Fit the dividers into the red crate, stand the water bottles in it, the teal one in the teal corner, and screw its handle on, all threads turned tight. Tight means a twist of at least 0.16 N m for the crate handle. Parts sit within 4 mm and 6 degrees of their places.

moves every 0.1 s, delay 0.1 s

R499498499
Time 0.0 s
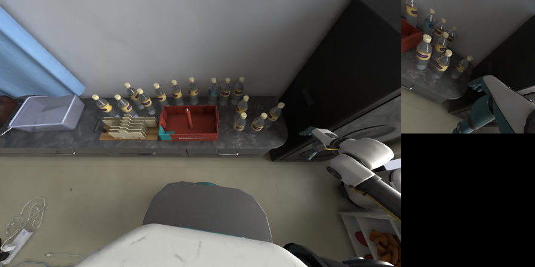C563 R612643302500600500513500599096t515488623i521606624m504606625r487607622l472604602e620572201 E508552

E490498
E465492
E432485
R499498500 E404478
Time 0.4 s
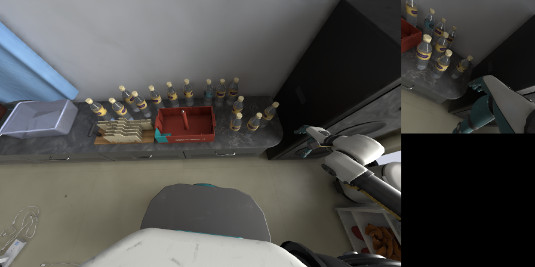C563 R607643309500600500506500600096t515488623i521606624m504606625r487607622l472604602e622571209 E504551

E394476
E406479
E436486
hold
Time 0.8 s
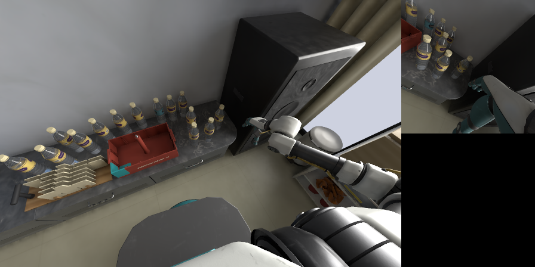C557 R567646343500600500467500594096t515488623i521606624m504606625r487607622l472604602e619574256 E481546

hold
hold
hold
hold
hold
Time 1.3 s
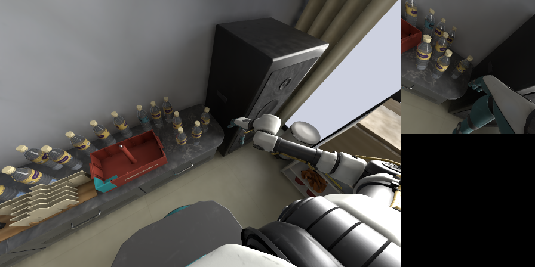C555 R557646348500600500460500592096t515488623i521606624m504606625r487607622l472604602e616575265 E476545

hold
Rr500499500
Ri501500500m501500500r500482501l500495503
Ri502500500r501452490l503467506
Ri502500500m502500500r502438461l507440489
Rr502457449l507443460
Rr501483462l502471455
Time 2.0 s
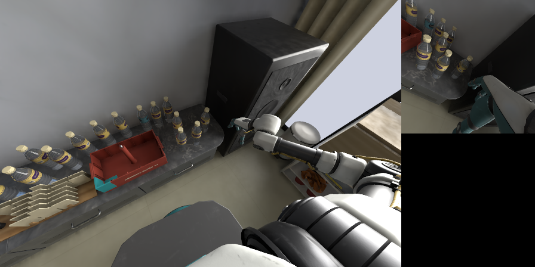C555 R557646348500600500460500592096t515488623i523605624m505606625r488556609l476568607e616575265 E476545

Rr501498481l500496471
Rl500502489
Rt500504501i500494501m500495500r500500496
Rt500512501i500485501m500488500l501500498
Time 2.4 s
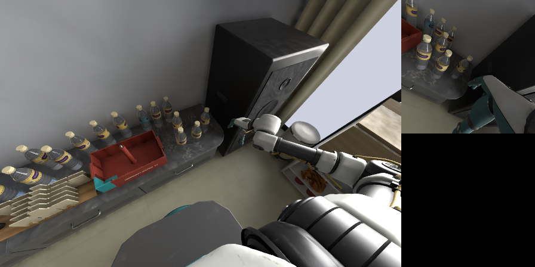C555 R557646348500600500460500592096t515488623i523606624m506606625r490540568l478539562e616575265 E476545

Rt500512501i501486501m500488500
Rt500513500i501489500m500488500
Rt500512500i500489500m500488500
Rt500513500i500489500m500488500
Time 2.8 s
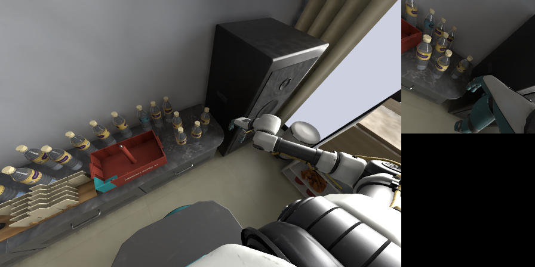C555 R557646348500600500460500592075t515501624i524590626m506593625r490540567l479539560e616575265 E476545

Rt500513500i500489500m500488500
Rt500511500i500488500m500488500
Rt500510500i500488500m500488500
Rt500509500i500487500m500488500
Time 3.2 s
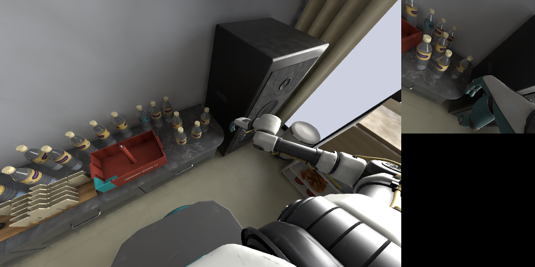C555 R557646348500600500460500592044t515517624i524575626m506577625r490540567l479539560e616575265 E476545

Rt500509500i500488500m500488500
Rt500510500i500493500m500492500
Rt500509500i500496500m500494500
Rt500504500
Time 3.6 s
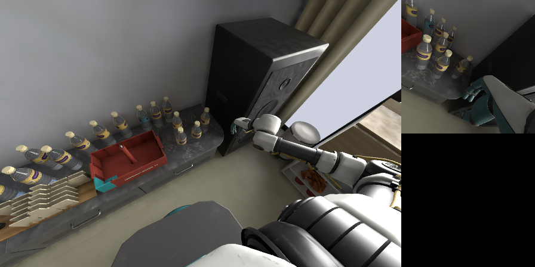C555 R557646348500600500460500592019t515528625i524561626m506563626r490540567l479539560e616575265 E476545

Rt500500499m500499500
Rt500502500m500499500
hold
hold
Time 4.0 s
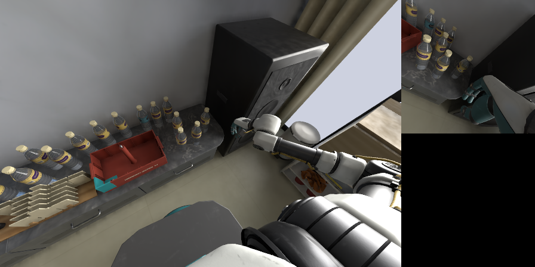C555 R557646348500600500460500592012t515533624i524559626m506560626r490540567l479539560e616575265 E476545

hold
hold
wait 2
B501504505
B504512514
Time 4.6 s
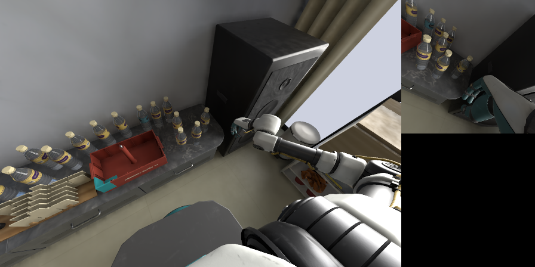C555 R557646348500600500460500592010t515534625i524559626m506559626r490540567l479539560e616575265 E476545

B506522525
B509531536
B511540547
B513548556
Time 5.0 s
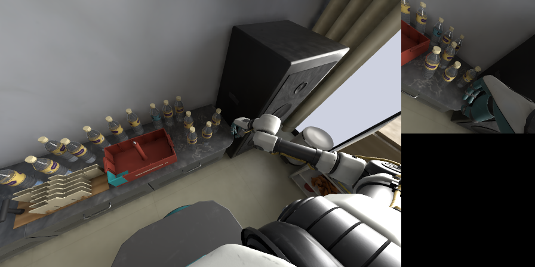C555 R556646348500600500460500592010t515534625i524559626m506559626r490540567l479539560e618575263 E476545

B514555564
B515561571
B516565576
B516568580
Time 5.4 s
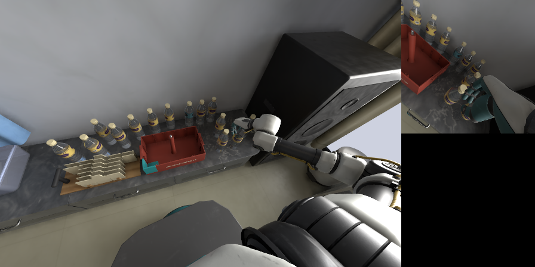C555 R557646348500600500460500592010t515534625i524559626m506559626r490540567l479539560e621575262 E476545

B516571583
B516571583
B517571583
B517569582
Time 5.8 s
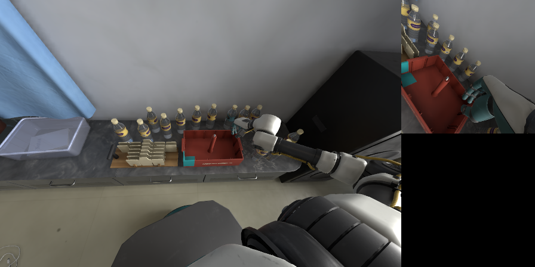C555 R557646348500600500460500592010t515534625i524559626m506559626r490540567l479539560e622575262 E476545

B516565577
B515561571
B513556564
B512548556
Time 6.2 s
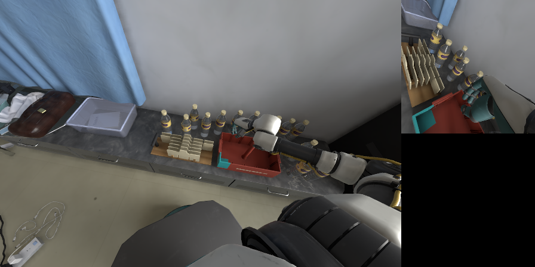C555 R558646348500600500460500592010t515534625i524559626m506559626r490540567l479539560e621574263 E476545

B510540548
B509531538
B506522526
B504512514
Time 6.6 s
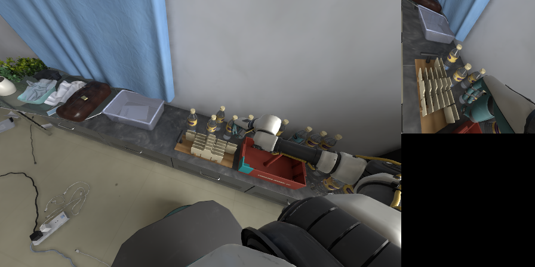C555 R558646348500600500460500592010t515534625i524559626m506559626r490540567l479539560e619575264 E476545

hold
hold
hold
hold
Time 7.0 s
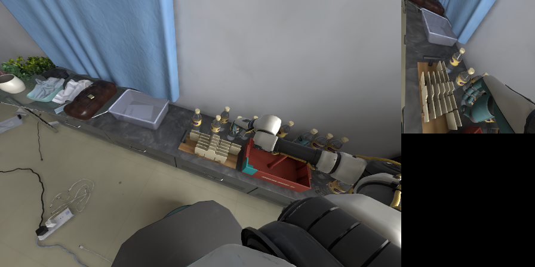C555 R558646348500600500460500592010t515534625i524559626m506559626r490540567l479539560e616575265 E476545

hold
hold
hold
hold
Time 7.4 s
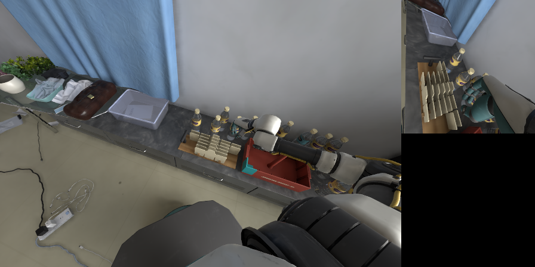C555 R557646348500600500460500592010t515534625i524559626m506559626r490540567l479539560e616575265 E476545

R499504503500504502500
R496509507500507505500
R491517511500511508500
R490522514500514509500
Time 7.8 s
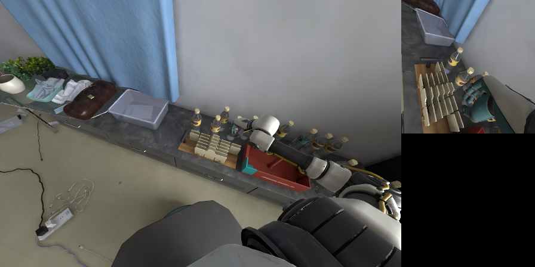C555 R556649350496600500465499594010t515534625i524559626m506559626r490540567l479539560e613586261 E476545

R488527516500517511500
R488528518500518512500
R489527518500518512500
R489528518500518512500
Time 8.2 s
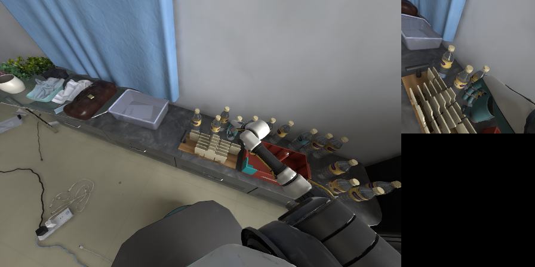C555 R552659357481598501487496599010t515534625i524559626m506559626r490540567l479539560e597610257 E476545

R489528517500519512500
R488528517500519512500
R488527516500518512500
R488527516500517512500
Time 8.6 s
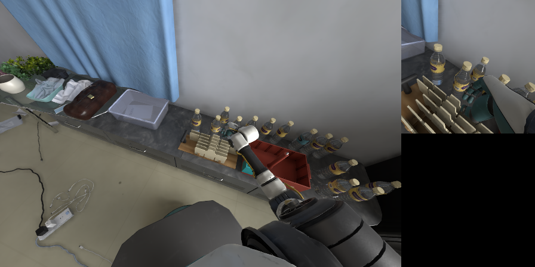C555 R547671364466594507512497599010t515534625i524559626m506559626r490540567l479539560e581621257 E476545

R490523514501515510500
R492518511501512508500
R496510506500508505500
R498503502500504502500
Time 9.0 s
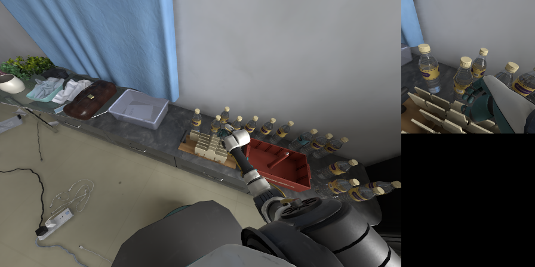C555 R543680369456589514531500595010t515534625i524559626m506559626r490540567l479539560e570626259 E476545

hold
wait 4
R500497499
hold
R500497499
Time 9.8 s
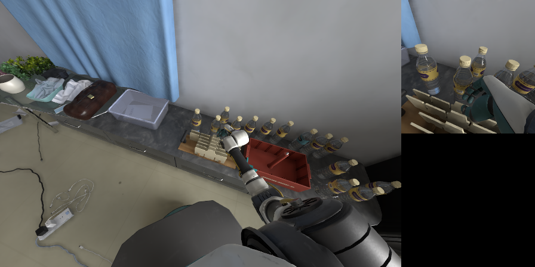C555 R543680370456588515533500595010t515534625i524559626m506559626r490540567l479539560e568626260 E476545

hold
hold
R500505499
R500512499
R499516499
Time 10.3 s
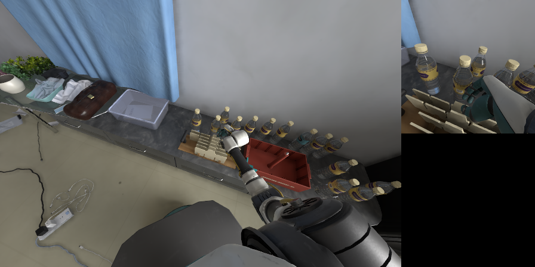C555 R543681370456588515532500595010t515534625i524559626m506559626r490540567l479539560e568626260 E476545

R500515499
R500509499
hold
hold
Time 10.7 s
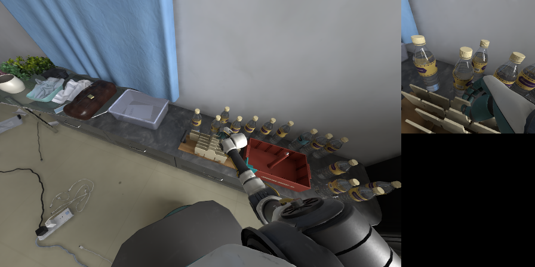C555 R543687370455588515532500595009t515535624i524559626m506559626r490540567l479539560e566627260 E476545

Rt499505500i500493500m500494500
hold
Rt500505500i500492499m500494500
Rt500501499i499497499m500499499
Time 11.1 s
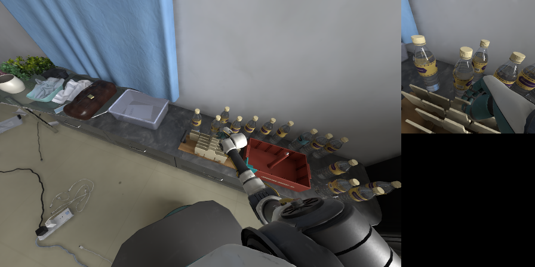C555 R543687370456588515533500595002t515538625i524554626m506555626r490540567l479539560e565627260 E476545

Rt501506497i499496498m500498498r500501499l500500499
Rt501511496i498495498m500496498r500500497l500500497
Rt501512496i499494498m500496498l501500497
Rr500500497
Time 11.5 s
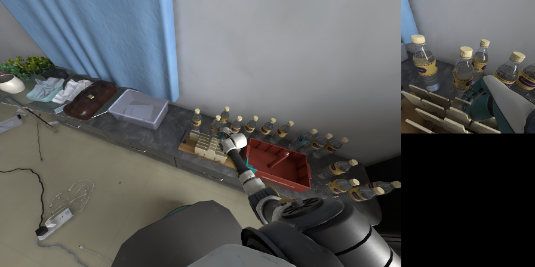C555 R543687370456588515533500595000t515538624i524553626m506554625r490540565l478539558e565627260 E476545

R500498499500499500500r500500497l501501497
Ri498494498r500500497
Rr500500497l500500498
Rr500501497l500500498
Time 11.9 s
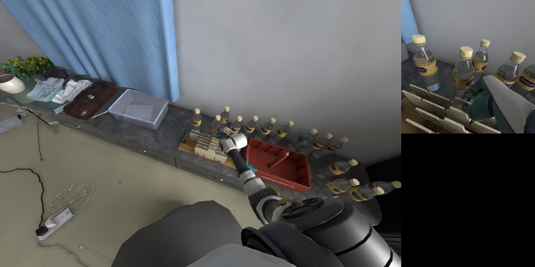C555 R543687370455588515532500595000t515539624i524553626m506554625r490540561l479540555e566627260 E476545

hold
Rr500501497l500501498
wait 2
R499495499t502510497r500501499l500501498
R499492499
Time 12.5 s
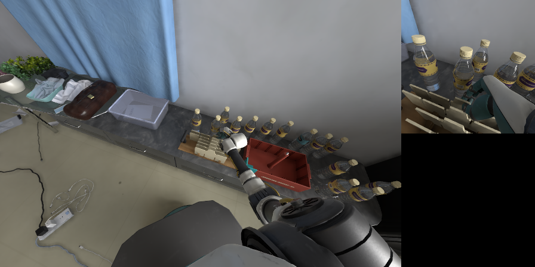C555 R543687370455588515532500595000t515539624i524553626m506554625r490541557l478541552e566627260 E476545

R500485500
R500479500r500501499
R500470499
R500463499
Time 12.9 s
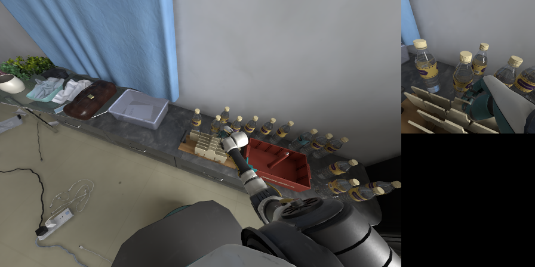C555 R543683370455588515532500595000t515539624i524553626m506554625r490542556l478542551e567627260 E476545

R499455498
R499451497
R498451493
R498453491
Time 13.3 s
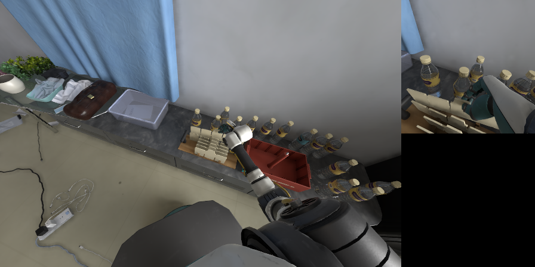C555 R543667369456588515532500595000t515539624i524553626m506554625r490542556l478542550e574624259 E476545

R497461487
R496466485
R496476484
R496482485
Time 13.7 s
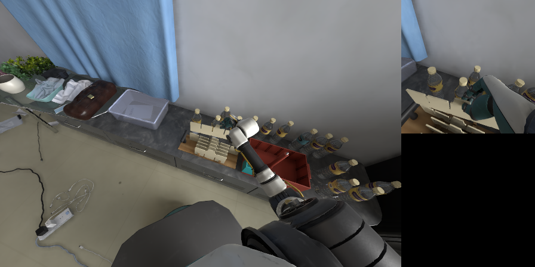C555 R542652365456588515532500595000t515539624i524553626m506554625r490542556l478542550e582620258 E476545

R497490488
R497494491
R498497494
hold
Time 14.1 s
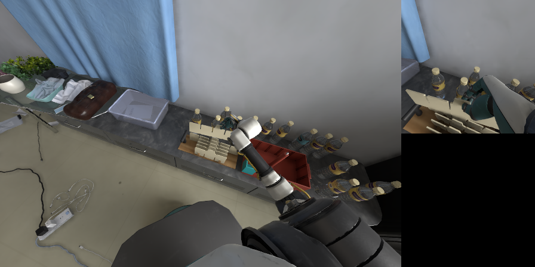C555 R541648361456588515532500595000t515539624i524553626m506554625r490542556l478542550e586619256 E476545

R500498499
hold
hold
B498498496
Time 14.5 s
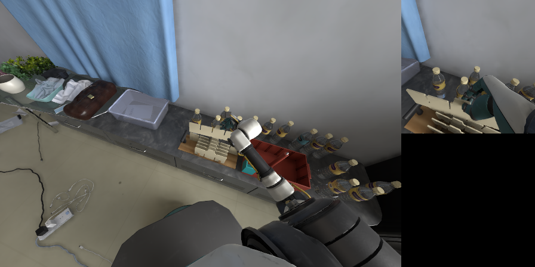C555 R540648360455588515532500595000t515539624i524553626m506554625r490542556l478542550e586619255 E476545

B494492483
B488483465
B482475449
B476469437
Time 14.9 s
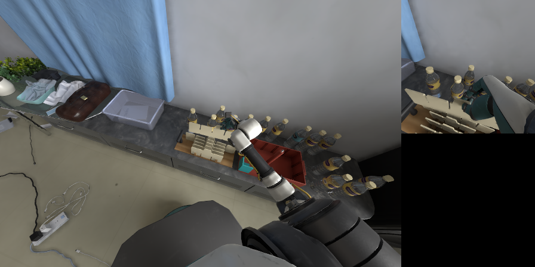C555 R542648360456588515532500595000t515539624i524553626m506554625r490542556l478542550e588618255 E476545

B474467432
B474467432
B478472440
B483478453
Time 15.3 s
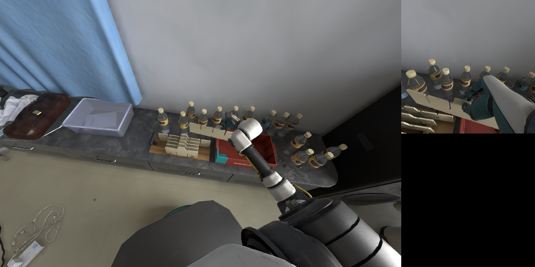C555 R540648360455588515532500595000t515539624i524553626m506554625r490542556l478542550e586618255 E476545

B490486470
hold
hold
hold
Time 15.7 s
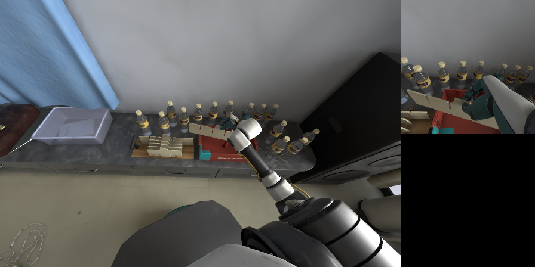C555 R539648360455588515532500595000t515539624i524553626m506554625r490542556l478542550e584619256 E476545

hold
hold
hold
hold
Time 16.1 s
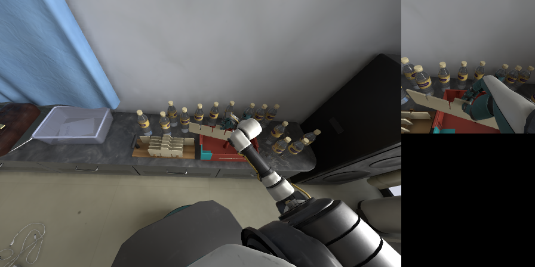C555 R541648360455588515532500595000t515539624i524553626m506554625r490542556l478542550e586619255 E476545

hold
R499494499
R500490500
R501483502
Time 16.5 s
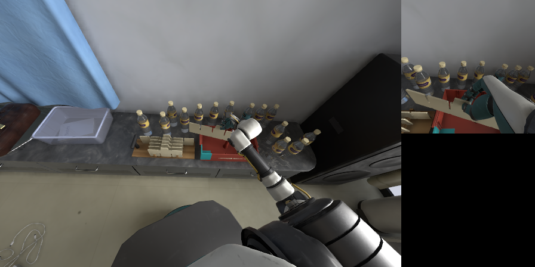C555 R540648360455588515532500595000t515539624i524553626m506554625r490542556l478542550e586619256 E476545

R502478505500499500500
R504472511501497500500
R507470516501495500500
R513470521501494500500
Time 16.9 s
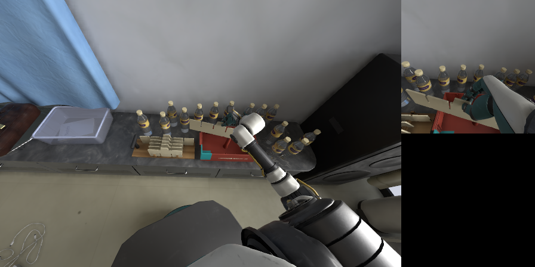C555 R541641362455588514530500595000t515539624i524553626m506554625r490542556l478542550e591614260 E476545

R519474524501493500500
R526484524501491501500
R530496522501490501500
R532510518501491500500
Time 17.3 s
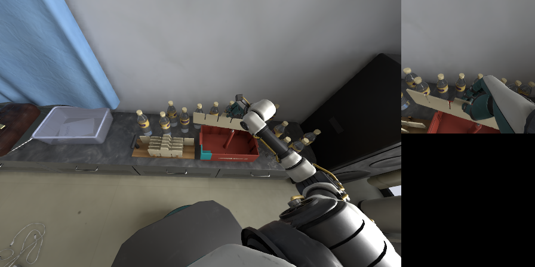C555 R548632371454588511521499598000t515539624i524553626m506554625r490542556l478542550e600602268 E476545

R531521513502492500500
R527532507502494500500
R522537502501496500500
R514540499500497500500
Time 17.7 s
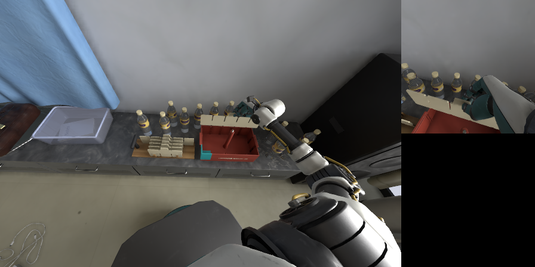C555 R560639377452588507510497599000t515539624i524553626m506554625r490542556l478542550e603596270 E476545

R508538499
R503532499501499500500
R501524499
R500515498
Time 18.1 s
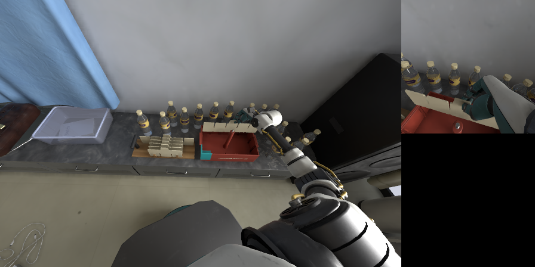C555 R564655377452587505507498600000t515539624i524553626m506554625r490542556l478542550e597604270 E476545

R500508499
R500503499
hold
hold
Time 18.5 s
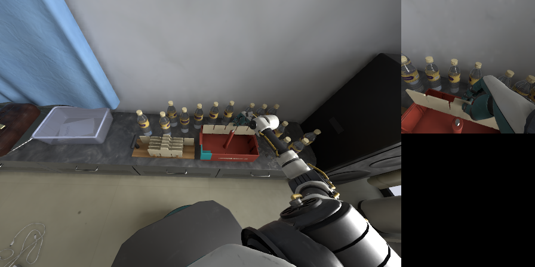C555 R564660377452587506507497600000t515539624i524553626m506554625r490542556l478542550e594606270 E476545

hold
R499501498
R500505498500501500500
R500509498500501501500
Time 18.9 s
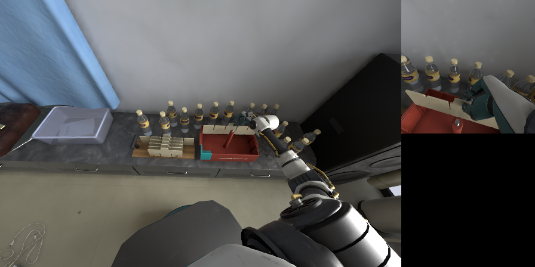C555 R564660377452587506507497600000t515539624i524553626m506554625r490542556l478542550e594607270 E476545

R501509498
R500510498500500501500
R501508499500500501500
R500505499
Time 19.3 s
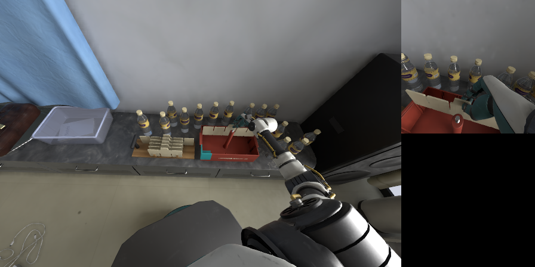C555 R564664377451587506508497600000t515539624i524553626m506554625r490542556l478542550e592608270 E476545

hold
hold
hold
R500508499
R500518499
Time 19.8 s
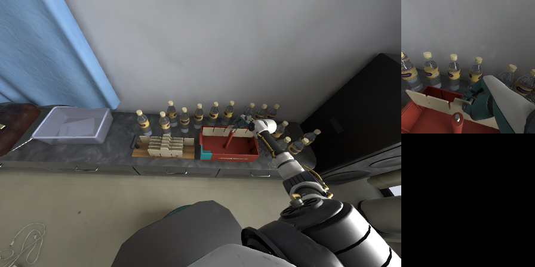C555 R565666377450587506508497600000t515539624i524553626m506554625r490542556l478542550e591609270 E476545

R499528499
R499530500
R499532499
R499530499
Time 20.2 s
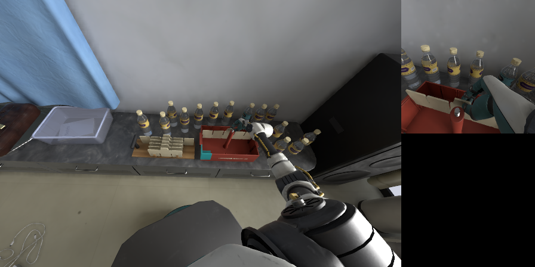C555 R565676377450587506507498600000t515539624i524553626m506554625r490542556l478542550e586613272 E476545

R500524499
R500518499500500500500
R500509499
hold
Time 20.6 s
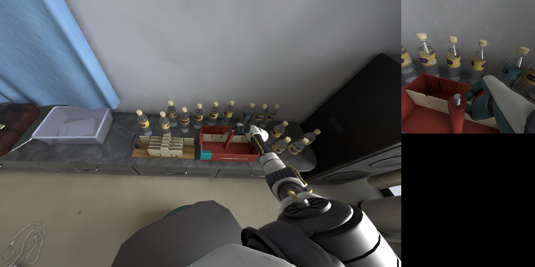C555 R565687377450586506507498600000t515539624i524553626m506554625r490542556l478542550e579615276 E476545

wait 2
Rt501505498i499497499m500498499
R499498500t501500500i500500501m500499500
Rt500498500i500502500m500502500
Rt500496500i500504500m500504500
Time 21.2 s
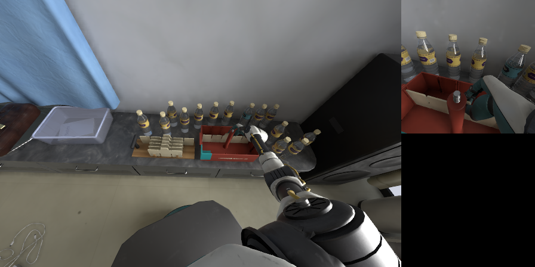C555 R565688377450586506507498600001t515538624i524553626m507554625r490542556l478542550e578615277 E476545

Rt500495500i500511501m500506500r500499502l500499501
R500495500i500507499r500498506l501498505
R504485500t500499500i500503499m500502500r500499505l500499504
R508473501i500499499l501498504
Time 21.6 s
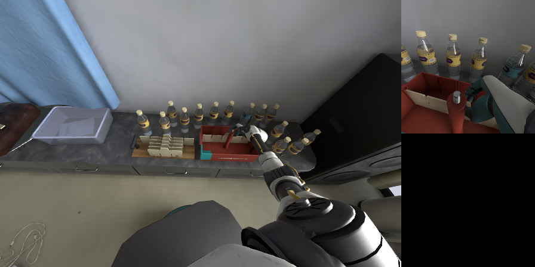C555 R565688377450586506507498600013t515533624i524562627m507560625r490541558l478541552e578615277 E476545

R510460503r500500502l500499504
R508454506r500500502l501499504
R506455506r500500502
R502462503i500499500r500500504l500500502
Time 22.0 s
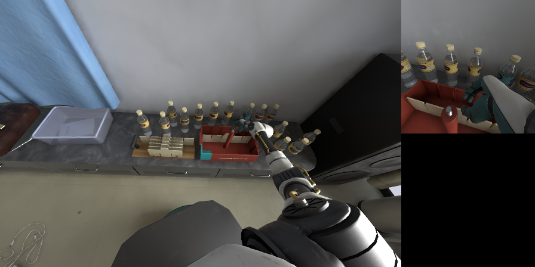C555 R568675379450586506508497600012t515533624i524561626m507560625r490541562l478539558e586611274 E476545

R490467497500503500500t500505499i499497499m500497499r500500502l500501500
R476470491499506499500t500499500i500499500m500499500r500500502l500500501
R461479485499509499500t500500501
R454488483499511499500
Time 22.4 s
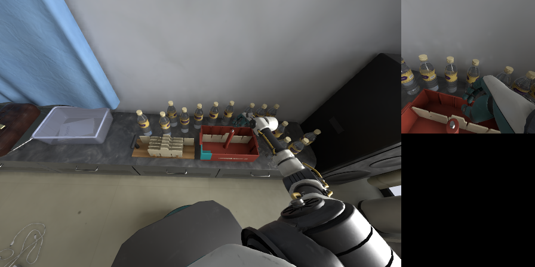C555 R565663379451587507511498599008t515536624i524559625m507559625r490541565l479539559e591608271 E476545

R457496484499511499500
R467497488499509499500
R482498493t500500499
hold
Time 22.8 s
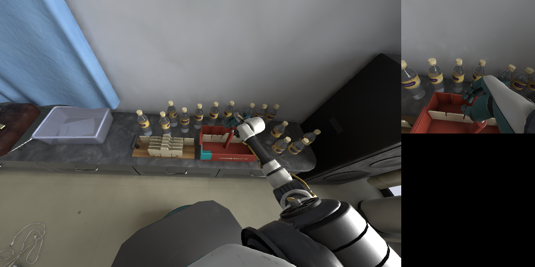C555 R550660374454588512524499597010t515534625i524560626m507559625r490541566l479539560e584617264 E476545

hold
hold
hold
B502502504
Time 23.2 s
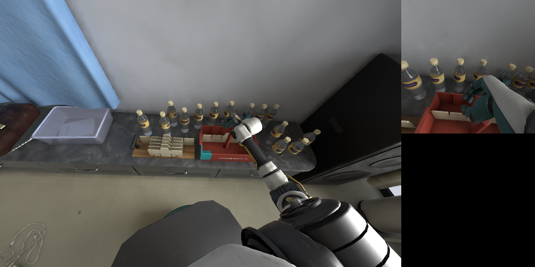C555 R548660373454588513525499597010t515534624i524560626m507559625r490541566l479539560e583618263 E476545

B506509517
B512519535
B518529552
B522536563
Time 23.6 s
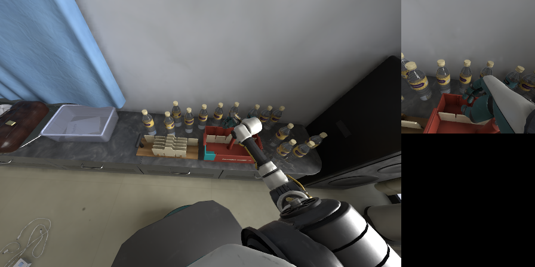C555 R547660373454588513525499597010t515534624i524560626m507559625r490541566l479539560e581619264 E476545

B523538567
B522537565
B519532557
B514523543
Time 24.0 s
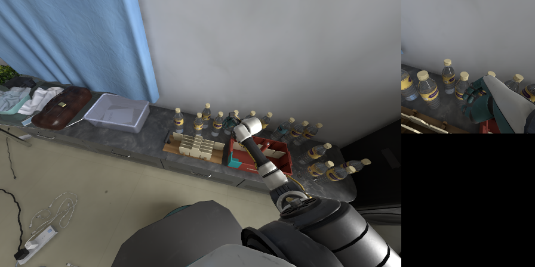C555 R548660373454588513525499597010t515534624i524560626m507559625r490541566l479539560e583618263 E476545

B508513525
hold
hold
hold
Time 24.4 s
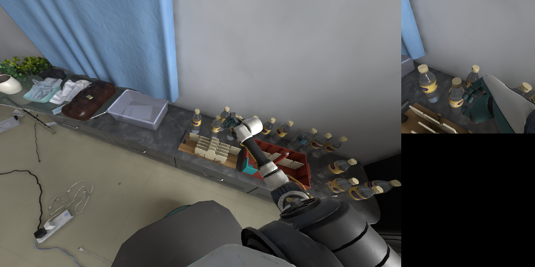C555 R549660373454588513525499597010t515534624i524560626m507559625r490541566l479539560e584618263 E476545

hold
hold
hold
hold
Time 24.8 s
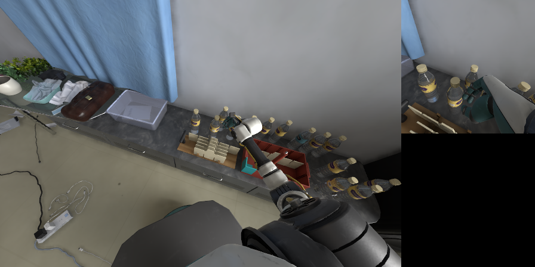C555 R548660373454588513525499597010t515534624i524560626m507559625r490541566l479539560e582618263 E476545

hold
hold
R492507492500501500500
R485518485500503500500
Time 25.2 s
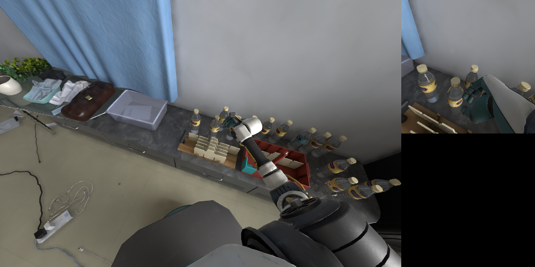C555 R548660373454588513525499597010t515534624i524560626m507559625r490541566l479539560e583618264 E476545

R479532478499504500500
R479539478500504499500
R484540483500503499500
R490532490
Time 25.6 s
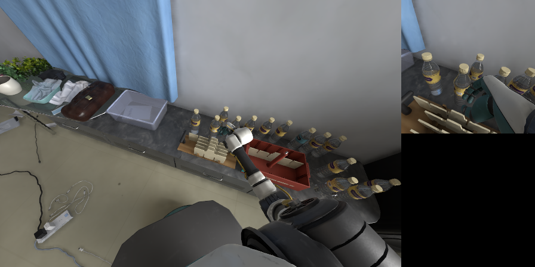C555 R541673366455588514530500595010t515534624i524560626m507559625r490541566l479539560e574625257 E476545

R497518496500501500500
R499506498
hold
hold
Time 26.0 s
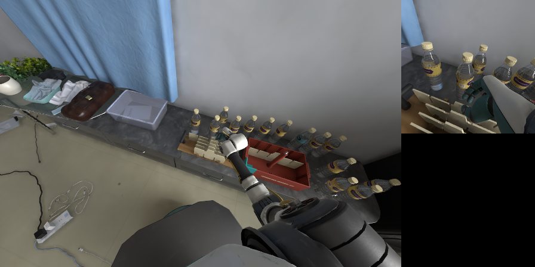C555 R540680364455588515531500595010t515534624i524560626m507559625r490541566l479539560e568628254 E476545

R500505499
R500512499
R500516499
R499514500
R500508499
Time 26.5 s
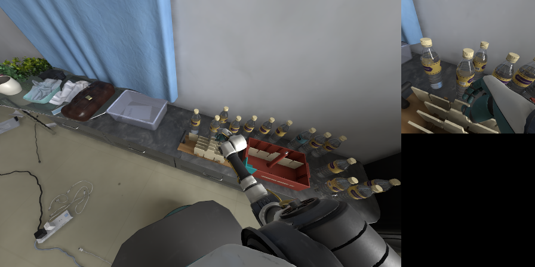C555 R540684364455588515531500595010t515534624i524560626m507559625r490541566l479539560e567628255 E476545

R500503499
R500499499
Rt500503501i500494500m500495500
hold
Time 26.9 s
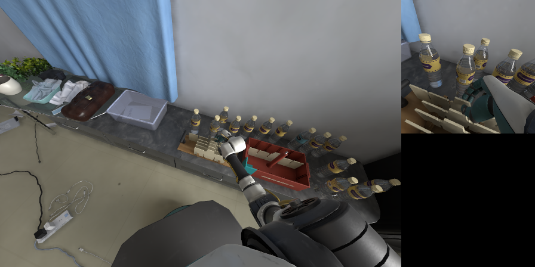C555 R540687364455588515531500595009t515535624i524559626m507559625r490541566l479539560e566628255 E476545

Rt500504500i499494500m500495500
Rt500506500i499495500m500495500
Rt500503499i499498499m500499499
Rt500507497i499496498m499498498r500500499l500500498
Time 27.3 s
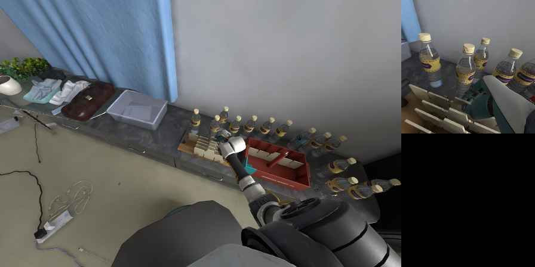C555 R540687364455588515531500595001t515537625i524554627m507554626r490541566l479539560e566628255 E476545

Rt501511495i499495497m499496497r500500497l501500497
Rt501512496i500497498
Ri500498498m500498499r500500497l501501497
Ri499498498r500500497
Ri499498498l500500498
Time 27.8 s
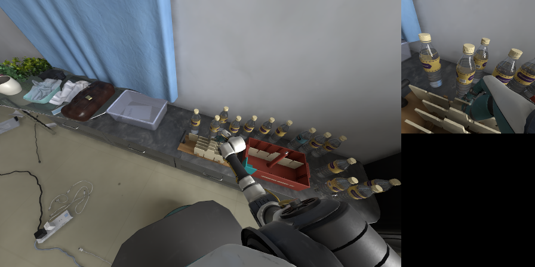C555 R540687364455588515531500595000t515537625i524551626m506552624r490541563l479539557e566628255 E476545

Ri499498498r500500497l500500498
hold
Ri500498498r499500497l500501498
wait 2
R500495499i499498498r500501498l500501498
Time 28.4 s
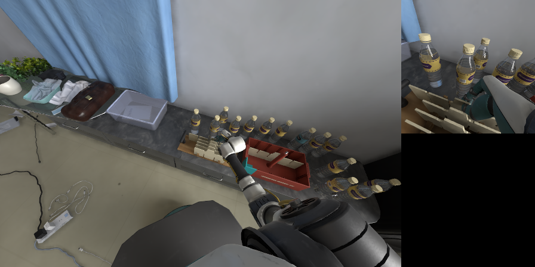C555 R540687364455588515531500595000t515537625i523551626m506553624r490540558l479540553e565628255 E476545

R500491499
R500484499
R500479500i500498498m500499500r500502499l500501500
R501470501500498500500
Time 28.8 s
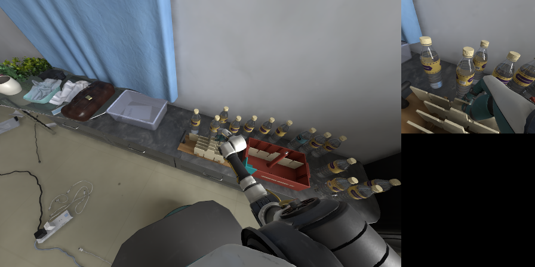C555 R540684364455588515531500595000t515537625i523551626m506553624r490541556l478541551e567628255 E476545

R502463502500497500500
R504456501500496500500
R506453498499494500500i500499498m500497498
R509453493499492500500
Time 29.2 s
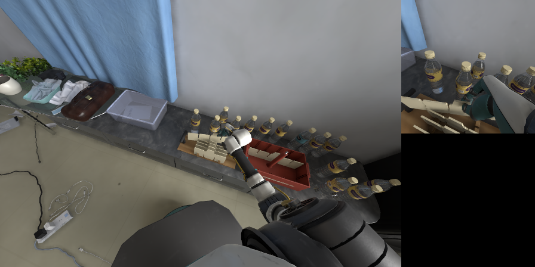C555 R541670365455588513528500596000t514538624i523551626m506555625r490543556l478542551e573626255 E476545

R510455488500490500500
R510462484500490500500i498495498
R510468481499490500500
R508475481499492500500
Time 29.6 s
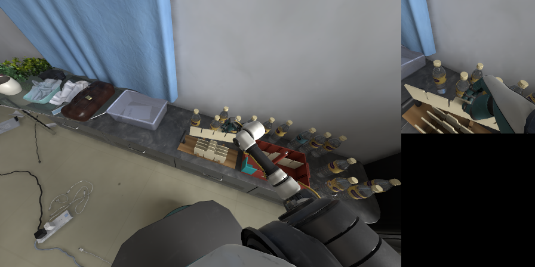C555 R544654360454589507516500599000t515539624i524554626m507555625r490543556l478542551e591615256 E476545

R506481482499493500500
R503488486500496500500
R502492490500497500500
R501495494
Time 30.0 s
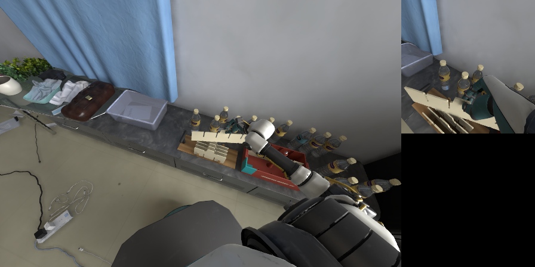C555 R547648354454589503508501600000t515539624i523554626m507555625r490543556l478542551e606600257 E476545

hold
R500498499
hold
hold
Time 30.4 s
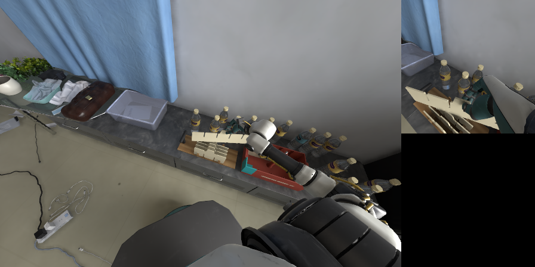C555 R547648353454589502507501600000t515539624i523554626m507555625r490543556l478542551e608597257 E476545

B500500497
Rt502509497m499495498 B500500487
B500500472
B500500456
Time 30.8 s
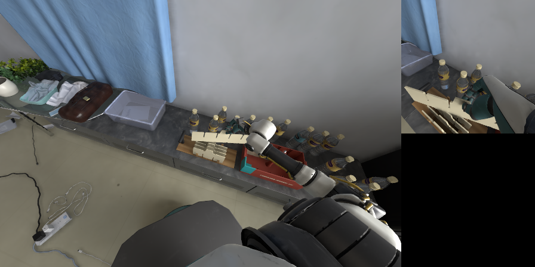C555 R547648353454589502507501600000t515539624i523554626m506555625r490543556l478542551e607597258 E476545

B500500444
B500501434
B500501427
B500501422
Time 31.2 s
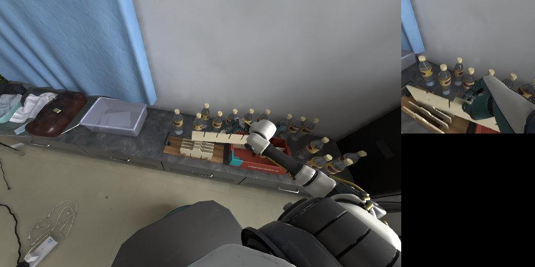C555 R547648353454589502507501600000t515539624i523554626m506554625r490543556l478542551e607597259 E476545

B500500423
B500500425
B500500432
B500500440
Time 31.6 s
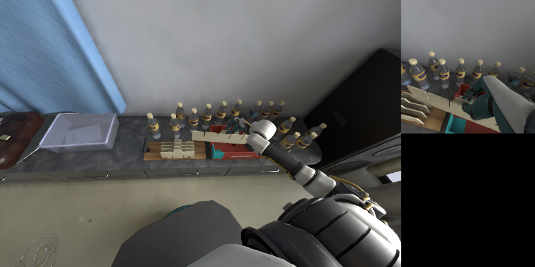C555 R547648353454589502507501600000t515539624i523554626m506554625r490543556l478542551e606597259 E476545

B499500453
B499501467
B500501483
hold
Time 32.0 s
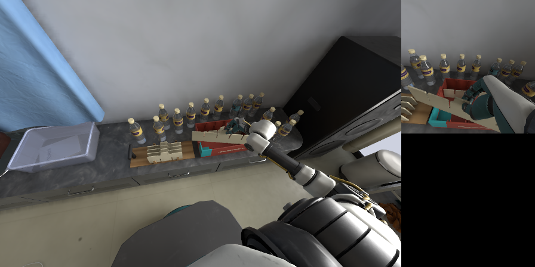C555 R547648353454589502507501600000t515539624i523554626m506554625r490543556l478542551e607597258 E476545

hold
hold
hold
hold
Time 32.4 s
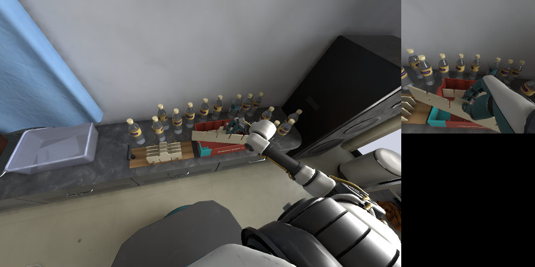C555 R547648353454589502507501600000t515539624i523554626m506554625r490543556l478542551e608597257 E476545

R501498501500499500500m500497499
R502498504
R506499510501497500500
R508500515501495499500
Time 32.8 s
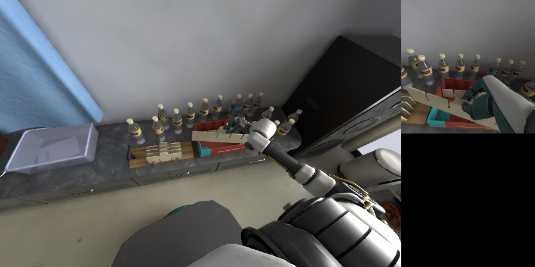C555 R548648354454589502506501600000t515539624i523554626m506554625r490543556l478542551e608597257 E476545

R512502521502493499500
R515504525502492499500
R517508527502491499500
R516511527502491499500
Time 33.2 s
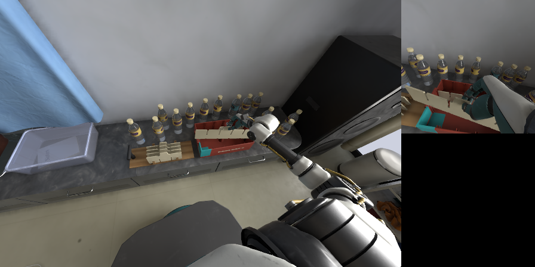C555 R553650363455589499497499600000t515539624i523554626m506554625r490543556l478542551e605598262 E476545

R513513524502492499500
R511515519502494499500
R508514512501496499500
R505512507501498499500
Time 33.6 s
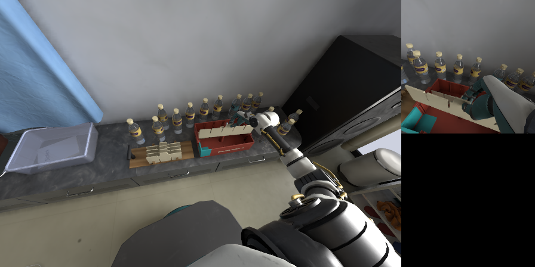C555 R558656372455589496487497599000t515539624i523554626m506554625r490543556l478542551e598603269 E476545

R502508503
R500505500
hold
hold
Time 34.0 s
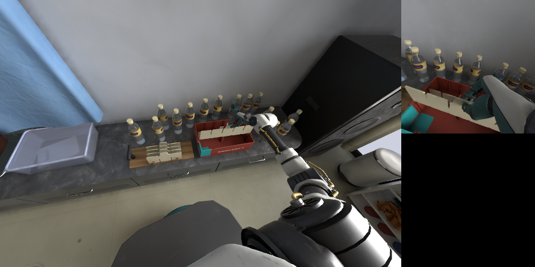C555 R559660373456590496485497599000t515539624i523554626m506554625r490543556l478542551e594606271 E476545

hold
R500501499500499499500
R500506500500498499500
R500509500
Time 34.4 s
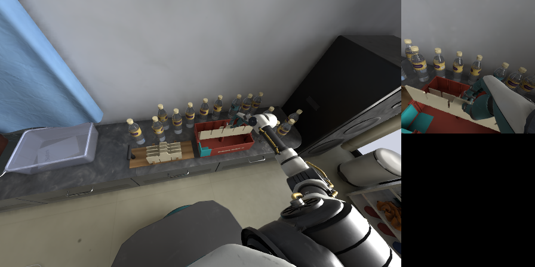C555 R559661373457590496485497599000t515539624i523554626m506554625r490543556l478542551e594606271 E476545

R500509500500499501500t501508497m500496498
R501509499
R502508499500500501500
R501505499
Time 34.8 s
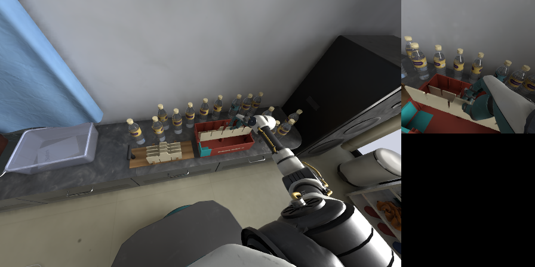C555 R559665373456590495483497599000t515539624i523553626m507554625r490543556l478542551e591608272 E476545

R500501499
hold
hold
hold
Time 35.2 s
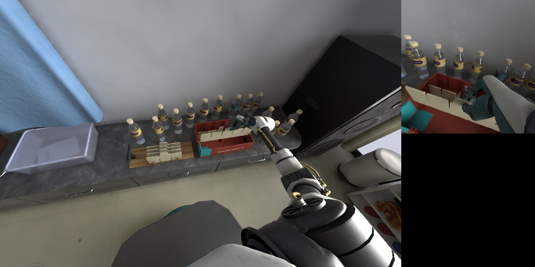C555 R559667373456590495483497599000t515539624i523553626m507554625r490543556l478542551e590609273 E476545

R499496499500500501500
R499495499
R499495499500500501500
hold
hold
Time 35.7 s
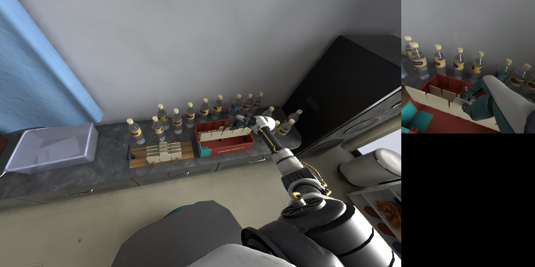C555 R559666373455589495484497599000t515539624i523553626m507554625r490543556l478542551e591608273 E476545

hold
R500502499503500501500
R500506498507500502500
R500510497510500502500
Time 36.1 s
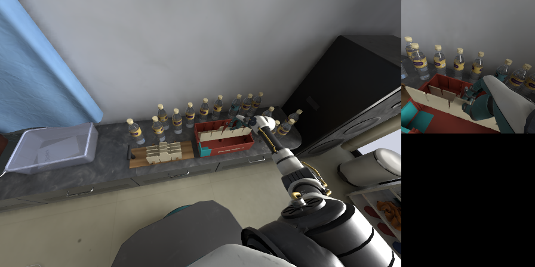C555 R559666373454589496483496599000t515539624i523553626m507554625r490543556l478542551e591608272 E476545

R500511496512500502500
R500511497512500503500
R500512497512500503500
R500514498511500502500
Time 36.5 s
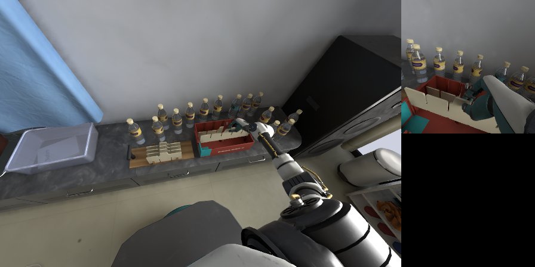C555 R559671373451587508484482597000t515539624i523554626m507554625r490543556l478542551e591610269 E476545

R500519497509500502500
R500525498
R499529499
R498527499
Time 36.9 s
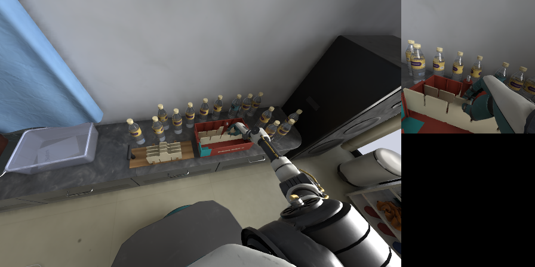C555 R559679373449584518485470594000t515539624i523554626m507554625r490543556l478542551e588612269 E476545

R498520499
R499510499
hold
hold
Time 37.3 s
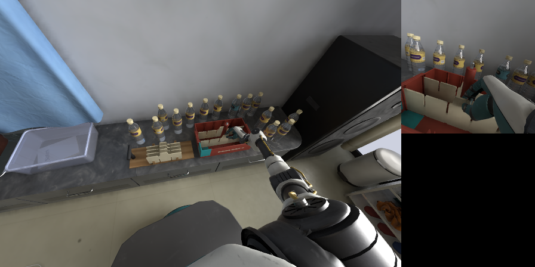C555 R559688373449584518484470594000t515539624i523554626m507554625r490543556l478542551e582614274 E476545

hold
R500498498t500504499i500496498m500498499
R500498497t500499500i500499500m500499500
Rt500498500i500502500m500502500
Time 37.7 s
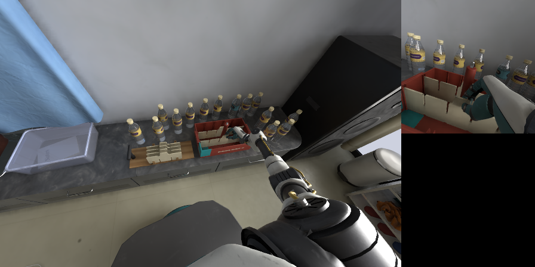C555 R559688373449584518484470594001t516539624i524555626m507554625r490543556l478542551e582614274 E476545

Rt500496500i499504500m500504500
Rt500496500i500504500m500505500
R500495499i500504500
R504484499t500499500i500503500r500499502l500500503
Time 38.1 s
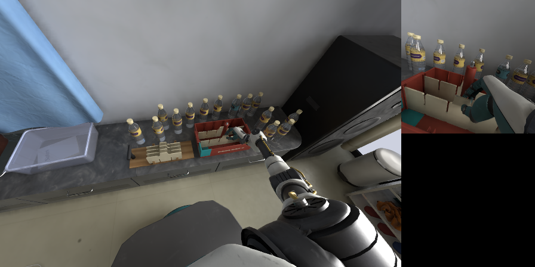C555 R559688373449584518484470594009t516535624i524559626m507558625r490543556l478542551e582614274 E476545

R509470498m500501500r500498506l501498505
R512456496i500500499r500499504l501497506
R510450493t499499500r500497504l500499503
R505453493r500498503l500500502
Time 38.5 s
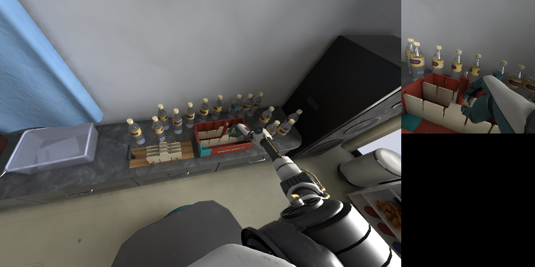C555 R563677372449584518484470594011t516534624i523560625m507560625r490541561l478540557e590611269 E476545

R497461495499500500500r500499505l501499503
R481473496496499499500t500504499i500498500m499498499r500501503l501499502
R465481496493499499500t500499500i500501500m499500500r500501502
R452489495490499498500t501503500i500499500m500498500
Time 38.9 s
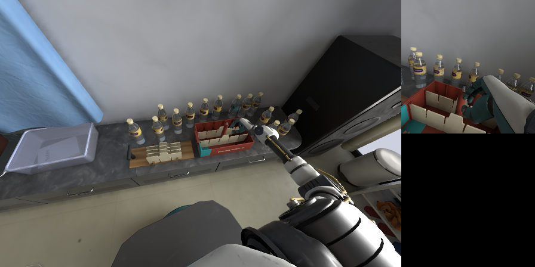C555 R560664370450585515483473595009t515535624i524559625m506559625r490540565l479539559e599604265 E476545

R444493495489499498500t501507498i499497499m500497499r500501498l500501498
R439498495488499497500t501509498m500496499r500500497l501500497
R438499494488499497500t500497501i500501501m500502501r500500501l500500501
R444499495489498497500t499494502i501502501l500500502
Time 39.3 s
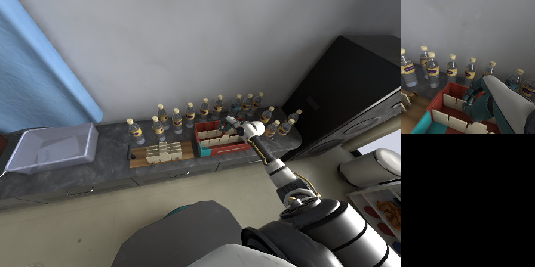C555 R539663368452588501481488598000t516541622i523557624m506556624r490540563l479539557e587615265 E476545

R455499495491498498500l500500502
R470499497494499499500m500501500
R486499498
R497498499499500500500
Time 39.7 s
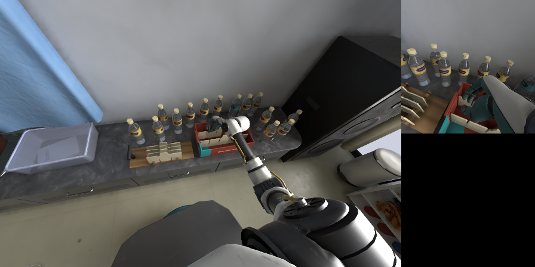C555 R523663366454588491480500598009t515535624i524559625m506559625r490540566l479539559e570623268 E476545

hold
R500498499
B500501500
B502507500
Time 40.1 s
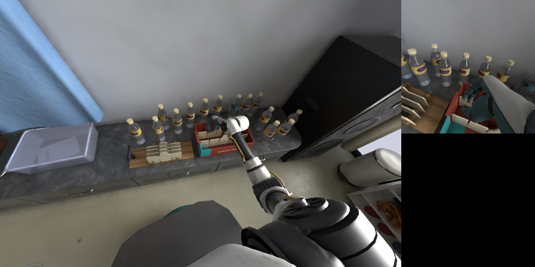C555 R523663366454588490479500598010t515535624i524559625m506559625r490540566l479539559e569623268 E476545

B504520500
B507534501
B509547502
B512556502
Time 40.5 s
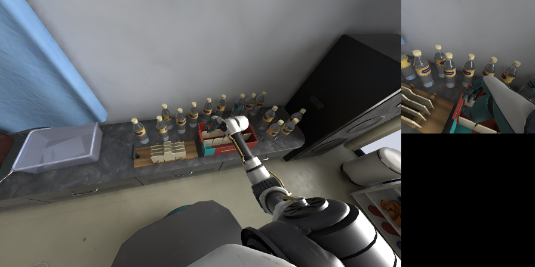C555 R522663366454588490479500598010t515535624i524559625m506559625r490540566l479539559e570623268 E476545

B513562502
B513563501
B512560502
B511553501
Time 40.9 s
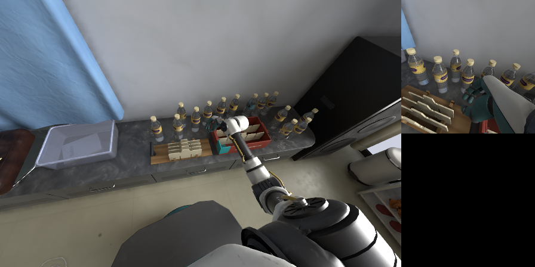C555 R523663366454588490479500598010t515535624i524559625m506559625r490540566l479539559e573623269 E476545

B509543502
B507531501
B504516501
hold
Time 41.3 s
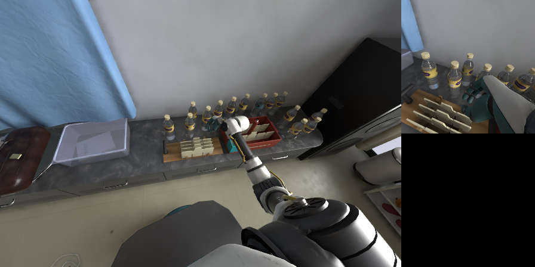C555 R524663366455589490480500598010t515535624i524559625m506559625r490540566l479539559e572623269 E476545

hold
hold
hold
hold
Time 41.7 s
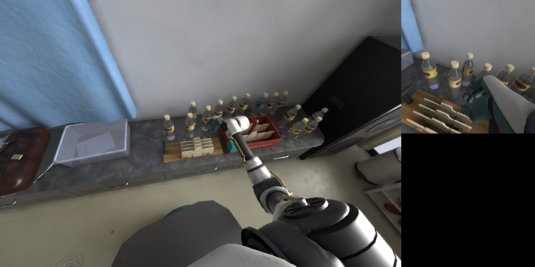C555 R523663366454588490479500598010t515535624i524559625m506559625r490540566l479539559e569623268 E476545

R499499499
R501506499e502506501
R502516498499500500500e503515501
R501526497e503524501
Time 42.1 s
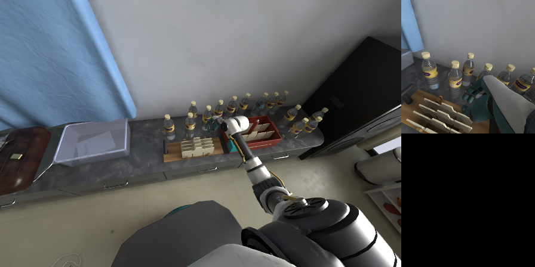C556 R524664366454588490479500598010t515535624i524559625m506559625r490540566l479539559e570622268 E476545

R500529499e503527501
R499526499e504527501
R499521499e506526502
R499517500e507525503
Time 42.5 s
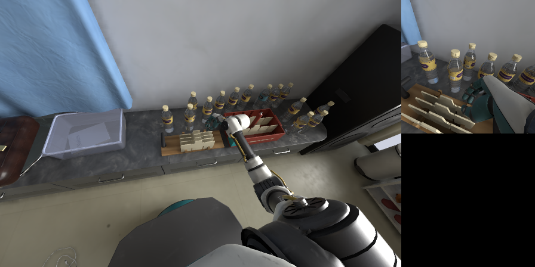C558 R527664359454588490480501598010t515535624i524559625m506559625r490540566l479539559e573620262 E476545

R500513500e509524504
R499504501501500500500e509518504
hold
hold
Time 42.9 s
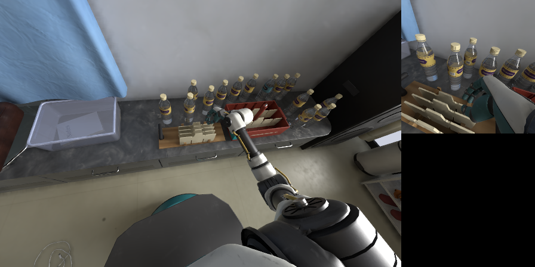C561 R530657354454588490481501598010t515535624i524559625m506559625r490540566l479539559e579618257 E476545

hold
hold
hold
R495492499
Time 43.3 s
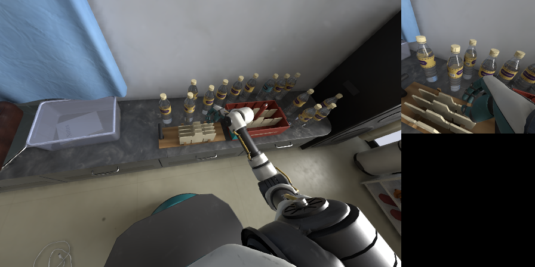C561 R529657354454588491480500598010t515535624i524559625m506559625r490540566l479539559e580618257 E476545

R489486498
R477489497
R469499496
R468506496
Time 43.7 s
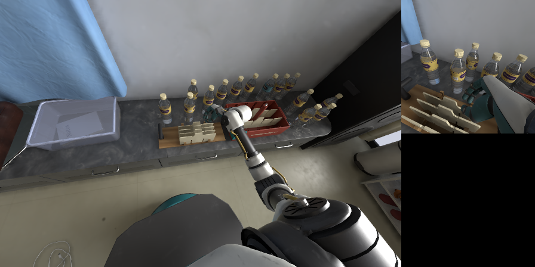C561 R524654354454588491481500598010t515535624i524559625m506559625r490540566l479539559e577619258 E476545

R476507497501500500500
R487504498
hold
hold
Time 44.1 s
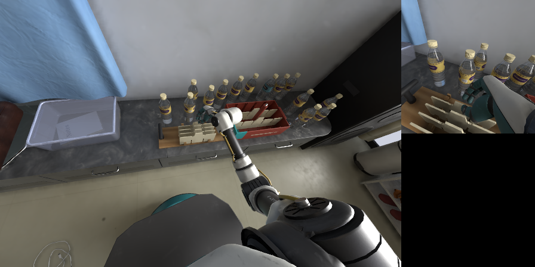C561 R516656353454588491481500598010t515535624i524559625m506559625r490540566l479539559e566624256 E476545

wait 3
R500499499
hold
R500499499
hold
hold
R499505500
R499511500499500500500
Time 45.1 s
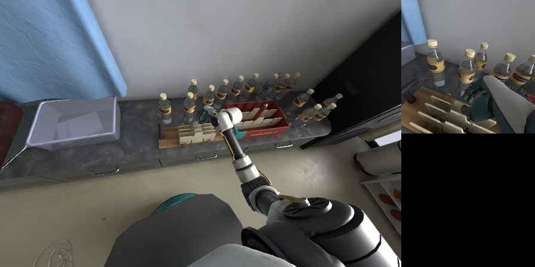C561 R516656353454588491481499598010t515535624i524559625m506559625r490540566l479539559e565624256 E476545

R499515499
R499513499
R499508499
hold
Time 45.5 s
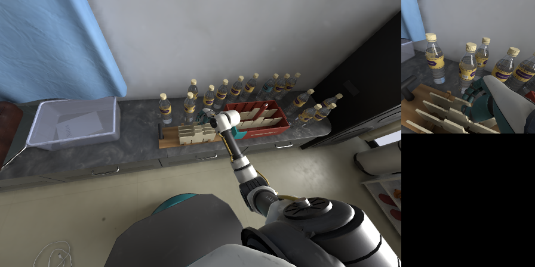C561 R516662353454588490480501598010t515535624i524559625m506559625r490540566l479539559e564624256 E476545

R500499499
Rt500505500i500495500m500495500
hold
Rt500505500i500495500m500495500
Ri500495500m500495500
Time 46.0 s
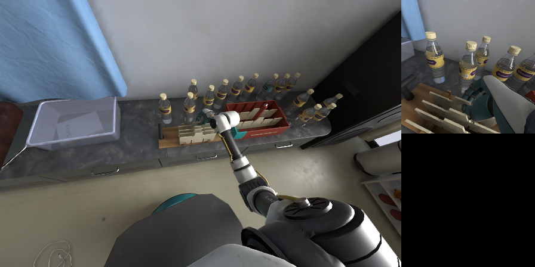C561 R516663353454588490481501598003t515538624i524556626m506556625r490540566l479539559e564625256 E476545

Rt500503499i499498499m500499499
Rt501508497i499497498m500498498r500500498l500500499
Rt501512496i499497498m500497498r500500497l501500497
Rt501510496i499496498m500496498
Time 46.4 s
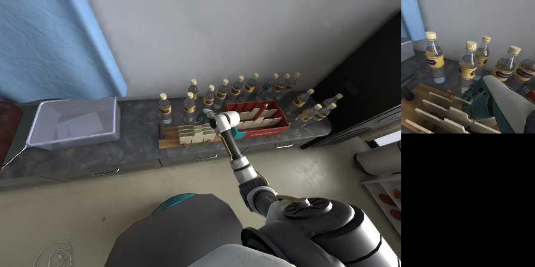C561 R516663353454588490481500598001t515538625i524554625m506555625r490540566l479539559e564625256 E476545

Ri499495498m499495498r500500497l501500497
Rt501509497r500500497
Rl500500498
Rr500500497l500500498
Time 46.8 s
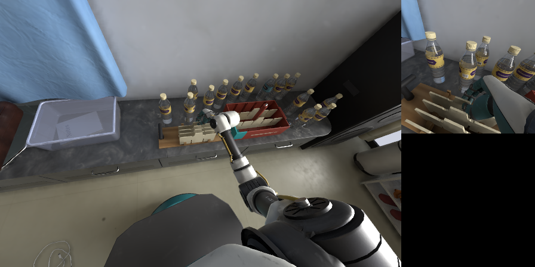C561 R516663353454588490481500598000t515539624i524554625m506554625r490540562l479539556e564625256 E476545

hold
Rr500501497l500501498
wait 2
Rr499501499l500501499
hold
R500497500
Rr500501499l500501499
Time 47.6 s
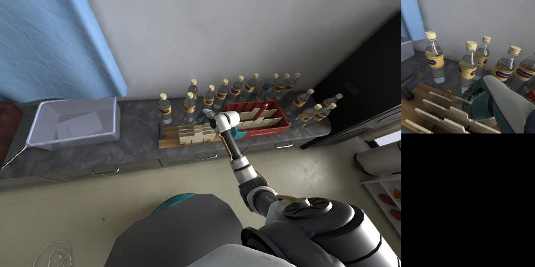C561 R516663353454588490481500598000t515539624i524554625m506554625r490541557l478541552e564625256 E476545

hold
hold
R499484499
R499469499
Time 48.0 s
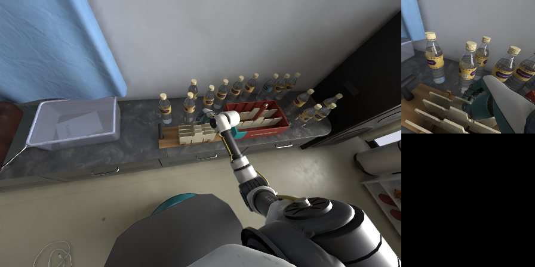C561 R516663353454588490481501598000t515539624i524554625m506554625r490542556l478542551e564625256 E476545

R500453499
R502448499500501500500
R510449502500506500500
R518459503500512500500
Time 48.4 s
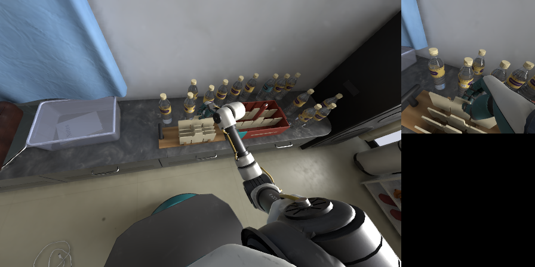C561 R516646353454588491482500598000t515539624i524554625m506554625r490542556l478542551e567623258 E476545

R527473505499518500500
R531484505499520500500
R533490506499521500500
R533491506500522500500
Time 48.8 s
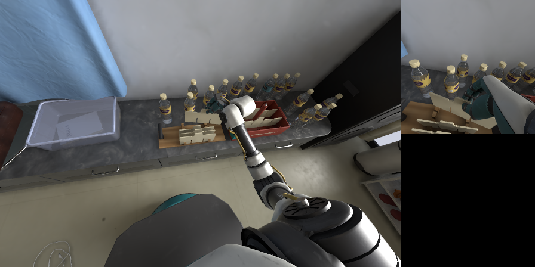C561 R527636356453588501505501600000t515539624i524554625m506554625r490542556l478542551e576619259 E476545

R532491506500522499500
R532492506500522499500
R532492506499521499500
R533492506499521500500
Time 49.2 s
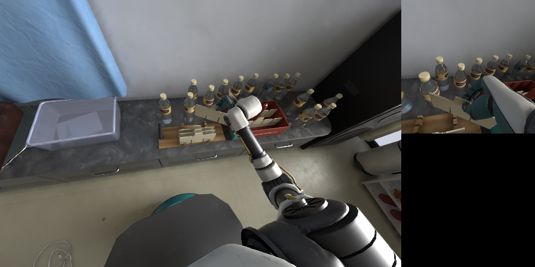C561 R539634359456589514534501594000t515539624i524554625m506554625r490542556l478542551e583617257 E476545

R533491507499522500500
R533491507500522499500
R531491506500522499500
R531491506500522499500
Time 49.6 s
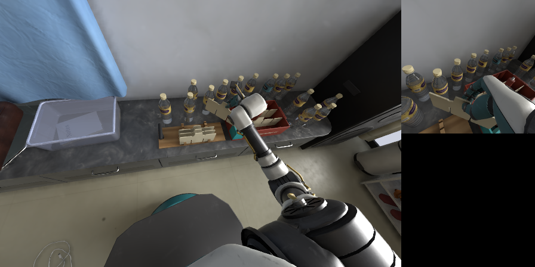C561 R552631362462589525559502581000t515539624i524554625m506554625r490542556l478542551e587613258 E476545

R532491506499522500500
R532491507499521500500
R532491507499521499500
R531492506499522499500
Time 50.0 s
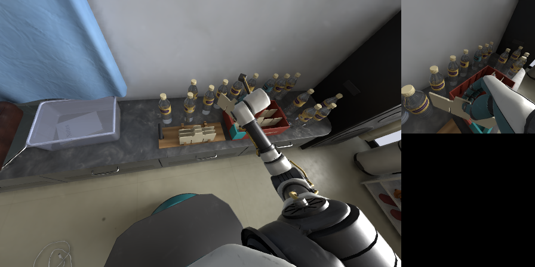C561 R565628366470589534579503561000t515539624i524554625m506554625r490542556l478542551e589611261 E476545

R531491506500522499500
R531491506500521499500
R531491507499521499500
R529492507499520500500
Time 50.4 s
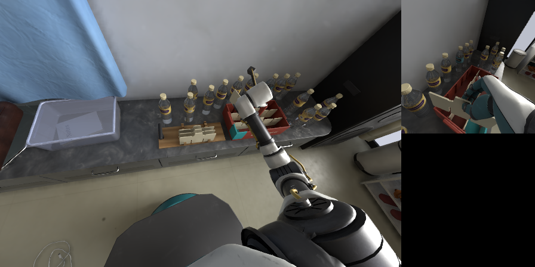C561 R578626369482590541593503536000t515539624i524554625m506554625r490542556l478542551e588609266 E476545

R523501505500516500500
R516511503500511499500
R508522500500506499500
R502524500
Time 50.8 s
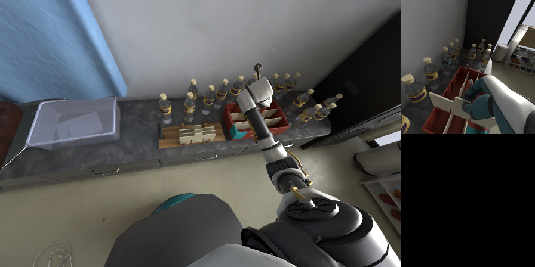C561 R587628371491590542599503516000t515539624i524554625m506554625r490542556l478542551e585609271 E476545

R500517499
hold
hold
hold
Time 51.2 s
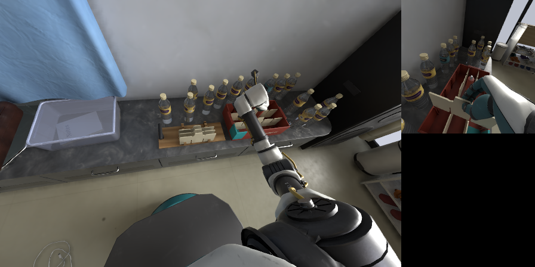C561 R587634371491590543599502516000t515539624i524554625m506554625r490542556l478542551e582611269 E476545

R499500498500498497500
R499503498501496495500
R499506498501496495500
R500507499
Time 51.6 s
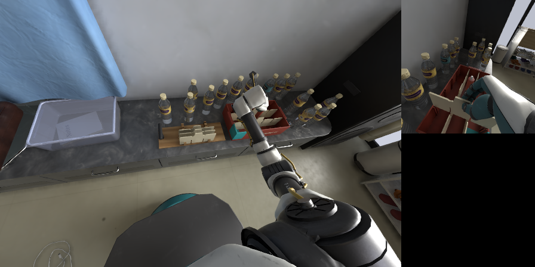C561 R587636371493590543598498519000t515539624i524554625m506554625r490542556l478542551e582612268 E476545

R499507500
R500507500
R500507498501500500500
R500508496502500501500
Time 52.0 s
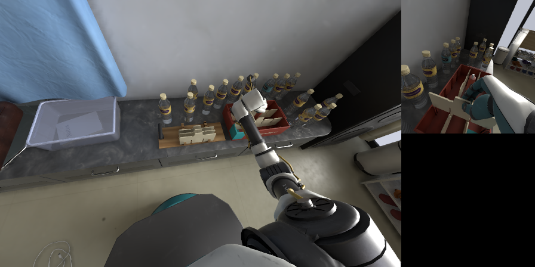C561 R587639371494590543598497520000t515539624i524554625m506554625r490542556l478542551e580613267 E476545

R500510495503500501500
R500509495
R500506497502500500500
R500501498
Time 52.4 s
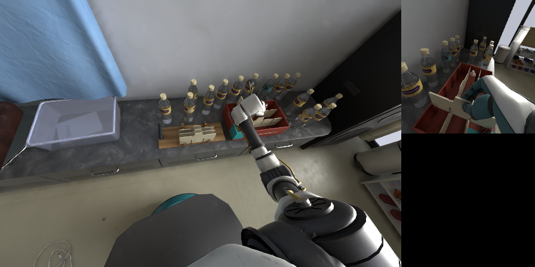C561 R587643370493589546598497520000t515539624i524554625m506554625r490542556l478542551e581614264 E476545

hold
Rt500509497i498495498r500501499
hold
R500502499
R500511500
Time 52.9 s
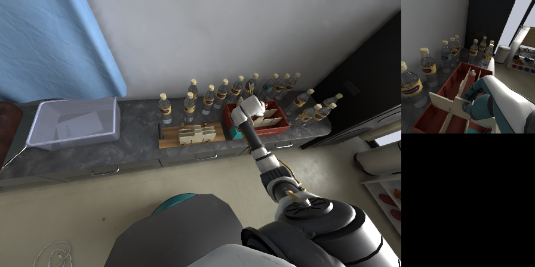C561 R587644370493588546598497520000t515539624i523554625m506554625r490543556l478542551e581615263 E476545

R499521500500501500500
R499527500
R499529499
R500530498
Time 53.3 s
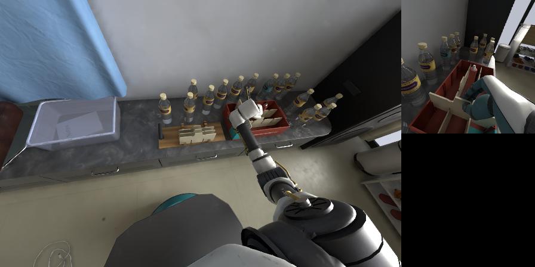C561 R587651370494588546598497519000t514539624i523554625m506554625r490543556l478542551e578617263 E476545

R500526498500500500500
R500520499
R499512499
hold
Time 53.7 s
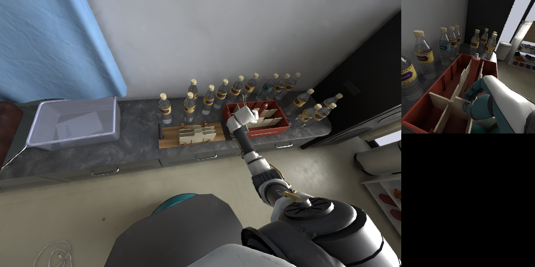C561 R587662370494589546598497519000t514539624i523554625m506554625r490543556l478542551e574619262 E476545

R500499499
hold
hold
Rt500505499i500498500m500497499
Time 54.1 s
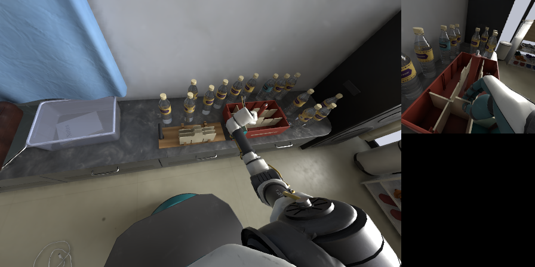C561 R587664370494589546598497519000t514539624i523554625m506554625r490543556l478542551e573619262 E476545

Rt500501500i500499500m500499500
Rt500498500i500502500m500502500
Rt500496500i500504500m500504500
Ri500504500m500504500
Rt500497500i500503500m500504500r500499501l500499501
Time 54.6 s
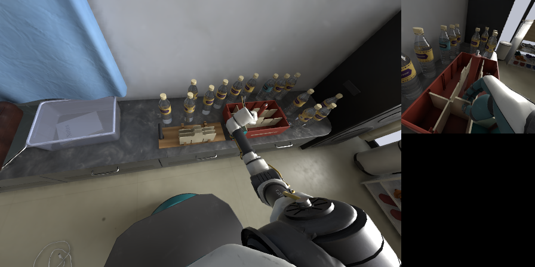C561 R587664370494589546598497519006t514536624i523557625m506557625r490543556l478542551e573619262 E476545

Ri500502500r500499502
Rt501499500r500499505l501498505
Rt501499500r500499504l500499503
Rr500499507l501499506
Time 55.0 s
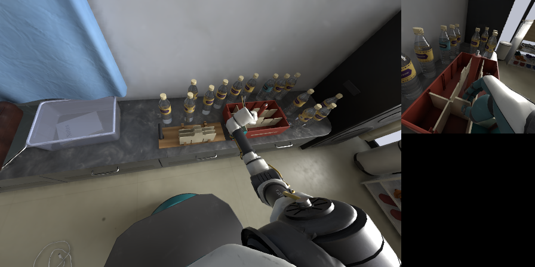C561 R587664370494589546598497519011t515534624i523560625m506560625r490542559l478540554e573619262 E476545

hold
Rr500499504l501499504
R500492497
R501480494r500500501
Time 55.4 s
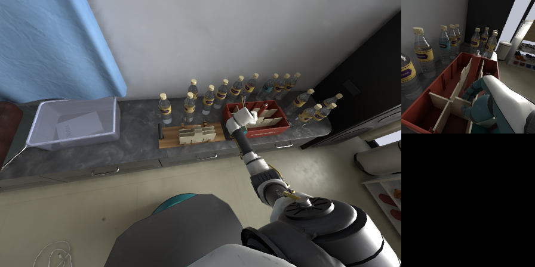C561 R587664370494589546598497519011t515533624i523560625m506560625r490540565l479539559e573619262 E476545

R501469492500499500500
R498463493500498500500
R492468493500494500500
R483478493500489500500
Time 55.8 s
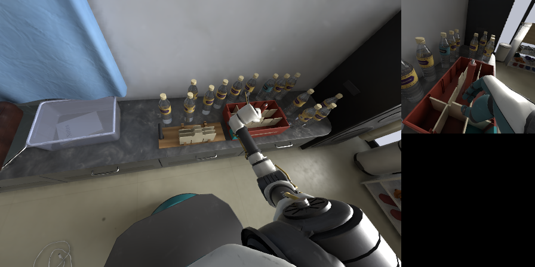C561 R587653368493589546598497521011t515533624i523560625m506560625r490540566l479539560e579617260 E476545

R475489492499484500500t500501500i500499500m501499500
R470496491499481500500
R469500491500479501500m500499500
R469502490500479501500
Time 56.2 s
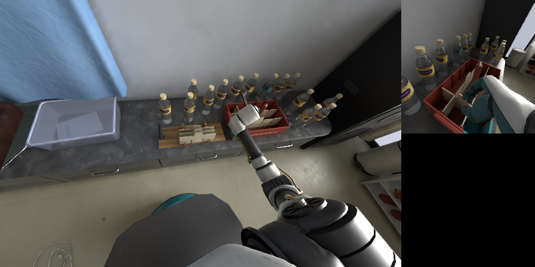C561 R577649364484589543591497541010t515534624i523559625m507560625r490540566l479539560e582617256 E476545

R469501491500479501500
R468501491500479500500
R468501491500479501500
R468501490500479501500
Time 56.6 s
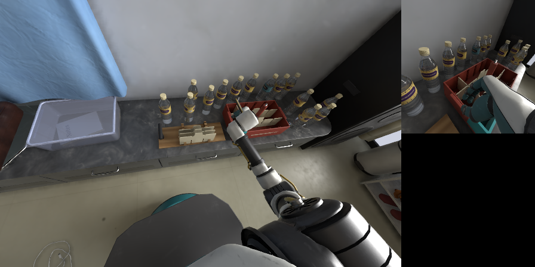C561 R565651361472589536576498564010t515534624i523559625m506559625r490540566l479539560e583618251 E476545

R469501491500479501500
R469501491500479500500
R468501491500479500500
R468501491500479500500
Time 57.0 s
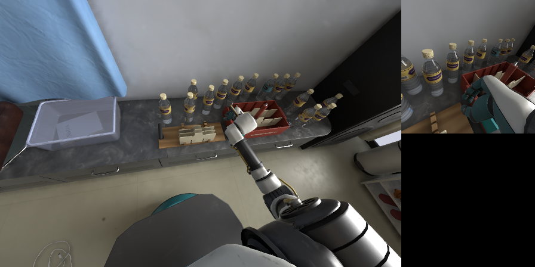C561 R552652357463589527556498583010t515534624i523559625m506559625r490540566l479539560e583619247 E476545

R468501491500480501500
R469501492500480501500
R468501491499479501500
R468500492500479500500
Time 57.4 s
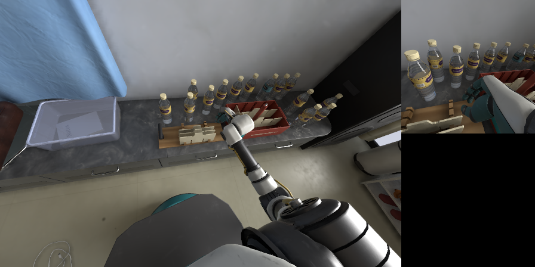C561 R540653354456589515531499595010t515534624i523559625m506559625r490540566l479539560e580621246 E476545

R467501491500479500500
R468501491500479501500
R468501491499480501500
R469501492499480501500
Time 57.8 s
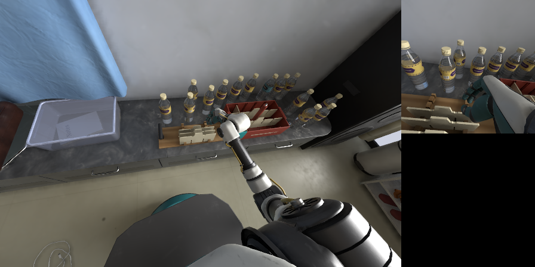C561 R528654350453588502504499600010t515534624i523559625m506559625r490540566l479539560e576623248 E476545

R472501493500483500500
R479502494500486500500
R487501496500491500500
hold
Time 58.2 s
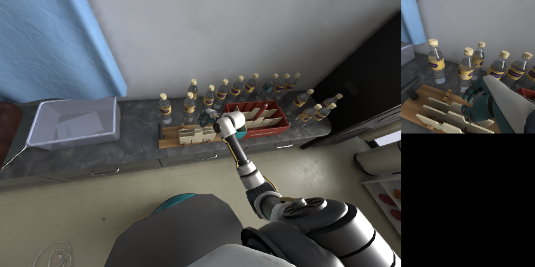C561 R518655347454588492482500598010t515534624i523559625m506559625r490540566l479539560e570624251 E476545

R498498499
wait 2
R500506499500501500500
R500513499
R499518499500501500500
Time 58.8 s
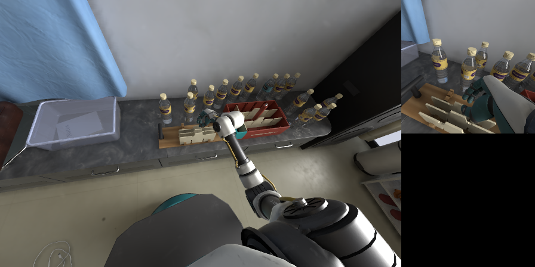C561 R517656347454588491481500598010t515534624i523559625m506559625r490540566l479539560e569624251 E476545

R499515499
R499509499
hold
hold
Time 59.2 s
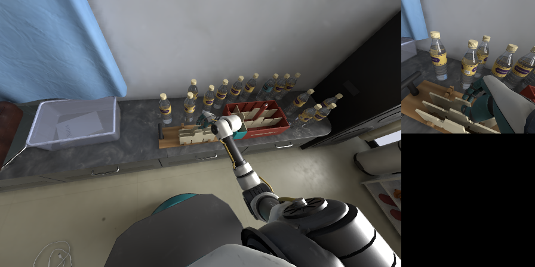C561 R517663347454588491481500598009t515535624i523559625m506559625r490540566l479539560e567625250 E476545

R500499499t500504500i500495500m500495500
hold
Rt500504500i500494500m500495500
Ri500495500m500495500
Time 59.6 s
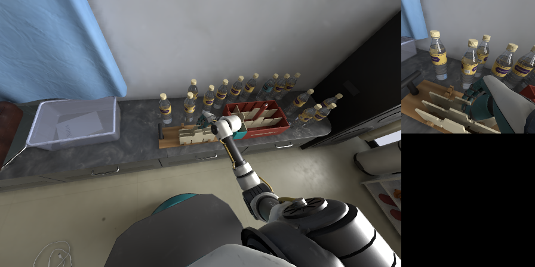C561 R517663347454588491481500598002t515538624i523555626m506555626r490540566l479539560e567625250 E476545

Rt500504499i500498499m500498499
Rt500509497i499497498m500497498r500500497l500500498
Rt501511496i499497498m500497497l501500497
Rt501512496i499495498m500495497r500500497
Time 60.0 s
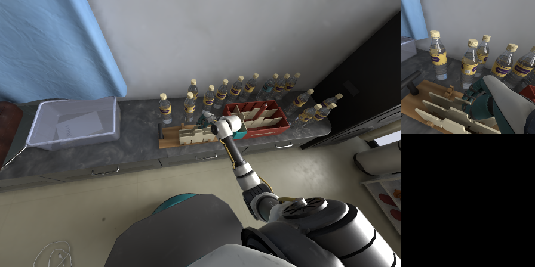C561 R517663347454588491481500598000t515539624i524554625m506554626r490540564l479539558e567625250 E476545

Rt501510497i499494498r500500497l501500497
hold
Rr500500497l500500498
Rr500500497l500500498
hold
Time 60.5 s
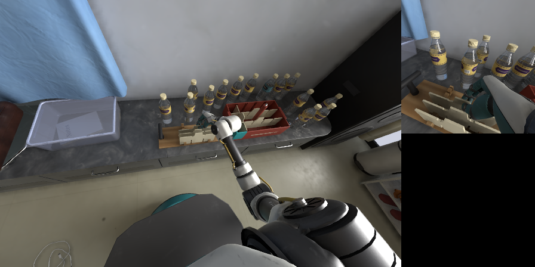C561 R517663347454588491481500598000t515539624i524554625m507554625r491540561l479539555e567625250 E476545

Rr499501498l500501498
hold
hold
R500484499r500501498l500501499
R501469499
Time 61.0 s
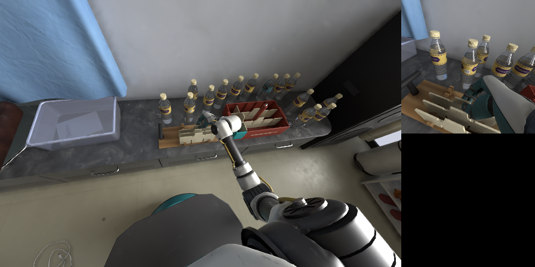C561 R517663347454588491481500598000t515539624i524554626m507554625r490541558l479540552e567625250 E476545

R504453501501502500500
R509448502500505500500m499495498r500502499l500501499
R521450505500511500500
R532458508499517500500
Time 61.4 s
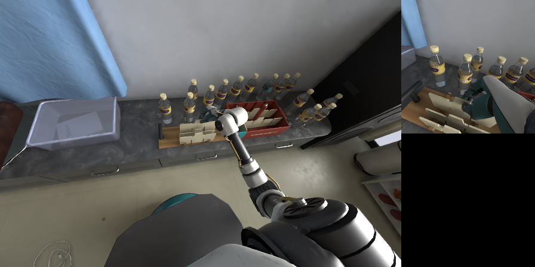C561 R519646348453588493486500599000t515539624i524554625m507554625r490543556l478541551e572623252 E476545

R539472510499520500500
R541481511499521500500
R541488511500522499500
R541490511500522499500
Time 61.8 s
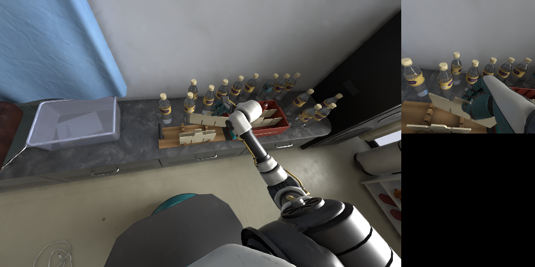C561 R534636352453588505512501599000t515539624i524554625m506554625r490543556l478542551e587615254 E476545

R541492511500522499500t502511496
R541491511499522500500
R541492511499522500500
R541491511500522500500
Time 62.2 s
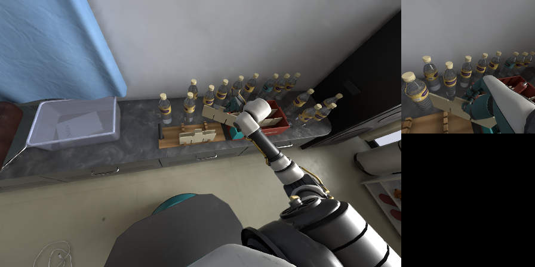C561 R550633357457589517540502592000t516539624i524554626m506554625r490543556l478542551e597607255 E476545

R541492510500522499500
R540490511500522499500
R540491511499522499500
R540491511499522500500
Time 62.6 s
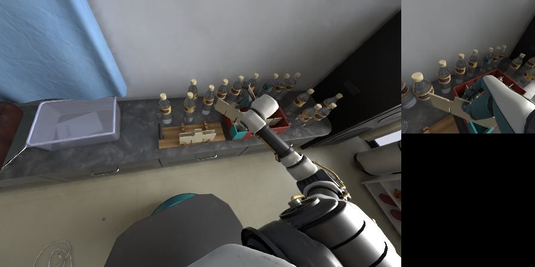C561 R566631363464589528565502576000t516539624i524554626m506554625r490543556l478542551e604599257 E476545

R540491511499522500500
R540490511500522499500
R540491511500522499500
R540491511500522499500
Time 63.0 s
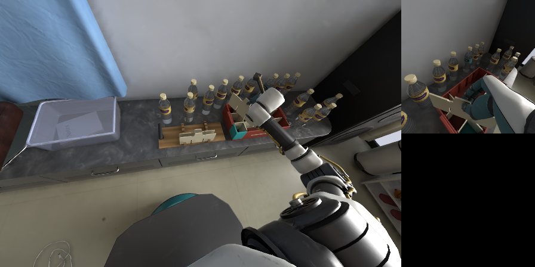C561 R582628368474589537584502554000t516539624i524554626m506554625r490543556l478542551e605595261 E476545

R540491511499522499500
R540492511499521499500
R536499511499520500500
R531509509500517500500
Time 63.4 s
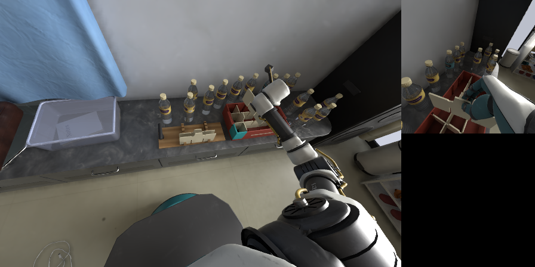C561 R598626373486590541596502528000t516539624i524554626m506554625r490543556l478542551e602596267 E476545

R519519505500511499500
R508524501500505499500
R500517499
hold
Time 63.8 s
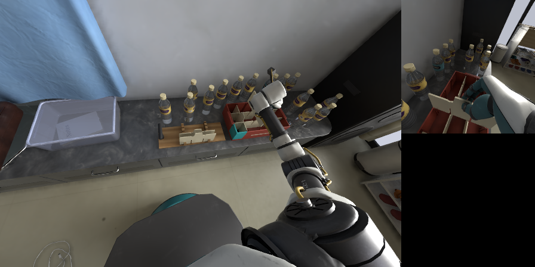C561 R605634375491590542599502515000t516539624i524554626m506554625r490543556l478542551e595601270 E476545

R500498499
hold
hold
R499500498501498497500
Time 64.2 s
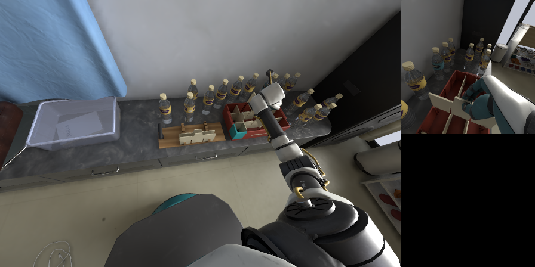C561 R605635375491590542599502515000t516539624i524554626m506554625r490543556l478542551e594602270 E476545

R499502498502497495500
R499506498
R500507499501499498500
R500508499
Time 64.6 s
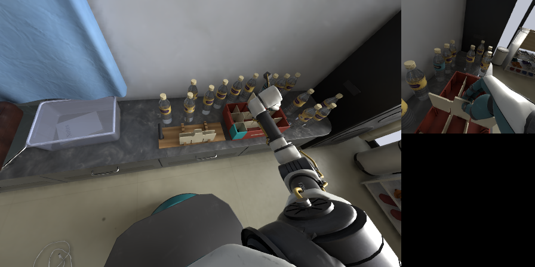C561 R605637375494590544598498518000t516539624i524554626m506554625r490543556l478542551e593604268 E476545

R500507499
R500507498502500500500
R500508497
R500509495503500501500
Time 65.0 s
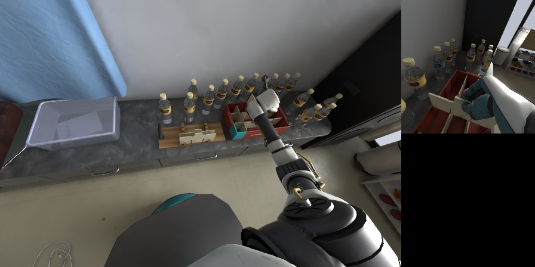C561 R605640375495589545598497518000t516539624i524554626m506554625r490543556l478542551e592605268 E476545

R500508495503500501500
R501505496
hold
hold
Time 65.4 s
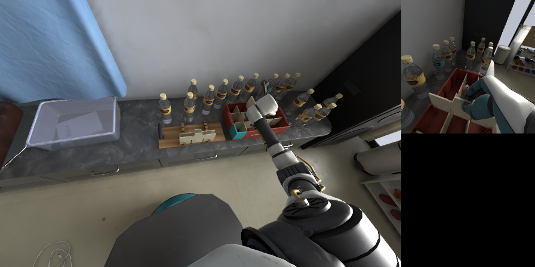C561 R605644374494588547598497518000t516539624i524554626m506554625r490543556l478542551e592606265 E476545

hold
R499501499501500496500
R498504499502500492500
R497507499503500489500
R497507499503500488500
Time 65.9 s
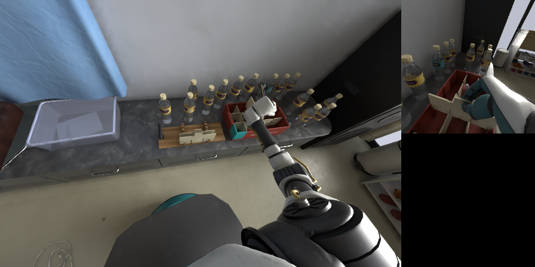C561 R605645374499588548598491518000t516539624i524554626m506554625r490543556l478542551e590608265 E476545

R498508499503500488500
R498509499503500488500i498493497
R498511499503500489500
R498516499502500491500
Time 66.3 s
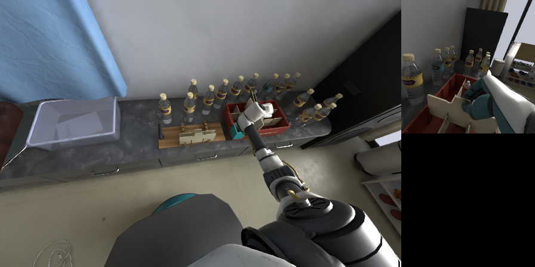C561 R605649374513585551595475517000t516540624i524555626m506554625r490543556l478542551e583613264 E476545

R498524499
R499530499501500498500
R500529498
R500521499
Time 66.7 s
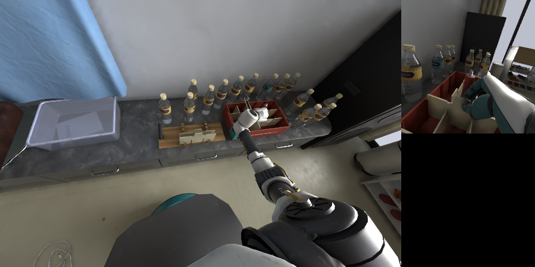C561 R605659374518583552593469517000t516540624i524555626m506554625r490543556l478542551e577617264 E476545

R500511499
hold
Rt500509497i498491497m500496498
hold
hold
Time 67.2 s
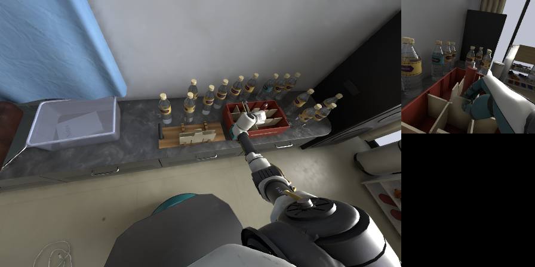C561 R605664374518583553593469517000t516540624i524555626m507554625r490543556l478542551e574618265 E476545

R499498499t500505498i499495498m500498499
R498498498t500501500i500501500m499500500
Rt500498500i500503500m500502500
Rt500496500i500504500m500504500
Rt500495500i500504500m500504500
R499495499t500497500m500504500r500499501l500500501
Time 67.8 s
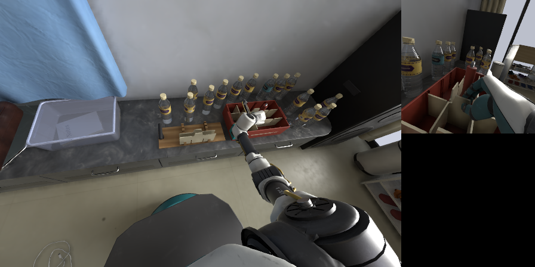C561 R605664374518583553593469517004t516538624i524558626m506556625r490543556l478542551e574618265 E476545

R499485495t499498500i500502500m500503500r500498504l500499504
R499471491i500500499l500499503
R497457488r500499506l501498505
R494449488l500500503
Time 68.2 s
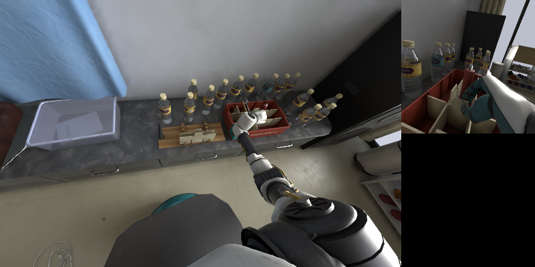C561 R604660372518583553593469517011t516534624i524561626m506560625r490541559l478541554e577617262 E476545

R493453491r500500502l500500503
R492461493499498500500m500499500r500499504l501499503
R484473492498492500500t500504499i500498500m500497499r500499502l501499502
R475483490497486501500t499499500i500501500m500499500r500500503l501499502
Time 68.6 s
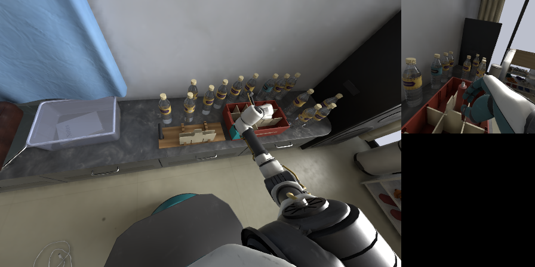C561 R602643369518583553593469518011t516534624i524560625m506560625r490541563l478540558e585614259 E476545

R467493488497482502500t500503499i500498499m500498499r500500501l501500500
R464499488497480503500t500499501i500499500m500501500l500500501
R462503487496479503500
R462504487496479502500i500500501
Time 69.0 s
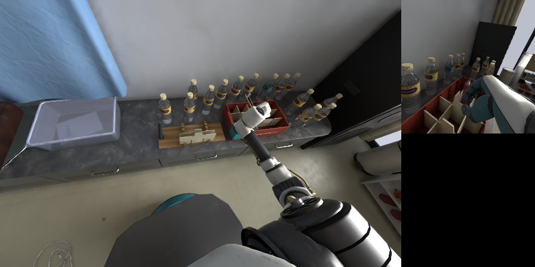C561 R590640365505585552588472538008t515536624i524559625m506558625r490540566l479539559e590613253 E476545

R462504487496479502500t500499500
R462504487496479503500
R462503487496479503500
R462503487496479503500
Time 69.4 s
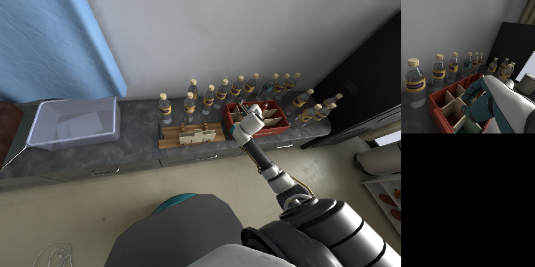C561 R575642360489588546574477563010t515534624i524559626m506559625r490540566l479539560e592613247 E476545

R462503487496479503500
R462503488496479503500
R462504488496479503500
R462504488496478503500
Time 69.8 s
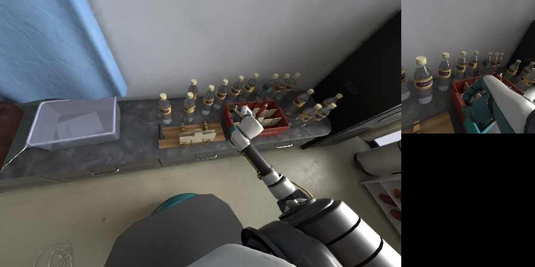C561 R560644355474590536555483582010t515534624i524559626m506559625r490540566l479539560e592614243 E476545

R462504488496478502500
R461503488496479502500
R461503488496479503500
R461503489496479503500
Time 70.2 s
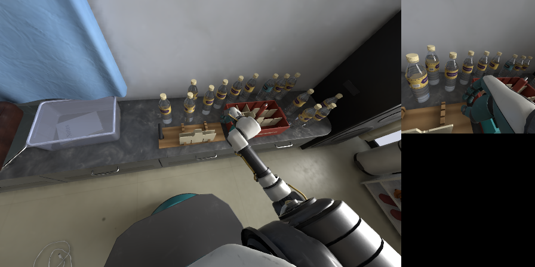C561 R545646350463590522530489595010t515534624i524559626m506559625r490540566l479539560e588617242 E476545

R461503489496479503500
R461504488496479502500
R462506488496479502500
R464509489496480502500
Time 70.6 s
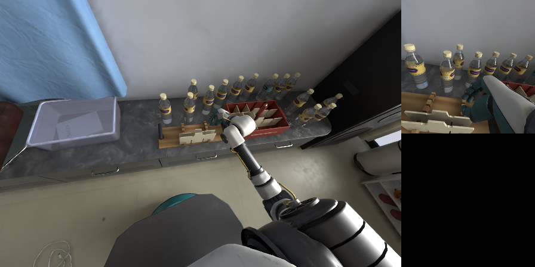C561 R530648345456590506503495600010t515534624i524559626m506559625r490540566l479539560e581621244 E476545

R472515492497485502500
R483519495498491501500
R493515497499496501500
hold
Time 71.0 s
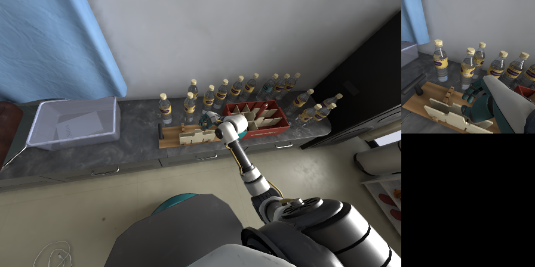C561 R519654341454589492482499598010t515534624i524559626m506559625r490540566l479539560e573624246 E476545

R500499499
hold
hold
R499505499
R499512499
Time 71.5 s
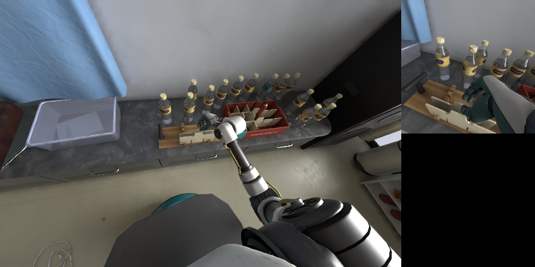C561 R518656341454588491481500598010t515534624i524559626m506559625r490540566l479539560e572624246 E476545

R499516499
R500514500
R500509500
hold
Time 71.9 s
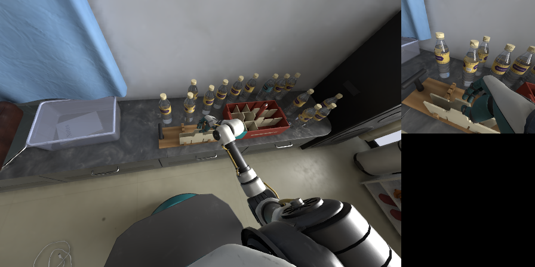C561 R518662341454588491481500598010t515534624i524559626m506559625r490540566l479539560e570625245 E476545

hold
Rt499504500i500494499m500496500
hold
Rt499504500i500494500m500495500
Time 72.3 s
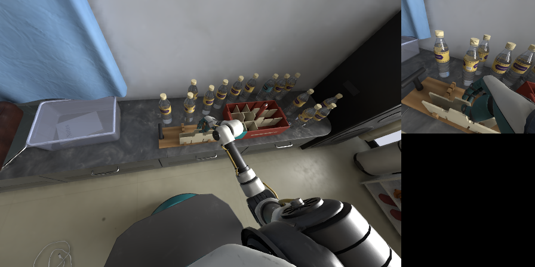C561 R518663341454588491481500598005t515536624i524556625m506558625r490540566l479539560e570625245 E476545

Rt500501500m500495500
Rt500499500i500501500m500495500
Rt501504499i499498499m500500499
Rt501510497i499497498m500499498r500500498l500500498
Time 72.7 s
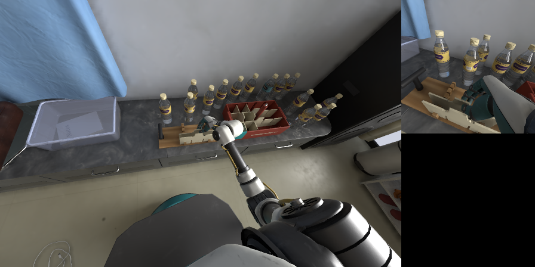C561 R518663341454588491481500598002t515536625i524554626m507553626r490540566l479539560e570625245 E476545

Rt501513496i499494498m499498498r500500497l501500497
Rt501510496m499496498
Rt501509497r500500497l501501497
Ri498494498r500500497
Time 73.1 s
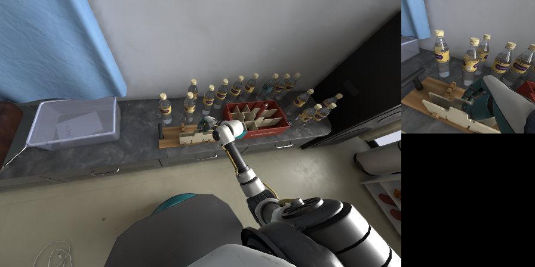C561 R518663341454588491481500598000t515539624i524553625m506554625r490540563l479539557e570625244 E476545

Rl500500498
Rr500500497l500500498
hold
Ri499495498r500501497l500501498
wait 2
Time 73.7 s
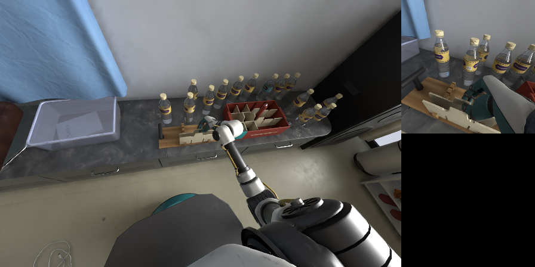C561 R518663341454588491481500598000t515538624i524553625m506554625r491541558l479540553e570625244 E476545

R500485499t500510497m500497499r499501499l500501498
R500471499
R502460500500501499500
R505458503500502499500r500501499
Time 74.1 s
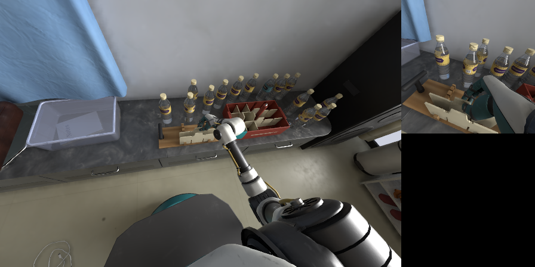C561 R518657341454588492481500598000t515539624i524553625m506554625r490542557l478541551e571625245 E476545

R517462510500508500500
R530469518499514500500
R540474523499519500500
R542475526500520500500
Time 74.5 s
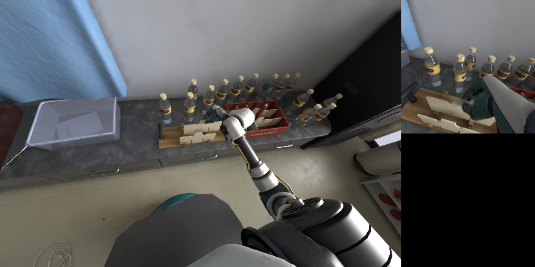C561 R526644346454588497494501600000t514539624i524553625m506554625r490542556l478542551e580620250 E476545

R543476526500521500500
R543476526500521499500
R543476526499521499500
R543475526500521500500
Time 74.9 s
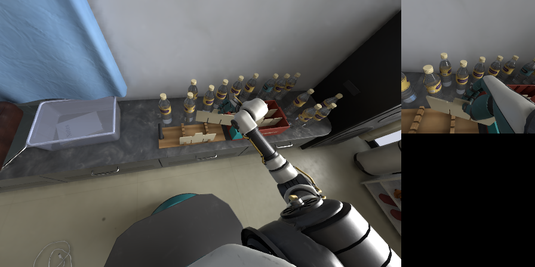C561 R543635357455589509522501598000t514539624i524553625m506554625r490542556l478542551e593610256 E476545

R543475526500521500500
R543476525500521499500
R543475526499521499500
R542476526499521500500
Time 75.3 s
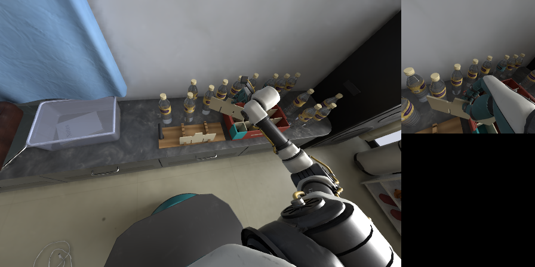C561 R559626368459589521548501588000t514539624i524553625m506554625r490542556l478542551e601600262 E476545

R542475526500521500500
R542476525500521499500
R542475525500521499500
R543475524499521499500
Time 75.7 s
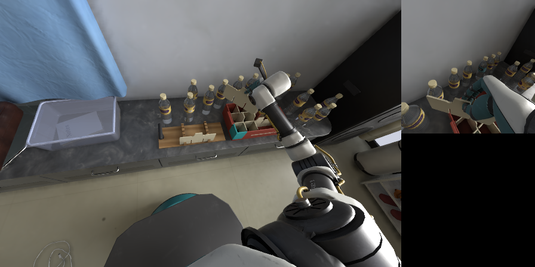C561 R576618379466589530570502571000t514539624i524553625m506554625r490542556l478542551e600596269 E476545

R543476521499521499500
R545475517500521499500t502509497m500495497r500501500
R547476511500521499500
R549475504500521499500
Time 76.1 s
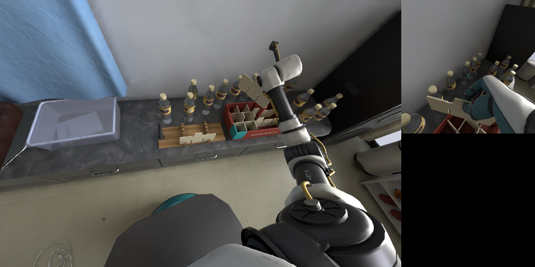C561 R594609387476590537587503549000t515539624i524553625m506554625r490543556l478542551e594594279 E476545

R550477493500520499500
R550481482500518499500
R546497475500515499500
R539515474500512500500
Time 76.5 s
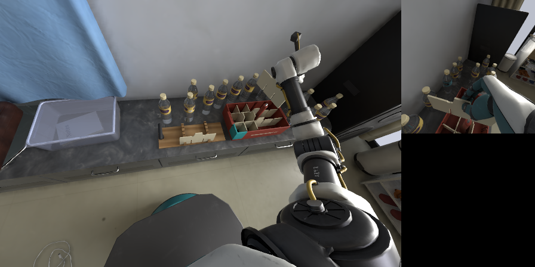C561 R614602384487590542597502525000t515539624i524553625m507554625r490543556l478542551e598587281 E476545

R525536481500508500500
R514548489
R503556495499502500500
R500555497
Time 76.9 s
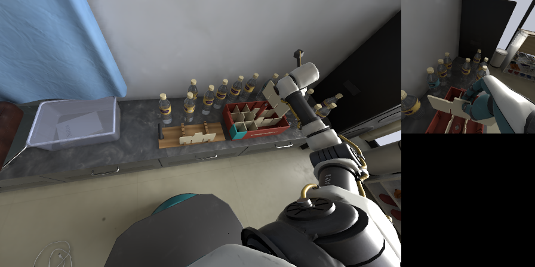C561 R623617379491590543599502516000t515539624i524553625m507554625r490543556l478542551e607583273 E476545

R498545498500500500500
R499532498
R500517498
hold
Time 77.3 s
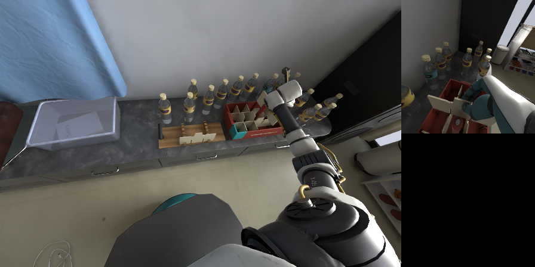C561 R623634378491590542599502516000t515539624i524553625m507554625r490543556l478542551e600594272 E476545

hold
R499497499
Ri498494498m499496499
R499499499501501499500
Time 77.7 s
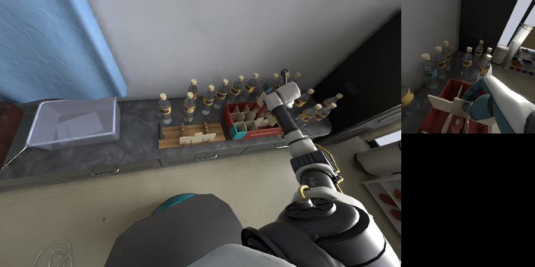C561 R623635379491590542599502516000t515539624i524553625m507554625r490543556l478542551e599595272 E476545

R500500498503502498500
R499503498504502498500
R500505498
R500507499
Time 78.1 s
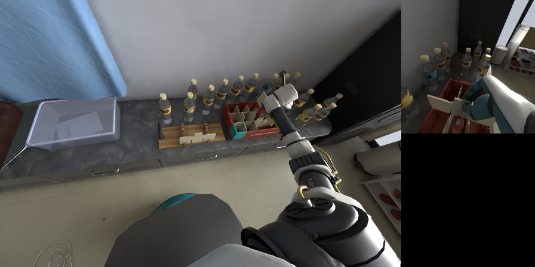C561 R623636379494589545599500514000t515539624i523553625m506554625r490543556l478542551e599596271 E476545

R500508499
R499508499501500500500
R500507497502500500500
R500508495503500500500
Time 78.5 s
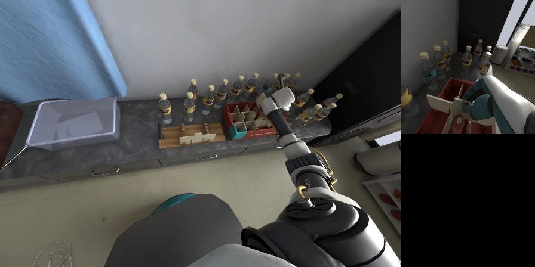C561 R623640379494588546599500514000t515539624i523553625m506554625r490543556l478542551e597598271 E476545

R501509495503500501500
R500508495
hold
hold
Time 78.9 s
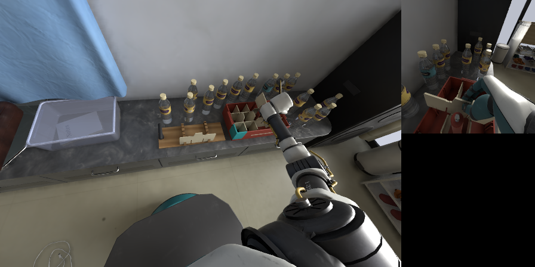C561 R623644377493587549599500514000t515539624i523552625m506554626r490543556l478542551e597599269 E476545

hold
R500489499
R500480499
R500474499
R499477499
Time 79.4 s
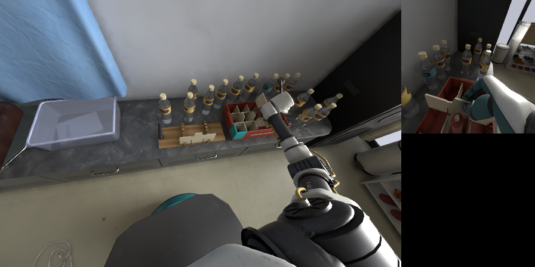C561 R623641377493587549599500514000t515538624i523552625m506554626r490543556l478542551e599598268 E476545

R499484499
Rt501509497i499495498m500496497
hold
hold
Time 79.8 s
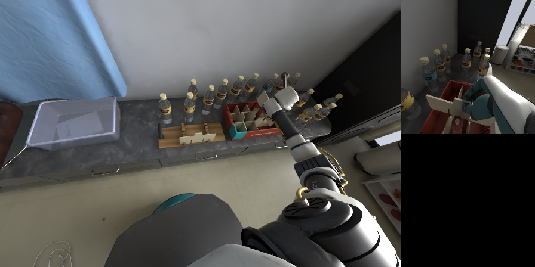C561 R623635378493587549599500514000t515538624i523553625m506554625r490543556l478542551e602595268 E476545

hold
R500498500499501498500
R500498501497501497500
R499499501496502497500
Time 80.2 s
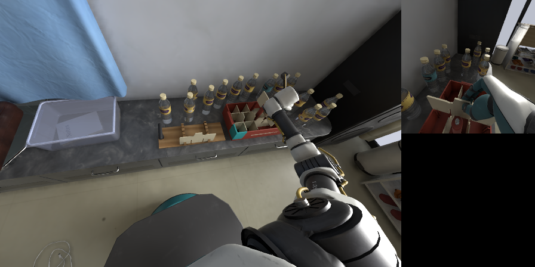C561 R623635378494587548599499513000t514538624i523553625m506554625r490543556l478542551e601595269 E476545

R499498501496502497500
R499498500497501498500
hold
hold
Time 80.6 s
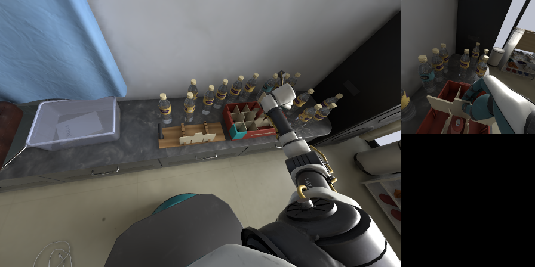C561 R623636378498590544599497512000t514538624i523553625m506554625r490543556l478542551e596598272 E476545

hold
hold
R499502499501500501500
R499506499
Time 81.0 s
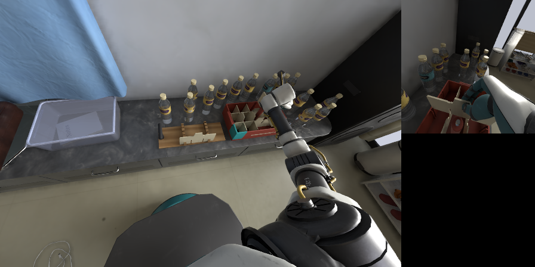C561 R623636378498590543599497512000t514538624i523553625m506554625r490543556l478542551e596598272 E476545

R499508499
R499507499
R500507498501500501500
R500508496502500501500
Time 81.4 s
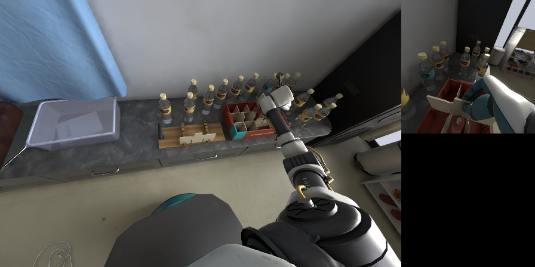C561 R623639378497590544599497512000t514538624i523553625m506554625r490543556l478542551e595599272 E476545

R501509495503500501500
R500508495503500501500
R500505496
R499501498501500500500
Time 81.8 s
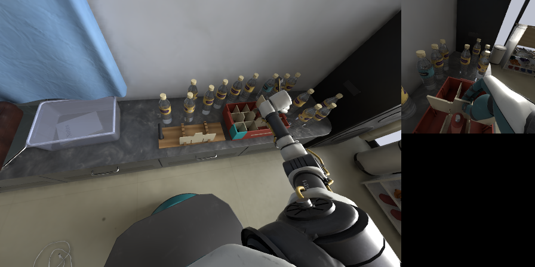C561 R623643377496588547599498512000t514538624i523553625m506554625r490543556l478542551e596600270 E476545

R500498499
hold
hold
hold
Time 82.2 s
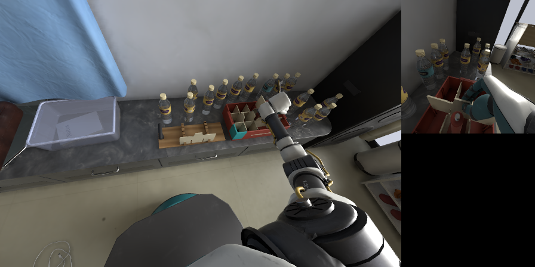C561 R624644377496588547599498512000t514538624i523553625m506554625r490543556l478542551e596600270 E476545

R499506498
R499516499501500500500
R499526499501500501500
R500529499
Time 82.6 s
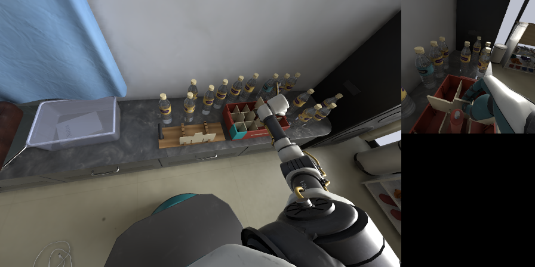C561 R623648377496588548599499512000t514538624i523553625m506554625r490543556l478542551e594602270 E476545

R500530498
R500528498
R500522499
R499516499
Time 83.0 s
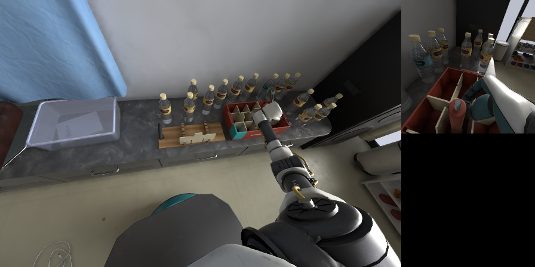C561 R624660377495588548599499512000t514538624i523553625m506554625r490543556l478542551e588606271 E476545

R499507499
hold
Rt500509497m500497499
hold
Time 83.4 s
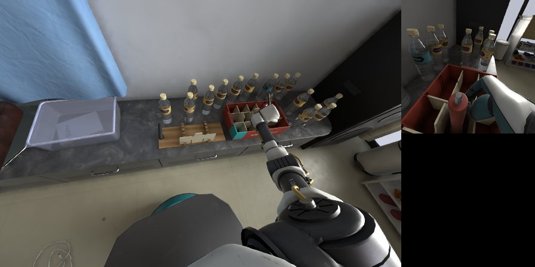C561 R623664377495588548599499512000t514538624i523553625m506554625r490543556l478542551e585607272 E476545

hold
hold
R501498499t501506498i499496498m500497499
Rt500502500i500499500m500499500
R501498499t500499500i500501500m500501500
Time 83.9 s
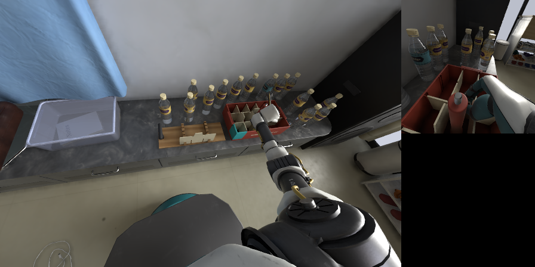C561 R624664377495588548599499512000t514538624i523553625m507554625r490543556l478542551e585607272 E476545

Rt500497500i500503500m500504500
Rt500496500i500505500m500505500
R500495498
R501484495i500505500r500499502l500499501
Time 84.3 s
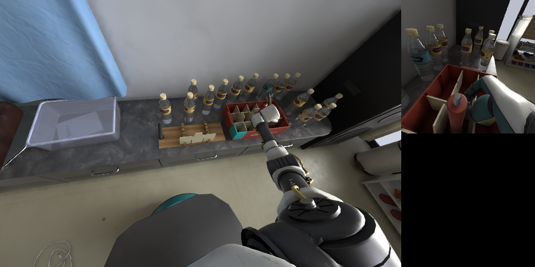C561 R624664377495588548599499512008t514535624i523557625m507559625r490543556l478542551e585607273 E476545

R504471492i500503500m500501500r500497503l500499503
R508458490t501500500r500497504l500499503
R509451491r500499506l501499506
R507453493r500500505l500500504
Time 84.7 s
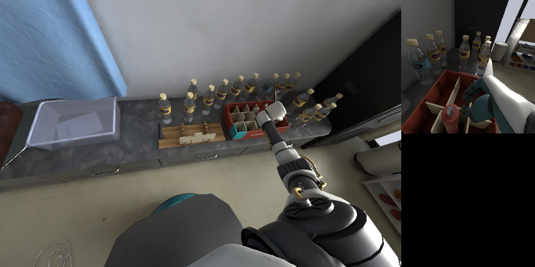C561 R626653375495588548599499511011t515534625i524560625m507560625r490540560l478540554e592604268 E476545

R502459495500499500500t500501500i500499500m500499500r500500504l500500503
R490464494500494500500l500500502
R476465493500489500500r500500502
R462475490500484500500
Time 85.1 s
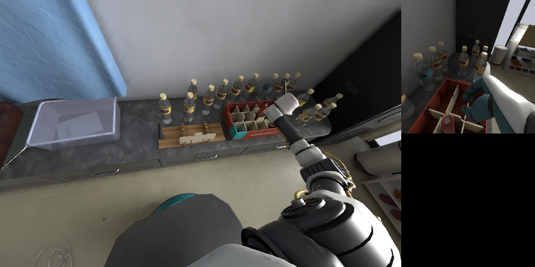C561 R625638373493587548599499516010t515534625i524559625m507559625r490540565l478540558e605593264 E476545

R454488489500481500500
R450500487499479500500l501499501
R450504488499478501500
R451506488500478501500
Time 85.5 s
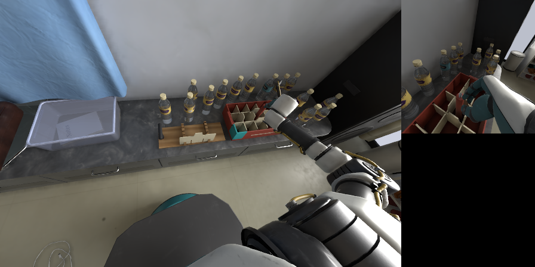C561 R607635369482588544592498540009t515535625i524559625m507559625r490540566l479539559e615581260 E476545

R451506488500478501500
R450506488500479500500
R450506488500479500500
R450506489500479500500
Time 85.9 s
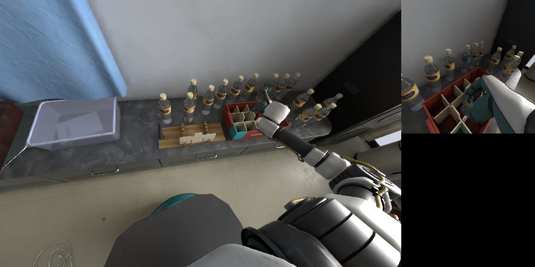C561 R588638364470588537577499564010t515534625i524559625m507559625r490540566l479539560e615582257 E476545

R451506489500479500500
R451506489500479500500
R450506489500478500500
R450506489500478500500
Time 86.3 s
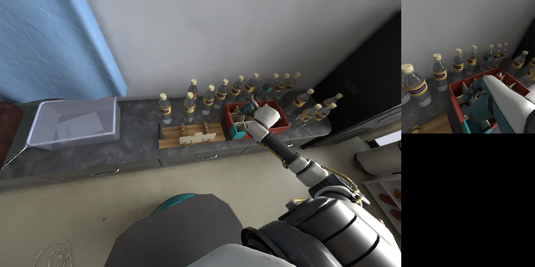C561 R568641360461588527556499583010t515534625i524559625m507559625r490540566l479539560e609595252 E476545

R450506488500479500500
R451506487500479500500
R452506486500479500500
R452506484499479500500
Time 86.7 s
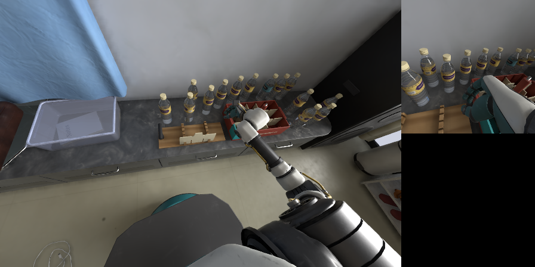C561 R549644355455588515531499595010t515534625i524559625m507559625r490540566l479539560e598608250 E476545

R452506481499479500500
R454506476500479500500
R456507472500479500500
R461509468500480500500
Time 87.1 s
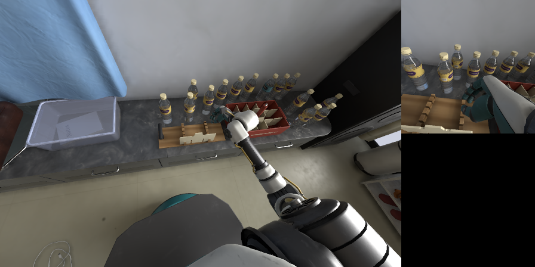C561 R531647347453588502503500600010t515534625i524559625m507559625r490540566l479539560e586617248 E476545

R467510468500482500500
R478516475500487500500
R488520485500493500500
R495516493
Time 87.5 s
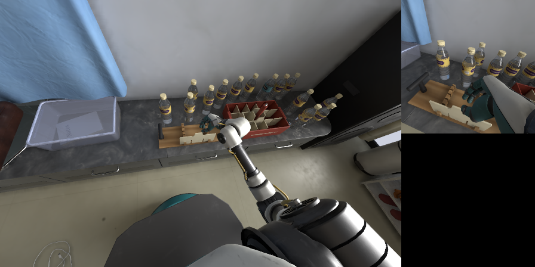C561 R520653336454588492482500598010t515534625i524559625m507559625r490540566l479539560e578623242 E476545

hold
hold
hold
R500505500500499500500
R500512501
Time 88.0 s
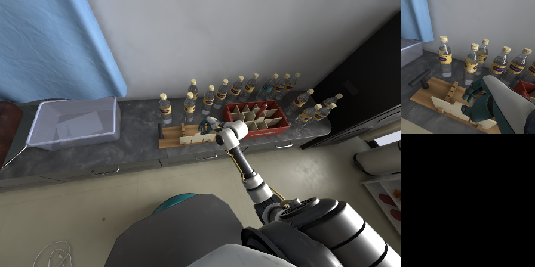C561 R519656335454588491481500598010t515534625i524559625m507559625r490540566l479539560e575624240 E476545

R500516500
R500514500
R500508499
hold
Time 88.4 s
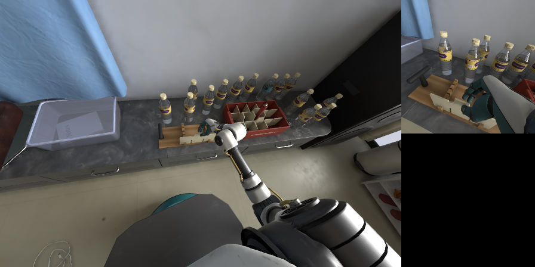C561 R519662335454588491480500598010t515534625i524559625m507559625r490540566l479539560e574624240 E476545

hold
Rt500506500i500495500m500495500
hold
Rt500506500i500494500m500495500
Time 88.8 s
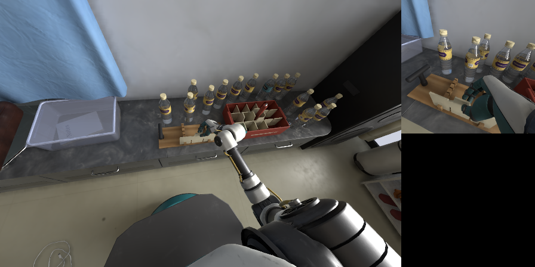C561 R519663335454588491480500598005t515537625i524557626m507557625r490540566l479539560e574625240 E476545

Rt500501500i500494500
Rt501506498i500498499m499498499l500500499
Rt501511496i499497498m499496498r500500497l500500498
Rt501513495i499497497l501500497
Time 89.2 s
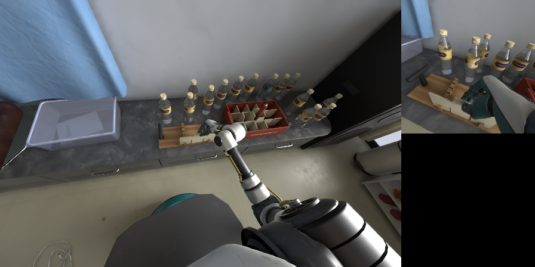C561 R519662335454588491480500598001t515538625i524554626m506554625r490540566l479539559e574625240 E476545

Rt501512496i498494498m500495498r500500497
Rr500500497l501500497
Rm500494497r500500497
Rr500500497l500500498
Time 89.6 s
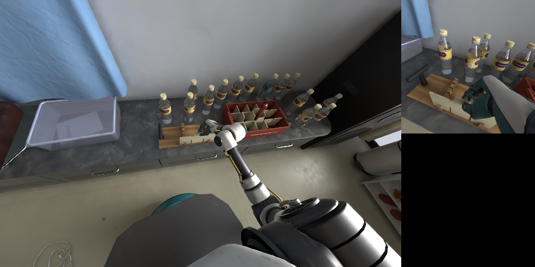C561 R519663335454588491480500598000t515540624i523554626m506554625r491540562l480539556e574625240 E476545

Rr500500497l500500498
hold
Rm499495498r499501498l500501498
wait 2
R499487499r500501499l500501499
R500474500
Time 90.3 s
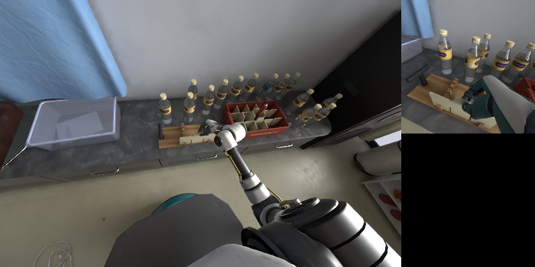C561 R519663335454588491480500598000t515540624i523554626m506554625r490540558l479540552e574625240 E476545

R502460501500502500500
R504457503500505500500r500501499l500501499
R508462507500511500500
R512470512499515500500
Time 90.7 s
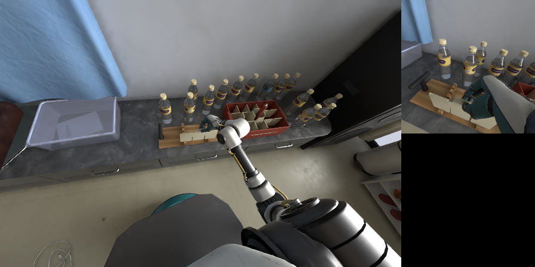C561 R520651336454588492483500599000t515540624i523554626m506554625r490541557l478541551e578622242 E476545

R516478514499518500500r500501499
R516481515499519499500
R516483515499520499500
R516483515500520499500
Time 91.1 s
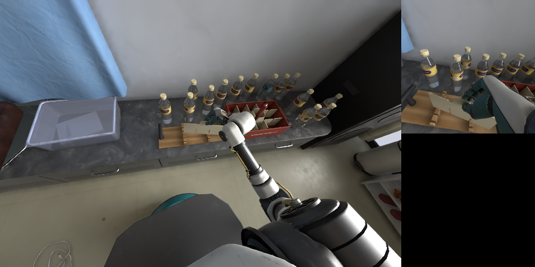C561 R526641342453588502505501600000t515540624i523554626m506554625r490542556l478542551e580621245 E476545

R516483515500520500500
R516483514500520500500
R515482514500519500500
R515483514499518499500
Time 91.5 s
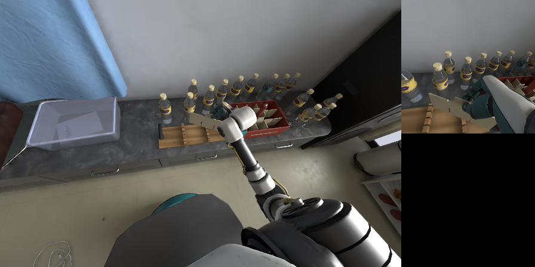C561 R532635348455588513532502595000t515540624i523554626m506554625r490543556l478542551e577622249 E476545

R512486512499515499500
R509489508500512499500
R504494503
hold
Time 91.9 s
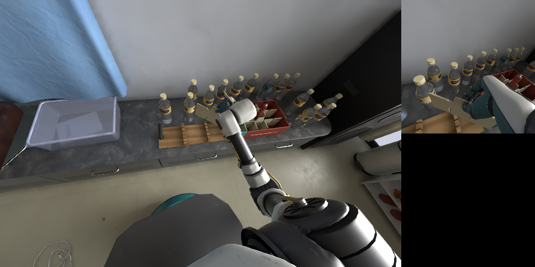C561 R537631353459589522551502586000t515540624i523554626m506554625r490543556l478542551e572623253 E476545

R500498499500501500500
hold
R500498499500500500500t500511496
B499496498
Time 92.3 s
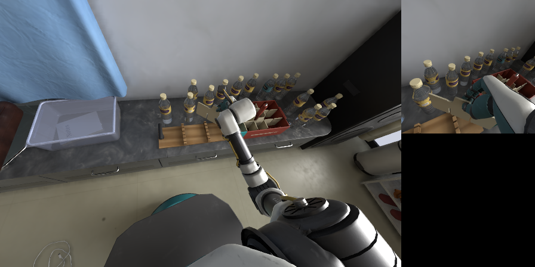C561 R538630354460589523553502585000t515540624i523554626m506554625r490543556l478542551e571623254 E476545

B498487494
B496475487
R502499500 B494464482
B492456477
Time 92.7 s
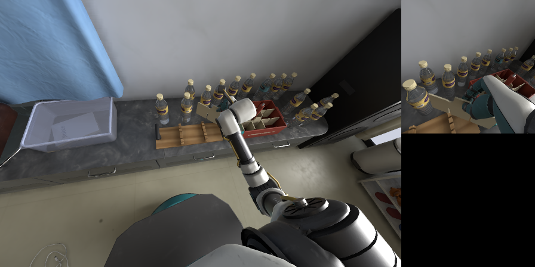C561 R539630354461589523553502585000t514540624i523554626m506554626r490543556l478542551e574623254 E476545

B492453476
B492456477
B493462481
B495473486
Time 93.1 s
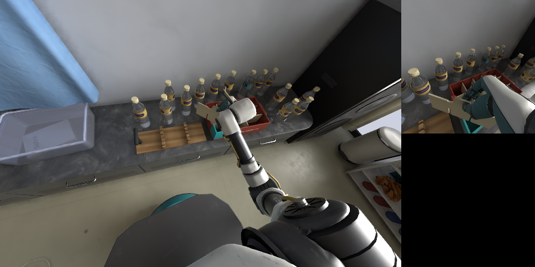C561 R538630354460589522553502585000t514540624i523554626m506554626r490543556l478542551e571623254 E476545

B498487493
hold
hold
hold
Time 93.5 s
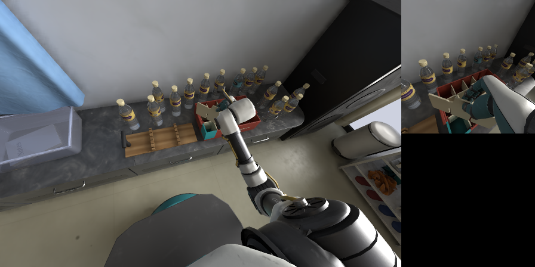C561 R537630354460589523553502585000t514540624i523554626m506554626r490543556l478542551e569623254 E476545

hold
Rt501510497i499494497m500494497
hold
hold
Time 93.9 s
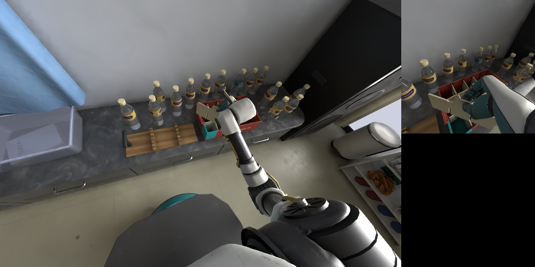C561 R538630354460589523553502585000t514540624i523554626m506554625r490543556l478542551e571623254 E476545

hold
R501484500
R503470501500501500500
R511454506501504500500
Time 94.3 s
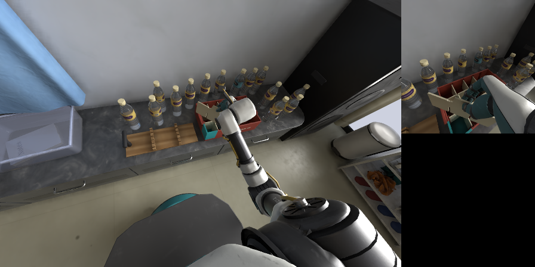C561 R538629354460589522553502585000t514539625i524554625m507554625r490543556l478542551e572622254 E476545

R519450510500508499500
R531454517500512499500
R539462522500516498500
R546475526501518498500
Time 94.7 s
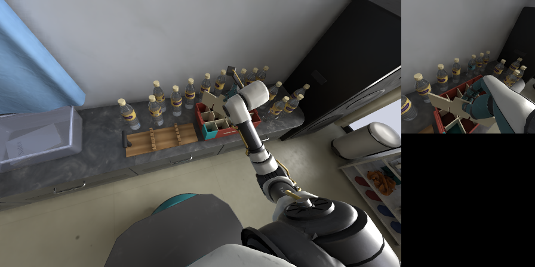C561 R545612358463589526560501580000t514539625i524554625m507554625r490543556l478542551e580615266 E476545

R549483528501520498500
R551492529501520498500
R551498529501521498500
R550506529502520498500
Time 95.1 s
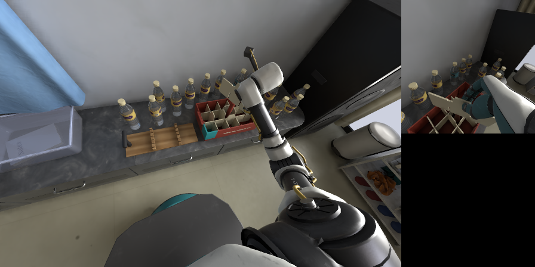C561 R564605369473590535578499562000t514539625i524554625m507554625r490543556l478542551e587605274 E476545

R548514528502520498500
R544526525501518498500
R537536521501515498500
R527547515501511498500
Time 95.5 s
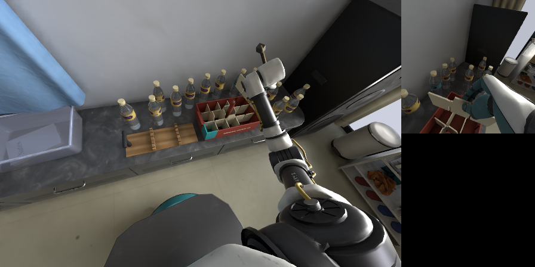C561 R583611381485590542592497540000t514539625i524554625m507554625r490543556l478542551e585603279 E476545

R516551509501507499500
R507547504
R502536500
R499520499
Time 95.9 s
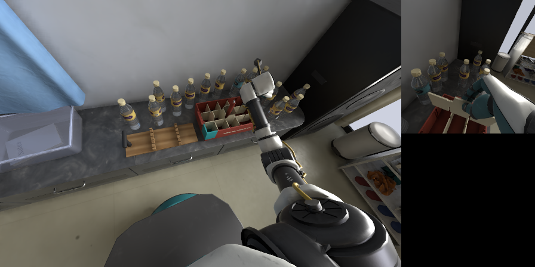C561 R591629386490590543596496529000t514539625i524554625m507554625r490543556l478542551e579607278 E476545

hold
hold
R499497499500501499500t502511496
hold
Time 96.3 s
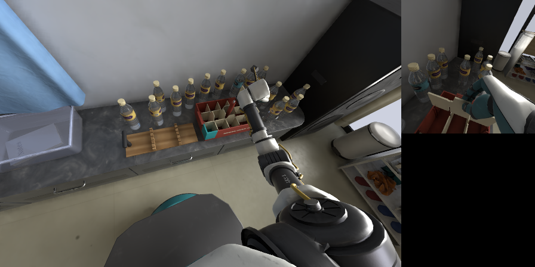C561 R591635386490589544595496530000t514539625i524554625m507554625r490543556l478542551e578609277 E476545

hold
hold
R501499498498500502500
R501500498497501503500
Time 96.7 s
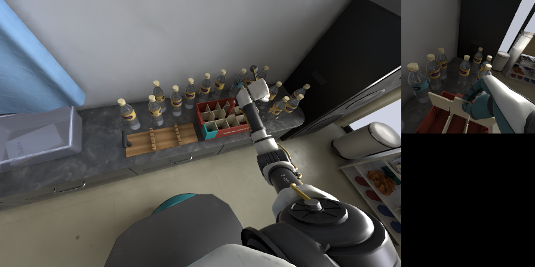C561 R591635386492590544596495529000t515539624i524554625m507554625r490543556l478542551e577609277 E476545

R501502499497501503500
R500506499
R500507500
R500507499
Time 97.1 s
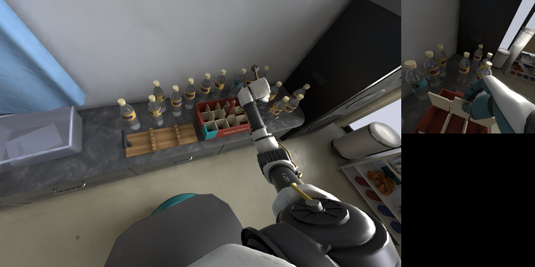C561 R592637386489591540596500528000t515539624i524554625m507554625r490543556l478542551e577608279 E476545

R500507498501500500500
R500508496502500500500
R501509496503500500500
R501509496503500501500
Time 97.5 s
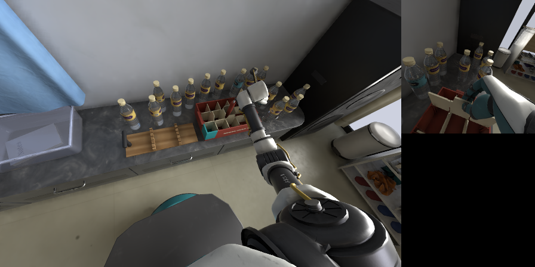C561 R592640385489590541596499528000t515539624i524554625m507554625r490543556l478542551e576609277 E476545

R501505497
R500501497
hold
hold
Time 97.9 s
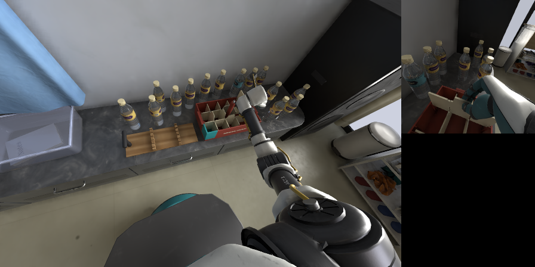C561 R592643385488589543596500528000t515539624i524554625m507554625r490543556l478542551e577610275 E476545

hold
R499506499
R499516499
R499526499500499500500
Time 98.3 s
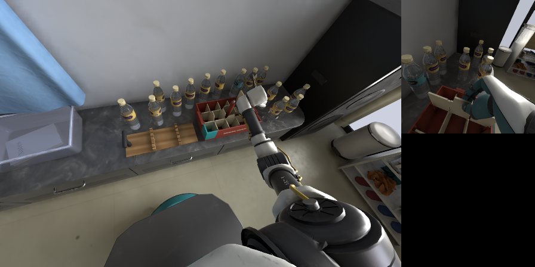C561 R592644384488589543596499528000t515539624i524554625m507554625r490543556l478542551e577610275 E476545

R500529499i499495499m499494497
R500530499
R499528499
R499523499
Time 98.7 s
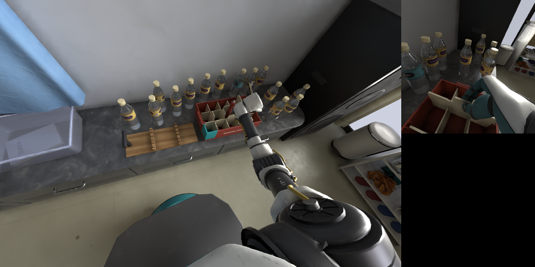C561 R592656384487589543596500529000t515539624i524554626m506554625r490543556l478542551e574612275 E476545

R500516499
R500507498
hold
hold
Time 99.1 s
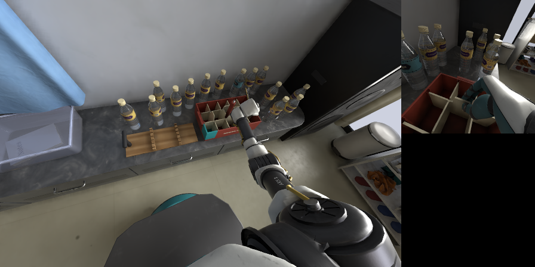C561 R592663384487589543596500529000t515539624i524554626m506554625r490543556l478542551e570613275 E476545

hold
R499498499t501508498i499496499m500495498
Rt500503499i500499499m500498499
R500498500t500499500i500501500m500501500
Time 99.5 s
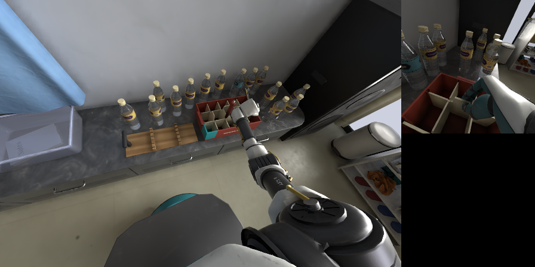C561 R592663384488589543596499529000t515539625i524554626m507554625r490543556l478542551e570614275 E476545

Rt500497500i500503500m500503500
Rt500495500i500505500m500505500
Rt500495500i500506500m500505500r500500503l500498504
Rt500497500i500504500r500499503l500499503
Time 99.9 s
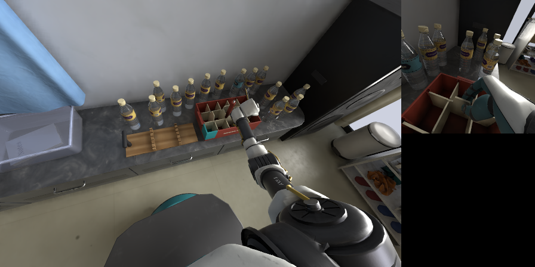C561 R592664385487589543596500529008t515535625i524558626m507558625r490543556l478542551e570613275 E476545

Rr500498507l501498506
Rr500499504
Rl500500503
Rr500500502l500500502
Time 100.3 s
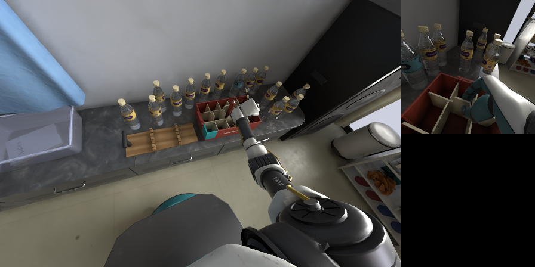C561 R592664385487589543596500529012t515533625i524561626m506561625r490541562l479539557e570613275 E476545

hold
R500495498r500500502
R500486495r500500502l501500501
R501474492
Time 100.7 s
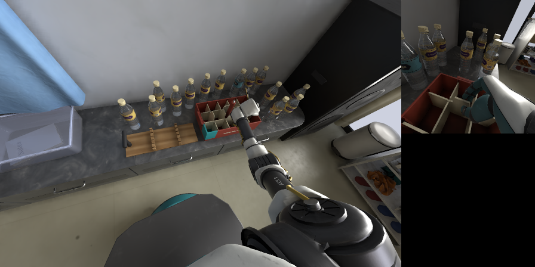C561 R592663384487589543596500529013t515533625i524561626m506561625r490541564l478539559e570613275 E476545

R501466492500499499500
R500463493499498499500r500499501
R496467494498493497500
R493472494496488496500t500495500i500505500m500505500
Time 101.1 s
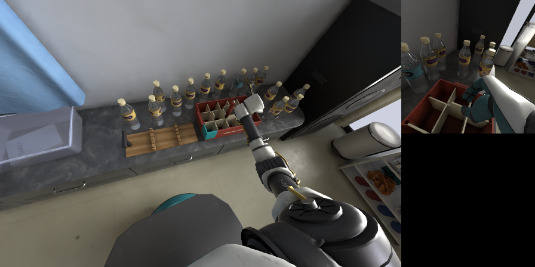C561 R592651382488590543595499530013t515533625i524561626m506561625r490540566l479539559e577613272 E476545

R490480492495484495500t500483500i500517500m500517500
R489483493494482494500t500483500i500517500m500517500
R489486492494481494500
R489486492494481494500
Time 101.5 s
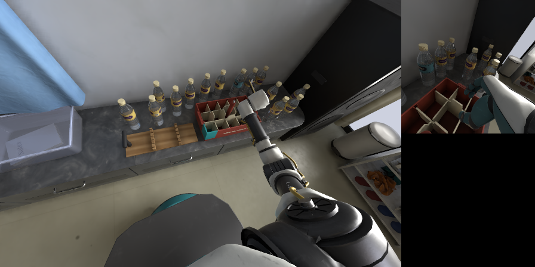C561 R589644379486593533586495550044t515518625i524576626m507576626r490540566l479539559e583611270 E476545

R489487491494482494500
R488486492494482494500
R488486492494482494500
R488486492495482494500
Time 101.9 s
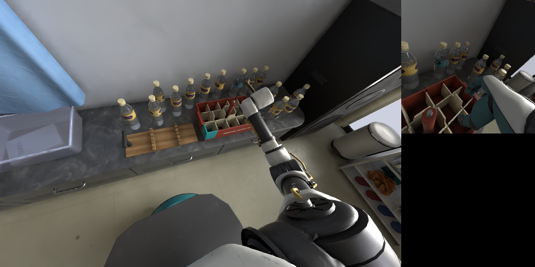C561 R584640376487597522571493570048t514515625i524579626m507579625r490540566l479539559e588608268 E476545

R488487492495482494500
R489487492495482494500
R491489493495485495500
R493491495496489497500
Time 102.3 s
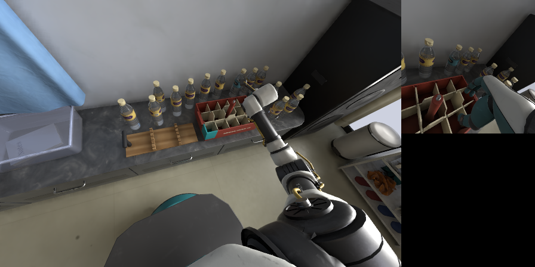C561 R580636373491599513552493585048t514515625i524579626m507579625r490540566l479539559e592606267 E476545

R496494497498494498500
hold
R500498499500500500500
hold
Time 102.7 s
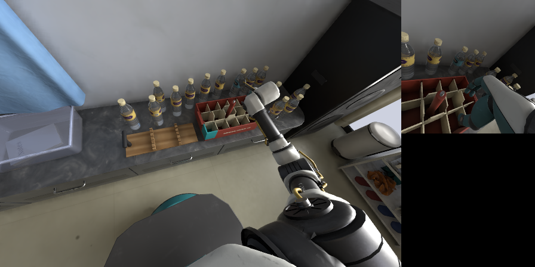C561 R579634372493599510545494589048t514515625i524579626m507579625r490540566l479539559e593604268 E476545

hold
B500499500
B499495502
B499488505
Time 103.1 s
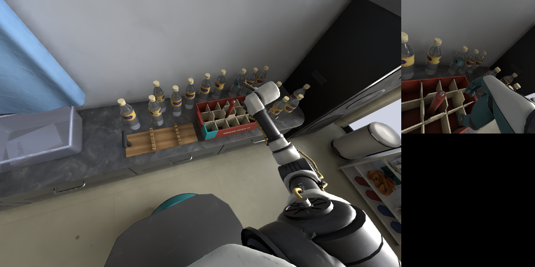C561 R579634372493599510545495589048t514515625i524579626m507579625r490540566l479539559e593604268 E476545

B498481508
R501499499 B498475510
B497469512
B497464514
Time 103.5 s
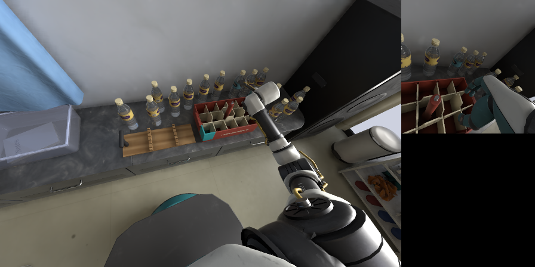C561 R579634372492599510545495589048t514515625i524579626m507579625r490540566l479539559e592604267 E476545

B496458516
B496454518
B496450519
B495447521
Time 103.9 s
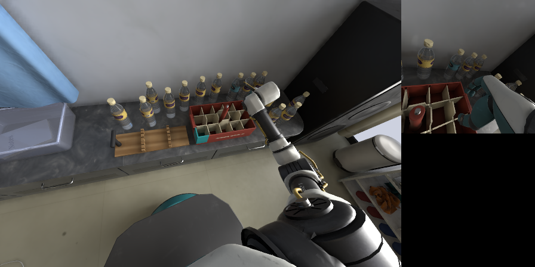C561 R579634372492599510545495589048t514515625i524579626m507579625r490540566l479539559e592604267 E476545

B495444522
B495442523
B495440524
B495439524
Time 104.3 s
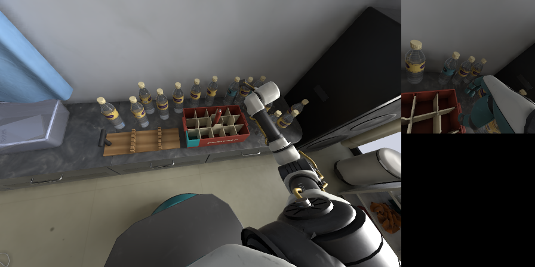C561 R579634372493599510545495589048t514515625i524579626m507579625r490540566l479539559e591604266 E476545

B495439524
B495441523
B495442523
B495444522
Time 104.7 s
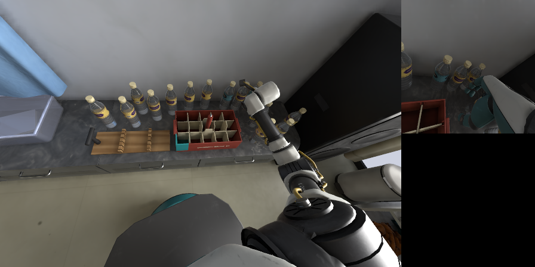C561 R579634372492599510545495589048t514515625i524579626m507579625r490540566l479539559e591604266 E476545

B496446521
B496450520
B496454518
B496459516
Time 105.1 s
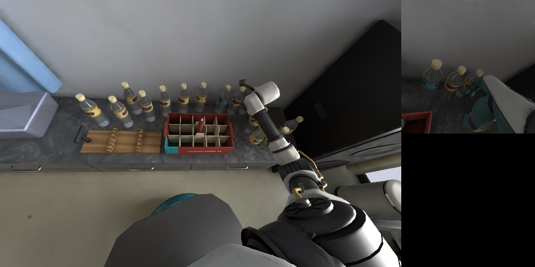C561 R579634372492599510545495589048t514515625i524579626m507579625r490540566l479539559e591604266 E476545

B497464514
B497469513
B498475510
B498481507
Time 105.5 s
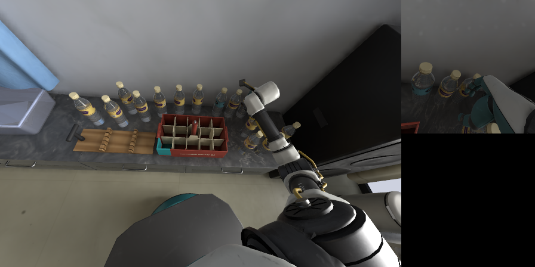C561 R579634372492599510545495589048t514515625i524579626m507579625r490540566l479539559e592604267 E476545

B499488505
hold
hold
hold
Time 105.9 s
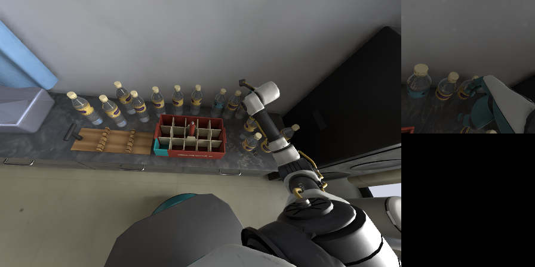C561 R578634372492599510545495589048t514515625i524579626m507579625r490540566l479539559e593604268 E476545

R499488501500499500500
R498479506499498499500
R493474518498493498500
R488479529496489496500
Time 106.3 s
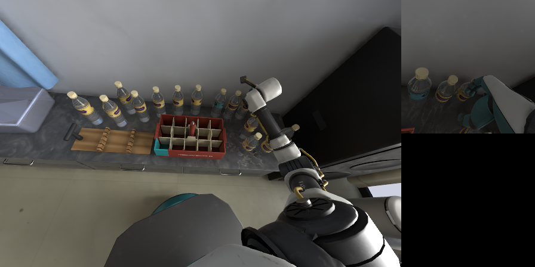C561 R578630373493599509544495590048t514515625i524579626m507579625r490540566l479539559e593603270 E476545

R484489537496486495500
R482498539496486495500
R485504532497488496500
R489504523497491497500
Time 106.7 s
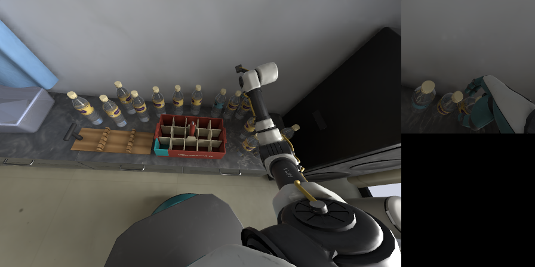C561 R573627387497600502527499596048t515515625i524579626m507579625r490540566l479539559e577604284 E476545

R495502512499495497500
hold
hold
hold
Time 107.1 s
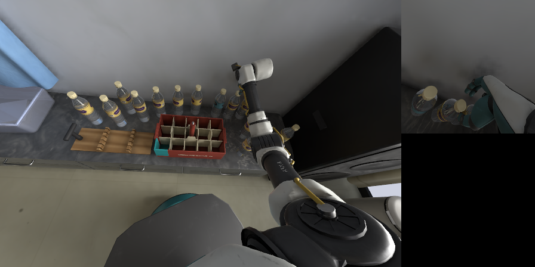C561 R571628392500600500521500598048t515515625i524579626m507579625r490540566l479539559e569602290 E476545

R500506499t500507500i500494500m500495500
R500514499500500501500
R500519498t500506500i500494500m500495500
R500516498t500505500i500494500m500495500
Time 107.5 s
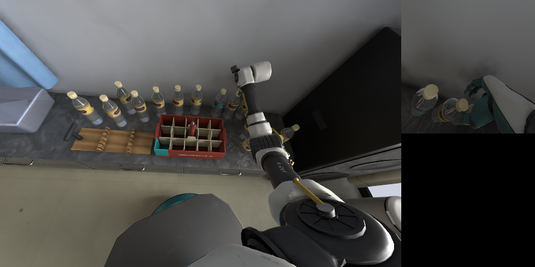C561 R571632392500600500521500598038t515521625i524573626m507574625r490540566l479539559e569602289 E476545

R500509498t500505500i500493500m500495500
Rt500505500i500493500m500495500
Rt500505500i500493500m500495500
R499498499t500501500i500498500m500495500
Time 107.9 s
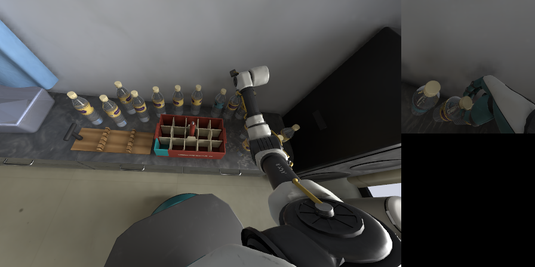C561 R571636392499600500521500598027t515525625i524567626m506568625r490540566l479539559e569604288 E476545

Rm500494500
R499498499t501507498i499494498m500498499
Rt502516496i499490498m500496498r500500498l500500498
Rt502519495i499490497m499495497r500500497
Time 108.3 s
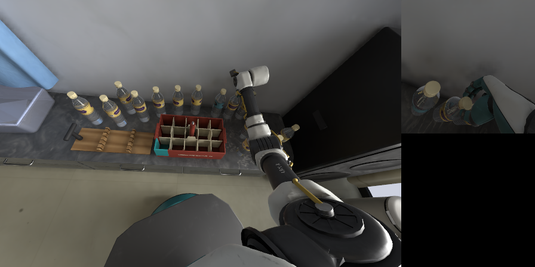C561 R571636392500600500521500598025t515525625i524565626m507566626r490540566l479539559e568604288 E476545

Rt502517495l500500497
R499496499i498490497r500500497
R500493499m500494497r500500497l501501498
R500486499t502517495l501501498
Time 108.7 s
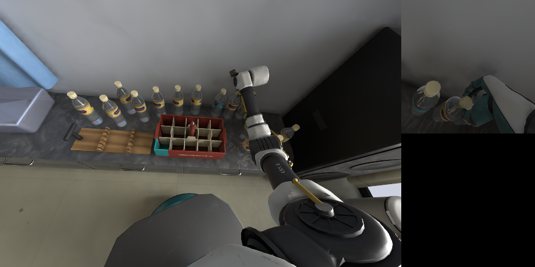C561 R571636392499600500521500598023t514527624i525565626m506566625r491540562l479539556e568604288 E476545

R500477499t502519495i498488497m500492497r500500497l500501498
R500466499t502521494i498487496l500500498
R500456499m500491497r499500497l500500498
R500448499r499501498l500501498
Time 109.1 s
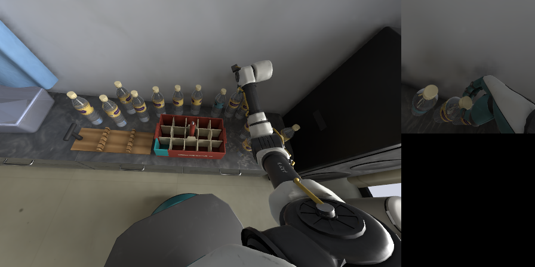C561 R571628391499600500521500598023t514527624i525565626m506566625r491540559l479540553e569602289 E476545

R499441498500499500500i497487496
R498439496500497500500
R497437494500496500500r500501499l500501499
R494440490500493500500
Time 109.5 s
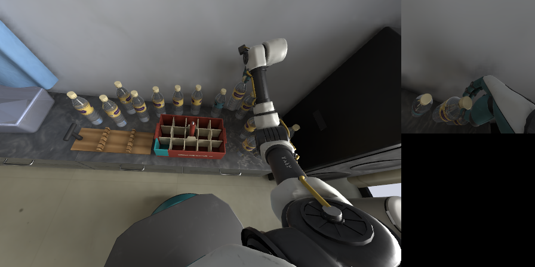C561 R571607391499600500518500598023t514527624i524565626m506565625r490541557l478541552e571596294 E476545

R491445486500491499500
R489454482500487500500t503521494r500502499
R486463478500484500500
R485473475500482500500
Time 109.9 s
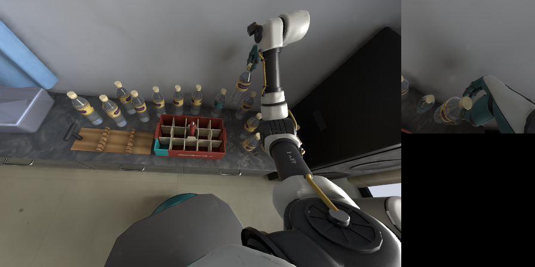C561 R567589386500600500505500600023t514527624i524565626m506565625r490542556l478542551e572589298 E476545

R483482473500480500500
R483491472500479501500
R482497471500478501500
R482501471500478500500
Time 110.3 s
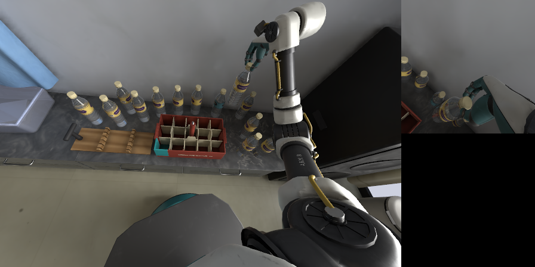C561 R561583376500600501478499598023t515527624i524565626m506565625r490543556l478542551e582587294 E476545

R481503471500478500500
R481504471499478501500
R481504471499479501500
R482504471500479501500
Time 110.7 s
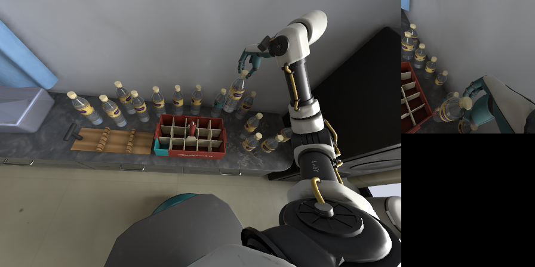C561 R554586365500600500451500587023t515527625i524565626m506565625r490543556l478542551e595584287 E476545

R482505471500479501500
R482505471500478501500
R481504472500478501500
R482504472500478501500
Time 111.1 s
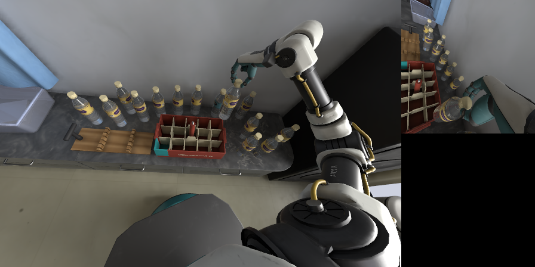C561 R547589354500600501428500570023t515527625i524565626m506565625r490543556l478542551e606576280 E476545

R482504471500479500500
R482504471500479500500
R481504471500478500500
R482504472499478501500
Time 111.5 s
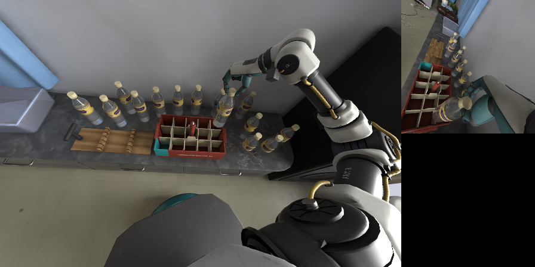C561 R540591344500600501411500546023t515527625i524565626m506565625r490543556l478542551e612568276 E476545

R482504471499478501500
R482503471500479500500
R482504471500479500500
R482506472500479500500
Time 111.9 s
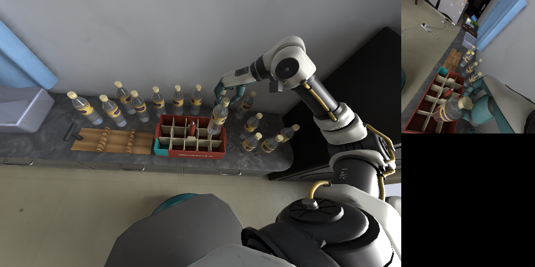C561 R533594333500600500402500519023t515527625i524565626m506565625r490543556l478542551e611570276 E476545

R483509474500480500500
R485512476500482500500
R487514480500485500500
R490515483500488500500
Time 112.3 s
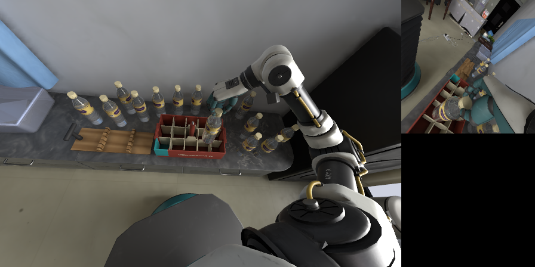C561 R527599324499600500400500493023t515527625i524565626m506565625r490543556l478542551e605580278 E476545

R492514488500492500500
R495511491500495500500
R497509495500497500500
R499504497
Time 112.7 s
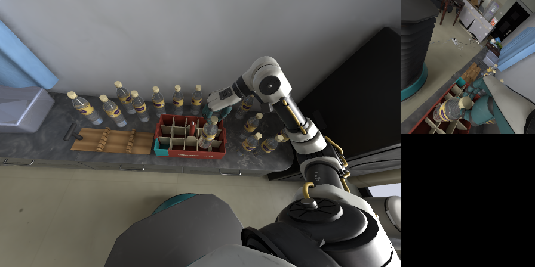C561 R525606319499600500402499483023t515527625i524565626m506565625r490543556l478542551e601589276 E476545

hold
R499497499
Rt501521494
hold
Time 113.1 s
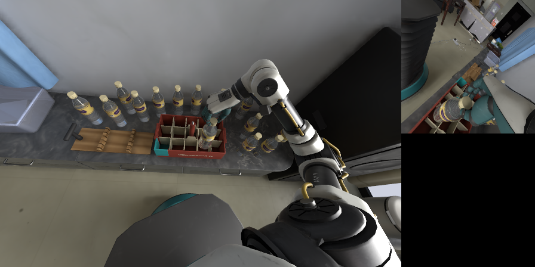C561 R524607319499600500402499482023t515527625i524565626m506565625r490543556l478542551e600590276 E476545

hold
hold
hold
hold
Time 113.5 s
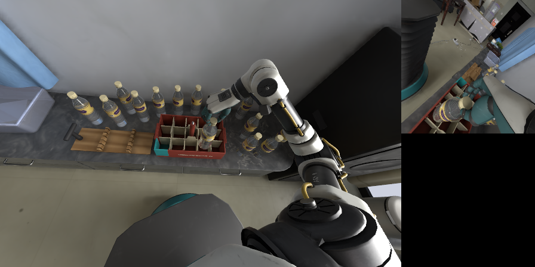C561 R524607319499600500402499482023t514527625i524565626m506565625r490543556l478542551e600590276 E476545

R500497499
R500500499
R500503498
R500505498
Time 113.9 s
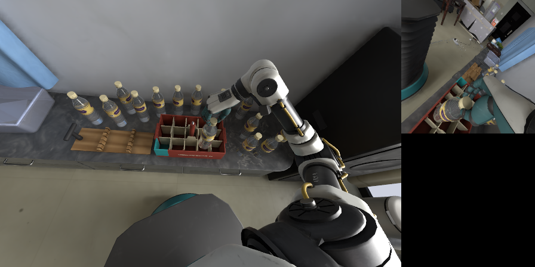C561 R525608319499600500402499482023t514527625i524565626m506565625r490543556l478542551e600590276 E476545

R500505498
R500505498
R499506497
R499506497
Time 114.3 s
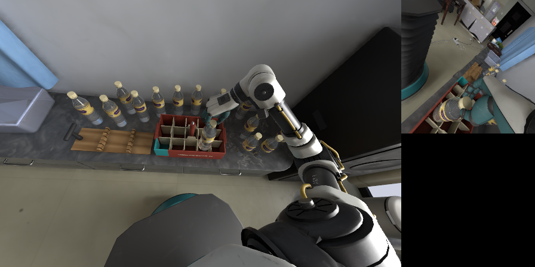C561 R525611319499600500402499482023t514527625i524565626m506565625r490543556l478542551e600592274 E476545

R499507497
hold
hold
hold
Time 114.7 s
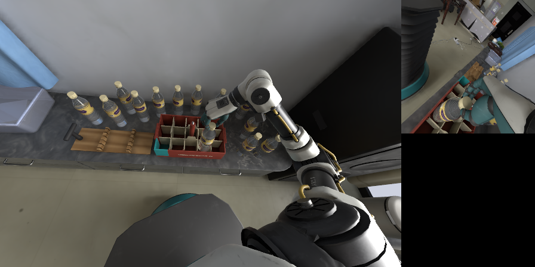C561 R525614318499600500402499482023t514527625i524565626m506565625r490543556l478542551e600594272 E476545

Rt503521493i497486495
hold
hold
R500497499
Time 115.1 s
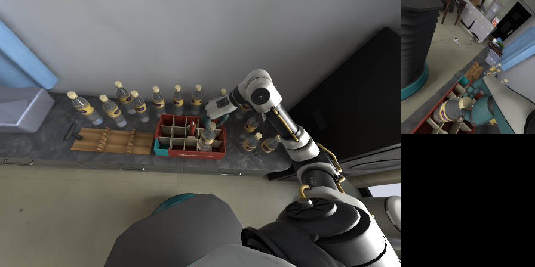C561 R525614318499600500402499482023t514527624i523565626m506565625r490543556l478542551e600594272 E476545

hold
hold
hold
hold
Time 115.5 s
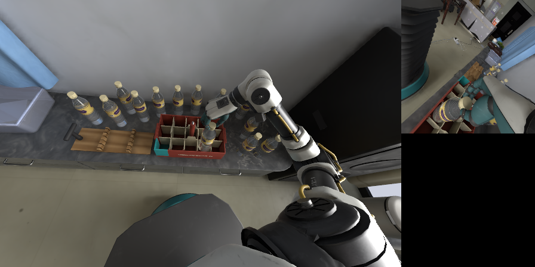C561 R525614318499600500402499482023t514527624i523565626m506565625r490543556l478542551e600593272 E476545

hold
R499498499
R499504499
R499513499
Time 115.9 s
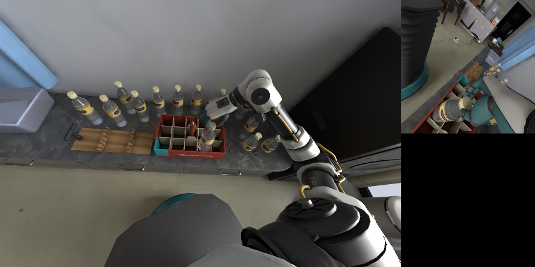C561 R525615319499600500402499482023t514527624i523565626m506565625r490543556l478542551e600594272 E476545

R500524499
R500530499
R500532499
R499530499
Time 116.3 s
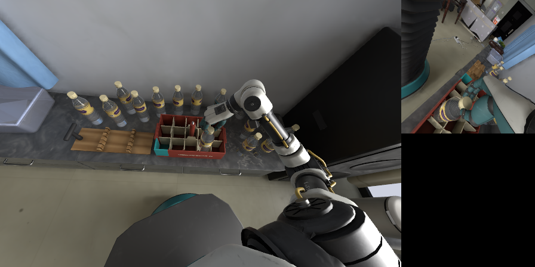C561 R525625319499600500402499482023t514527624i523565626m506565625r490543556l478542551e597600268 E476545

R499522499
R499514499
R500505499
R500501499t502516496i499490497m500494497
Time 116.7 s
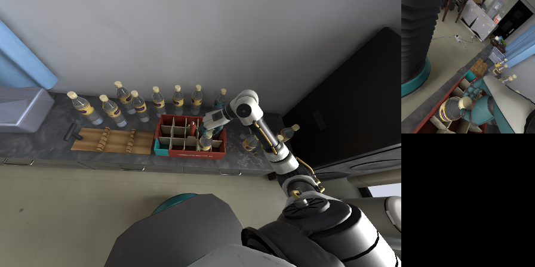C561 R525634319499600500402499482023t514527624i523565626m506565625r490543556l478542551e592607264 E476545

Rt501505499i500497499m500498499
Rt500499500i500501500m500501500
Rt500497500i499503500m500503500
Rt500495500i499505500m500505500
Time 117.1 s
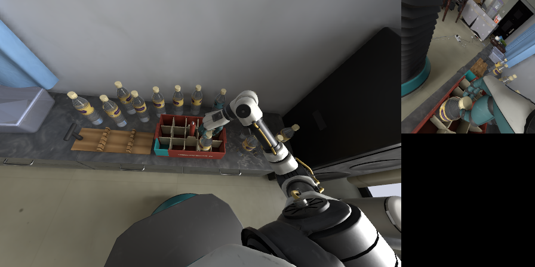C561 R525634319499600500402499482026t514525625i524566626m506566625r490543556l478542551e592608264 E476545

Rt500492500i500510499m500510500r500498504l501498503
Rt500495500i500507499r500499503l500499503
Ri500504500m500503500r500498507l500499504
Rt501500500l500499502
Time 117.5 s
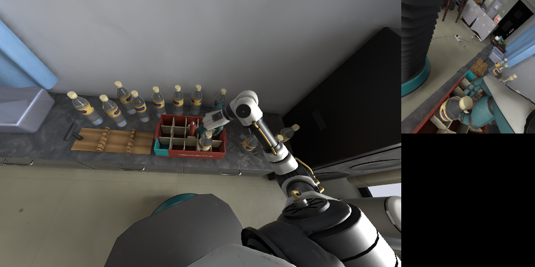C561 R525634319499600500402499482042t514519625i523575625m506576625r490541559l478541554e592608264 E476545

Ri500499500r500500504l500500502
Rr500500502l501498503
Rr500500502
Rl501499503
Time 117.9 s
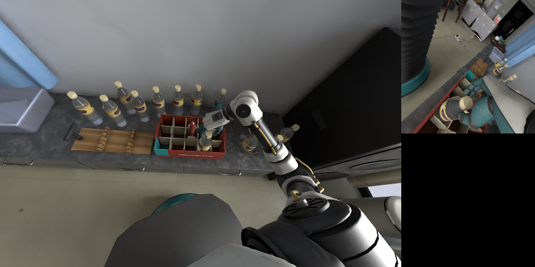C561 R525634319499600500402499482041t515519625i523574625m506575625r490541564l479539557e592608264 E476545

Rr500500501
R500492499t500496500i500504500m500504500
R500480499
R504471505500503500500t500497500
R512468513500508500500
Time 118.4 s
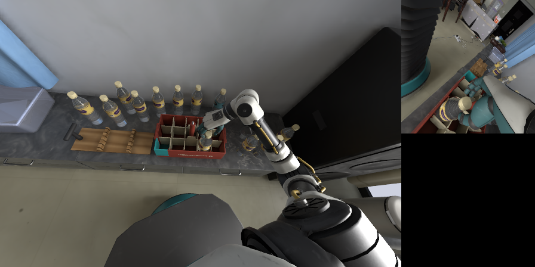C561 R525632319499600500402499482046t515516625i523577625m506578625r490540566l479539559e593606265 E476545

R520475521500514500500
R526485527500518500500
R529495530500520500500
R530499531500521500500
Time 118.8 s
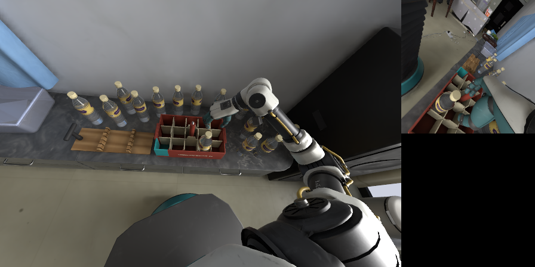C561 R531623326500600500400500498048t515515625i523578625m506579625r490540566l479539559e605590269 E476545

R530500531500521500500
R529499531500521500500
R529499531500521500500
R529499531501521499500
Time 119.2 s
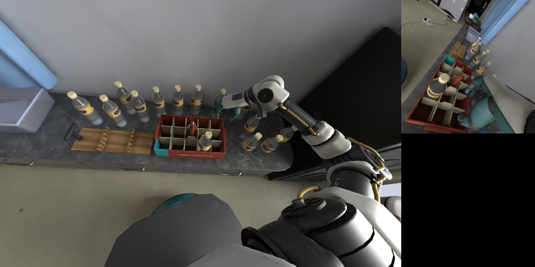C561 R543623338499600499403500525048t515515625i523578625m506579625r490540566l479539559e613576269 E476545

R530500531501521499500
R530500531501520499500
R530500531500520500500
R529500530500520500500
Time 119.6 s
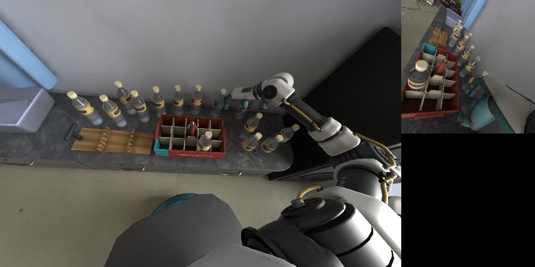C561 R554623351500600500414500551048t515515625i523578625m506579625r490540566l479539559e614574269 E476545

R529499530500521500500
R529499530501521499500
R529499531501521499500
R529499531501520499500
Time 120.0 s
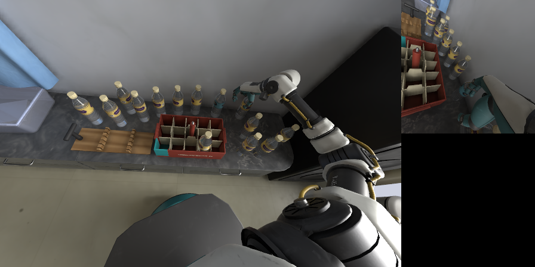C561 R566624363499600499431500573048t515515625i523578625m506579625r490540566l479539559e610580271 E476545

R529499531500521500500
R530499531500521499500
R530499531500521499500
R529499531501520499500
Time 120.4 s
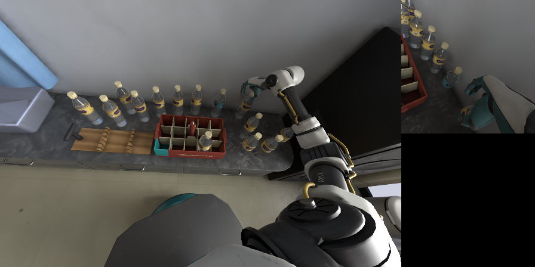C561 R577624376499600499454500589048t515515625i523578625m506579625r490540566l479539559e602588276 E476545

R529499530501520499500
R528499530501520499500
R524502525500518499500
R517508518500513499500
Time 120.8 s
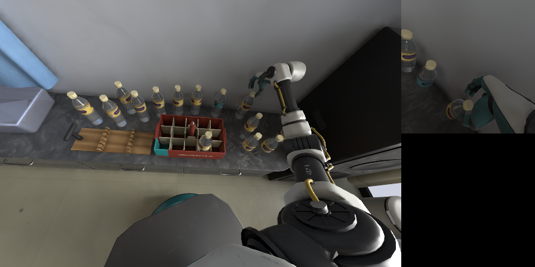C561 R589625388499600499479500598048t515515625i523578625m506579625r490540566l479539559e591591286 E476545

R510509510501507499500
R505505504501503499500
hold
R499497499
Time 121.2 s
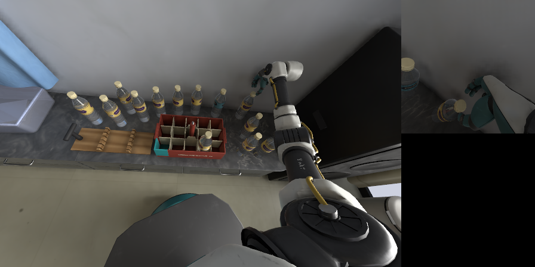C561 R594629393500600499492501600048t515515625i523578625m506579625r490540566l479539559e584590291 E476545

hold
R499499499t500506500i500495500m500495500
R500505498
R499512498501501500500t500506500i500495500m500495500
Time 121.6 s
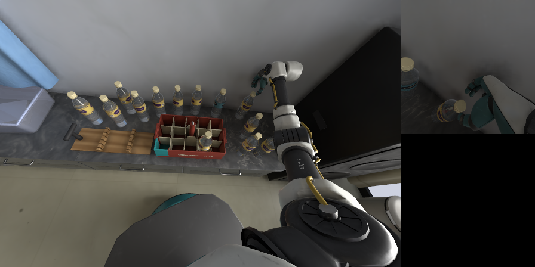C561 R594629394500600499492501600046t515517625i523577625m506578625r490540566l479539559e584590291 E476545

R499517497t500505500i500495500m500495500
R499516498t500504500i500495500m500495500
R500509498t500504500i500495500m500495500
Rt500505500i500495500m500495500
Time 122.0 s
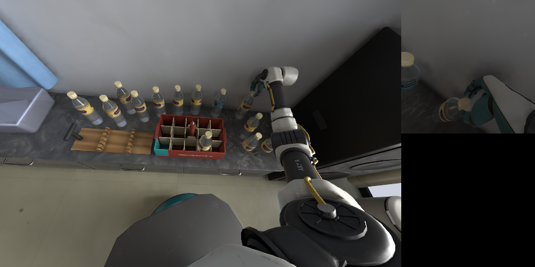C561 R594635393500600500493500600032t515524625i523570625m506571625r490540566l479539559e583593290 E476545

Rt500500499i500495500m500495500
Rt500499500i500495500m500495500
Rt500505499i500499500m500499500
Rt501515497i500497499m500497498r500500498l500500499
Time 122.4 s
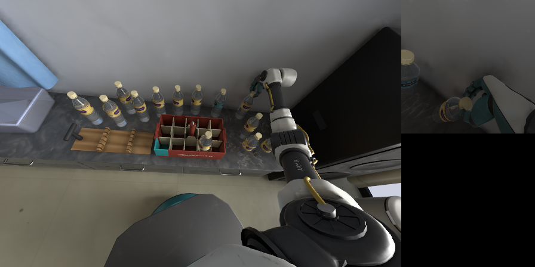C561 R594636393500600500492500600026t515524624i523565626m506565626r490540566l479539559e583593290 E476545

Rt502522494i499494498m500494497r500500497l500500497
Rt502522494i499491497m500491496
Ri498489497m500490496r500500497l501500497
Rr500500497
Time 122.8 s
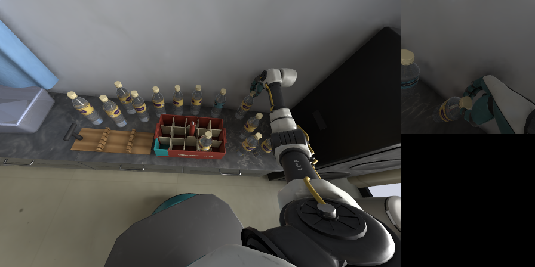C561 R594636393500600500492500600023t515528624i524566626m506566625r490540563l479539557e583593290 E476545

Rl501501498
Rr500500497l500500498
R499498498
Rr500501497l500500498
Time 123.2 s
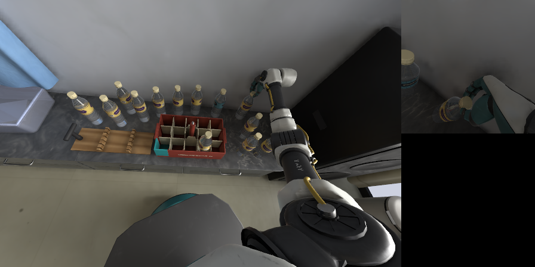C561 R594636393500600500492500600023t515528624i523565626m506566625r490540560l479540554e583593290 E476545

hold
hold
Rr499501499l500501499
R499496499
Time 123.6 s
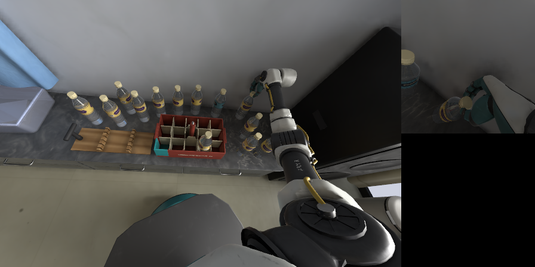C561 R594636393500600500493500600023t515528624i523565626m506566625r491541557l479539552e583593290 E476545

R499493499
R498488498r500501499l500501499
R497480497501498500500
R495470494501497500500
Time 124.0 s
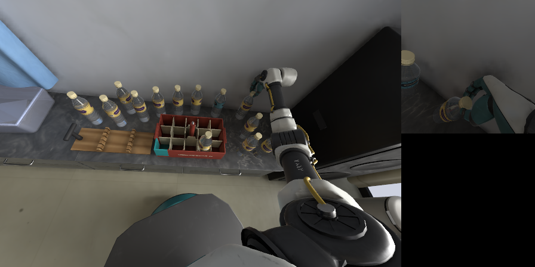C561 R594635393500600500493500600023t515528624i523566626m506566625r490542557l478541552e583593290 E476545

R492462491500495500500
R486458487500493500500
R481457484500490500500
R475460479500487500500
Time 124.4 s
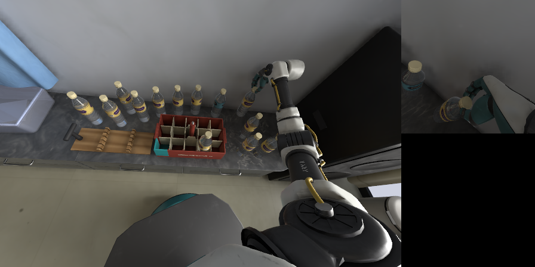C561 R590623390500600500486500599023t515528624i523566626m506566625r490542556l478541551e588590287 E476545

R471463475500484500500
R467469472500482500500
R465474470500480501500
R463479469500479501500
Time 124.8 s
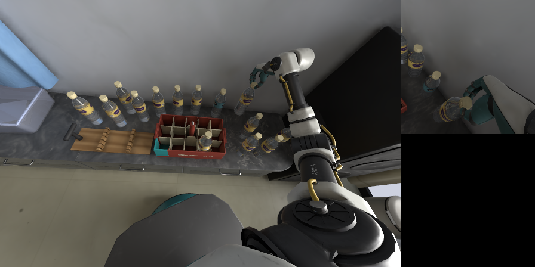C561 R580610382501600501467500595023t515528624i523566626m506566625r490542556l478541551e597586283 E476545

R463482469500480501500
R462484469499480500500
R462485469499479500500
R462485469500479501500
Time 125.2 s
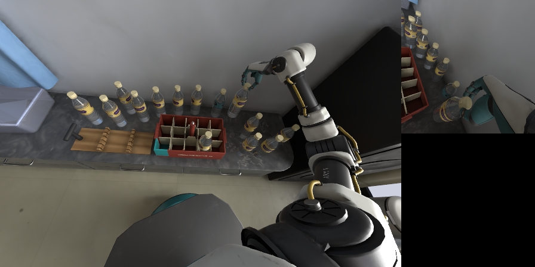C561 R566605371500600500443500582023t515528624i523566626m506566625r490542556l478541551e604581278 E476545

R463486469500479501500
R463486469500480501500
R462486470500480501500
R462486469500480501500
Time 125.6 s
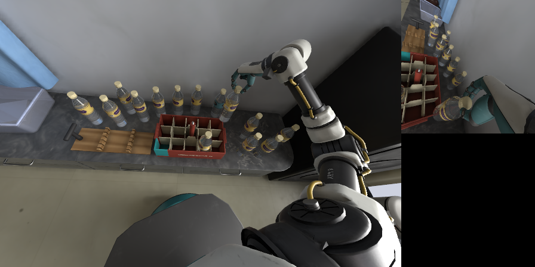C561 R552600359500600500423500564023t515528624i523566626m506566625r490542556l478541551e606579278 E476545

R462487469500479500500
R464489470500480500500
R466493472499481500500
R470498475499484500500
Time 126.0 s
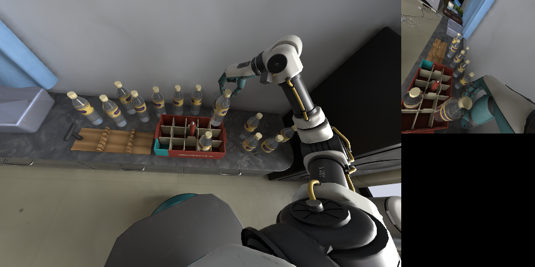C561 R537597348500600501409500541023t515528624i523566626m506566625r490542556l478541551e600584281 E476545

R473502478500486500500
R479505483500489500500
R485506487500492500500
R491507492500495500500
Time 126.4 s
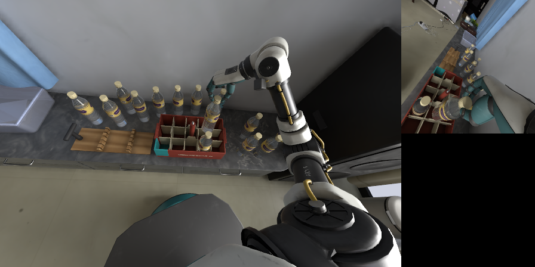C561 R527598339500600500402500522023t515528624i523566626m506566625r490542556l478541551e591593283 E476545

R495506494500497500500
R497503497
hold
hold
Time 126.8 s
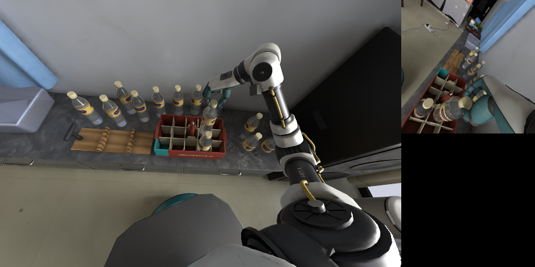C561 R525602337500600500401500517023t515528624i523566626m506566625r490542556l478541551e588597282 E476545

hold
hold
hold
hold
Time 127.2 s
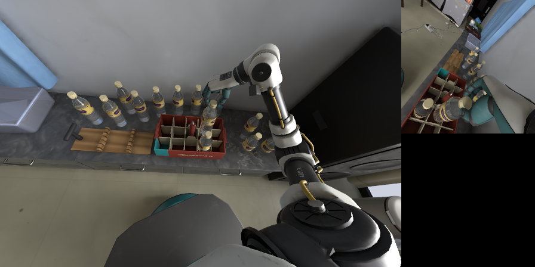C561 R524602337500600500401500517023t515528624i523566626m506566625r490542556l478541551e588597282 E476545

hold
hold
hold
hold
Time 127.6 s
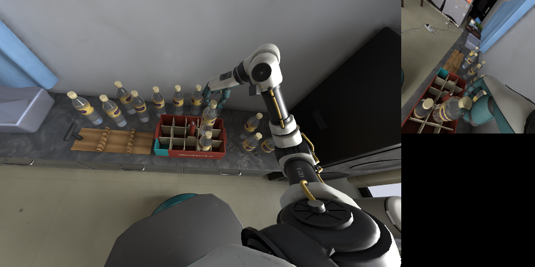C561 R524602337500600500401500517023t515528624i523566626m506566625r490542556l478541551e588597282 E476545

hold
hold
hold
R500498498
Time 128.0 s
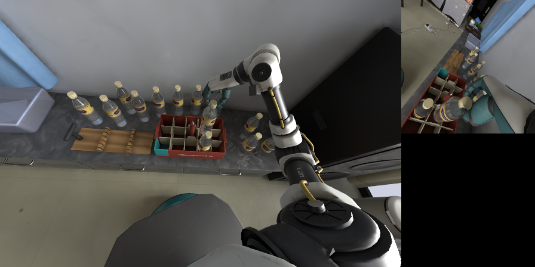C561 R524602337500600500401500517023t515528624i523566626m506566625r490542556l478541551e588597282 E476545

R500500498
R501500498
R501500499
R500501499
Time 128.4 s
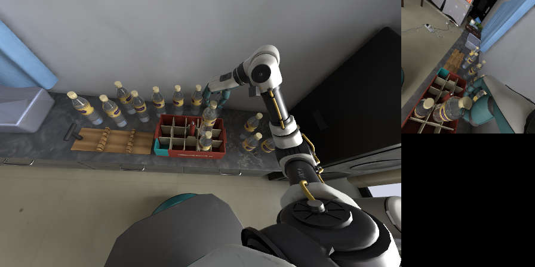C561 R525603337500600500401500517023t515528624i523566626m506566625r490542556l478541551e589597282 E476545

R500503498
R500505498
R500505499
R500503499
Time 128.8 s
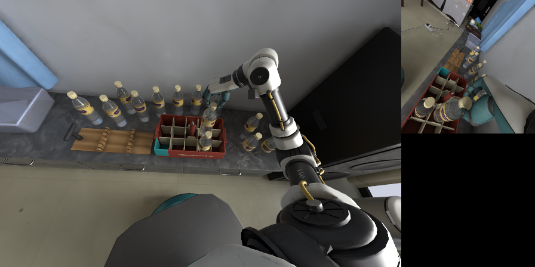C561 R525605337500600500401500517023t515528624i523566626m506566625r490542556l478541551e589597280 E476545

R499499499
Rt501519494i499488496m500491497l500501500
hold
hold
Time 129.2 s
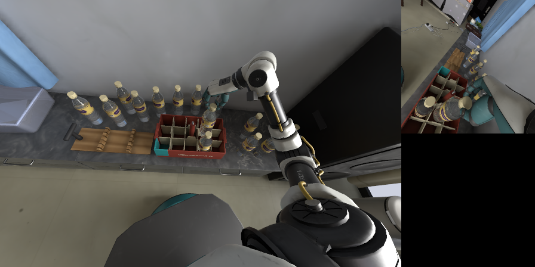C561 R525607337500600500401500517023t515528624i524566626m506566625r490542556l478542551e589598280 E476545

hold
hold
hold
R500497499
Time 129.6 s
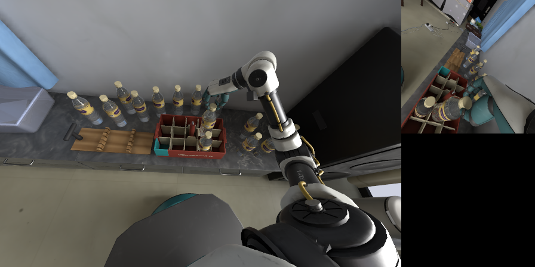C561 R525607337500600500401500517023t515528624i524565625m506566625r490543556l478542551e589598280 E476545

R500502499
R500507499
R499510499
R499509500
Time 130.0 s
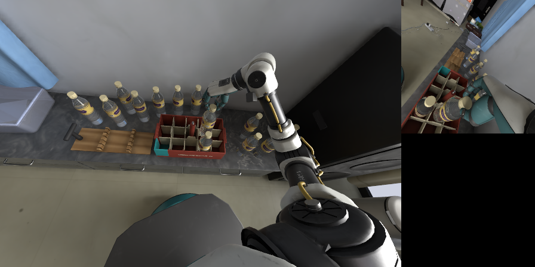C561 R525609337500600500401500517023t515528624i524565625m506566625r490543556l478542551e589599279 E476545

R499509500
R500508500
R500504499
Rt503519494m499490496
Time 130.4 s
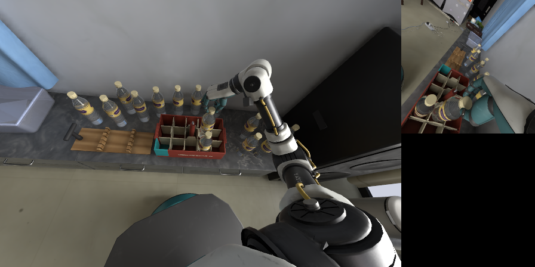C561 R525613338500600500401500517022t515528624i524565625m506566625r490543556l478542551e588602277 E476545

R500501498
hold
hold
R500495499
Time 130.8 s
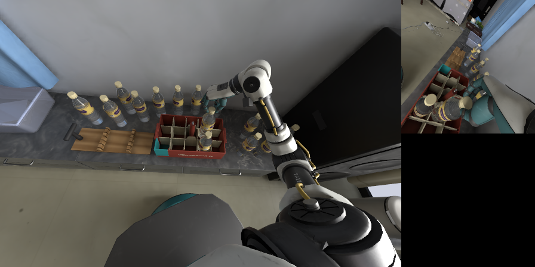C561 R525613338500600500401499517022t515527624i524564625m506565625r490543556l478542551e588602278 E476545

R500490499
R500489499
R499489499
R499492499
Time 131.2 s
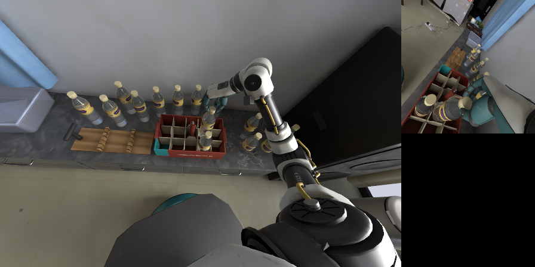C561 R525612338500600500401500517022t516527624i524565625m506565625r490543556l478542551e588601278 E476545

R500495500
R500498500
R500499500
R500499500
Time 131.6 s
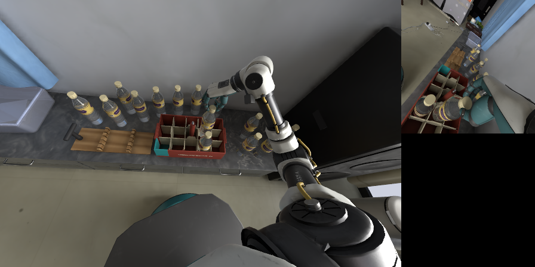C561 R525611338500600500401500517022t516527624i524565625m506565625r490543556l478542551e588601279 E476545

R500500500
R500503499
R499506498
R500504499
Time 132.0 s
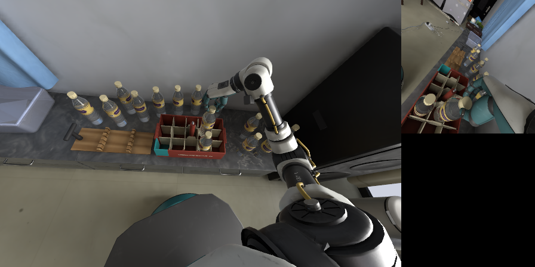C561 R525612338500600500401500517022t516527624i524565625m506565625r490543556l478542551e588601278 E476545

R500503499t501520494m500492497
hold
hold
R500495499
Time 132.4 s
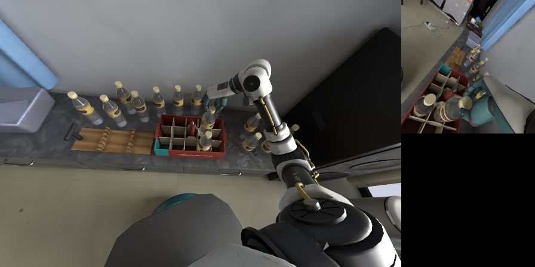C561 R525613339500600500401499517022t517527624i524565625m506564624r490543556l478542551e587602278 E476545

R500489499
R500486499
R499485498
hold
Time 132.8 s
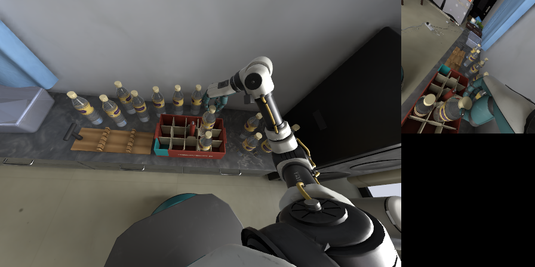C561 R525611338500600500401500517022t516527624i524565625m506565625r490543556l478542551e588601279 E476545

R499493498
hold
Rt500520494
hold
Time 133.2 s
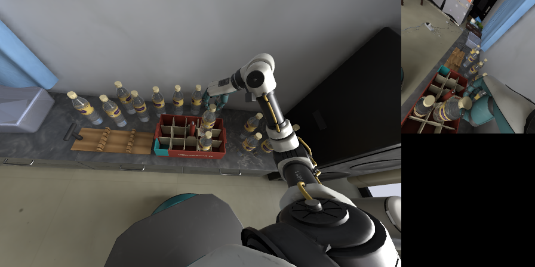C561 R525609338500600500401500517022t516527624i524565625m506565625r490543556l478542551e588600280 E476545

hold
hold
hold
hold
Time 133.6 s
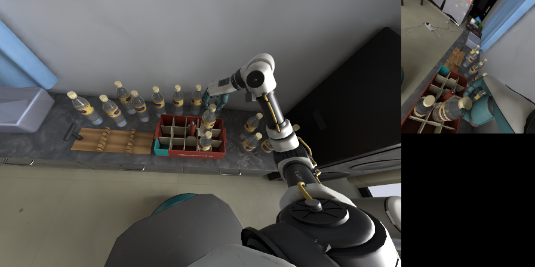C561 R525609338500600500401500517022t515527624i524565625m506565625r490543556l478542551e588600280 E476545

R500503498
R500508498
R500512497
R499509498
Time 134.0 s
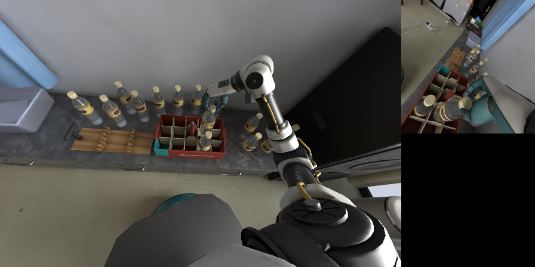C561 R525611338500600500401500517022t515527624i524565625m506565625r490543556l478542551e588601278 E476545

R499504498
hold
R500497499
hold
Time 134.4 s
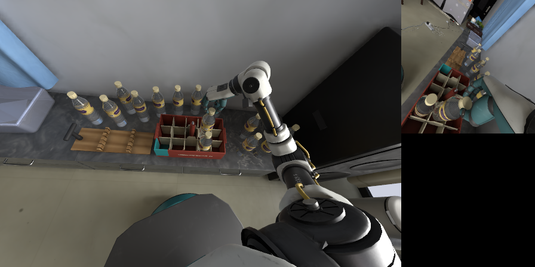C561 R525614338500600500401500517022t515527624i524565625m506565625r490543556l478542551e588602277 E476545

hold
hold
R499504499
R499513498
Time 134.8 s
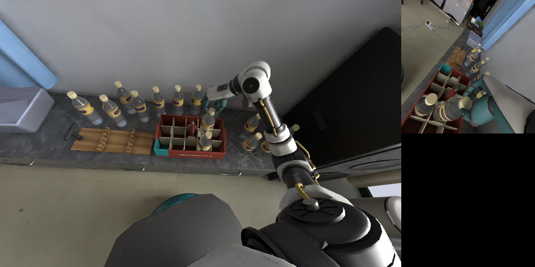C561 R525614338500600500401500517022t515527624i524565625m506565625r490543556l478542551e588602277 E476545

R499524498
R500530498
R500532499
R500530498
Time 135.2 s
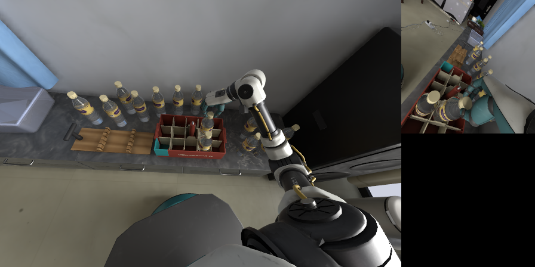C561 R525623338500600500401500517022t515527624i524565625m506565625r490543556l478542551e586606273 E476545

R499521499
R499513498
R499505499
R500501499t502515496i498492497m500494497
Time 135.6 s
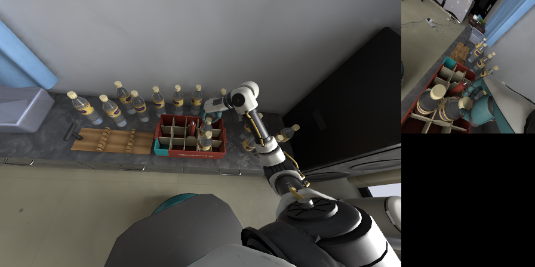C561 R525633337500600500401500517022t515527624i524565625m506565625r490543556l478542551e583611269 E476545

Rt500505499i499497499m500498499
Rt500499500i500501500m500501500
Rt500497500i500503500m500503500
Rt500495500i500505500m500505500
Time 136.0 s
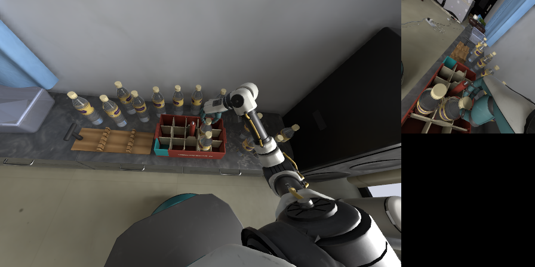C561 R525634338500600500401500517025t515526625i524566625m506566625r490543556l478542551e583611269 E476545

Rt500492500i500508500m500509500r500500503l501498502
Rt500495500i500508500m500506500r500499504l500499503
Ri500505500r500498507l500499504
Ri500501500m501500500l500499503
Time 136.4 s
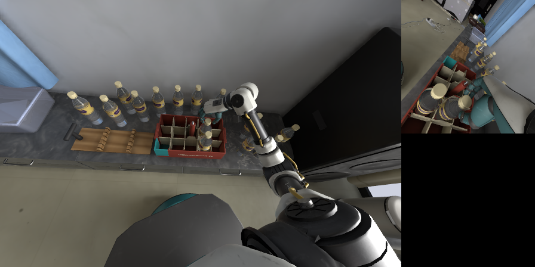C561 R525634338500600500401500517040t515519624i524574625m506574625r490542559l478541553e583611269 E476545

Ri500499500r500501503l501498504
Rr500500502
Rr500500502l501499503
hold
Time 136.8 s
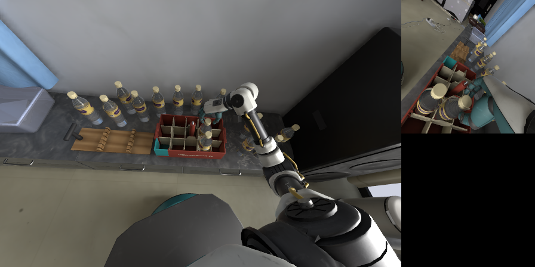C561 R525634338500600500401500517041t515519624i524575625m507574625r490541564l479539557e583611269 E476545

Rr500499501
R499499498t500505500i500495500m500495500
R497499497
R496499497t500505500i500495500m500495500
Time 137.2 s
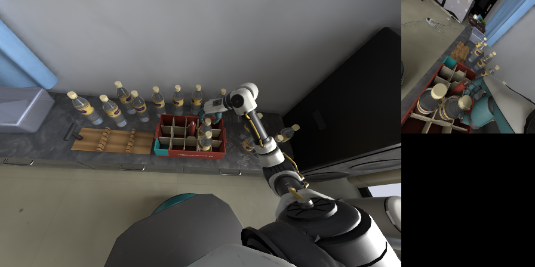C561 R525634337500600500401500517036t515521624i524572625m507572625r490540566l479539559e583611269 E476545

Rt500504500i500495500m500495500
Rt500504500i500496500m500495500
Rt500501500i500495500m500495500
Rt500499500i500495500m499500500
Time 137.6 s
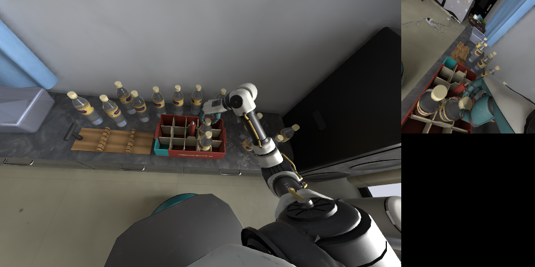C561 R524635337500600500401500517026t515525625i524566625m507566625r490540566l479539559e582612268 E476545

Ri500495500
Rt500507499i499499500m500497499
Rt501515497i499497499m500493498r500501498l500501498
Rm500494498r500500497l501500497
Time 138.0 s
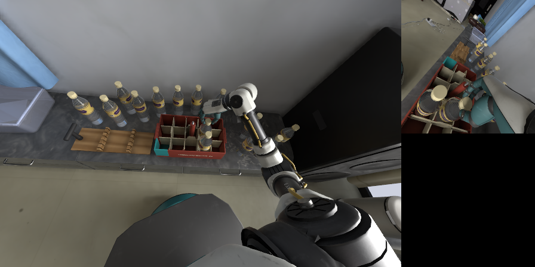C561 R524634337500600500401500517025t515525625i524565626m506565625r490540566l479539559e582612268 E476545

Rt501514496i499494498m500494498r500500497l501500497
Rt501515496m500493498r500500497l501500497
Rm500493497r500500497
R500499499i499493498r500500497l500500498
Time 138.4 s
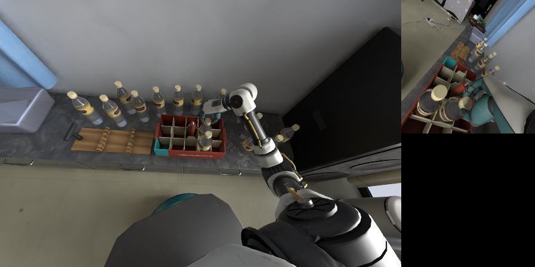C561 R524635337500600500401500517023t515527624i524565625m506565625r490540562l479539555e582612268 E476545

Rm500492497r500500497l500500498
Rt502516496l500501498
Rr500501498
Rl500501499
Rt502517495r500501498l500501499
R499496499i498492497m499491497
R499494499t502518495r499501499l500501499
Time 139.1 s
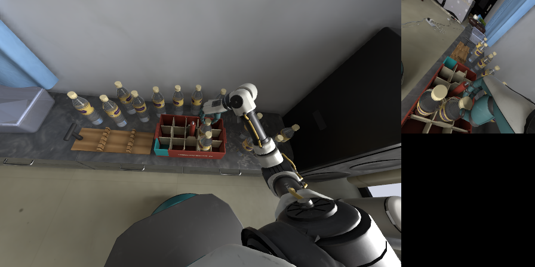C561 R524635337500600500401500517023t515527624i524564625m507565625r491541557l479540552e582612268 E476545

R499494500r499501499
R500494500t502519494i499491497m500490496
Rr500502499
hold
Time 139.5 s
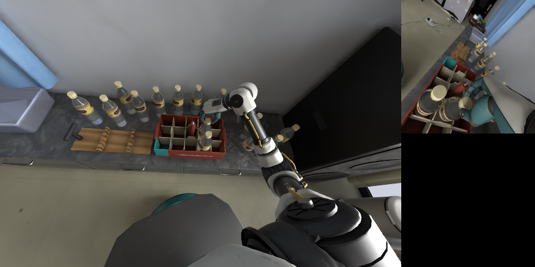C561 R524634337500600500401500517023t516527624i524565625m506565625r490542556l478541551e582612269 E476545

R500497499t501519494
hold
R501499500
R500500500
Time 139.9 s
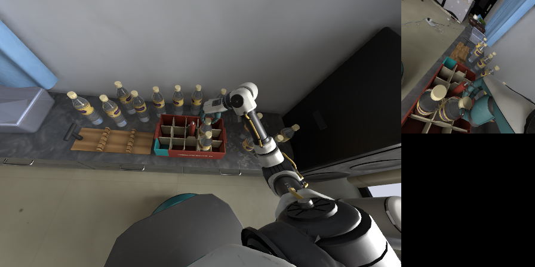C561 R524634337500600500401500517022t516527624i524565625m506565625r490543556l478541551e582611269 E476545

R500500499
Rt500514496i499493498m500493497
Rt500505499i500498499m500497499
Rt500499500i500501500m500501500
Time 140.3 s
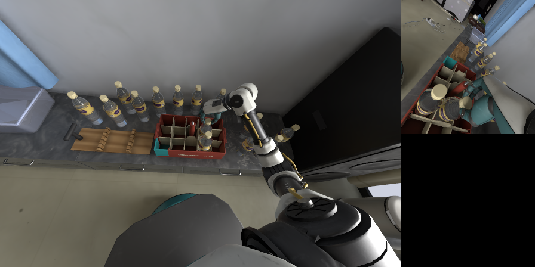C561 R524635337500600500401500517023t516527624i524565625m506565625r490543556l478541551e582612269 E476545

Rt500497500i500503500m500503500
Rt500496500i500505500m500505500
Rt499493500i499509500m500509500r500498504l500500503
Rt499495500i499506500m500507500r500499503l500499503
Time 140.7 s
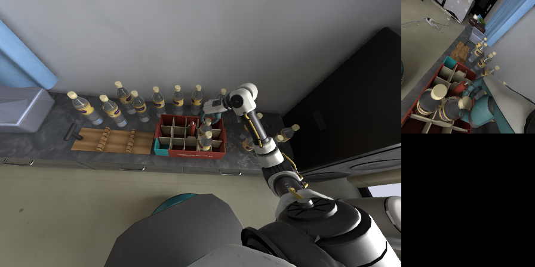C561 R524634337500600500401500517029t516524624i524568625m506568625r490543556l478541551e582612269 E476545

Rm500504500r500498507l501498506
Rr500499504l500499504
Rr500500504l500500503
Rr500500502l500500502
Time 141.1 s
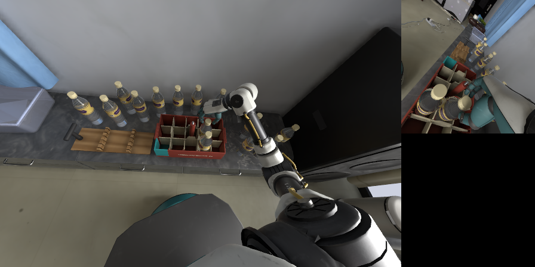C561 R525635337500600500401500517040t515519624i523574625m506575625r490541562l479540556e582612269 E476545

Rr500500502
hold
Rr500499501l501500501
Rt500505500i500496500m500495500r500499502l501499501
R499498497500500499500
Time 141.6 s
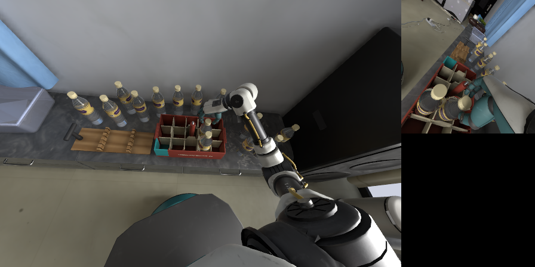C561 R525635337500600500401500517040t515519624i523574625m506574625r490541565l479540559e582612269 E476545

Rt500505500i500496500m500495500
R499498497t500504500i500496500m500495500
Rt499504500i500496500m500495500
Rt499504500i500496500m500495500
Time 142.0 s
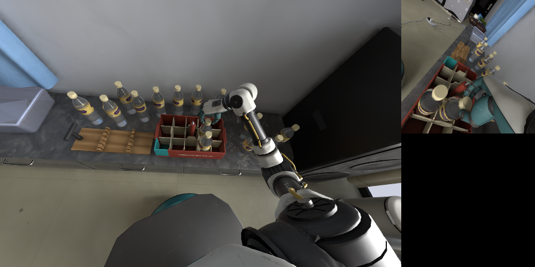C561 R524634337501600500401501517028t515525624i523568625m506567625r490540566l479539559e582612268 E476545

Rt500499500i500496500m500499500
hold
Rt500506499i500499500m500497499r500500499
Rt501515497i500497499m500494498r500500497l500501498
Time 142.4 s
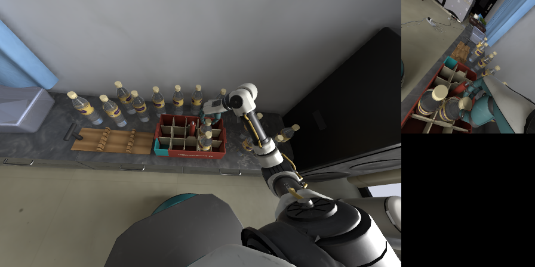C561 R524634337501600500401501517026t515524625i524565625m506566626r490540566l479539559e582612268 E476545

Rt501517496i499496499m500493498l501500497
Ri499494498m500492497r500500497l501500497
R499496499501500501500t501515496i499493498m500491497r500500497l501500497
R499495499r500500497
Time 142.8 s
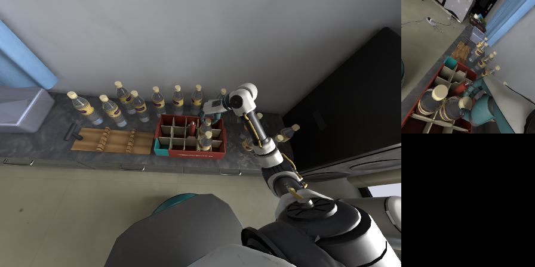C561 R524634337501600500401501517023t515527624i524566625m506566625r490540563l479539556e582612268 E476545

R500494500t501516496r500500497l500500498
R500494501t501518495i499492498m499490496r500500497l500500498
Rt502520494i499491498m499489496l500500498
R500496501r500501498l500501498
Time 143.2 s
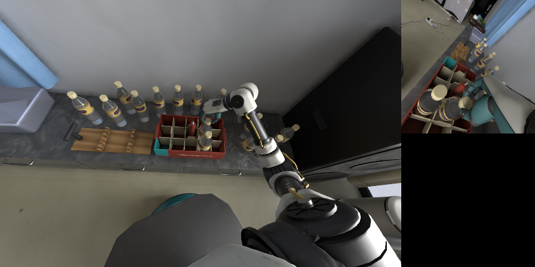C561 R524634337500600500401500517023t515528624i524565625m506566626r491540559l479539554e583611268 E476545

Ri498491497m500489495
R500497501r499501498
R500499500
R500500500m499489496r499501499l500501499
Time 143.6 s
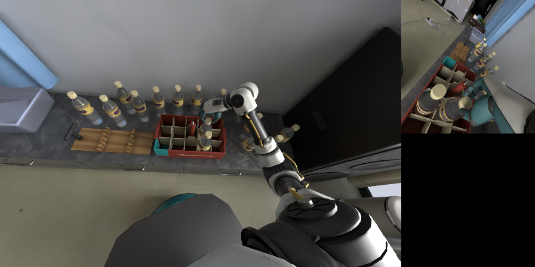C561 R525634338500600500401500517023t516527624i523565625m507565625r490541557l479540552e583611269 E476545

R500500499
Rt501515496i499493498m500492497
Rt500505499i500498500m501497499
Rt500499500i500501500m501501500r500499500l500499501
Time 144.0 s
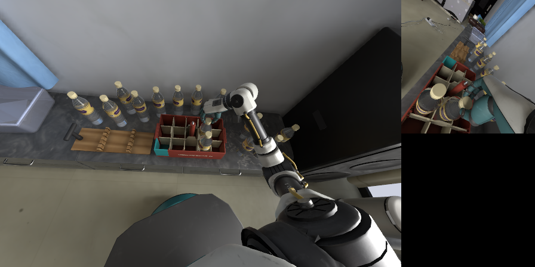C561 R525634338500600501401500517023t516527625i523565625m506565625r490541556l478541551e582611269 E476545

Rt500497500i500503500m500503500
Rt500495500i500505500m500505500
Rt499492500i500509500m500509500r500500503l501499502
Rt499494500i500507500m500509499l501499505
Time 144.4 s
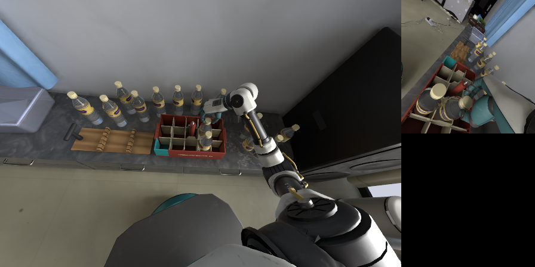C561 R525634338500600501401500517032t516523625i524570625m507570626r490540557l478540552e582611269 E476545

Rt500497500i500503500m500505500r500500507
Rm499500500
Ri500499500m500498500r500500504l500500502
Rr500500502l500500502
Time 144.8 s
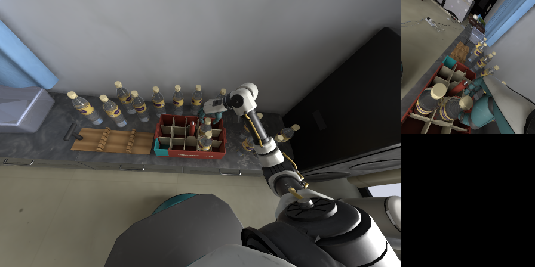C561 R525634338500600501401500517041t515519625i524575625m506576625r490540564l479539557e582611269 E476545

Rt500501500r500500502
Rl501500502
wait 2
R498498499t500506500i500495500m500495500
R497498499499500500500
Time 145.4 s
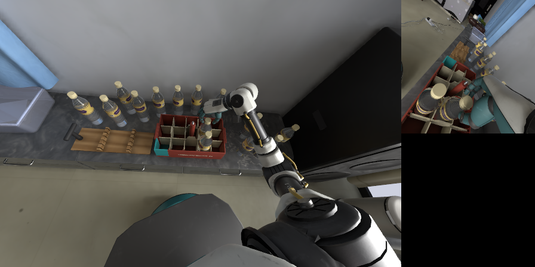C561 R525634338500600501401500517040t515519625i524574625m507575625r490540566l479539560e582611269 E476545

R497498499i500495500m500495500
Rt499505500i500495500m500495500
Rt499505500i500495500m500495500
Rt500500499i500495500m500495500
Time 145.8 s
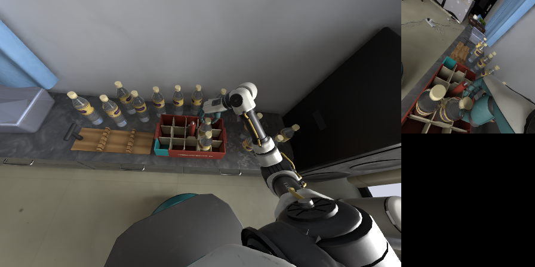C561 R524634338500600500401500517028t515525625i524568625m507568625r490540566l479539560e581612269 E476545

Ri500495500m499500500
Rt500506499i500499500m500498499
Rt501515497i499497499m500495498r500500498l500500498
Rt501518496i499495498m500493497r500500497
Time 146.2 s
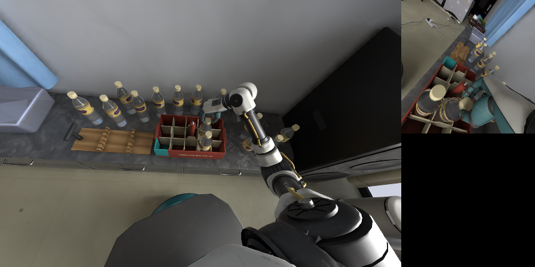C561 R524634338500600500401500517026t515525624i524564626m506567625r490540566l479539560e581612269 E476545

Ri499493498l501500497
R499497499t501515496m499492497r500500497
R500495499501500499500r500500497l501501497
R500494500r500500497
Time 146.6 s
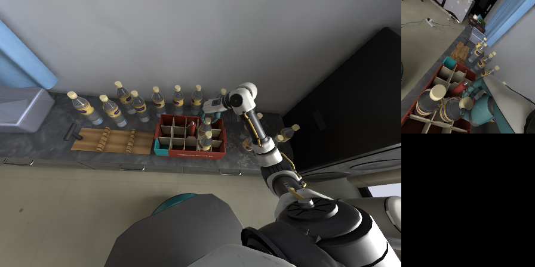C561 R524634338500600499401500517023t515527624i524565625m506566625r490540563l479539557e581612269 E476545

Rt501516496i499493498r500500497l500500498
R501494499t501518495i499492497m500491497r500501497l500500498
Rt502520494i499491497m500490496l500500498
R501496499t502520494i498490497r500501498l500501498
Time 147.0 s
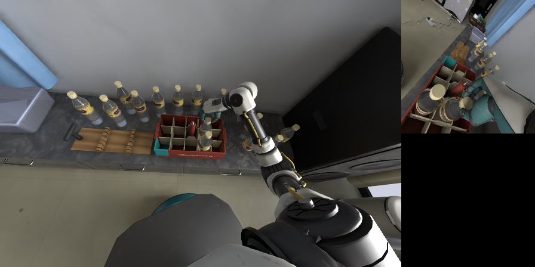C561 R524634338501600500401500517023t515528624i524565625m506566625r490540559l479540554e581612269 E476545

R501497499r500501498
R501499499l500501499
R500500499
R500500499r499501499l500501499
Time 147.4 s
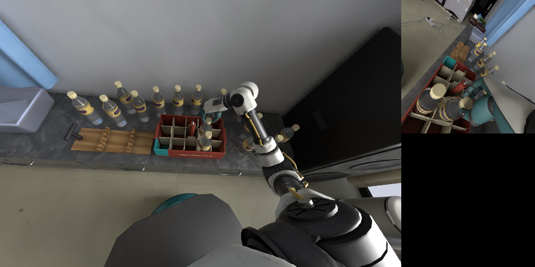C561 R525634338500600500401500517022t515528624i523565625m506566625r490541557l478541552e582611269 E476545

R499499499
Rt501510497i499495498m500495498
Rt499500500i500500501m500500501r501499501l500499501
Rt500498500i500502500m500502500
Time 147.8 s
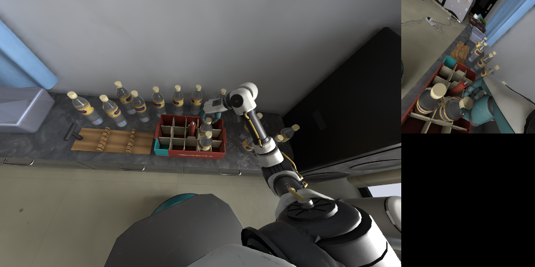C561 R525634338500600500401500517023t515528624i523565625m506566625r490542556l478542551e582612269 E476545

Rt500496500i500504500m500504500
Rt500492499i500509499m500509499r500500502l501500502
Ri500508500m500507500r500499504
Rt500496500m500504500l501499505
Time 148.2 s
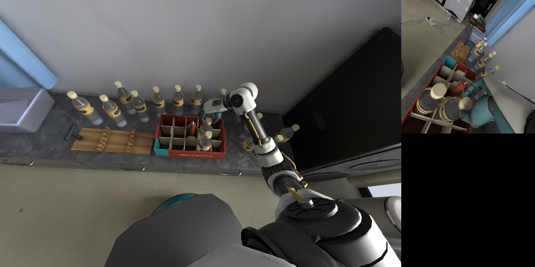C561 R525634338500600500401500517033t515522624i523570625m506571625r491541558l478541552e582612269 E476545

Ri500501500l500499503
Rt500501500r499500502l500500503
R500498499t500501500r499500502l500500502
hold
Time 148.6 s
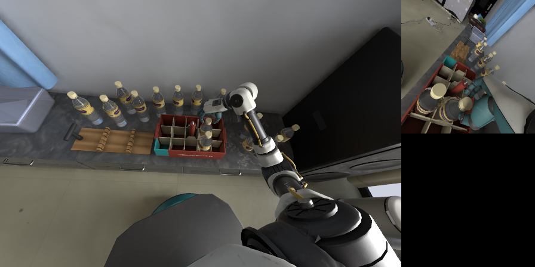C561 R525634338500600500401500517041t515519624i523574625m506575625r491540562l479540556e582612269 E476545

Rr500500502l500500502
Rr500500502l500500501
R500496499t500496500i500504500m501504500r500500502
R500487499r500500502l501499501
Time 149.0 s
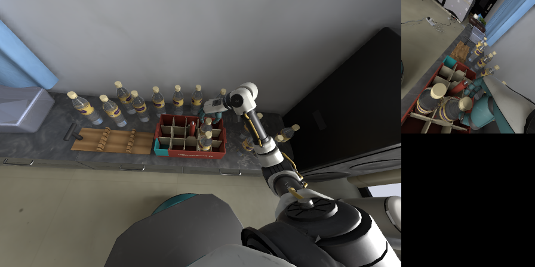C561 R525634338500600500401500517040t515519624i523574625m506575625r490540565l478540559e582612269 E476545

R501476500500501500500m500503500
R504472504500505500500
R508475508500511500500
R513484513500516500500
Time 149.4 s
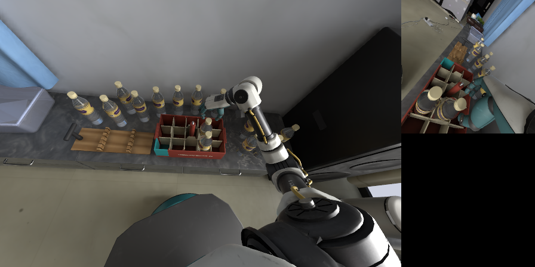C561 R526627339501600500402500521048t515515624i523578625m506579625r490540566l479539560e585608271 E476545

R516493515500519500500
R517500517500520500500
R517501517501520500500
R517501517501520500500
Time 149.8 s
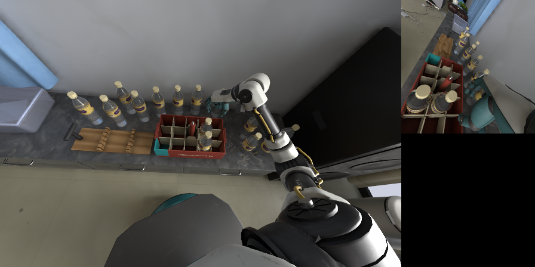C561 R532625345500600500410500545048t515515624i523578625m506579625r490540566l479539560e591604272 E476545

R517501516501520500500
R517500516500520500500
R517500517500520500500
R517500517500520499500
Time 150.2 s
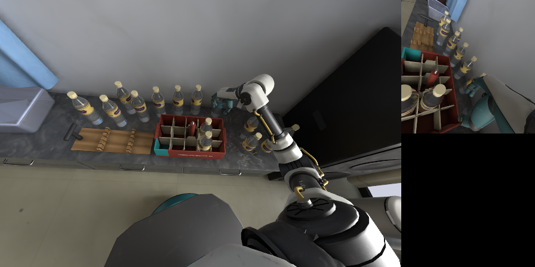C561 R539626352500600500425500567048t515515624i523578625m506579625r490540566l479539560e593603270 E476545

R517501517501520499500
R517501516500520500500
R517500516501520500500
R517500516500520500500
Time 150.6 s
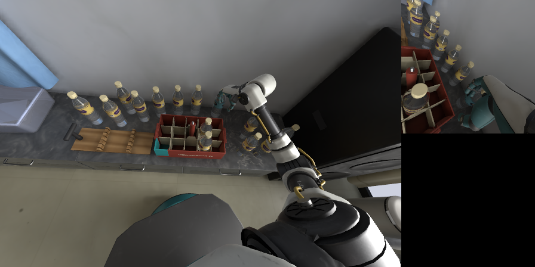C561 R545627359500600500446500584048t515515624i523578625m506579625r490540566l479539560e592604270 E476545

R516500516500520499500
R517500517500521499500
R516500517501520500500
R516500516501520500500
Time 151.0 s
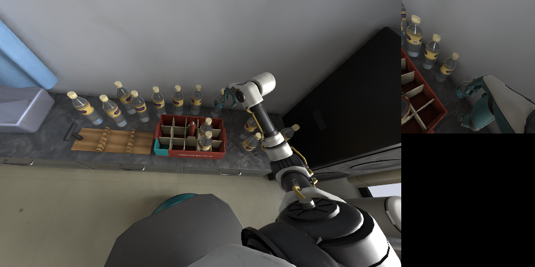C561 R552627366500600499471501596048t515515624i523578625m506579625r490540566l479539560e587606272 E476545

R516501515500519500500
R513500513500516499500
R510499509500511499500
R505498504501506499500
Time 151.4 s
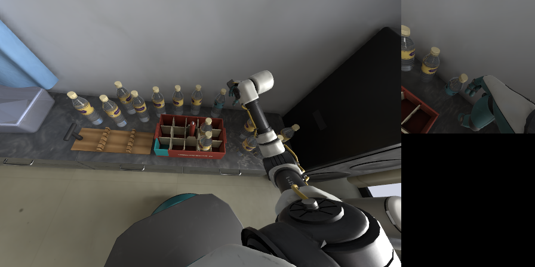C561 R558628372500600500494500600048t515515624i523578625m506579625r490540566l479539560e582608275 E476545

R502498501
hold
R500498499500500500500
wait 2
R499498499 B501503500
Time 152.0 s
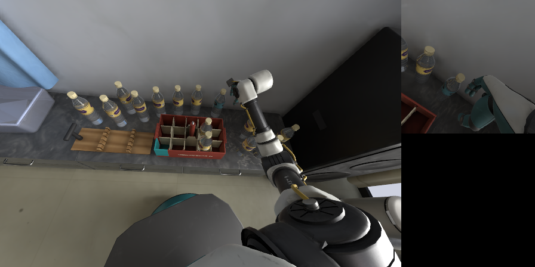C561 R559628373500600500497500600048t515515624i523578625m506579625r490540566l479539560e581608276 E476545

B505512500
B512526500
B518540500
B522551500
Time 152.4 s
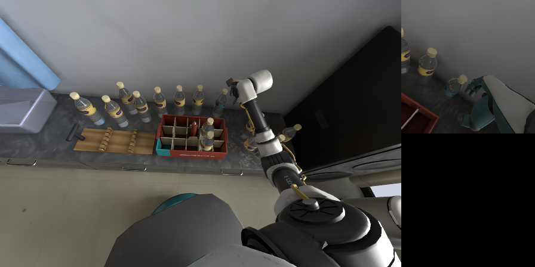C561 R557629373500600500497500600048t515515624i523578625m506579625r490540566l479539560e578608276 E476545

B524557500
B524557500
B523553500
B520545500
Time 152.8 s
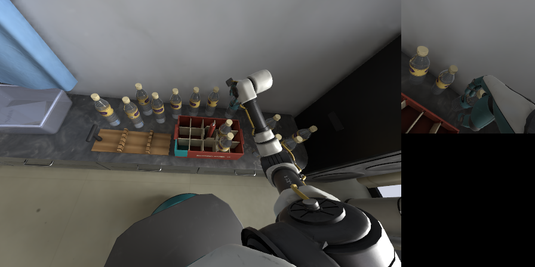C561 R559628373500600500497500600048t515515624i523578625m506579625r490540566l479539560e581608276 E476545

B515533500
B508519500
hold
hold
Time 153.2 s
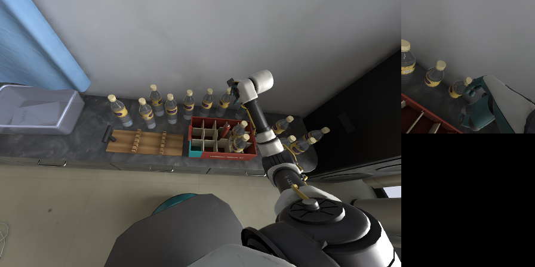C561 R560628373501600500497500600048t515515624i523578625m506579625r490540566l479539560e583608275 E476545

hold
hold
hold
hold
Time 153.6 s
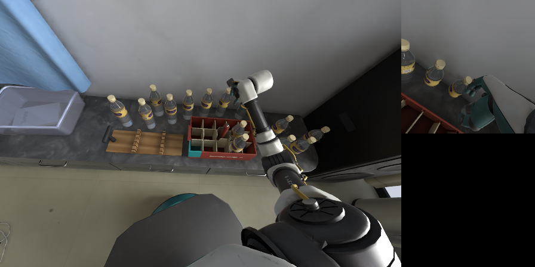C561 R559628373500600500497500600048t515515624i523578625m506579625r490540566l479539560e580608276 E476545

hold
hold
R499496506500504500500
R498494513500508500500
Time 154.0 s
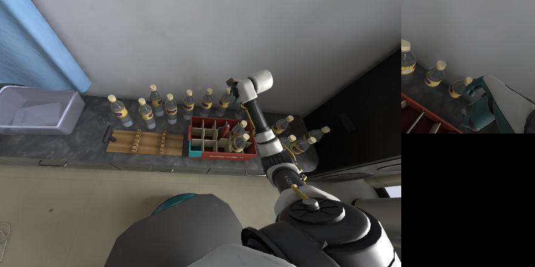C561 R559628373500600500497500600048t515515624i523578625m506579625r490540566l479539560e580608276 E476545

R497491522500513500500
R498491527500516500500
R498489531501518500500
R498490532501519499500
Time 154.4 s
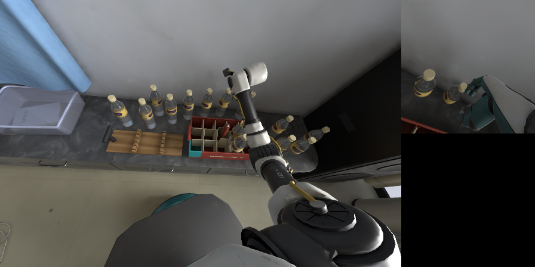C561 R558626382500600499515501599048t515515624i523578625m506579625r490540566l479539560e570608283 E476545

R497492530501519499500
R497497527500517499500
R498506520500512500500
R499513512501507500500
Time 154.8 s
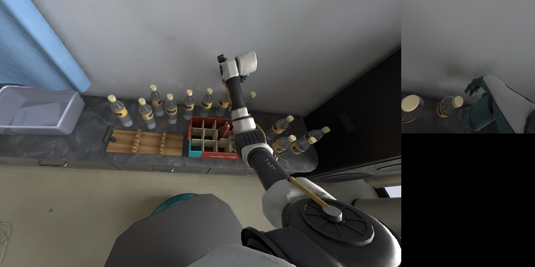C561 R557624393500600499538501593048t515515624i523578625m506579625r490540566l479539560e555603293 E476545

R499511504501504500500
R500503500
R500498499
hold
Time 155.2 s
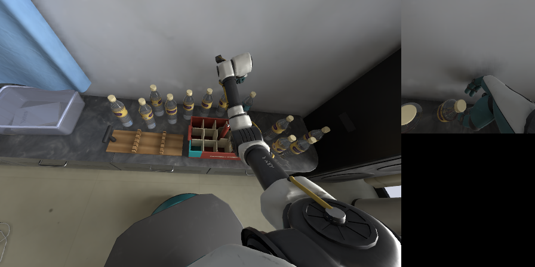C561 R557628395500600500542500591048t515515624i523578625m506579625r490540566l479539560e551601295 E476545

hold
R500506498t500506500i500495500m500495500
R500514498500499499500
R500519498i500495500m500495500
R499515499t500504500i500496500m500495500
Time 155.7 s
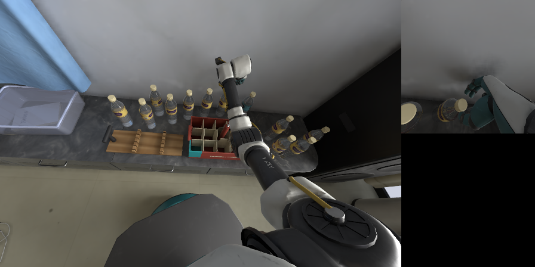C561 R557631395500600500542500591040t515519624i523574625m506575625r490540566l479539560e551602294 E476545

R499509499t500503500i500496500m500495500
Rt500503500i500496500m500495500
Rt500504500i500496500m500495500
Ri500496500m500495500
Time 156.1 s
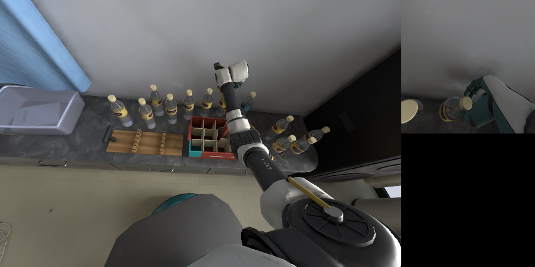C561 R557636395501600500541500591031t515523624i523569625m506569625r490540566l479539560e551603293 E476545

Rt500504500i500496500m500495500
Rt500499500i500496500m500499500
Rt500503499i500499499m500498499
Rt501512498i499496499m500495498r500500498l500500498
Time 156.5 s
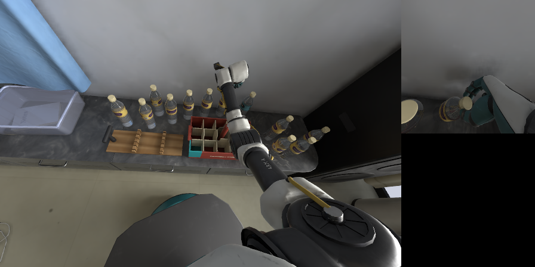C561 R557636395501600500541500591026t515525625i524566626m506565626r490540566l479539560e551603293 E476545

Rt502519495i499494498m500492497r500500497l500500497
Ri499493498r500500497l501500497
Ri499491498m500490497r500500497l501500497
R500497498r500500497
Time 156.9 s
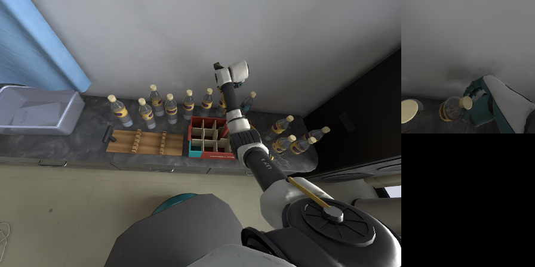C561 R557636395501600500541500591023t515527624i523565625m506565625r490540563l479539557e551603293 E476545

Rr500500497l500500498
Rr500500497l500500498
hold
Rt501517495r500501497l500501498
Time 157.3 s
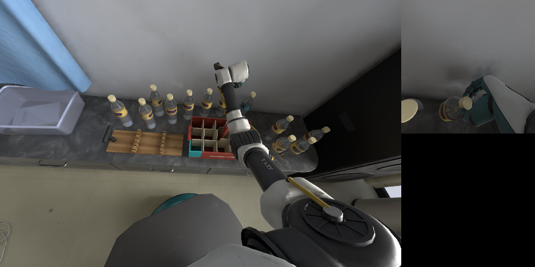C561 R557636395501600500541500591023t516527624i524565625m506564626r490540560l479539554e551603293 E476545

hold
R499496499
R499494499r500501499l500501499
R499488498
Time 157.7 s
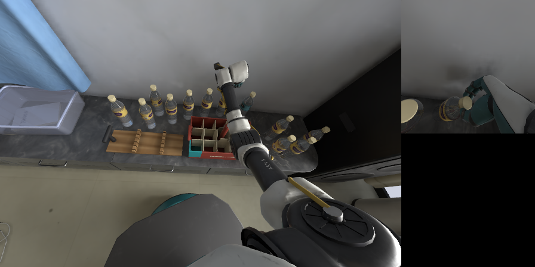C561 R557636395501600500542500591023t516527624i524565625m506564626r490540557l479540552e551603293 E476545

R500481496500499500500
R499472494500498500500t501520494i499490497m499490495r499501499l500501499
R498464490500496500500
R497459485500494500500r500502499
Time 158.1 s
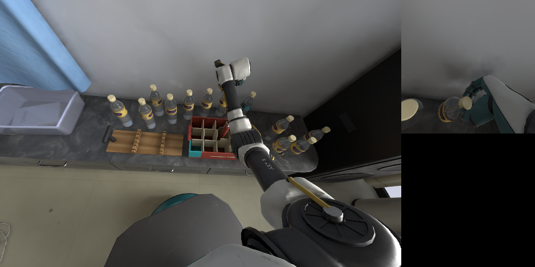C561 R557631394501600500540500591023t516527624i524565625m506564626r490541557l478541551e552603293 E476545

R498455479500492500500m500490496
R496456473500490501500
R495456467500488501500
R494459462500485500500
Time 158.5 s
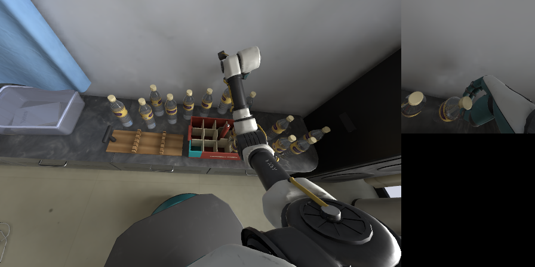C561 R556616387500600500531500595022t516527624i524565625m506564625r490543556l478542551e557603292 E476545

R494462458500483500500
R494468457499483500500
R494475458499484501500
R494483462499485501500
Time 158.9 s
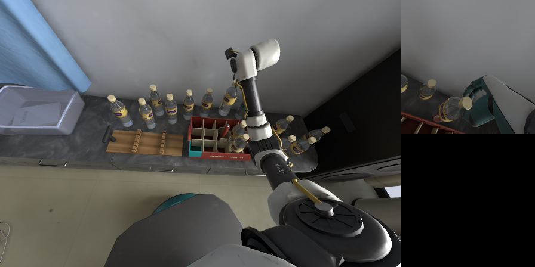C561 R554603372500600501511499599022t516527624i524565625m506564625r490543556l478542551e570604287 E476545

R495490467499487501500
R495496474499490500500
R496501481499493500500
R497503488500495501500
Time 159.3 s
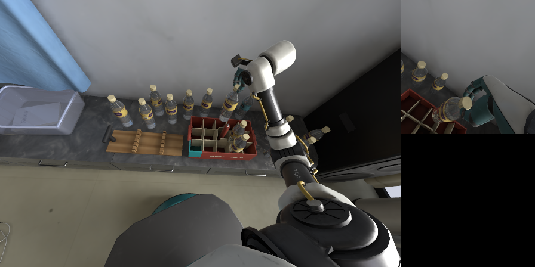C561 R552599360500600500494500600022t516527624i524565625m506564625r490543556l478542551e587599280 E476545

R499503493500497501500
R499501496
R499499498
hold
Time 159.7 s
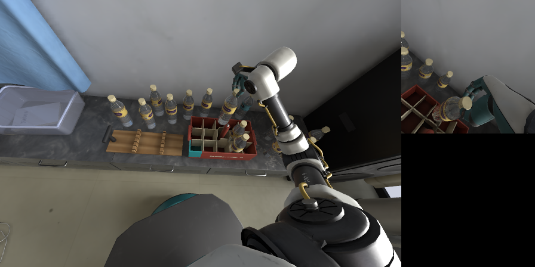C561 R551602356500600500489500599022t516527624i524565625m506564625r490543556l478542551e594597277 E476545

hold
hold
hold
hold
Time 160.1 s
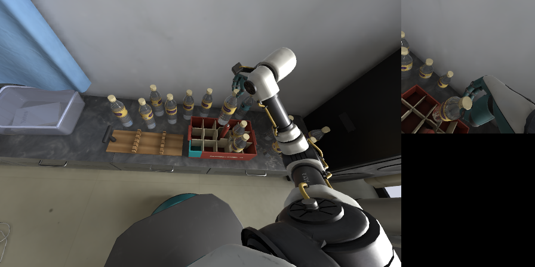C561 R551602356500600500489500599022t516527624i524565625m506564625r490543556l478542551e594597277 E476545

hold
hold
hold
hold
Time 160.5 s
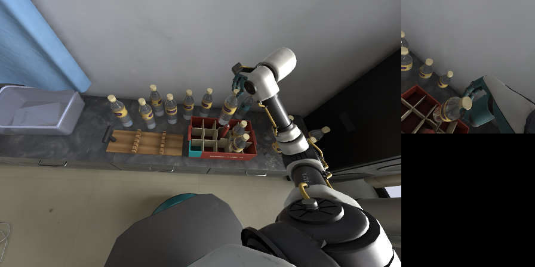C561 R551602356500600500489500599022t516527624i524565625m506564625r490543556l478542551e594597277 E476545

hold
hold
hold
hold
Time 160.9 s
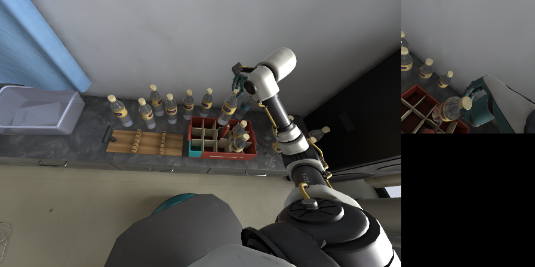C561 R551602356500600500489500599022t516527624i524565625m506564625r490543556l478542551e594597277 E476545

hold
hold
hold
hold
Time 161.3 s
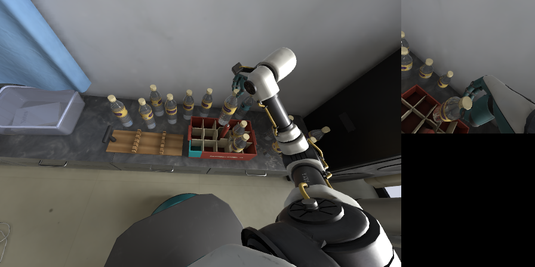C561 R551602356500600500489500599022t516527624i524565625m506564625r490543556l478542551e594597277 E476545

hold
Rt500520494i498490497
hold
hold
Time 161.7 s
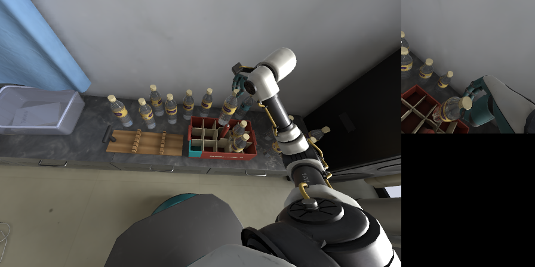C561 R551602356500600500489500599022t515527624i524565625m506564625r490543556l478542551e594597277 E476545

hold
hold
hold
hold
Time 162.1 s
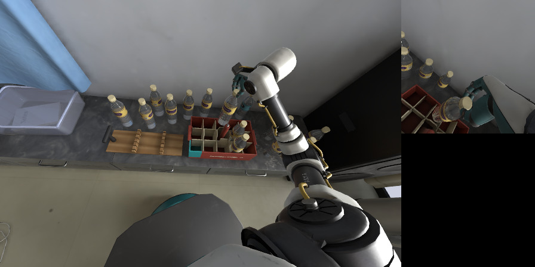C561 R551602356500600500489500599022t515527624i524564625m506564626r490543556l478542551e594597277 E476545

R500498499
R500500500
R500502500
R500502500
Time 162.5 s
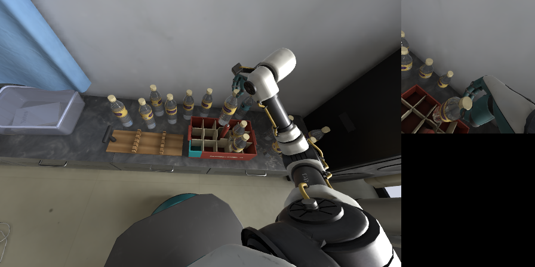C561 R551603357500600500489500599022t515527624i524564625m506564626r490543556l478542551e594597276 E476545

R500504499
R500506498
R500509498
R500510498
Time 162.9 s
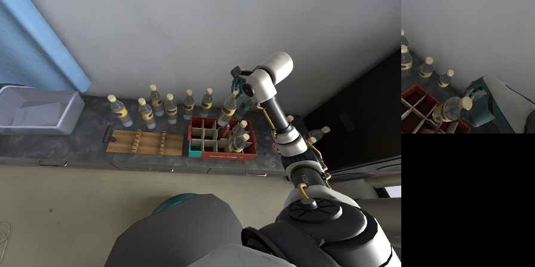C561 R551605357500600500489500599022t515527624i524564625m506564626r490543556l478542551e594598275 E476545

R499510497
R499510497
R499510498t502520495
R500509499
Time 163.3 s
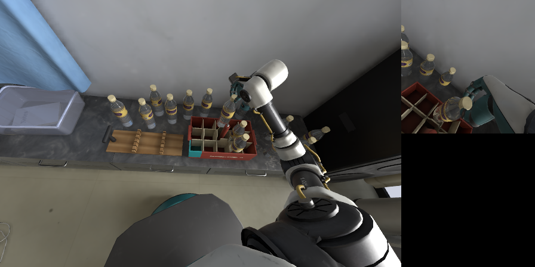C561 R551611356500600500489500599022t515527624i524564625m506564626r490543556l478542551e594600272 E476545

R499505499
hold
hold
R500496499
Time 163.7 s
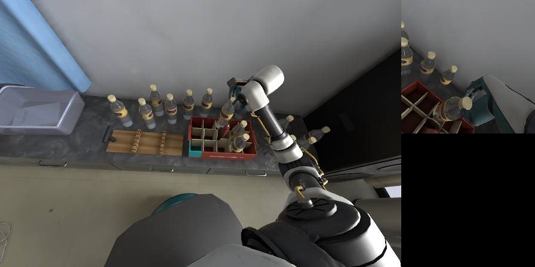C561 R551614356500600499489500599022t515527625i524565625m506564626r490543556l478542551e593602271 E476545

hold
hold
hold
hold
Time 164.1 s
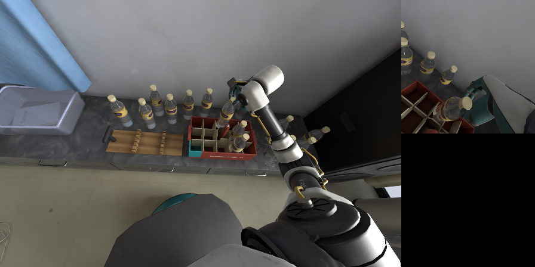C561 R551614356500600500489500599022t515527625i524565625m506564626r490543556l478542551e593602271 E476545

hold
hold
hold
hold
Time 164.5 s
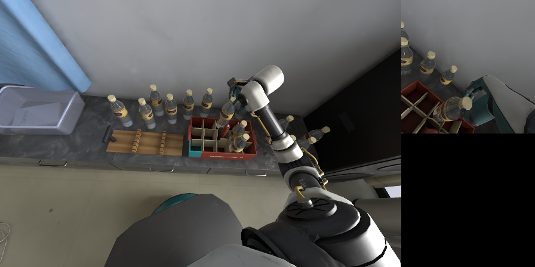C561 R551614356500600500489500599022t515527625i524565625m506564626r490543556l478542551e593602271 E476545

R499504499
R499513499
R499525499
R500530499
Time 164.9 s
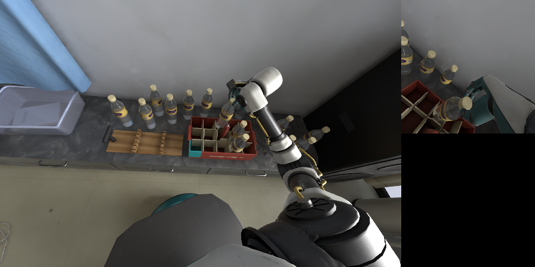C561 R551617356500600500489500599022t515527625i524565625m506564626r490543556l478542551e592604270 E476545

R500532499t503520494
R500529499
R500521499
R500513499
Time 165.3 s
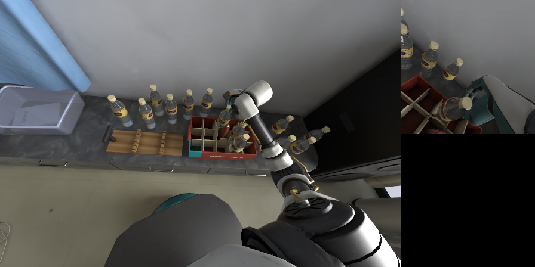C561 R551630356500600499489501599022t516527625i524565625m506564626r490543556l478542551e588610264 E476545

R500505499
R500501499t501515495i498492497m500493497
Rt500505499i499497499m500498499
Rt500499500i500501500m500501500
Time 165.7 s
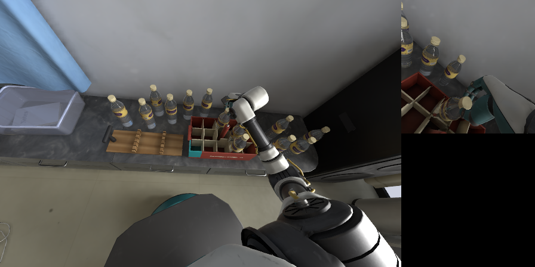C561 R552634357500600500489500599022t516527625i524565625m506564625r490543556l478542551e587612263 E476545

Rt500497500i501503500m500503500
Rt500495500i500505500m500505500
Rt500492500i500509500m500510500r500498504l500498504
R499498499t499495500m500508500l500499503
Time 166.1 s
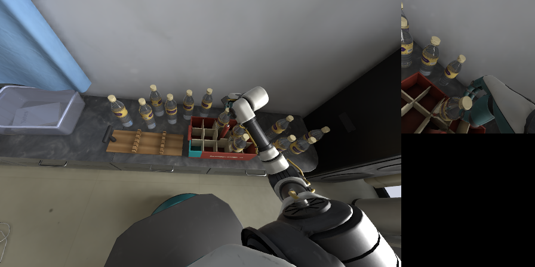C561 R552634357500600500489500599029t516523625i524568625m506568626r490543556l478542551e587612263 E476545

Ri500504500m500504500r500498507l501498506
Rt499500500r500500504l501500503
Ri500499500r500500504l500500503
Rl500500502
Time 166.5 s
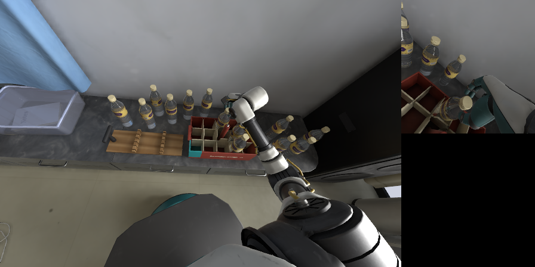C561 R552634357500600500489500599041t515519625i524575625m506575626r490541562l479540556e587612263 E476545

Rr500500502
Rr500500502
Rl500500501
Rr500499501
hold
R500493499t500497500i500504500m500504500l501499501
R500484499
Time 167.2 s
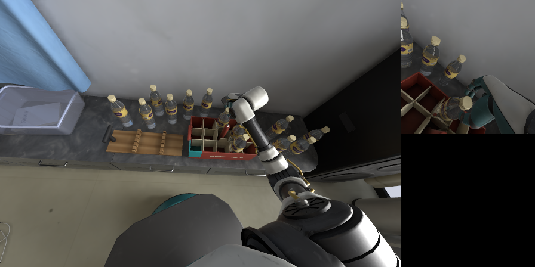C561 R551634357500600500489500599041t515519625i524574625m506575626r490540566l478540559e587612263 E476545

R498476504
R494473511
R489479520
R485487529
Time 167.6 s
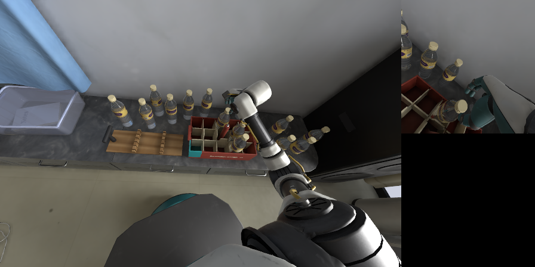C561 R551628358500600500489500599047t515516625i524578625m506579626r490540566l479539560e586610267 E476545

R483495531
R486498526
R491499516
R496498507
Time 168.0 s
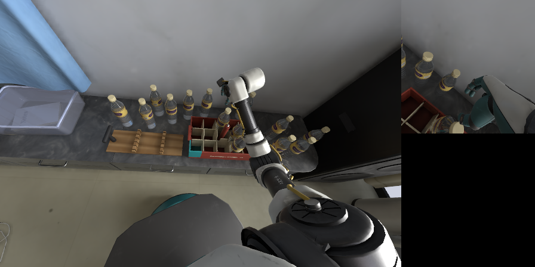C561 R545625369499600499489501599047t515516625i524578625m506579626r490540566l479539560e570612277 E476545

hold
hold
hold
B500502500
B501507498
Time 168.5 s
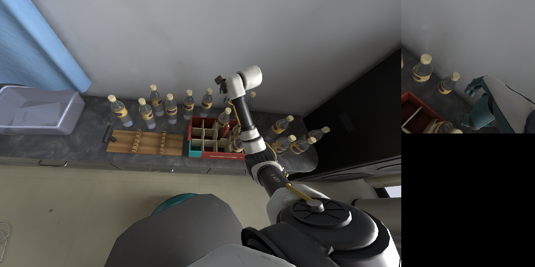C561 R544625371500600500489500599047t515516625i524578625m506579626r490540566l479539560e567612279 E476545

B503515496
B505524495
B507532493
B508539491
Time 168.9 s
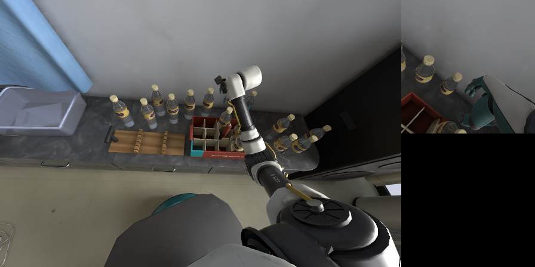C561 R544625371499600500489500599047t515516625i524578625m506579626r490540566l479539560e566613278 E476545

B509546489
B510553488
B512558487
B513563486
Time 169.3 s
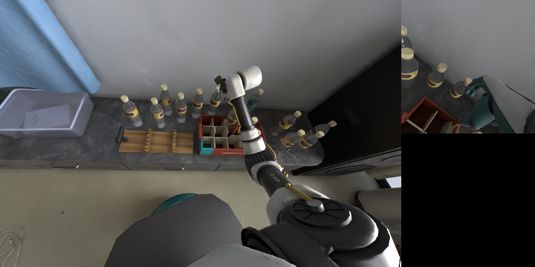C561 R544625371500600500489500599047t515516625i524578625m506579626r490540566l479539560e566613278 E476545

B514567485
B515570484
B515572483
B516574483
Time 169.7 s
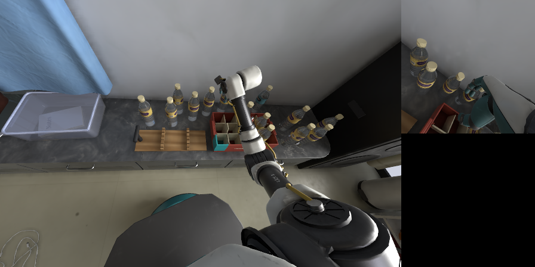C561 R544625371500600500489500599047t515516625i524578625m506579626r490540566l479539560e567613279 E476545

B515574483
B516574483
B515572483
B514569484
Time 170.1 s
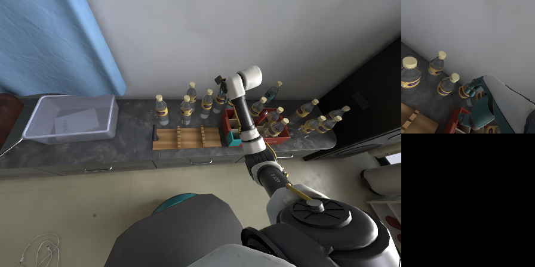C561 R544625371500600500489500599047t515516625i524578625m506579626r490540566l479539560e567613279 E476545

B513565485
B513560486
B512555488
B510550489
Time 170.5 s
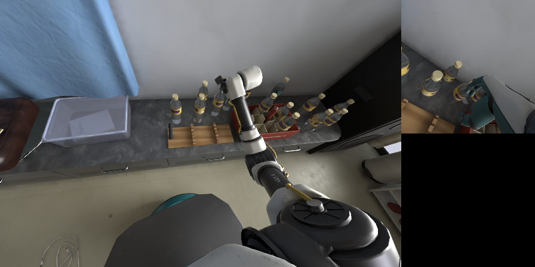C561 R545625372500600500489500599047t515516625i524578625m506579626r490540566l479539560e568612279 E476545

B508544490
B507536491
B506529493
B504520495
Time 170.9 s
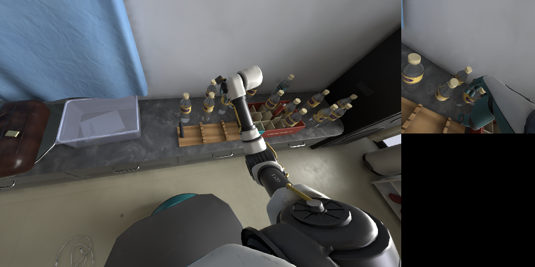C561 R545625372500600500489500599047t515516625i524578625m506579626r490540566l479539560e568612279 E476545

B502512498
hold
hold
hold
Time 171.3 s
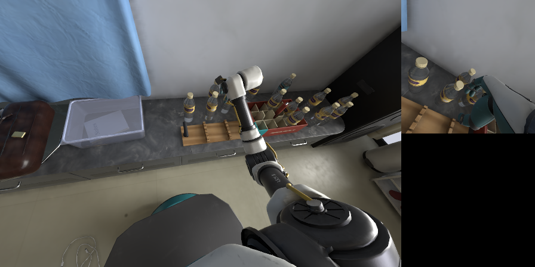C561 R545625372500600500489500599047t515516625i524578625m506579626r490540566l479539560e568612279 E476545

hold
hold
R494499507
R489500517
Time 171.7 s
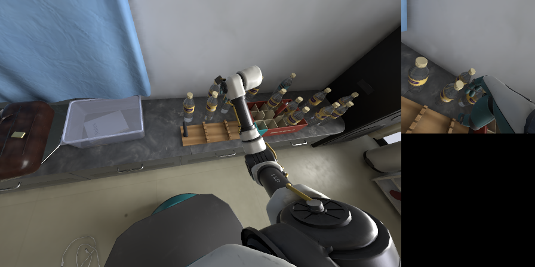C561 R544625371500600500489500599047t515516625i524578625m506579626r490540566l479539560e567612278 E476545

R482501527
R479502530
R481504526501500499500
R487505518
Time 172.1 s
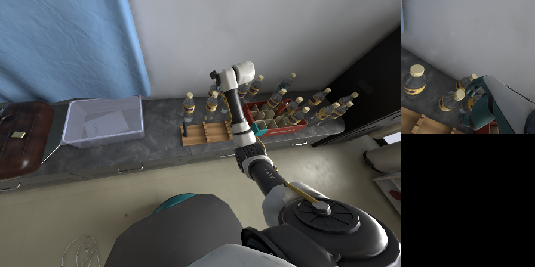C561 R539626380500600499489501599047t515516625i524578625m506579626r490540566l479539560e556611285 E476545

R494503509
hold
hold
hold
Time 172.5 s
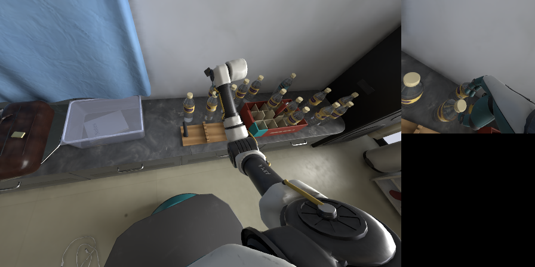C561 R536628386500600500489500599047t515516625i524578625m506579626r490540566l479539560e550609288 E476545

R500507499500499500500t500507500i500495500m500494500
R501515499
R501520499i500495500m500494500
R500516499t500505500i500495500m500494500
R500509499t500505500i500495500m500494500
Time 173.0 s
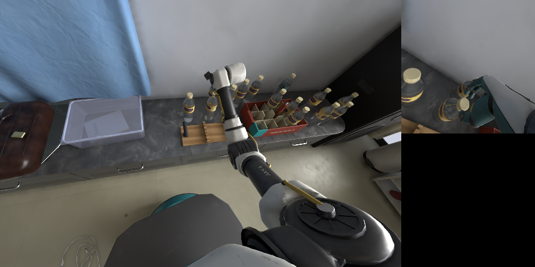C561 R536633386500600500488500599036t515522625i524573625m506573626r490540566l479539560e551610287 E476545

Rt500505500i500495500m500494500
Rt500505500i500495500m500494500
Rt500500499i500495500m500497500
Rt500500499i500495500m500500499
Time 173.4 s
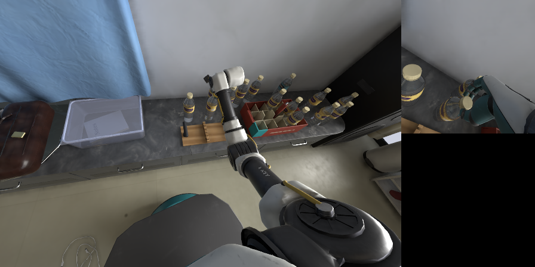C561 R536636386500600500488500599026t515526625i524567625m506566626r490540566l479539560e551611286 E476545

Rt501510498i499497499m500495498r500500499l500500499
Rt501518496i499495498m500492497r500500497l500500497
Rt501518496l501500497
Ri499494498r500500497
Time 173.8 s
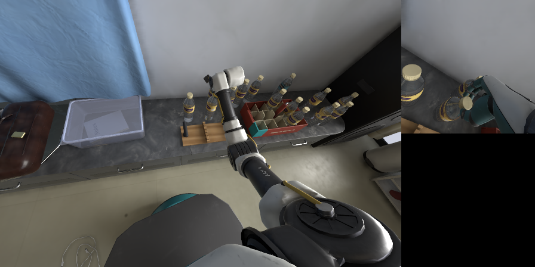C561 R536636386500600500488500599024t515527625i524566625m506565626r491540565l479539559e551611286 E476545

Ri499493498m500492497r500500497l501501497
R500496499t501515496
R500493499r500500497l500500498
R501487499r499500497l500500498
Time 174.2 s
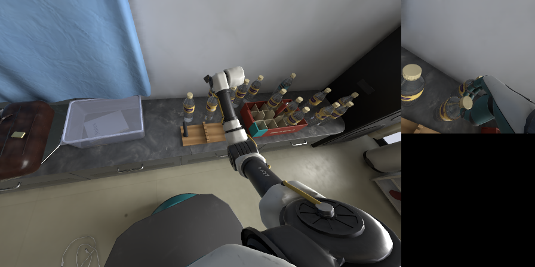C561 R536636386500600500488500599023t515527625i524566625m506566626r491540561l480540555e551611286 E476545

R502479499501501500500t501516495l500500498
R506469498501502500500t502518495i499492498m500490497r500501498l500501498
R511461497501504500500t502520494i499491498m499489496r500501498
R518456496500506500500t502521493i498490497l500501499
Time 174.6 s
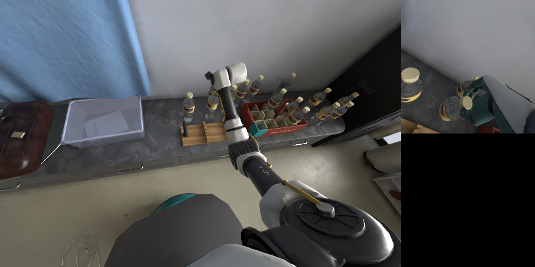C561 R537631385500600500489500599023t515528624i524566625m506566626r490540558l479540553e552610286 E476545

R526454495500508500500r500501499l500501499
R534456493500510500500
R541460492500512500500
R547465491500515500500t500520494r499501499l500501499
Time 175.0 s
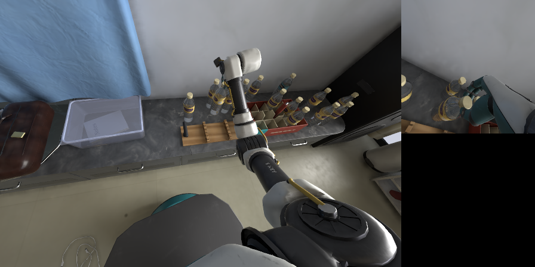C561 R546615384500600500499500600022t516528624i523566625m505565626r490541557l478541551e559605290 E476545

R552470490500516500500
R555475489500517500500
R558479489500518500500
R558482489500519500500
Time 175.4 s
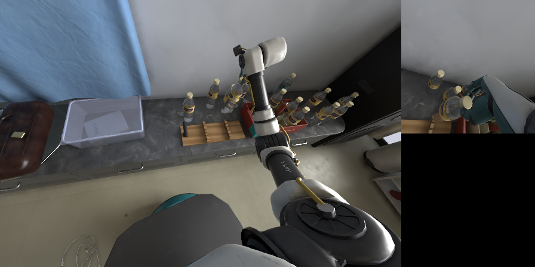C561 R566604380500600500519500598023t515528624i523566625m505565626r490542556l478542551e575599289 E476545

R559484489500519500500
R559484489500518500500
R559484489500518500500
R559484489500518500500
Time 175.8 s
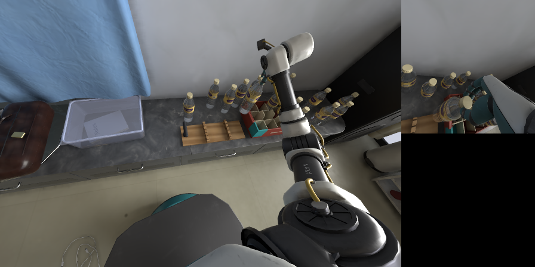C561 R588599377500600500543500590023t515528624i523566625m505565626r490542556l478542551e593589284 E476545

R559484488500519499500
R560484488500519499500
R559484488500518500500
R559486488500518500500
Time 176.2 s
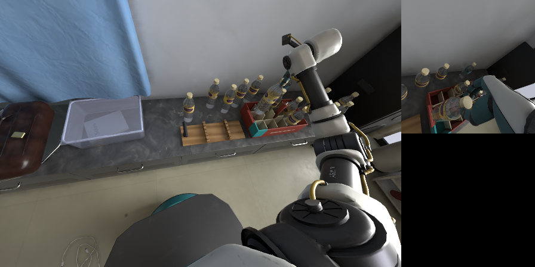C561 R611595374500600500564500577023t515528624i523566625m505565626r490542556l478542551e607575278 E476545

R559488487500518500500
R556494487500518499500
R553500488501517499500
R545507489501514499500t499520494r500501500
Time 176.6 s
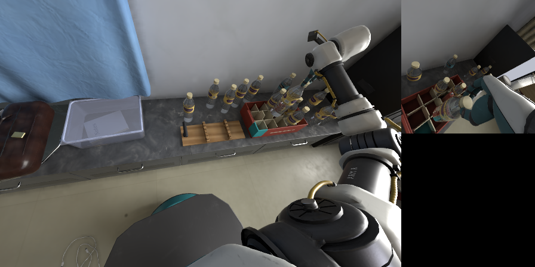C561 R634592370500600500580500559023t515528624i523566625m505565626r490542556l478542551e613564275 E476545

R537511490500511499500
R527514492500509499500
R518515494500506500500
R510513495500504500500
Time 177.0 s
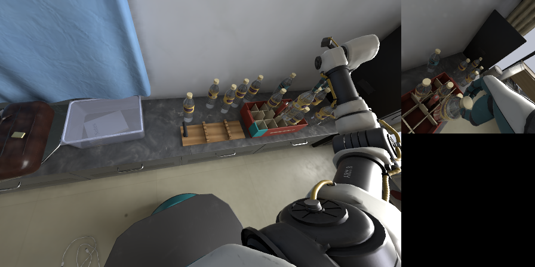C561 R649597368500600500589500545023t514528624i523566625m505565626r490543556l478542551e610568277 E476545

R504508496
R501503496
R499499496
hold
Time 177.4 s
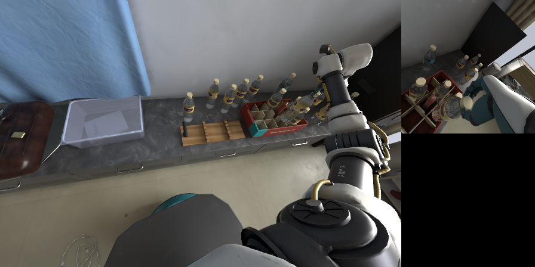C561 R652602367500600500591500542023t514528624i523566625m505565626r490543556l478542551e609570278 E476545

hold
hold
hold
hold
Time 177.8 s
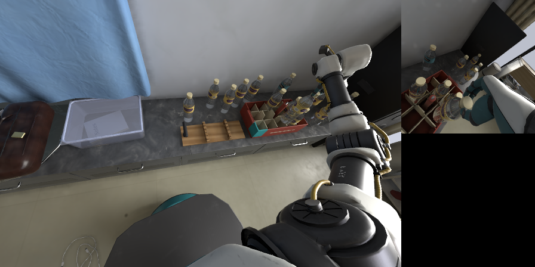C561 R652602367500600500591500542023t514528624i523566625m505565626r490543556l478542551e609570278 E476545

R499496496
Rt502520494m501489495
hold
R499495496
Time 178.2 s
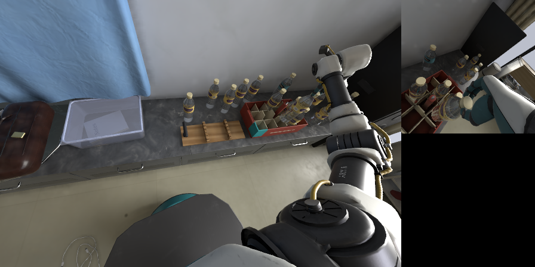C561 R652602367500600500591500542023t514528624i523566625m506565626r490543556l478542551e609570278 E476545

hold
hold
R498500496
R498504495
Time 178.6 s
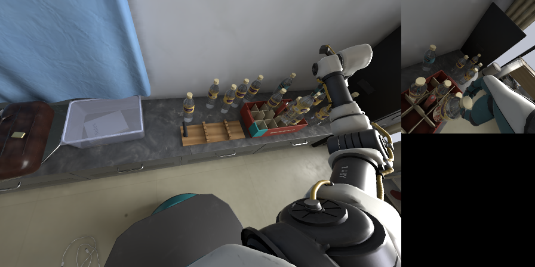C561 R652602367500600500591500542023t514528624i524566625m507565626r490543556l478542551e610570277 E476545

R499507496
R499507497
R499508498
R499509498
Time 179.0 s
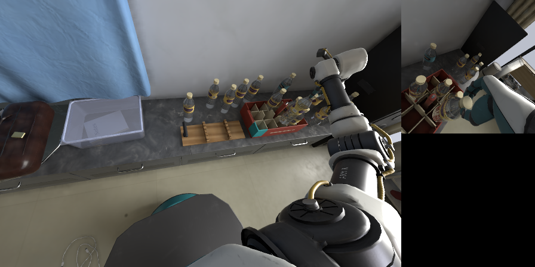C561 R652605367500600500591500542023t515528624i524566625m507565626r490543556l478542551e610570277 E476545

R499510498
R498510498
R498510498
R499508497
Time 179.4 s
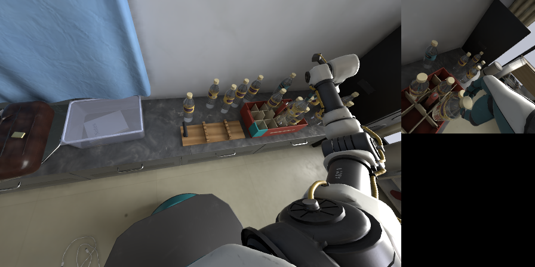C561 R652611367500600500591500542023t515528624i524566625m507565626r490543556l478542551e608573277 E476545

R499505496
hold
hold
hold
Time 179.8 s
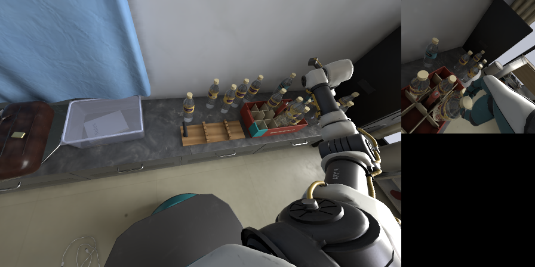C561 R652614367500600500591500542023t515528624i524566625m507565626r490543556l478542551e608575276 E476545

R500503497
R500512497
R499524497
R499529497
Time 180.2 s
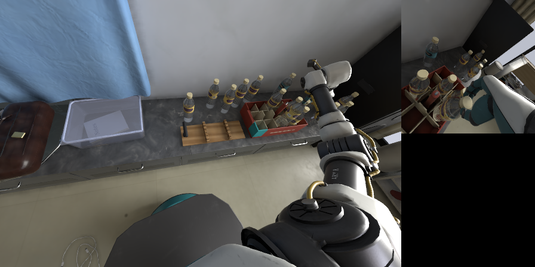C561 R652617367500600500591500542023t515528624i524566625m507565626r490543556l478542551e607576277 E476545

R499532497
R499528497t503520494m499489495
R499520498
R499512498
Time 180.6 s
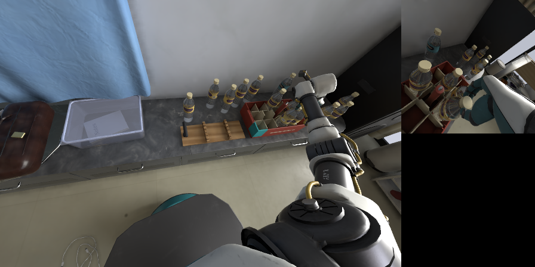C561 R652630367500600500591500542023t515528625i524566625m507565626r490543556l478542551e603583277 E476545

R499503498
R499500497t500516496i499493498m500492497
Rt500505499i500498499m500497499
Rt500499500i500501500m500501500
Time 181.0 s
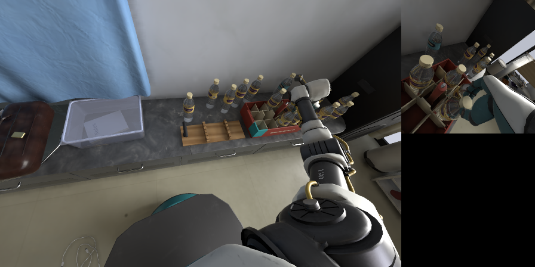C561 R652634367500600500591500542023t516527625i524566625m506565625r490543556l478542551e602585278 E476545

Rt500497500i500503500m500503500
Rt500495500i500505500m500505500
Rt499492500i500509500m500509500r500500503l500498503
Rt499494500m500507500r500499504
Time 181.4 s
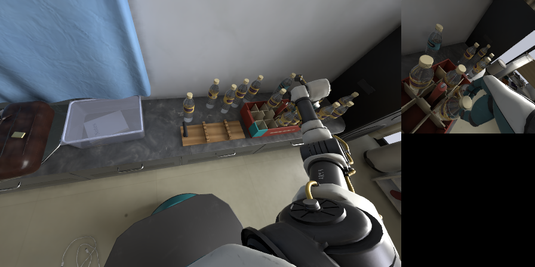C561 R652634367500600500591500542030t516524625i524570625m506569626r490543556l478542551e602585278 E476545

Rt499497500i500502500m500503500r500498507l501498506
Rr500499504l501500504
Rr500501503l500500502
Rr500500502l500500502
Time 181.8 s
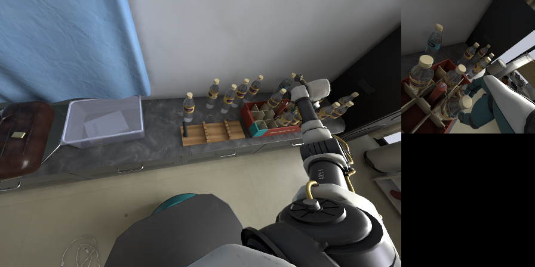C561 R652634367500600500591500542041t515518625i524575625m506575626r490541562l479540556e602585278 E476545

Rr500500502
hold
Rr500500501l500500501
Rr500499501
Rt500501500
Rr500499501
Rl501499501
R500498499
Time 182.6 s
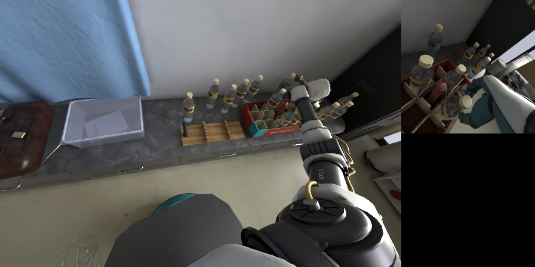C561 R652634367500600500591500542040t515519625i524574625m506574626r490540566l478540559e602585278 E476545

hold
hold
hold
R498484498t500496500i500504500m500504500
R496472498501499500500
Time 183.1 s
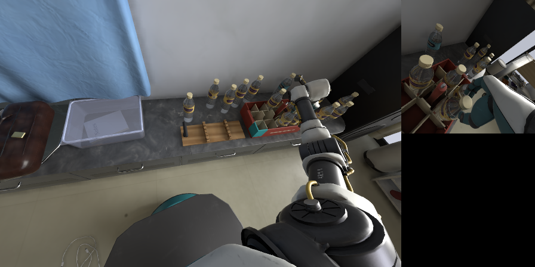C561 R652634367500600500591500542040t515519625i524574625m506574626r490540566l479539560e601585279 E476545

R485464499501494499500
R471468499500488500500
R457479501500483500500
R450489502500481500500
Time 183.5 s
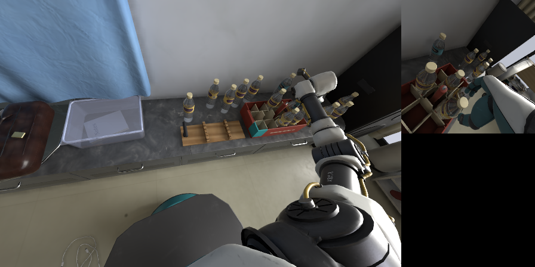C561 R647624368501600501587499549047t515516625i524578625m506578626r490540566l479539560e608579274 E476545

R447498502500479501500
R447499502500479501500
R447499502500478501500
R447498502500479501500
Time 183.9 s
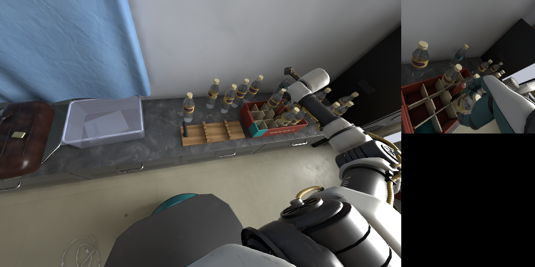C561 R628622369501600500571499570048t515516625i524578625m506578626r490540566l479539560e615569269 E476545

R447498502500479501500
R447499502500479501500
R448499503500479500500
R447499503500479500500
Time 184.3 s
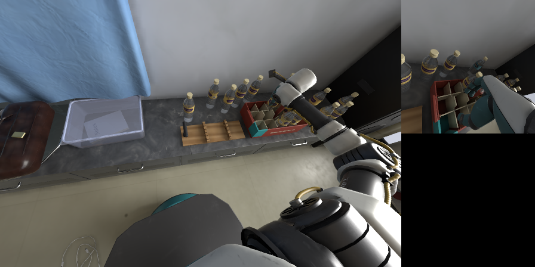C561 R607623370500600500549500587048t515516625i524578625m506578626r490540566l479539560e614574268 E476545

R447499503500479500500
R447499503501479500500
R448498503501479500500
R448499503500479501500
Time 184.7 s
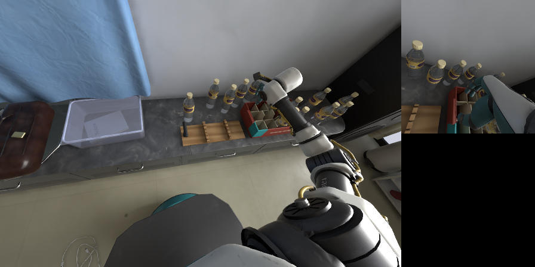C561 R587623372500600500523500597048t515516625i524578625m506578626r490540566l479539560e605589271 E476545

R447499503500479501500
R447500503500479500500
R448499503500479500500
R448499503500479500500
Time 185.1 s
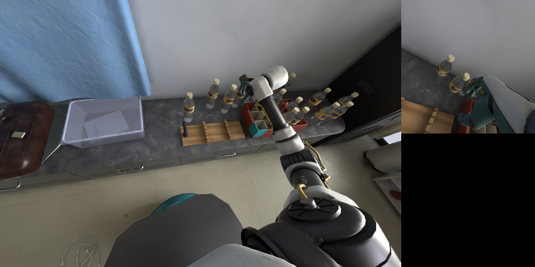C561 R567624373499600500495500600048t515516625i524578625m506578626r490540566l479539560e591600275 E476545

R448499503500479500500
R447499503500479500500
R447499504500479500500
R447499504500479500500
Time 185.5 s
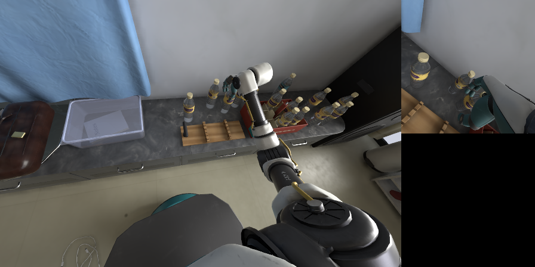C561 R547624375500600500468500595048t515516625i524578625m506578626r490540566l479539560e574607281 E476545

R448499503501479500500
R448499503501479500500
R448499503500479501500
R447499503500479501500
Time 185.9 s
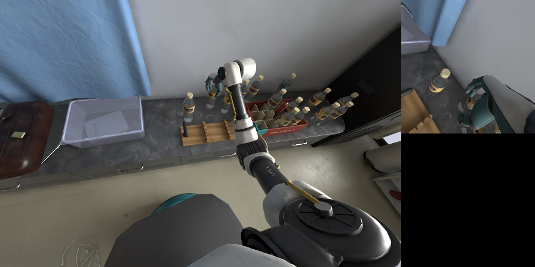C561 R527624377500600500443500582048t515516625i524578625m506578626r490540566l479539560e557609287 E476545

R448499503500479500500
R451500502500480500500
R462504502500485500500
R474509501501490500500
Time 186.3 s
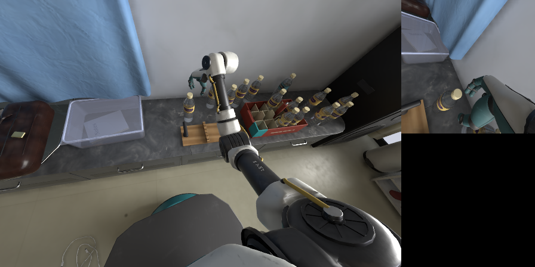C561 R507625378500600499422500563048t515516625i524578625m506578626r490540566l479539560e540605292 E476545

R486508500501495500500
hold
hold
hold
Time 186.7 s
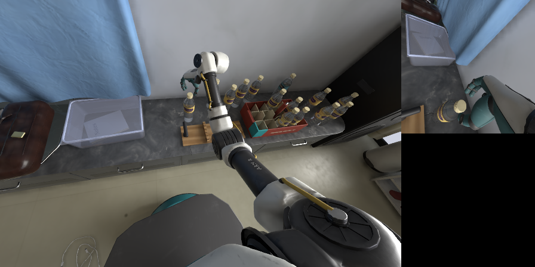C561 R500628379500600500417500555048t515516625i524578625m506578626r490540566l479539560e535603293 E476545

hold
hold
hold
R501498500
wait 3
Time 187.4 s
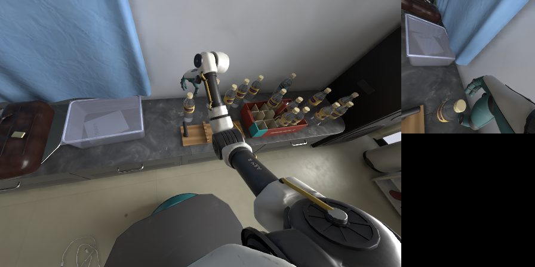C561 R501628379499600500417500555048t515516625i524578625m506578626r490540566l479539560e535603293 E476545

R499508499t500507500i500495500m500494500
R499516499500499500500
R500521499t500507500i500495500m500494500
R500516499t500506500i500495500m500494500
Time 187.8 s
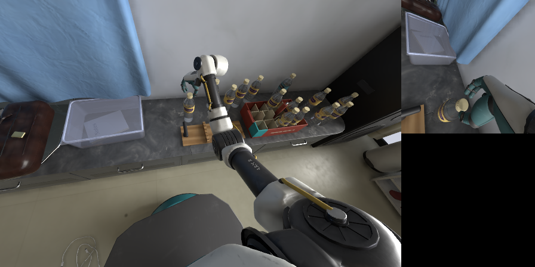C561 R501632379499600500416500555037t515521625i524574625m506573626r490540566l479539560e535604293 E476545

R500509498t500505500i500495500m500494500
R499503498t500505500i500495500m500494500
Rt500501499i500495500m500494499
Ri500495500m500499499
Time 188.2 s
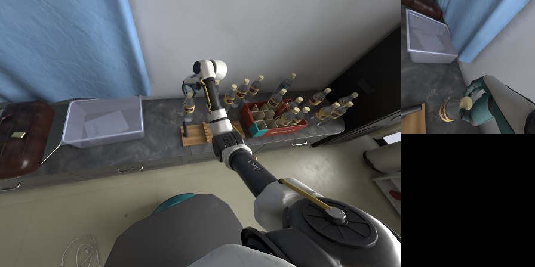C561 R501636379499600500416500555026t515526625i524568625m506567626r490540566l479539560e536605292 E476545

Ri500495500
R500498499i500497500
Rt500508499i499497499m500495499r500500499l500500499
Rt501514497i499495498m500493498r500500497l500500497
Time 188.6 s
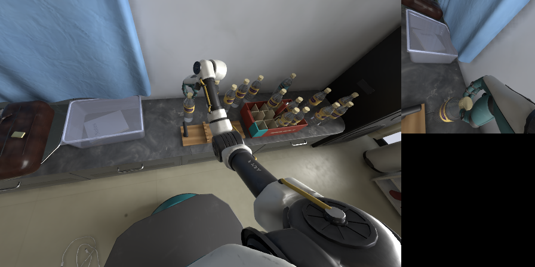C561 R501636379499600500416500555026t515525624i524565626m506566625r490540566l479539560e535605292 E476545

Rl501500497
R500496499t501514496i499494498m500494498r500500497
R500493499r500500497l501501497
R502489500500501499500i499493498m500493497
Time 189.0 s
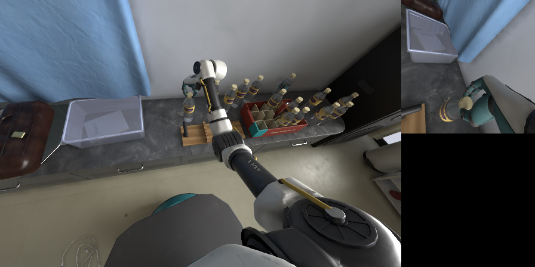C561 R501636379499600500416500555023t515527624i524565625m506565625r490540563l479539557e536605291 E476545

R506483502500503500500t501515496i499492498m499492497r500500497l500500498
R511477504501506500500t501517496i499491498m499491497r500500497l500500498
R518474505501508500500t502519495i498490497m499490496l500500498
R525473506500511500500r500501498l500501498
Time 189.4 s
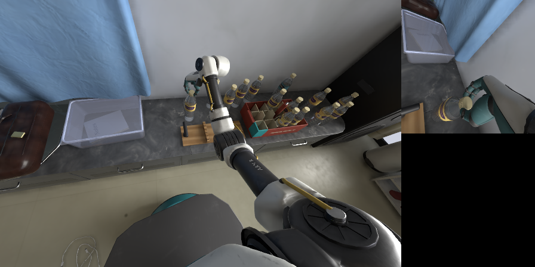C561 R504631380500600500419500559023t515527624i524565625m506565625r490540559l479540553e537604292 E476545

R532474508500515500500r500501498
R536477508500518500500t501519494l500501499
R540481506500519499500
R543483504500520499500r499501499l500501499
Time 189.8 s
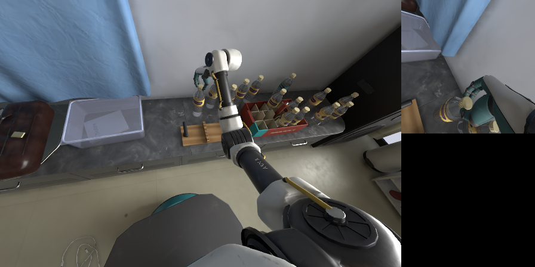C561 R516623383500600500433500574022t515527624i523565625m505565625r490540557l478541552e543603293 E476545

R543484502500520500500
R544485499500521500500
R543485497500521500500r500502499
R542485494500521499500
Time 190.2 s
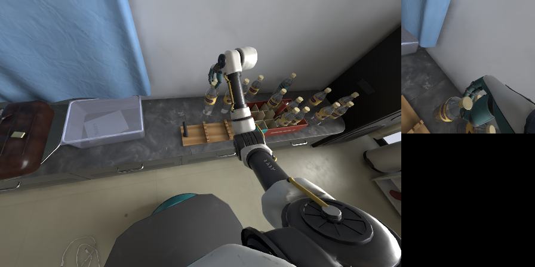C561 R533618384500600500455500589022t515527624i523565625m505565625r490541556l478541551e554604292 E476545

R543485493500521499500
R543485491500521500500
R543485491500521500500
R542485490500521500500
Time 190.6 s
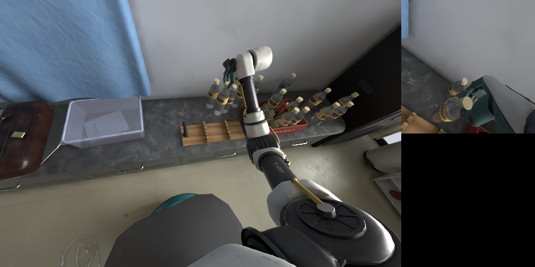C561 R549614382499600500482500598022t515527624i523565625m505565625r490543556l478541551e566603289 E476545

R542486490500521499500
R542486489500521499500
R542485489500521499500
R542485489500521500500
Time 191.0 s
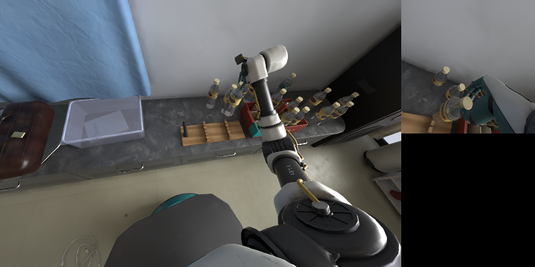C561 R566610378500600500510500600022t515527624i523565625m505565625r490543556l478541551e579600286 E476545

R542485490500521500500
R542485490500521500500
R543485490500521500500
R543485489500521500500
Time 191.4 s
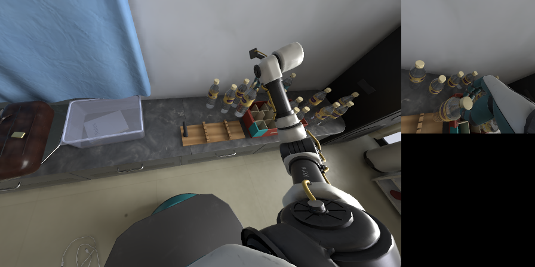C561 R582605375500600500537500593022t515527624i523565625m505565625r490543556l478541551e591594282 E476545

R543485489499521499500
R542485489499521499500t500518494
R542485489500521499500
R543485489500521500500
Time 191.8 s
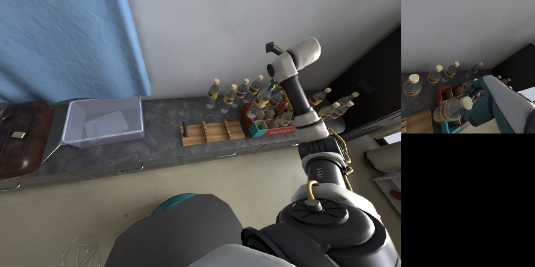C561 R598601372500600499561501579022t515527624i523564625m505565625r490543556l478541551e601585279 E476545

R543485489500521500500
R543486489500521500500
R541489488500520499500
R540494488500520499500
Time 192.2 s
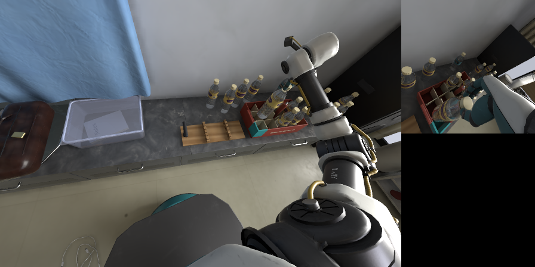C561 R615597368499600499581501559022t514527624i523564625m505565625r490543556l478541551e607576277 E476545

R537500489500518499500
R533507490500516500500
R528511491500514500500
R521514493500511500500
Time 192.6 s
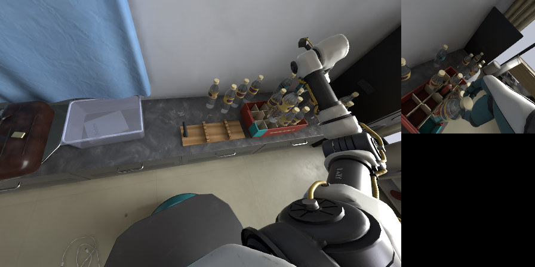C561 R629599365499600499592501538022t514527624i523564625m505565625r490543556l478541551e609573277 E476545

R513515494500507499500
R508512496500504499500
R504508496
R501503497
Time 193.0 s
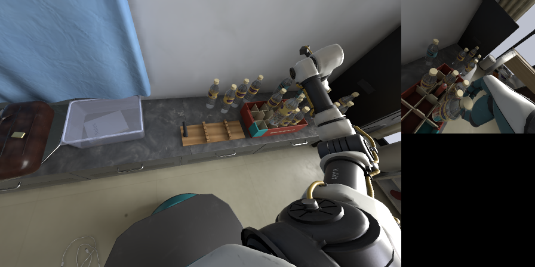C561 R634606364500600499596501530022t514527624i523564625m505565625r490543556l478541551e608576277 E476545

hold
hold
hold
hold
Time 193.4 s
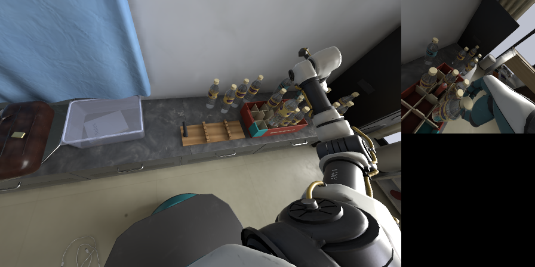C561 R634607364500600499596500529022t514527624i523564625m505565625r490543556l478541551e608576276 E476545

hold
R499495496
hold
hold
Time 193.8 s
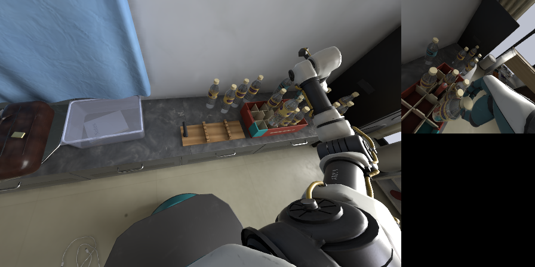C561 R634607364500600499596500529022t514527624i523564625m505565625r490543556l478541551e608576276 E476545

Rt502518495i499491497m500490496
hold
hold
hold
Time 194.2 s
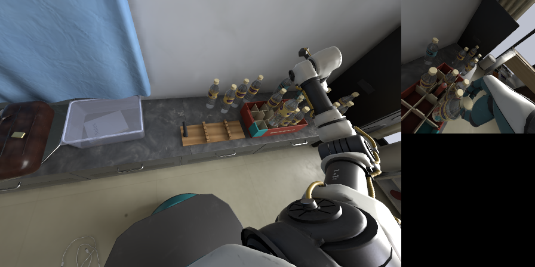C561 R634607364500600499596500529022t514527624i524564625m505565625r490543556l478541551e608576276 E476545

hold
R499499497
R499503497
R499505497
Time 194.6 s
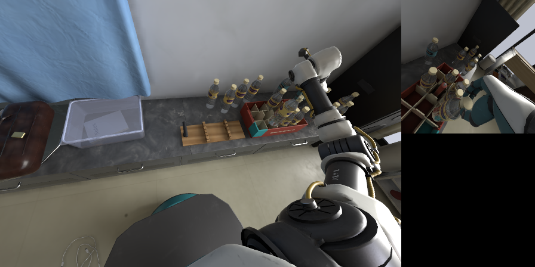C561 R634608364500600499596500529022t514527624i524564625m505565625r490543556l478541551e608576276 E476545

R500505497
R500505496
R500505496
R500505496
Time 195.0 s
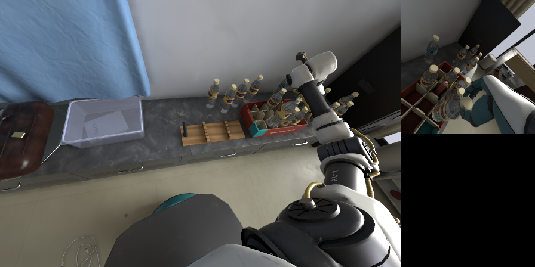C561 R634611363500600499596500529022t514527624i524564625m505565625r490543556l478541551e608577275 E476545

R500505496
R500503496
hold
hold
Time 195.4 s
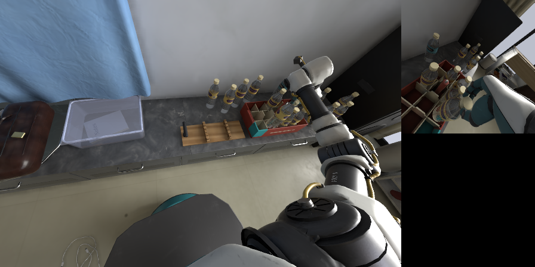C561 R634615363500600499596500530022t514527624i524564625m505565625r490543556l478541551e609577274 E476545

R499495498
hold
hold
hold
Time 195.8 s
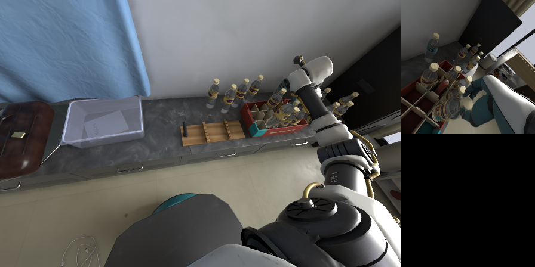C561 R634614363500600499596500530022t514527624i524564625m505565625r490543556l478541551e609577274 E476545

R500504497
R500512498
R499524498
R499529498
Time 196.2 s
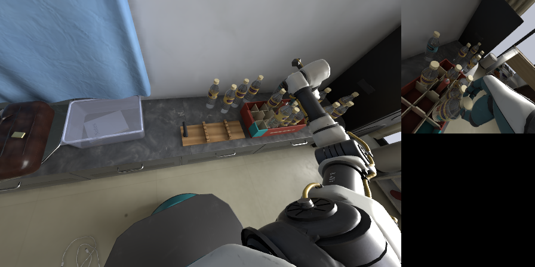C561 R634618363500600499596500530022t514527624i524564625m505565625r490543556l478541551e608579274 E476545

R499532498
R499528498t503519495m500490495
R499521499
R500512498
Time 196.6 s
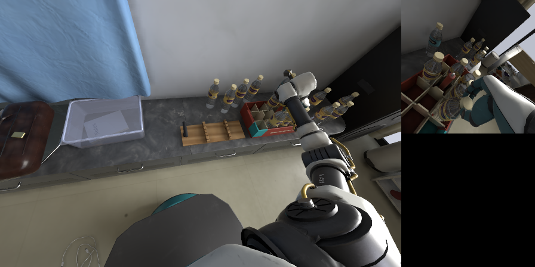C561 R634631363500600499596501529022t515527624i524564625m506564625r490543556l478541551e604587274 E476545

R500504498
R500500498t501514496i499493498m500493497
Rt500505499i500498499m500498499
Rt500499500i500501500m500501500
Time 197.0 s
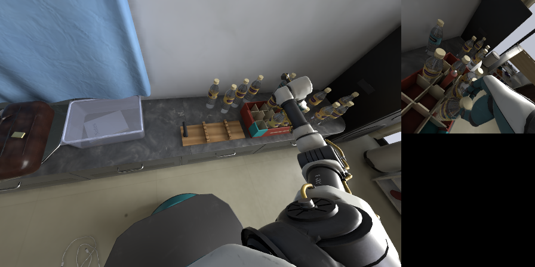C561 R634634363500600499596500530023t516526624i524564625m506564625r490543556l478541551e602590274 E476545

Rt500497500i500503500m500503500
Rt500495500i500505500m500505500
Rt500493500i500509500m500509500r500498504l500499504
R499498498t499495500i500507500m501509500r500499504l500499503
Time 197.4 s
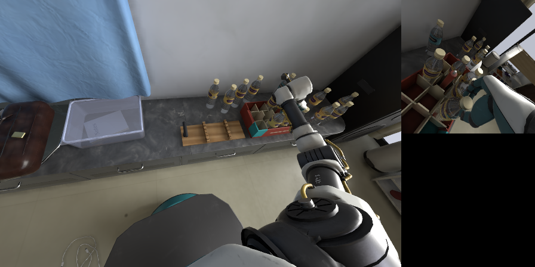C561 R634634363500600499596500530032t516522625i524569625m506569625r490543556l478541551e602590274 E476545

Rt499498500m501505500r500498507l501498506
Rm500501500l500500503
Rm500499500r500500504l500500503
Rr500500502l500500502
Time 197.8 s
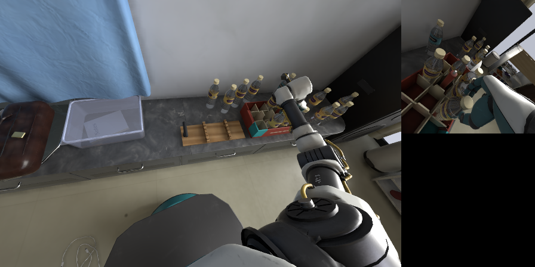C561 R634634363500600499596500530041t515519625i524575625m506576625r490540563l478540557e602590274 E476545

Rr500500502
hold
Rr500500501l501500501
R501497498501500500500t500506500i500495500m500496500r500500501
R502497498
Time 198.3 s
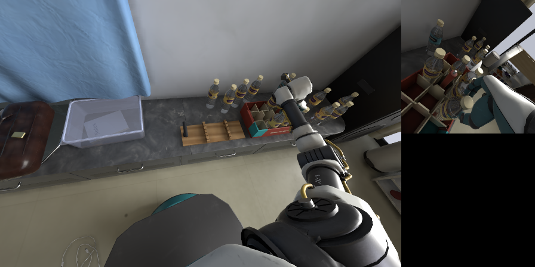C561 R634634363500600499596500530040t515519625i524575625m506575625r490540565l479540559e602590274 E476545

R503497497501500500500t500505500i500495500m500496500
Rt500505500i500495500m500496500
Rt500504500i500495500m500496500
Rt500499500i500495500m500496500
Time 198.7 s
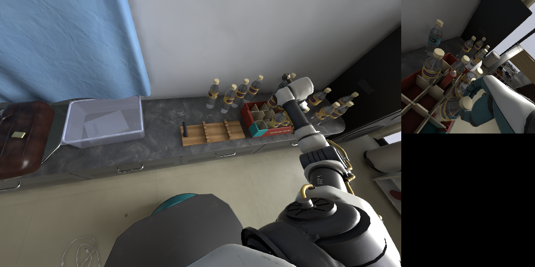C561 R635634363500600500596500530028t515525625i524567625m506569625r490540566l479540559e603589273 E476545

Ri500495500m500496500
Ri499500500m500496501
Rm500496501
Rt500502500i499499500m500500499
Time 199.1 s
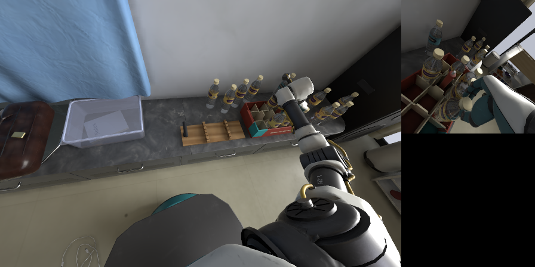C561 R635634363500600500596500529026t515523625i524565626m506565626r490540566l479540559e603589273 E476545

Rt500510498i500494499m500497498r500500499
Rt501514497i500492498m500495497r500500497l500500497
Rt501514497i499492498m500494498
Rt501514497m500493498r500500497
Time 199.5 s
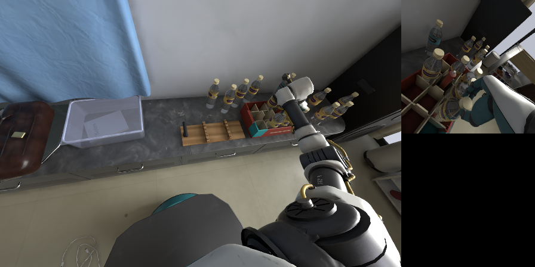C561 R635634363500600500596500529023t515526624i524564626m506565625r490540564l479540557e603589273 E476545

R500495499t501515496i498491498r500500497l501501498
R499494499m499493497l501501498
R499494499t501516496i499491497r500500497l501501498
R498494499t501518495i499490497m500491497l500500498
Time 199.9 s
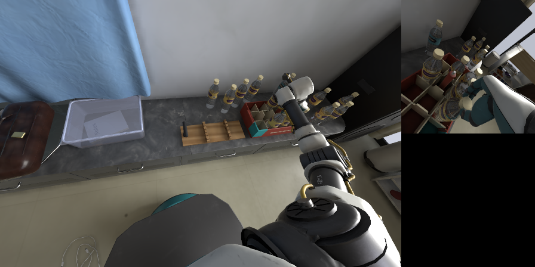C561 R635634363500600500596500529023t515526624i524564626m506564625r490540561l479541555e603589273 E476545

R498494499t502520494i498489496r500501497l500500498
R498495499t502521494m500491496l500500498
R498496499r500501498
R498498498l500501499
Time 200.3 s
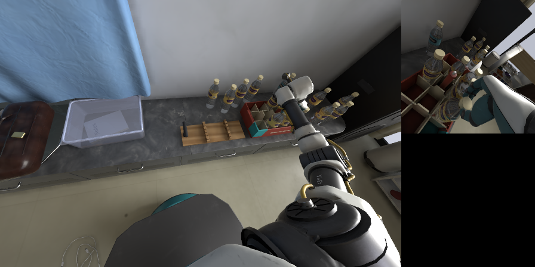C561 R634634363500600500596500530022t515526624i524564626m506564625r490541558l479541552e603589273 E476545

R499499498r499501498l500501499
R499499498
R499499498
R499499498t501511498i499494499m500495499
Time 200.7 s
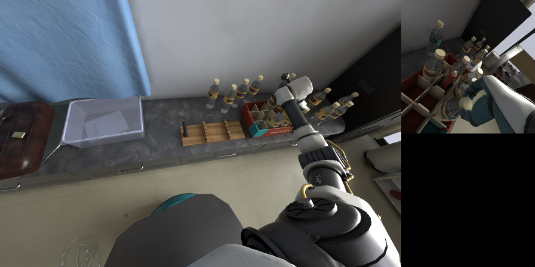C561 R634634363500600500596500530022t515526625i523563625m506564625r490542556l478542551e602589273 E476545

Rt499500500i500500501m500500501r501500501
Rt500498500i500502500m500502500
Rt500496499i500504499m500504499
Rt500492499i500510499m500510499r500499502l500499502
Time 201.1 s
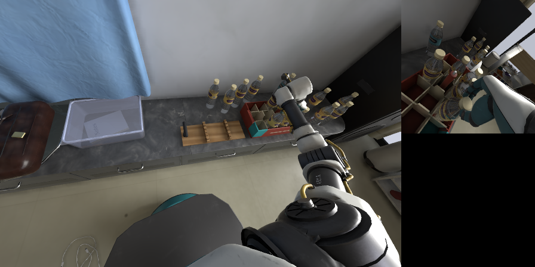C561 R634634363500600500596500530026t515524625i524565626m506565625r491542557l478542551e602589274 E476545

Rt500494500i500511499m500510500r499500504l501497503
Rt500497500i500509499m500506500r499499503l500498505
Rt500501500i500502500m500501500
Rr500499505
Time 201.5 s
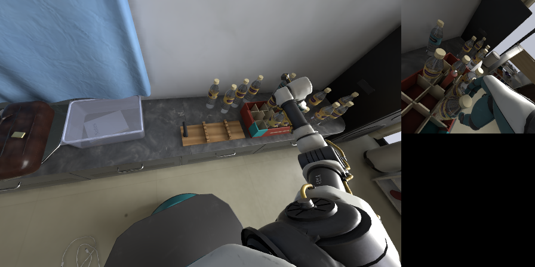C561 R634635363500600500596500530043t515518624i524577625m506575625r490541560l478539555e602589274 E476545

Ri500498500l501500502
Ri500498500r500500504
Rr500500502l500500502
Rl500500502
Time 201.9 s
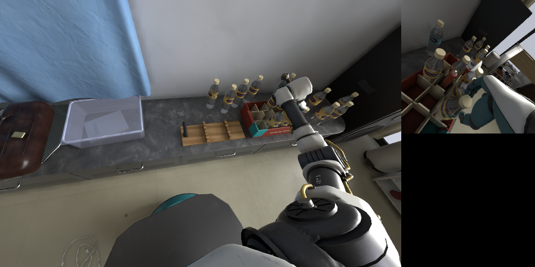C561 R634635363500600500596500530040t515519624i524575625m506574625r490540565l479539558e602589273 E476545

hold
hold
hold
R500498499
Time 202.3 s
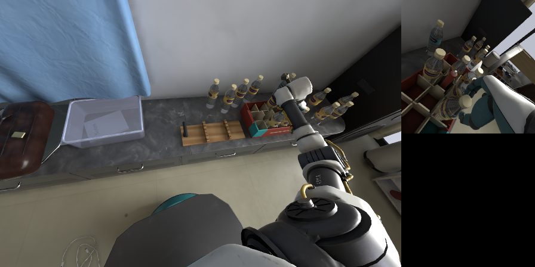C561 R634635363500600500596500530040t515519624i524574625m506574625r490540566l478539559e602589274 E476545

hold
hold
hold
R500498500t500504500i500496500m500496500
R501498502
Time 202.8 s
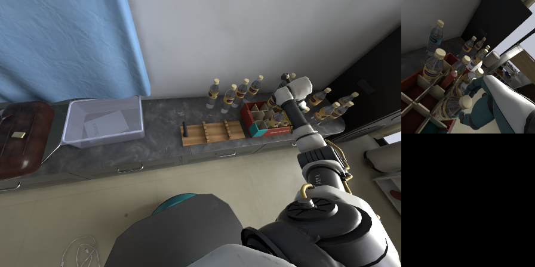C561 R634635363500600500596500530040t515519624i524574625m506574625r490540566l478539559e602590274 E476545

Rt500504500i500496500m500496500
R501497500t500504500i500496500m500496500
Rm500496500
Rt500504500i500496500m500496500
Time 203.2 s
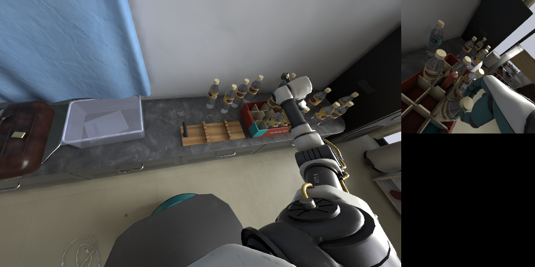C561 R635635364500600500596500530031t515524624i524569625m506569625r490540566l478539559e601590275 E476545

Rt500499500i500496500m500496500
Rm500496500
Ri500496500m500501500
Ri500496500
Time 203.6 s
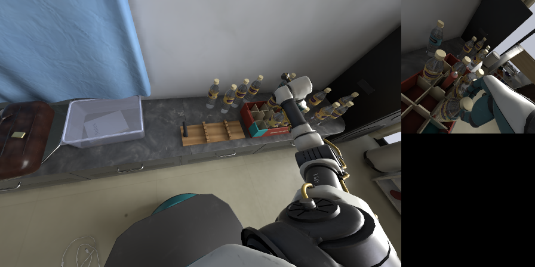C561 R635635364500600500596500530027t515523624i524565625m506565625r490540566l478539559e601590275 E476545

Rt500501500i500501500m501500500
R499496498t501508499i499499499m500496499r500500499l501500499
R499495498t501511498i499497499m500494499r500500497l501500497
R499494498i499495499
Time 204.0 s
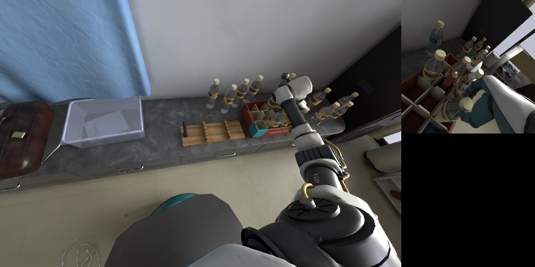C561 R635635364500600500596500530026t515524624i524564625m507566625r490540566l479539559e601590275 E476545

R499494497t501511498i499494499m499494498r500500497l501500497
R499494497t501513497i499493498m499493497r500500497l501500498
R499494497t501515496i499492498m500492497l500500498
R498495497t501517495i499491497r500500497l500500498
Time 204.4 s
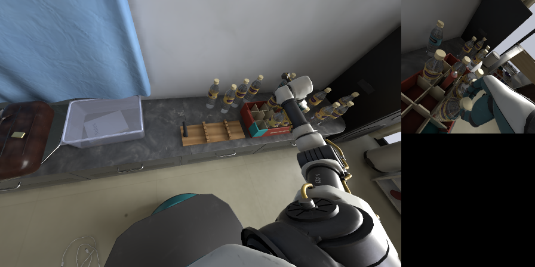C561 R634634364500600500596500530024t515526624i523564625m506565625r490540562l479539556e602589274 E476545

R498496497t501518495m500491496l500500498
R498497497i499491497r500501497l500501498
R499499497l500501498
R499499498r500501498
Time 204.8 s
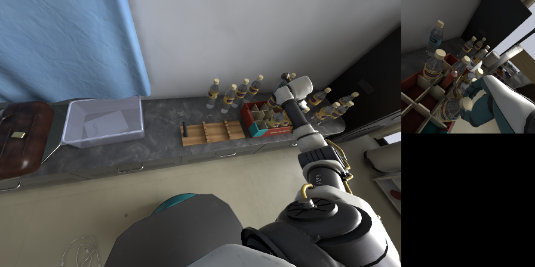C561 R634634363500600500596500529023t515526624i524563625m506564625r490540559l479540553e602589273 E476545

R500499498
Rt500509498i499496499m500495499
Rt500501500i500501500m500500501r500500501l500500501
Rt500498500i500502500m500502500
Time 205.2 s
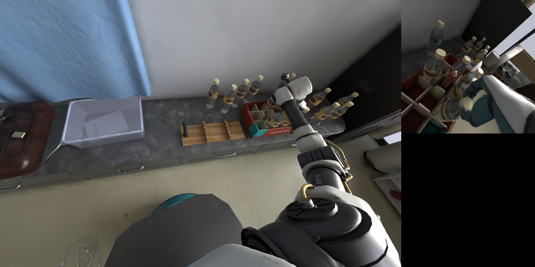C561 R634634364500600500596500530023t515526624i524563625m506564625r490541557l479540552e602590274 E476545

Rt500496500i500504500m500504499
Rt500493500i500510500m500509499r500500502l500500502
Rt500493500l501498503
Rt500497500r500500502l501498503
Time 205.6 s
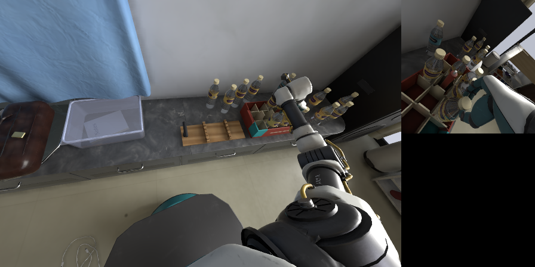C561 R634635363500600500596500529033t515521624i524569625m507569625r490541559l478540553e602590274 E476545

Rt500501500i500501500r500500502l501498503
Rl500500502
Rt500501500r500500502l500500502
Rr500500502
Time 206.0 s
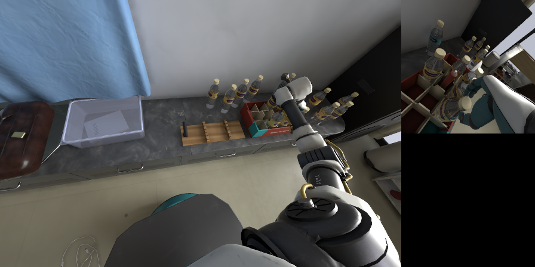C561 R634635363500600500596500530040t515519624i524574625m507574625r491540561l479538557e602590274 E476545

Rl500500502
Rr499500502
Rt500505500i500495500m500496500r499500503
R498497500l500501501
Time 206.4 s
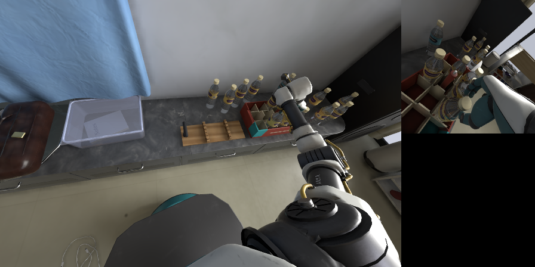C561 R634635363500600500596500530040t515519624i524574625m507574625r490540564l479538559e602590274 E476545

R498497501t500505500i500495500m500496500
R498498501t500505500i500495500m500496500
Ri500495500m500496500
Rt500499500i500495500m500496501
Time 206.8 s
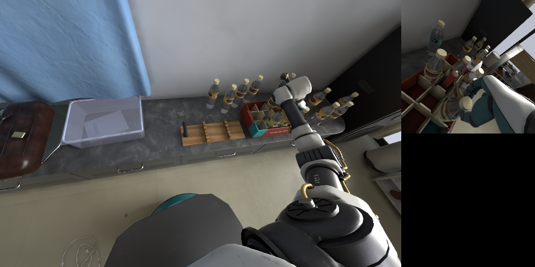C561 R634635364500600500596500530029t515524625i524568625m507570625r490540566l478539560e601590275 E476545

Ri500499500m500496501
Rm500495500
Rm500494500
Rt501505499i499497499m500498499
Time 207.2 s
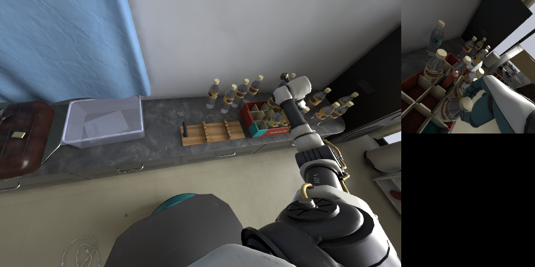C561 R634635364500600500596500530027t514523625i524565626m507565626r490540566l478539560e601590275 E476545

Rt501511498i499495499m500497498r500500498l501500498
Rt501512498i499495499r500500497
R499496498t501512498i499495499m499495498l501500497
R499494498t501513497i499493498m499493497r500500497
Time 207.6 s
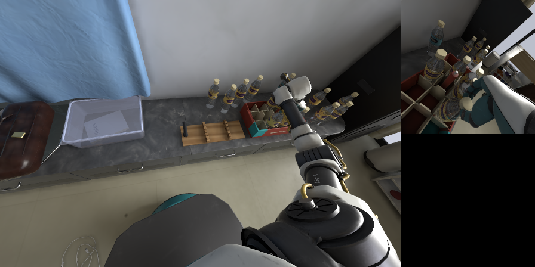C561 R634635364500600500596500530024t515525624i523564625m507564625r490540564l479539558e601590275 E476545

R500493498t501514497r500500497l501500497
Rt502515496i499492498m500492497
R500493498t502517495i499491497m500491496r500500497l500500498
R500494497t502518495i499490497l500500498
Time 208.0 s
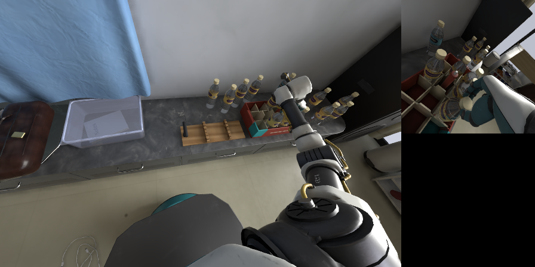C561 R634634364500600500596500529023t515526624i523564625m506564625r490540561l479539555e601590274 E476545

Rt501519494m500490496r500501497l500501498
R501497497l500501498
R500498497i498490497r500501498
R500499497
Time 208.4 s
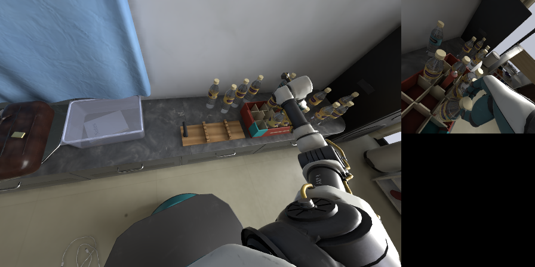C561 R634634363500600500596500530023t514526624i524564625m507564625r490541558l478540553e602589274 E476545

R499499498t502519495m499490496r500501499l500501499
R500498498
Rt501510498i499495499m500495498
Rt500501500i501500500m501500500r500499500l500499501
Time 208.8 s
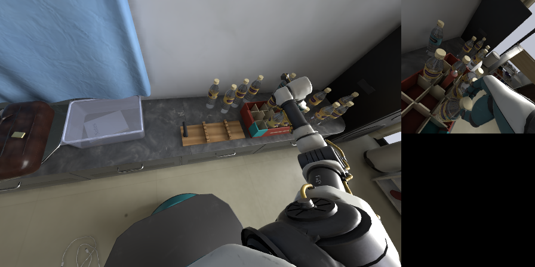C561 R634635363500600500596500530023t514526624i524563625m506564625r490542557l478541551e602590273 E476545

Rt500498500i500502500m500503500
Rt500497500i500504500m500504500
Rt500493500i500510500m500510500r500500502l501500502
Rt500493500i500509500m500508500r500498503
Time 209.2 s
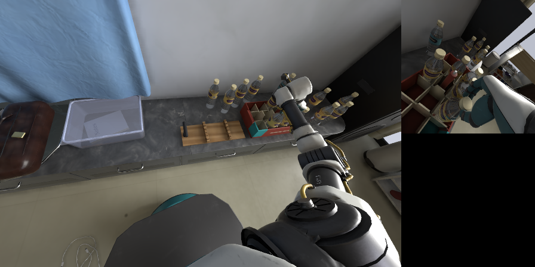C561 R634634363500600500596500530028t514523624i524566625m507567625r490541557l478540552e602589274 E476545

Rt501495500r500499505l501499505
Rt501500500
Rl500499504
Rt500502500r500500502
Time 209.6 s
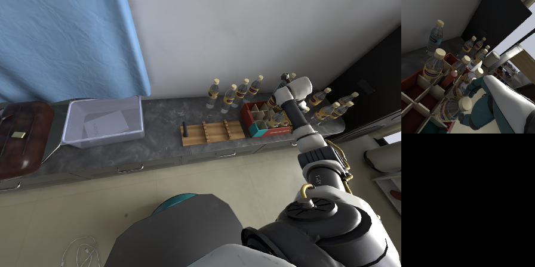C561 R634634363500600500596500529042t515517625i524575626m507574625r490540562l479539557e602589274 E476545

Rr500500502l500500502
Rr500500502
Rr500500502
hold
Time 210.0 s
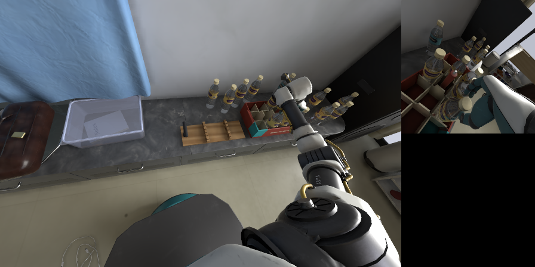C561 R634635363500600500596500530041t515519625i524575626m507575625r490540565l478539559e602589274 E476545

Rr500501501
R499496498t500496500i500504500m500504500
R499485498
R496473498501499500500t500497500
R484464497501495500500
R470466495500490500500
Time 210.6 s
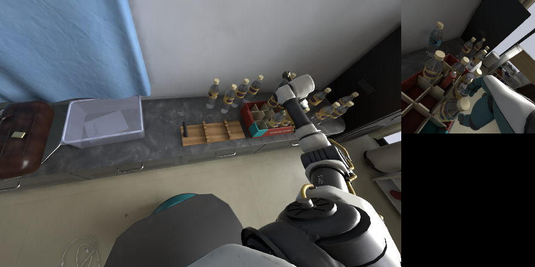C561 R634630363500600500595500530048t515516625i524578625m507578626r490540566l478539559e604587273 E476545

R464474495500488500500
R468483495500489500500
R479492496
hold
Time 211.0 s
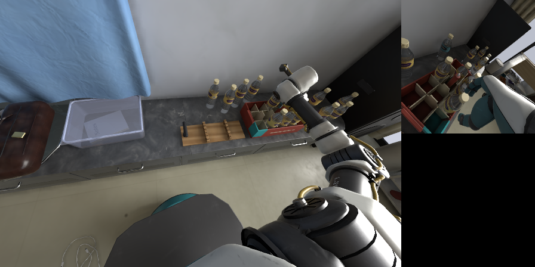C561 R622621362501600501591499542048t515515625i524579625m507578626r490540566l478539559e612577270 E476545

hold
hold
hold
B500498500
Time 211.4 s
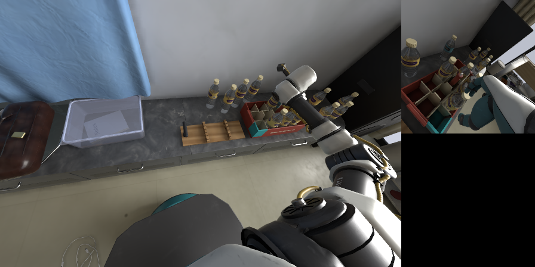C561 R620620362500600501590500544048t515515625i524579625m507578626r490540566l478539559e613576269 E476545

B499494500
B498490500
B496485500
B495481500
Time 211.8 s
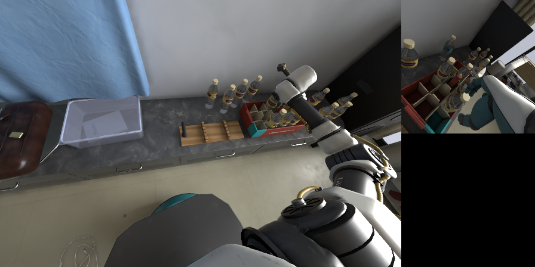C561 R620620362500600501590500544048t515515625i524579625m507578626r490540566l478539559e612576269 E476545

B495477500
B495474500
B494470500
B492466500
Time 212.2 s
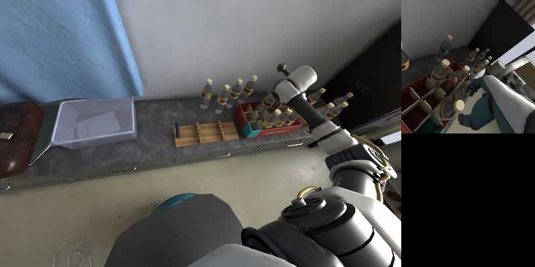C561 R620620362500600501590500544048t515515625i524579625m507578626r490540566l478539559e611576269 E476545

B491463500
B491460501
B491457501
B490454500
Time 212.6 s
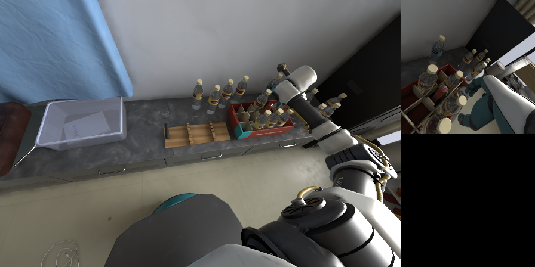C561 R620620362500600501590500544048t515515625i524579625m507578626r490540566l478539559e611576269 E476545

B489452500
B489450500
B489448500
B488446500
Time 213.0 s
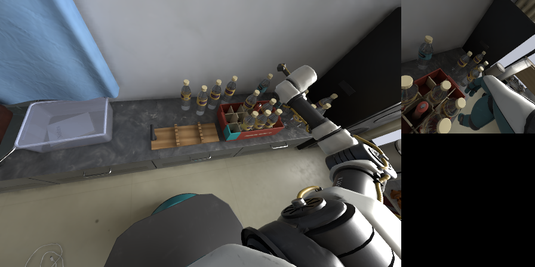C561 R620620362500600501590500544048t515515625i524579625m507578626r490540566l478539559e610576269 E476545

B488445501
B488445501
B487444500
B487444500
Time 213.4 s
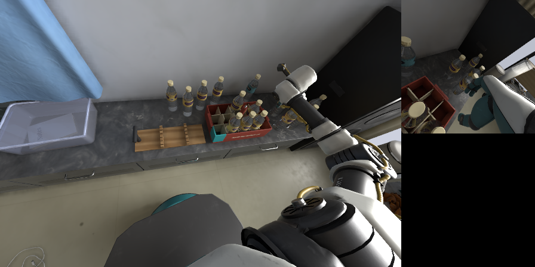C561 R620620362500600501590500544048t515515625i524579625m507578626r490540566l478539559e610576269 E476545

B488444500
B488444500
B488445500
B488447501
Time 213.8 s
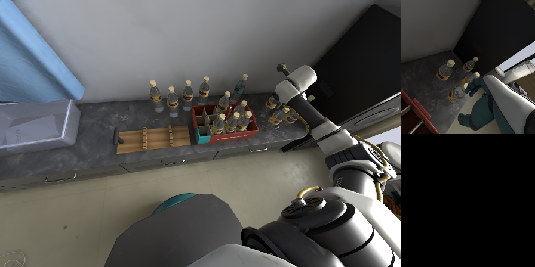C561 R620620362500600501590500544048t515515625i524579625m507578626r490540566l478539559e610576269 E476545

B489449501
B489450500
B489452500
B490454500
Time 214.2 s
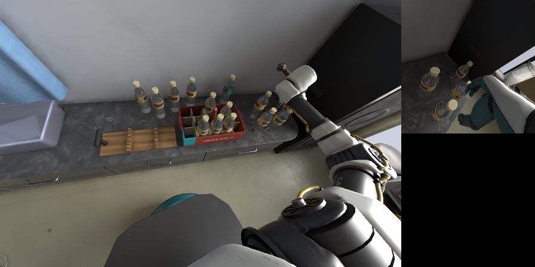C561 R620620362500600501590500544048t515515625i524579625m507578626r490540566l478539559e610576269 E476545

B490457501
B491460500
B492464500
B493467500
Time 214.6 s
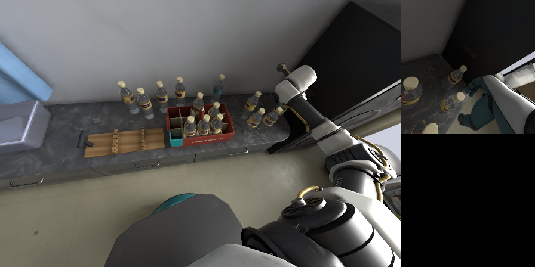C561 R620620362500600501590500544048t515515625i524579625m507578626r490540566l478539559e610576269 E476545

B494470500
B494474500
B495478500
B496482501
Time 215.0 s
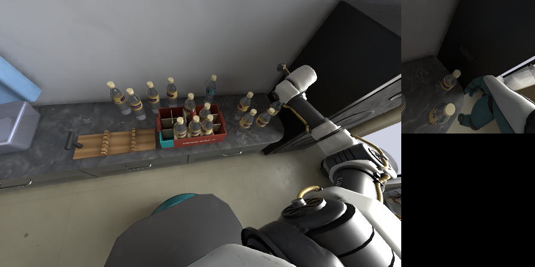C561 R619621362500600500590500544048t515515625i524579625m507578626r490540566l478539559e611576269 E476545

B497486500
B498491500
B499495500
hold
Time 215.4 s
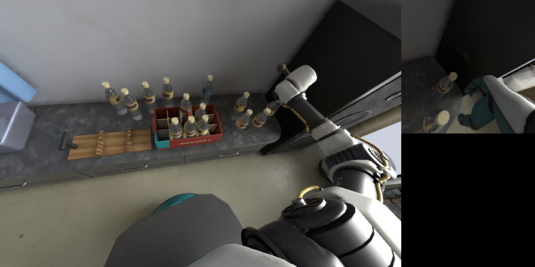C561 R619620362500600501590500544048t515515625i524579625m507578626r490540566l478539559e612576269 E476545

hold
hold
hold
R490500497500496500500
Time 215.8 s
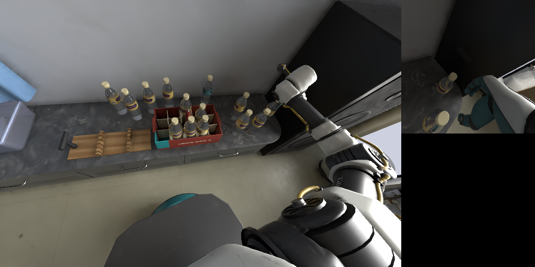C561 R620620362500600501590500544048t515515625i524579625m507578626r490540566l478539559e613576269 E476545

R478503496500492500500
R464505494500487500500
R456507494500484500500
R451508494500482500500
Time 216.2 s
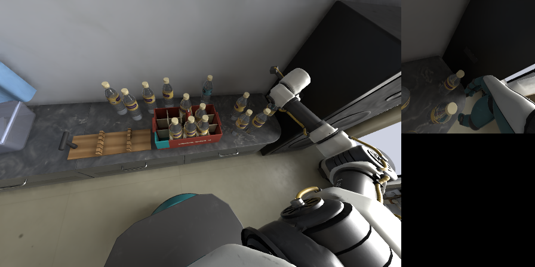C561 R610622361500600500584500554048t515515625i524579625m507578626r490540566l478539559e613577268 E476545

R450509494500481500500
R450508494500481500500
R453507494500483500500
R461506495500486500500
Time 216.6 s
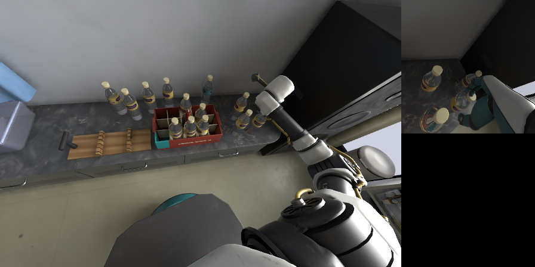C561 R592626359500600500568499573048t515515625i524579625m507578626r490540566l478539559e608588266 E476545

R471505496500489500500
R484502498
hold
hold
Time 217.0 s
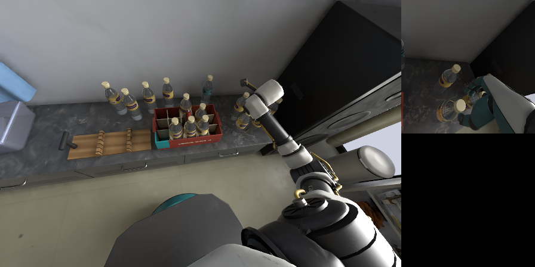C561 R582628358501600500558499581048t515515625i524579625m507578626r490540566l478539559e600599265 E476545

R500498499
hold
R499502499t500506500i500495500m500495500
R499510499500499501500
R499517499t500506500i500495500m500495500
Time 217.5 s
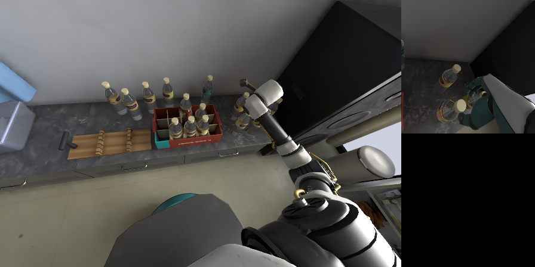C561 R582629358500600500558500581043t515518625i524576626m507576626r490540566l478539559e600600265 E476545

R500518499t500505500i500495500m500494500
R499512499500500500500t500504500i500495500m500495500
Rt500504500i500494500m500494500
Rt500505500i500494500m500494500
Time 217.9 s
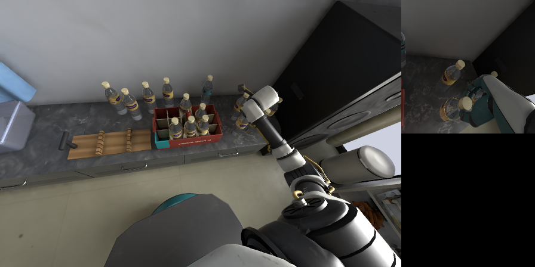C561 R582636358499600500558501582030t515524625i524570626m507569626r490540566l478539559e597603263 E476545

R500498499t500505500i500494500m500494500
Rt500500499i500494500m500499500
Rt500506498i499497499m499497498
Rt501515496i499495498m499494497r500500498l501500498
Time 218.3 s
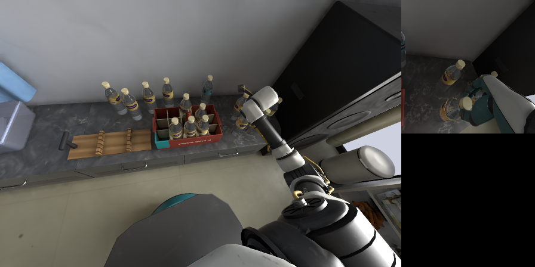C561 R582636358499600500558500582026t515524625i524564626m507566626r490540566l478539559e597604263 E476545

Rt502520495i498493498m499492497r500500497
Rt501516496i499494498m500493498l501500497
Ri499493498r500500497
R500495499r500500497l501500497
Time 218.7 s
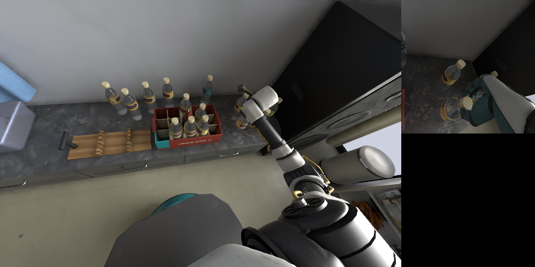C561 R582636358499600500558500582023t515527624i524565626m506565625r490540563l479539557e597604263 E476545

R499491500m500492497r500500497
R498484501500499500500r500500497l500500498
R496475503500498500500t501517495i498491497m500491496r500500497l500500498
R494466505500496500500t501520494m500490496l500500498
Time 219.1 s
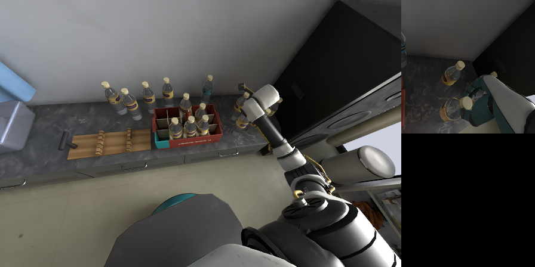C561 R581633358499600499557501582023t515527624i524565625m506566626r491540559l479539554e597603263 E476545

R490460508501493500500i498490497r499501498l500501498
R485456513501490500500t502520494m499490496
R481457517500487500500l500501499
R477461521500485500500i499491497r500501499l500501499
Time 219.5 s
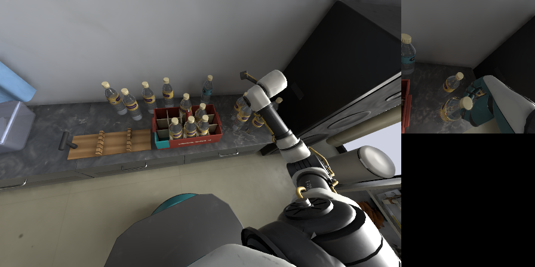C561 R577619362499600500549500587023t514527624i523565625m506565625r490541557l479540552e598599269 E476545

R474466523500482500500
R472472524500481500500
R471477523501480500500r500502499l500501500
R471481521501479500500
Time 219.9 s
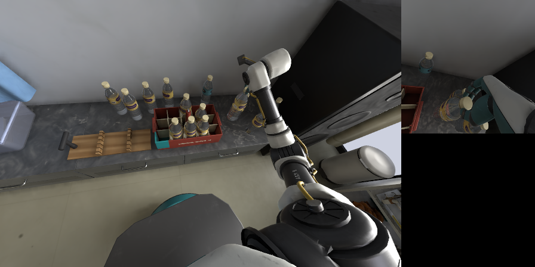C561 R567608371499600499527501596023t514527624i524565625m506565625r490542556l478541551e586600281 E476545

R472483517501479500500
R474485511501479500500
R475486505501479500500
R477487498500479500500
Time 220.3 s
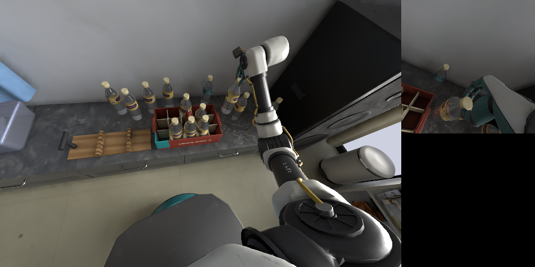C561 R557603378500600500499500600023t514527624i524565625m506565625r490543556l478542551e575600288 E476545

R479486492500479500500
R481486485500479500500
R483486480501480500500
R484487473500480501500
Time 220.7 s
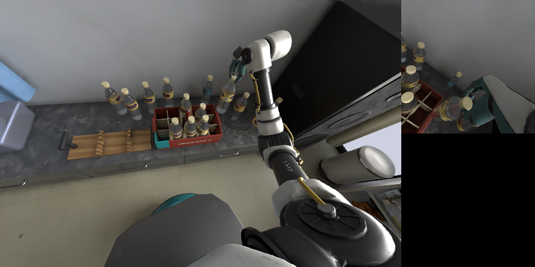C561 R549599374500600500471500596023t514527624i524565625m506565625r490543556l478542551e575598290 E476545

R486487468500479501500
R487489464500479500500
R488492463500479500500
R489499463500481500500
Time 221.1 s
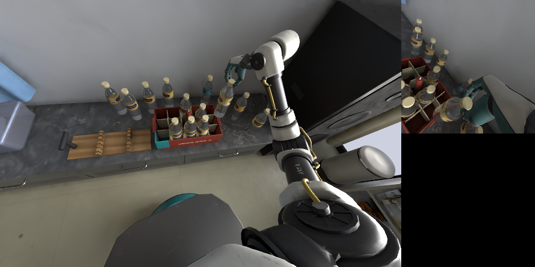C561 R544596363500600500446500584023t514527624i524565625m506565625r490543556l478542551e585595286 E476545

R490505465499482501500
R492511469499485501500
R493514475499488501500
R495516481500492500500
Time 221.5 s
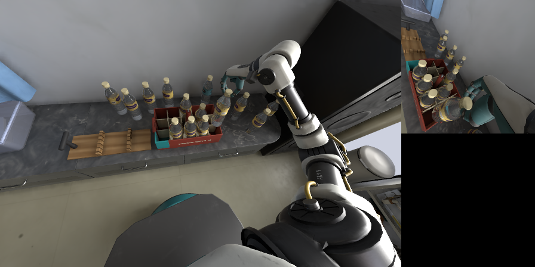C561 R540600351500600500428500570023t514527624i524565625m506565625r490543556l478542551e601587278 E476545

R496515487500494500500
R498511493
R499507497
hold
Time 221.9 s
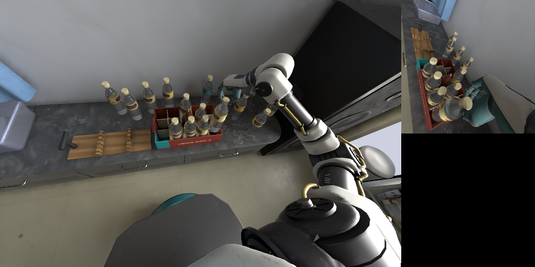C561 R539606346500600500424500564023t514527624i524565625m506565625r490543556l478542551e607583273 E476545

hold
hold
hold
hold
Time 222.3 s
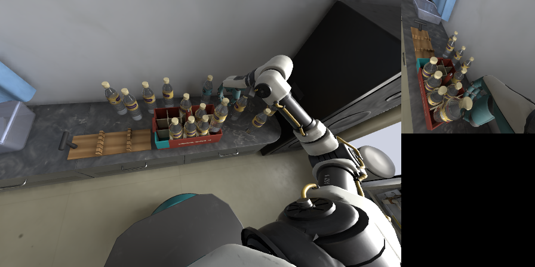C561 R539607346500600500424500564023t514527624i524565625m506565625r490543556l478542551e607583273 E476545

hold
hold
hold
hold
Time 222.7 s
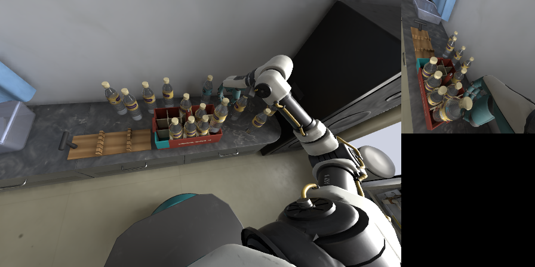C561 R539607346500600500424500565023t514527624i524565625m506565625r490543556l478542551e607583273 E476545

hold
R499497498
hold
hold
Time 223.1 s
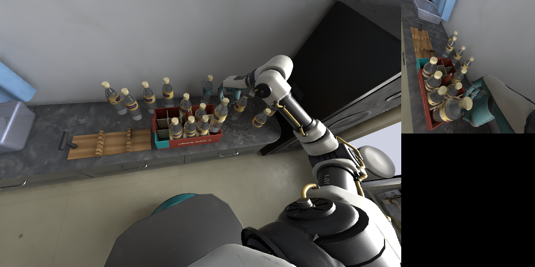C561 R539607346500600500424500565023t514527624i524565625m506565625r490543556l478542551e607583273 E476545

hold
R500496499
hold
hold
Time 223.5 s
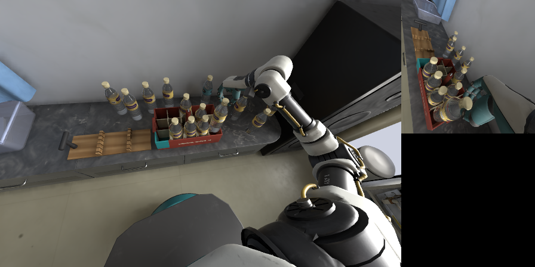C561 R539607346500600500424500565023t514527624i524565625m506565625r490543556l478542551e607584273 E476545

hold
R500499499
R500502498
R500505498
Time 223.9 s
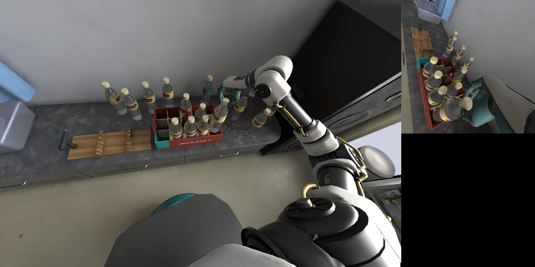C561 R539608346500600500424500565023t514527624i524565625m506565625r490543556l478542551e607583273 E476545

R501505498t504520494i498490497m500490496
R501505498
R501506498
R501506498
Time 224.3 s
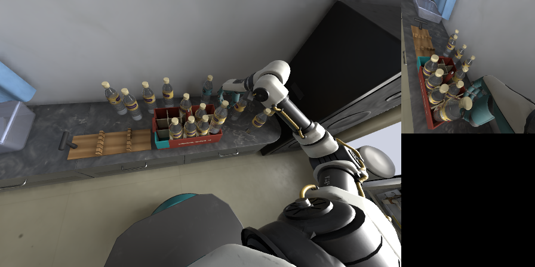C561 R539611346500600500424500564023t516527624i523565625m506565625r490543556l478542551e607584271 E476545

R501506498
R501503498t501520494
hold
hold
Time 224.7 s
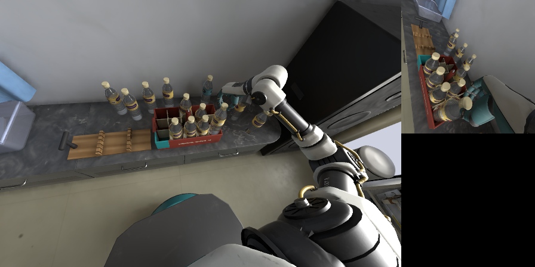C561 R540614346500600500424500565023t516527624i523565625m506565625r490543556l478542551e608585270 E476545

hold
hold
hold
hold
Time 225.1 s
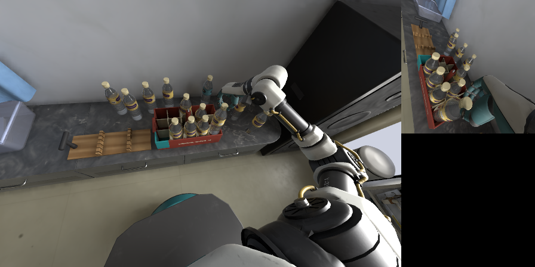C561 R540614346500600500424500565023t515527624i523565625m506565625r490543556l478542551e608585270 E476545

hold
hold
hold
hold
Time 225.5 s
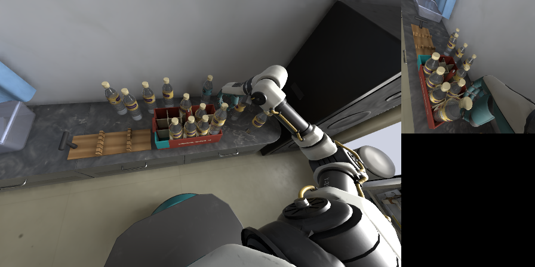C561 R540614346500600500424500565023t515527624i523565625m506565625r490543556l478542551e608585270 E476545

hold
R499504499
R499513499
R499525499
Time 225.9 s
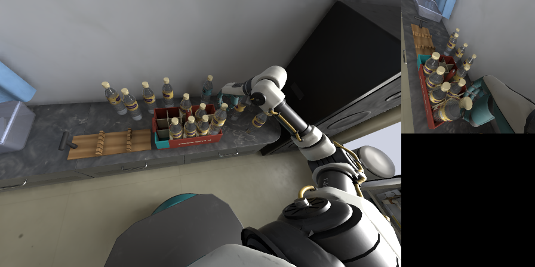C561 R540616346500600500424500565023t515527624i523565625m506565625r490543556l478542551e607586270 E476545

R500530499
R500532499
R500529500
R499522500
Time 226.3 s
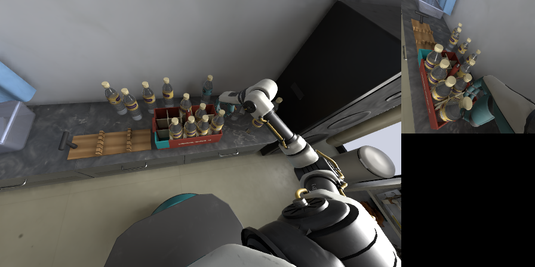C561 R540628346500600500424500565023t515527624i523565625m506565625r490543556l478542551e602596266 E476545

R499514499t501519494
R499505499
R499500499t500515496i499492498m500493497
Rt500505499i500497499m500497499
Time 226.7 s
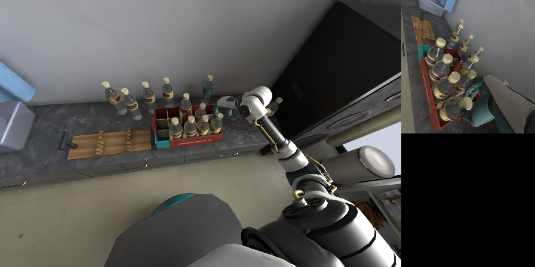C561 R540634346500600500424500564023t515527624i523565625m506565625r490543556l478542551e598602264 E476545

R500498499t501499500i500501500m500501500
Rt501497500i500503500m500503500
Rt501495500i500505500m500505500
Rt500492500i500509500m500508500r500498504l501498502
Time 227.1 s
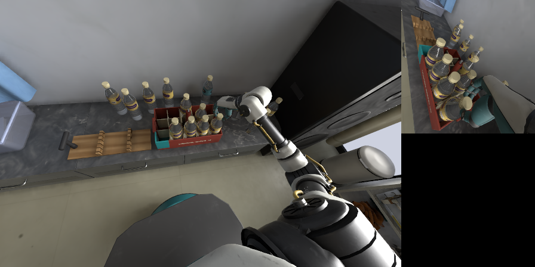C561 R540634346500600500424500564028t515524624i524567625m506568626r490543556l478542551e598602264 E476545

Rt500495500i500509500m500506500l500499503
Rt500498500i500504500r500498507l501498505
Rr500500504l500499503
Ri500498500r500500504
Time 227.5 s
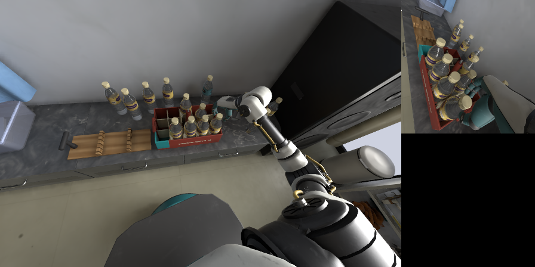C561 R540634346500600500424500565041t515519624i524576625m506575626r490541562l479540555e598602264 E476545

Ri500499500l500500502
Rr500500502
Rr500500502
Rl500500502
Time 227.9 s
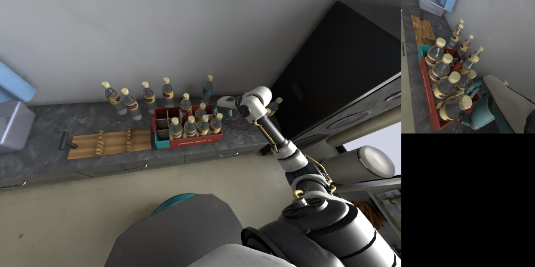C561 R540634346500600500424500565040t515519624i524574625m506575626r490541565l478540557e598602264 E476545

R500491499t500496500i500504500m500504500r500499501
R500479500
R508470505500499500500l501500501
R522468512500498500500
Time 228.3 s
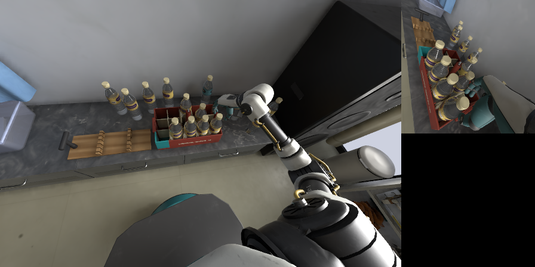C561 R540630346500600500424500564047t515516624i524578625m506578626r490540566l478539559e599600265 E476545

R537476520500497500500
R548487525500496500500
R554497526500495501500
R556500524500495501500
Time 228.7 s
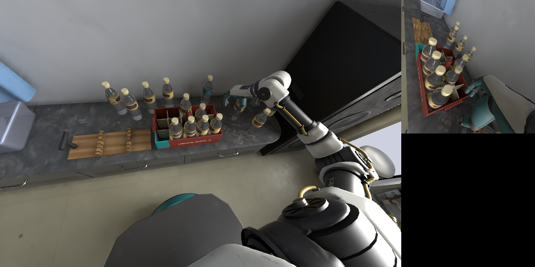C561 R554623355500600500421500561048t515515624i524578625m506579626r490540566l479539560e610582270 E476545

R559500520501495500500
R559500514501495500500
R561501509500495499500
R562501506500495500500
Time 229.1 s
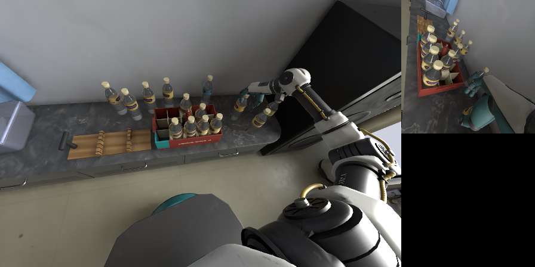C561 R577624362499600500417499556048t515515624i524578625m506579626r490540566l479539560e613572272 E476545

R561501502500495500500
R561501499500495499500
R553503496500496499500
R539509495500497499500
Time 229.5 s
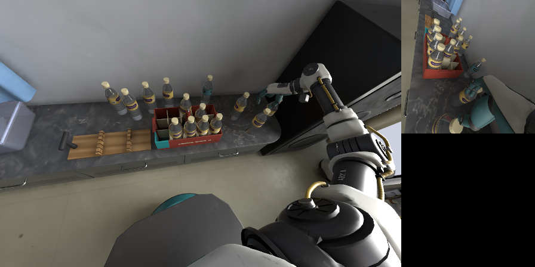C561 R601625364499600500413499550048t515515624i524578625m506579626r490540566l479539560e611571275 E476545

R522510496500498500500
hold
R501500498
hold
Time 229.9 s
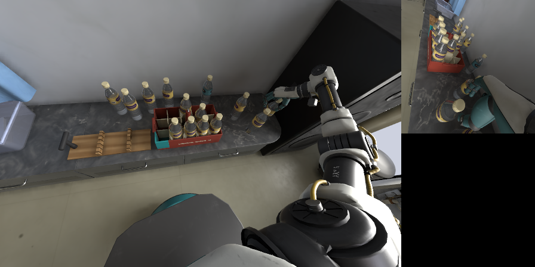C561 R609628363499600500412499548048t515515624i524578625m506579626r490540566l479539560e607574279 E476545

hold
hold
R499498496501500499500
R498499494t500506500i500495500m500495500
R498505494500500499500
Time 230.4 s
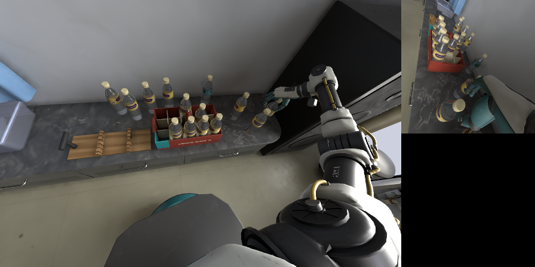C561 R609629363499600500412499548048t515515624i524578625m506579626r490540566l479539560e608574278 E476545

R498512496i500495500m500495500
R498516498t500504500i500495500m500494500
R499515498t500504500i500495500m500494500
R500509498t500504500i500495500m500494500
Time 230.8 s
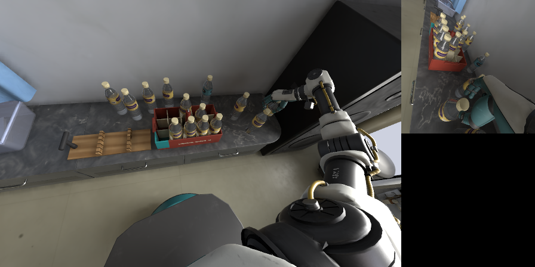C561 R608633362500600500412500548036t515521624i524572625m506572626r490540566l479539560e607576278 E476545

Rt500504500i500495500m500494500
R499498498t500504500i500495500m500494500
Rt500504500i500495500m500499500
Rt500501500i500499500m500498499
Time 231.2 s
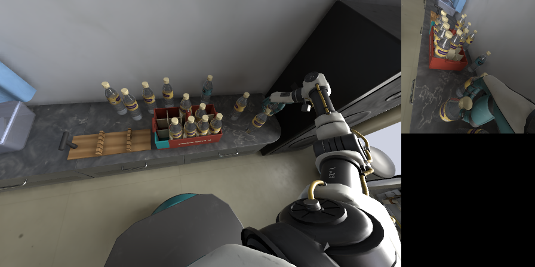C561 R609636362500600500412500548026t515525625i524566626m506566626r490540566l479539560e606577278 E476545

Rt501509498i499497499m500495498r500500499l500500499
Rt501516496i499493498m500491497r500500497l500500497
Rt501515496
Rt501515496i499492498m500491497r500500497l501500497
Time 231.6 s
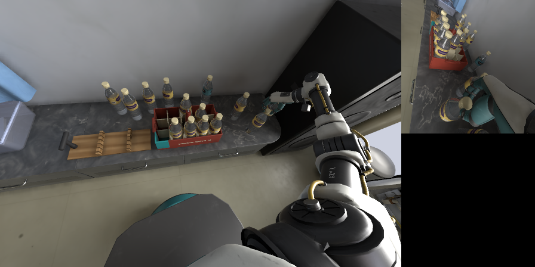C561 R609636362500600500412500548024t515526625i524565626m506565626r490540565l479539559e606577278 E476545

Rr500500497
Rr500500497l501500498
R499497497r500500497l500500498
hold
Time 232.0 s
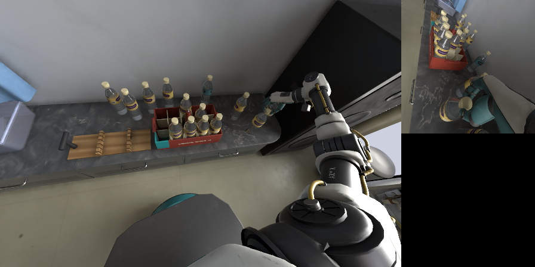C561 R609636362500600500412500548023t515526624i524564625m507565626r490540561l479540555e606577278 E476545

Rr500501497l500500498
hold
hold
R498494498r499501499l500501499
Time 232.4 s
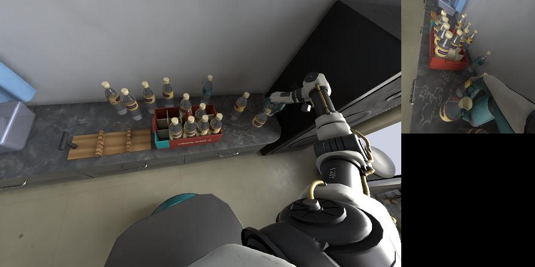C561 R609636362500600500412500548023t515526624i524564625m507565626r491540558l479540553e606577278 E476545

R497491498
R494485499
R490478500501501499500t502517495m499490496r500501499l500501499
R483472501501502499500t502519494i498491497
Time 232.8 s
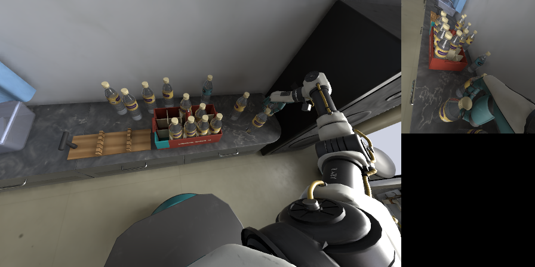C561 R608634362500600500412500548023t515526624i524564626m507565626r490541557l479541552e607576277 E476545

R476467502500502500500t502521494i498490497m499488495r500501499l500501499
R467465504500503501500r500501499
R459465507500503501500t501520494
R453467508501504500500
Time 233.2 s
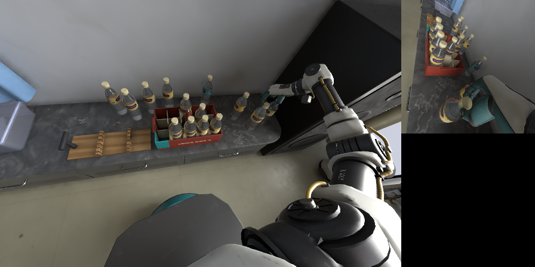C561 R599624364500600500414501550022t516527624i524565626m506564626r490542556l478542551e611571275 E476545

R449468509501504500500
R447470508500504500500
R446471508500504500500
R444471507500505500500
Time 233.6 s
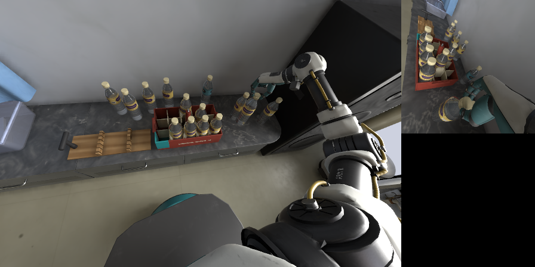C561 R581613368501600500416501555022t516527624i524565626m506564626r490543556l478542551e608574277 E476545

R445471505501505500500
R446472501500505501500
R447474497500504501500
R450478493500504500500
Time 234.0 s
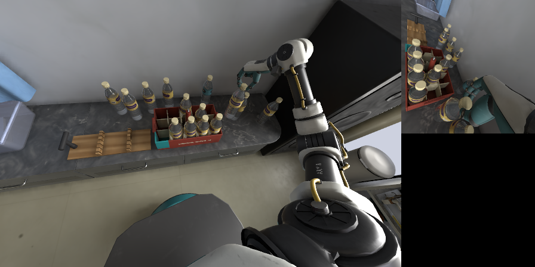C561 R560603370500600500420500560022t516527624i524565626m506564626r490543556l478542551e596585285 E476545

R455484489500503500500
R462491487500503500500
R470497487500502500500
R479502489500502500500t500520494
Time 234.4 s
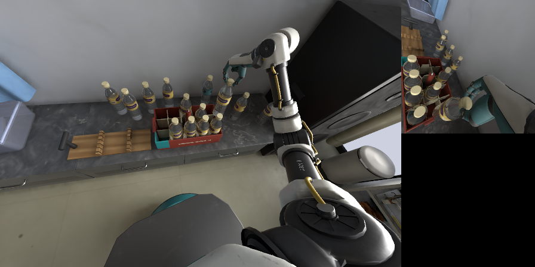C561 R542598367500600500423500564022t516527624i524565626m506564626r490543556l478542551e584593290 E476545

R486505491
R493506494
R497504496
R499501498
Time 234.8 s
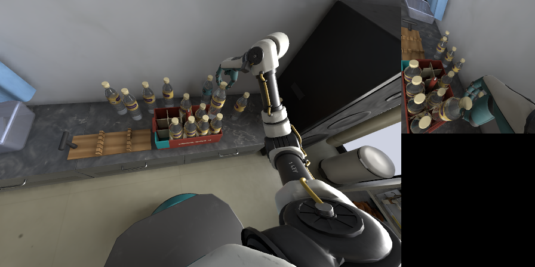C561 R536601364500600500424500565022t516527624i524565626m506564626r490543556l478542551e579597288 E476545

hold
hold
hold
hold
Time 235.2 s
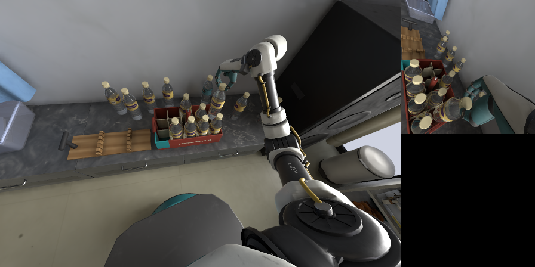C561 R536602364500600500424500565022t515527624i524564626m506564626r490543556l478542551e579598288 E476545

hold
R500497500
hold
hold
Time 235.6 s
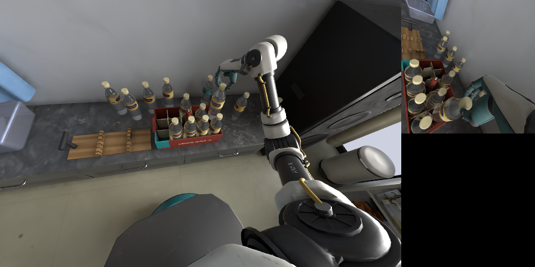C561 R536602364500600500424500565022t515527624i524564626m506564626r490543556l478542551e579598288 E476545

Rt499520494
hold
hold
hold
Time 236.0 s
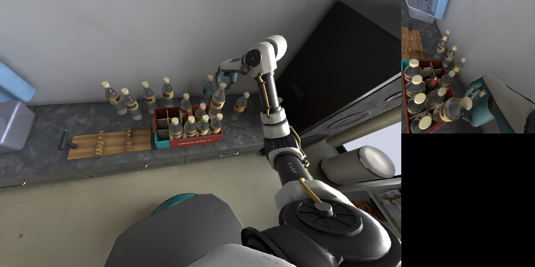C561 R536602364500600500424500565022t514527624i524564626m506564626r490543556l478542551e579598288 E476545

hold
R500500499
R500503499
R499507499
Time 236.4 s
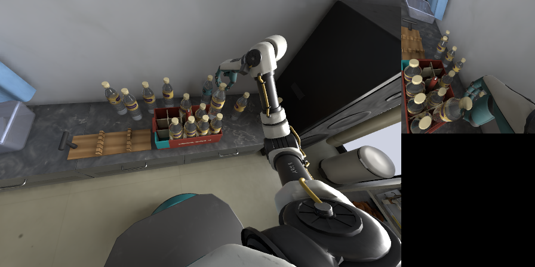C561 R536602364500600500424500565022t514527624i524564626m506564626r490543556l478542551e579598288 E476545

R498507499
R498509498
R498509498
R499511498
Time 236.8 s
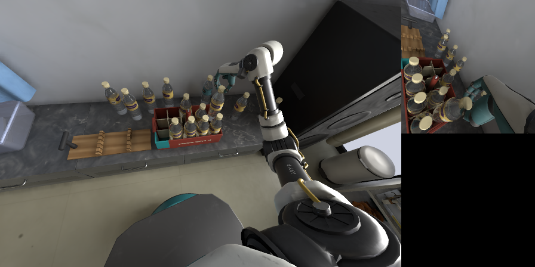C561 R536606364500600500424500565022t514527624i524564626m506564626r490543556l478542551e579600286 E476545

R499510499
R499510499
R499509498
R499505498
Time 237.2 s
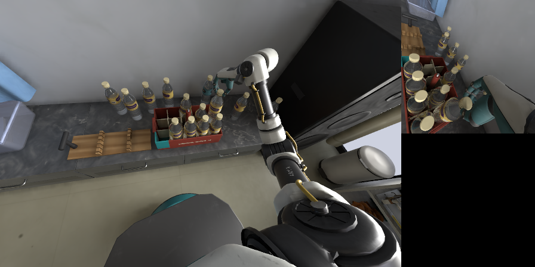C561 R536612364500600500424500565022t514527624i524564626m506564626r490543556l478542551e579602284 E476545

hold
Rt502520494
R500496499
hold
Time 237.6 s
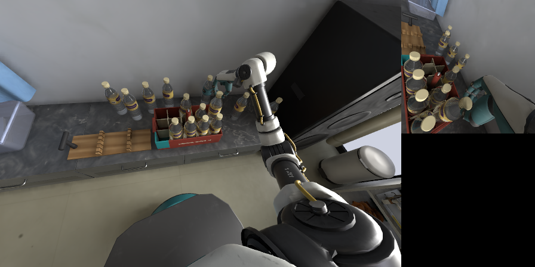C561 R535614364500600500424500565022t514527624i524564626m506564626r490543556l478542551e579603283 E476545

hold
hold
R500497499
R500504499
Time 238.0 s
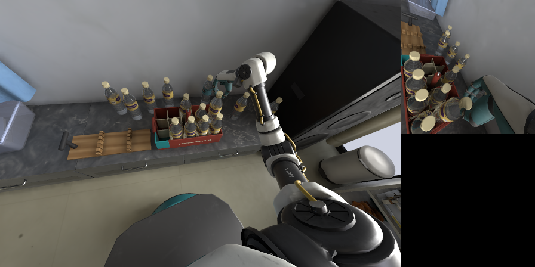C561 R535614364500600500424500565022t515527624i524564626m506564626r490543556l478542551e579603283 E476545

R500513499
R500524499
R500530499
R499532499
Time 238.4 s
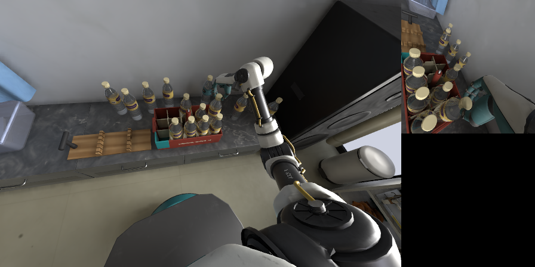C561 R536620364500600500424500565022t515527624i524564626m506564626r490543556l478542551e578605281 E476545

R500529499
R500521499
R500513499
R500505499
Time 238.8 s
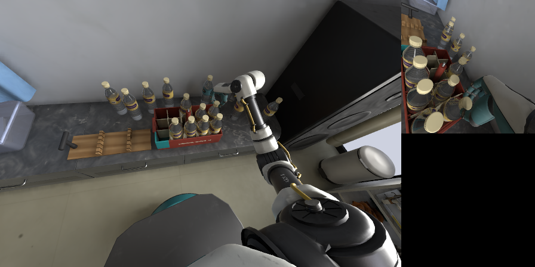C561 R536632364500600499424500565022t515527624i524564626m506564626r490543556l478542551e576609277 E476545

R500501499t501515496i499492498m500492497
Rt500505499i500497499m500497499
Rt500499500i500501500m500501500
Rt500497500i500503500m500503500
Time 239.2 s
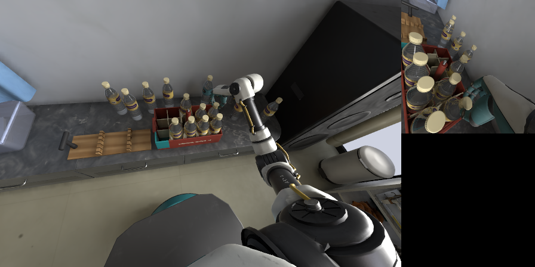C561 R536634364500600500424500565023t515526624i524564626m506564626r490543556l478542551e576610277 E476545

Rt500496500i500505500m500505500
R499498499t500492500i499510500m500510500r500500503l501498502
Rt500494500i500508500m500508500r500499503l501497503
Rt500498500i500504500r500498507l500499504
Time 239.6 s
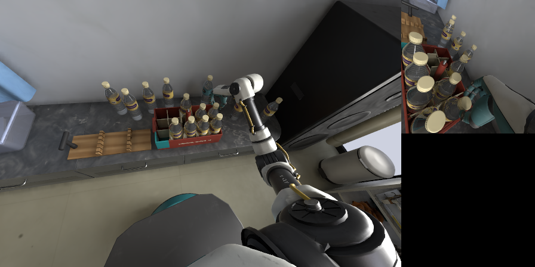C561 R536634364500600500424500565034t515521625i524570626m506570626r490542556l478541551e576610277 E476545

Rm500500499r500499504l500499503
hold
Rr500500502l500500502
Rl500500502
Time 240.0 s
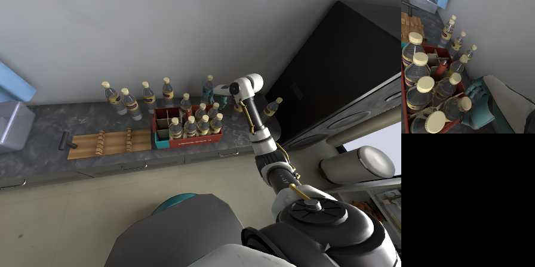C561 R536634364500600500424500565041t515519625i524575626m506574625r490541562l478539556e576610277 E476545

Rr500500502
Rr500500502l501500502
hold
Rl500500502
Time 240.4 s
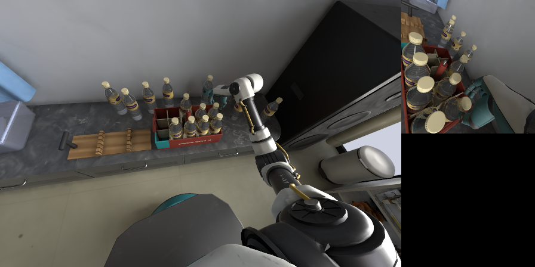C561 R536634364500600500424500565040t515519625i524575626m506574625r490541564l478539558e576610277 E476545

R500492499t500496500i500504500m501504500r500499501l500500501
R500482499
R507474503501502500500
R518473509501506499500
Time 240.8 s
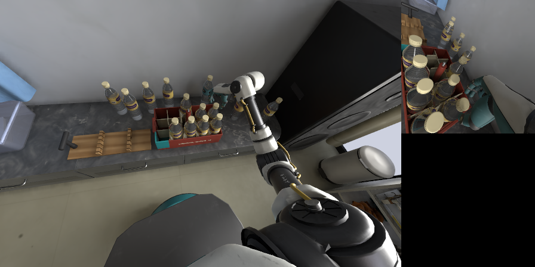C561 R536631364500600500424500565047t515516625i524578626m507577625r490540566l479539559e576609278 E476545

R531480516500510500500
R541490522500513500500
R547499525500515500500
R549502525500515500500
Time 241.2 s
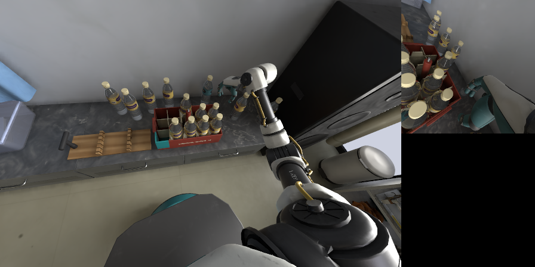C561 R548625371500600500434500575048t515515625i524578626m507578625r490540566l479539559e583603281 E476545

R549502525500515500500
R549502525501515499500
R547503525501515499500
R546502524501515499500
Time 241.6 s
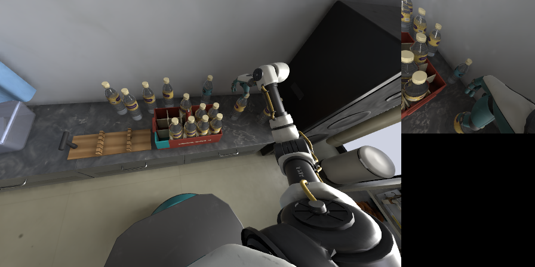C561 R567627381500600500450500587048t515515625i524578626m507578625r490540566l479539559e587597283 E476545

R541502521500513500500
R533501517500511500500
R521500510501507499500
R509499504
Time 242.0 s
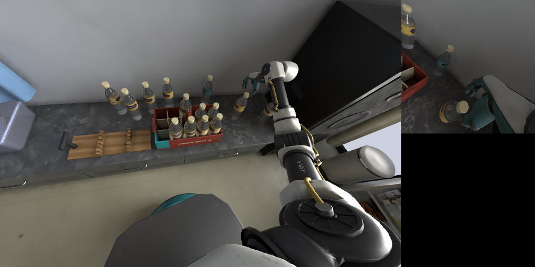C561 R582628390500600499465501594048t515515625i524578626m507578625r490540566l479539559e585592288 E476545

hold
hold
R499498498500500500500
R499499498t500506500i500494500m500495500
R498505498
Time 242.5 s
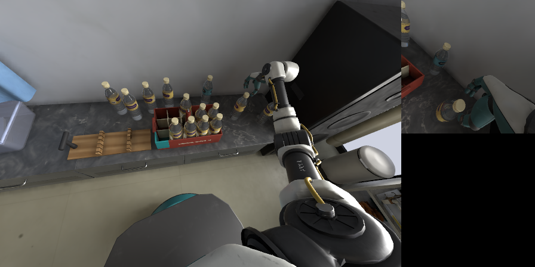C561 R583629390500600500466500594048t515515625i524578626m507578625r490540566l479539559e585592289 E476545

R498512497t500506500i500494500m500495500
R498517497t500505500i500494500m500495500
R499515498500500500500t500505500i500494500m500495500
R499509499t500505500i500494500m500495500
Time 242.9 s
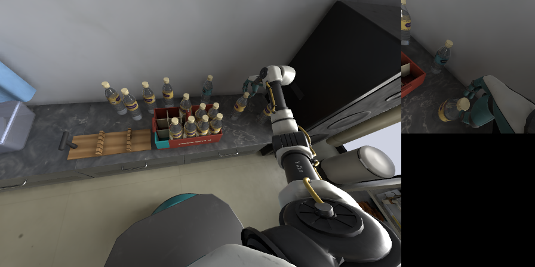C561 R583634390500600500466500594032t515523625i524570626m507571625r490540566l479539559e584594288 E476545

Rt500505500i500494500m500495500
Rt500500499i500494500m500495500
Ri500499499m500495500
Rt500506499i499496499m500499500
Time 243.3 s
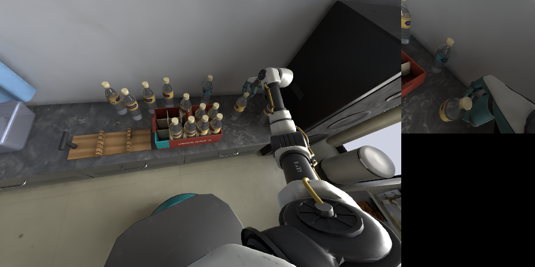C561 R583636390500600500466500594026t515524625i524564626m507565625r490540566l479539559e583594288 E476545

Rt501515497i499494498m499497498r500501498l500500498
Rt502521495i499491498m499494497r500500497
Rt501516496m499494497r500500497l501500497
Rr500500497
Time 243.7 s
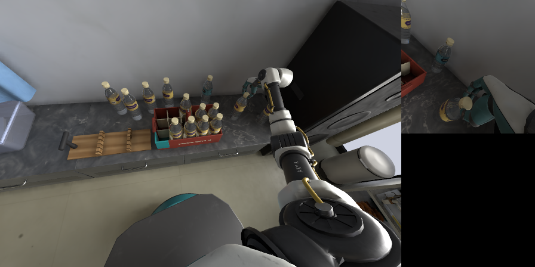C561 R583636390500600500466500594023t515527624i524564626m506565625r490540564l478539558e583594288 E476545

R500496498t501516496r500500497l501501498
R499493498i498491497r500500497l501501498
R499486499t502517496m500494498r500500497l500500498
R498478499t502518495i498490497m500493497r500500497l500500498
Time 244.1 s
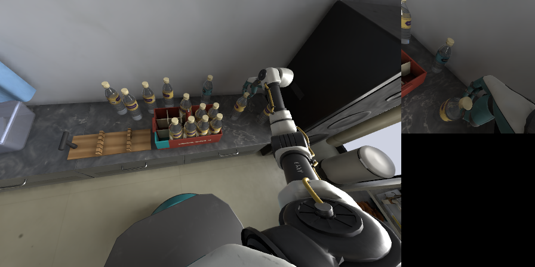C561 R583635390500600499466501594023t515527624i524564626m506565625r491540560l479540555e584594288 E476545

R496466500t502520494i498489497m500492497l500500498
R493457499500499500500t502520494m500491497r499501498l500501498
R487451501500497500500i498488496
R480449501500496500500m500491496l500501499
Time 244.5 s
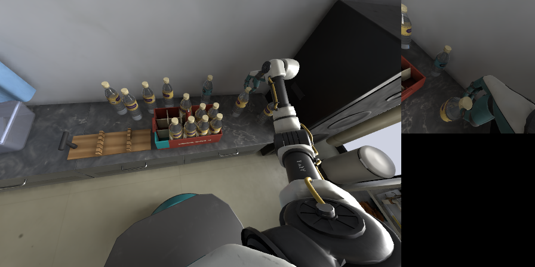C561 R581624390500600500466500594022t515527624i524564626m506565625r490541558l479540552e585592289 E476545

R471452502500495500500r500501499l500501499
R463457502500494500500
R456465502500492500500
R448472500500490501500r500502499
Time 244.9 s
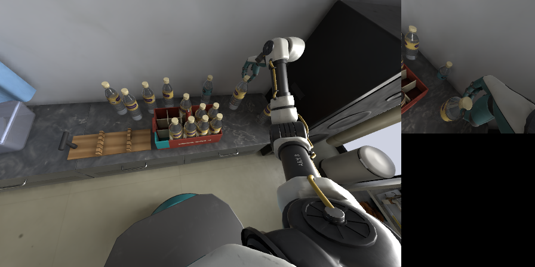C561 R570608391500600500459501591022t515527624i524564626m506565625r490541557l478542551e580588295 E476545

R443478497500489501500
R441484494500489500500
R440488489500489500500
R439490485500489500500
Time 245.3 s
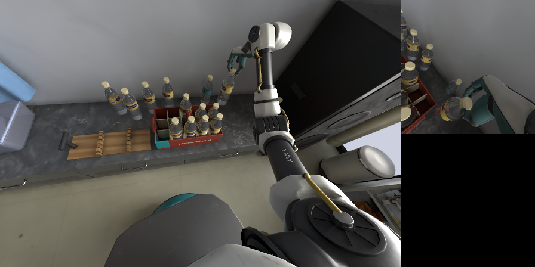C561 R548601390500600500446500584022t515527624i524564626m506565625r490543556l478542551e567589300 E476545

R442493481500489500500
R446497479500490500500
R452502479500491501500
R460506481500492501500
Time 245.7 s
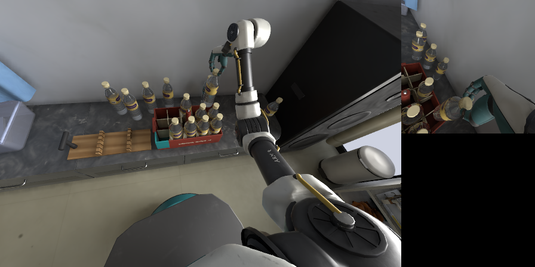C561 R527600383500600500435500576022t515527624i524564626m506565625r490543556l478542551e553593301 E476545

R469508484500493500500
R478509488500495500500
R486508492
R493507495500499500500
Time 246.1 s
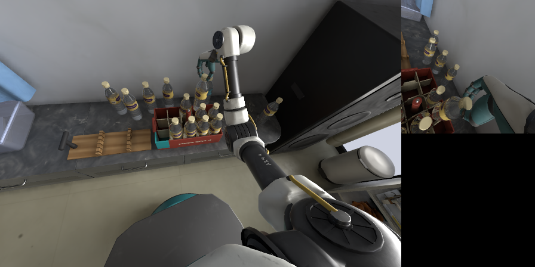C561 R516605378500600500429500570022t515527624i524564626m506565625r490543556l478542551e545598298 E476545

R497503497
hold
hold
hold
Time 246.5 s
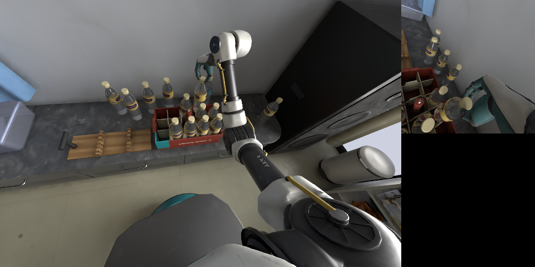C561 R514607378500600500429500570022t515527624i524564626m506565625r490543556l478542551e544600296 E476545

hold
hold
hold
hold
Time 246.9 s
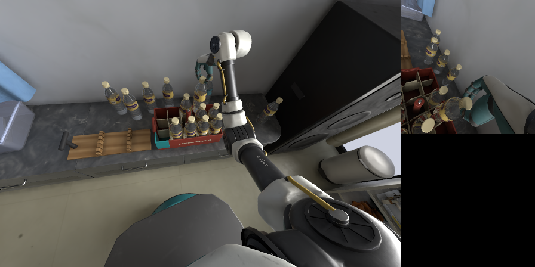C561 R514607377500600499429500570022t515527624i524564626m506565625r490543556l478542551e544600296 E476545

hold
hold
hold
R500499499
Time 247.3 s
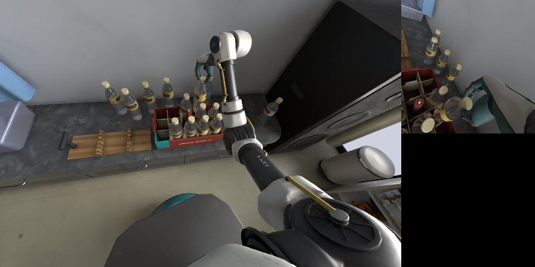C561 R514607378500600499429500570022t515527624i524564626m506565625r490543556l478542551e544600296 E476545

R500502499
R500505499
R500505499
R499505499
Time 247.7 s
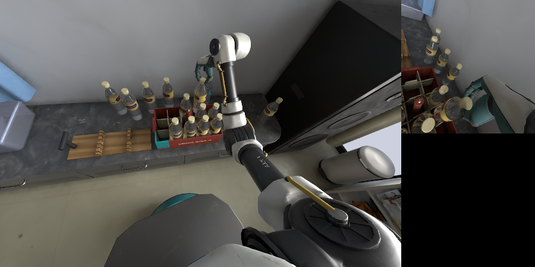C561 R515609378500600499429500570022t515527624i524564626m506565625r490543556l478542551e545601295 E476545

R499505500
R499506500
R500506500
R500503499
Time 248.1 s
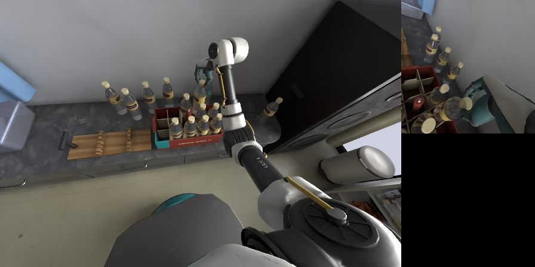C561 R514613378500600499429500570022t515527624i524564626m506565625r490543556l478542551e545602294 E476545

hold
hold
hold
hold
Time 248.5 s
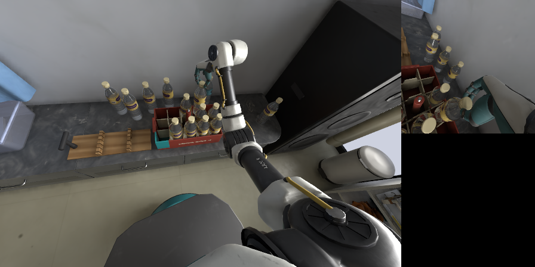C561 R514614378500600499429500570022t515527624i524564626m506565625r490543556l478542551e545603294 E476545

hold
hold
R499504499
R500513499
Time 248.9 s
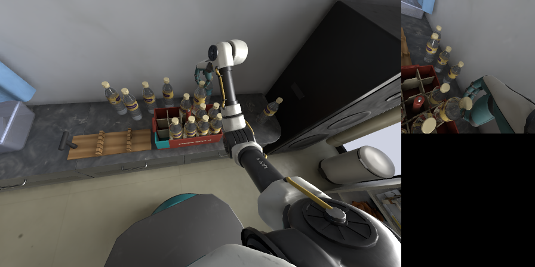C561 R514614378500600500429500570022t515527624i524564626m506565625r490543556l478542551e545603294 E476545

R500525498
R500530499
R500532498
R500528499
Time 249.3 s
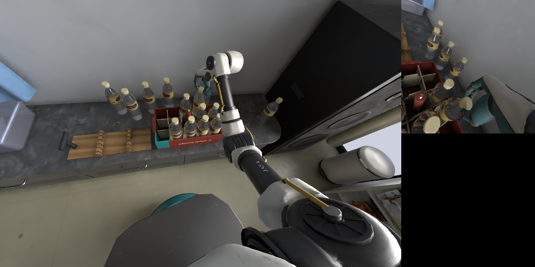C561 R514625378500600499429500570022t515527624i524564626m506565625r490543556l478542551e545606291 E476545

R500521499
R500513499
R500505499
R500501499t502516496i498491497m500494498
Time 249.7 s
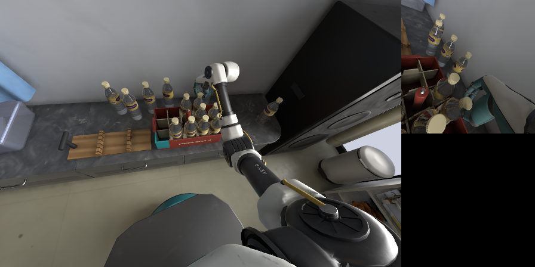C561 R515634378500600499429500570022t515527624i524564626m506565625r490543556l478542551e546609288 E476545

Rt501505499i499497499m500498499
Rt500499500i500501500m500501500
Rt500497500i500503500m500503500
Rt500495500i500505500m500505500
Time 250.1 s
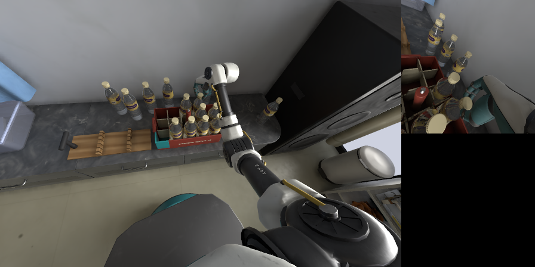C561 R515634379500600500429500570026t514525625i524565626m506566625r490543556l478542551e546609288 E476545

Rt500492500i500511500m500509500r500498504l500499501
Rt500495500i500508500m500509500l501498505
Ri500504500m500504500r500498507l500499504
Rt501500500r500500504l500499503
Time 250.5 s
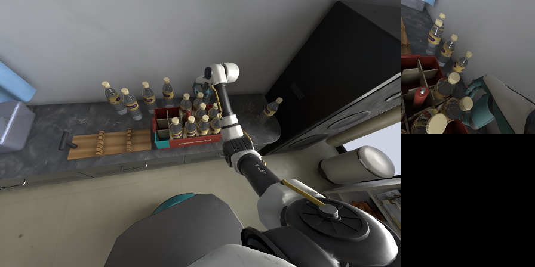C561 R515634379500600500429500570042t514519625i524575626m506576625r490541560l479540554e546609288 E476545

Rm500498500r500500504l500500502
hold
Rr500500502l500500502
Rr500500502
Rl500500502
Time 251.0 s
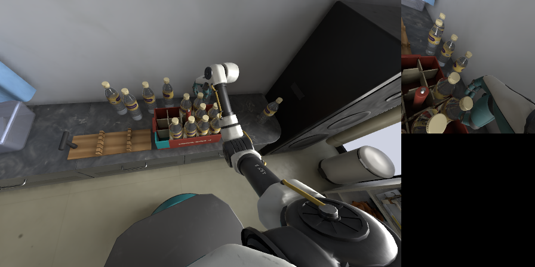C561 R515634378500600500429500570041t515519625i524575626m506574625r490541565l478540558e546609288 E476545

Rr500499501
Rl501500501
Rt500505500i500493500m500495500l501499501
R500498500501500500500
Rt500505500i500493500m500495500
R500498500t500505500i500493500m500495500
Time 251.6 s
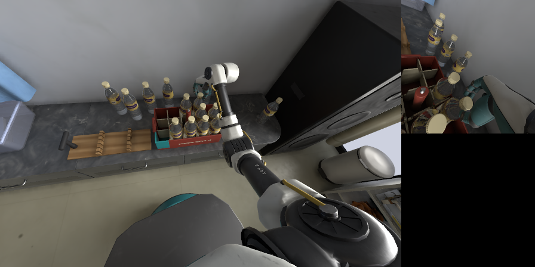C561 R515634379500600500429500570031t515523625i524569626m506570625r490540566l479539560e546609288 E476545

Rt500505500i500493500m500495500
Rt500505500i500498499m500495500
Rt500502500i500496499m500499500
Rt500509497i499493498m500497498r500500499l500500499
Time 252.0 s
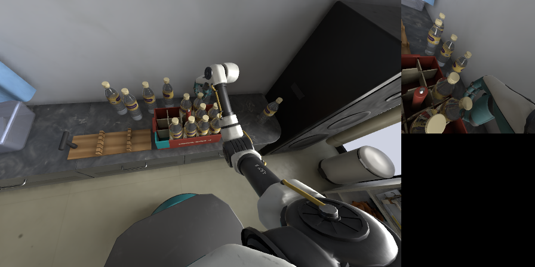C561 R515634379500600500429500570025t515525625i524565626m506566626r490540566l479539560e546609288 E476545

Rt501516495i498489497m500494497r500500497l500500497
Rt501519495i498489497m500492497l501500497
Rt502518495r500500497
Rt502518495i498489497r500500497l501501497
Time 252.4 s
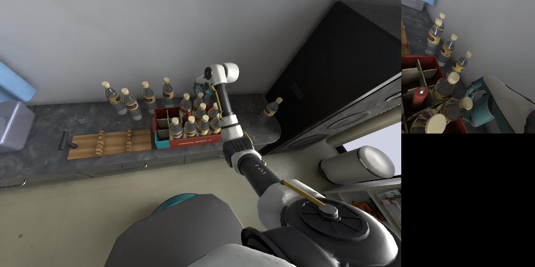C561 R515634379500600500429500570023t515527624i524564626m506565625r490540563l479539557e546609288 E476545

R499496500r500500497
R499494500500500499500r500500497l500500498
R499493499r500500497l500500498
Rt502519494i498488496m500492497l500500498
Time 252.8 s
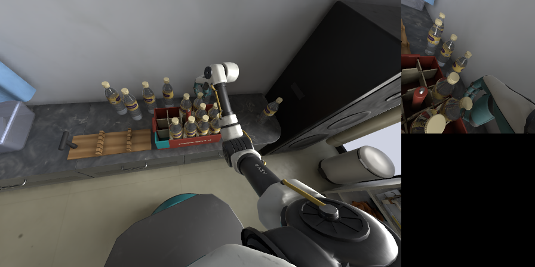C561 R515634379500600500429500570023t515527624i524564626m506565625r491540560l479539554e546608288 E476545

Rt502520494r500501498l500501498
R500495498
Rr499501499l500501499
R500497498
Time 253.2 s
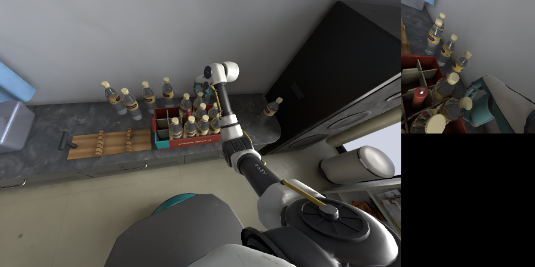C561 R515634378500600500429500570022t515527624i524564626m506565625r491540558l479540552e545609288 E476545

R499499499r499501499l500501499
R499500499
R499499499
Rt502515496i499491497m500493497r500501499
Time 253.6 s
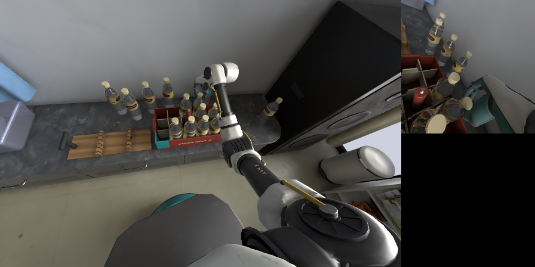C561 R515634379500600500429500570022t515527624i524564626m506565625r490541557l478541551e545609288 E476545

Rt501505499i500497499m500498499r500501500
Rt500499500i500501500m500501500r500499500
Rt500497500i499503500m500503500r500499501
Rt500496500i499505500m500505500
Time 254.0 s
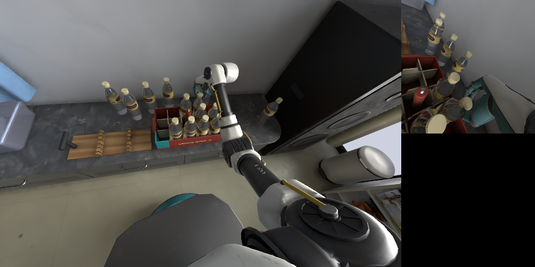C561 R515634379500600500429500570026t515525625i524565626m506566625r490541557l478541551e545609288 E476545

Rt500492500i499512500m500509500r500499502l500499504
Rt500492499i500509499m500506500r500499506l500499503
Ri500504499r500500505l501498506
Rt500501500r500500503l500500503
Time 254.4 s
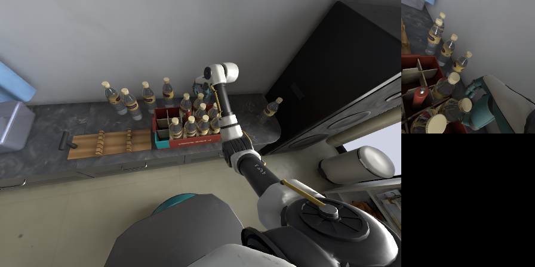C561 R515634379500600500429500570043t515517624i523575625m506574625r490540561l478540554e545609288 E476545

Rr500500502l500500503
Rr500500502l500500502
Rr500500502
Rt500501500r500500502
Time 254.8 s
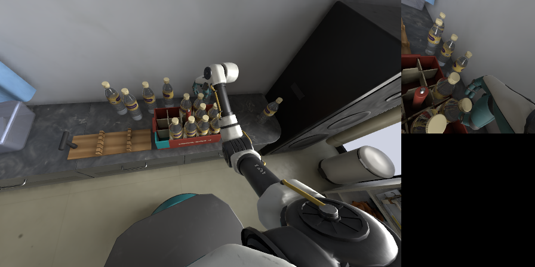C561 R515634379500600500429500570041t515518624i523575625m506574625r490540564l478540558e545609288 E476545

Rr500500502l501500501
hold
Rl500499501
R501498498t500505500i500496500m500495500
R502498497
R502498496500500501500i500496500m500495500
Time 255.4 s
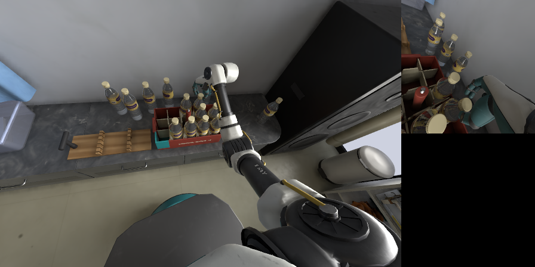C561 R515634378500600500429500570036t515521624i523572625m506572625r490540566l478539560e545609288 E476545

R501498497t500504500i500496500m500495500
Rt500504500i500496500m500495500
Rt500504500i500496500m500495500
Rt500499500i500496500m499500500
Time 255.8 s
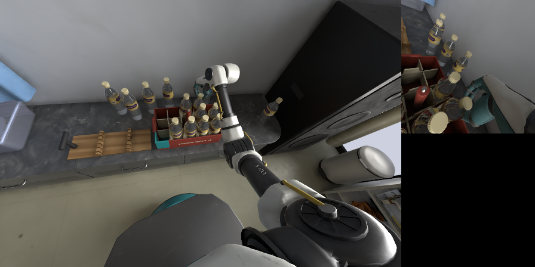C561 R515634378499600500429500570027t515525625i523567625m506566625r490540566l478539560e547609288 E476545

Ri500496501m500501500
Rt500501499i500501500m500499499
Rt500510498i500498499m500495498r500500499l501501499
Rt501516497i499495498m500492498r500500497l501500497
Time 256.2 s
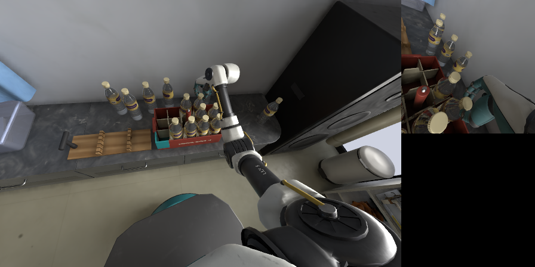C561 R515634378499600500429500570026t515525624i523566626m506566625r490540566l478539560e547609288 E476545

R500498499t501515497i499493498m500492498l501500497
R500496500r500500497l501500497
R500495500500500499500m500492497r500500497l501501497
R500494500t501514496r500500497
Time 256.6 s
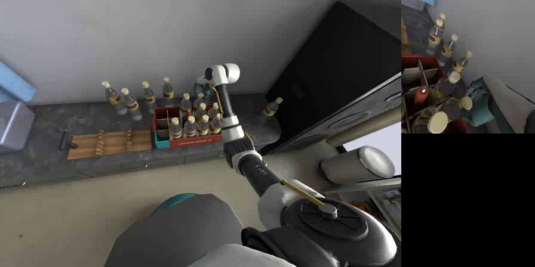C561 R515634378500600500429500570023t515527624i523565625m506566626r490540563l479539556e547609288 E476545

R498494500t501515496i499493498m499491497r500500497l500500498
Rt501517495i499492498m499490496r500501497l500500498
R498495500t501519494i499491497l500500498
Rr500501498l500501498
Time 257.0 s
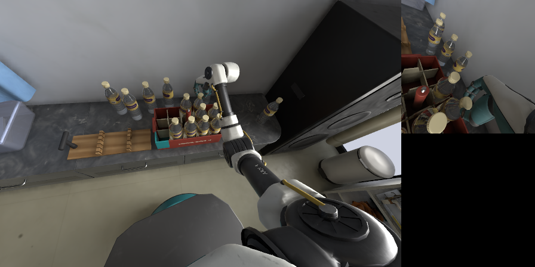C561 R515634378500600500429501570023t516527624i523565625m506565626r490540559l479540553e546609288 E476545

R498497500
R498498499m500489495r500501498
R499500499
Rr499501499l500501499
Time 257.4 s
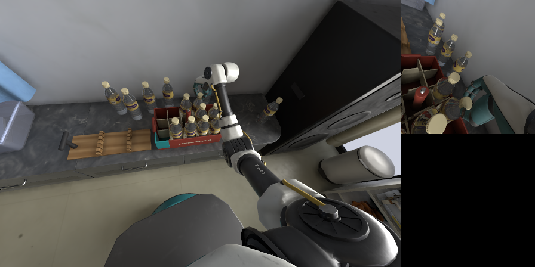C561 R515634378500600500429500570022t516527624i524565625m506565625r490541557l479541552e546609288 E476545

Rt501514496i499494498m500492497
Rt500505499i500498500m500498499r500500501
Rt500499500i500501500m500501500r501500500l500499501
Rt500497500i500503500m500503500
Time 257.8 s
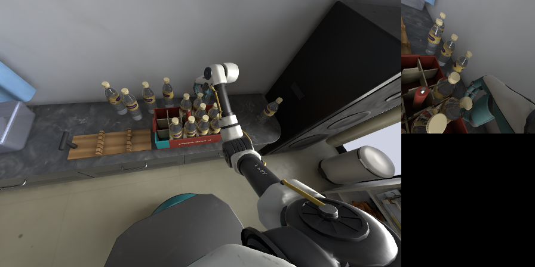C561 R515634379500600500429500570024t516526624i524565625m506566625r490542557l478542551e546609288 E476545

Rt500496500i500505500m500505500
Rt500493500i500509500m500509500r500498503l501498502
Rt499493500i500506500m500507500r499499506l501499505
Rt499497500m500503500
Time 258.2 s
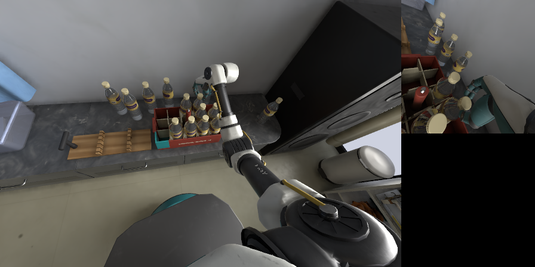C561 R515634378500600500429500570037t516520624i524573625m506573625r491540558l479539553e546609288 E476545

Rr500500503l500500503
Rt500501500r500500502l500500502
Rt500501500r500500502l500500502
Rr500500502
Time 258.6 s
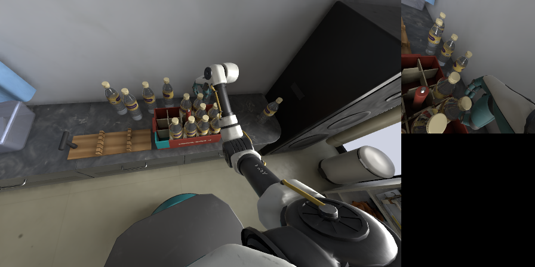C561 R515634378500600500429500570040t515519624i524574625m506574625r490540563l479539557e546609288 E476545

Rr500500502l500500502
Rr500500502
R500491499t500496500i500504500m500504500
R500479499
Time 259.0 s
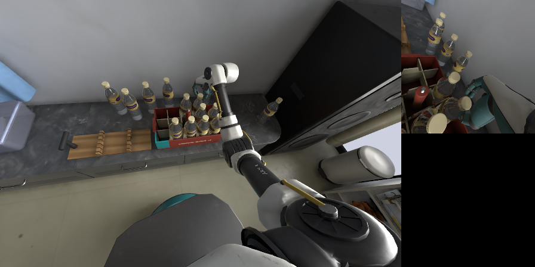C561 R515634378500600500429500570040t515519624i524574625m506574625r490540566l478539560e546609288 E476545

R509469500500503500500
R525467501500507500500
R543475502500513500500
R554486502500516500500
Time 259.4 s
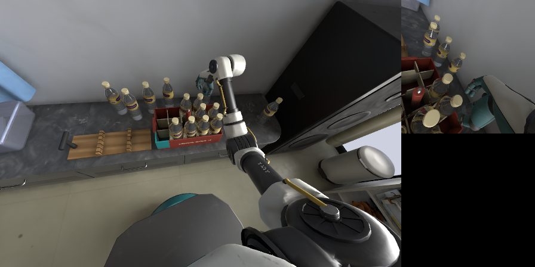C561 R521624379500600500433500574047t515515624i524578625m506578625r490540566l478539560e549607290 E476545

R559496502500518500500
R561498503500518500500
R561499503500519500500
R561499502500519500500
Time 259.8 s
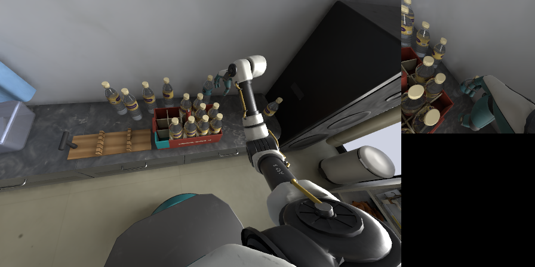C561 R543623380500600500452500588047t515515624i524578625m506578625r490540566l478539560e566605288 E476545

R561500502501519500500
R561500502501518500500
R562500503500519499500
R561500503500519499500
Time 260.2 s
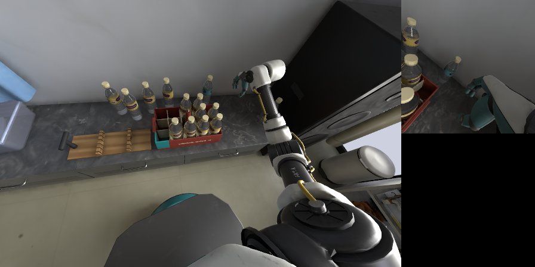C561 R567623382500600500476500597047t515515624i524578625m506578625r490540566l478539560e584600283 E476545

R561500503500519499500
R561499502500518500500
R561499502500518500500
R560499502501518500500
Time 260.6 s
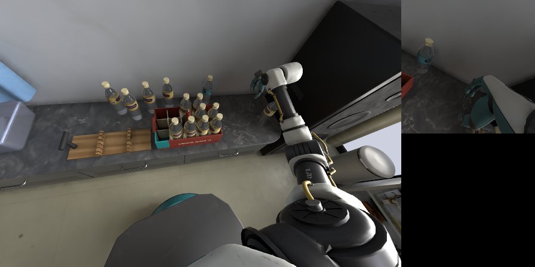C561 R590624383500600500500500600047t515515624i524578625m506578625r490540566l478539560e594593280 E476545

R561500502501519499500
R562499502500519499500
R561499503500519500500
R560499503500518500500
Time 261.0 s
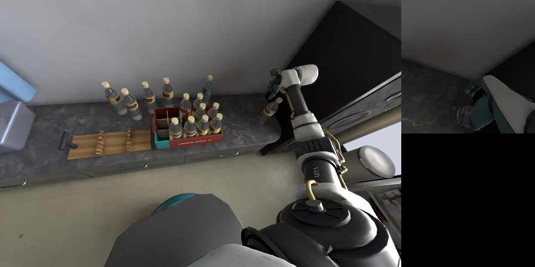C561 R614625385500600500525500597047t515515624i524578625m506578625r490540566l478539560e598587281 E476545

R551502502501516499500
R536508500500512499500
R520509500500507499500
R508506499
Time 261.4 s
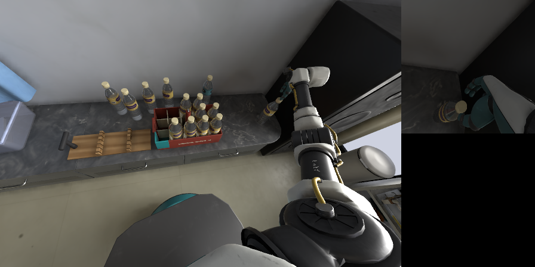C561 R632627386499600500544501590047t515515624i524578625m506578625r490540566l478539560e594584287 E476545

hold
hold
R498497498
hold
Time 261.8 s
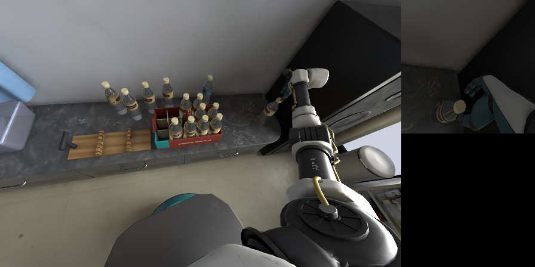C561 R634628386500600500544500590047t515515624i524578625m506578625r490540566l478539560e593583289 E476545

hold
R498497498
R497497497
hold
hold
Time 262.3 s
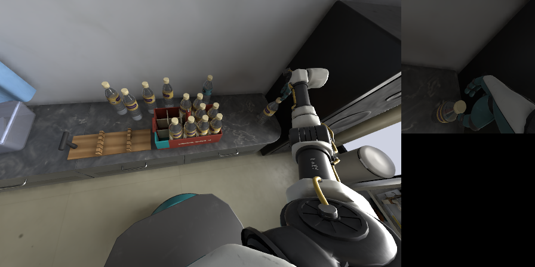C561 R633628386500600500544500590047t515515624i524578625m506578625r490540566l478539560e593583289 E476545

hold
R500506497t500506500i500495500m500495500
R501514496
R500519496t500506500m500495500
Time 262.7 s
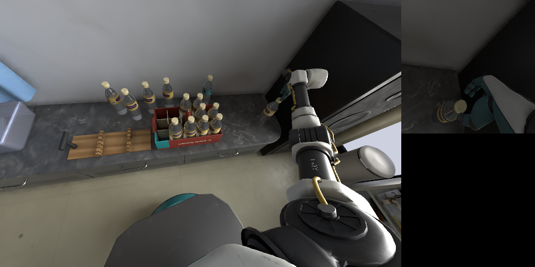C561 R633630386500600500544500590042t515518624i524575625m506576625r490540566l478539560e593584289 E476545

R499515497t500504500i500496500m500495500
R499508498t500504500i500496500m500495500
R499502498501501500500t500504500m500495500
R499498498t500504500i500497500m500495500
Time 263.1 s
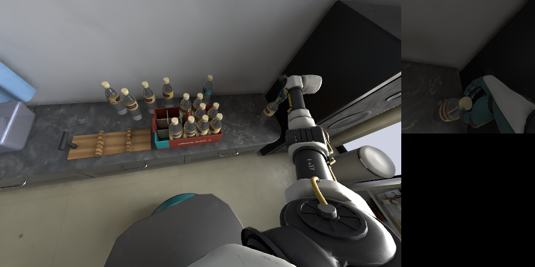C561 R634636386500600500544500590031t515524624i524570625m506569625r490540566l478539560e591585289 E476545

Rt500499500i500497501m500495500
Rt500499500i500496501m500495500
Ri500495500m500500499
Ri500493500m500501500
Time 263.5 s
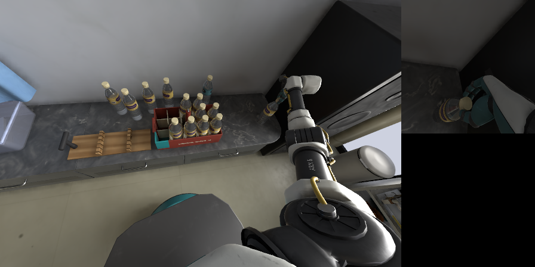C561 R634636386500600500545500589027t515523625i524566626m506565626r490540566l478539560e591586289 E476545

Ri500494500
Rt501506499i499498499m500497499
Rt501512497i499497498m500494498r500500497l501500498
R500498497t501514497i499496498m500494498
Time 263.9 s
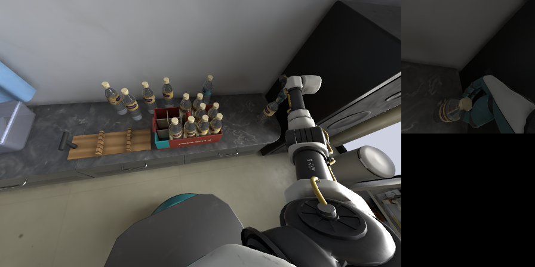C561 R634636386500600500545500589025t515524624i524564626m506565625r490540566l478539560e591586289 E476545

Rt501513497i499493498m500494498r500500497l501501497
R500497497t501514497i499492498m500493498r500500497l501500497
Rr500500497
Rr500500497l500500498
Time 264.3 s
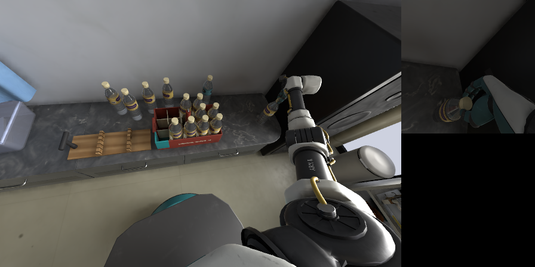C561 R634636386500600500545500589023t515526624i524564626m507564625r490540562l479539556e591586289 E476545

Rr500500497l500500498
hold
R499496497r500501497l500501498
R499493497
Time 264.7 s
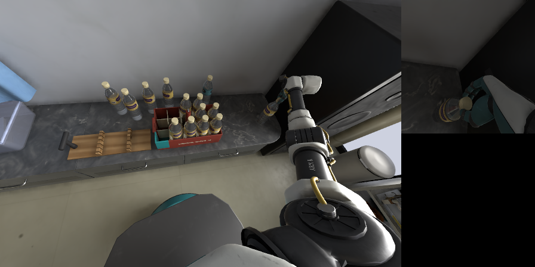C561 R634636386500600500545500589023t515526624i524563626m507564625r491540559l479539554e591586289 E476545

R496489498500499500500
R492483499500498500500t502515496m499493497r499501499l500501499
R485476501500496500500t502517496i498491497m499492497
R478470501500495500500t502519495i498490497m499491496r499501499l500501499
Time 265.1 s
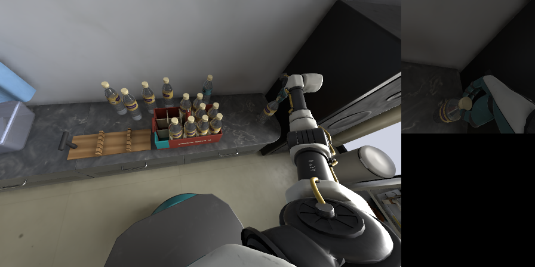C561 R632633385500600500544500590023t515526624i524564626m506564625r490541557l478541552e592586287 E476545

R468469503501493500500r500502499
R460471504501492500500m500491496
R453474506500490500500
R448476507500488500500
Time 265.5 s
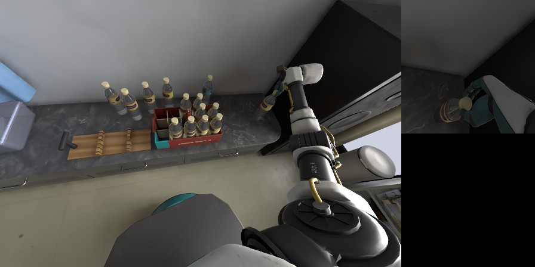C561 R619623388500600501535499594023t515526624i524564626m506564625r490543556l478542551e594586285 E476545

R444477506500487500500
R443479504500487500500
R442479503500487500500
R442480501500487500500
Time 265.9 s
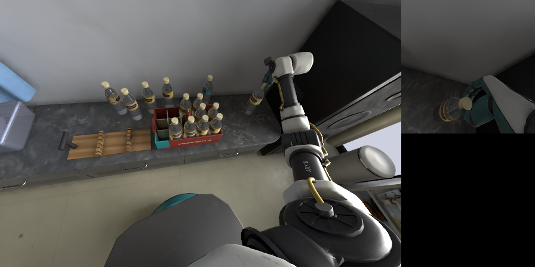C561 R598616390501600500519500598023t515526624i524564626m506564625r490543556l478542551e589589288 E476545

R442480499500486501500
R442480496500486501500
R442480494500486500500
R442480492500487500500
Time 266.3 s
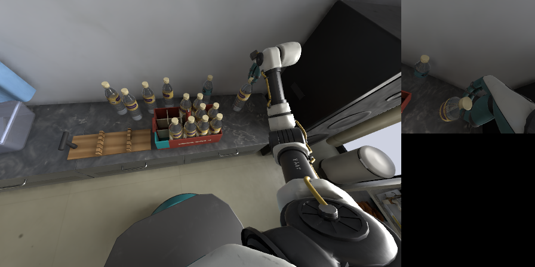C561 R576610390500600500501500600023t515526624i524564626m506564625r490543556l478542551e581593291 E476545

R442480490500487500500
R443481488499487500500
R444484487499487500500
R448488487500488500500
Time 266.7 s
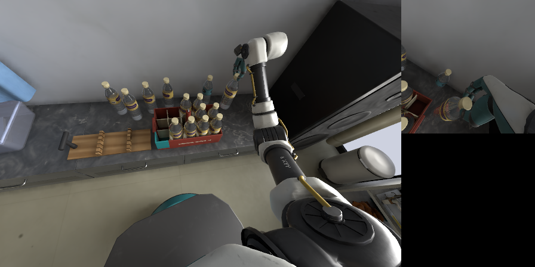C561 R554604386501600500483500599023t515526624i524564626m506564625r490543556l478542551e569596294 E476545

R454493487500489501500
R460498488500491501500
R469502491500493500500
R477505493500494500500
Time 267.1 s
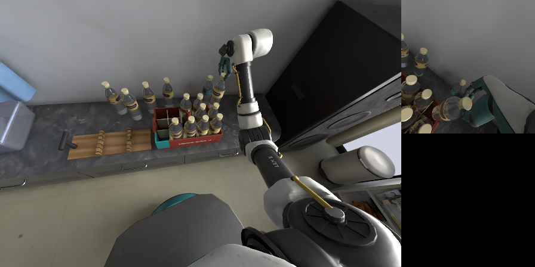C561 R537603382500600500470500595023t515526624i524564626m506564625r490543556l478542551e558600295 E476545

R485505495
R492505497500498500500
R496502498
R499500498
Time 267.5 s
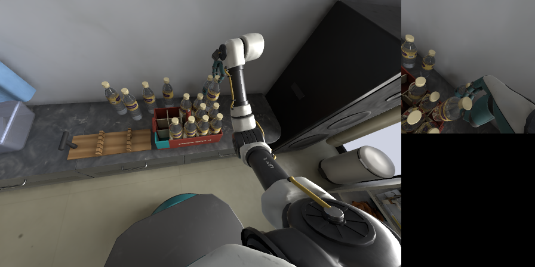C561 R532606381500600500465500594023t515526624i524564626m506564625r490543556l478542551e553602294 E476545

Rt500519494
hold
hold
hold
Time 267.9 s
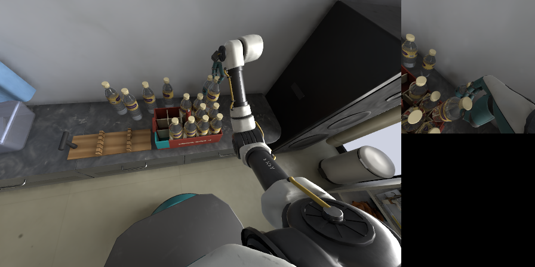C561 R532607381500600500465500594022t514526624i524564626m506564625r490543556l478542551e553603293 E476545

hold
R500496500
hold
hold
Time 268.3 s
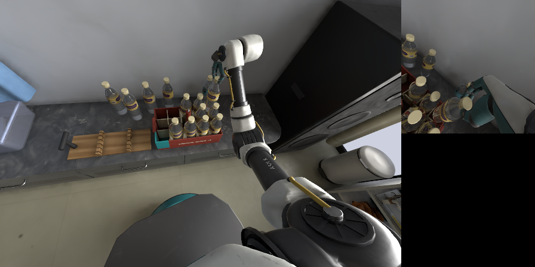C561 R532607381500600500465500594022t514526624i524564626m506564625r490543556l478542551e553602294 E476545

hold
R499497499
R499499499
R499500500
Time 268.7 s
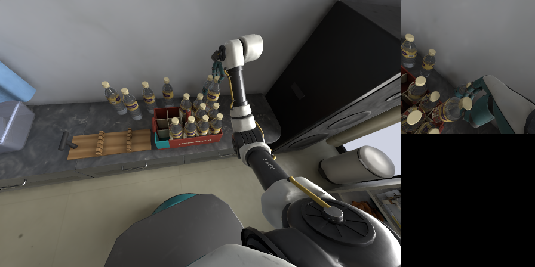C561 R532607381500600500465500594022t514526624i524564626m506564625r490543556l478542551e553602294 E476545

R499501500
R500502500
R500504500
R501505500t502518495i498489496
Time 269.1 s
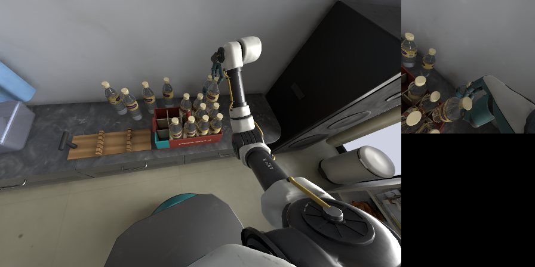C561 R532609382500600500465500594022t514526624i524564626m506564625r490543556l478542551e553603293 E476545

R500505500
R500506500
R500506500
R501503500
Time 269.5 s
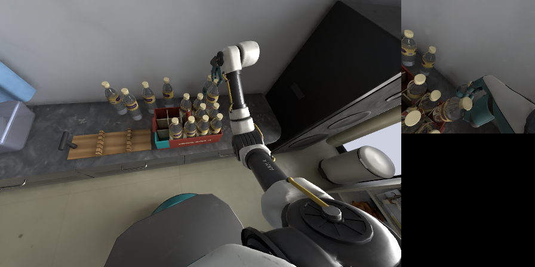C561 R532613382500600500465500594022t514526624i524563625m506564625r490543556l478542551e553604292 E476545

R500499499
hold
hold
hold
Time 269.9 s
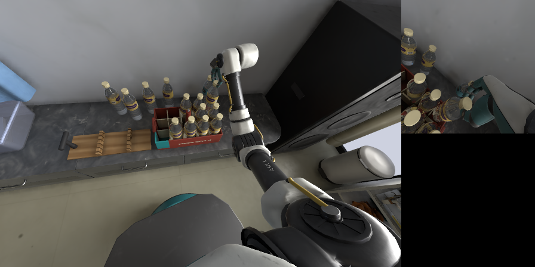C561 R532614382500600500465500594022t514526624i524563625m506564625r490543556l478542551e553604292 E476545

hold
R500504499
R500512499
R500524498
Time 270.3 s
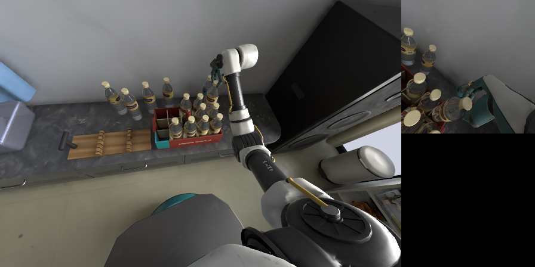C561 R532616382500600500465500594022t514526624i524563625m506564625r490543556l478542551e553605292 E476545

R499529498
R499533498
R499530498
R499521498
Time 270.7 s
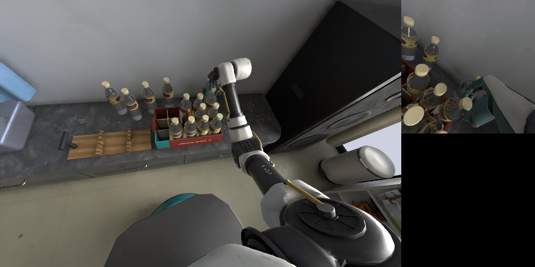C561 R532628382500600500465500594022t514526624i524563625m506564625r490543556l478542551e554609287 E476545

R499513498
R500504499
R500501499t502514496i499492497m500493497
Rt501505499i500497499m500498499
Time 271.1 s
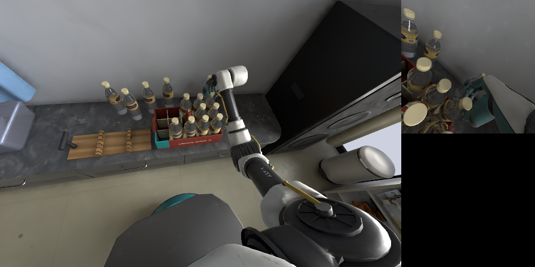C561 R532634382500600500465500594023t515526624i524563625m506564625r490543556l478542551e553611285 E476545

Rt500499500i500501500m500501500
Rt499497500i500503500m500503500
Rt499496500i499505500m500505500
Rt500492500i500511500m500510500r500498504l501498502
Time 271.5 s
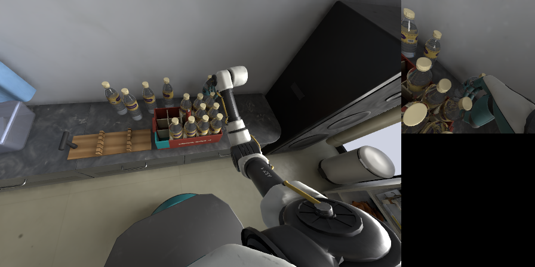C561 R532634382500600500465500594028t515523624i524566625m506566625r490543556l478542551e553611285 E476545

Rt500496500i500508500m500508500l501498503
Rm500504500r500498507l501498506
Rt500501500r500500504l500499505
Rr500500504
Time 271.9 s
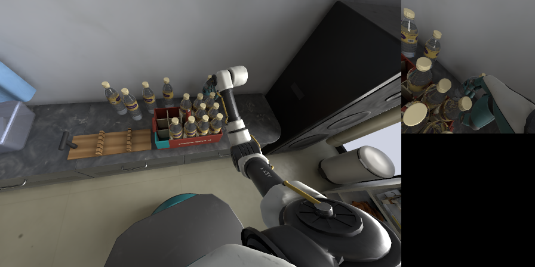C561 R532634382500600500465500594041t515518624i524575625m506574625r490541562l479539556e553611285 E476545

Rl500500502
Rr500500502l500500502
hold
Rr500499501
R500491499t500496500i500504500m500504500r500499501
R501479499
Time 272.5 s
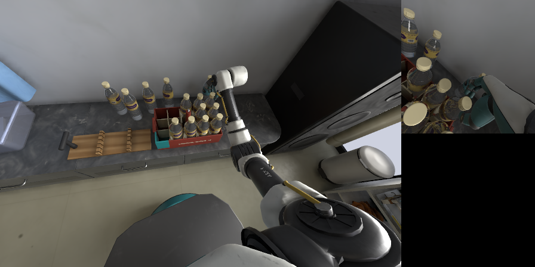C561 R532634382500600500465500594040t515519624i524575625m506574625r490541565l478539559e553611285 E476545

R511470499500503500500
R527471500500508500500
R544481500500513500500
R556491500500515500500
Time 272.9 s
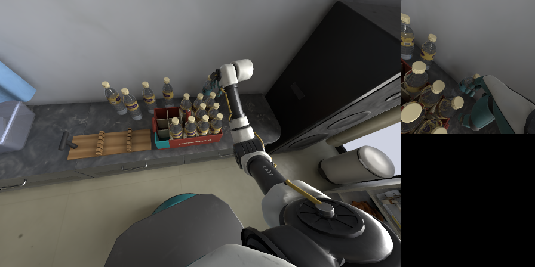C561 R537626382500600500469500595048t514515624i524578625m506578625r490540566l478539560e557608287 E476545

R561497500500517500500
R562499500500518500500
R561499500500518500500
R561499500500517500500
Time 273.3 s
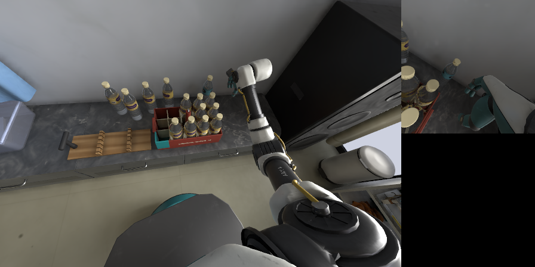C561 R559624383500600500491500600048t514515624i524578625m506578625r490540566l478539560e574605285 E476545

R555499500501515500500
R543499499501512500500
R528499499500508500500
R513498499
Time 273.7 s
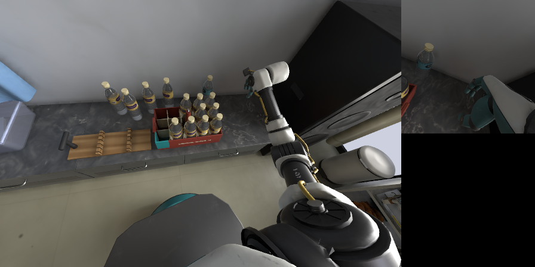C561 R580625383500600500511500599048t514515624i524578625m506578625r490540566l478539560e587599282 E476545

hold
hold
hold
hold
B500499503
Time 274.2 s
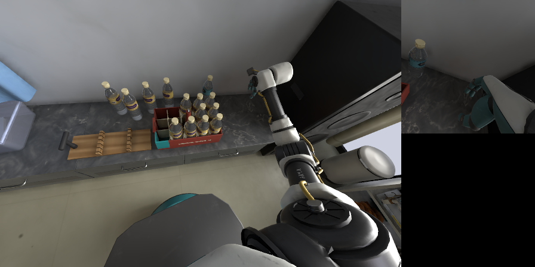C561 R583625383500600500515500599048t514515624i524578625m506578625r490540566l478539560e588598281 E476545

B499498514
B498496529
B497494544
B497492556
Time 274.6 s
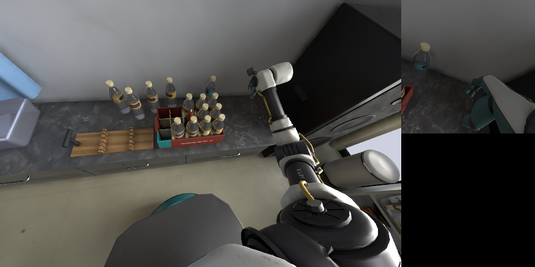C561 R583625383500600500514500599048t514515624i524578625m506578625r490540566l478539560e588598281 E476545

B496491566
B496489574
B496489577
B496489576
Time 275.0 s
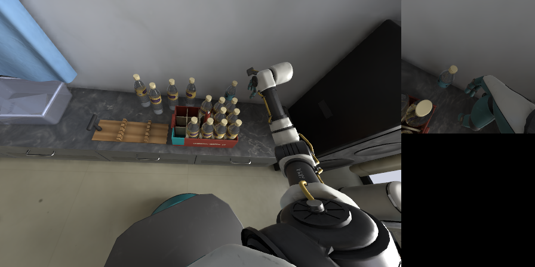C561 R583625383500600500514500599048t514515624i524578625m506578625r490540566l478539560e588598281 E476545

B496490573
B496491566
B497492557
B497494543
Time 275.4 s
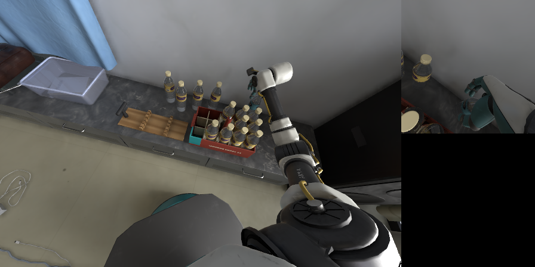C561 R583625383500600500514500599048t514515624i524578625m506578625r490540566l478539560e588598281 E476545

B498496529
B499498513
hold
hold
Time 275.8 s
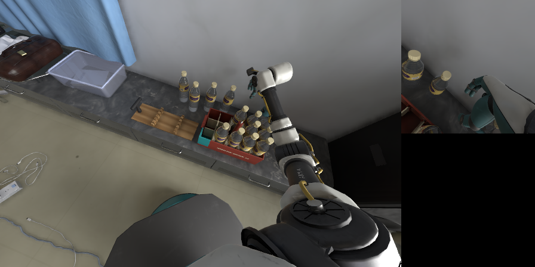C561 R583625383500600500514500599048t514515624i524578625m506578625r490540566l478539560e588598281 E476545

hold
hold
R512498499500504500500
R526499499500509500500
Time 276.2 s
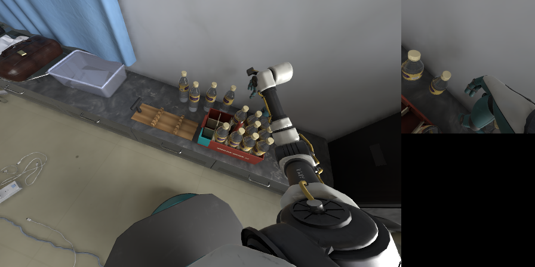C561 R583625383500600500515500599048t514515624i524578625m506578625r490540566l478539560e588598281 E476545

R543499499500514500500
R552500499500517500500
R557500499500519499500
R558500499501519499500
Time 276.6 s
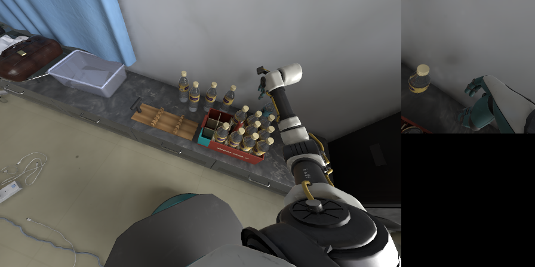C561 R600626384499600499533501594048t514515624i524578625m506578625r490540566l478539560e593594281 E476545

R557499499501519499500
R554500499501518500500
R542502499500514500500
R530505499500510499500
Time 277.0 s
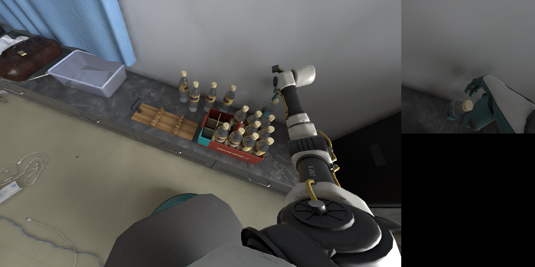C561 R622627384499600500555500583048t514515624i524578625m506578625r490540566l478539560e595589283 E476545

R515504499500505499500
hold
hold
hold
hold
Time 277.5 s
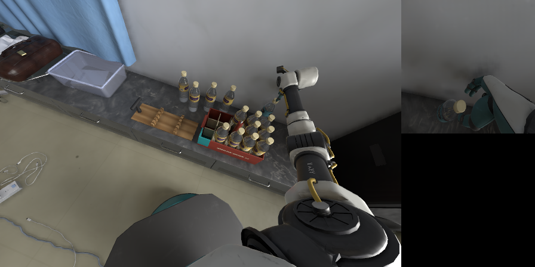C561 R628628384500600500560500580048t514515624i524578625m506578625r490540566l478539560e593588286 E476545

R499505497t501506500i500495500m500495500
R498513497
R498518496t500506500i500495500m500495500
R499515498t500504500i500495500m500495500
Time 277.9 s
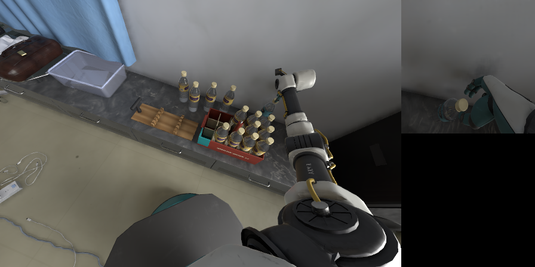C561 R627632384500600500560500580039t515520624i524574625m506574625r490540566l478539560e593589285 E476545

R499508498t500504500i500495500m500495500
Rt500504500i500495500m500495500
Rt500504500i500495500m500495500
R500498498t500504500i500495500m500495500
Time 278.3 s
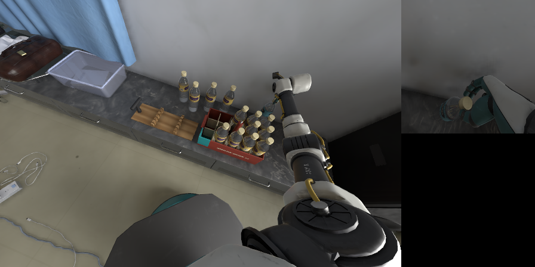C561 R627636384500600500560500580028t515525624i524568625m506568625r490540566l478539560e591591285 E476545

R500498498t500502500i500495500m499500500
Rt500504499i499498499m500498499
Rt501512497i499496499m500495498r500500498l501500498
Rt501515496i499494498m500493498r500500497
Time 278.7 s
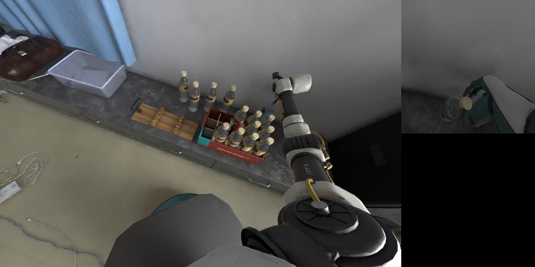C561 R627636384500600500560500580026t515526625i524566625m506567625r490540566l478539560e591591285 E476545

Rl501501497
R500496498t501514496i499493498m500493497r500500497
R500493498r500500497l501500498
R500487498r500500497l500500498
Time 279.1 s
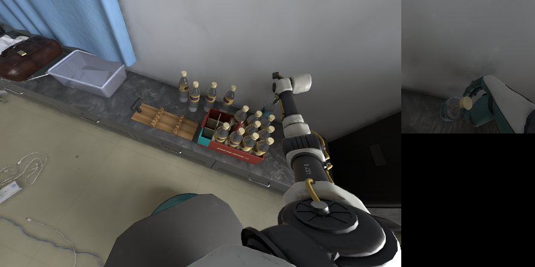C561 R627636384500600500560500580024t516527624i524565625m506566625r490540562l479540556e591591285 E476545

R499478499t500515496i499493498m500492497r500500497l500500498
R499467499t500517495i499492497m500491497l500500498
R499456498t501519495i498491498m499490497r500501497l500501498
R500449498t502520494i498491497l500501498
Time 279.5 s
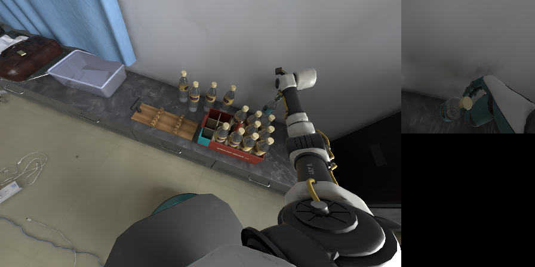C561 R627628383500600500560500580023t515527624i524565625m507566625r490540559l479540554e593589284 E476545

R500442498m499490496l500501498
R498439498i499490497r499501499
R496437498500499500500
R493438498500498500500
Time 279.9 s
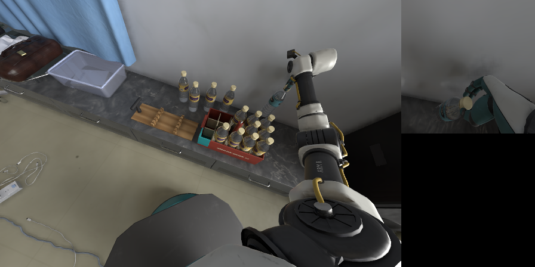C561 R627608384500600500560500580023t515528624i524565625m506566625r490541557l478541552e597582286 E476545

R488439497500495500500t501519494r500502499l500501499
R481444497500493500500
R474450496500490500500
R467460497500487500500
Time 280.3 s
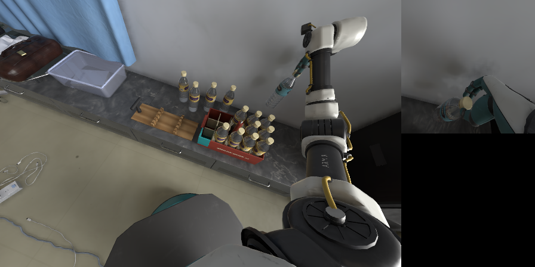C561 R622587383500600500555500584023t515527624i524565625m506566625r490543556l478542551e596575291 E476545

R461468496500483500500
R456478496500481500500
R452486496500480500500
R450493496500480500500
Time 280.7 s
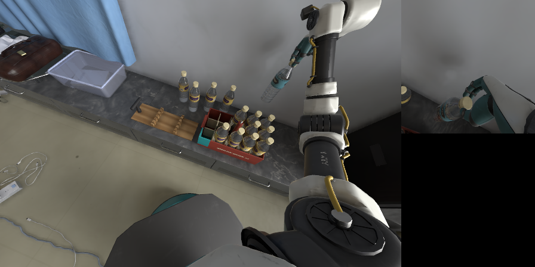C561 R607576382501600500535500594023t515527624i524565625m506566625r490543556l478542551e593574293 E476545

R449498496500479501500
R449501496500479501500
R449502496500479501500
R449503496500479500500
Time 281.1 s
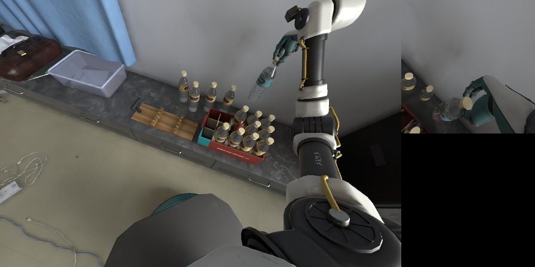C561 R588577382501600500508500600023t515528624i524565625m506566625r490543556l478542551e591577294 E476545

R449503496500479500500
R449503497500479501500
R449503497500479501500
R450503495500479501500
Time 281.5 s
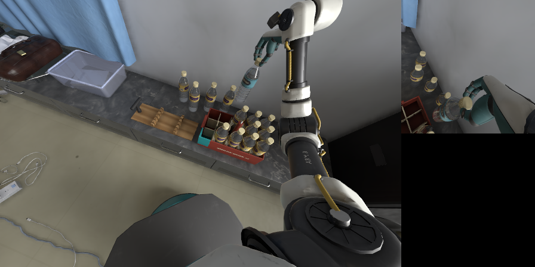C561 R568580381500600500480500598023t515528624i524565625m506566625r490543556l478542551e584582296 E476545

R450503493500479500500
R452503491501479500500
R453503488500479500500
R457503482500479500500
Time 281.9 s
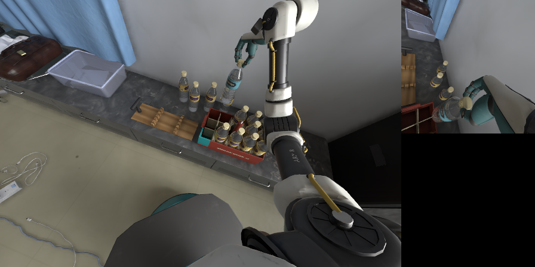C561 R550582378500600501453500588023t515528624i524565625m506566625r490543556l478542551e573586299 E476545

R461503476500479501500
R467504468500481501500
R473504460500482501500
R479506454500484500500
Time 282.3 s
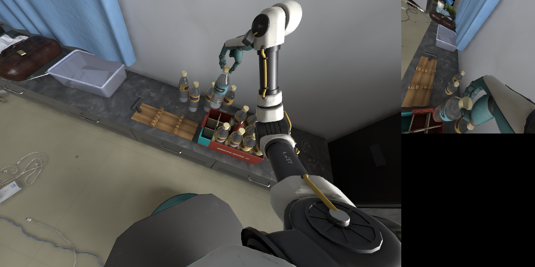C561 R535585369500600501431500573023t515528624i524565625m506566625r490543556l478542551e569591298 E476545

R486509451500485500500
R491514451499487500500
R496520454499490500500
R499524460499492501500
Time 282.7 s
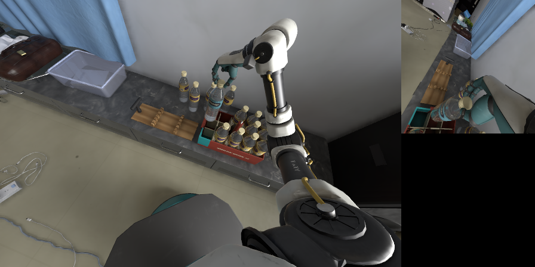C561 R530590351500600501419500558023t515528624i524565625m506566625r490543556l478542551e581595290 E476545

R500527467499494501500
R500526476499496501500
R500523484500498500500
R500517491500499500500
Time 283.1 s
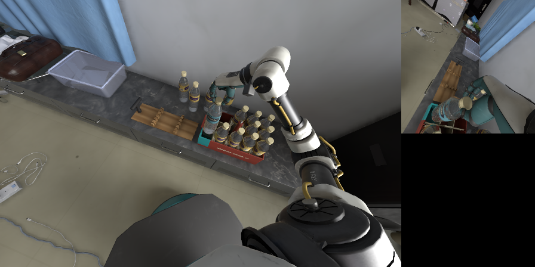C561 R530602340500600500414500552023t515528624i524565625m506566625r490543556l478542551e598591278 E476545

R500511496
R500505498
hold
hold
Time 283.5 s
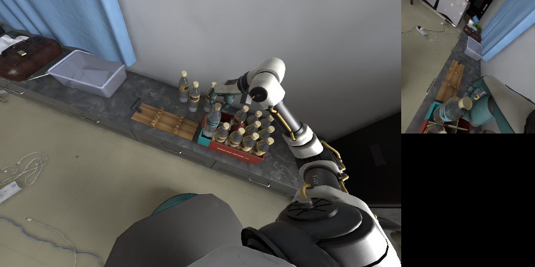C561 R530607338500600500414500551023t515528624i524565625m506566625r490543556l478542551e601591274 E476545

hold
hold
hold
hold
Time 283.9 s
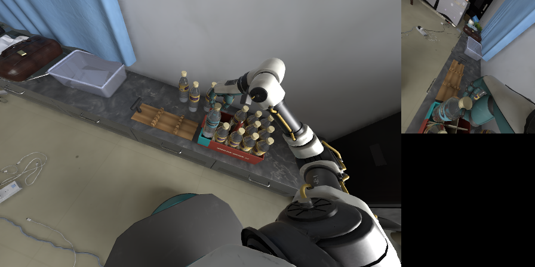C561 R530607338500600500414500551023t515528624i524565625m506566625r490543556l478542551e601591274 E476545

hold
hold
hold
R500500500
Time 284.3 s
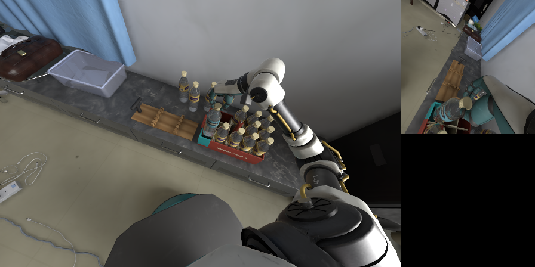C561 R530607338500600500414500551023t515528624i524565625m506566625r490543556l478542551e601591274 E476545

R500503500
R500506499
R499506499
R498505498
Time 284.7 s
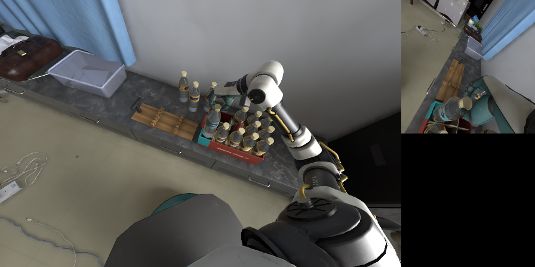C561 R530609338500600500414500551023t515528624i524565625m506566625r490543556l478542551e601592273 E476545

R497505498
R497506498
R498507498
hold
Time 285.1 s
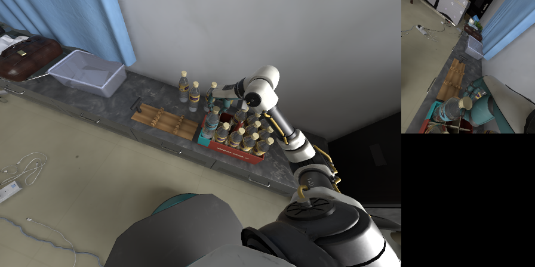C561 R529613338500600500414500551023t515528624i524565625m506566625r490543556l478542551e599596271 E476545

hold
R499496499
hold
hold
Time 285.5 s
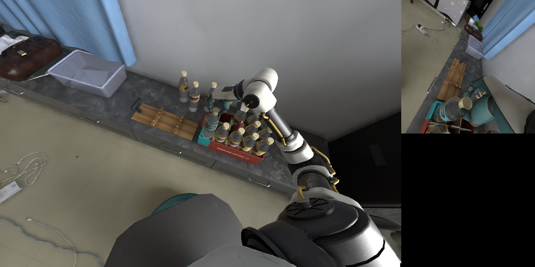C561 R529614338500600500414500551023t515528624i524565625m506566625r490543556l478542551e598597271 E476545

hold
hold
hold
hold
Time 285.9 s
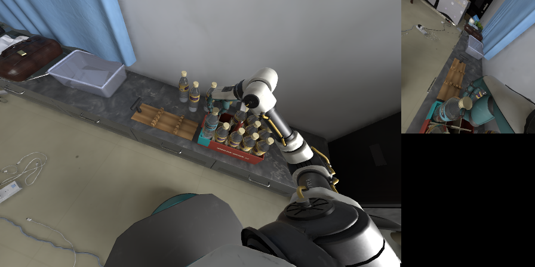C561 R529614338500600500414500551023t515528624i524565625m506566625r490543556l478542551e598597271 E476545

hold
R500504499
R500513499t500519494i497490497m501490496
R500525499
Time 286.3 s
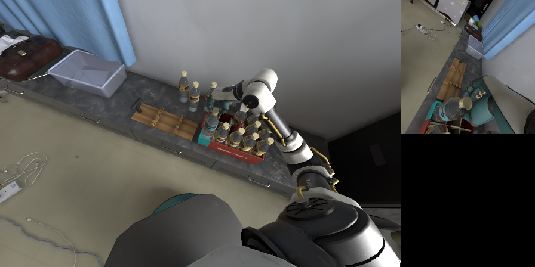C561 R529616338500600500414500551023t515528624i524565625m506566625r490543556l478542551e598598271 E476545

R500531499
R500533499
R500530499
R500522499
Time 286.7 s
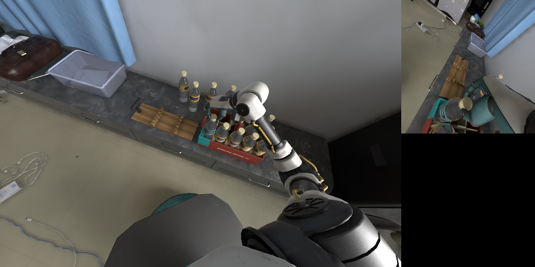C561 R530628338500600500414500551023t514527624i523565625m507566625r490543556l478542551e594605265 E476545

R500514499
R499504499
R499501499t502515496i499493498m499492497
Rt501505499i500498499m500497499
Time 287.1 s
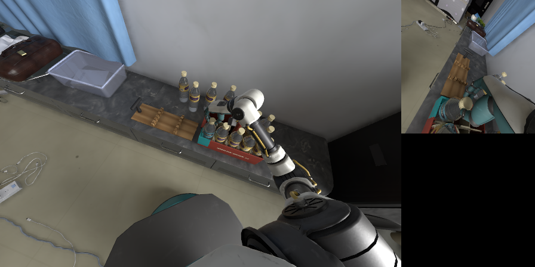C561 R530634338500600500414500551023t514527624i523565625m507566625r490543556l478542551e591609262 E476545

Rt500499500i500501500m500501500
Rt500497500i500503500m500503500
Rt500496500i500505500m500505500
Rt500493500i500509500m500508500r500498504l500498504
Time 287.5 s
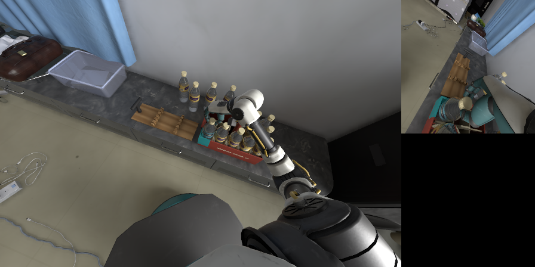C561 R530634338500600500414500551028t514524624i523567625m507568625r490543556l478542551e590610262 E476545

Ri500506500m500506500r500499503l500499503
Rt501497500r500498507l501498506
Rt501500500m499500500r500499504l501499503
Rr500500504l500500503
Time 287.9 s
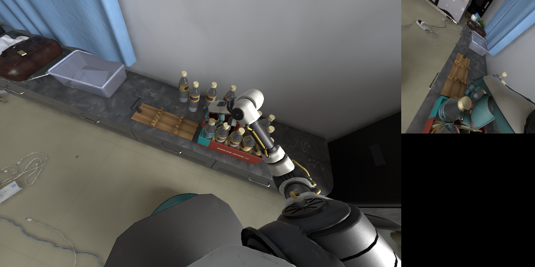C561 R530634338500600500414500551041t515519624i523574625m507575625r490541561l478540556e590610262 E476545

Rr500500502l500500502
Rr500499503
Ri501500500r500500502
Rr500500502l501500501
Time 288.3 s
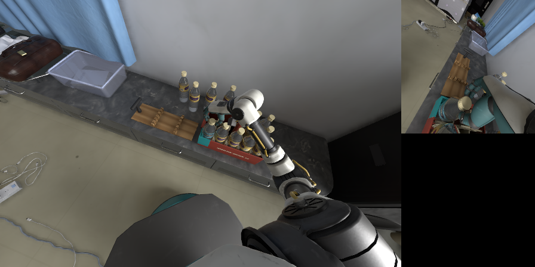C561 R530634338500600500414500551040t515519624i523574625m506574625r490540565l478539558e590610262 E476545

R500492500t500496500i500504500m500504500r500500501
R500481500l500500501
R497471507500501500500
R492468520500504500500
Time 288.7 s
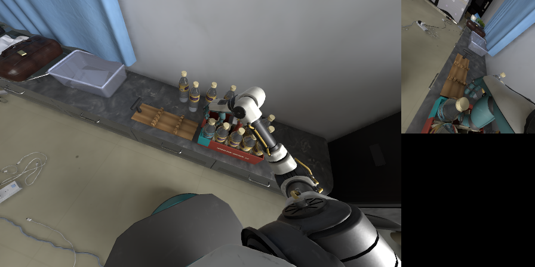C561 R530631339500600500414500551046t515516624i523577625m506578625r490540566l479539559e591608263 E476545

R487474536500507500500
R484485547500510500500
R482495552500511500500
R481500554500511499500
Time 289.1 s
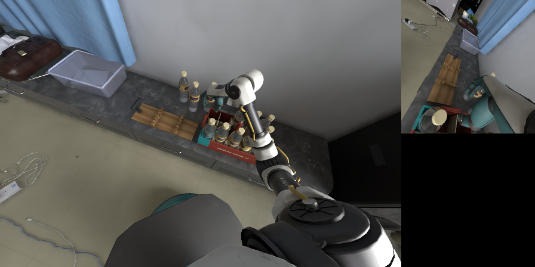C561 R525623353499600500420500560047t515515624i523578625m506578625r490540566l478539559e577611274 E476545

R480501554501511499500
R481501554501511499500
R482501554501511499500
R482501555501512499500
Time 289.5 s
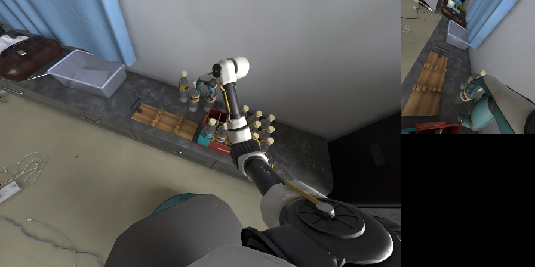C561 R518624374500600499429500571047t515515624i523578625m506578625r490540566l478539559e553610287 E476545

R482502553501511499500
R483501550502511499500
R486502543502509500500
R489507532502507500500
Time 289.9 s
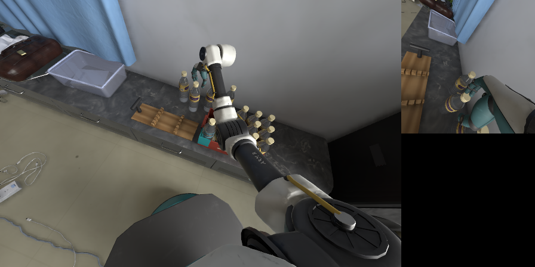C561 R511625394500600499440501580047t515515624i523578625m506578625r490540566l478539559e537597299 E476545

R493511521501505500500
R497509510
hold
hold
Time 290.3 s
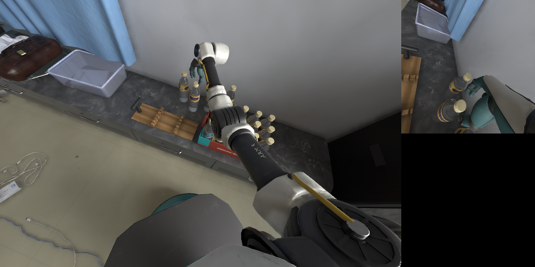C561 R508628402500600499444501583048t515515624i523578625m506578625r490540566l478539559e531587304 E476545

hold
hold
R500506498501500499500t500503500i500498500m500497500
R500513498t500506500i500495500m500495500
R499519497m500495500
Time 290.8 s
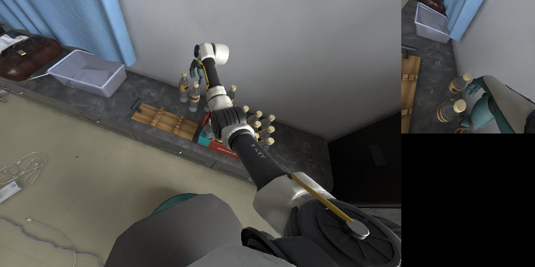C561 R509629402500600500444500583047t515516624i523578625m506578625r490540566l478539559e531587304 E476545

R500516498t500505500i500496500m500495500
R500509498t500504500i500496500m500495500
R500502498t500504500i500496500m500495500
Rt500504500i500496500m500495500
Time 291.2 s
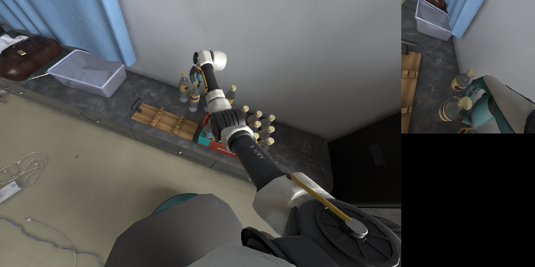C561 R509636402501600500444500583034t515522624i523572625m506571625r490540566l478539559e531588303 E476545

Rt500504500i500496500m500495500
Rt500504500i500496500m500495500
Rt500499500i500496500m500499500
Rt500502499i500501500m500499499
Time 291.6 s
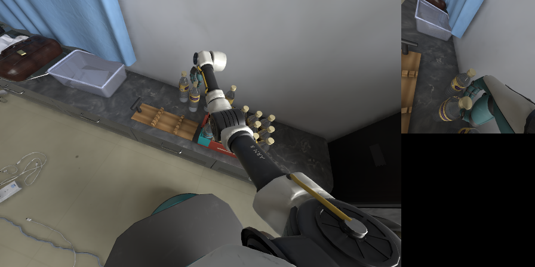C561 R509636402501600500444500583025t515526625i523567625m506566626r490540566l478539559e531589303 E476545

Rt501510498i500498499m500495498r500500499l501500499
Rt502518495i499494498m500492497r500500497l501500497
R500496498t502521494i499491498m500490496
R500493498m500490496r500500497l501500497
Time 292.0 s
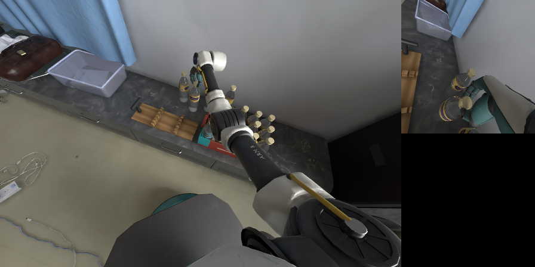C561 R509636402501600500444500583023t515528624i524566625m506565625r490540564l479540557e531589303 E476545

R500487498i499491498m500489496r500500497l500500498
R501479497r500500497l500500498
R504468494501498500500t501518494r500500497l500500498
R507460491501497500500
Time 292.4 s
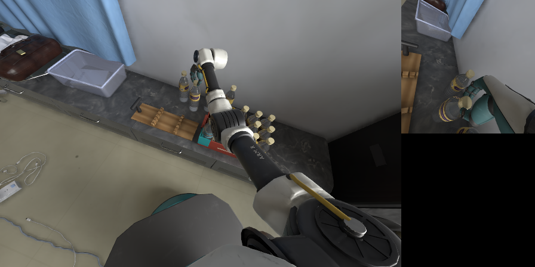C561 R509632401501600500444500583023t516528624i524566625m507565626r490540561l479540555e531589302 E476545

R511454486500495500500r500501497l500501498
R515453481500494500500
R520453475499491500500
R525455470499489500500r499501498l500501499
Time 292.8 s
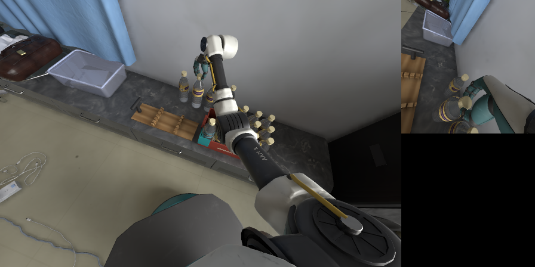C561 R514616396500600501439499579023t516528624i524566625m507565626r490541558l479541552e536591302 E476545

R529458465499487500500
R532464461500486500500
R535469458500485500500r500502499l500501499
R537472456499485500500
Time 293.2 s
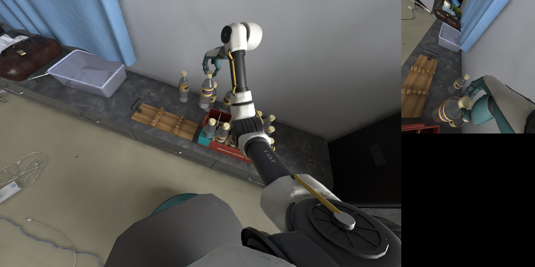C561 R525602383501600501426500567023t516528624i524566625m507565626r490542556l478541551e549594300 E476545

R537476456499485501500
R538479455499484501500
R536486456499484500500
R535493458499485500500
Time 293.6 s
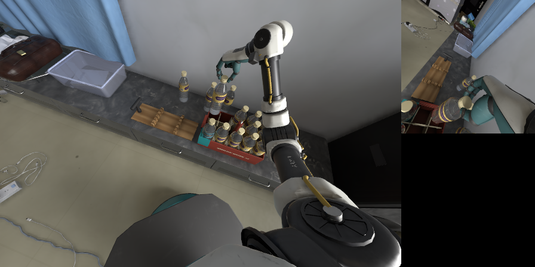C561 R539595366500600501414500551023t516528624i524566625m507565626r490543556l478542551e575593294 E476545

R530501463499487500500
R525506470499490501500
R519510477499492501500
R513512483499494501500
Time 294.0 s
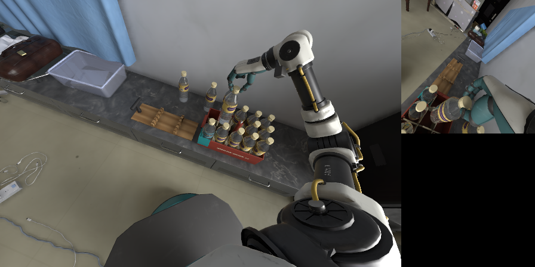C561 R549597353501600501407500536023t516528624i524566625m507565626r490543556l478542551e603579281 E476545

R508511489
R504508494
R502503497
hold
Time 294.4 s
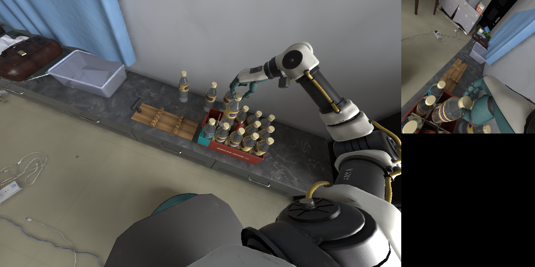C561 R552602350500600500405500532023t516528624i524566625m507565626r490543556l478542551e612567275 E476545

hold
hold
R500499499
R500502499
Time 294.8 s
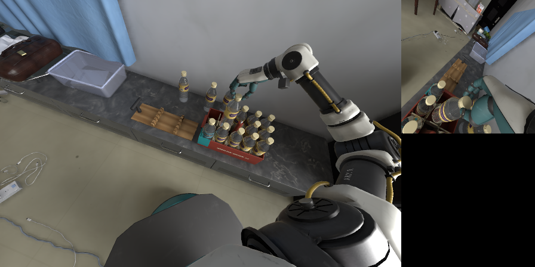C561 R552602350500600500405500532023t516528624i524566625m507565626r490543556l478542551e613567275 E476545

R500504498
R500504498
R499505498
R499505498
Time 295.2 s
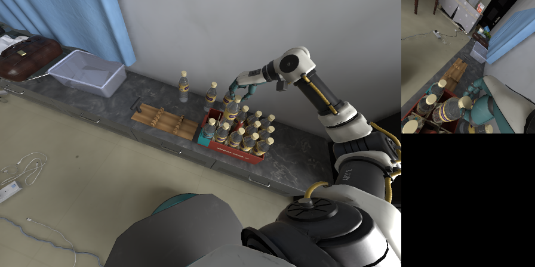C561 R553605350500600500405500532023t516528624i524566625m507565626r490543556l478542551e612568274 E476545

hold
R500499499
hold
hold
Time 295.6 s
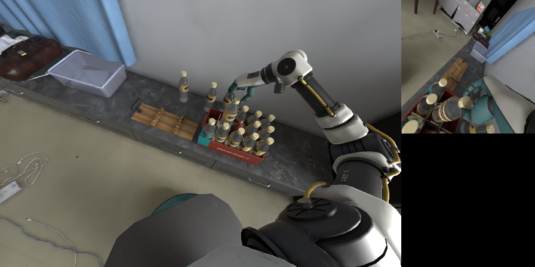C561 R552607350500600500405500532023t516528624i524566625m507565626r490543556l478542551e612570274 E476545

hold
R500496498
hold
R500498498
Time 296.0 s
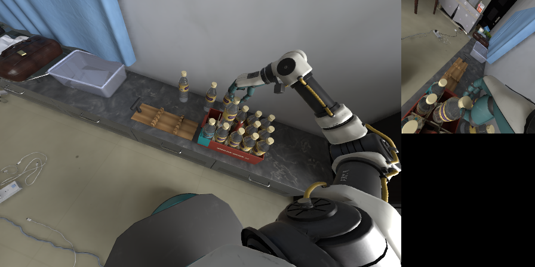C561 R552607350500600500405500532023t516528624i524566625m507565626r490543556l478542551e612570274 E476545

R500502498
R500507498
R500509498
R499509498
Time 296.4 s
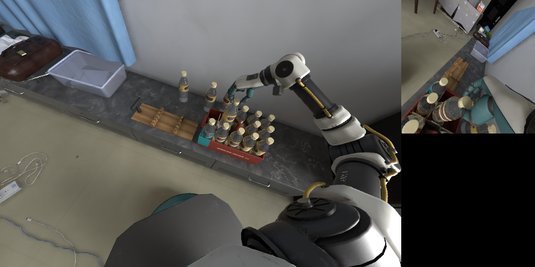C561 R553609350500600500405500532023t516528624i524566625m507565626r490543556l478542551e612571274 E476545

R499509498
R499507498
hold
hold
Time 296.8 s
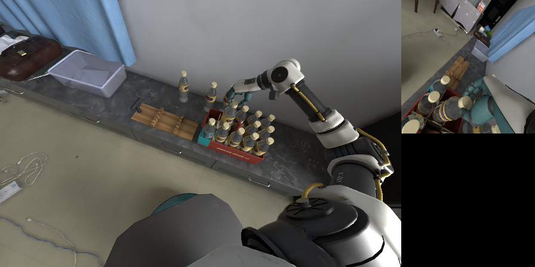C561 R552614350500600500405500532023t516528624i524566625m507565626r490543556l478542551e611574273 E476545

hold
hold
hold
hold
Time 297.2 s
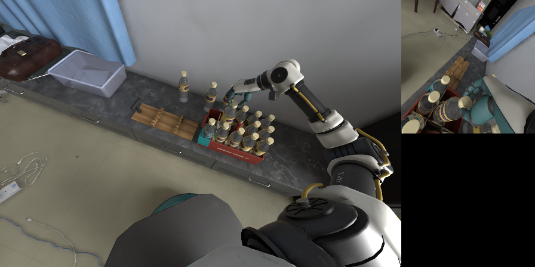C561 R552614350500600500405500532023t516528624i524566625m507565626r490543556l478542551e611574273 E476545

hold
hold
hold
hold
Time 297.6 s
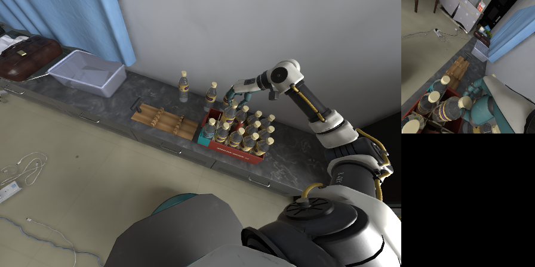C561 R552614350500600500405500532023t516528624i524566625m507565626r490543556l478542551e611574273 E476545

hold
R500504499
R500513499
R500525499
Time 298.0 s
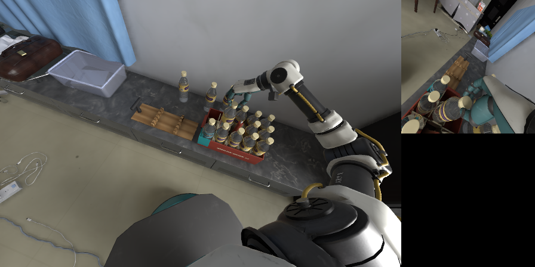C561 R552615350500600500405500532023t516528624i524566625m507565626r490543556l478542551e611574273 E476545

R499531499
R499533498
R499529499
R500521499
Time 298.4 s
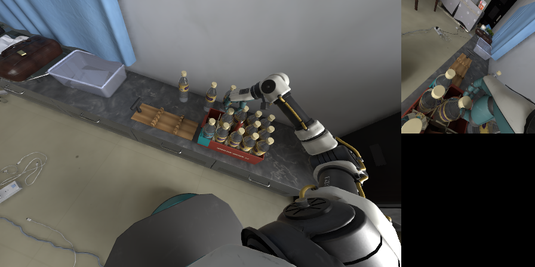C561 R552628350500600500405500532023t516528624i524566625m507565626r490543556l478542551e607584271 E476545

R500514499
R500505498
R499501498t501513497i499493498m499491497
Rt500504499i500498499m500497499
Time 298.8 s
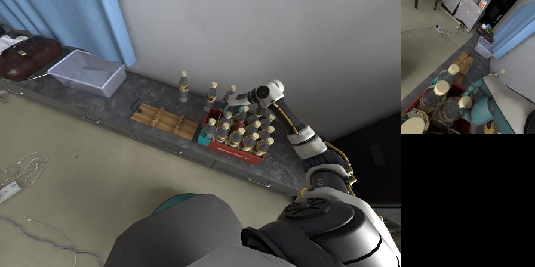C561 R552634350500600500405500532023t516528624i524566625m507565626r490543556l478542551e604590270 E476545

Rt500499500i500501500m500501500
Rt500497500i500504500m500504500
Rt500496500i500506500m500506500
Rt500493500i500507500m500509500r500498504l501498503
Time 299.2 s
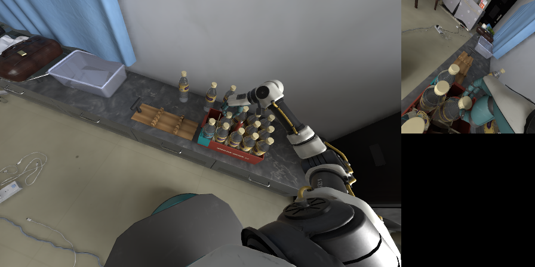C561 R552634350500600500405500532028t515525624i524569625m506568626r490543556l478542551e604590270 E476545

R500498499t500493500m500506500r500499503l501497504
Rt500494500r500498507l500499504
Rt500499500r500499504l500499502
Rt500501500r500500504l500500502
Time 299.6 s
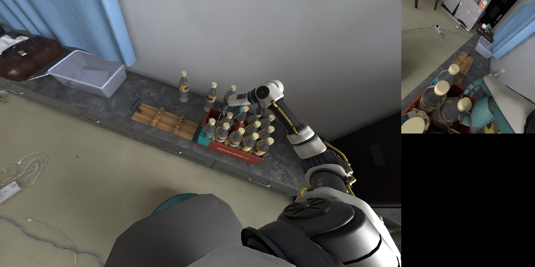C561 R552634350500600500405500532042t515517624i524574625m506575626r490541561l478540555e604590270 E476545

Rt500502500r500500502
Rr500500502l500500502
Rr500500502
Rr500500502l500500502
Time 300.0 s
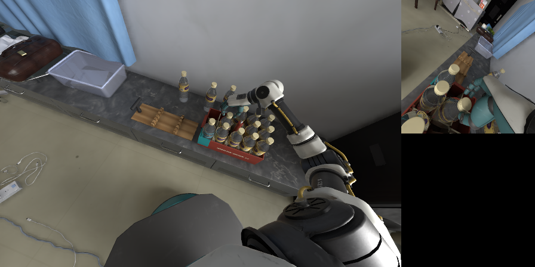C561 R552634350500600500405500532041t515519624i524575625m506575626r490541564l478540557e604590270 E476545

R500492499t500496500i500504500m500504499r500499501
R500480499r500499501l501500501
R501470505500503500500m500503500l501500501
R503468515500508500500
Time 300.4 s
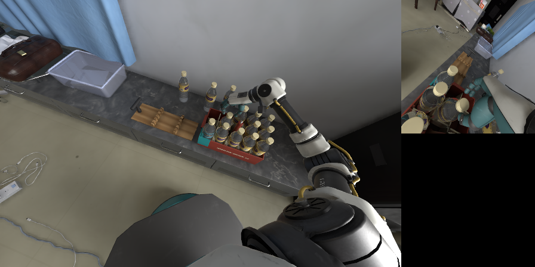C561 R552630350500600500405500532047t515516624i524578625m506578625r490540566l478540559e605588270 E476545

R505475525500514500500l500499501
R507486532500518500500
R508495536500520500500
R509499537500521500500
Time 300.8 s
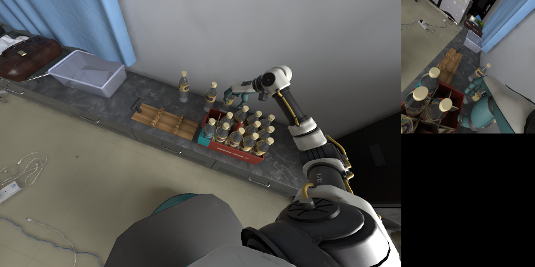C561 R555623361500600500413500550048t515515624i524578625m506579625r490540566l478539560e602588275 E476545

R509501537501521500500
R509501537501521499500
R509501538501521499500
R509500538500521499500
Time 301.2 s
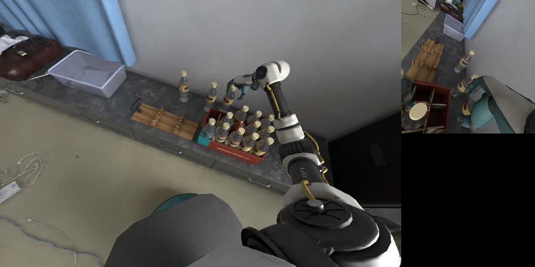C561 R558624375500600500430500572048t515515624i524578625m506579625r490540566l478539560e590595282 E476545

R509500537500521499500
R508500537501521499500
R508501537501521499500
R509501536501520499500
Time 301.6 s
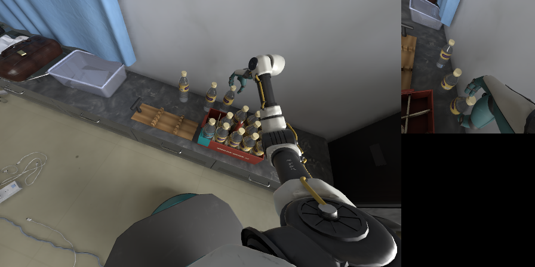C561 R562624390500600499453501588048t515515624i524578625m506579625r490540566l478539560e576596291 E476545

R507503530501517499500
R505508522501512499500
R503509512501508499500
R502506505
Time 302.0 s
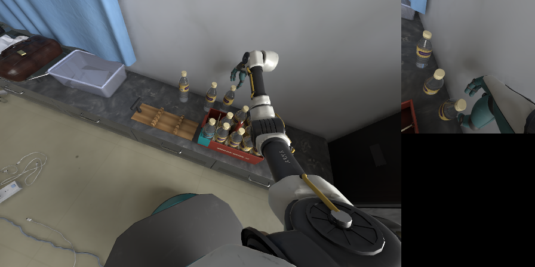C561 R564627401499600499472501596048t515515624i524578625m506579625r490540566l478539560e565591300 E476545

hold
R500498498
hold
hold
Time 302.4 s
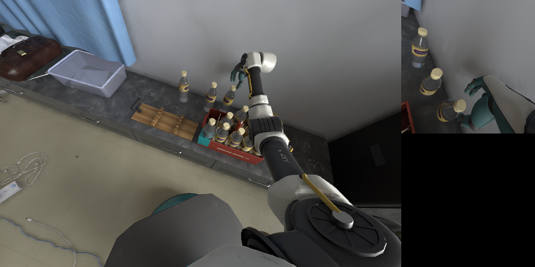C561 R565628402500600500474500596049t515515624i524578625m506579625r490540566l478539560e564591300 E476545

R500506499t500505500i500495500m500495500
R499513499501501500500
R499518498t500505500i500495500m500495500
R499515498t500504500i500495500m500495500
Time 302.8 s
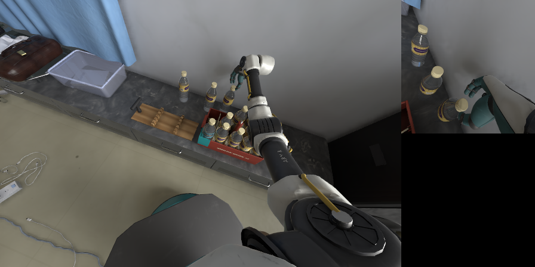C561 R565632402500600500474500597040t515519624i524574625m506574625r490540566l478539560e563592300 E476545

R500509498t500504500i500496500m500495500
Rt499504500i500496500m500495500
Rt499504500i500496500m500495500
Rt500504500i500496500m500495500
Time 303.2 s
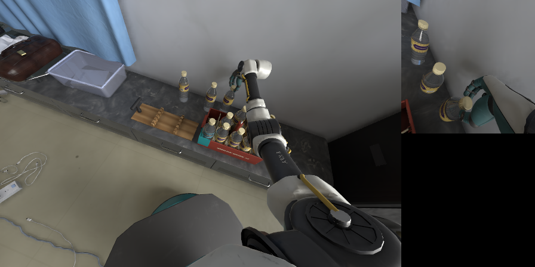C561 R565636402500600500474500597030t515523624i524569625m506568625r490540566l478539560e563593299 E476545

Rt500504500i500496500m500495500
Rt500499500i500495500m500500499
Rt500504499i499499500m500497499
Rt501512497i499496499m500494498r500500498l501501498
Rt502516496i499495498m500492498r500500497
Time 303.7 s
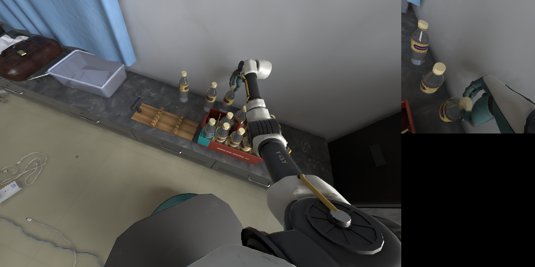C561 R565636402500600500474500597026t515524625i524565626m506566625r490540566l478539560e563593299 E476545

R500496499r500500497l501501497
R499493499t501514497i499494498m499492497r500500497
R499486498r500500497l500500498
R499478497t501515496i499493498r500500497l500500498
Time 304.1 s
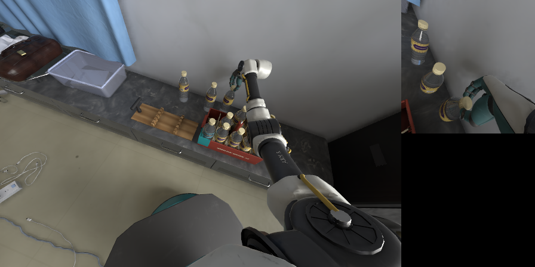C561 R565636402500600500474500597024t515526624i524565625m506565626r490540563l479540557e563593299 E476545

R499467494t501517495i499492498m500491496r500500497l500500498
R498458490500501500500t501519495i499491498m500490496r500500497l500501498
R497452485500502500500t501520494m500489496l500501498
R497448479500504500500i498491497r500501498l500501498
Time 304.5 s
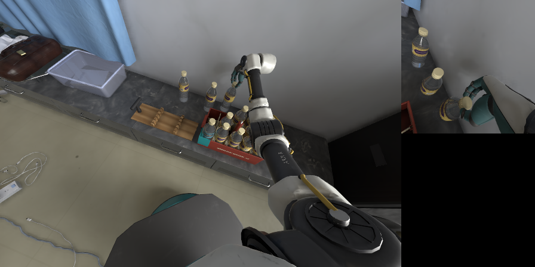C561 R564627400500600500475500597023t515527624i524565625m506565625r490540559l479540554e565593298 E476545

R495451471500505500500t501519494i498490497r500501498l500501498
R493454463500506500500
R492463457499506501500
R492473454499507501500r499501499l500500499
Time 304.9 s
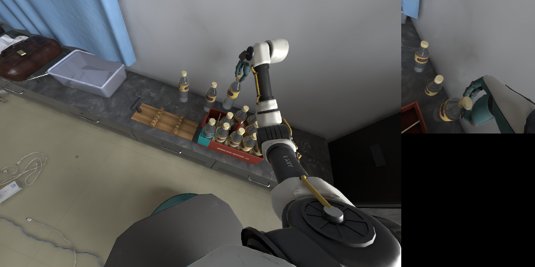C561 R563609390501600501481499598023t515527624i524565625m506565626r490541557l478542552e573595294 E476545

R493484456499507500500
R493494460499506500500
R494501468499505500500r500502499
R495506476499504501500
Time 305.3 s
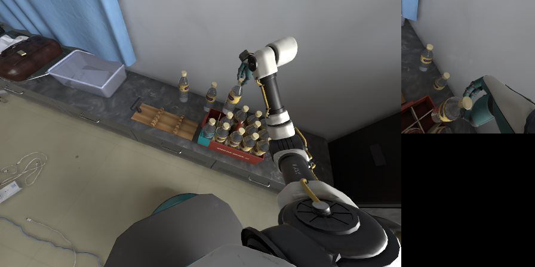C561 R560603374500600501489499599023t515527624i524565625m506565626r490542556l478542551e584597285 E476545

R497507484
R498506490
R499503495500501500500
hold
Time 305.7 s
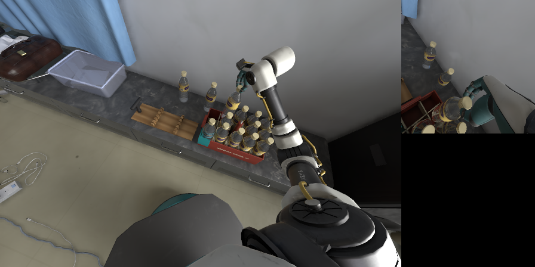C561 R558606367500600500493500600023t515527624i524565625m506565626r490543555l478542551e590598279 E476545

R500497499500500500500
hold
hold
hold
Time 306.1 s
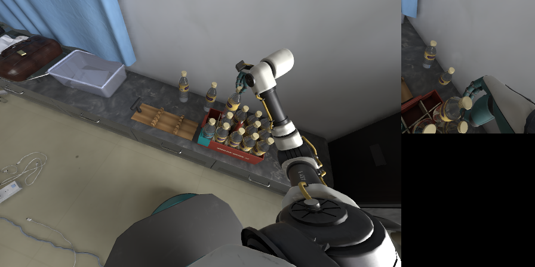C561 R558607367500600500493500600023t515527624i524565625m506565626r490543555l478542551e590598279 E476545

R499498499
R499499499
R499500499t500519494
R500500499
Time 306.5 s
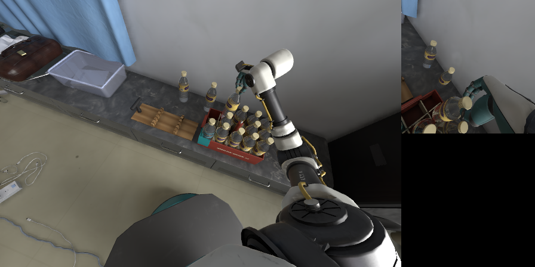C561 R558608367500600500493500600023t515527624i524565625m506565626r490543555l478542551e590598279 E476545

R500502500
R500504500
R500505500
R500506500
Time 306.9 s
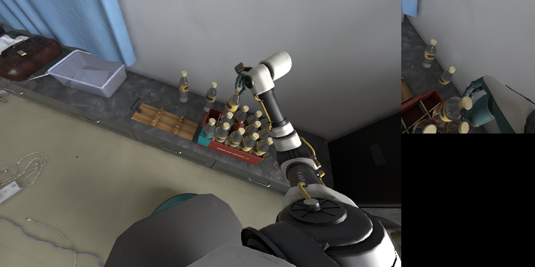C561 R558610367500600500493500600023t515527624i524565625m506565626r490543555l478542551e590599278 E476545

R500506500
R500506500
R500503500
R500499499
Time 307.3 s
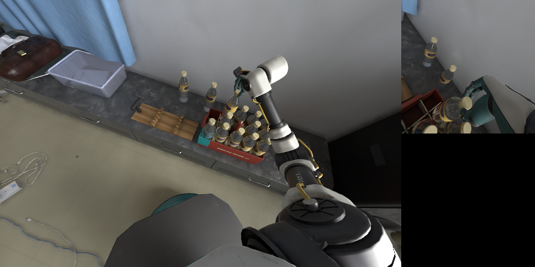C561 R559613368500600500493500600023t515527624i524565625m506565626r490543555l478542551e589601277 E476545

hold
hold
hold
R500504499
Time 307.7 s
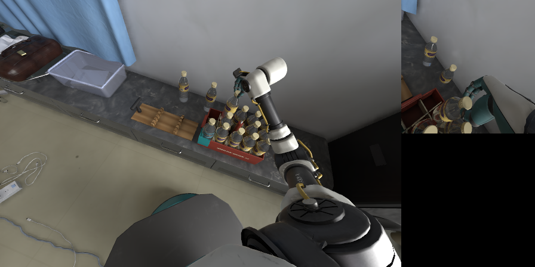C561 R559614368500600500493500600023t515527624i524565625m506565626r490543555l478542551e589601277 E476545

R500513499
R499524499
R499530499
R499532498
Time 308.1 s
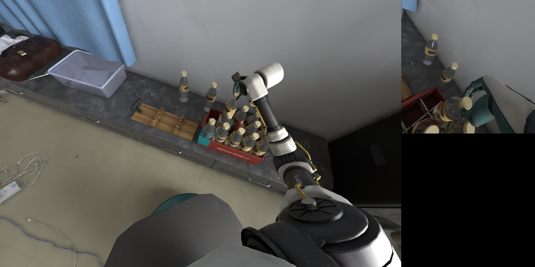C561 R559620368500600500493500600023t515527624i524565625m506565626r490543555l478542551e588603275 E476545

R500530498
R500521499
R500513499
R499504499
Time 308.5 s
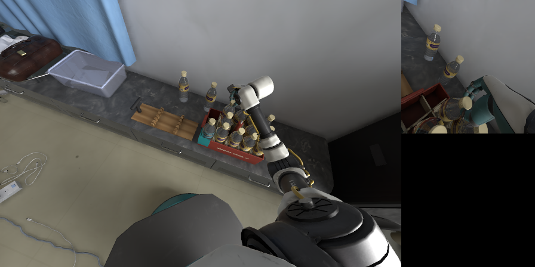C561 R559632368500600499493501600023t515527624i524565625m506565626r490543555l478542551e585608271 E476545

R499501499t500514496i499493498m500492497
Rt500505499i500498499m500497499
Rt500499500i500501500m500501500
Rt500497500i500504500m500503500
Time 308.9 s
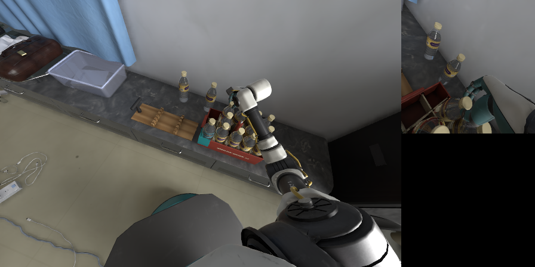C561 R559634368500600500493500600024t515526624i524565625m506565626r490543555l478542551e584609270 E476545

Rt500496500i500505500m500505500
Rt500493500i500508500m500510500r500498504l501499504
Rt500494500m500507500l500499503
Rt500497500m500504499r500498507l501498505
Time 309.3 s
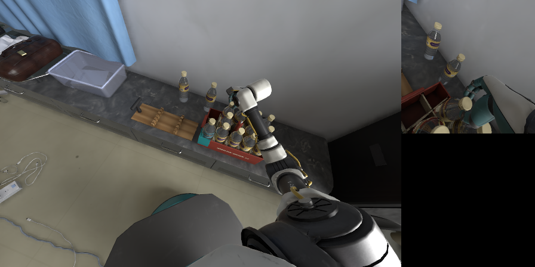C561 R559634368500600500493500600035t515521624i524571625m506571626r490543556l478541551e584609270 E476545

Rt501500500r500500504l500499503
Rt500501500r500500502
Rt500501500r500500502l500500502
Rr500500502
Rr500500502
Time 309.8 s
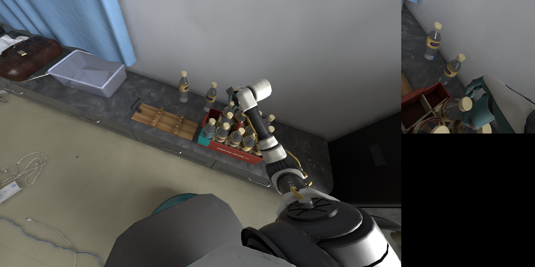C561 R559634368500600500493500600041t515519624i524575625m506575625r490541563l478539557e584609270 E476545

Rm500499500r500500502l501500502
hold
Rr500499501
R500492499t500496500i499504500m500504500
R499481499
R495471506i500503500
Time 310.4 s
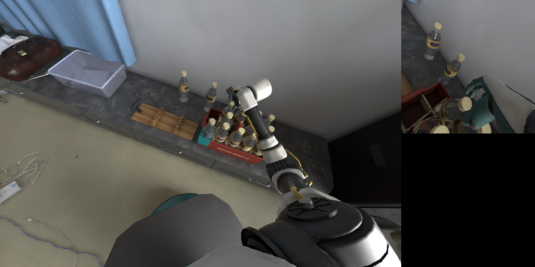C561 R559633368500600500493500600044t515517624i524577625m506576625r490540566l479539559e585609270 E476545

R488468517
R480475529500499500500
R473486539500498500500
R470496545
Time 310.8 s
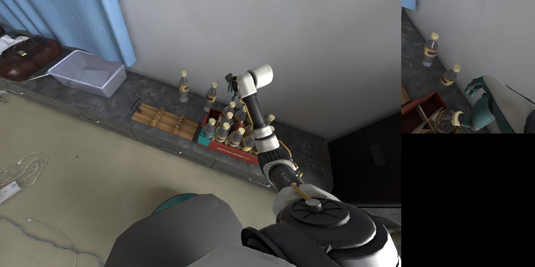C561 R554623376499600500493500600048t515515624i524578625m506578625r490540566l479539559e577608279 E476545

R469501547501498499500
R469502546501498499500
R469502545501498499500
R474505538501498500500
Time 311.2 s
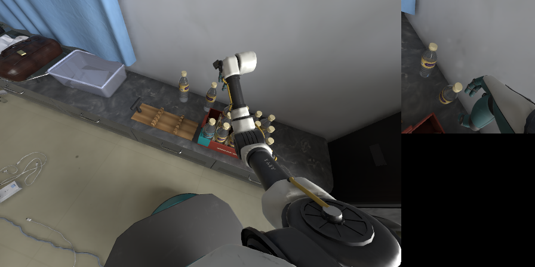C561 R542624394500600499490501599048t515515624i524578625m506578625r490540566l479539559e554603293 E476545

R482509527
R491511515
R496506506
hold
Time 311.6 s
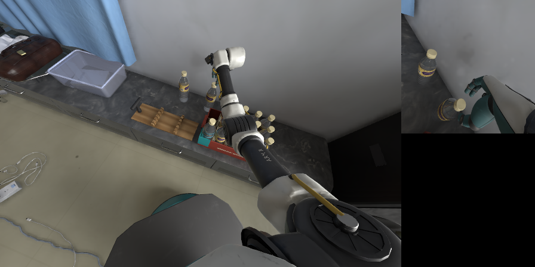C561 R536628404500600499488501599048t515515624i524578625m506578625r490540566l479539559e543593301 E476545

R500498498
hold
R501499499t500506500i500495500m500495500
R500506499
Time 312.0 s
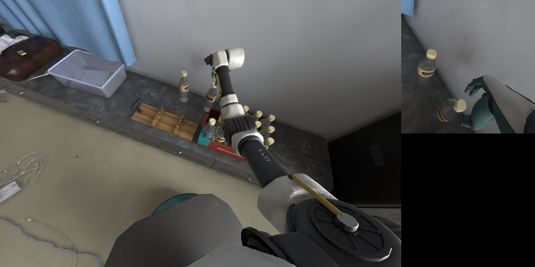C561 R536628404500600500488500599048t515515624i524578625m506578625r490540566l479539559e542594301 E476545

R500514499501500499500t500506500i500495500
R500519499t500504500i500495500m500496500
R500516499t500504500i500495500m500496500
R500509499t500504500i500495500m500496500
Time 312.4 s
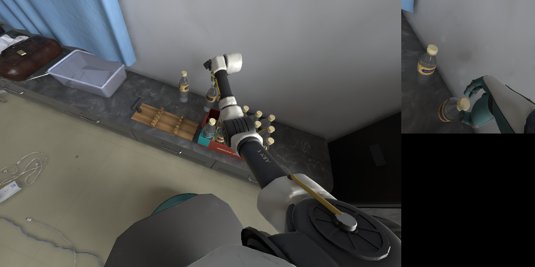C561 R536634404501600501488499599034t515522624i524571625m506572625r490540566l479539559e542595301 E476545

Rt500504500i500495500m500496500
Rt500499500i500495500m500496500
Rt500499500i500495500m500496500
Ri500499500m500496500
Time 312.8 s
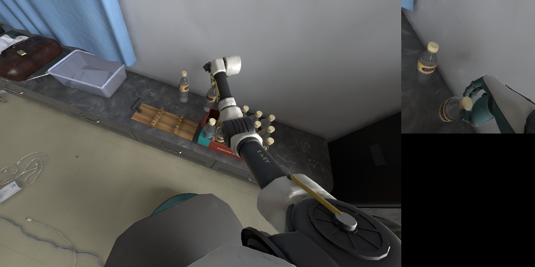C561 R536636405500600501488499599027t515524625i524566626m506567625r490540566l479539559e542595300 E476545

Rm500496500
R500498498m500495500
Rt500508498i499495499m500498499
Rt501516497i499492498m500496498r500500497l500500497
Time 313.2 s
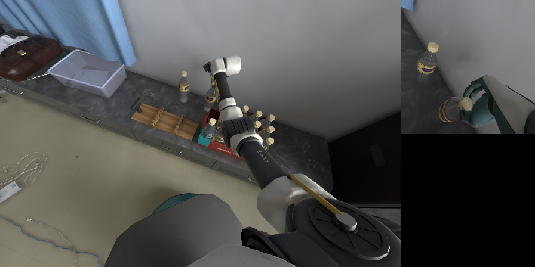C561 R536636405500600501488499599026t515523625i524565626m506563626r490540566l479539559e542595300 E476545

Rt501520495i499490497m500494496
Rt501514497i499492498m500494498r500500497
R500494498m500494498r500500497l501501498
R500490498l501501498
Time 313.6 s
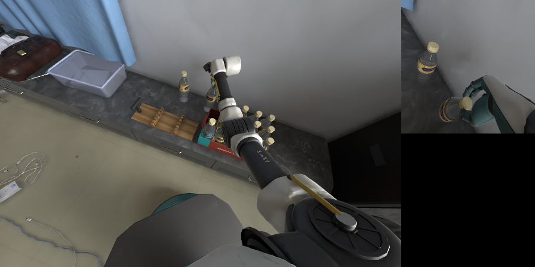C561 R536636404500600501489499599023t515526624i524564626m506564625r490540562l479539556e542595300 E476545

R500482499r500500497l501501498
R500472499t501515496i498491497m500493497r500500497l500500498
R499460498501499500500t502517495i498490497m500492496l500500498
R499452495500498500500t502519494m499491496r500501498l500500498
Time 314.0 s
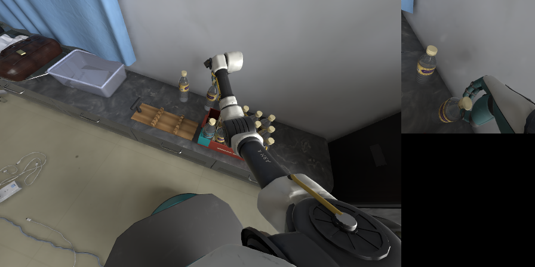C561 R536630404501600501488499599023t515526624i524564626m506564625r490540559l479540554e542595300 E476545

R499446490500496500500r500501498l500501498
R500444484500494500500i498489497
R500448475500491500500r499501499
R500453468499488500500
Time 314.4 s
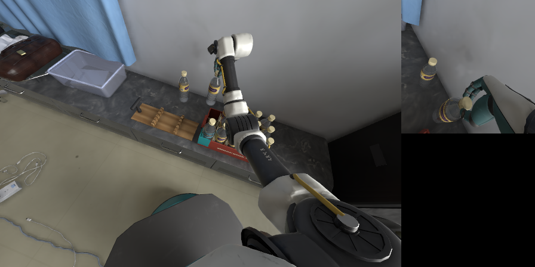C561 R536611400500600501483499598022t515526624i524564626m505564625r490541557l478541552e544593302 E476545

R499461459499485500500
R499467452499482500500r500502499
R499476447499480500500
R499482445499479500500
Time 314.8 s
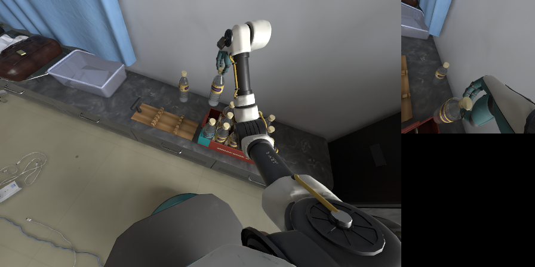C561 R536598385501600501463499593022t515526624i524564626m505564625r490542556l478541551e553596299 E476545

R499490446499479500500
R499497450499481501500
R499503458498484501500
R498507465498487501500
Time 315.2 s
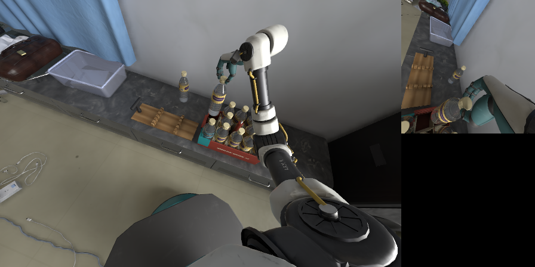C561 R535596365501600501440499580022t515526624i524564626m505564625r490543556l478541551e570599292 E476545

R498509475499490500500
R499510482499493500500
R499508490
R500506495500499501500
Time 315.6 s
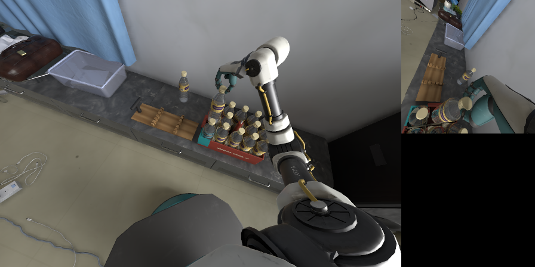C561 R535600356501600500431501572022t515526624i524564626m505564625r490543556l478541551e583599285 E476545

hold
hold
R499496499500500500500
hold
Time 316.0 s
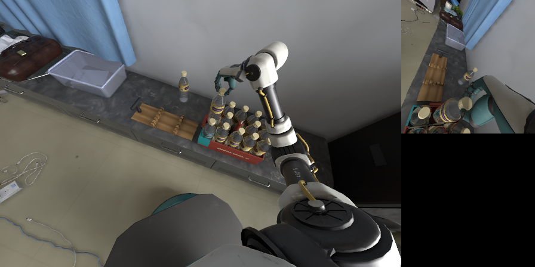C561 R535602356500600500431500572022t515526624i524564626m505564625r490543556l478541551e585599283 E476545

hold
hold
hold
hold
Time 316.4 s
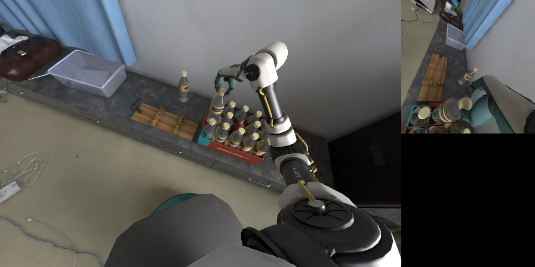C561 R535602356500600500431500572022t515526624i524564626m505564625r490543556l478541551e585599283 E476545

hold
hold
hold
hold
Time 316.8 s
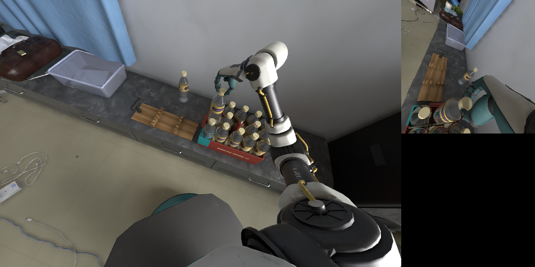C561 R535602356500600500431500572022t515526624i524564626m505564625r490543556l478541551e585599283 E476545

hold
hold
Rt501518495i498488496
hold
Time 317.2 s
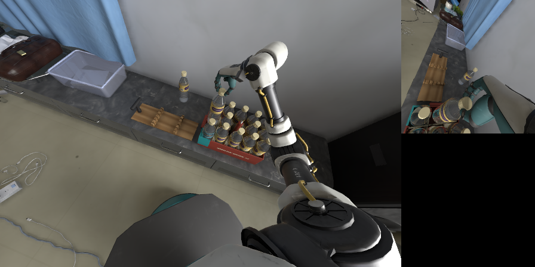C561 R535602356500600500431500572022t515526624i524564626m505564625r490543556l478541551e585599283 E476545

hold
hold
hold
hold
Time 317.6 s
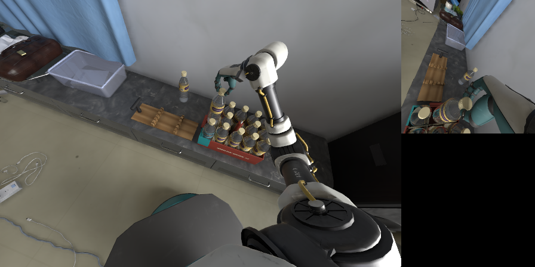C561 R535602356500600500431500572023t514526624i524564626m505564625r490543556l478541551e585599283 E476545

hold
hold
hold
hold
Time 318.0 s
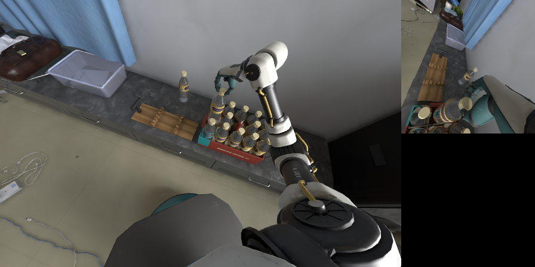C561 R535602356500600500431500572023t514526624i524564626m505564625r490543556l478541551e585599283 E476545

hold
hold
hold
hold
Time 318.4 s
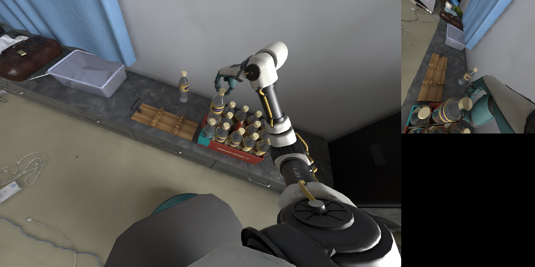C561 R535602356500600500431500572023t514526624i524564626m505564625r490543556l478541551e585599283 E476545

R500499499
R499501499
R498502499
R498501499
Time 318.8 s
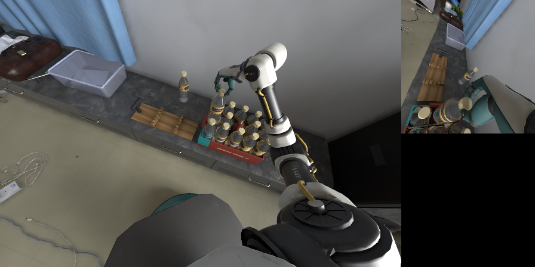C561 R535603356500600500431500572023t514526624i524564626m505564625r490543556l478541551e585599282 E476545

R499503499
R499506499
R500509499
R500510498
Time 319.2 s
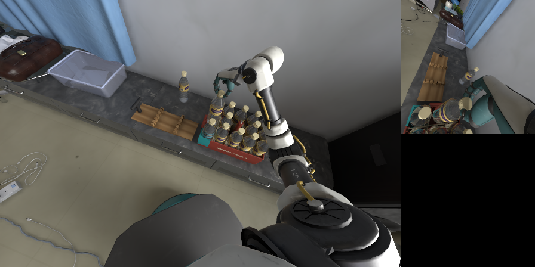C561 R534606356500600500431500572023t514526624i524564626m505564625r490543556l478541551e584601281 E476545

R501510498
R501511498
R501510499t503518495
R500510499
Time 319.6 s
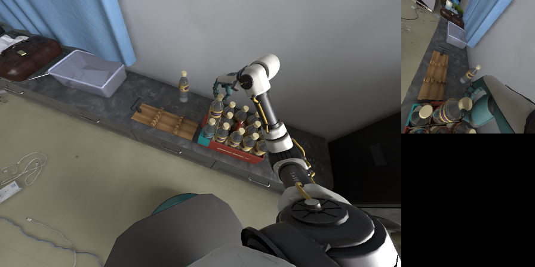C561 R535611356500600500431500572023t514526624i524564626m505564625r490543556l478541551e585603279 E476545

R499505499
hold
hold
hold
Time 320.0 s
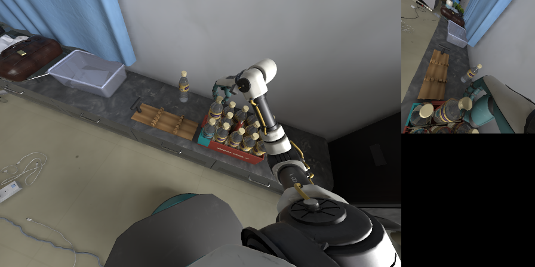C561 R535614356500600500431500572023t515526624i524564626m505564625r490543556l478541551e584604277 E476545

R500504498
R499513498
R499524498
R499529499
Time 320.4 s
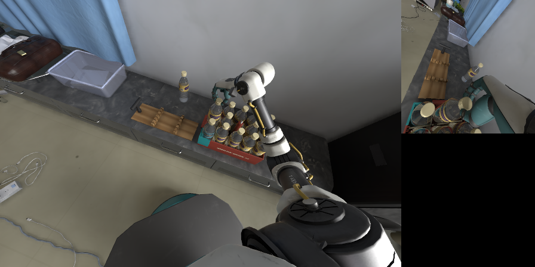C561 R535618356500600500431500572023t515526624i524564626m505564625r490543556l478541551e584605276 E476545

R500532499
R499529499
R499521499
R499513499
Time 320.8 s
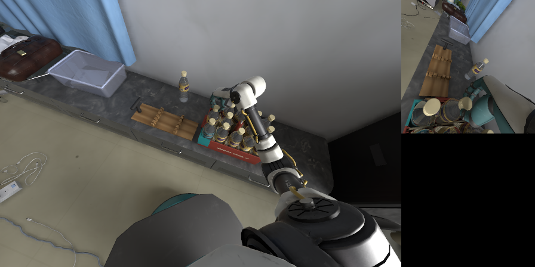C561 R534631356500600499431500572023t515526624i524564626m505564625r490543556l478541551e581610271 E476545

R499505499
R499501498t502514497i499491497m501494498
R500498499t501505499i500497499m500498499
Rt500499500i500501500m500501500
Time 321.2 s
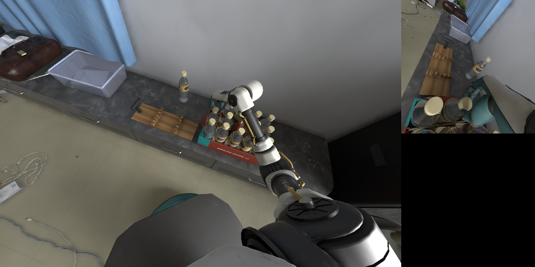C561 R534634356500600500431500572023t515525624i524563625m506564625r490543556l478541551e580612270 E476545

Rt500497500i500504500m499503500
Rt500496500i499505500m500505500
Rt500493500i500511500m500510500r500498504l500499502
Rt500496500i500508500m501508500r500499504l500498505
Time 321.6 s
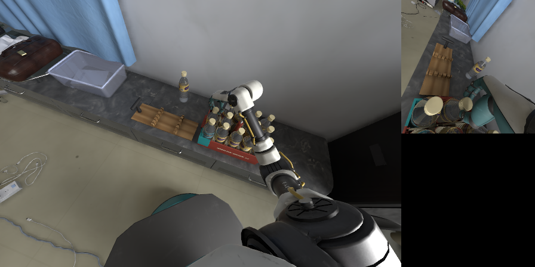C561 R534634356500600500431500572031t515522624i524568626m505568625r490543556l478541551e580612270 E476545

Ri500504500r500498507l500499504
Rt501501500
Rr500500503l501500502
Rr500500502
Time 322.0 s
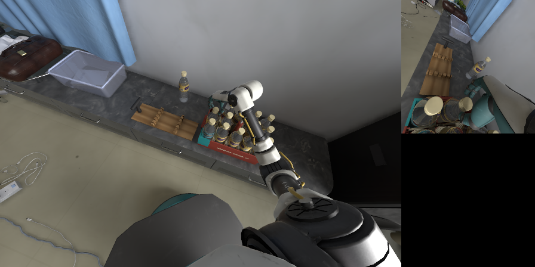C561 R534634356500600500431500572040t515519624i524574626m506575625r490540563l478540556e580612270 E476545

Rr500500502l500500502
Rl500500502
Rr500500501
Rr500500501
hold
R499491499t500496500i500504500m500504500l500499501
R499480499
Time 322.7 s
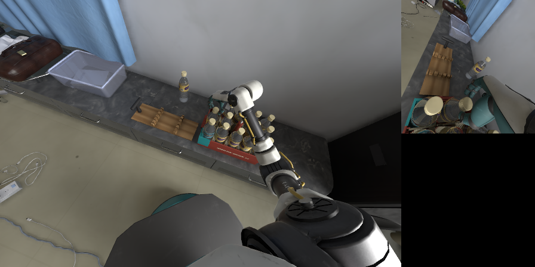C561 R534634356500600500431500572040t515519624i524574626m506575625r490540566l478540559e580612270 E476545

R494473507
R486476520500499500500
R476487534
R471497542500498500500
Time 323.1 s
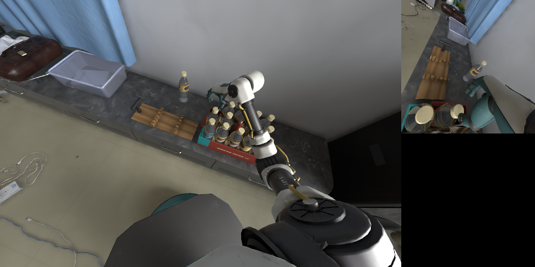C561 R531626361500600500430500572048t515516624i524578626m506579625r490540566l478539560e576611275 E476545

R471504540
R476504533
R484503521501499499500
R493500510
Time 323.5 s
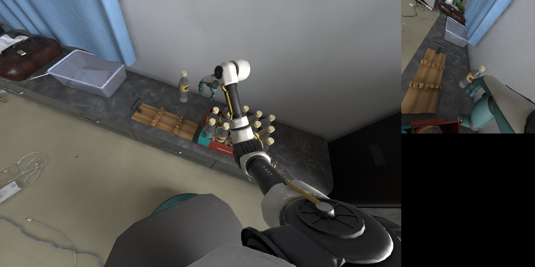C561 R521628375500600499429500570048t515516624i524578626m506579625r490540566l478539560e555609287 E476545

R498499502
hold
hold
B503500500
B510502500
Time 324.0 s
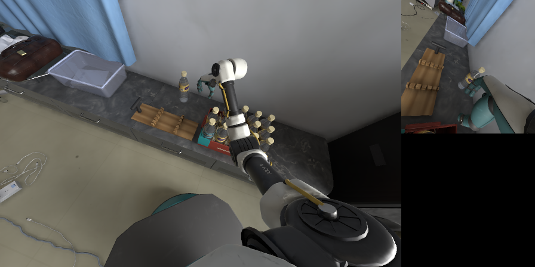C561 R520628377500600500429500570048t515516624i524578626m506579625r490540566l478539560e552608289 E476545

B520504500
B530506500
B538506500
B541507500
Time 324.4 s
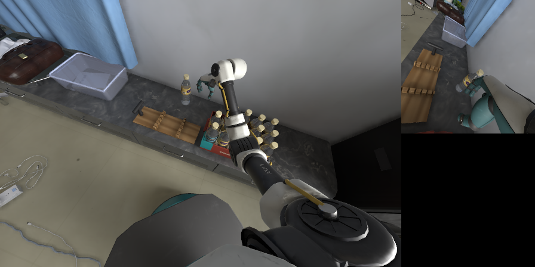C561 R520628378500600500429500570048t515516624i524578626m506579625r490540566l478539560e552608288 E476545

B540507500
B536507500
B529505500
B519503500
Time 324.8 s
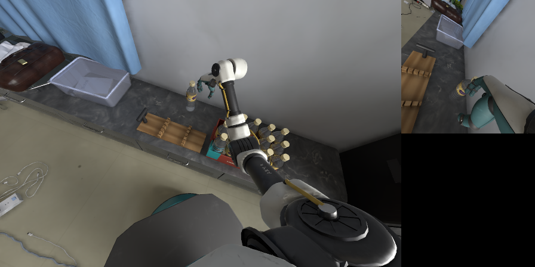C561 R521628377500600500429500570048t515516624i524578626m506579625r490540566l478539560e553608287 E476545

hold
hold
hold
hold
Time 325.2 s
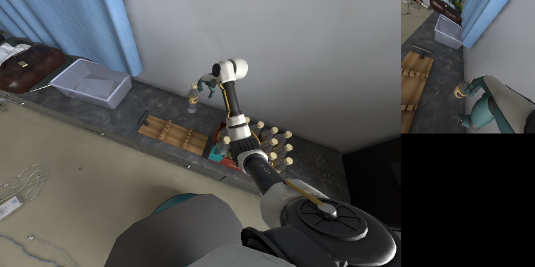C561 R521628377500600500429500570048t515516624i524578626m506579625r490540566l478539560e552608288 E476545

hold
hold
hold
hold
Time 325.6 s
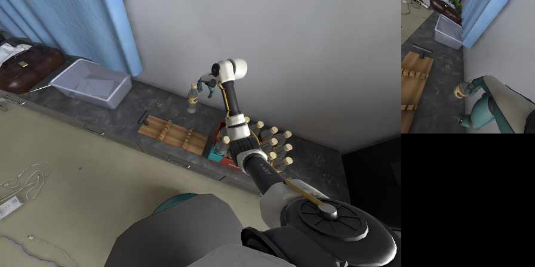C561 R520628377500600500429500570048t515516624i524578626m506579625r490540566l478539560e552608289 E476545

R497490503
R492484509
R484485522500499500500
R477495531
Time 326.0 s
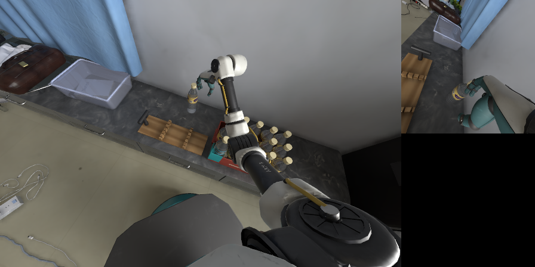C561 R519625380500600500429500570048t515516624i524578626m506579625r490540566l478539560e550606291 E476545

R473503538
R472507537501499500500
R477506531
R483504522
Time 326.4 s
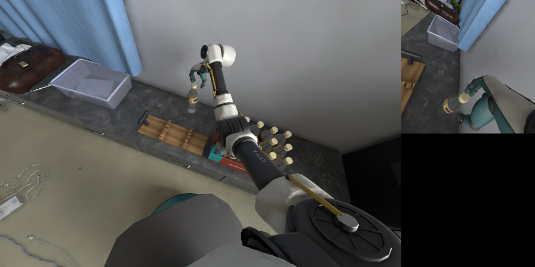C561 R509627394500600499427501569048t515516624i524578626m506579625r490540566l478539560e537595300 E476545

R491501512
R496500503501499500500
hold
hold
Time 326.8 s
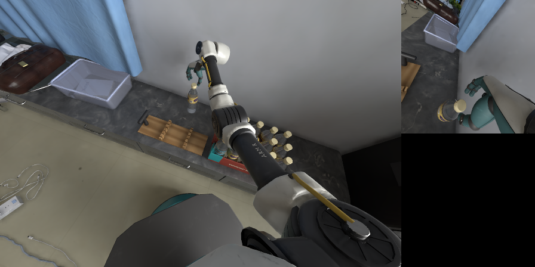C561 R506628398500600500427500568048t515516624i524578626m506579625r490540566l478539560e532586305 E476545

hold
R500506499501501500500t500506500i500494500m500495500
R501514499
R500519498t500506500i500494500m500495500
R500515499t500504500i500494500m500495500
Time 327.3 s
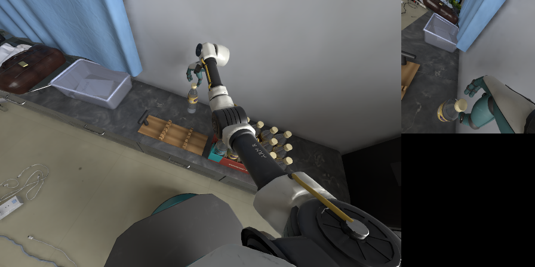C561 R506631398500600500427500569040t515520624i524574626m506575625r490540566l478539560e532587304 E476545

R499508498t500504500i500494500m500495500
R500502498t500504500i500494500m500495500
Rt500504500i500494500m500495500
Rt500504500i500498500m500496500
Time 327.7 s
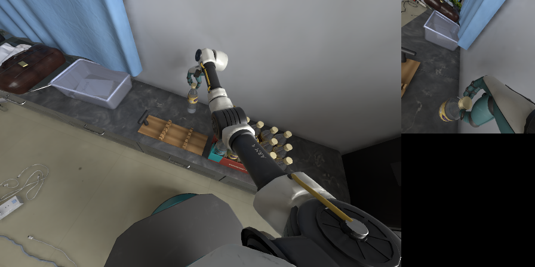C561 R506636398500600500427500569029t515524624i524567626m506569625r490540566l478539560e532588304 E476545

Rt500499500m500495500
Rt500502500i500496499m500499500
Rt500509498i499492498m500497499r500500499l501500499
Rt501518495i499490497m500495497r500500497l501500497
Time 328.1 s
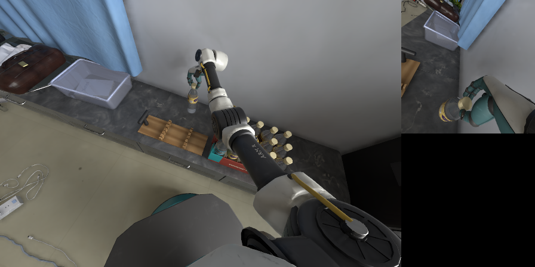C561 R506636398500600501427500569026t515524625i524566626m506565625r490540566l478539560e532588304 E476545

Rt502520494i498490497m500493497
Ri498489497r500500497l501500497
Rt502519495m500492497r500500497l501501497
R500495498i498488497
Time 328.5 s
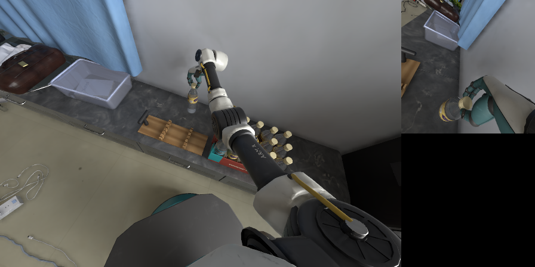C561 R506636398500600500427500569023t515527624i524565626m506565625r490540563l479539557e532588304 E476545

R500491498r500500497l500500498
R502484497t502520494m499491497l500500498
R503476495500499500500i498487496r500501497l500500498
R507468491501498500500l500501498
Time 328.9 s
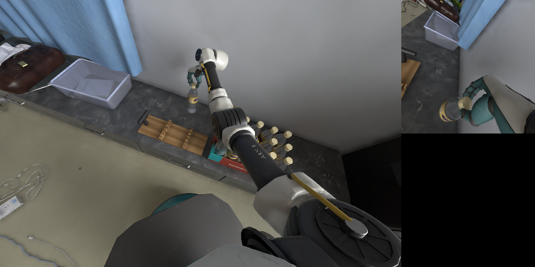C561 R506634398500600500427500569023t515527624i524565626m506565625r490540560l479539554e532588303 E476545

R511462487500496500500
R517459482500495500500t503521494r499501498l500501499
R522459478500494500500
R527464471500492500500
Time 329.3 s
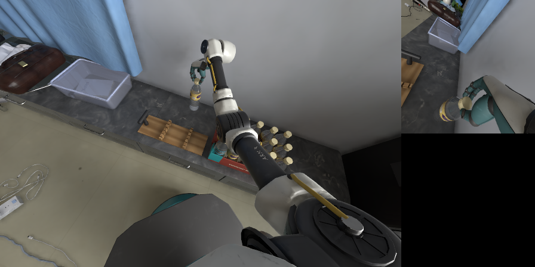C561 R510622394500600501424500565023t515527624i524564626m506565625r490541557l479540552e537591302 E476545

R532467467500491500500r500502499l500501499
R536472464499490500500
R538475462499489500500
R540479460499488500500
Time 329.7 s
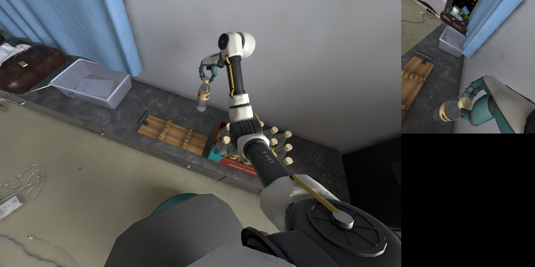C561 R522611383500600501418499557023t516527624i524564626m506565625r490543556l478542551e551596299 E476545

R540481460499488500500
R541483460499489500500
R540485460499489500500
R539489461499489500500
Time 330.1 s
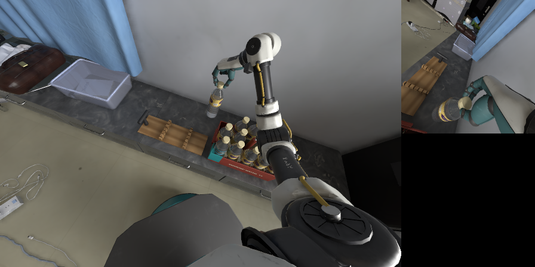C561 R537604368500600501410500543023t516527624i524564626m506565625r490543556l478542550e576595292 E476545

R536493464499490501500
R531497469499491501500
R525501475499493501500
R518504481500495500500
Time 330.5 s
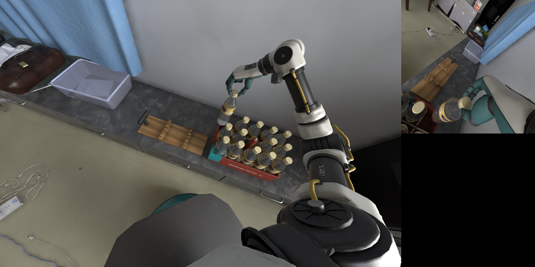C561 R550603355500600501405500531023t516527624i524564626m506565625r490543556l478542550e603580280 E476545

R513506486500497500500
R508505491500498500500
R504504495
Rt501520494
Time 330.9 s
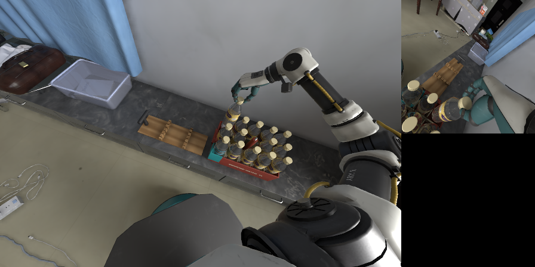C561 R556606349500600500403500525023t516527624i524564626m506565625r490543556l478542550e614565273 E476545

hold
hold
hold
hold
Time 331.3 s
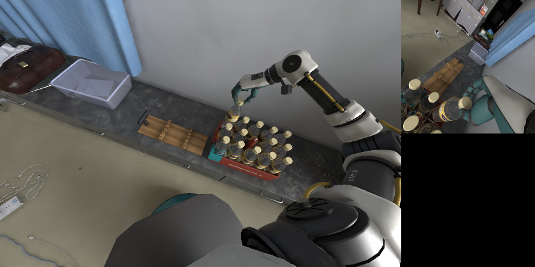C561 R556607349500600500403500525023t515527624i524564626m506565625r490543556l478542550e614564273 E476545

hold
hold
hold
hold
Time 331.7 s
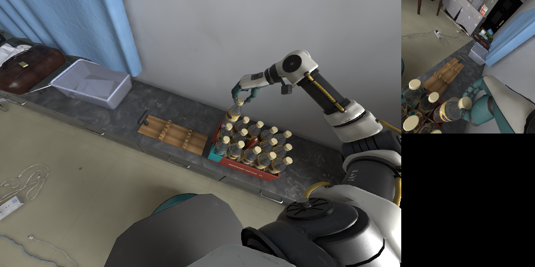C561 R556607349500600500403500525023t515527624i524564626m506565625r490543556l478542550e614564273 E476545

hold
hold
hold
R500500498
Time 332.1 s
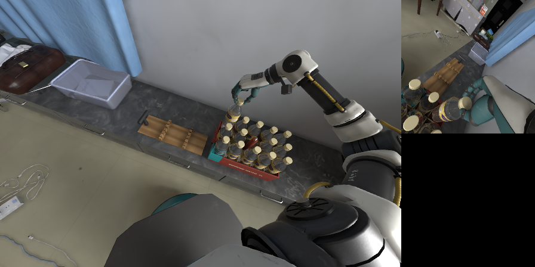C561 R556607349500600500403500525023t515527624i524564626m506565625r490543556l478542550e614564273 E476545

R500502498
R499505498
R499505499
R499506499
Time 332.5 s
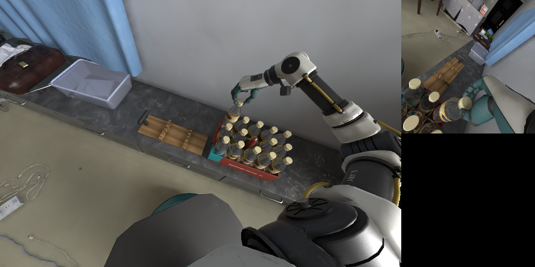C561 R556609349500600500403500525023t515527624i524564626m506565625r490543556l478542550e614565273 E476545

R499505500
R499506500
R499506500
R499503499
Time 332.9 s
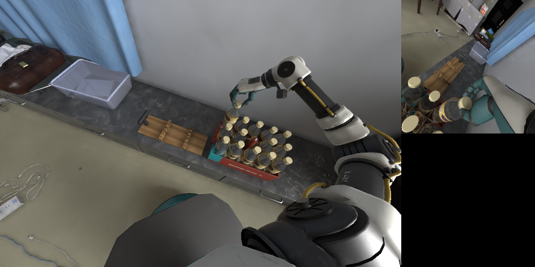C561 R556612349500600500403500525023t515527624i524564626m506565625r490543556l478542550e613570273 E476545

hold
hold
hold
hold
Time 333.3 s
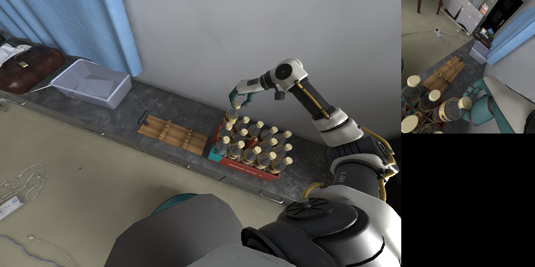C561 R556614350500600500403500525023t515527624i524564626m506565625r490543556l478542550e612572273 E476545

hold
hold
hold
hold
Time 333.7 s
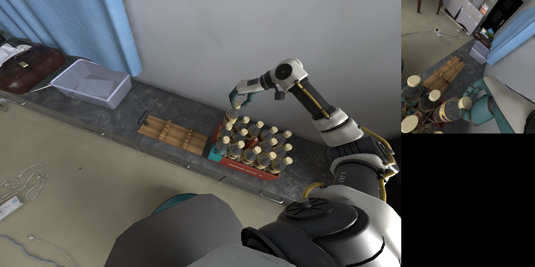C561 R556614349500600500403500525023t515527624i524564626m506565625r490543556l478542550e612572273 E476545

hold
R500504498
R500513498
R500525498
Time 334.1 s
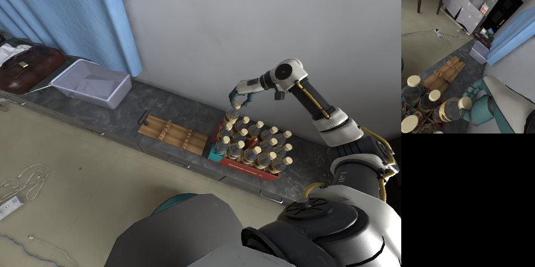C561 R556615350500600500403500525023t515527624i524564626m506565625r490543556l478542550e612572273 E476545

R500530498
R500532498
R499529498
R499522497
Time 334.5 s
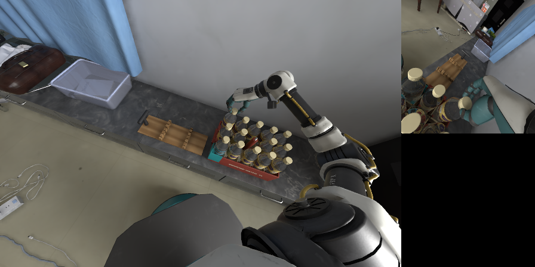C561 R556627349500600500403500525023t515527624i524564626m506565625r490543556l478542550e609581271 E476545

R499513497
R500504498
R500501499t501515496i498490497m500494498
R500499499t500505499i499497499m500498499
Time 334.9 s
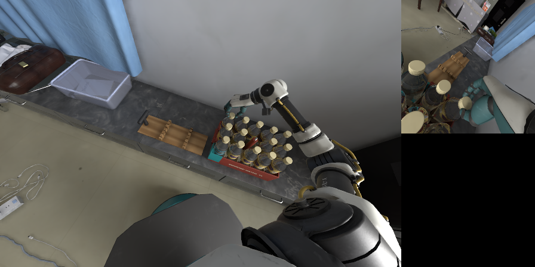C561 R556634349500600500403500525023t515527624i524564626m506565625r490543556l478542550e607587270 E476545

Rt500499500i500501500m500501500
Rt500497500i500503500m500503500
Rt500496500i500505500m500505500
Rt500492499i500511499m500510500r500498503l500499503
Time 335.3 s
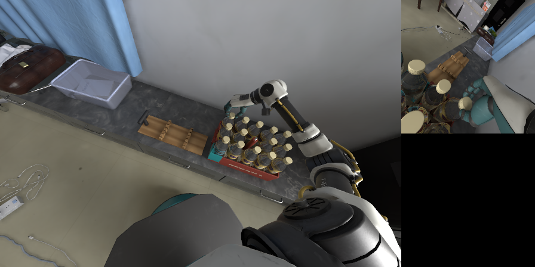C561 R556634349500600500403500525027t515524625i524566626m506566625r490543556l478542550e606587270 E476545

Ri500508499m500507500r500496505
Rt500498500r500499505l501498506
Ri499500500r500499503l501499503
Ri500499500r500500502
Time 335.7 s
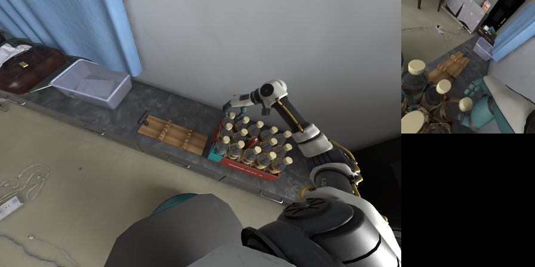C561 R556634349500600500403500525043t515517624i524575625m506575625r490540560l478540554e606587270 E476545

Rr500500502l500500502
Rr500500502
Rr500500502
Rr500500502l500500502
R500491499t500499500i500501500r500500502
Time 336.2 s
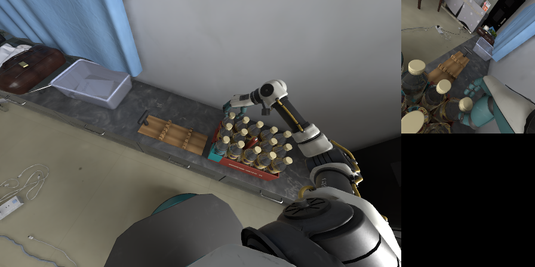C561 R556634349500600500403500525041t515519624i524574625m506575625r490540564l478540558e606587270 E476545

R499479500
R492472506500503500500
R481476515500509500500r500500501
R468489525500515501500
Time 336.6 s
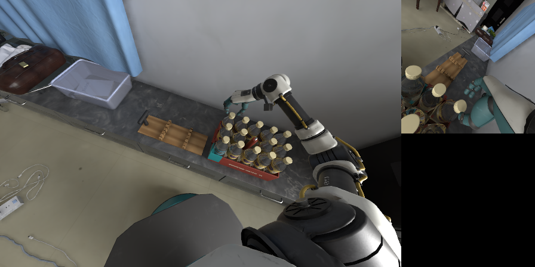C561 R554628351500600500404500527042t515518624i524575625m506575625r490540566l478540559e607584272 E476545

R460503533500519500500
R456516536500520500500
R457525534501520500500
R463535529501517499500
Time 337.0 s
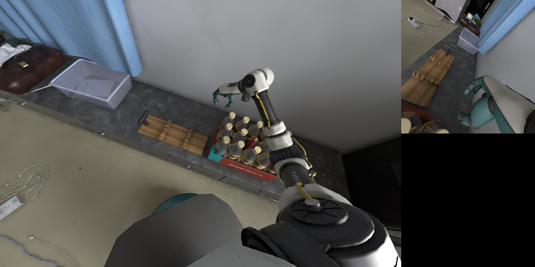C561 R539630363499600499413500550042t515518624i524575625m506575625r490540566l478540559e585602279 E476545

R472544522501514499500
R481547515501509499500
R490541507501505499500
R497528502
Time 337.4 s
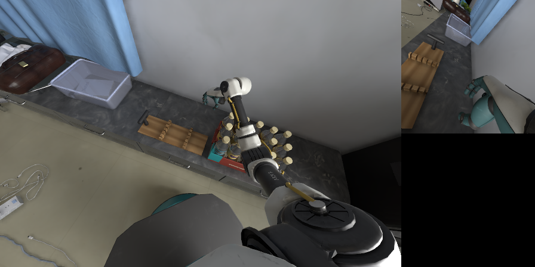C561 R529647372500600500423500564042t515518624i524575625m506575625r490540566l478540559e563612281 E476545

hold
R500503499
hold
hold
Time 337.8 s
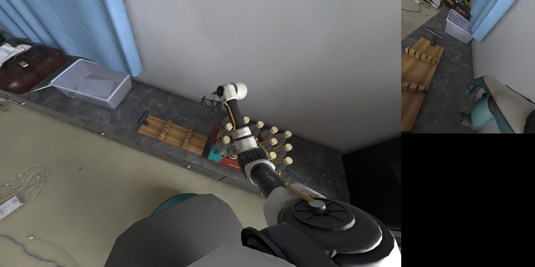C561 R529652372500600500423500564042t515518624i524575625m506575625r490540566l478540559e560613280 E476545

hold
B500500501
B500500508
B500500520
B500500535
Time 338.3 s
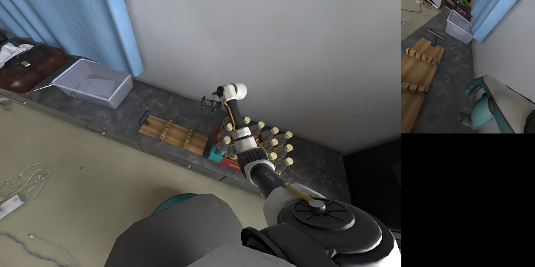C561 R529652372500600500423500564042t515518624i524575625m506575625r490540566l478540559e561613280 E476545

B500500549
B500500561
B500500569
B500500575
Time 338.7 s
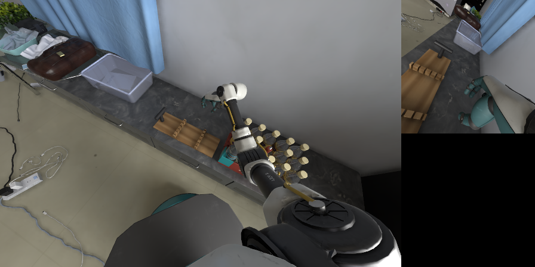C561 R529652372500600500423500564042t515518624i524575625m506575625r490540566l478540559e562613279 E476545

B500500578
B500500577
B500500571
B500500564
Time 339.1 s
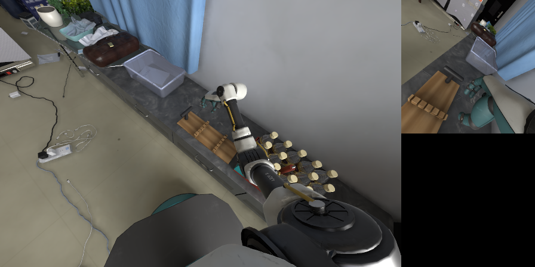C561 R529652372500600500423500564042t515518624i524575625m506575625r490540566l478540559e563613279 E476545

B500500554
B500500541
B500500526
B500500512
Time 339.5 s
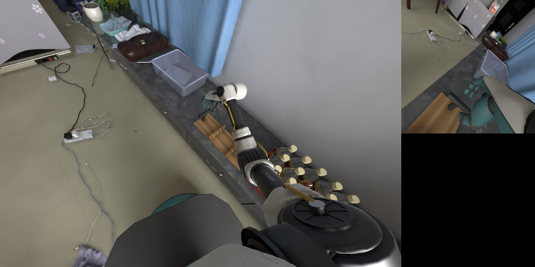C561 R529652372501600500423500564042t515518624i524575625m506575625r490540566l478540559e561613280 E476545

hold
hold
R501504502500503500500 B500500500
R502510505500506500500
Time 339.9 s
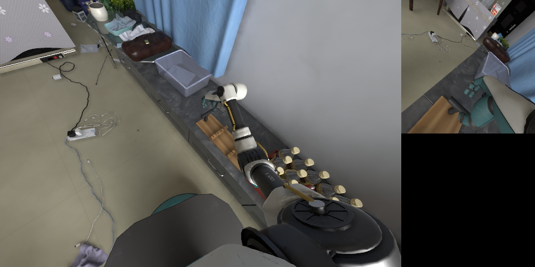C561 R529652372500600500423500564042t515518624i524575625m506575625r490540566l478540559e560613280 E476545

R503517508500509500500
R503518509500509500500
R503517509500509500500
R502512507500507500500
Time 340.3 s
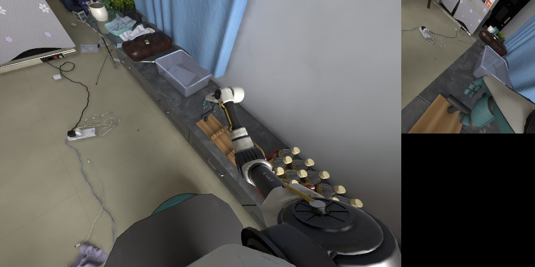C561 R530659375500600499431501572042t515518624i524575625m506575625r490540566l478540559e558614280 E476545

R501506503501504500500
hold
hold
hold
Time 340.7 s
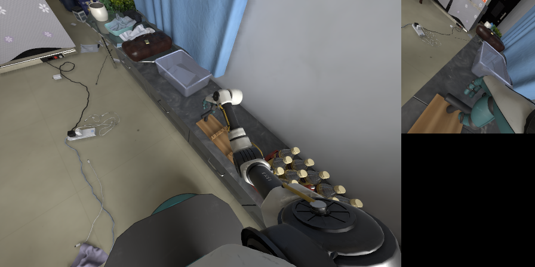C561 R531662377500600500435500576042t515518624i524575625m506575625r490540566l478540559e556614281 E476545

hold
R499506500t500505500i500495500m501495500
R499514500500501500500
R499519499t500505500i500495500m500495500
R500517499t500505500i500495500m500495500
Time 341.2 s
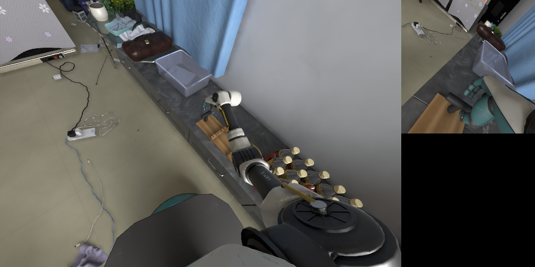C561 R531666377500600500435500576034t515522624i524571625m507570625r490540566l478540559e555614281 E476545

R500511499t500504500i500496500m500495500
Rt500504500i500495500m500495500
Rt500505500i500495500m500495500
Rt500505500i500495500m500495500
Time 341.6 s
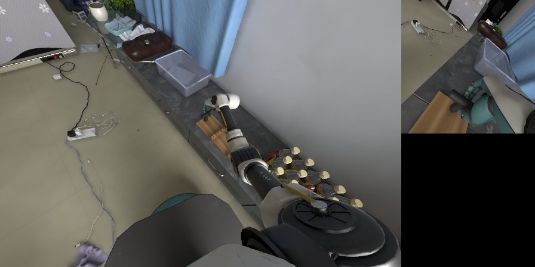C561 R531670377500600500435500576023t515527625i524565625m506564625r490540566l478540559e554614281 E476545

Rt500505500i500495500m500495500
Rt500500499i500497500m500501500
Rt500506498i499498499m500498499r500500499
Rt501512496i499496498m499495497r500500497l501500498
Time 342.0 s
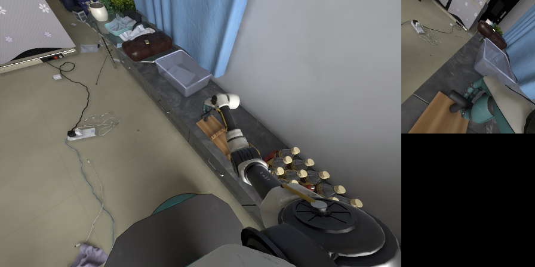C561 R531670377500600500435500576019t515528625i524562626m507563626r490540566l478540559e554614281 E476545

Rt501516496i499495498m499492497
Ri499494498r500500497l501501497
Rr500500497
R500490499r500500497l500500498
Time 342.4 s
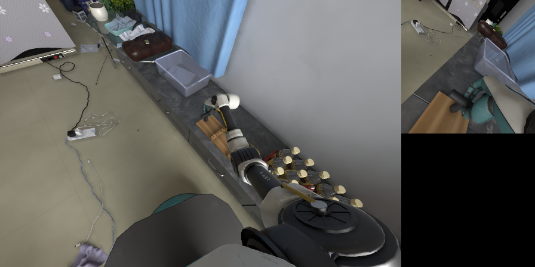C561 R531670377500600500435500576017t515530624i524562625m506562625r490540563l479540556e554614281 E476545

R500478499r500500497l500500498
R500463499
R501451499500499500500r500501497l500501498
R503442498
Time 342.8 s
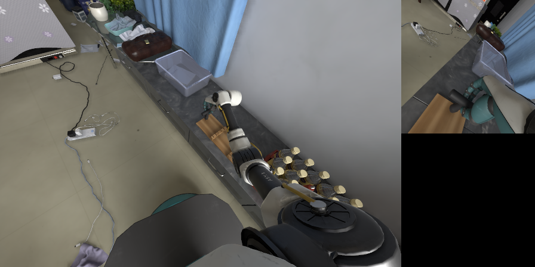C561 R531662377500600500435500576017t515530624i524562625m506562625r490540560l479540554e556614280 E476545

R506438496500497500500
R510439494500496500500r500501498l500501498
R513438492499495500500
R516439490499494501500
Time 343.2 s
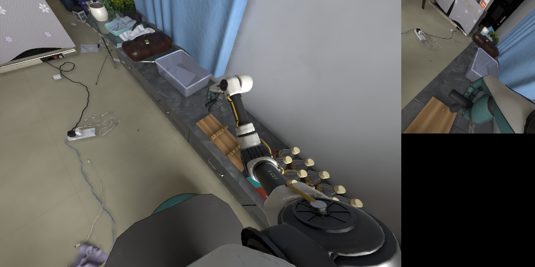C561 R534639376500600500432500574017t515530624i524562625m506562625r490542557l478542552e563611282 E476545

R519441489499493501500r499501499
R522443488500491500500
R524444486500491500500
R523451486500491500500
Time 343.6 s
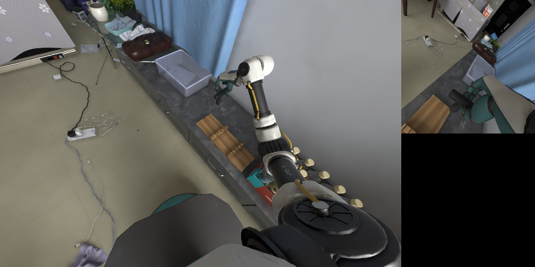C561 R541617372500600500425500566017t515530624i524562625m506562625r490543556l478542551e575603286 E476545

R520461488499493500500
R513474492500495500500
hold
hold
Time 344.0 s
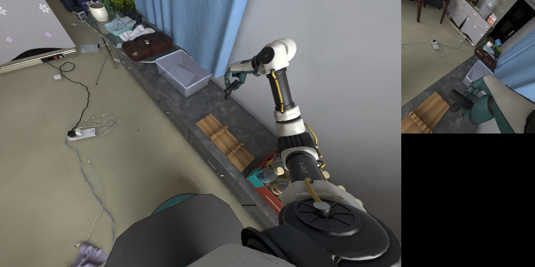C561 R548604368500600500420500560017t515530624i524562625m506562625r490543556l478542551e588592287 E476545

hold
hold
hold
B495499499
B487497496
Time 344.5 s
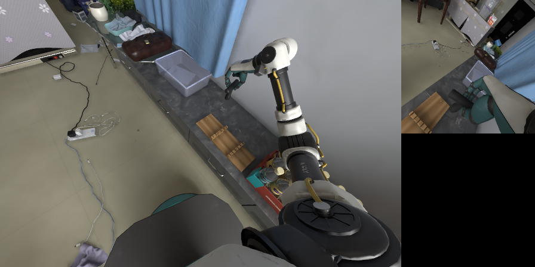C561 R548604368500600500420500560017t515530624i524562625m506562625r490543556l478542551e589591287 E476545

B477494493
B467492490
B458490488
B451488486
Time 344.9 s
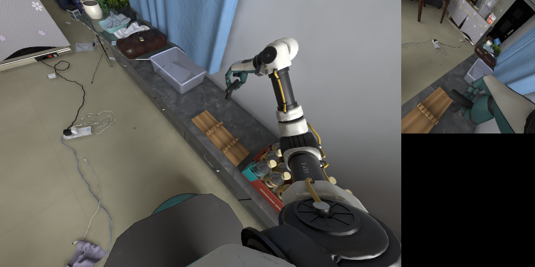C561 R548604367500600500420500560017t515530624i524562625m506562625r490543556l478542551e588591288 E476545

B444487484
R500498499 B438486482
B434485481
B430483480
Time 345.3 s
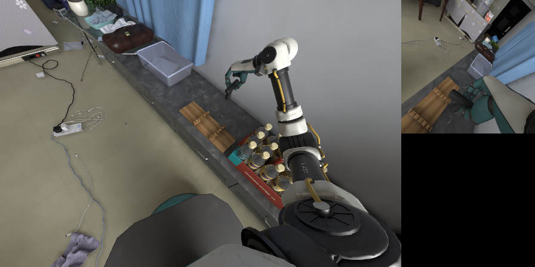C561 R548604367500600500420500560017t515530624i524562625m506562625r490543556l478542551e587591289 E476545

B429483479
B428483479
Rt500513496 B430484479
B432485480
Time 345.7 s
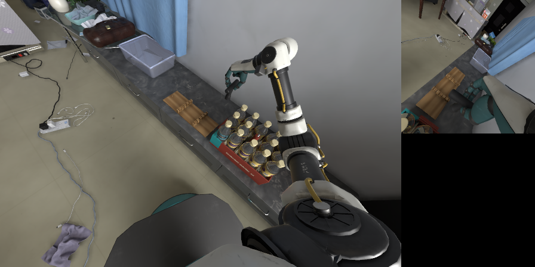C561 R548604368500600500420500560017t515530624i524562625m506562625r490543556l478542551e586591290 E476545

B437486481
B442486483
B448487485
B456489487
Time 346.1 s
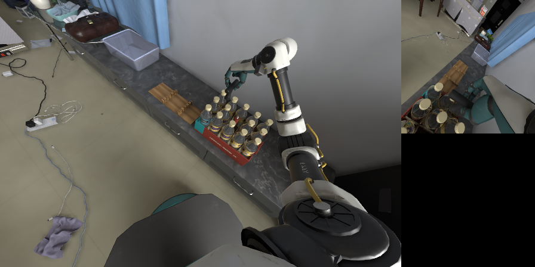C561 R548604368500600500420500560017t515530624i524562625m506562625r490543556l478542551e586592290 E476545

B464492489
B473494492
B482496495
hold
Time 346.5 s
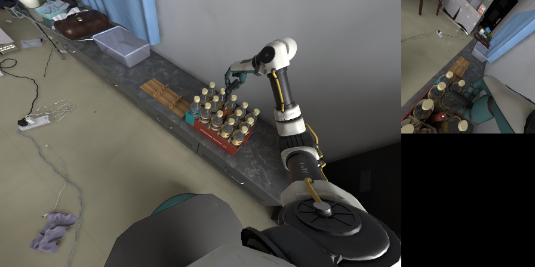C561 R547604368500600500420500560017t515530624i524562625m506562625r490543556l478542551e587592289 E476545

hold
hold
hold
hold
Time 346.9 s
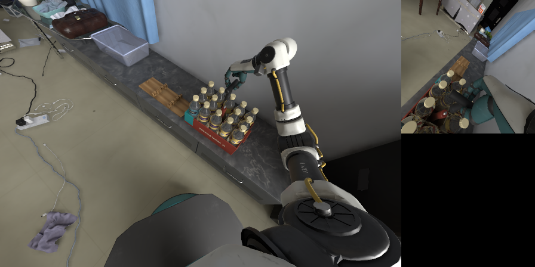C561 R548605368500600500420500560017t515530624i524562625m506562625r490543556l478542551e588592287 E476545

hold
hold
hold
R502510498501499500500
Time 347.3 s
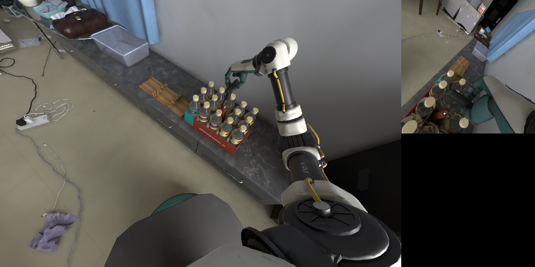C561 R548604368500600500420500560017t515530624i524562625m506562625r490543556l478542551e589591287 E476545

R504522497
R505530497501499500500
R502526498
R500517498
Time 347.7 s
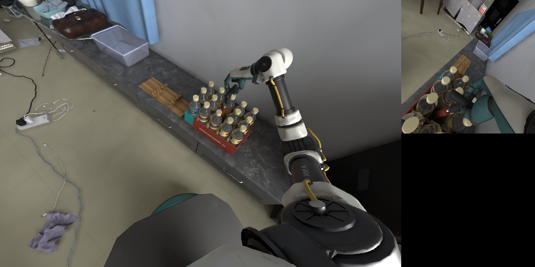C561 R549613368500600501419499559017t515530624i524562625m506562625r490543556l478542551e591593284 E476545

hold
hold
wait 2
R500500499
R500503499500501501500
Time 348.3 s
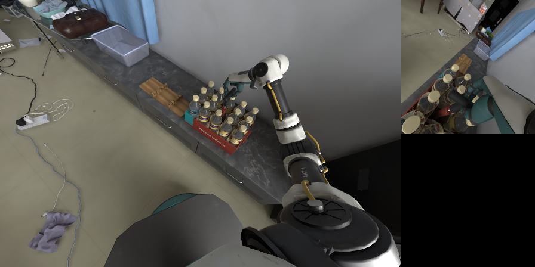C561 R549616367500600501419499559017t515530624i524562625m506562625r490543556l478542551e591595282 E476545

R500504499
R500502499
R500501499
R500501498
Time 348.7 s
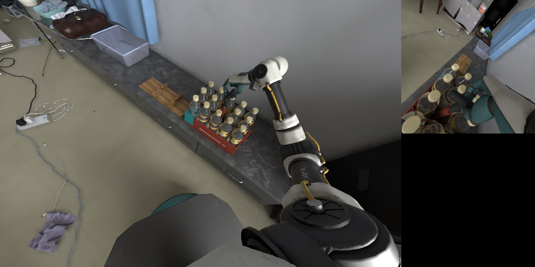C561 R549618367499600501420499559017t515530624i524562625m506562625r490543556l478542551e591595281 E476545

R500502498
R500502499
hold
R499499499
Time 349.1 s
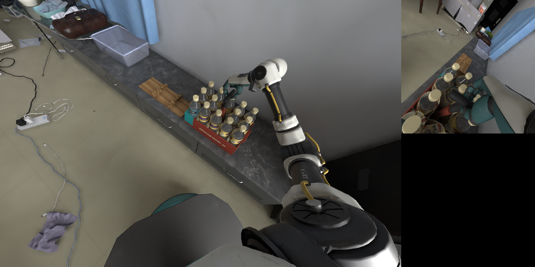C561 R550620367499600501420499559017t515530624i524562625m506562625r490543556l478542551e591596281 E476545

hold
hold
R500500498
R499502498500500499500
R499504499
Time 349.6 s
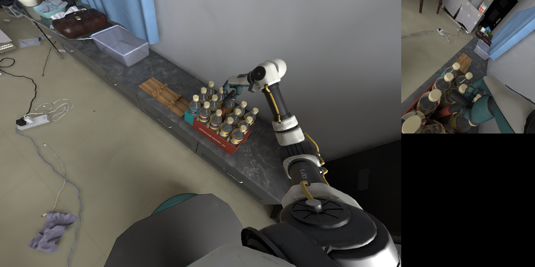C561 R549620367499600501420499559017t515530624i524562625m506562625r490543556l478542551e591596281 E476545

R499503499
R500502499
hold
hold
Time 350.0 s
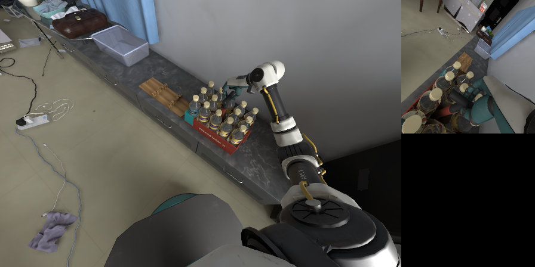C561 R549622367500600501420499559016t515530624i524562625m506562625r490543556l478542551e590597281 E476545

R500498499500508500500
R499498499500515500500
R499498498500520500500
R499498498500521500500
R500498499500521500500
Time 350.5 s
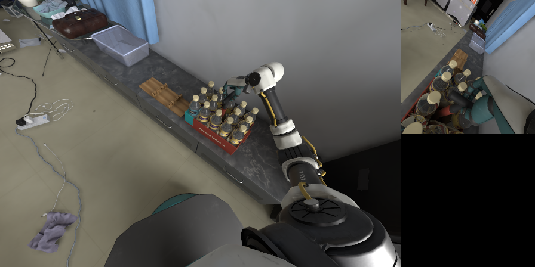C561 R549622367500600501430499571016t514530624i524562625m506562625r490543556l478542551e591598279 E476545

R500498499500521500500t503513497i499494498m500492496
R500498499500521500500
R499498498500521500500
R499497498500521500500
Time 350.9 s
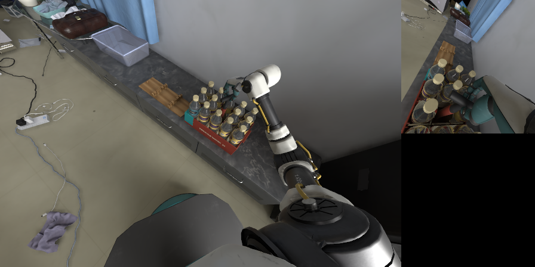C561 R549622367500600501453499588016t514530624i524562625m506562625r490543556l478542551e588602276 E476545

R499496498501521500500
R499495499500521499500
R499495499500519499500
R499494499500513499500
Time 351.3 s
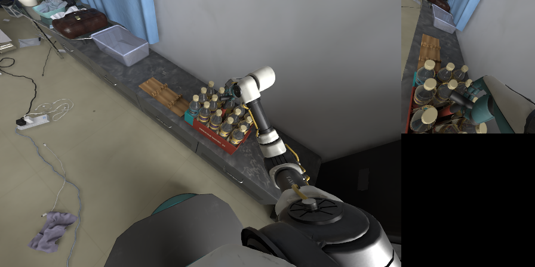C561 R549622367500600501479499598017t514531624i524562625m506563625r490543556l478542551e581608275 E476545

hold
R500495498501501500500
hold
hold
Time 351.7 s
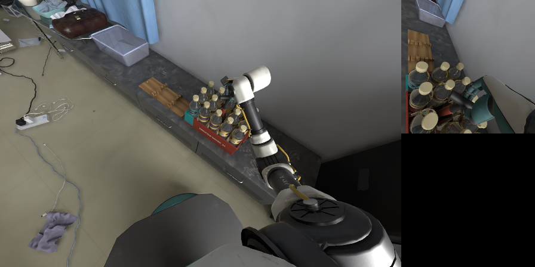C561 R550622367501600501491500600017t514531624i524562625m506563625r490543556l478542551e577610275 E476545

R499495499
R499496499t501506498i499496499m500495498
R499497499t501500500i500500501m500499500
Rt500498500i500502500m500502500
Rt500496500i500504500m500504500
R499492499t500494500i500506499m500506499r500499502l500499501
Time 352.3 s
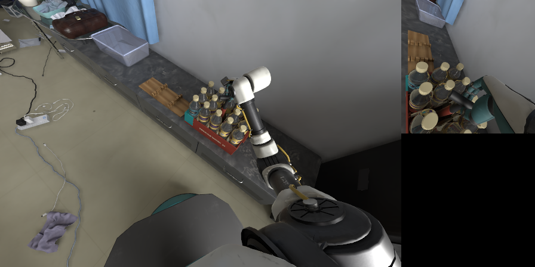C561 R549621367500600501490499600021t514529625i524564626m507565626r490543556l478542551e577610275 E476545

R499483499r501497503l501498505
R498478496t501506500i500495500m500495500r500498510l501497508
R496483491t501507500i500497500m500496500
R494491486499500500500i500496500m500495500
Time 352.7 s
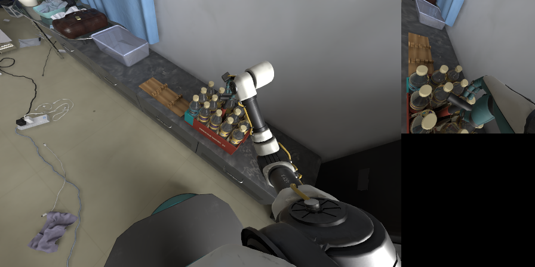C561 R549616367500600501490499600023t515528625i524566625m507566625r490540563l479539557e577609277 E476545

R492497485t500505500i500495500m500495500
R492498485t500504500i500496500
R492499485t500504500i500495500m500495500
R493500486t500505500i500495500m500495500
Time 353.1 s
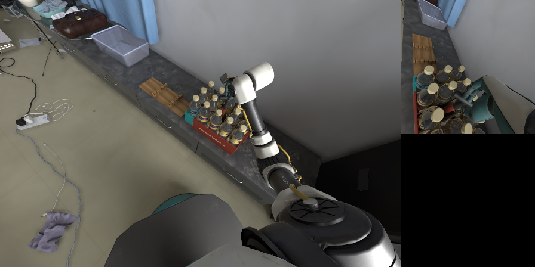C561 R546615361500600500490500600012t515534625i524561625m507561625r490540566l479539559e577610276 E476545

R494502489t500505500m500495500
R496506492t499505500i500495500m500495500
R498508495t499505500i500495500m500495500
R499511498t500504500i500495500m500495500
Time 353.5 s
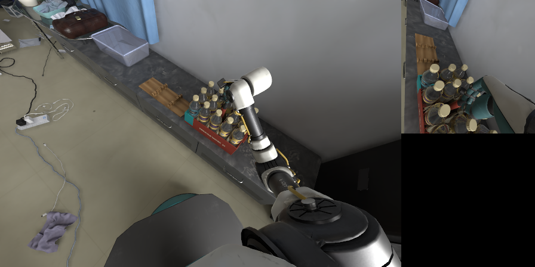C561 R544617358500600500490500600000t515540625i524555625m507554625r490540566l479539559e576612273 E476545

R499513500t500504499i499498499m500498499
R499512499t501508497i499497499m499496498r500500498l500500499
R499506499t501514495i498495498m499494497r500500497l501500497
R500501499t500505498i500498499m500498499
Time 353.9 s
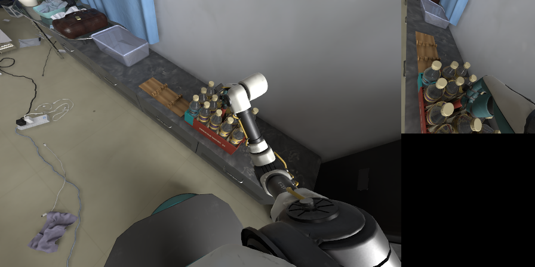C561 R544622358500600500490500600000t515543624i523552625m506551625r490540565l478539559e576614270 E476545

Rt500504499r500500497l501501497
Ri500499500r500500497
R499499500r500501498l500501498
R494500505499501500500
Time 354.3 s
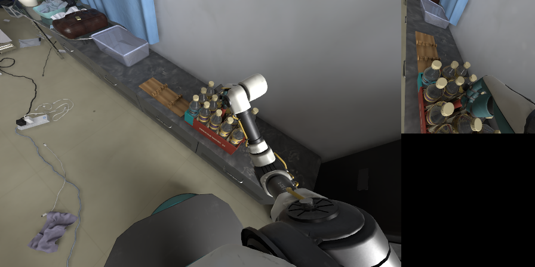C561 R544622358500600501490500600000t515543624i524552625m507551625r490540561l479540555e576614270 E476545

R488500511r500501499
R484500521t501504498m499499500
R486498529
R498498536500500500500
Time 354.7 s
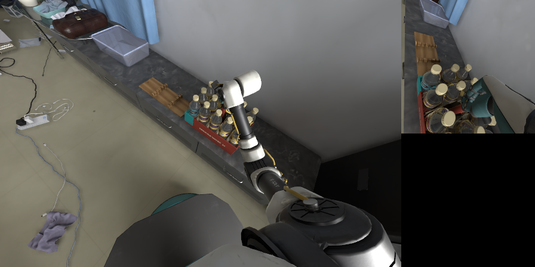C561 R540623363500600499491501600000t515543624i524552626m506551625r490541560l479540554e567616273 E476545

R512498539
R528498532t500504499
R538497519
R544497499
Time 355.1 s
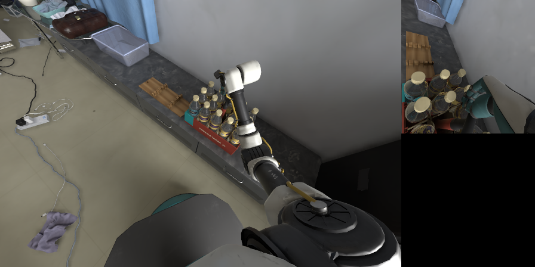C561 R546623376500600499491501600000t515543624i524552625m506551625r490541560l479540554e563611282 E476545

R541497482
R529498466t500504499
R513498458
R492498457
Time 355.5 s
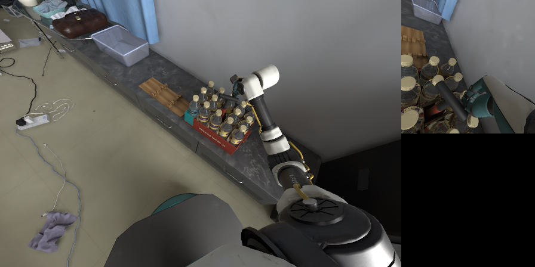C561 R559623369500600500491501600000t515543624i524552626m506551625r490541560l479540554e584605276 E476545

R476498462
R463499476
R457499492t501509497i499496498m500496498
R458498512t501514494i498494497m500494496r500501499l500500499
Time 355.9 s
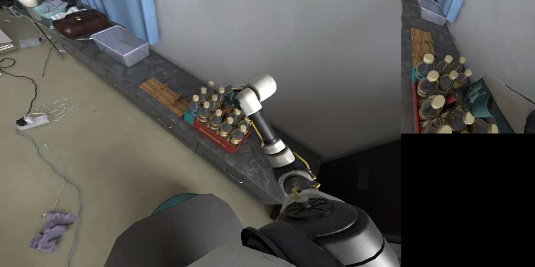C561 R550623357500600500491500600000t515543624i524552625m506551625r490541560l479540554e589607268 E476545

R465498528r500501498l500501498
R481498539i499494498r500501497
R498498543l500501498
R519498538r500501498
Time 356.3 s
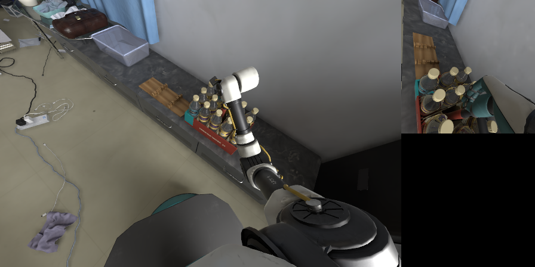C561 R540623368500600499491501600000t515545623i524552625m506550624r490542558l478541553e563615277 E476545

R533498527t500504499i499498499m500498500r500501498l500501498
R543498509t500502500m500499500r500501499l501500500
R543497492i500499499m500499500r500499501l501499501
R535497474t500503499i500499500r500499503l501499503
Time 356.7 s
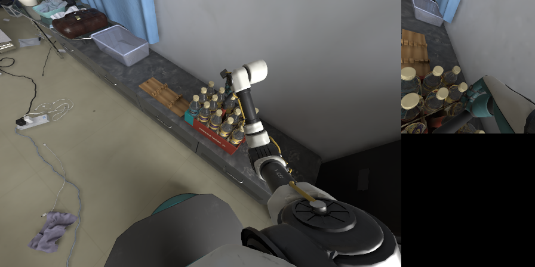C561 R552623377500600499491501600000t516544624i524552625m506551625r490543556l478542551e569608283 E476545

R523497462
R503498456m500499499r500500502l500499502
R486499457
R468499468i499498499r500499501
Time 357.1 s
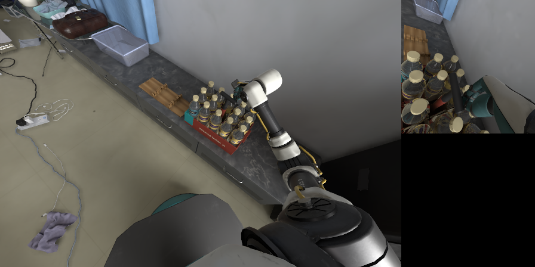C561 R559623363500600500491500600000t516544624i524553626m506552625r490542560l479540554e592603272 E476545

R459499483
R456498503
R460498519
R472498534
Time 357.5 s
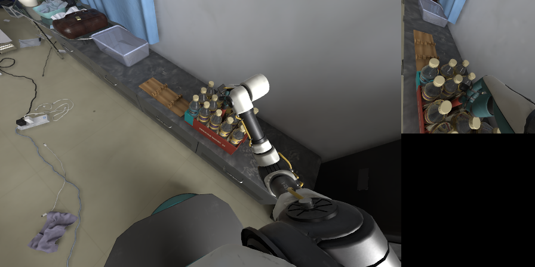C561 R545623359500600500492500600000t515544624i524553625m506550624r490541560l478540554e579613270 E476545

R488499542
R509498542
R525498534
R538497519
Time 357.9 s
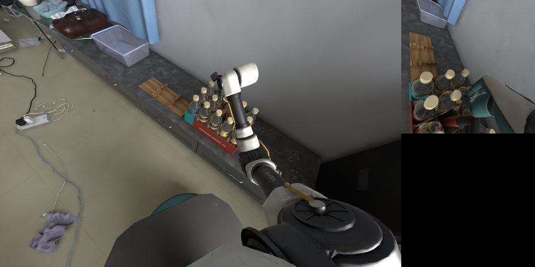C561 R542623374500600499491501600000t515544624i524553625m506551625r490541560l478540554e562613280 E476545

R543497502
R541498483
R532498468t500502499
R513498458
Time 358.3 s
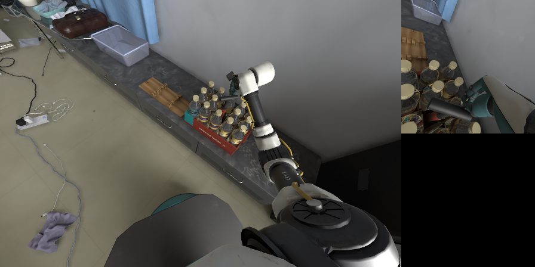C561 R558623373500600499491501600000t516544624i524553625m506552625r490541560l478540554e577607280 E476545

R496498456t500502499
R481498463
R475498474
R473498485t501508497i499495498m499497498
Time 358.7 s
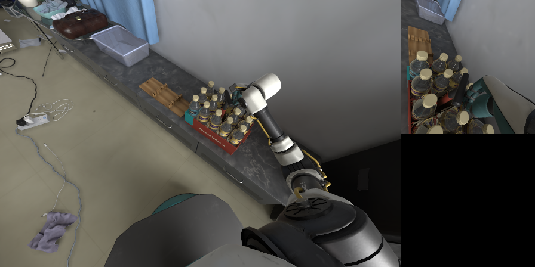C561 R556623359500600500491500600000t516544624i524553625m506552625r490541560l478540554e594602269 E476545

R476498494t501513495i499493497m499494497r500501499l500501499
R480499498t501514495i499494498m500494497r500501498l500501498
R484499501r500501497
R489500501m500495498l500501498
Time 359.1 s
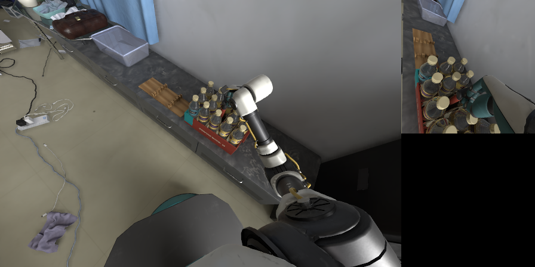C561 R549623357501600500492500600000t514543624i523548624m506550624r490542559l478541553e583611269 E476545

Rr499501498
Rt502511496i501501500m499497499r499501498l500501498
Rt501504498i502505501m500501500
Rr500500501l501499501
R497497500t501504498i502506502m500501500r500499503l501499503
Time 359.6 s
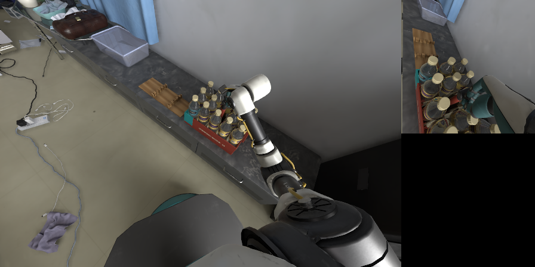C561 R548623357501600499492501600000t513541624i522546623m506550624r490543556l478542551e580612269 E476545

R506492500l501499503
R510483500t501501499i503510503m500504501
R507470502t501485502i503519504m501517503r500498503l500500502
R499463503t500466501i502533502m501528502r500499505l501497503
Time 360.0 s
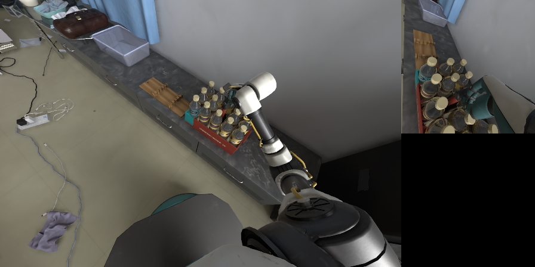C561 R551619356500600499491501600000t514542623i524554625m506553625r490542559l478541554e588608269 E476545

R491460506t500464500i502531500m500528500r500500504l501498504
R486462510i499523499m500522499r500501503
R481465514i498510499m500513499r500500502l500500502
R477470518t500497500
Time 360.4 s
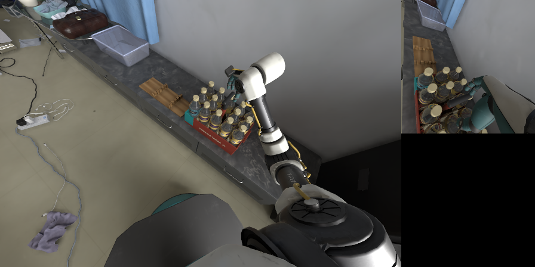C561 R547605360500600499491501600067t514505624i526588626m506586626r490541564l479539558e582605278 E476545

R472476520r500499501l500500501
R471481520r500499501l500500501
R473485518t501501500i500499499
R481489513
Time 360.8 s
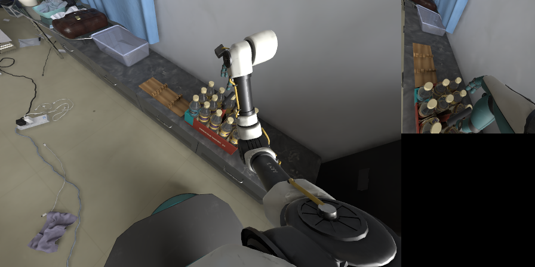C561 R537597367500600499491501600071t514503624i524590626m506590626r490540566l478539559e559605290 E476545

R490494506
hold
hold
hold
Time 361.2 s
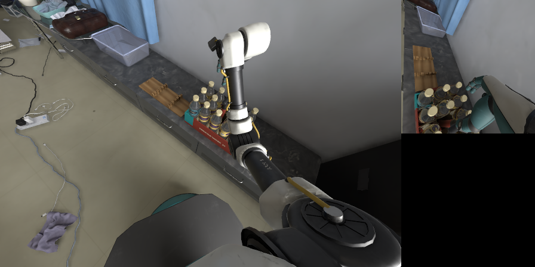C561 R534595370500600499491501600070t515504624i524589625m506590626r490540566l478538559e549604293 E476545

R500498499
hold
hold
hold
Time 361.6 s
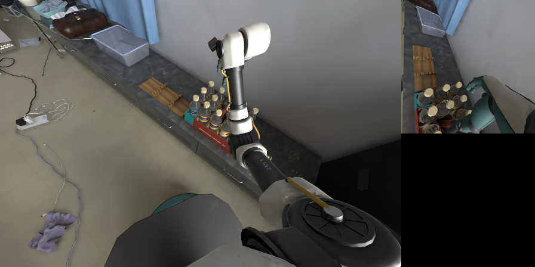C561 R534595370500600499491501600070t515504624i524589625m506590626r490540566l478538559e550604293 E476545

hold
hold
hold
hold
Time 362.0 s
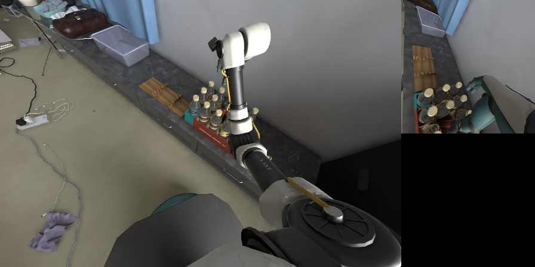C561 R534595370500600499491501600070t515504624i524589625m506590626r490540566l478538559e550604293 E476545

done
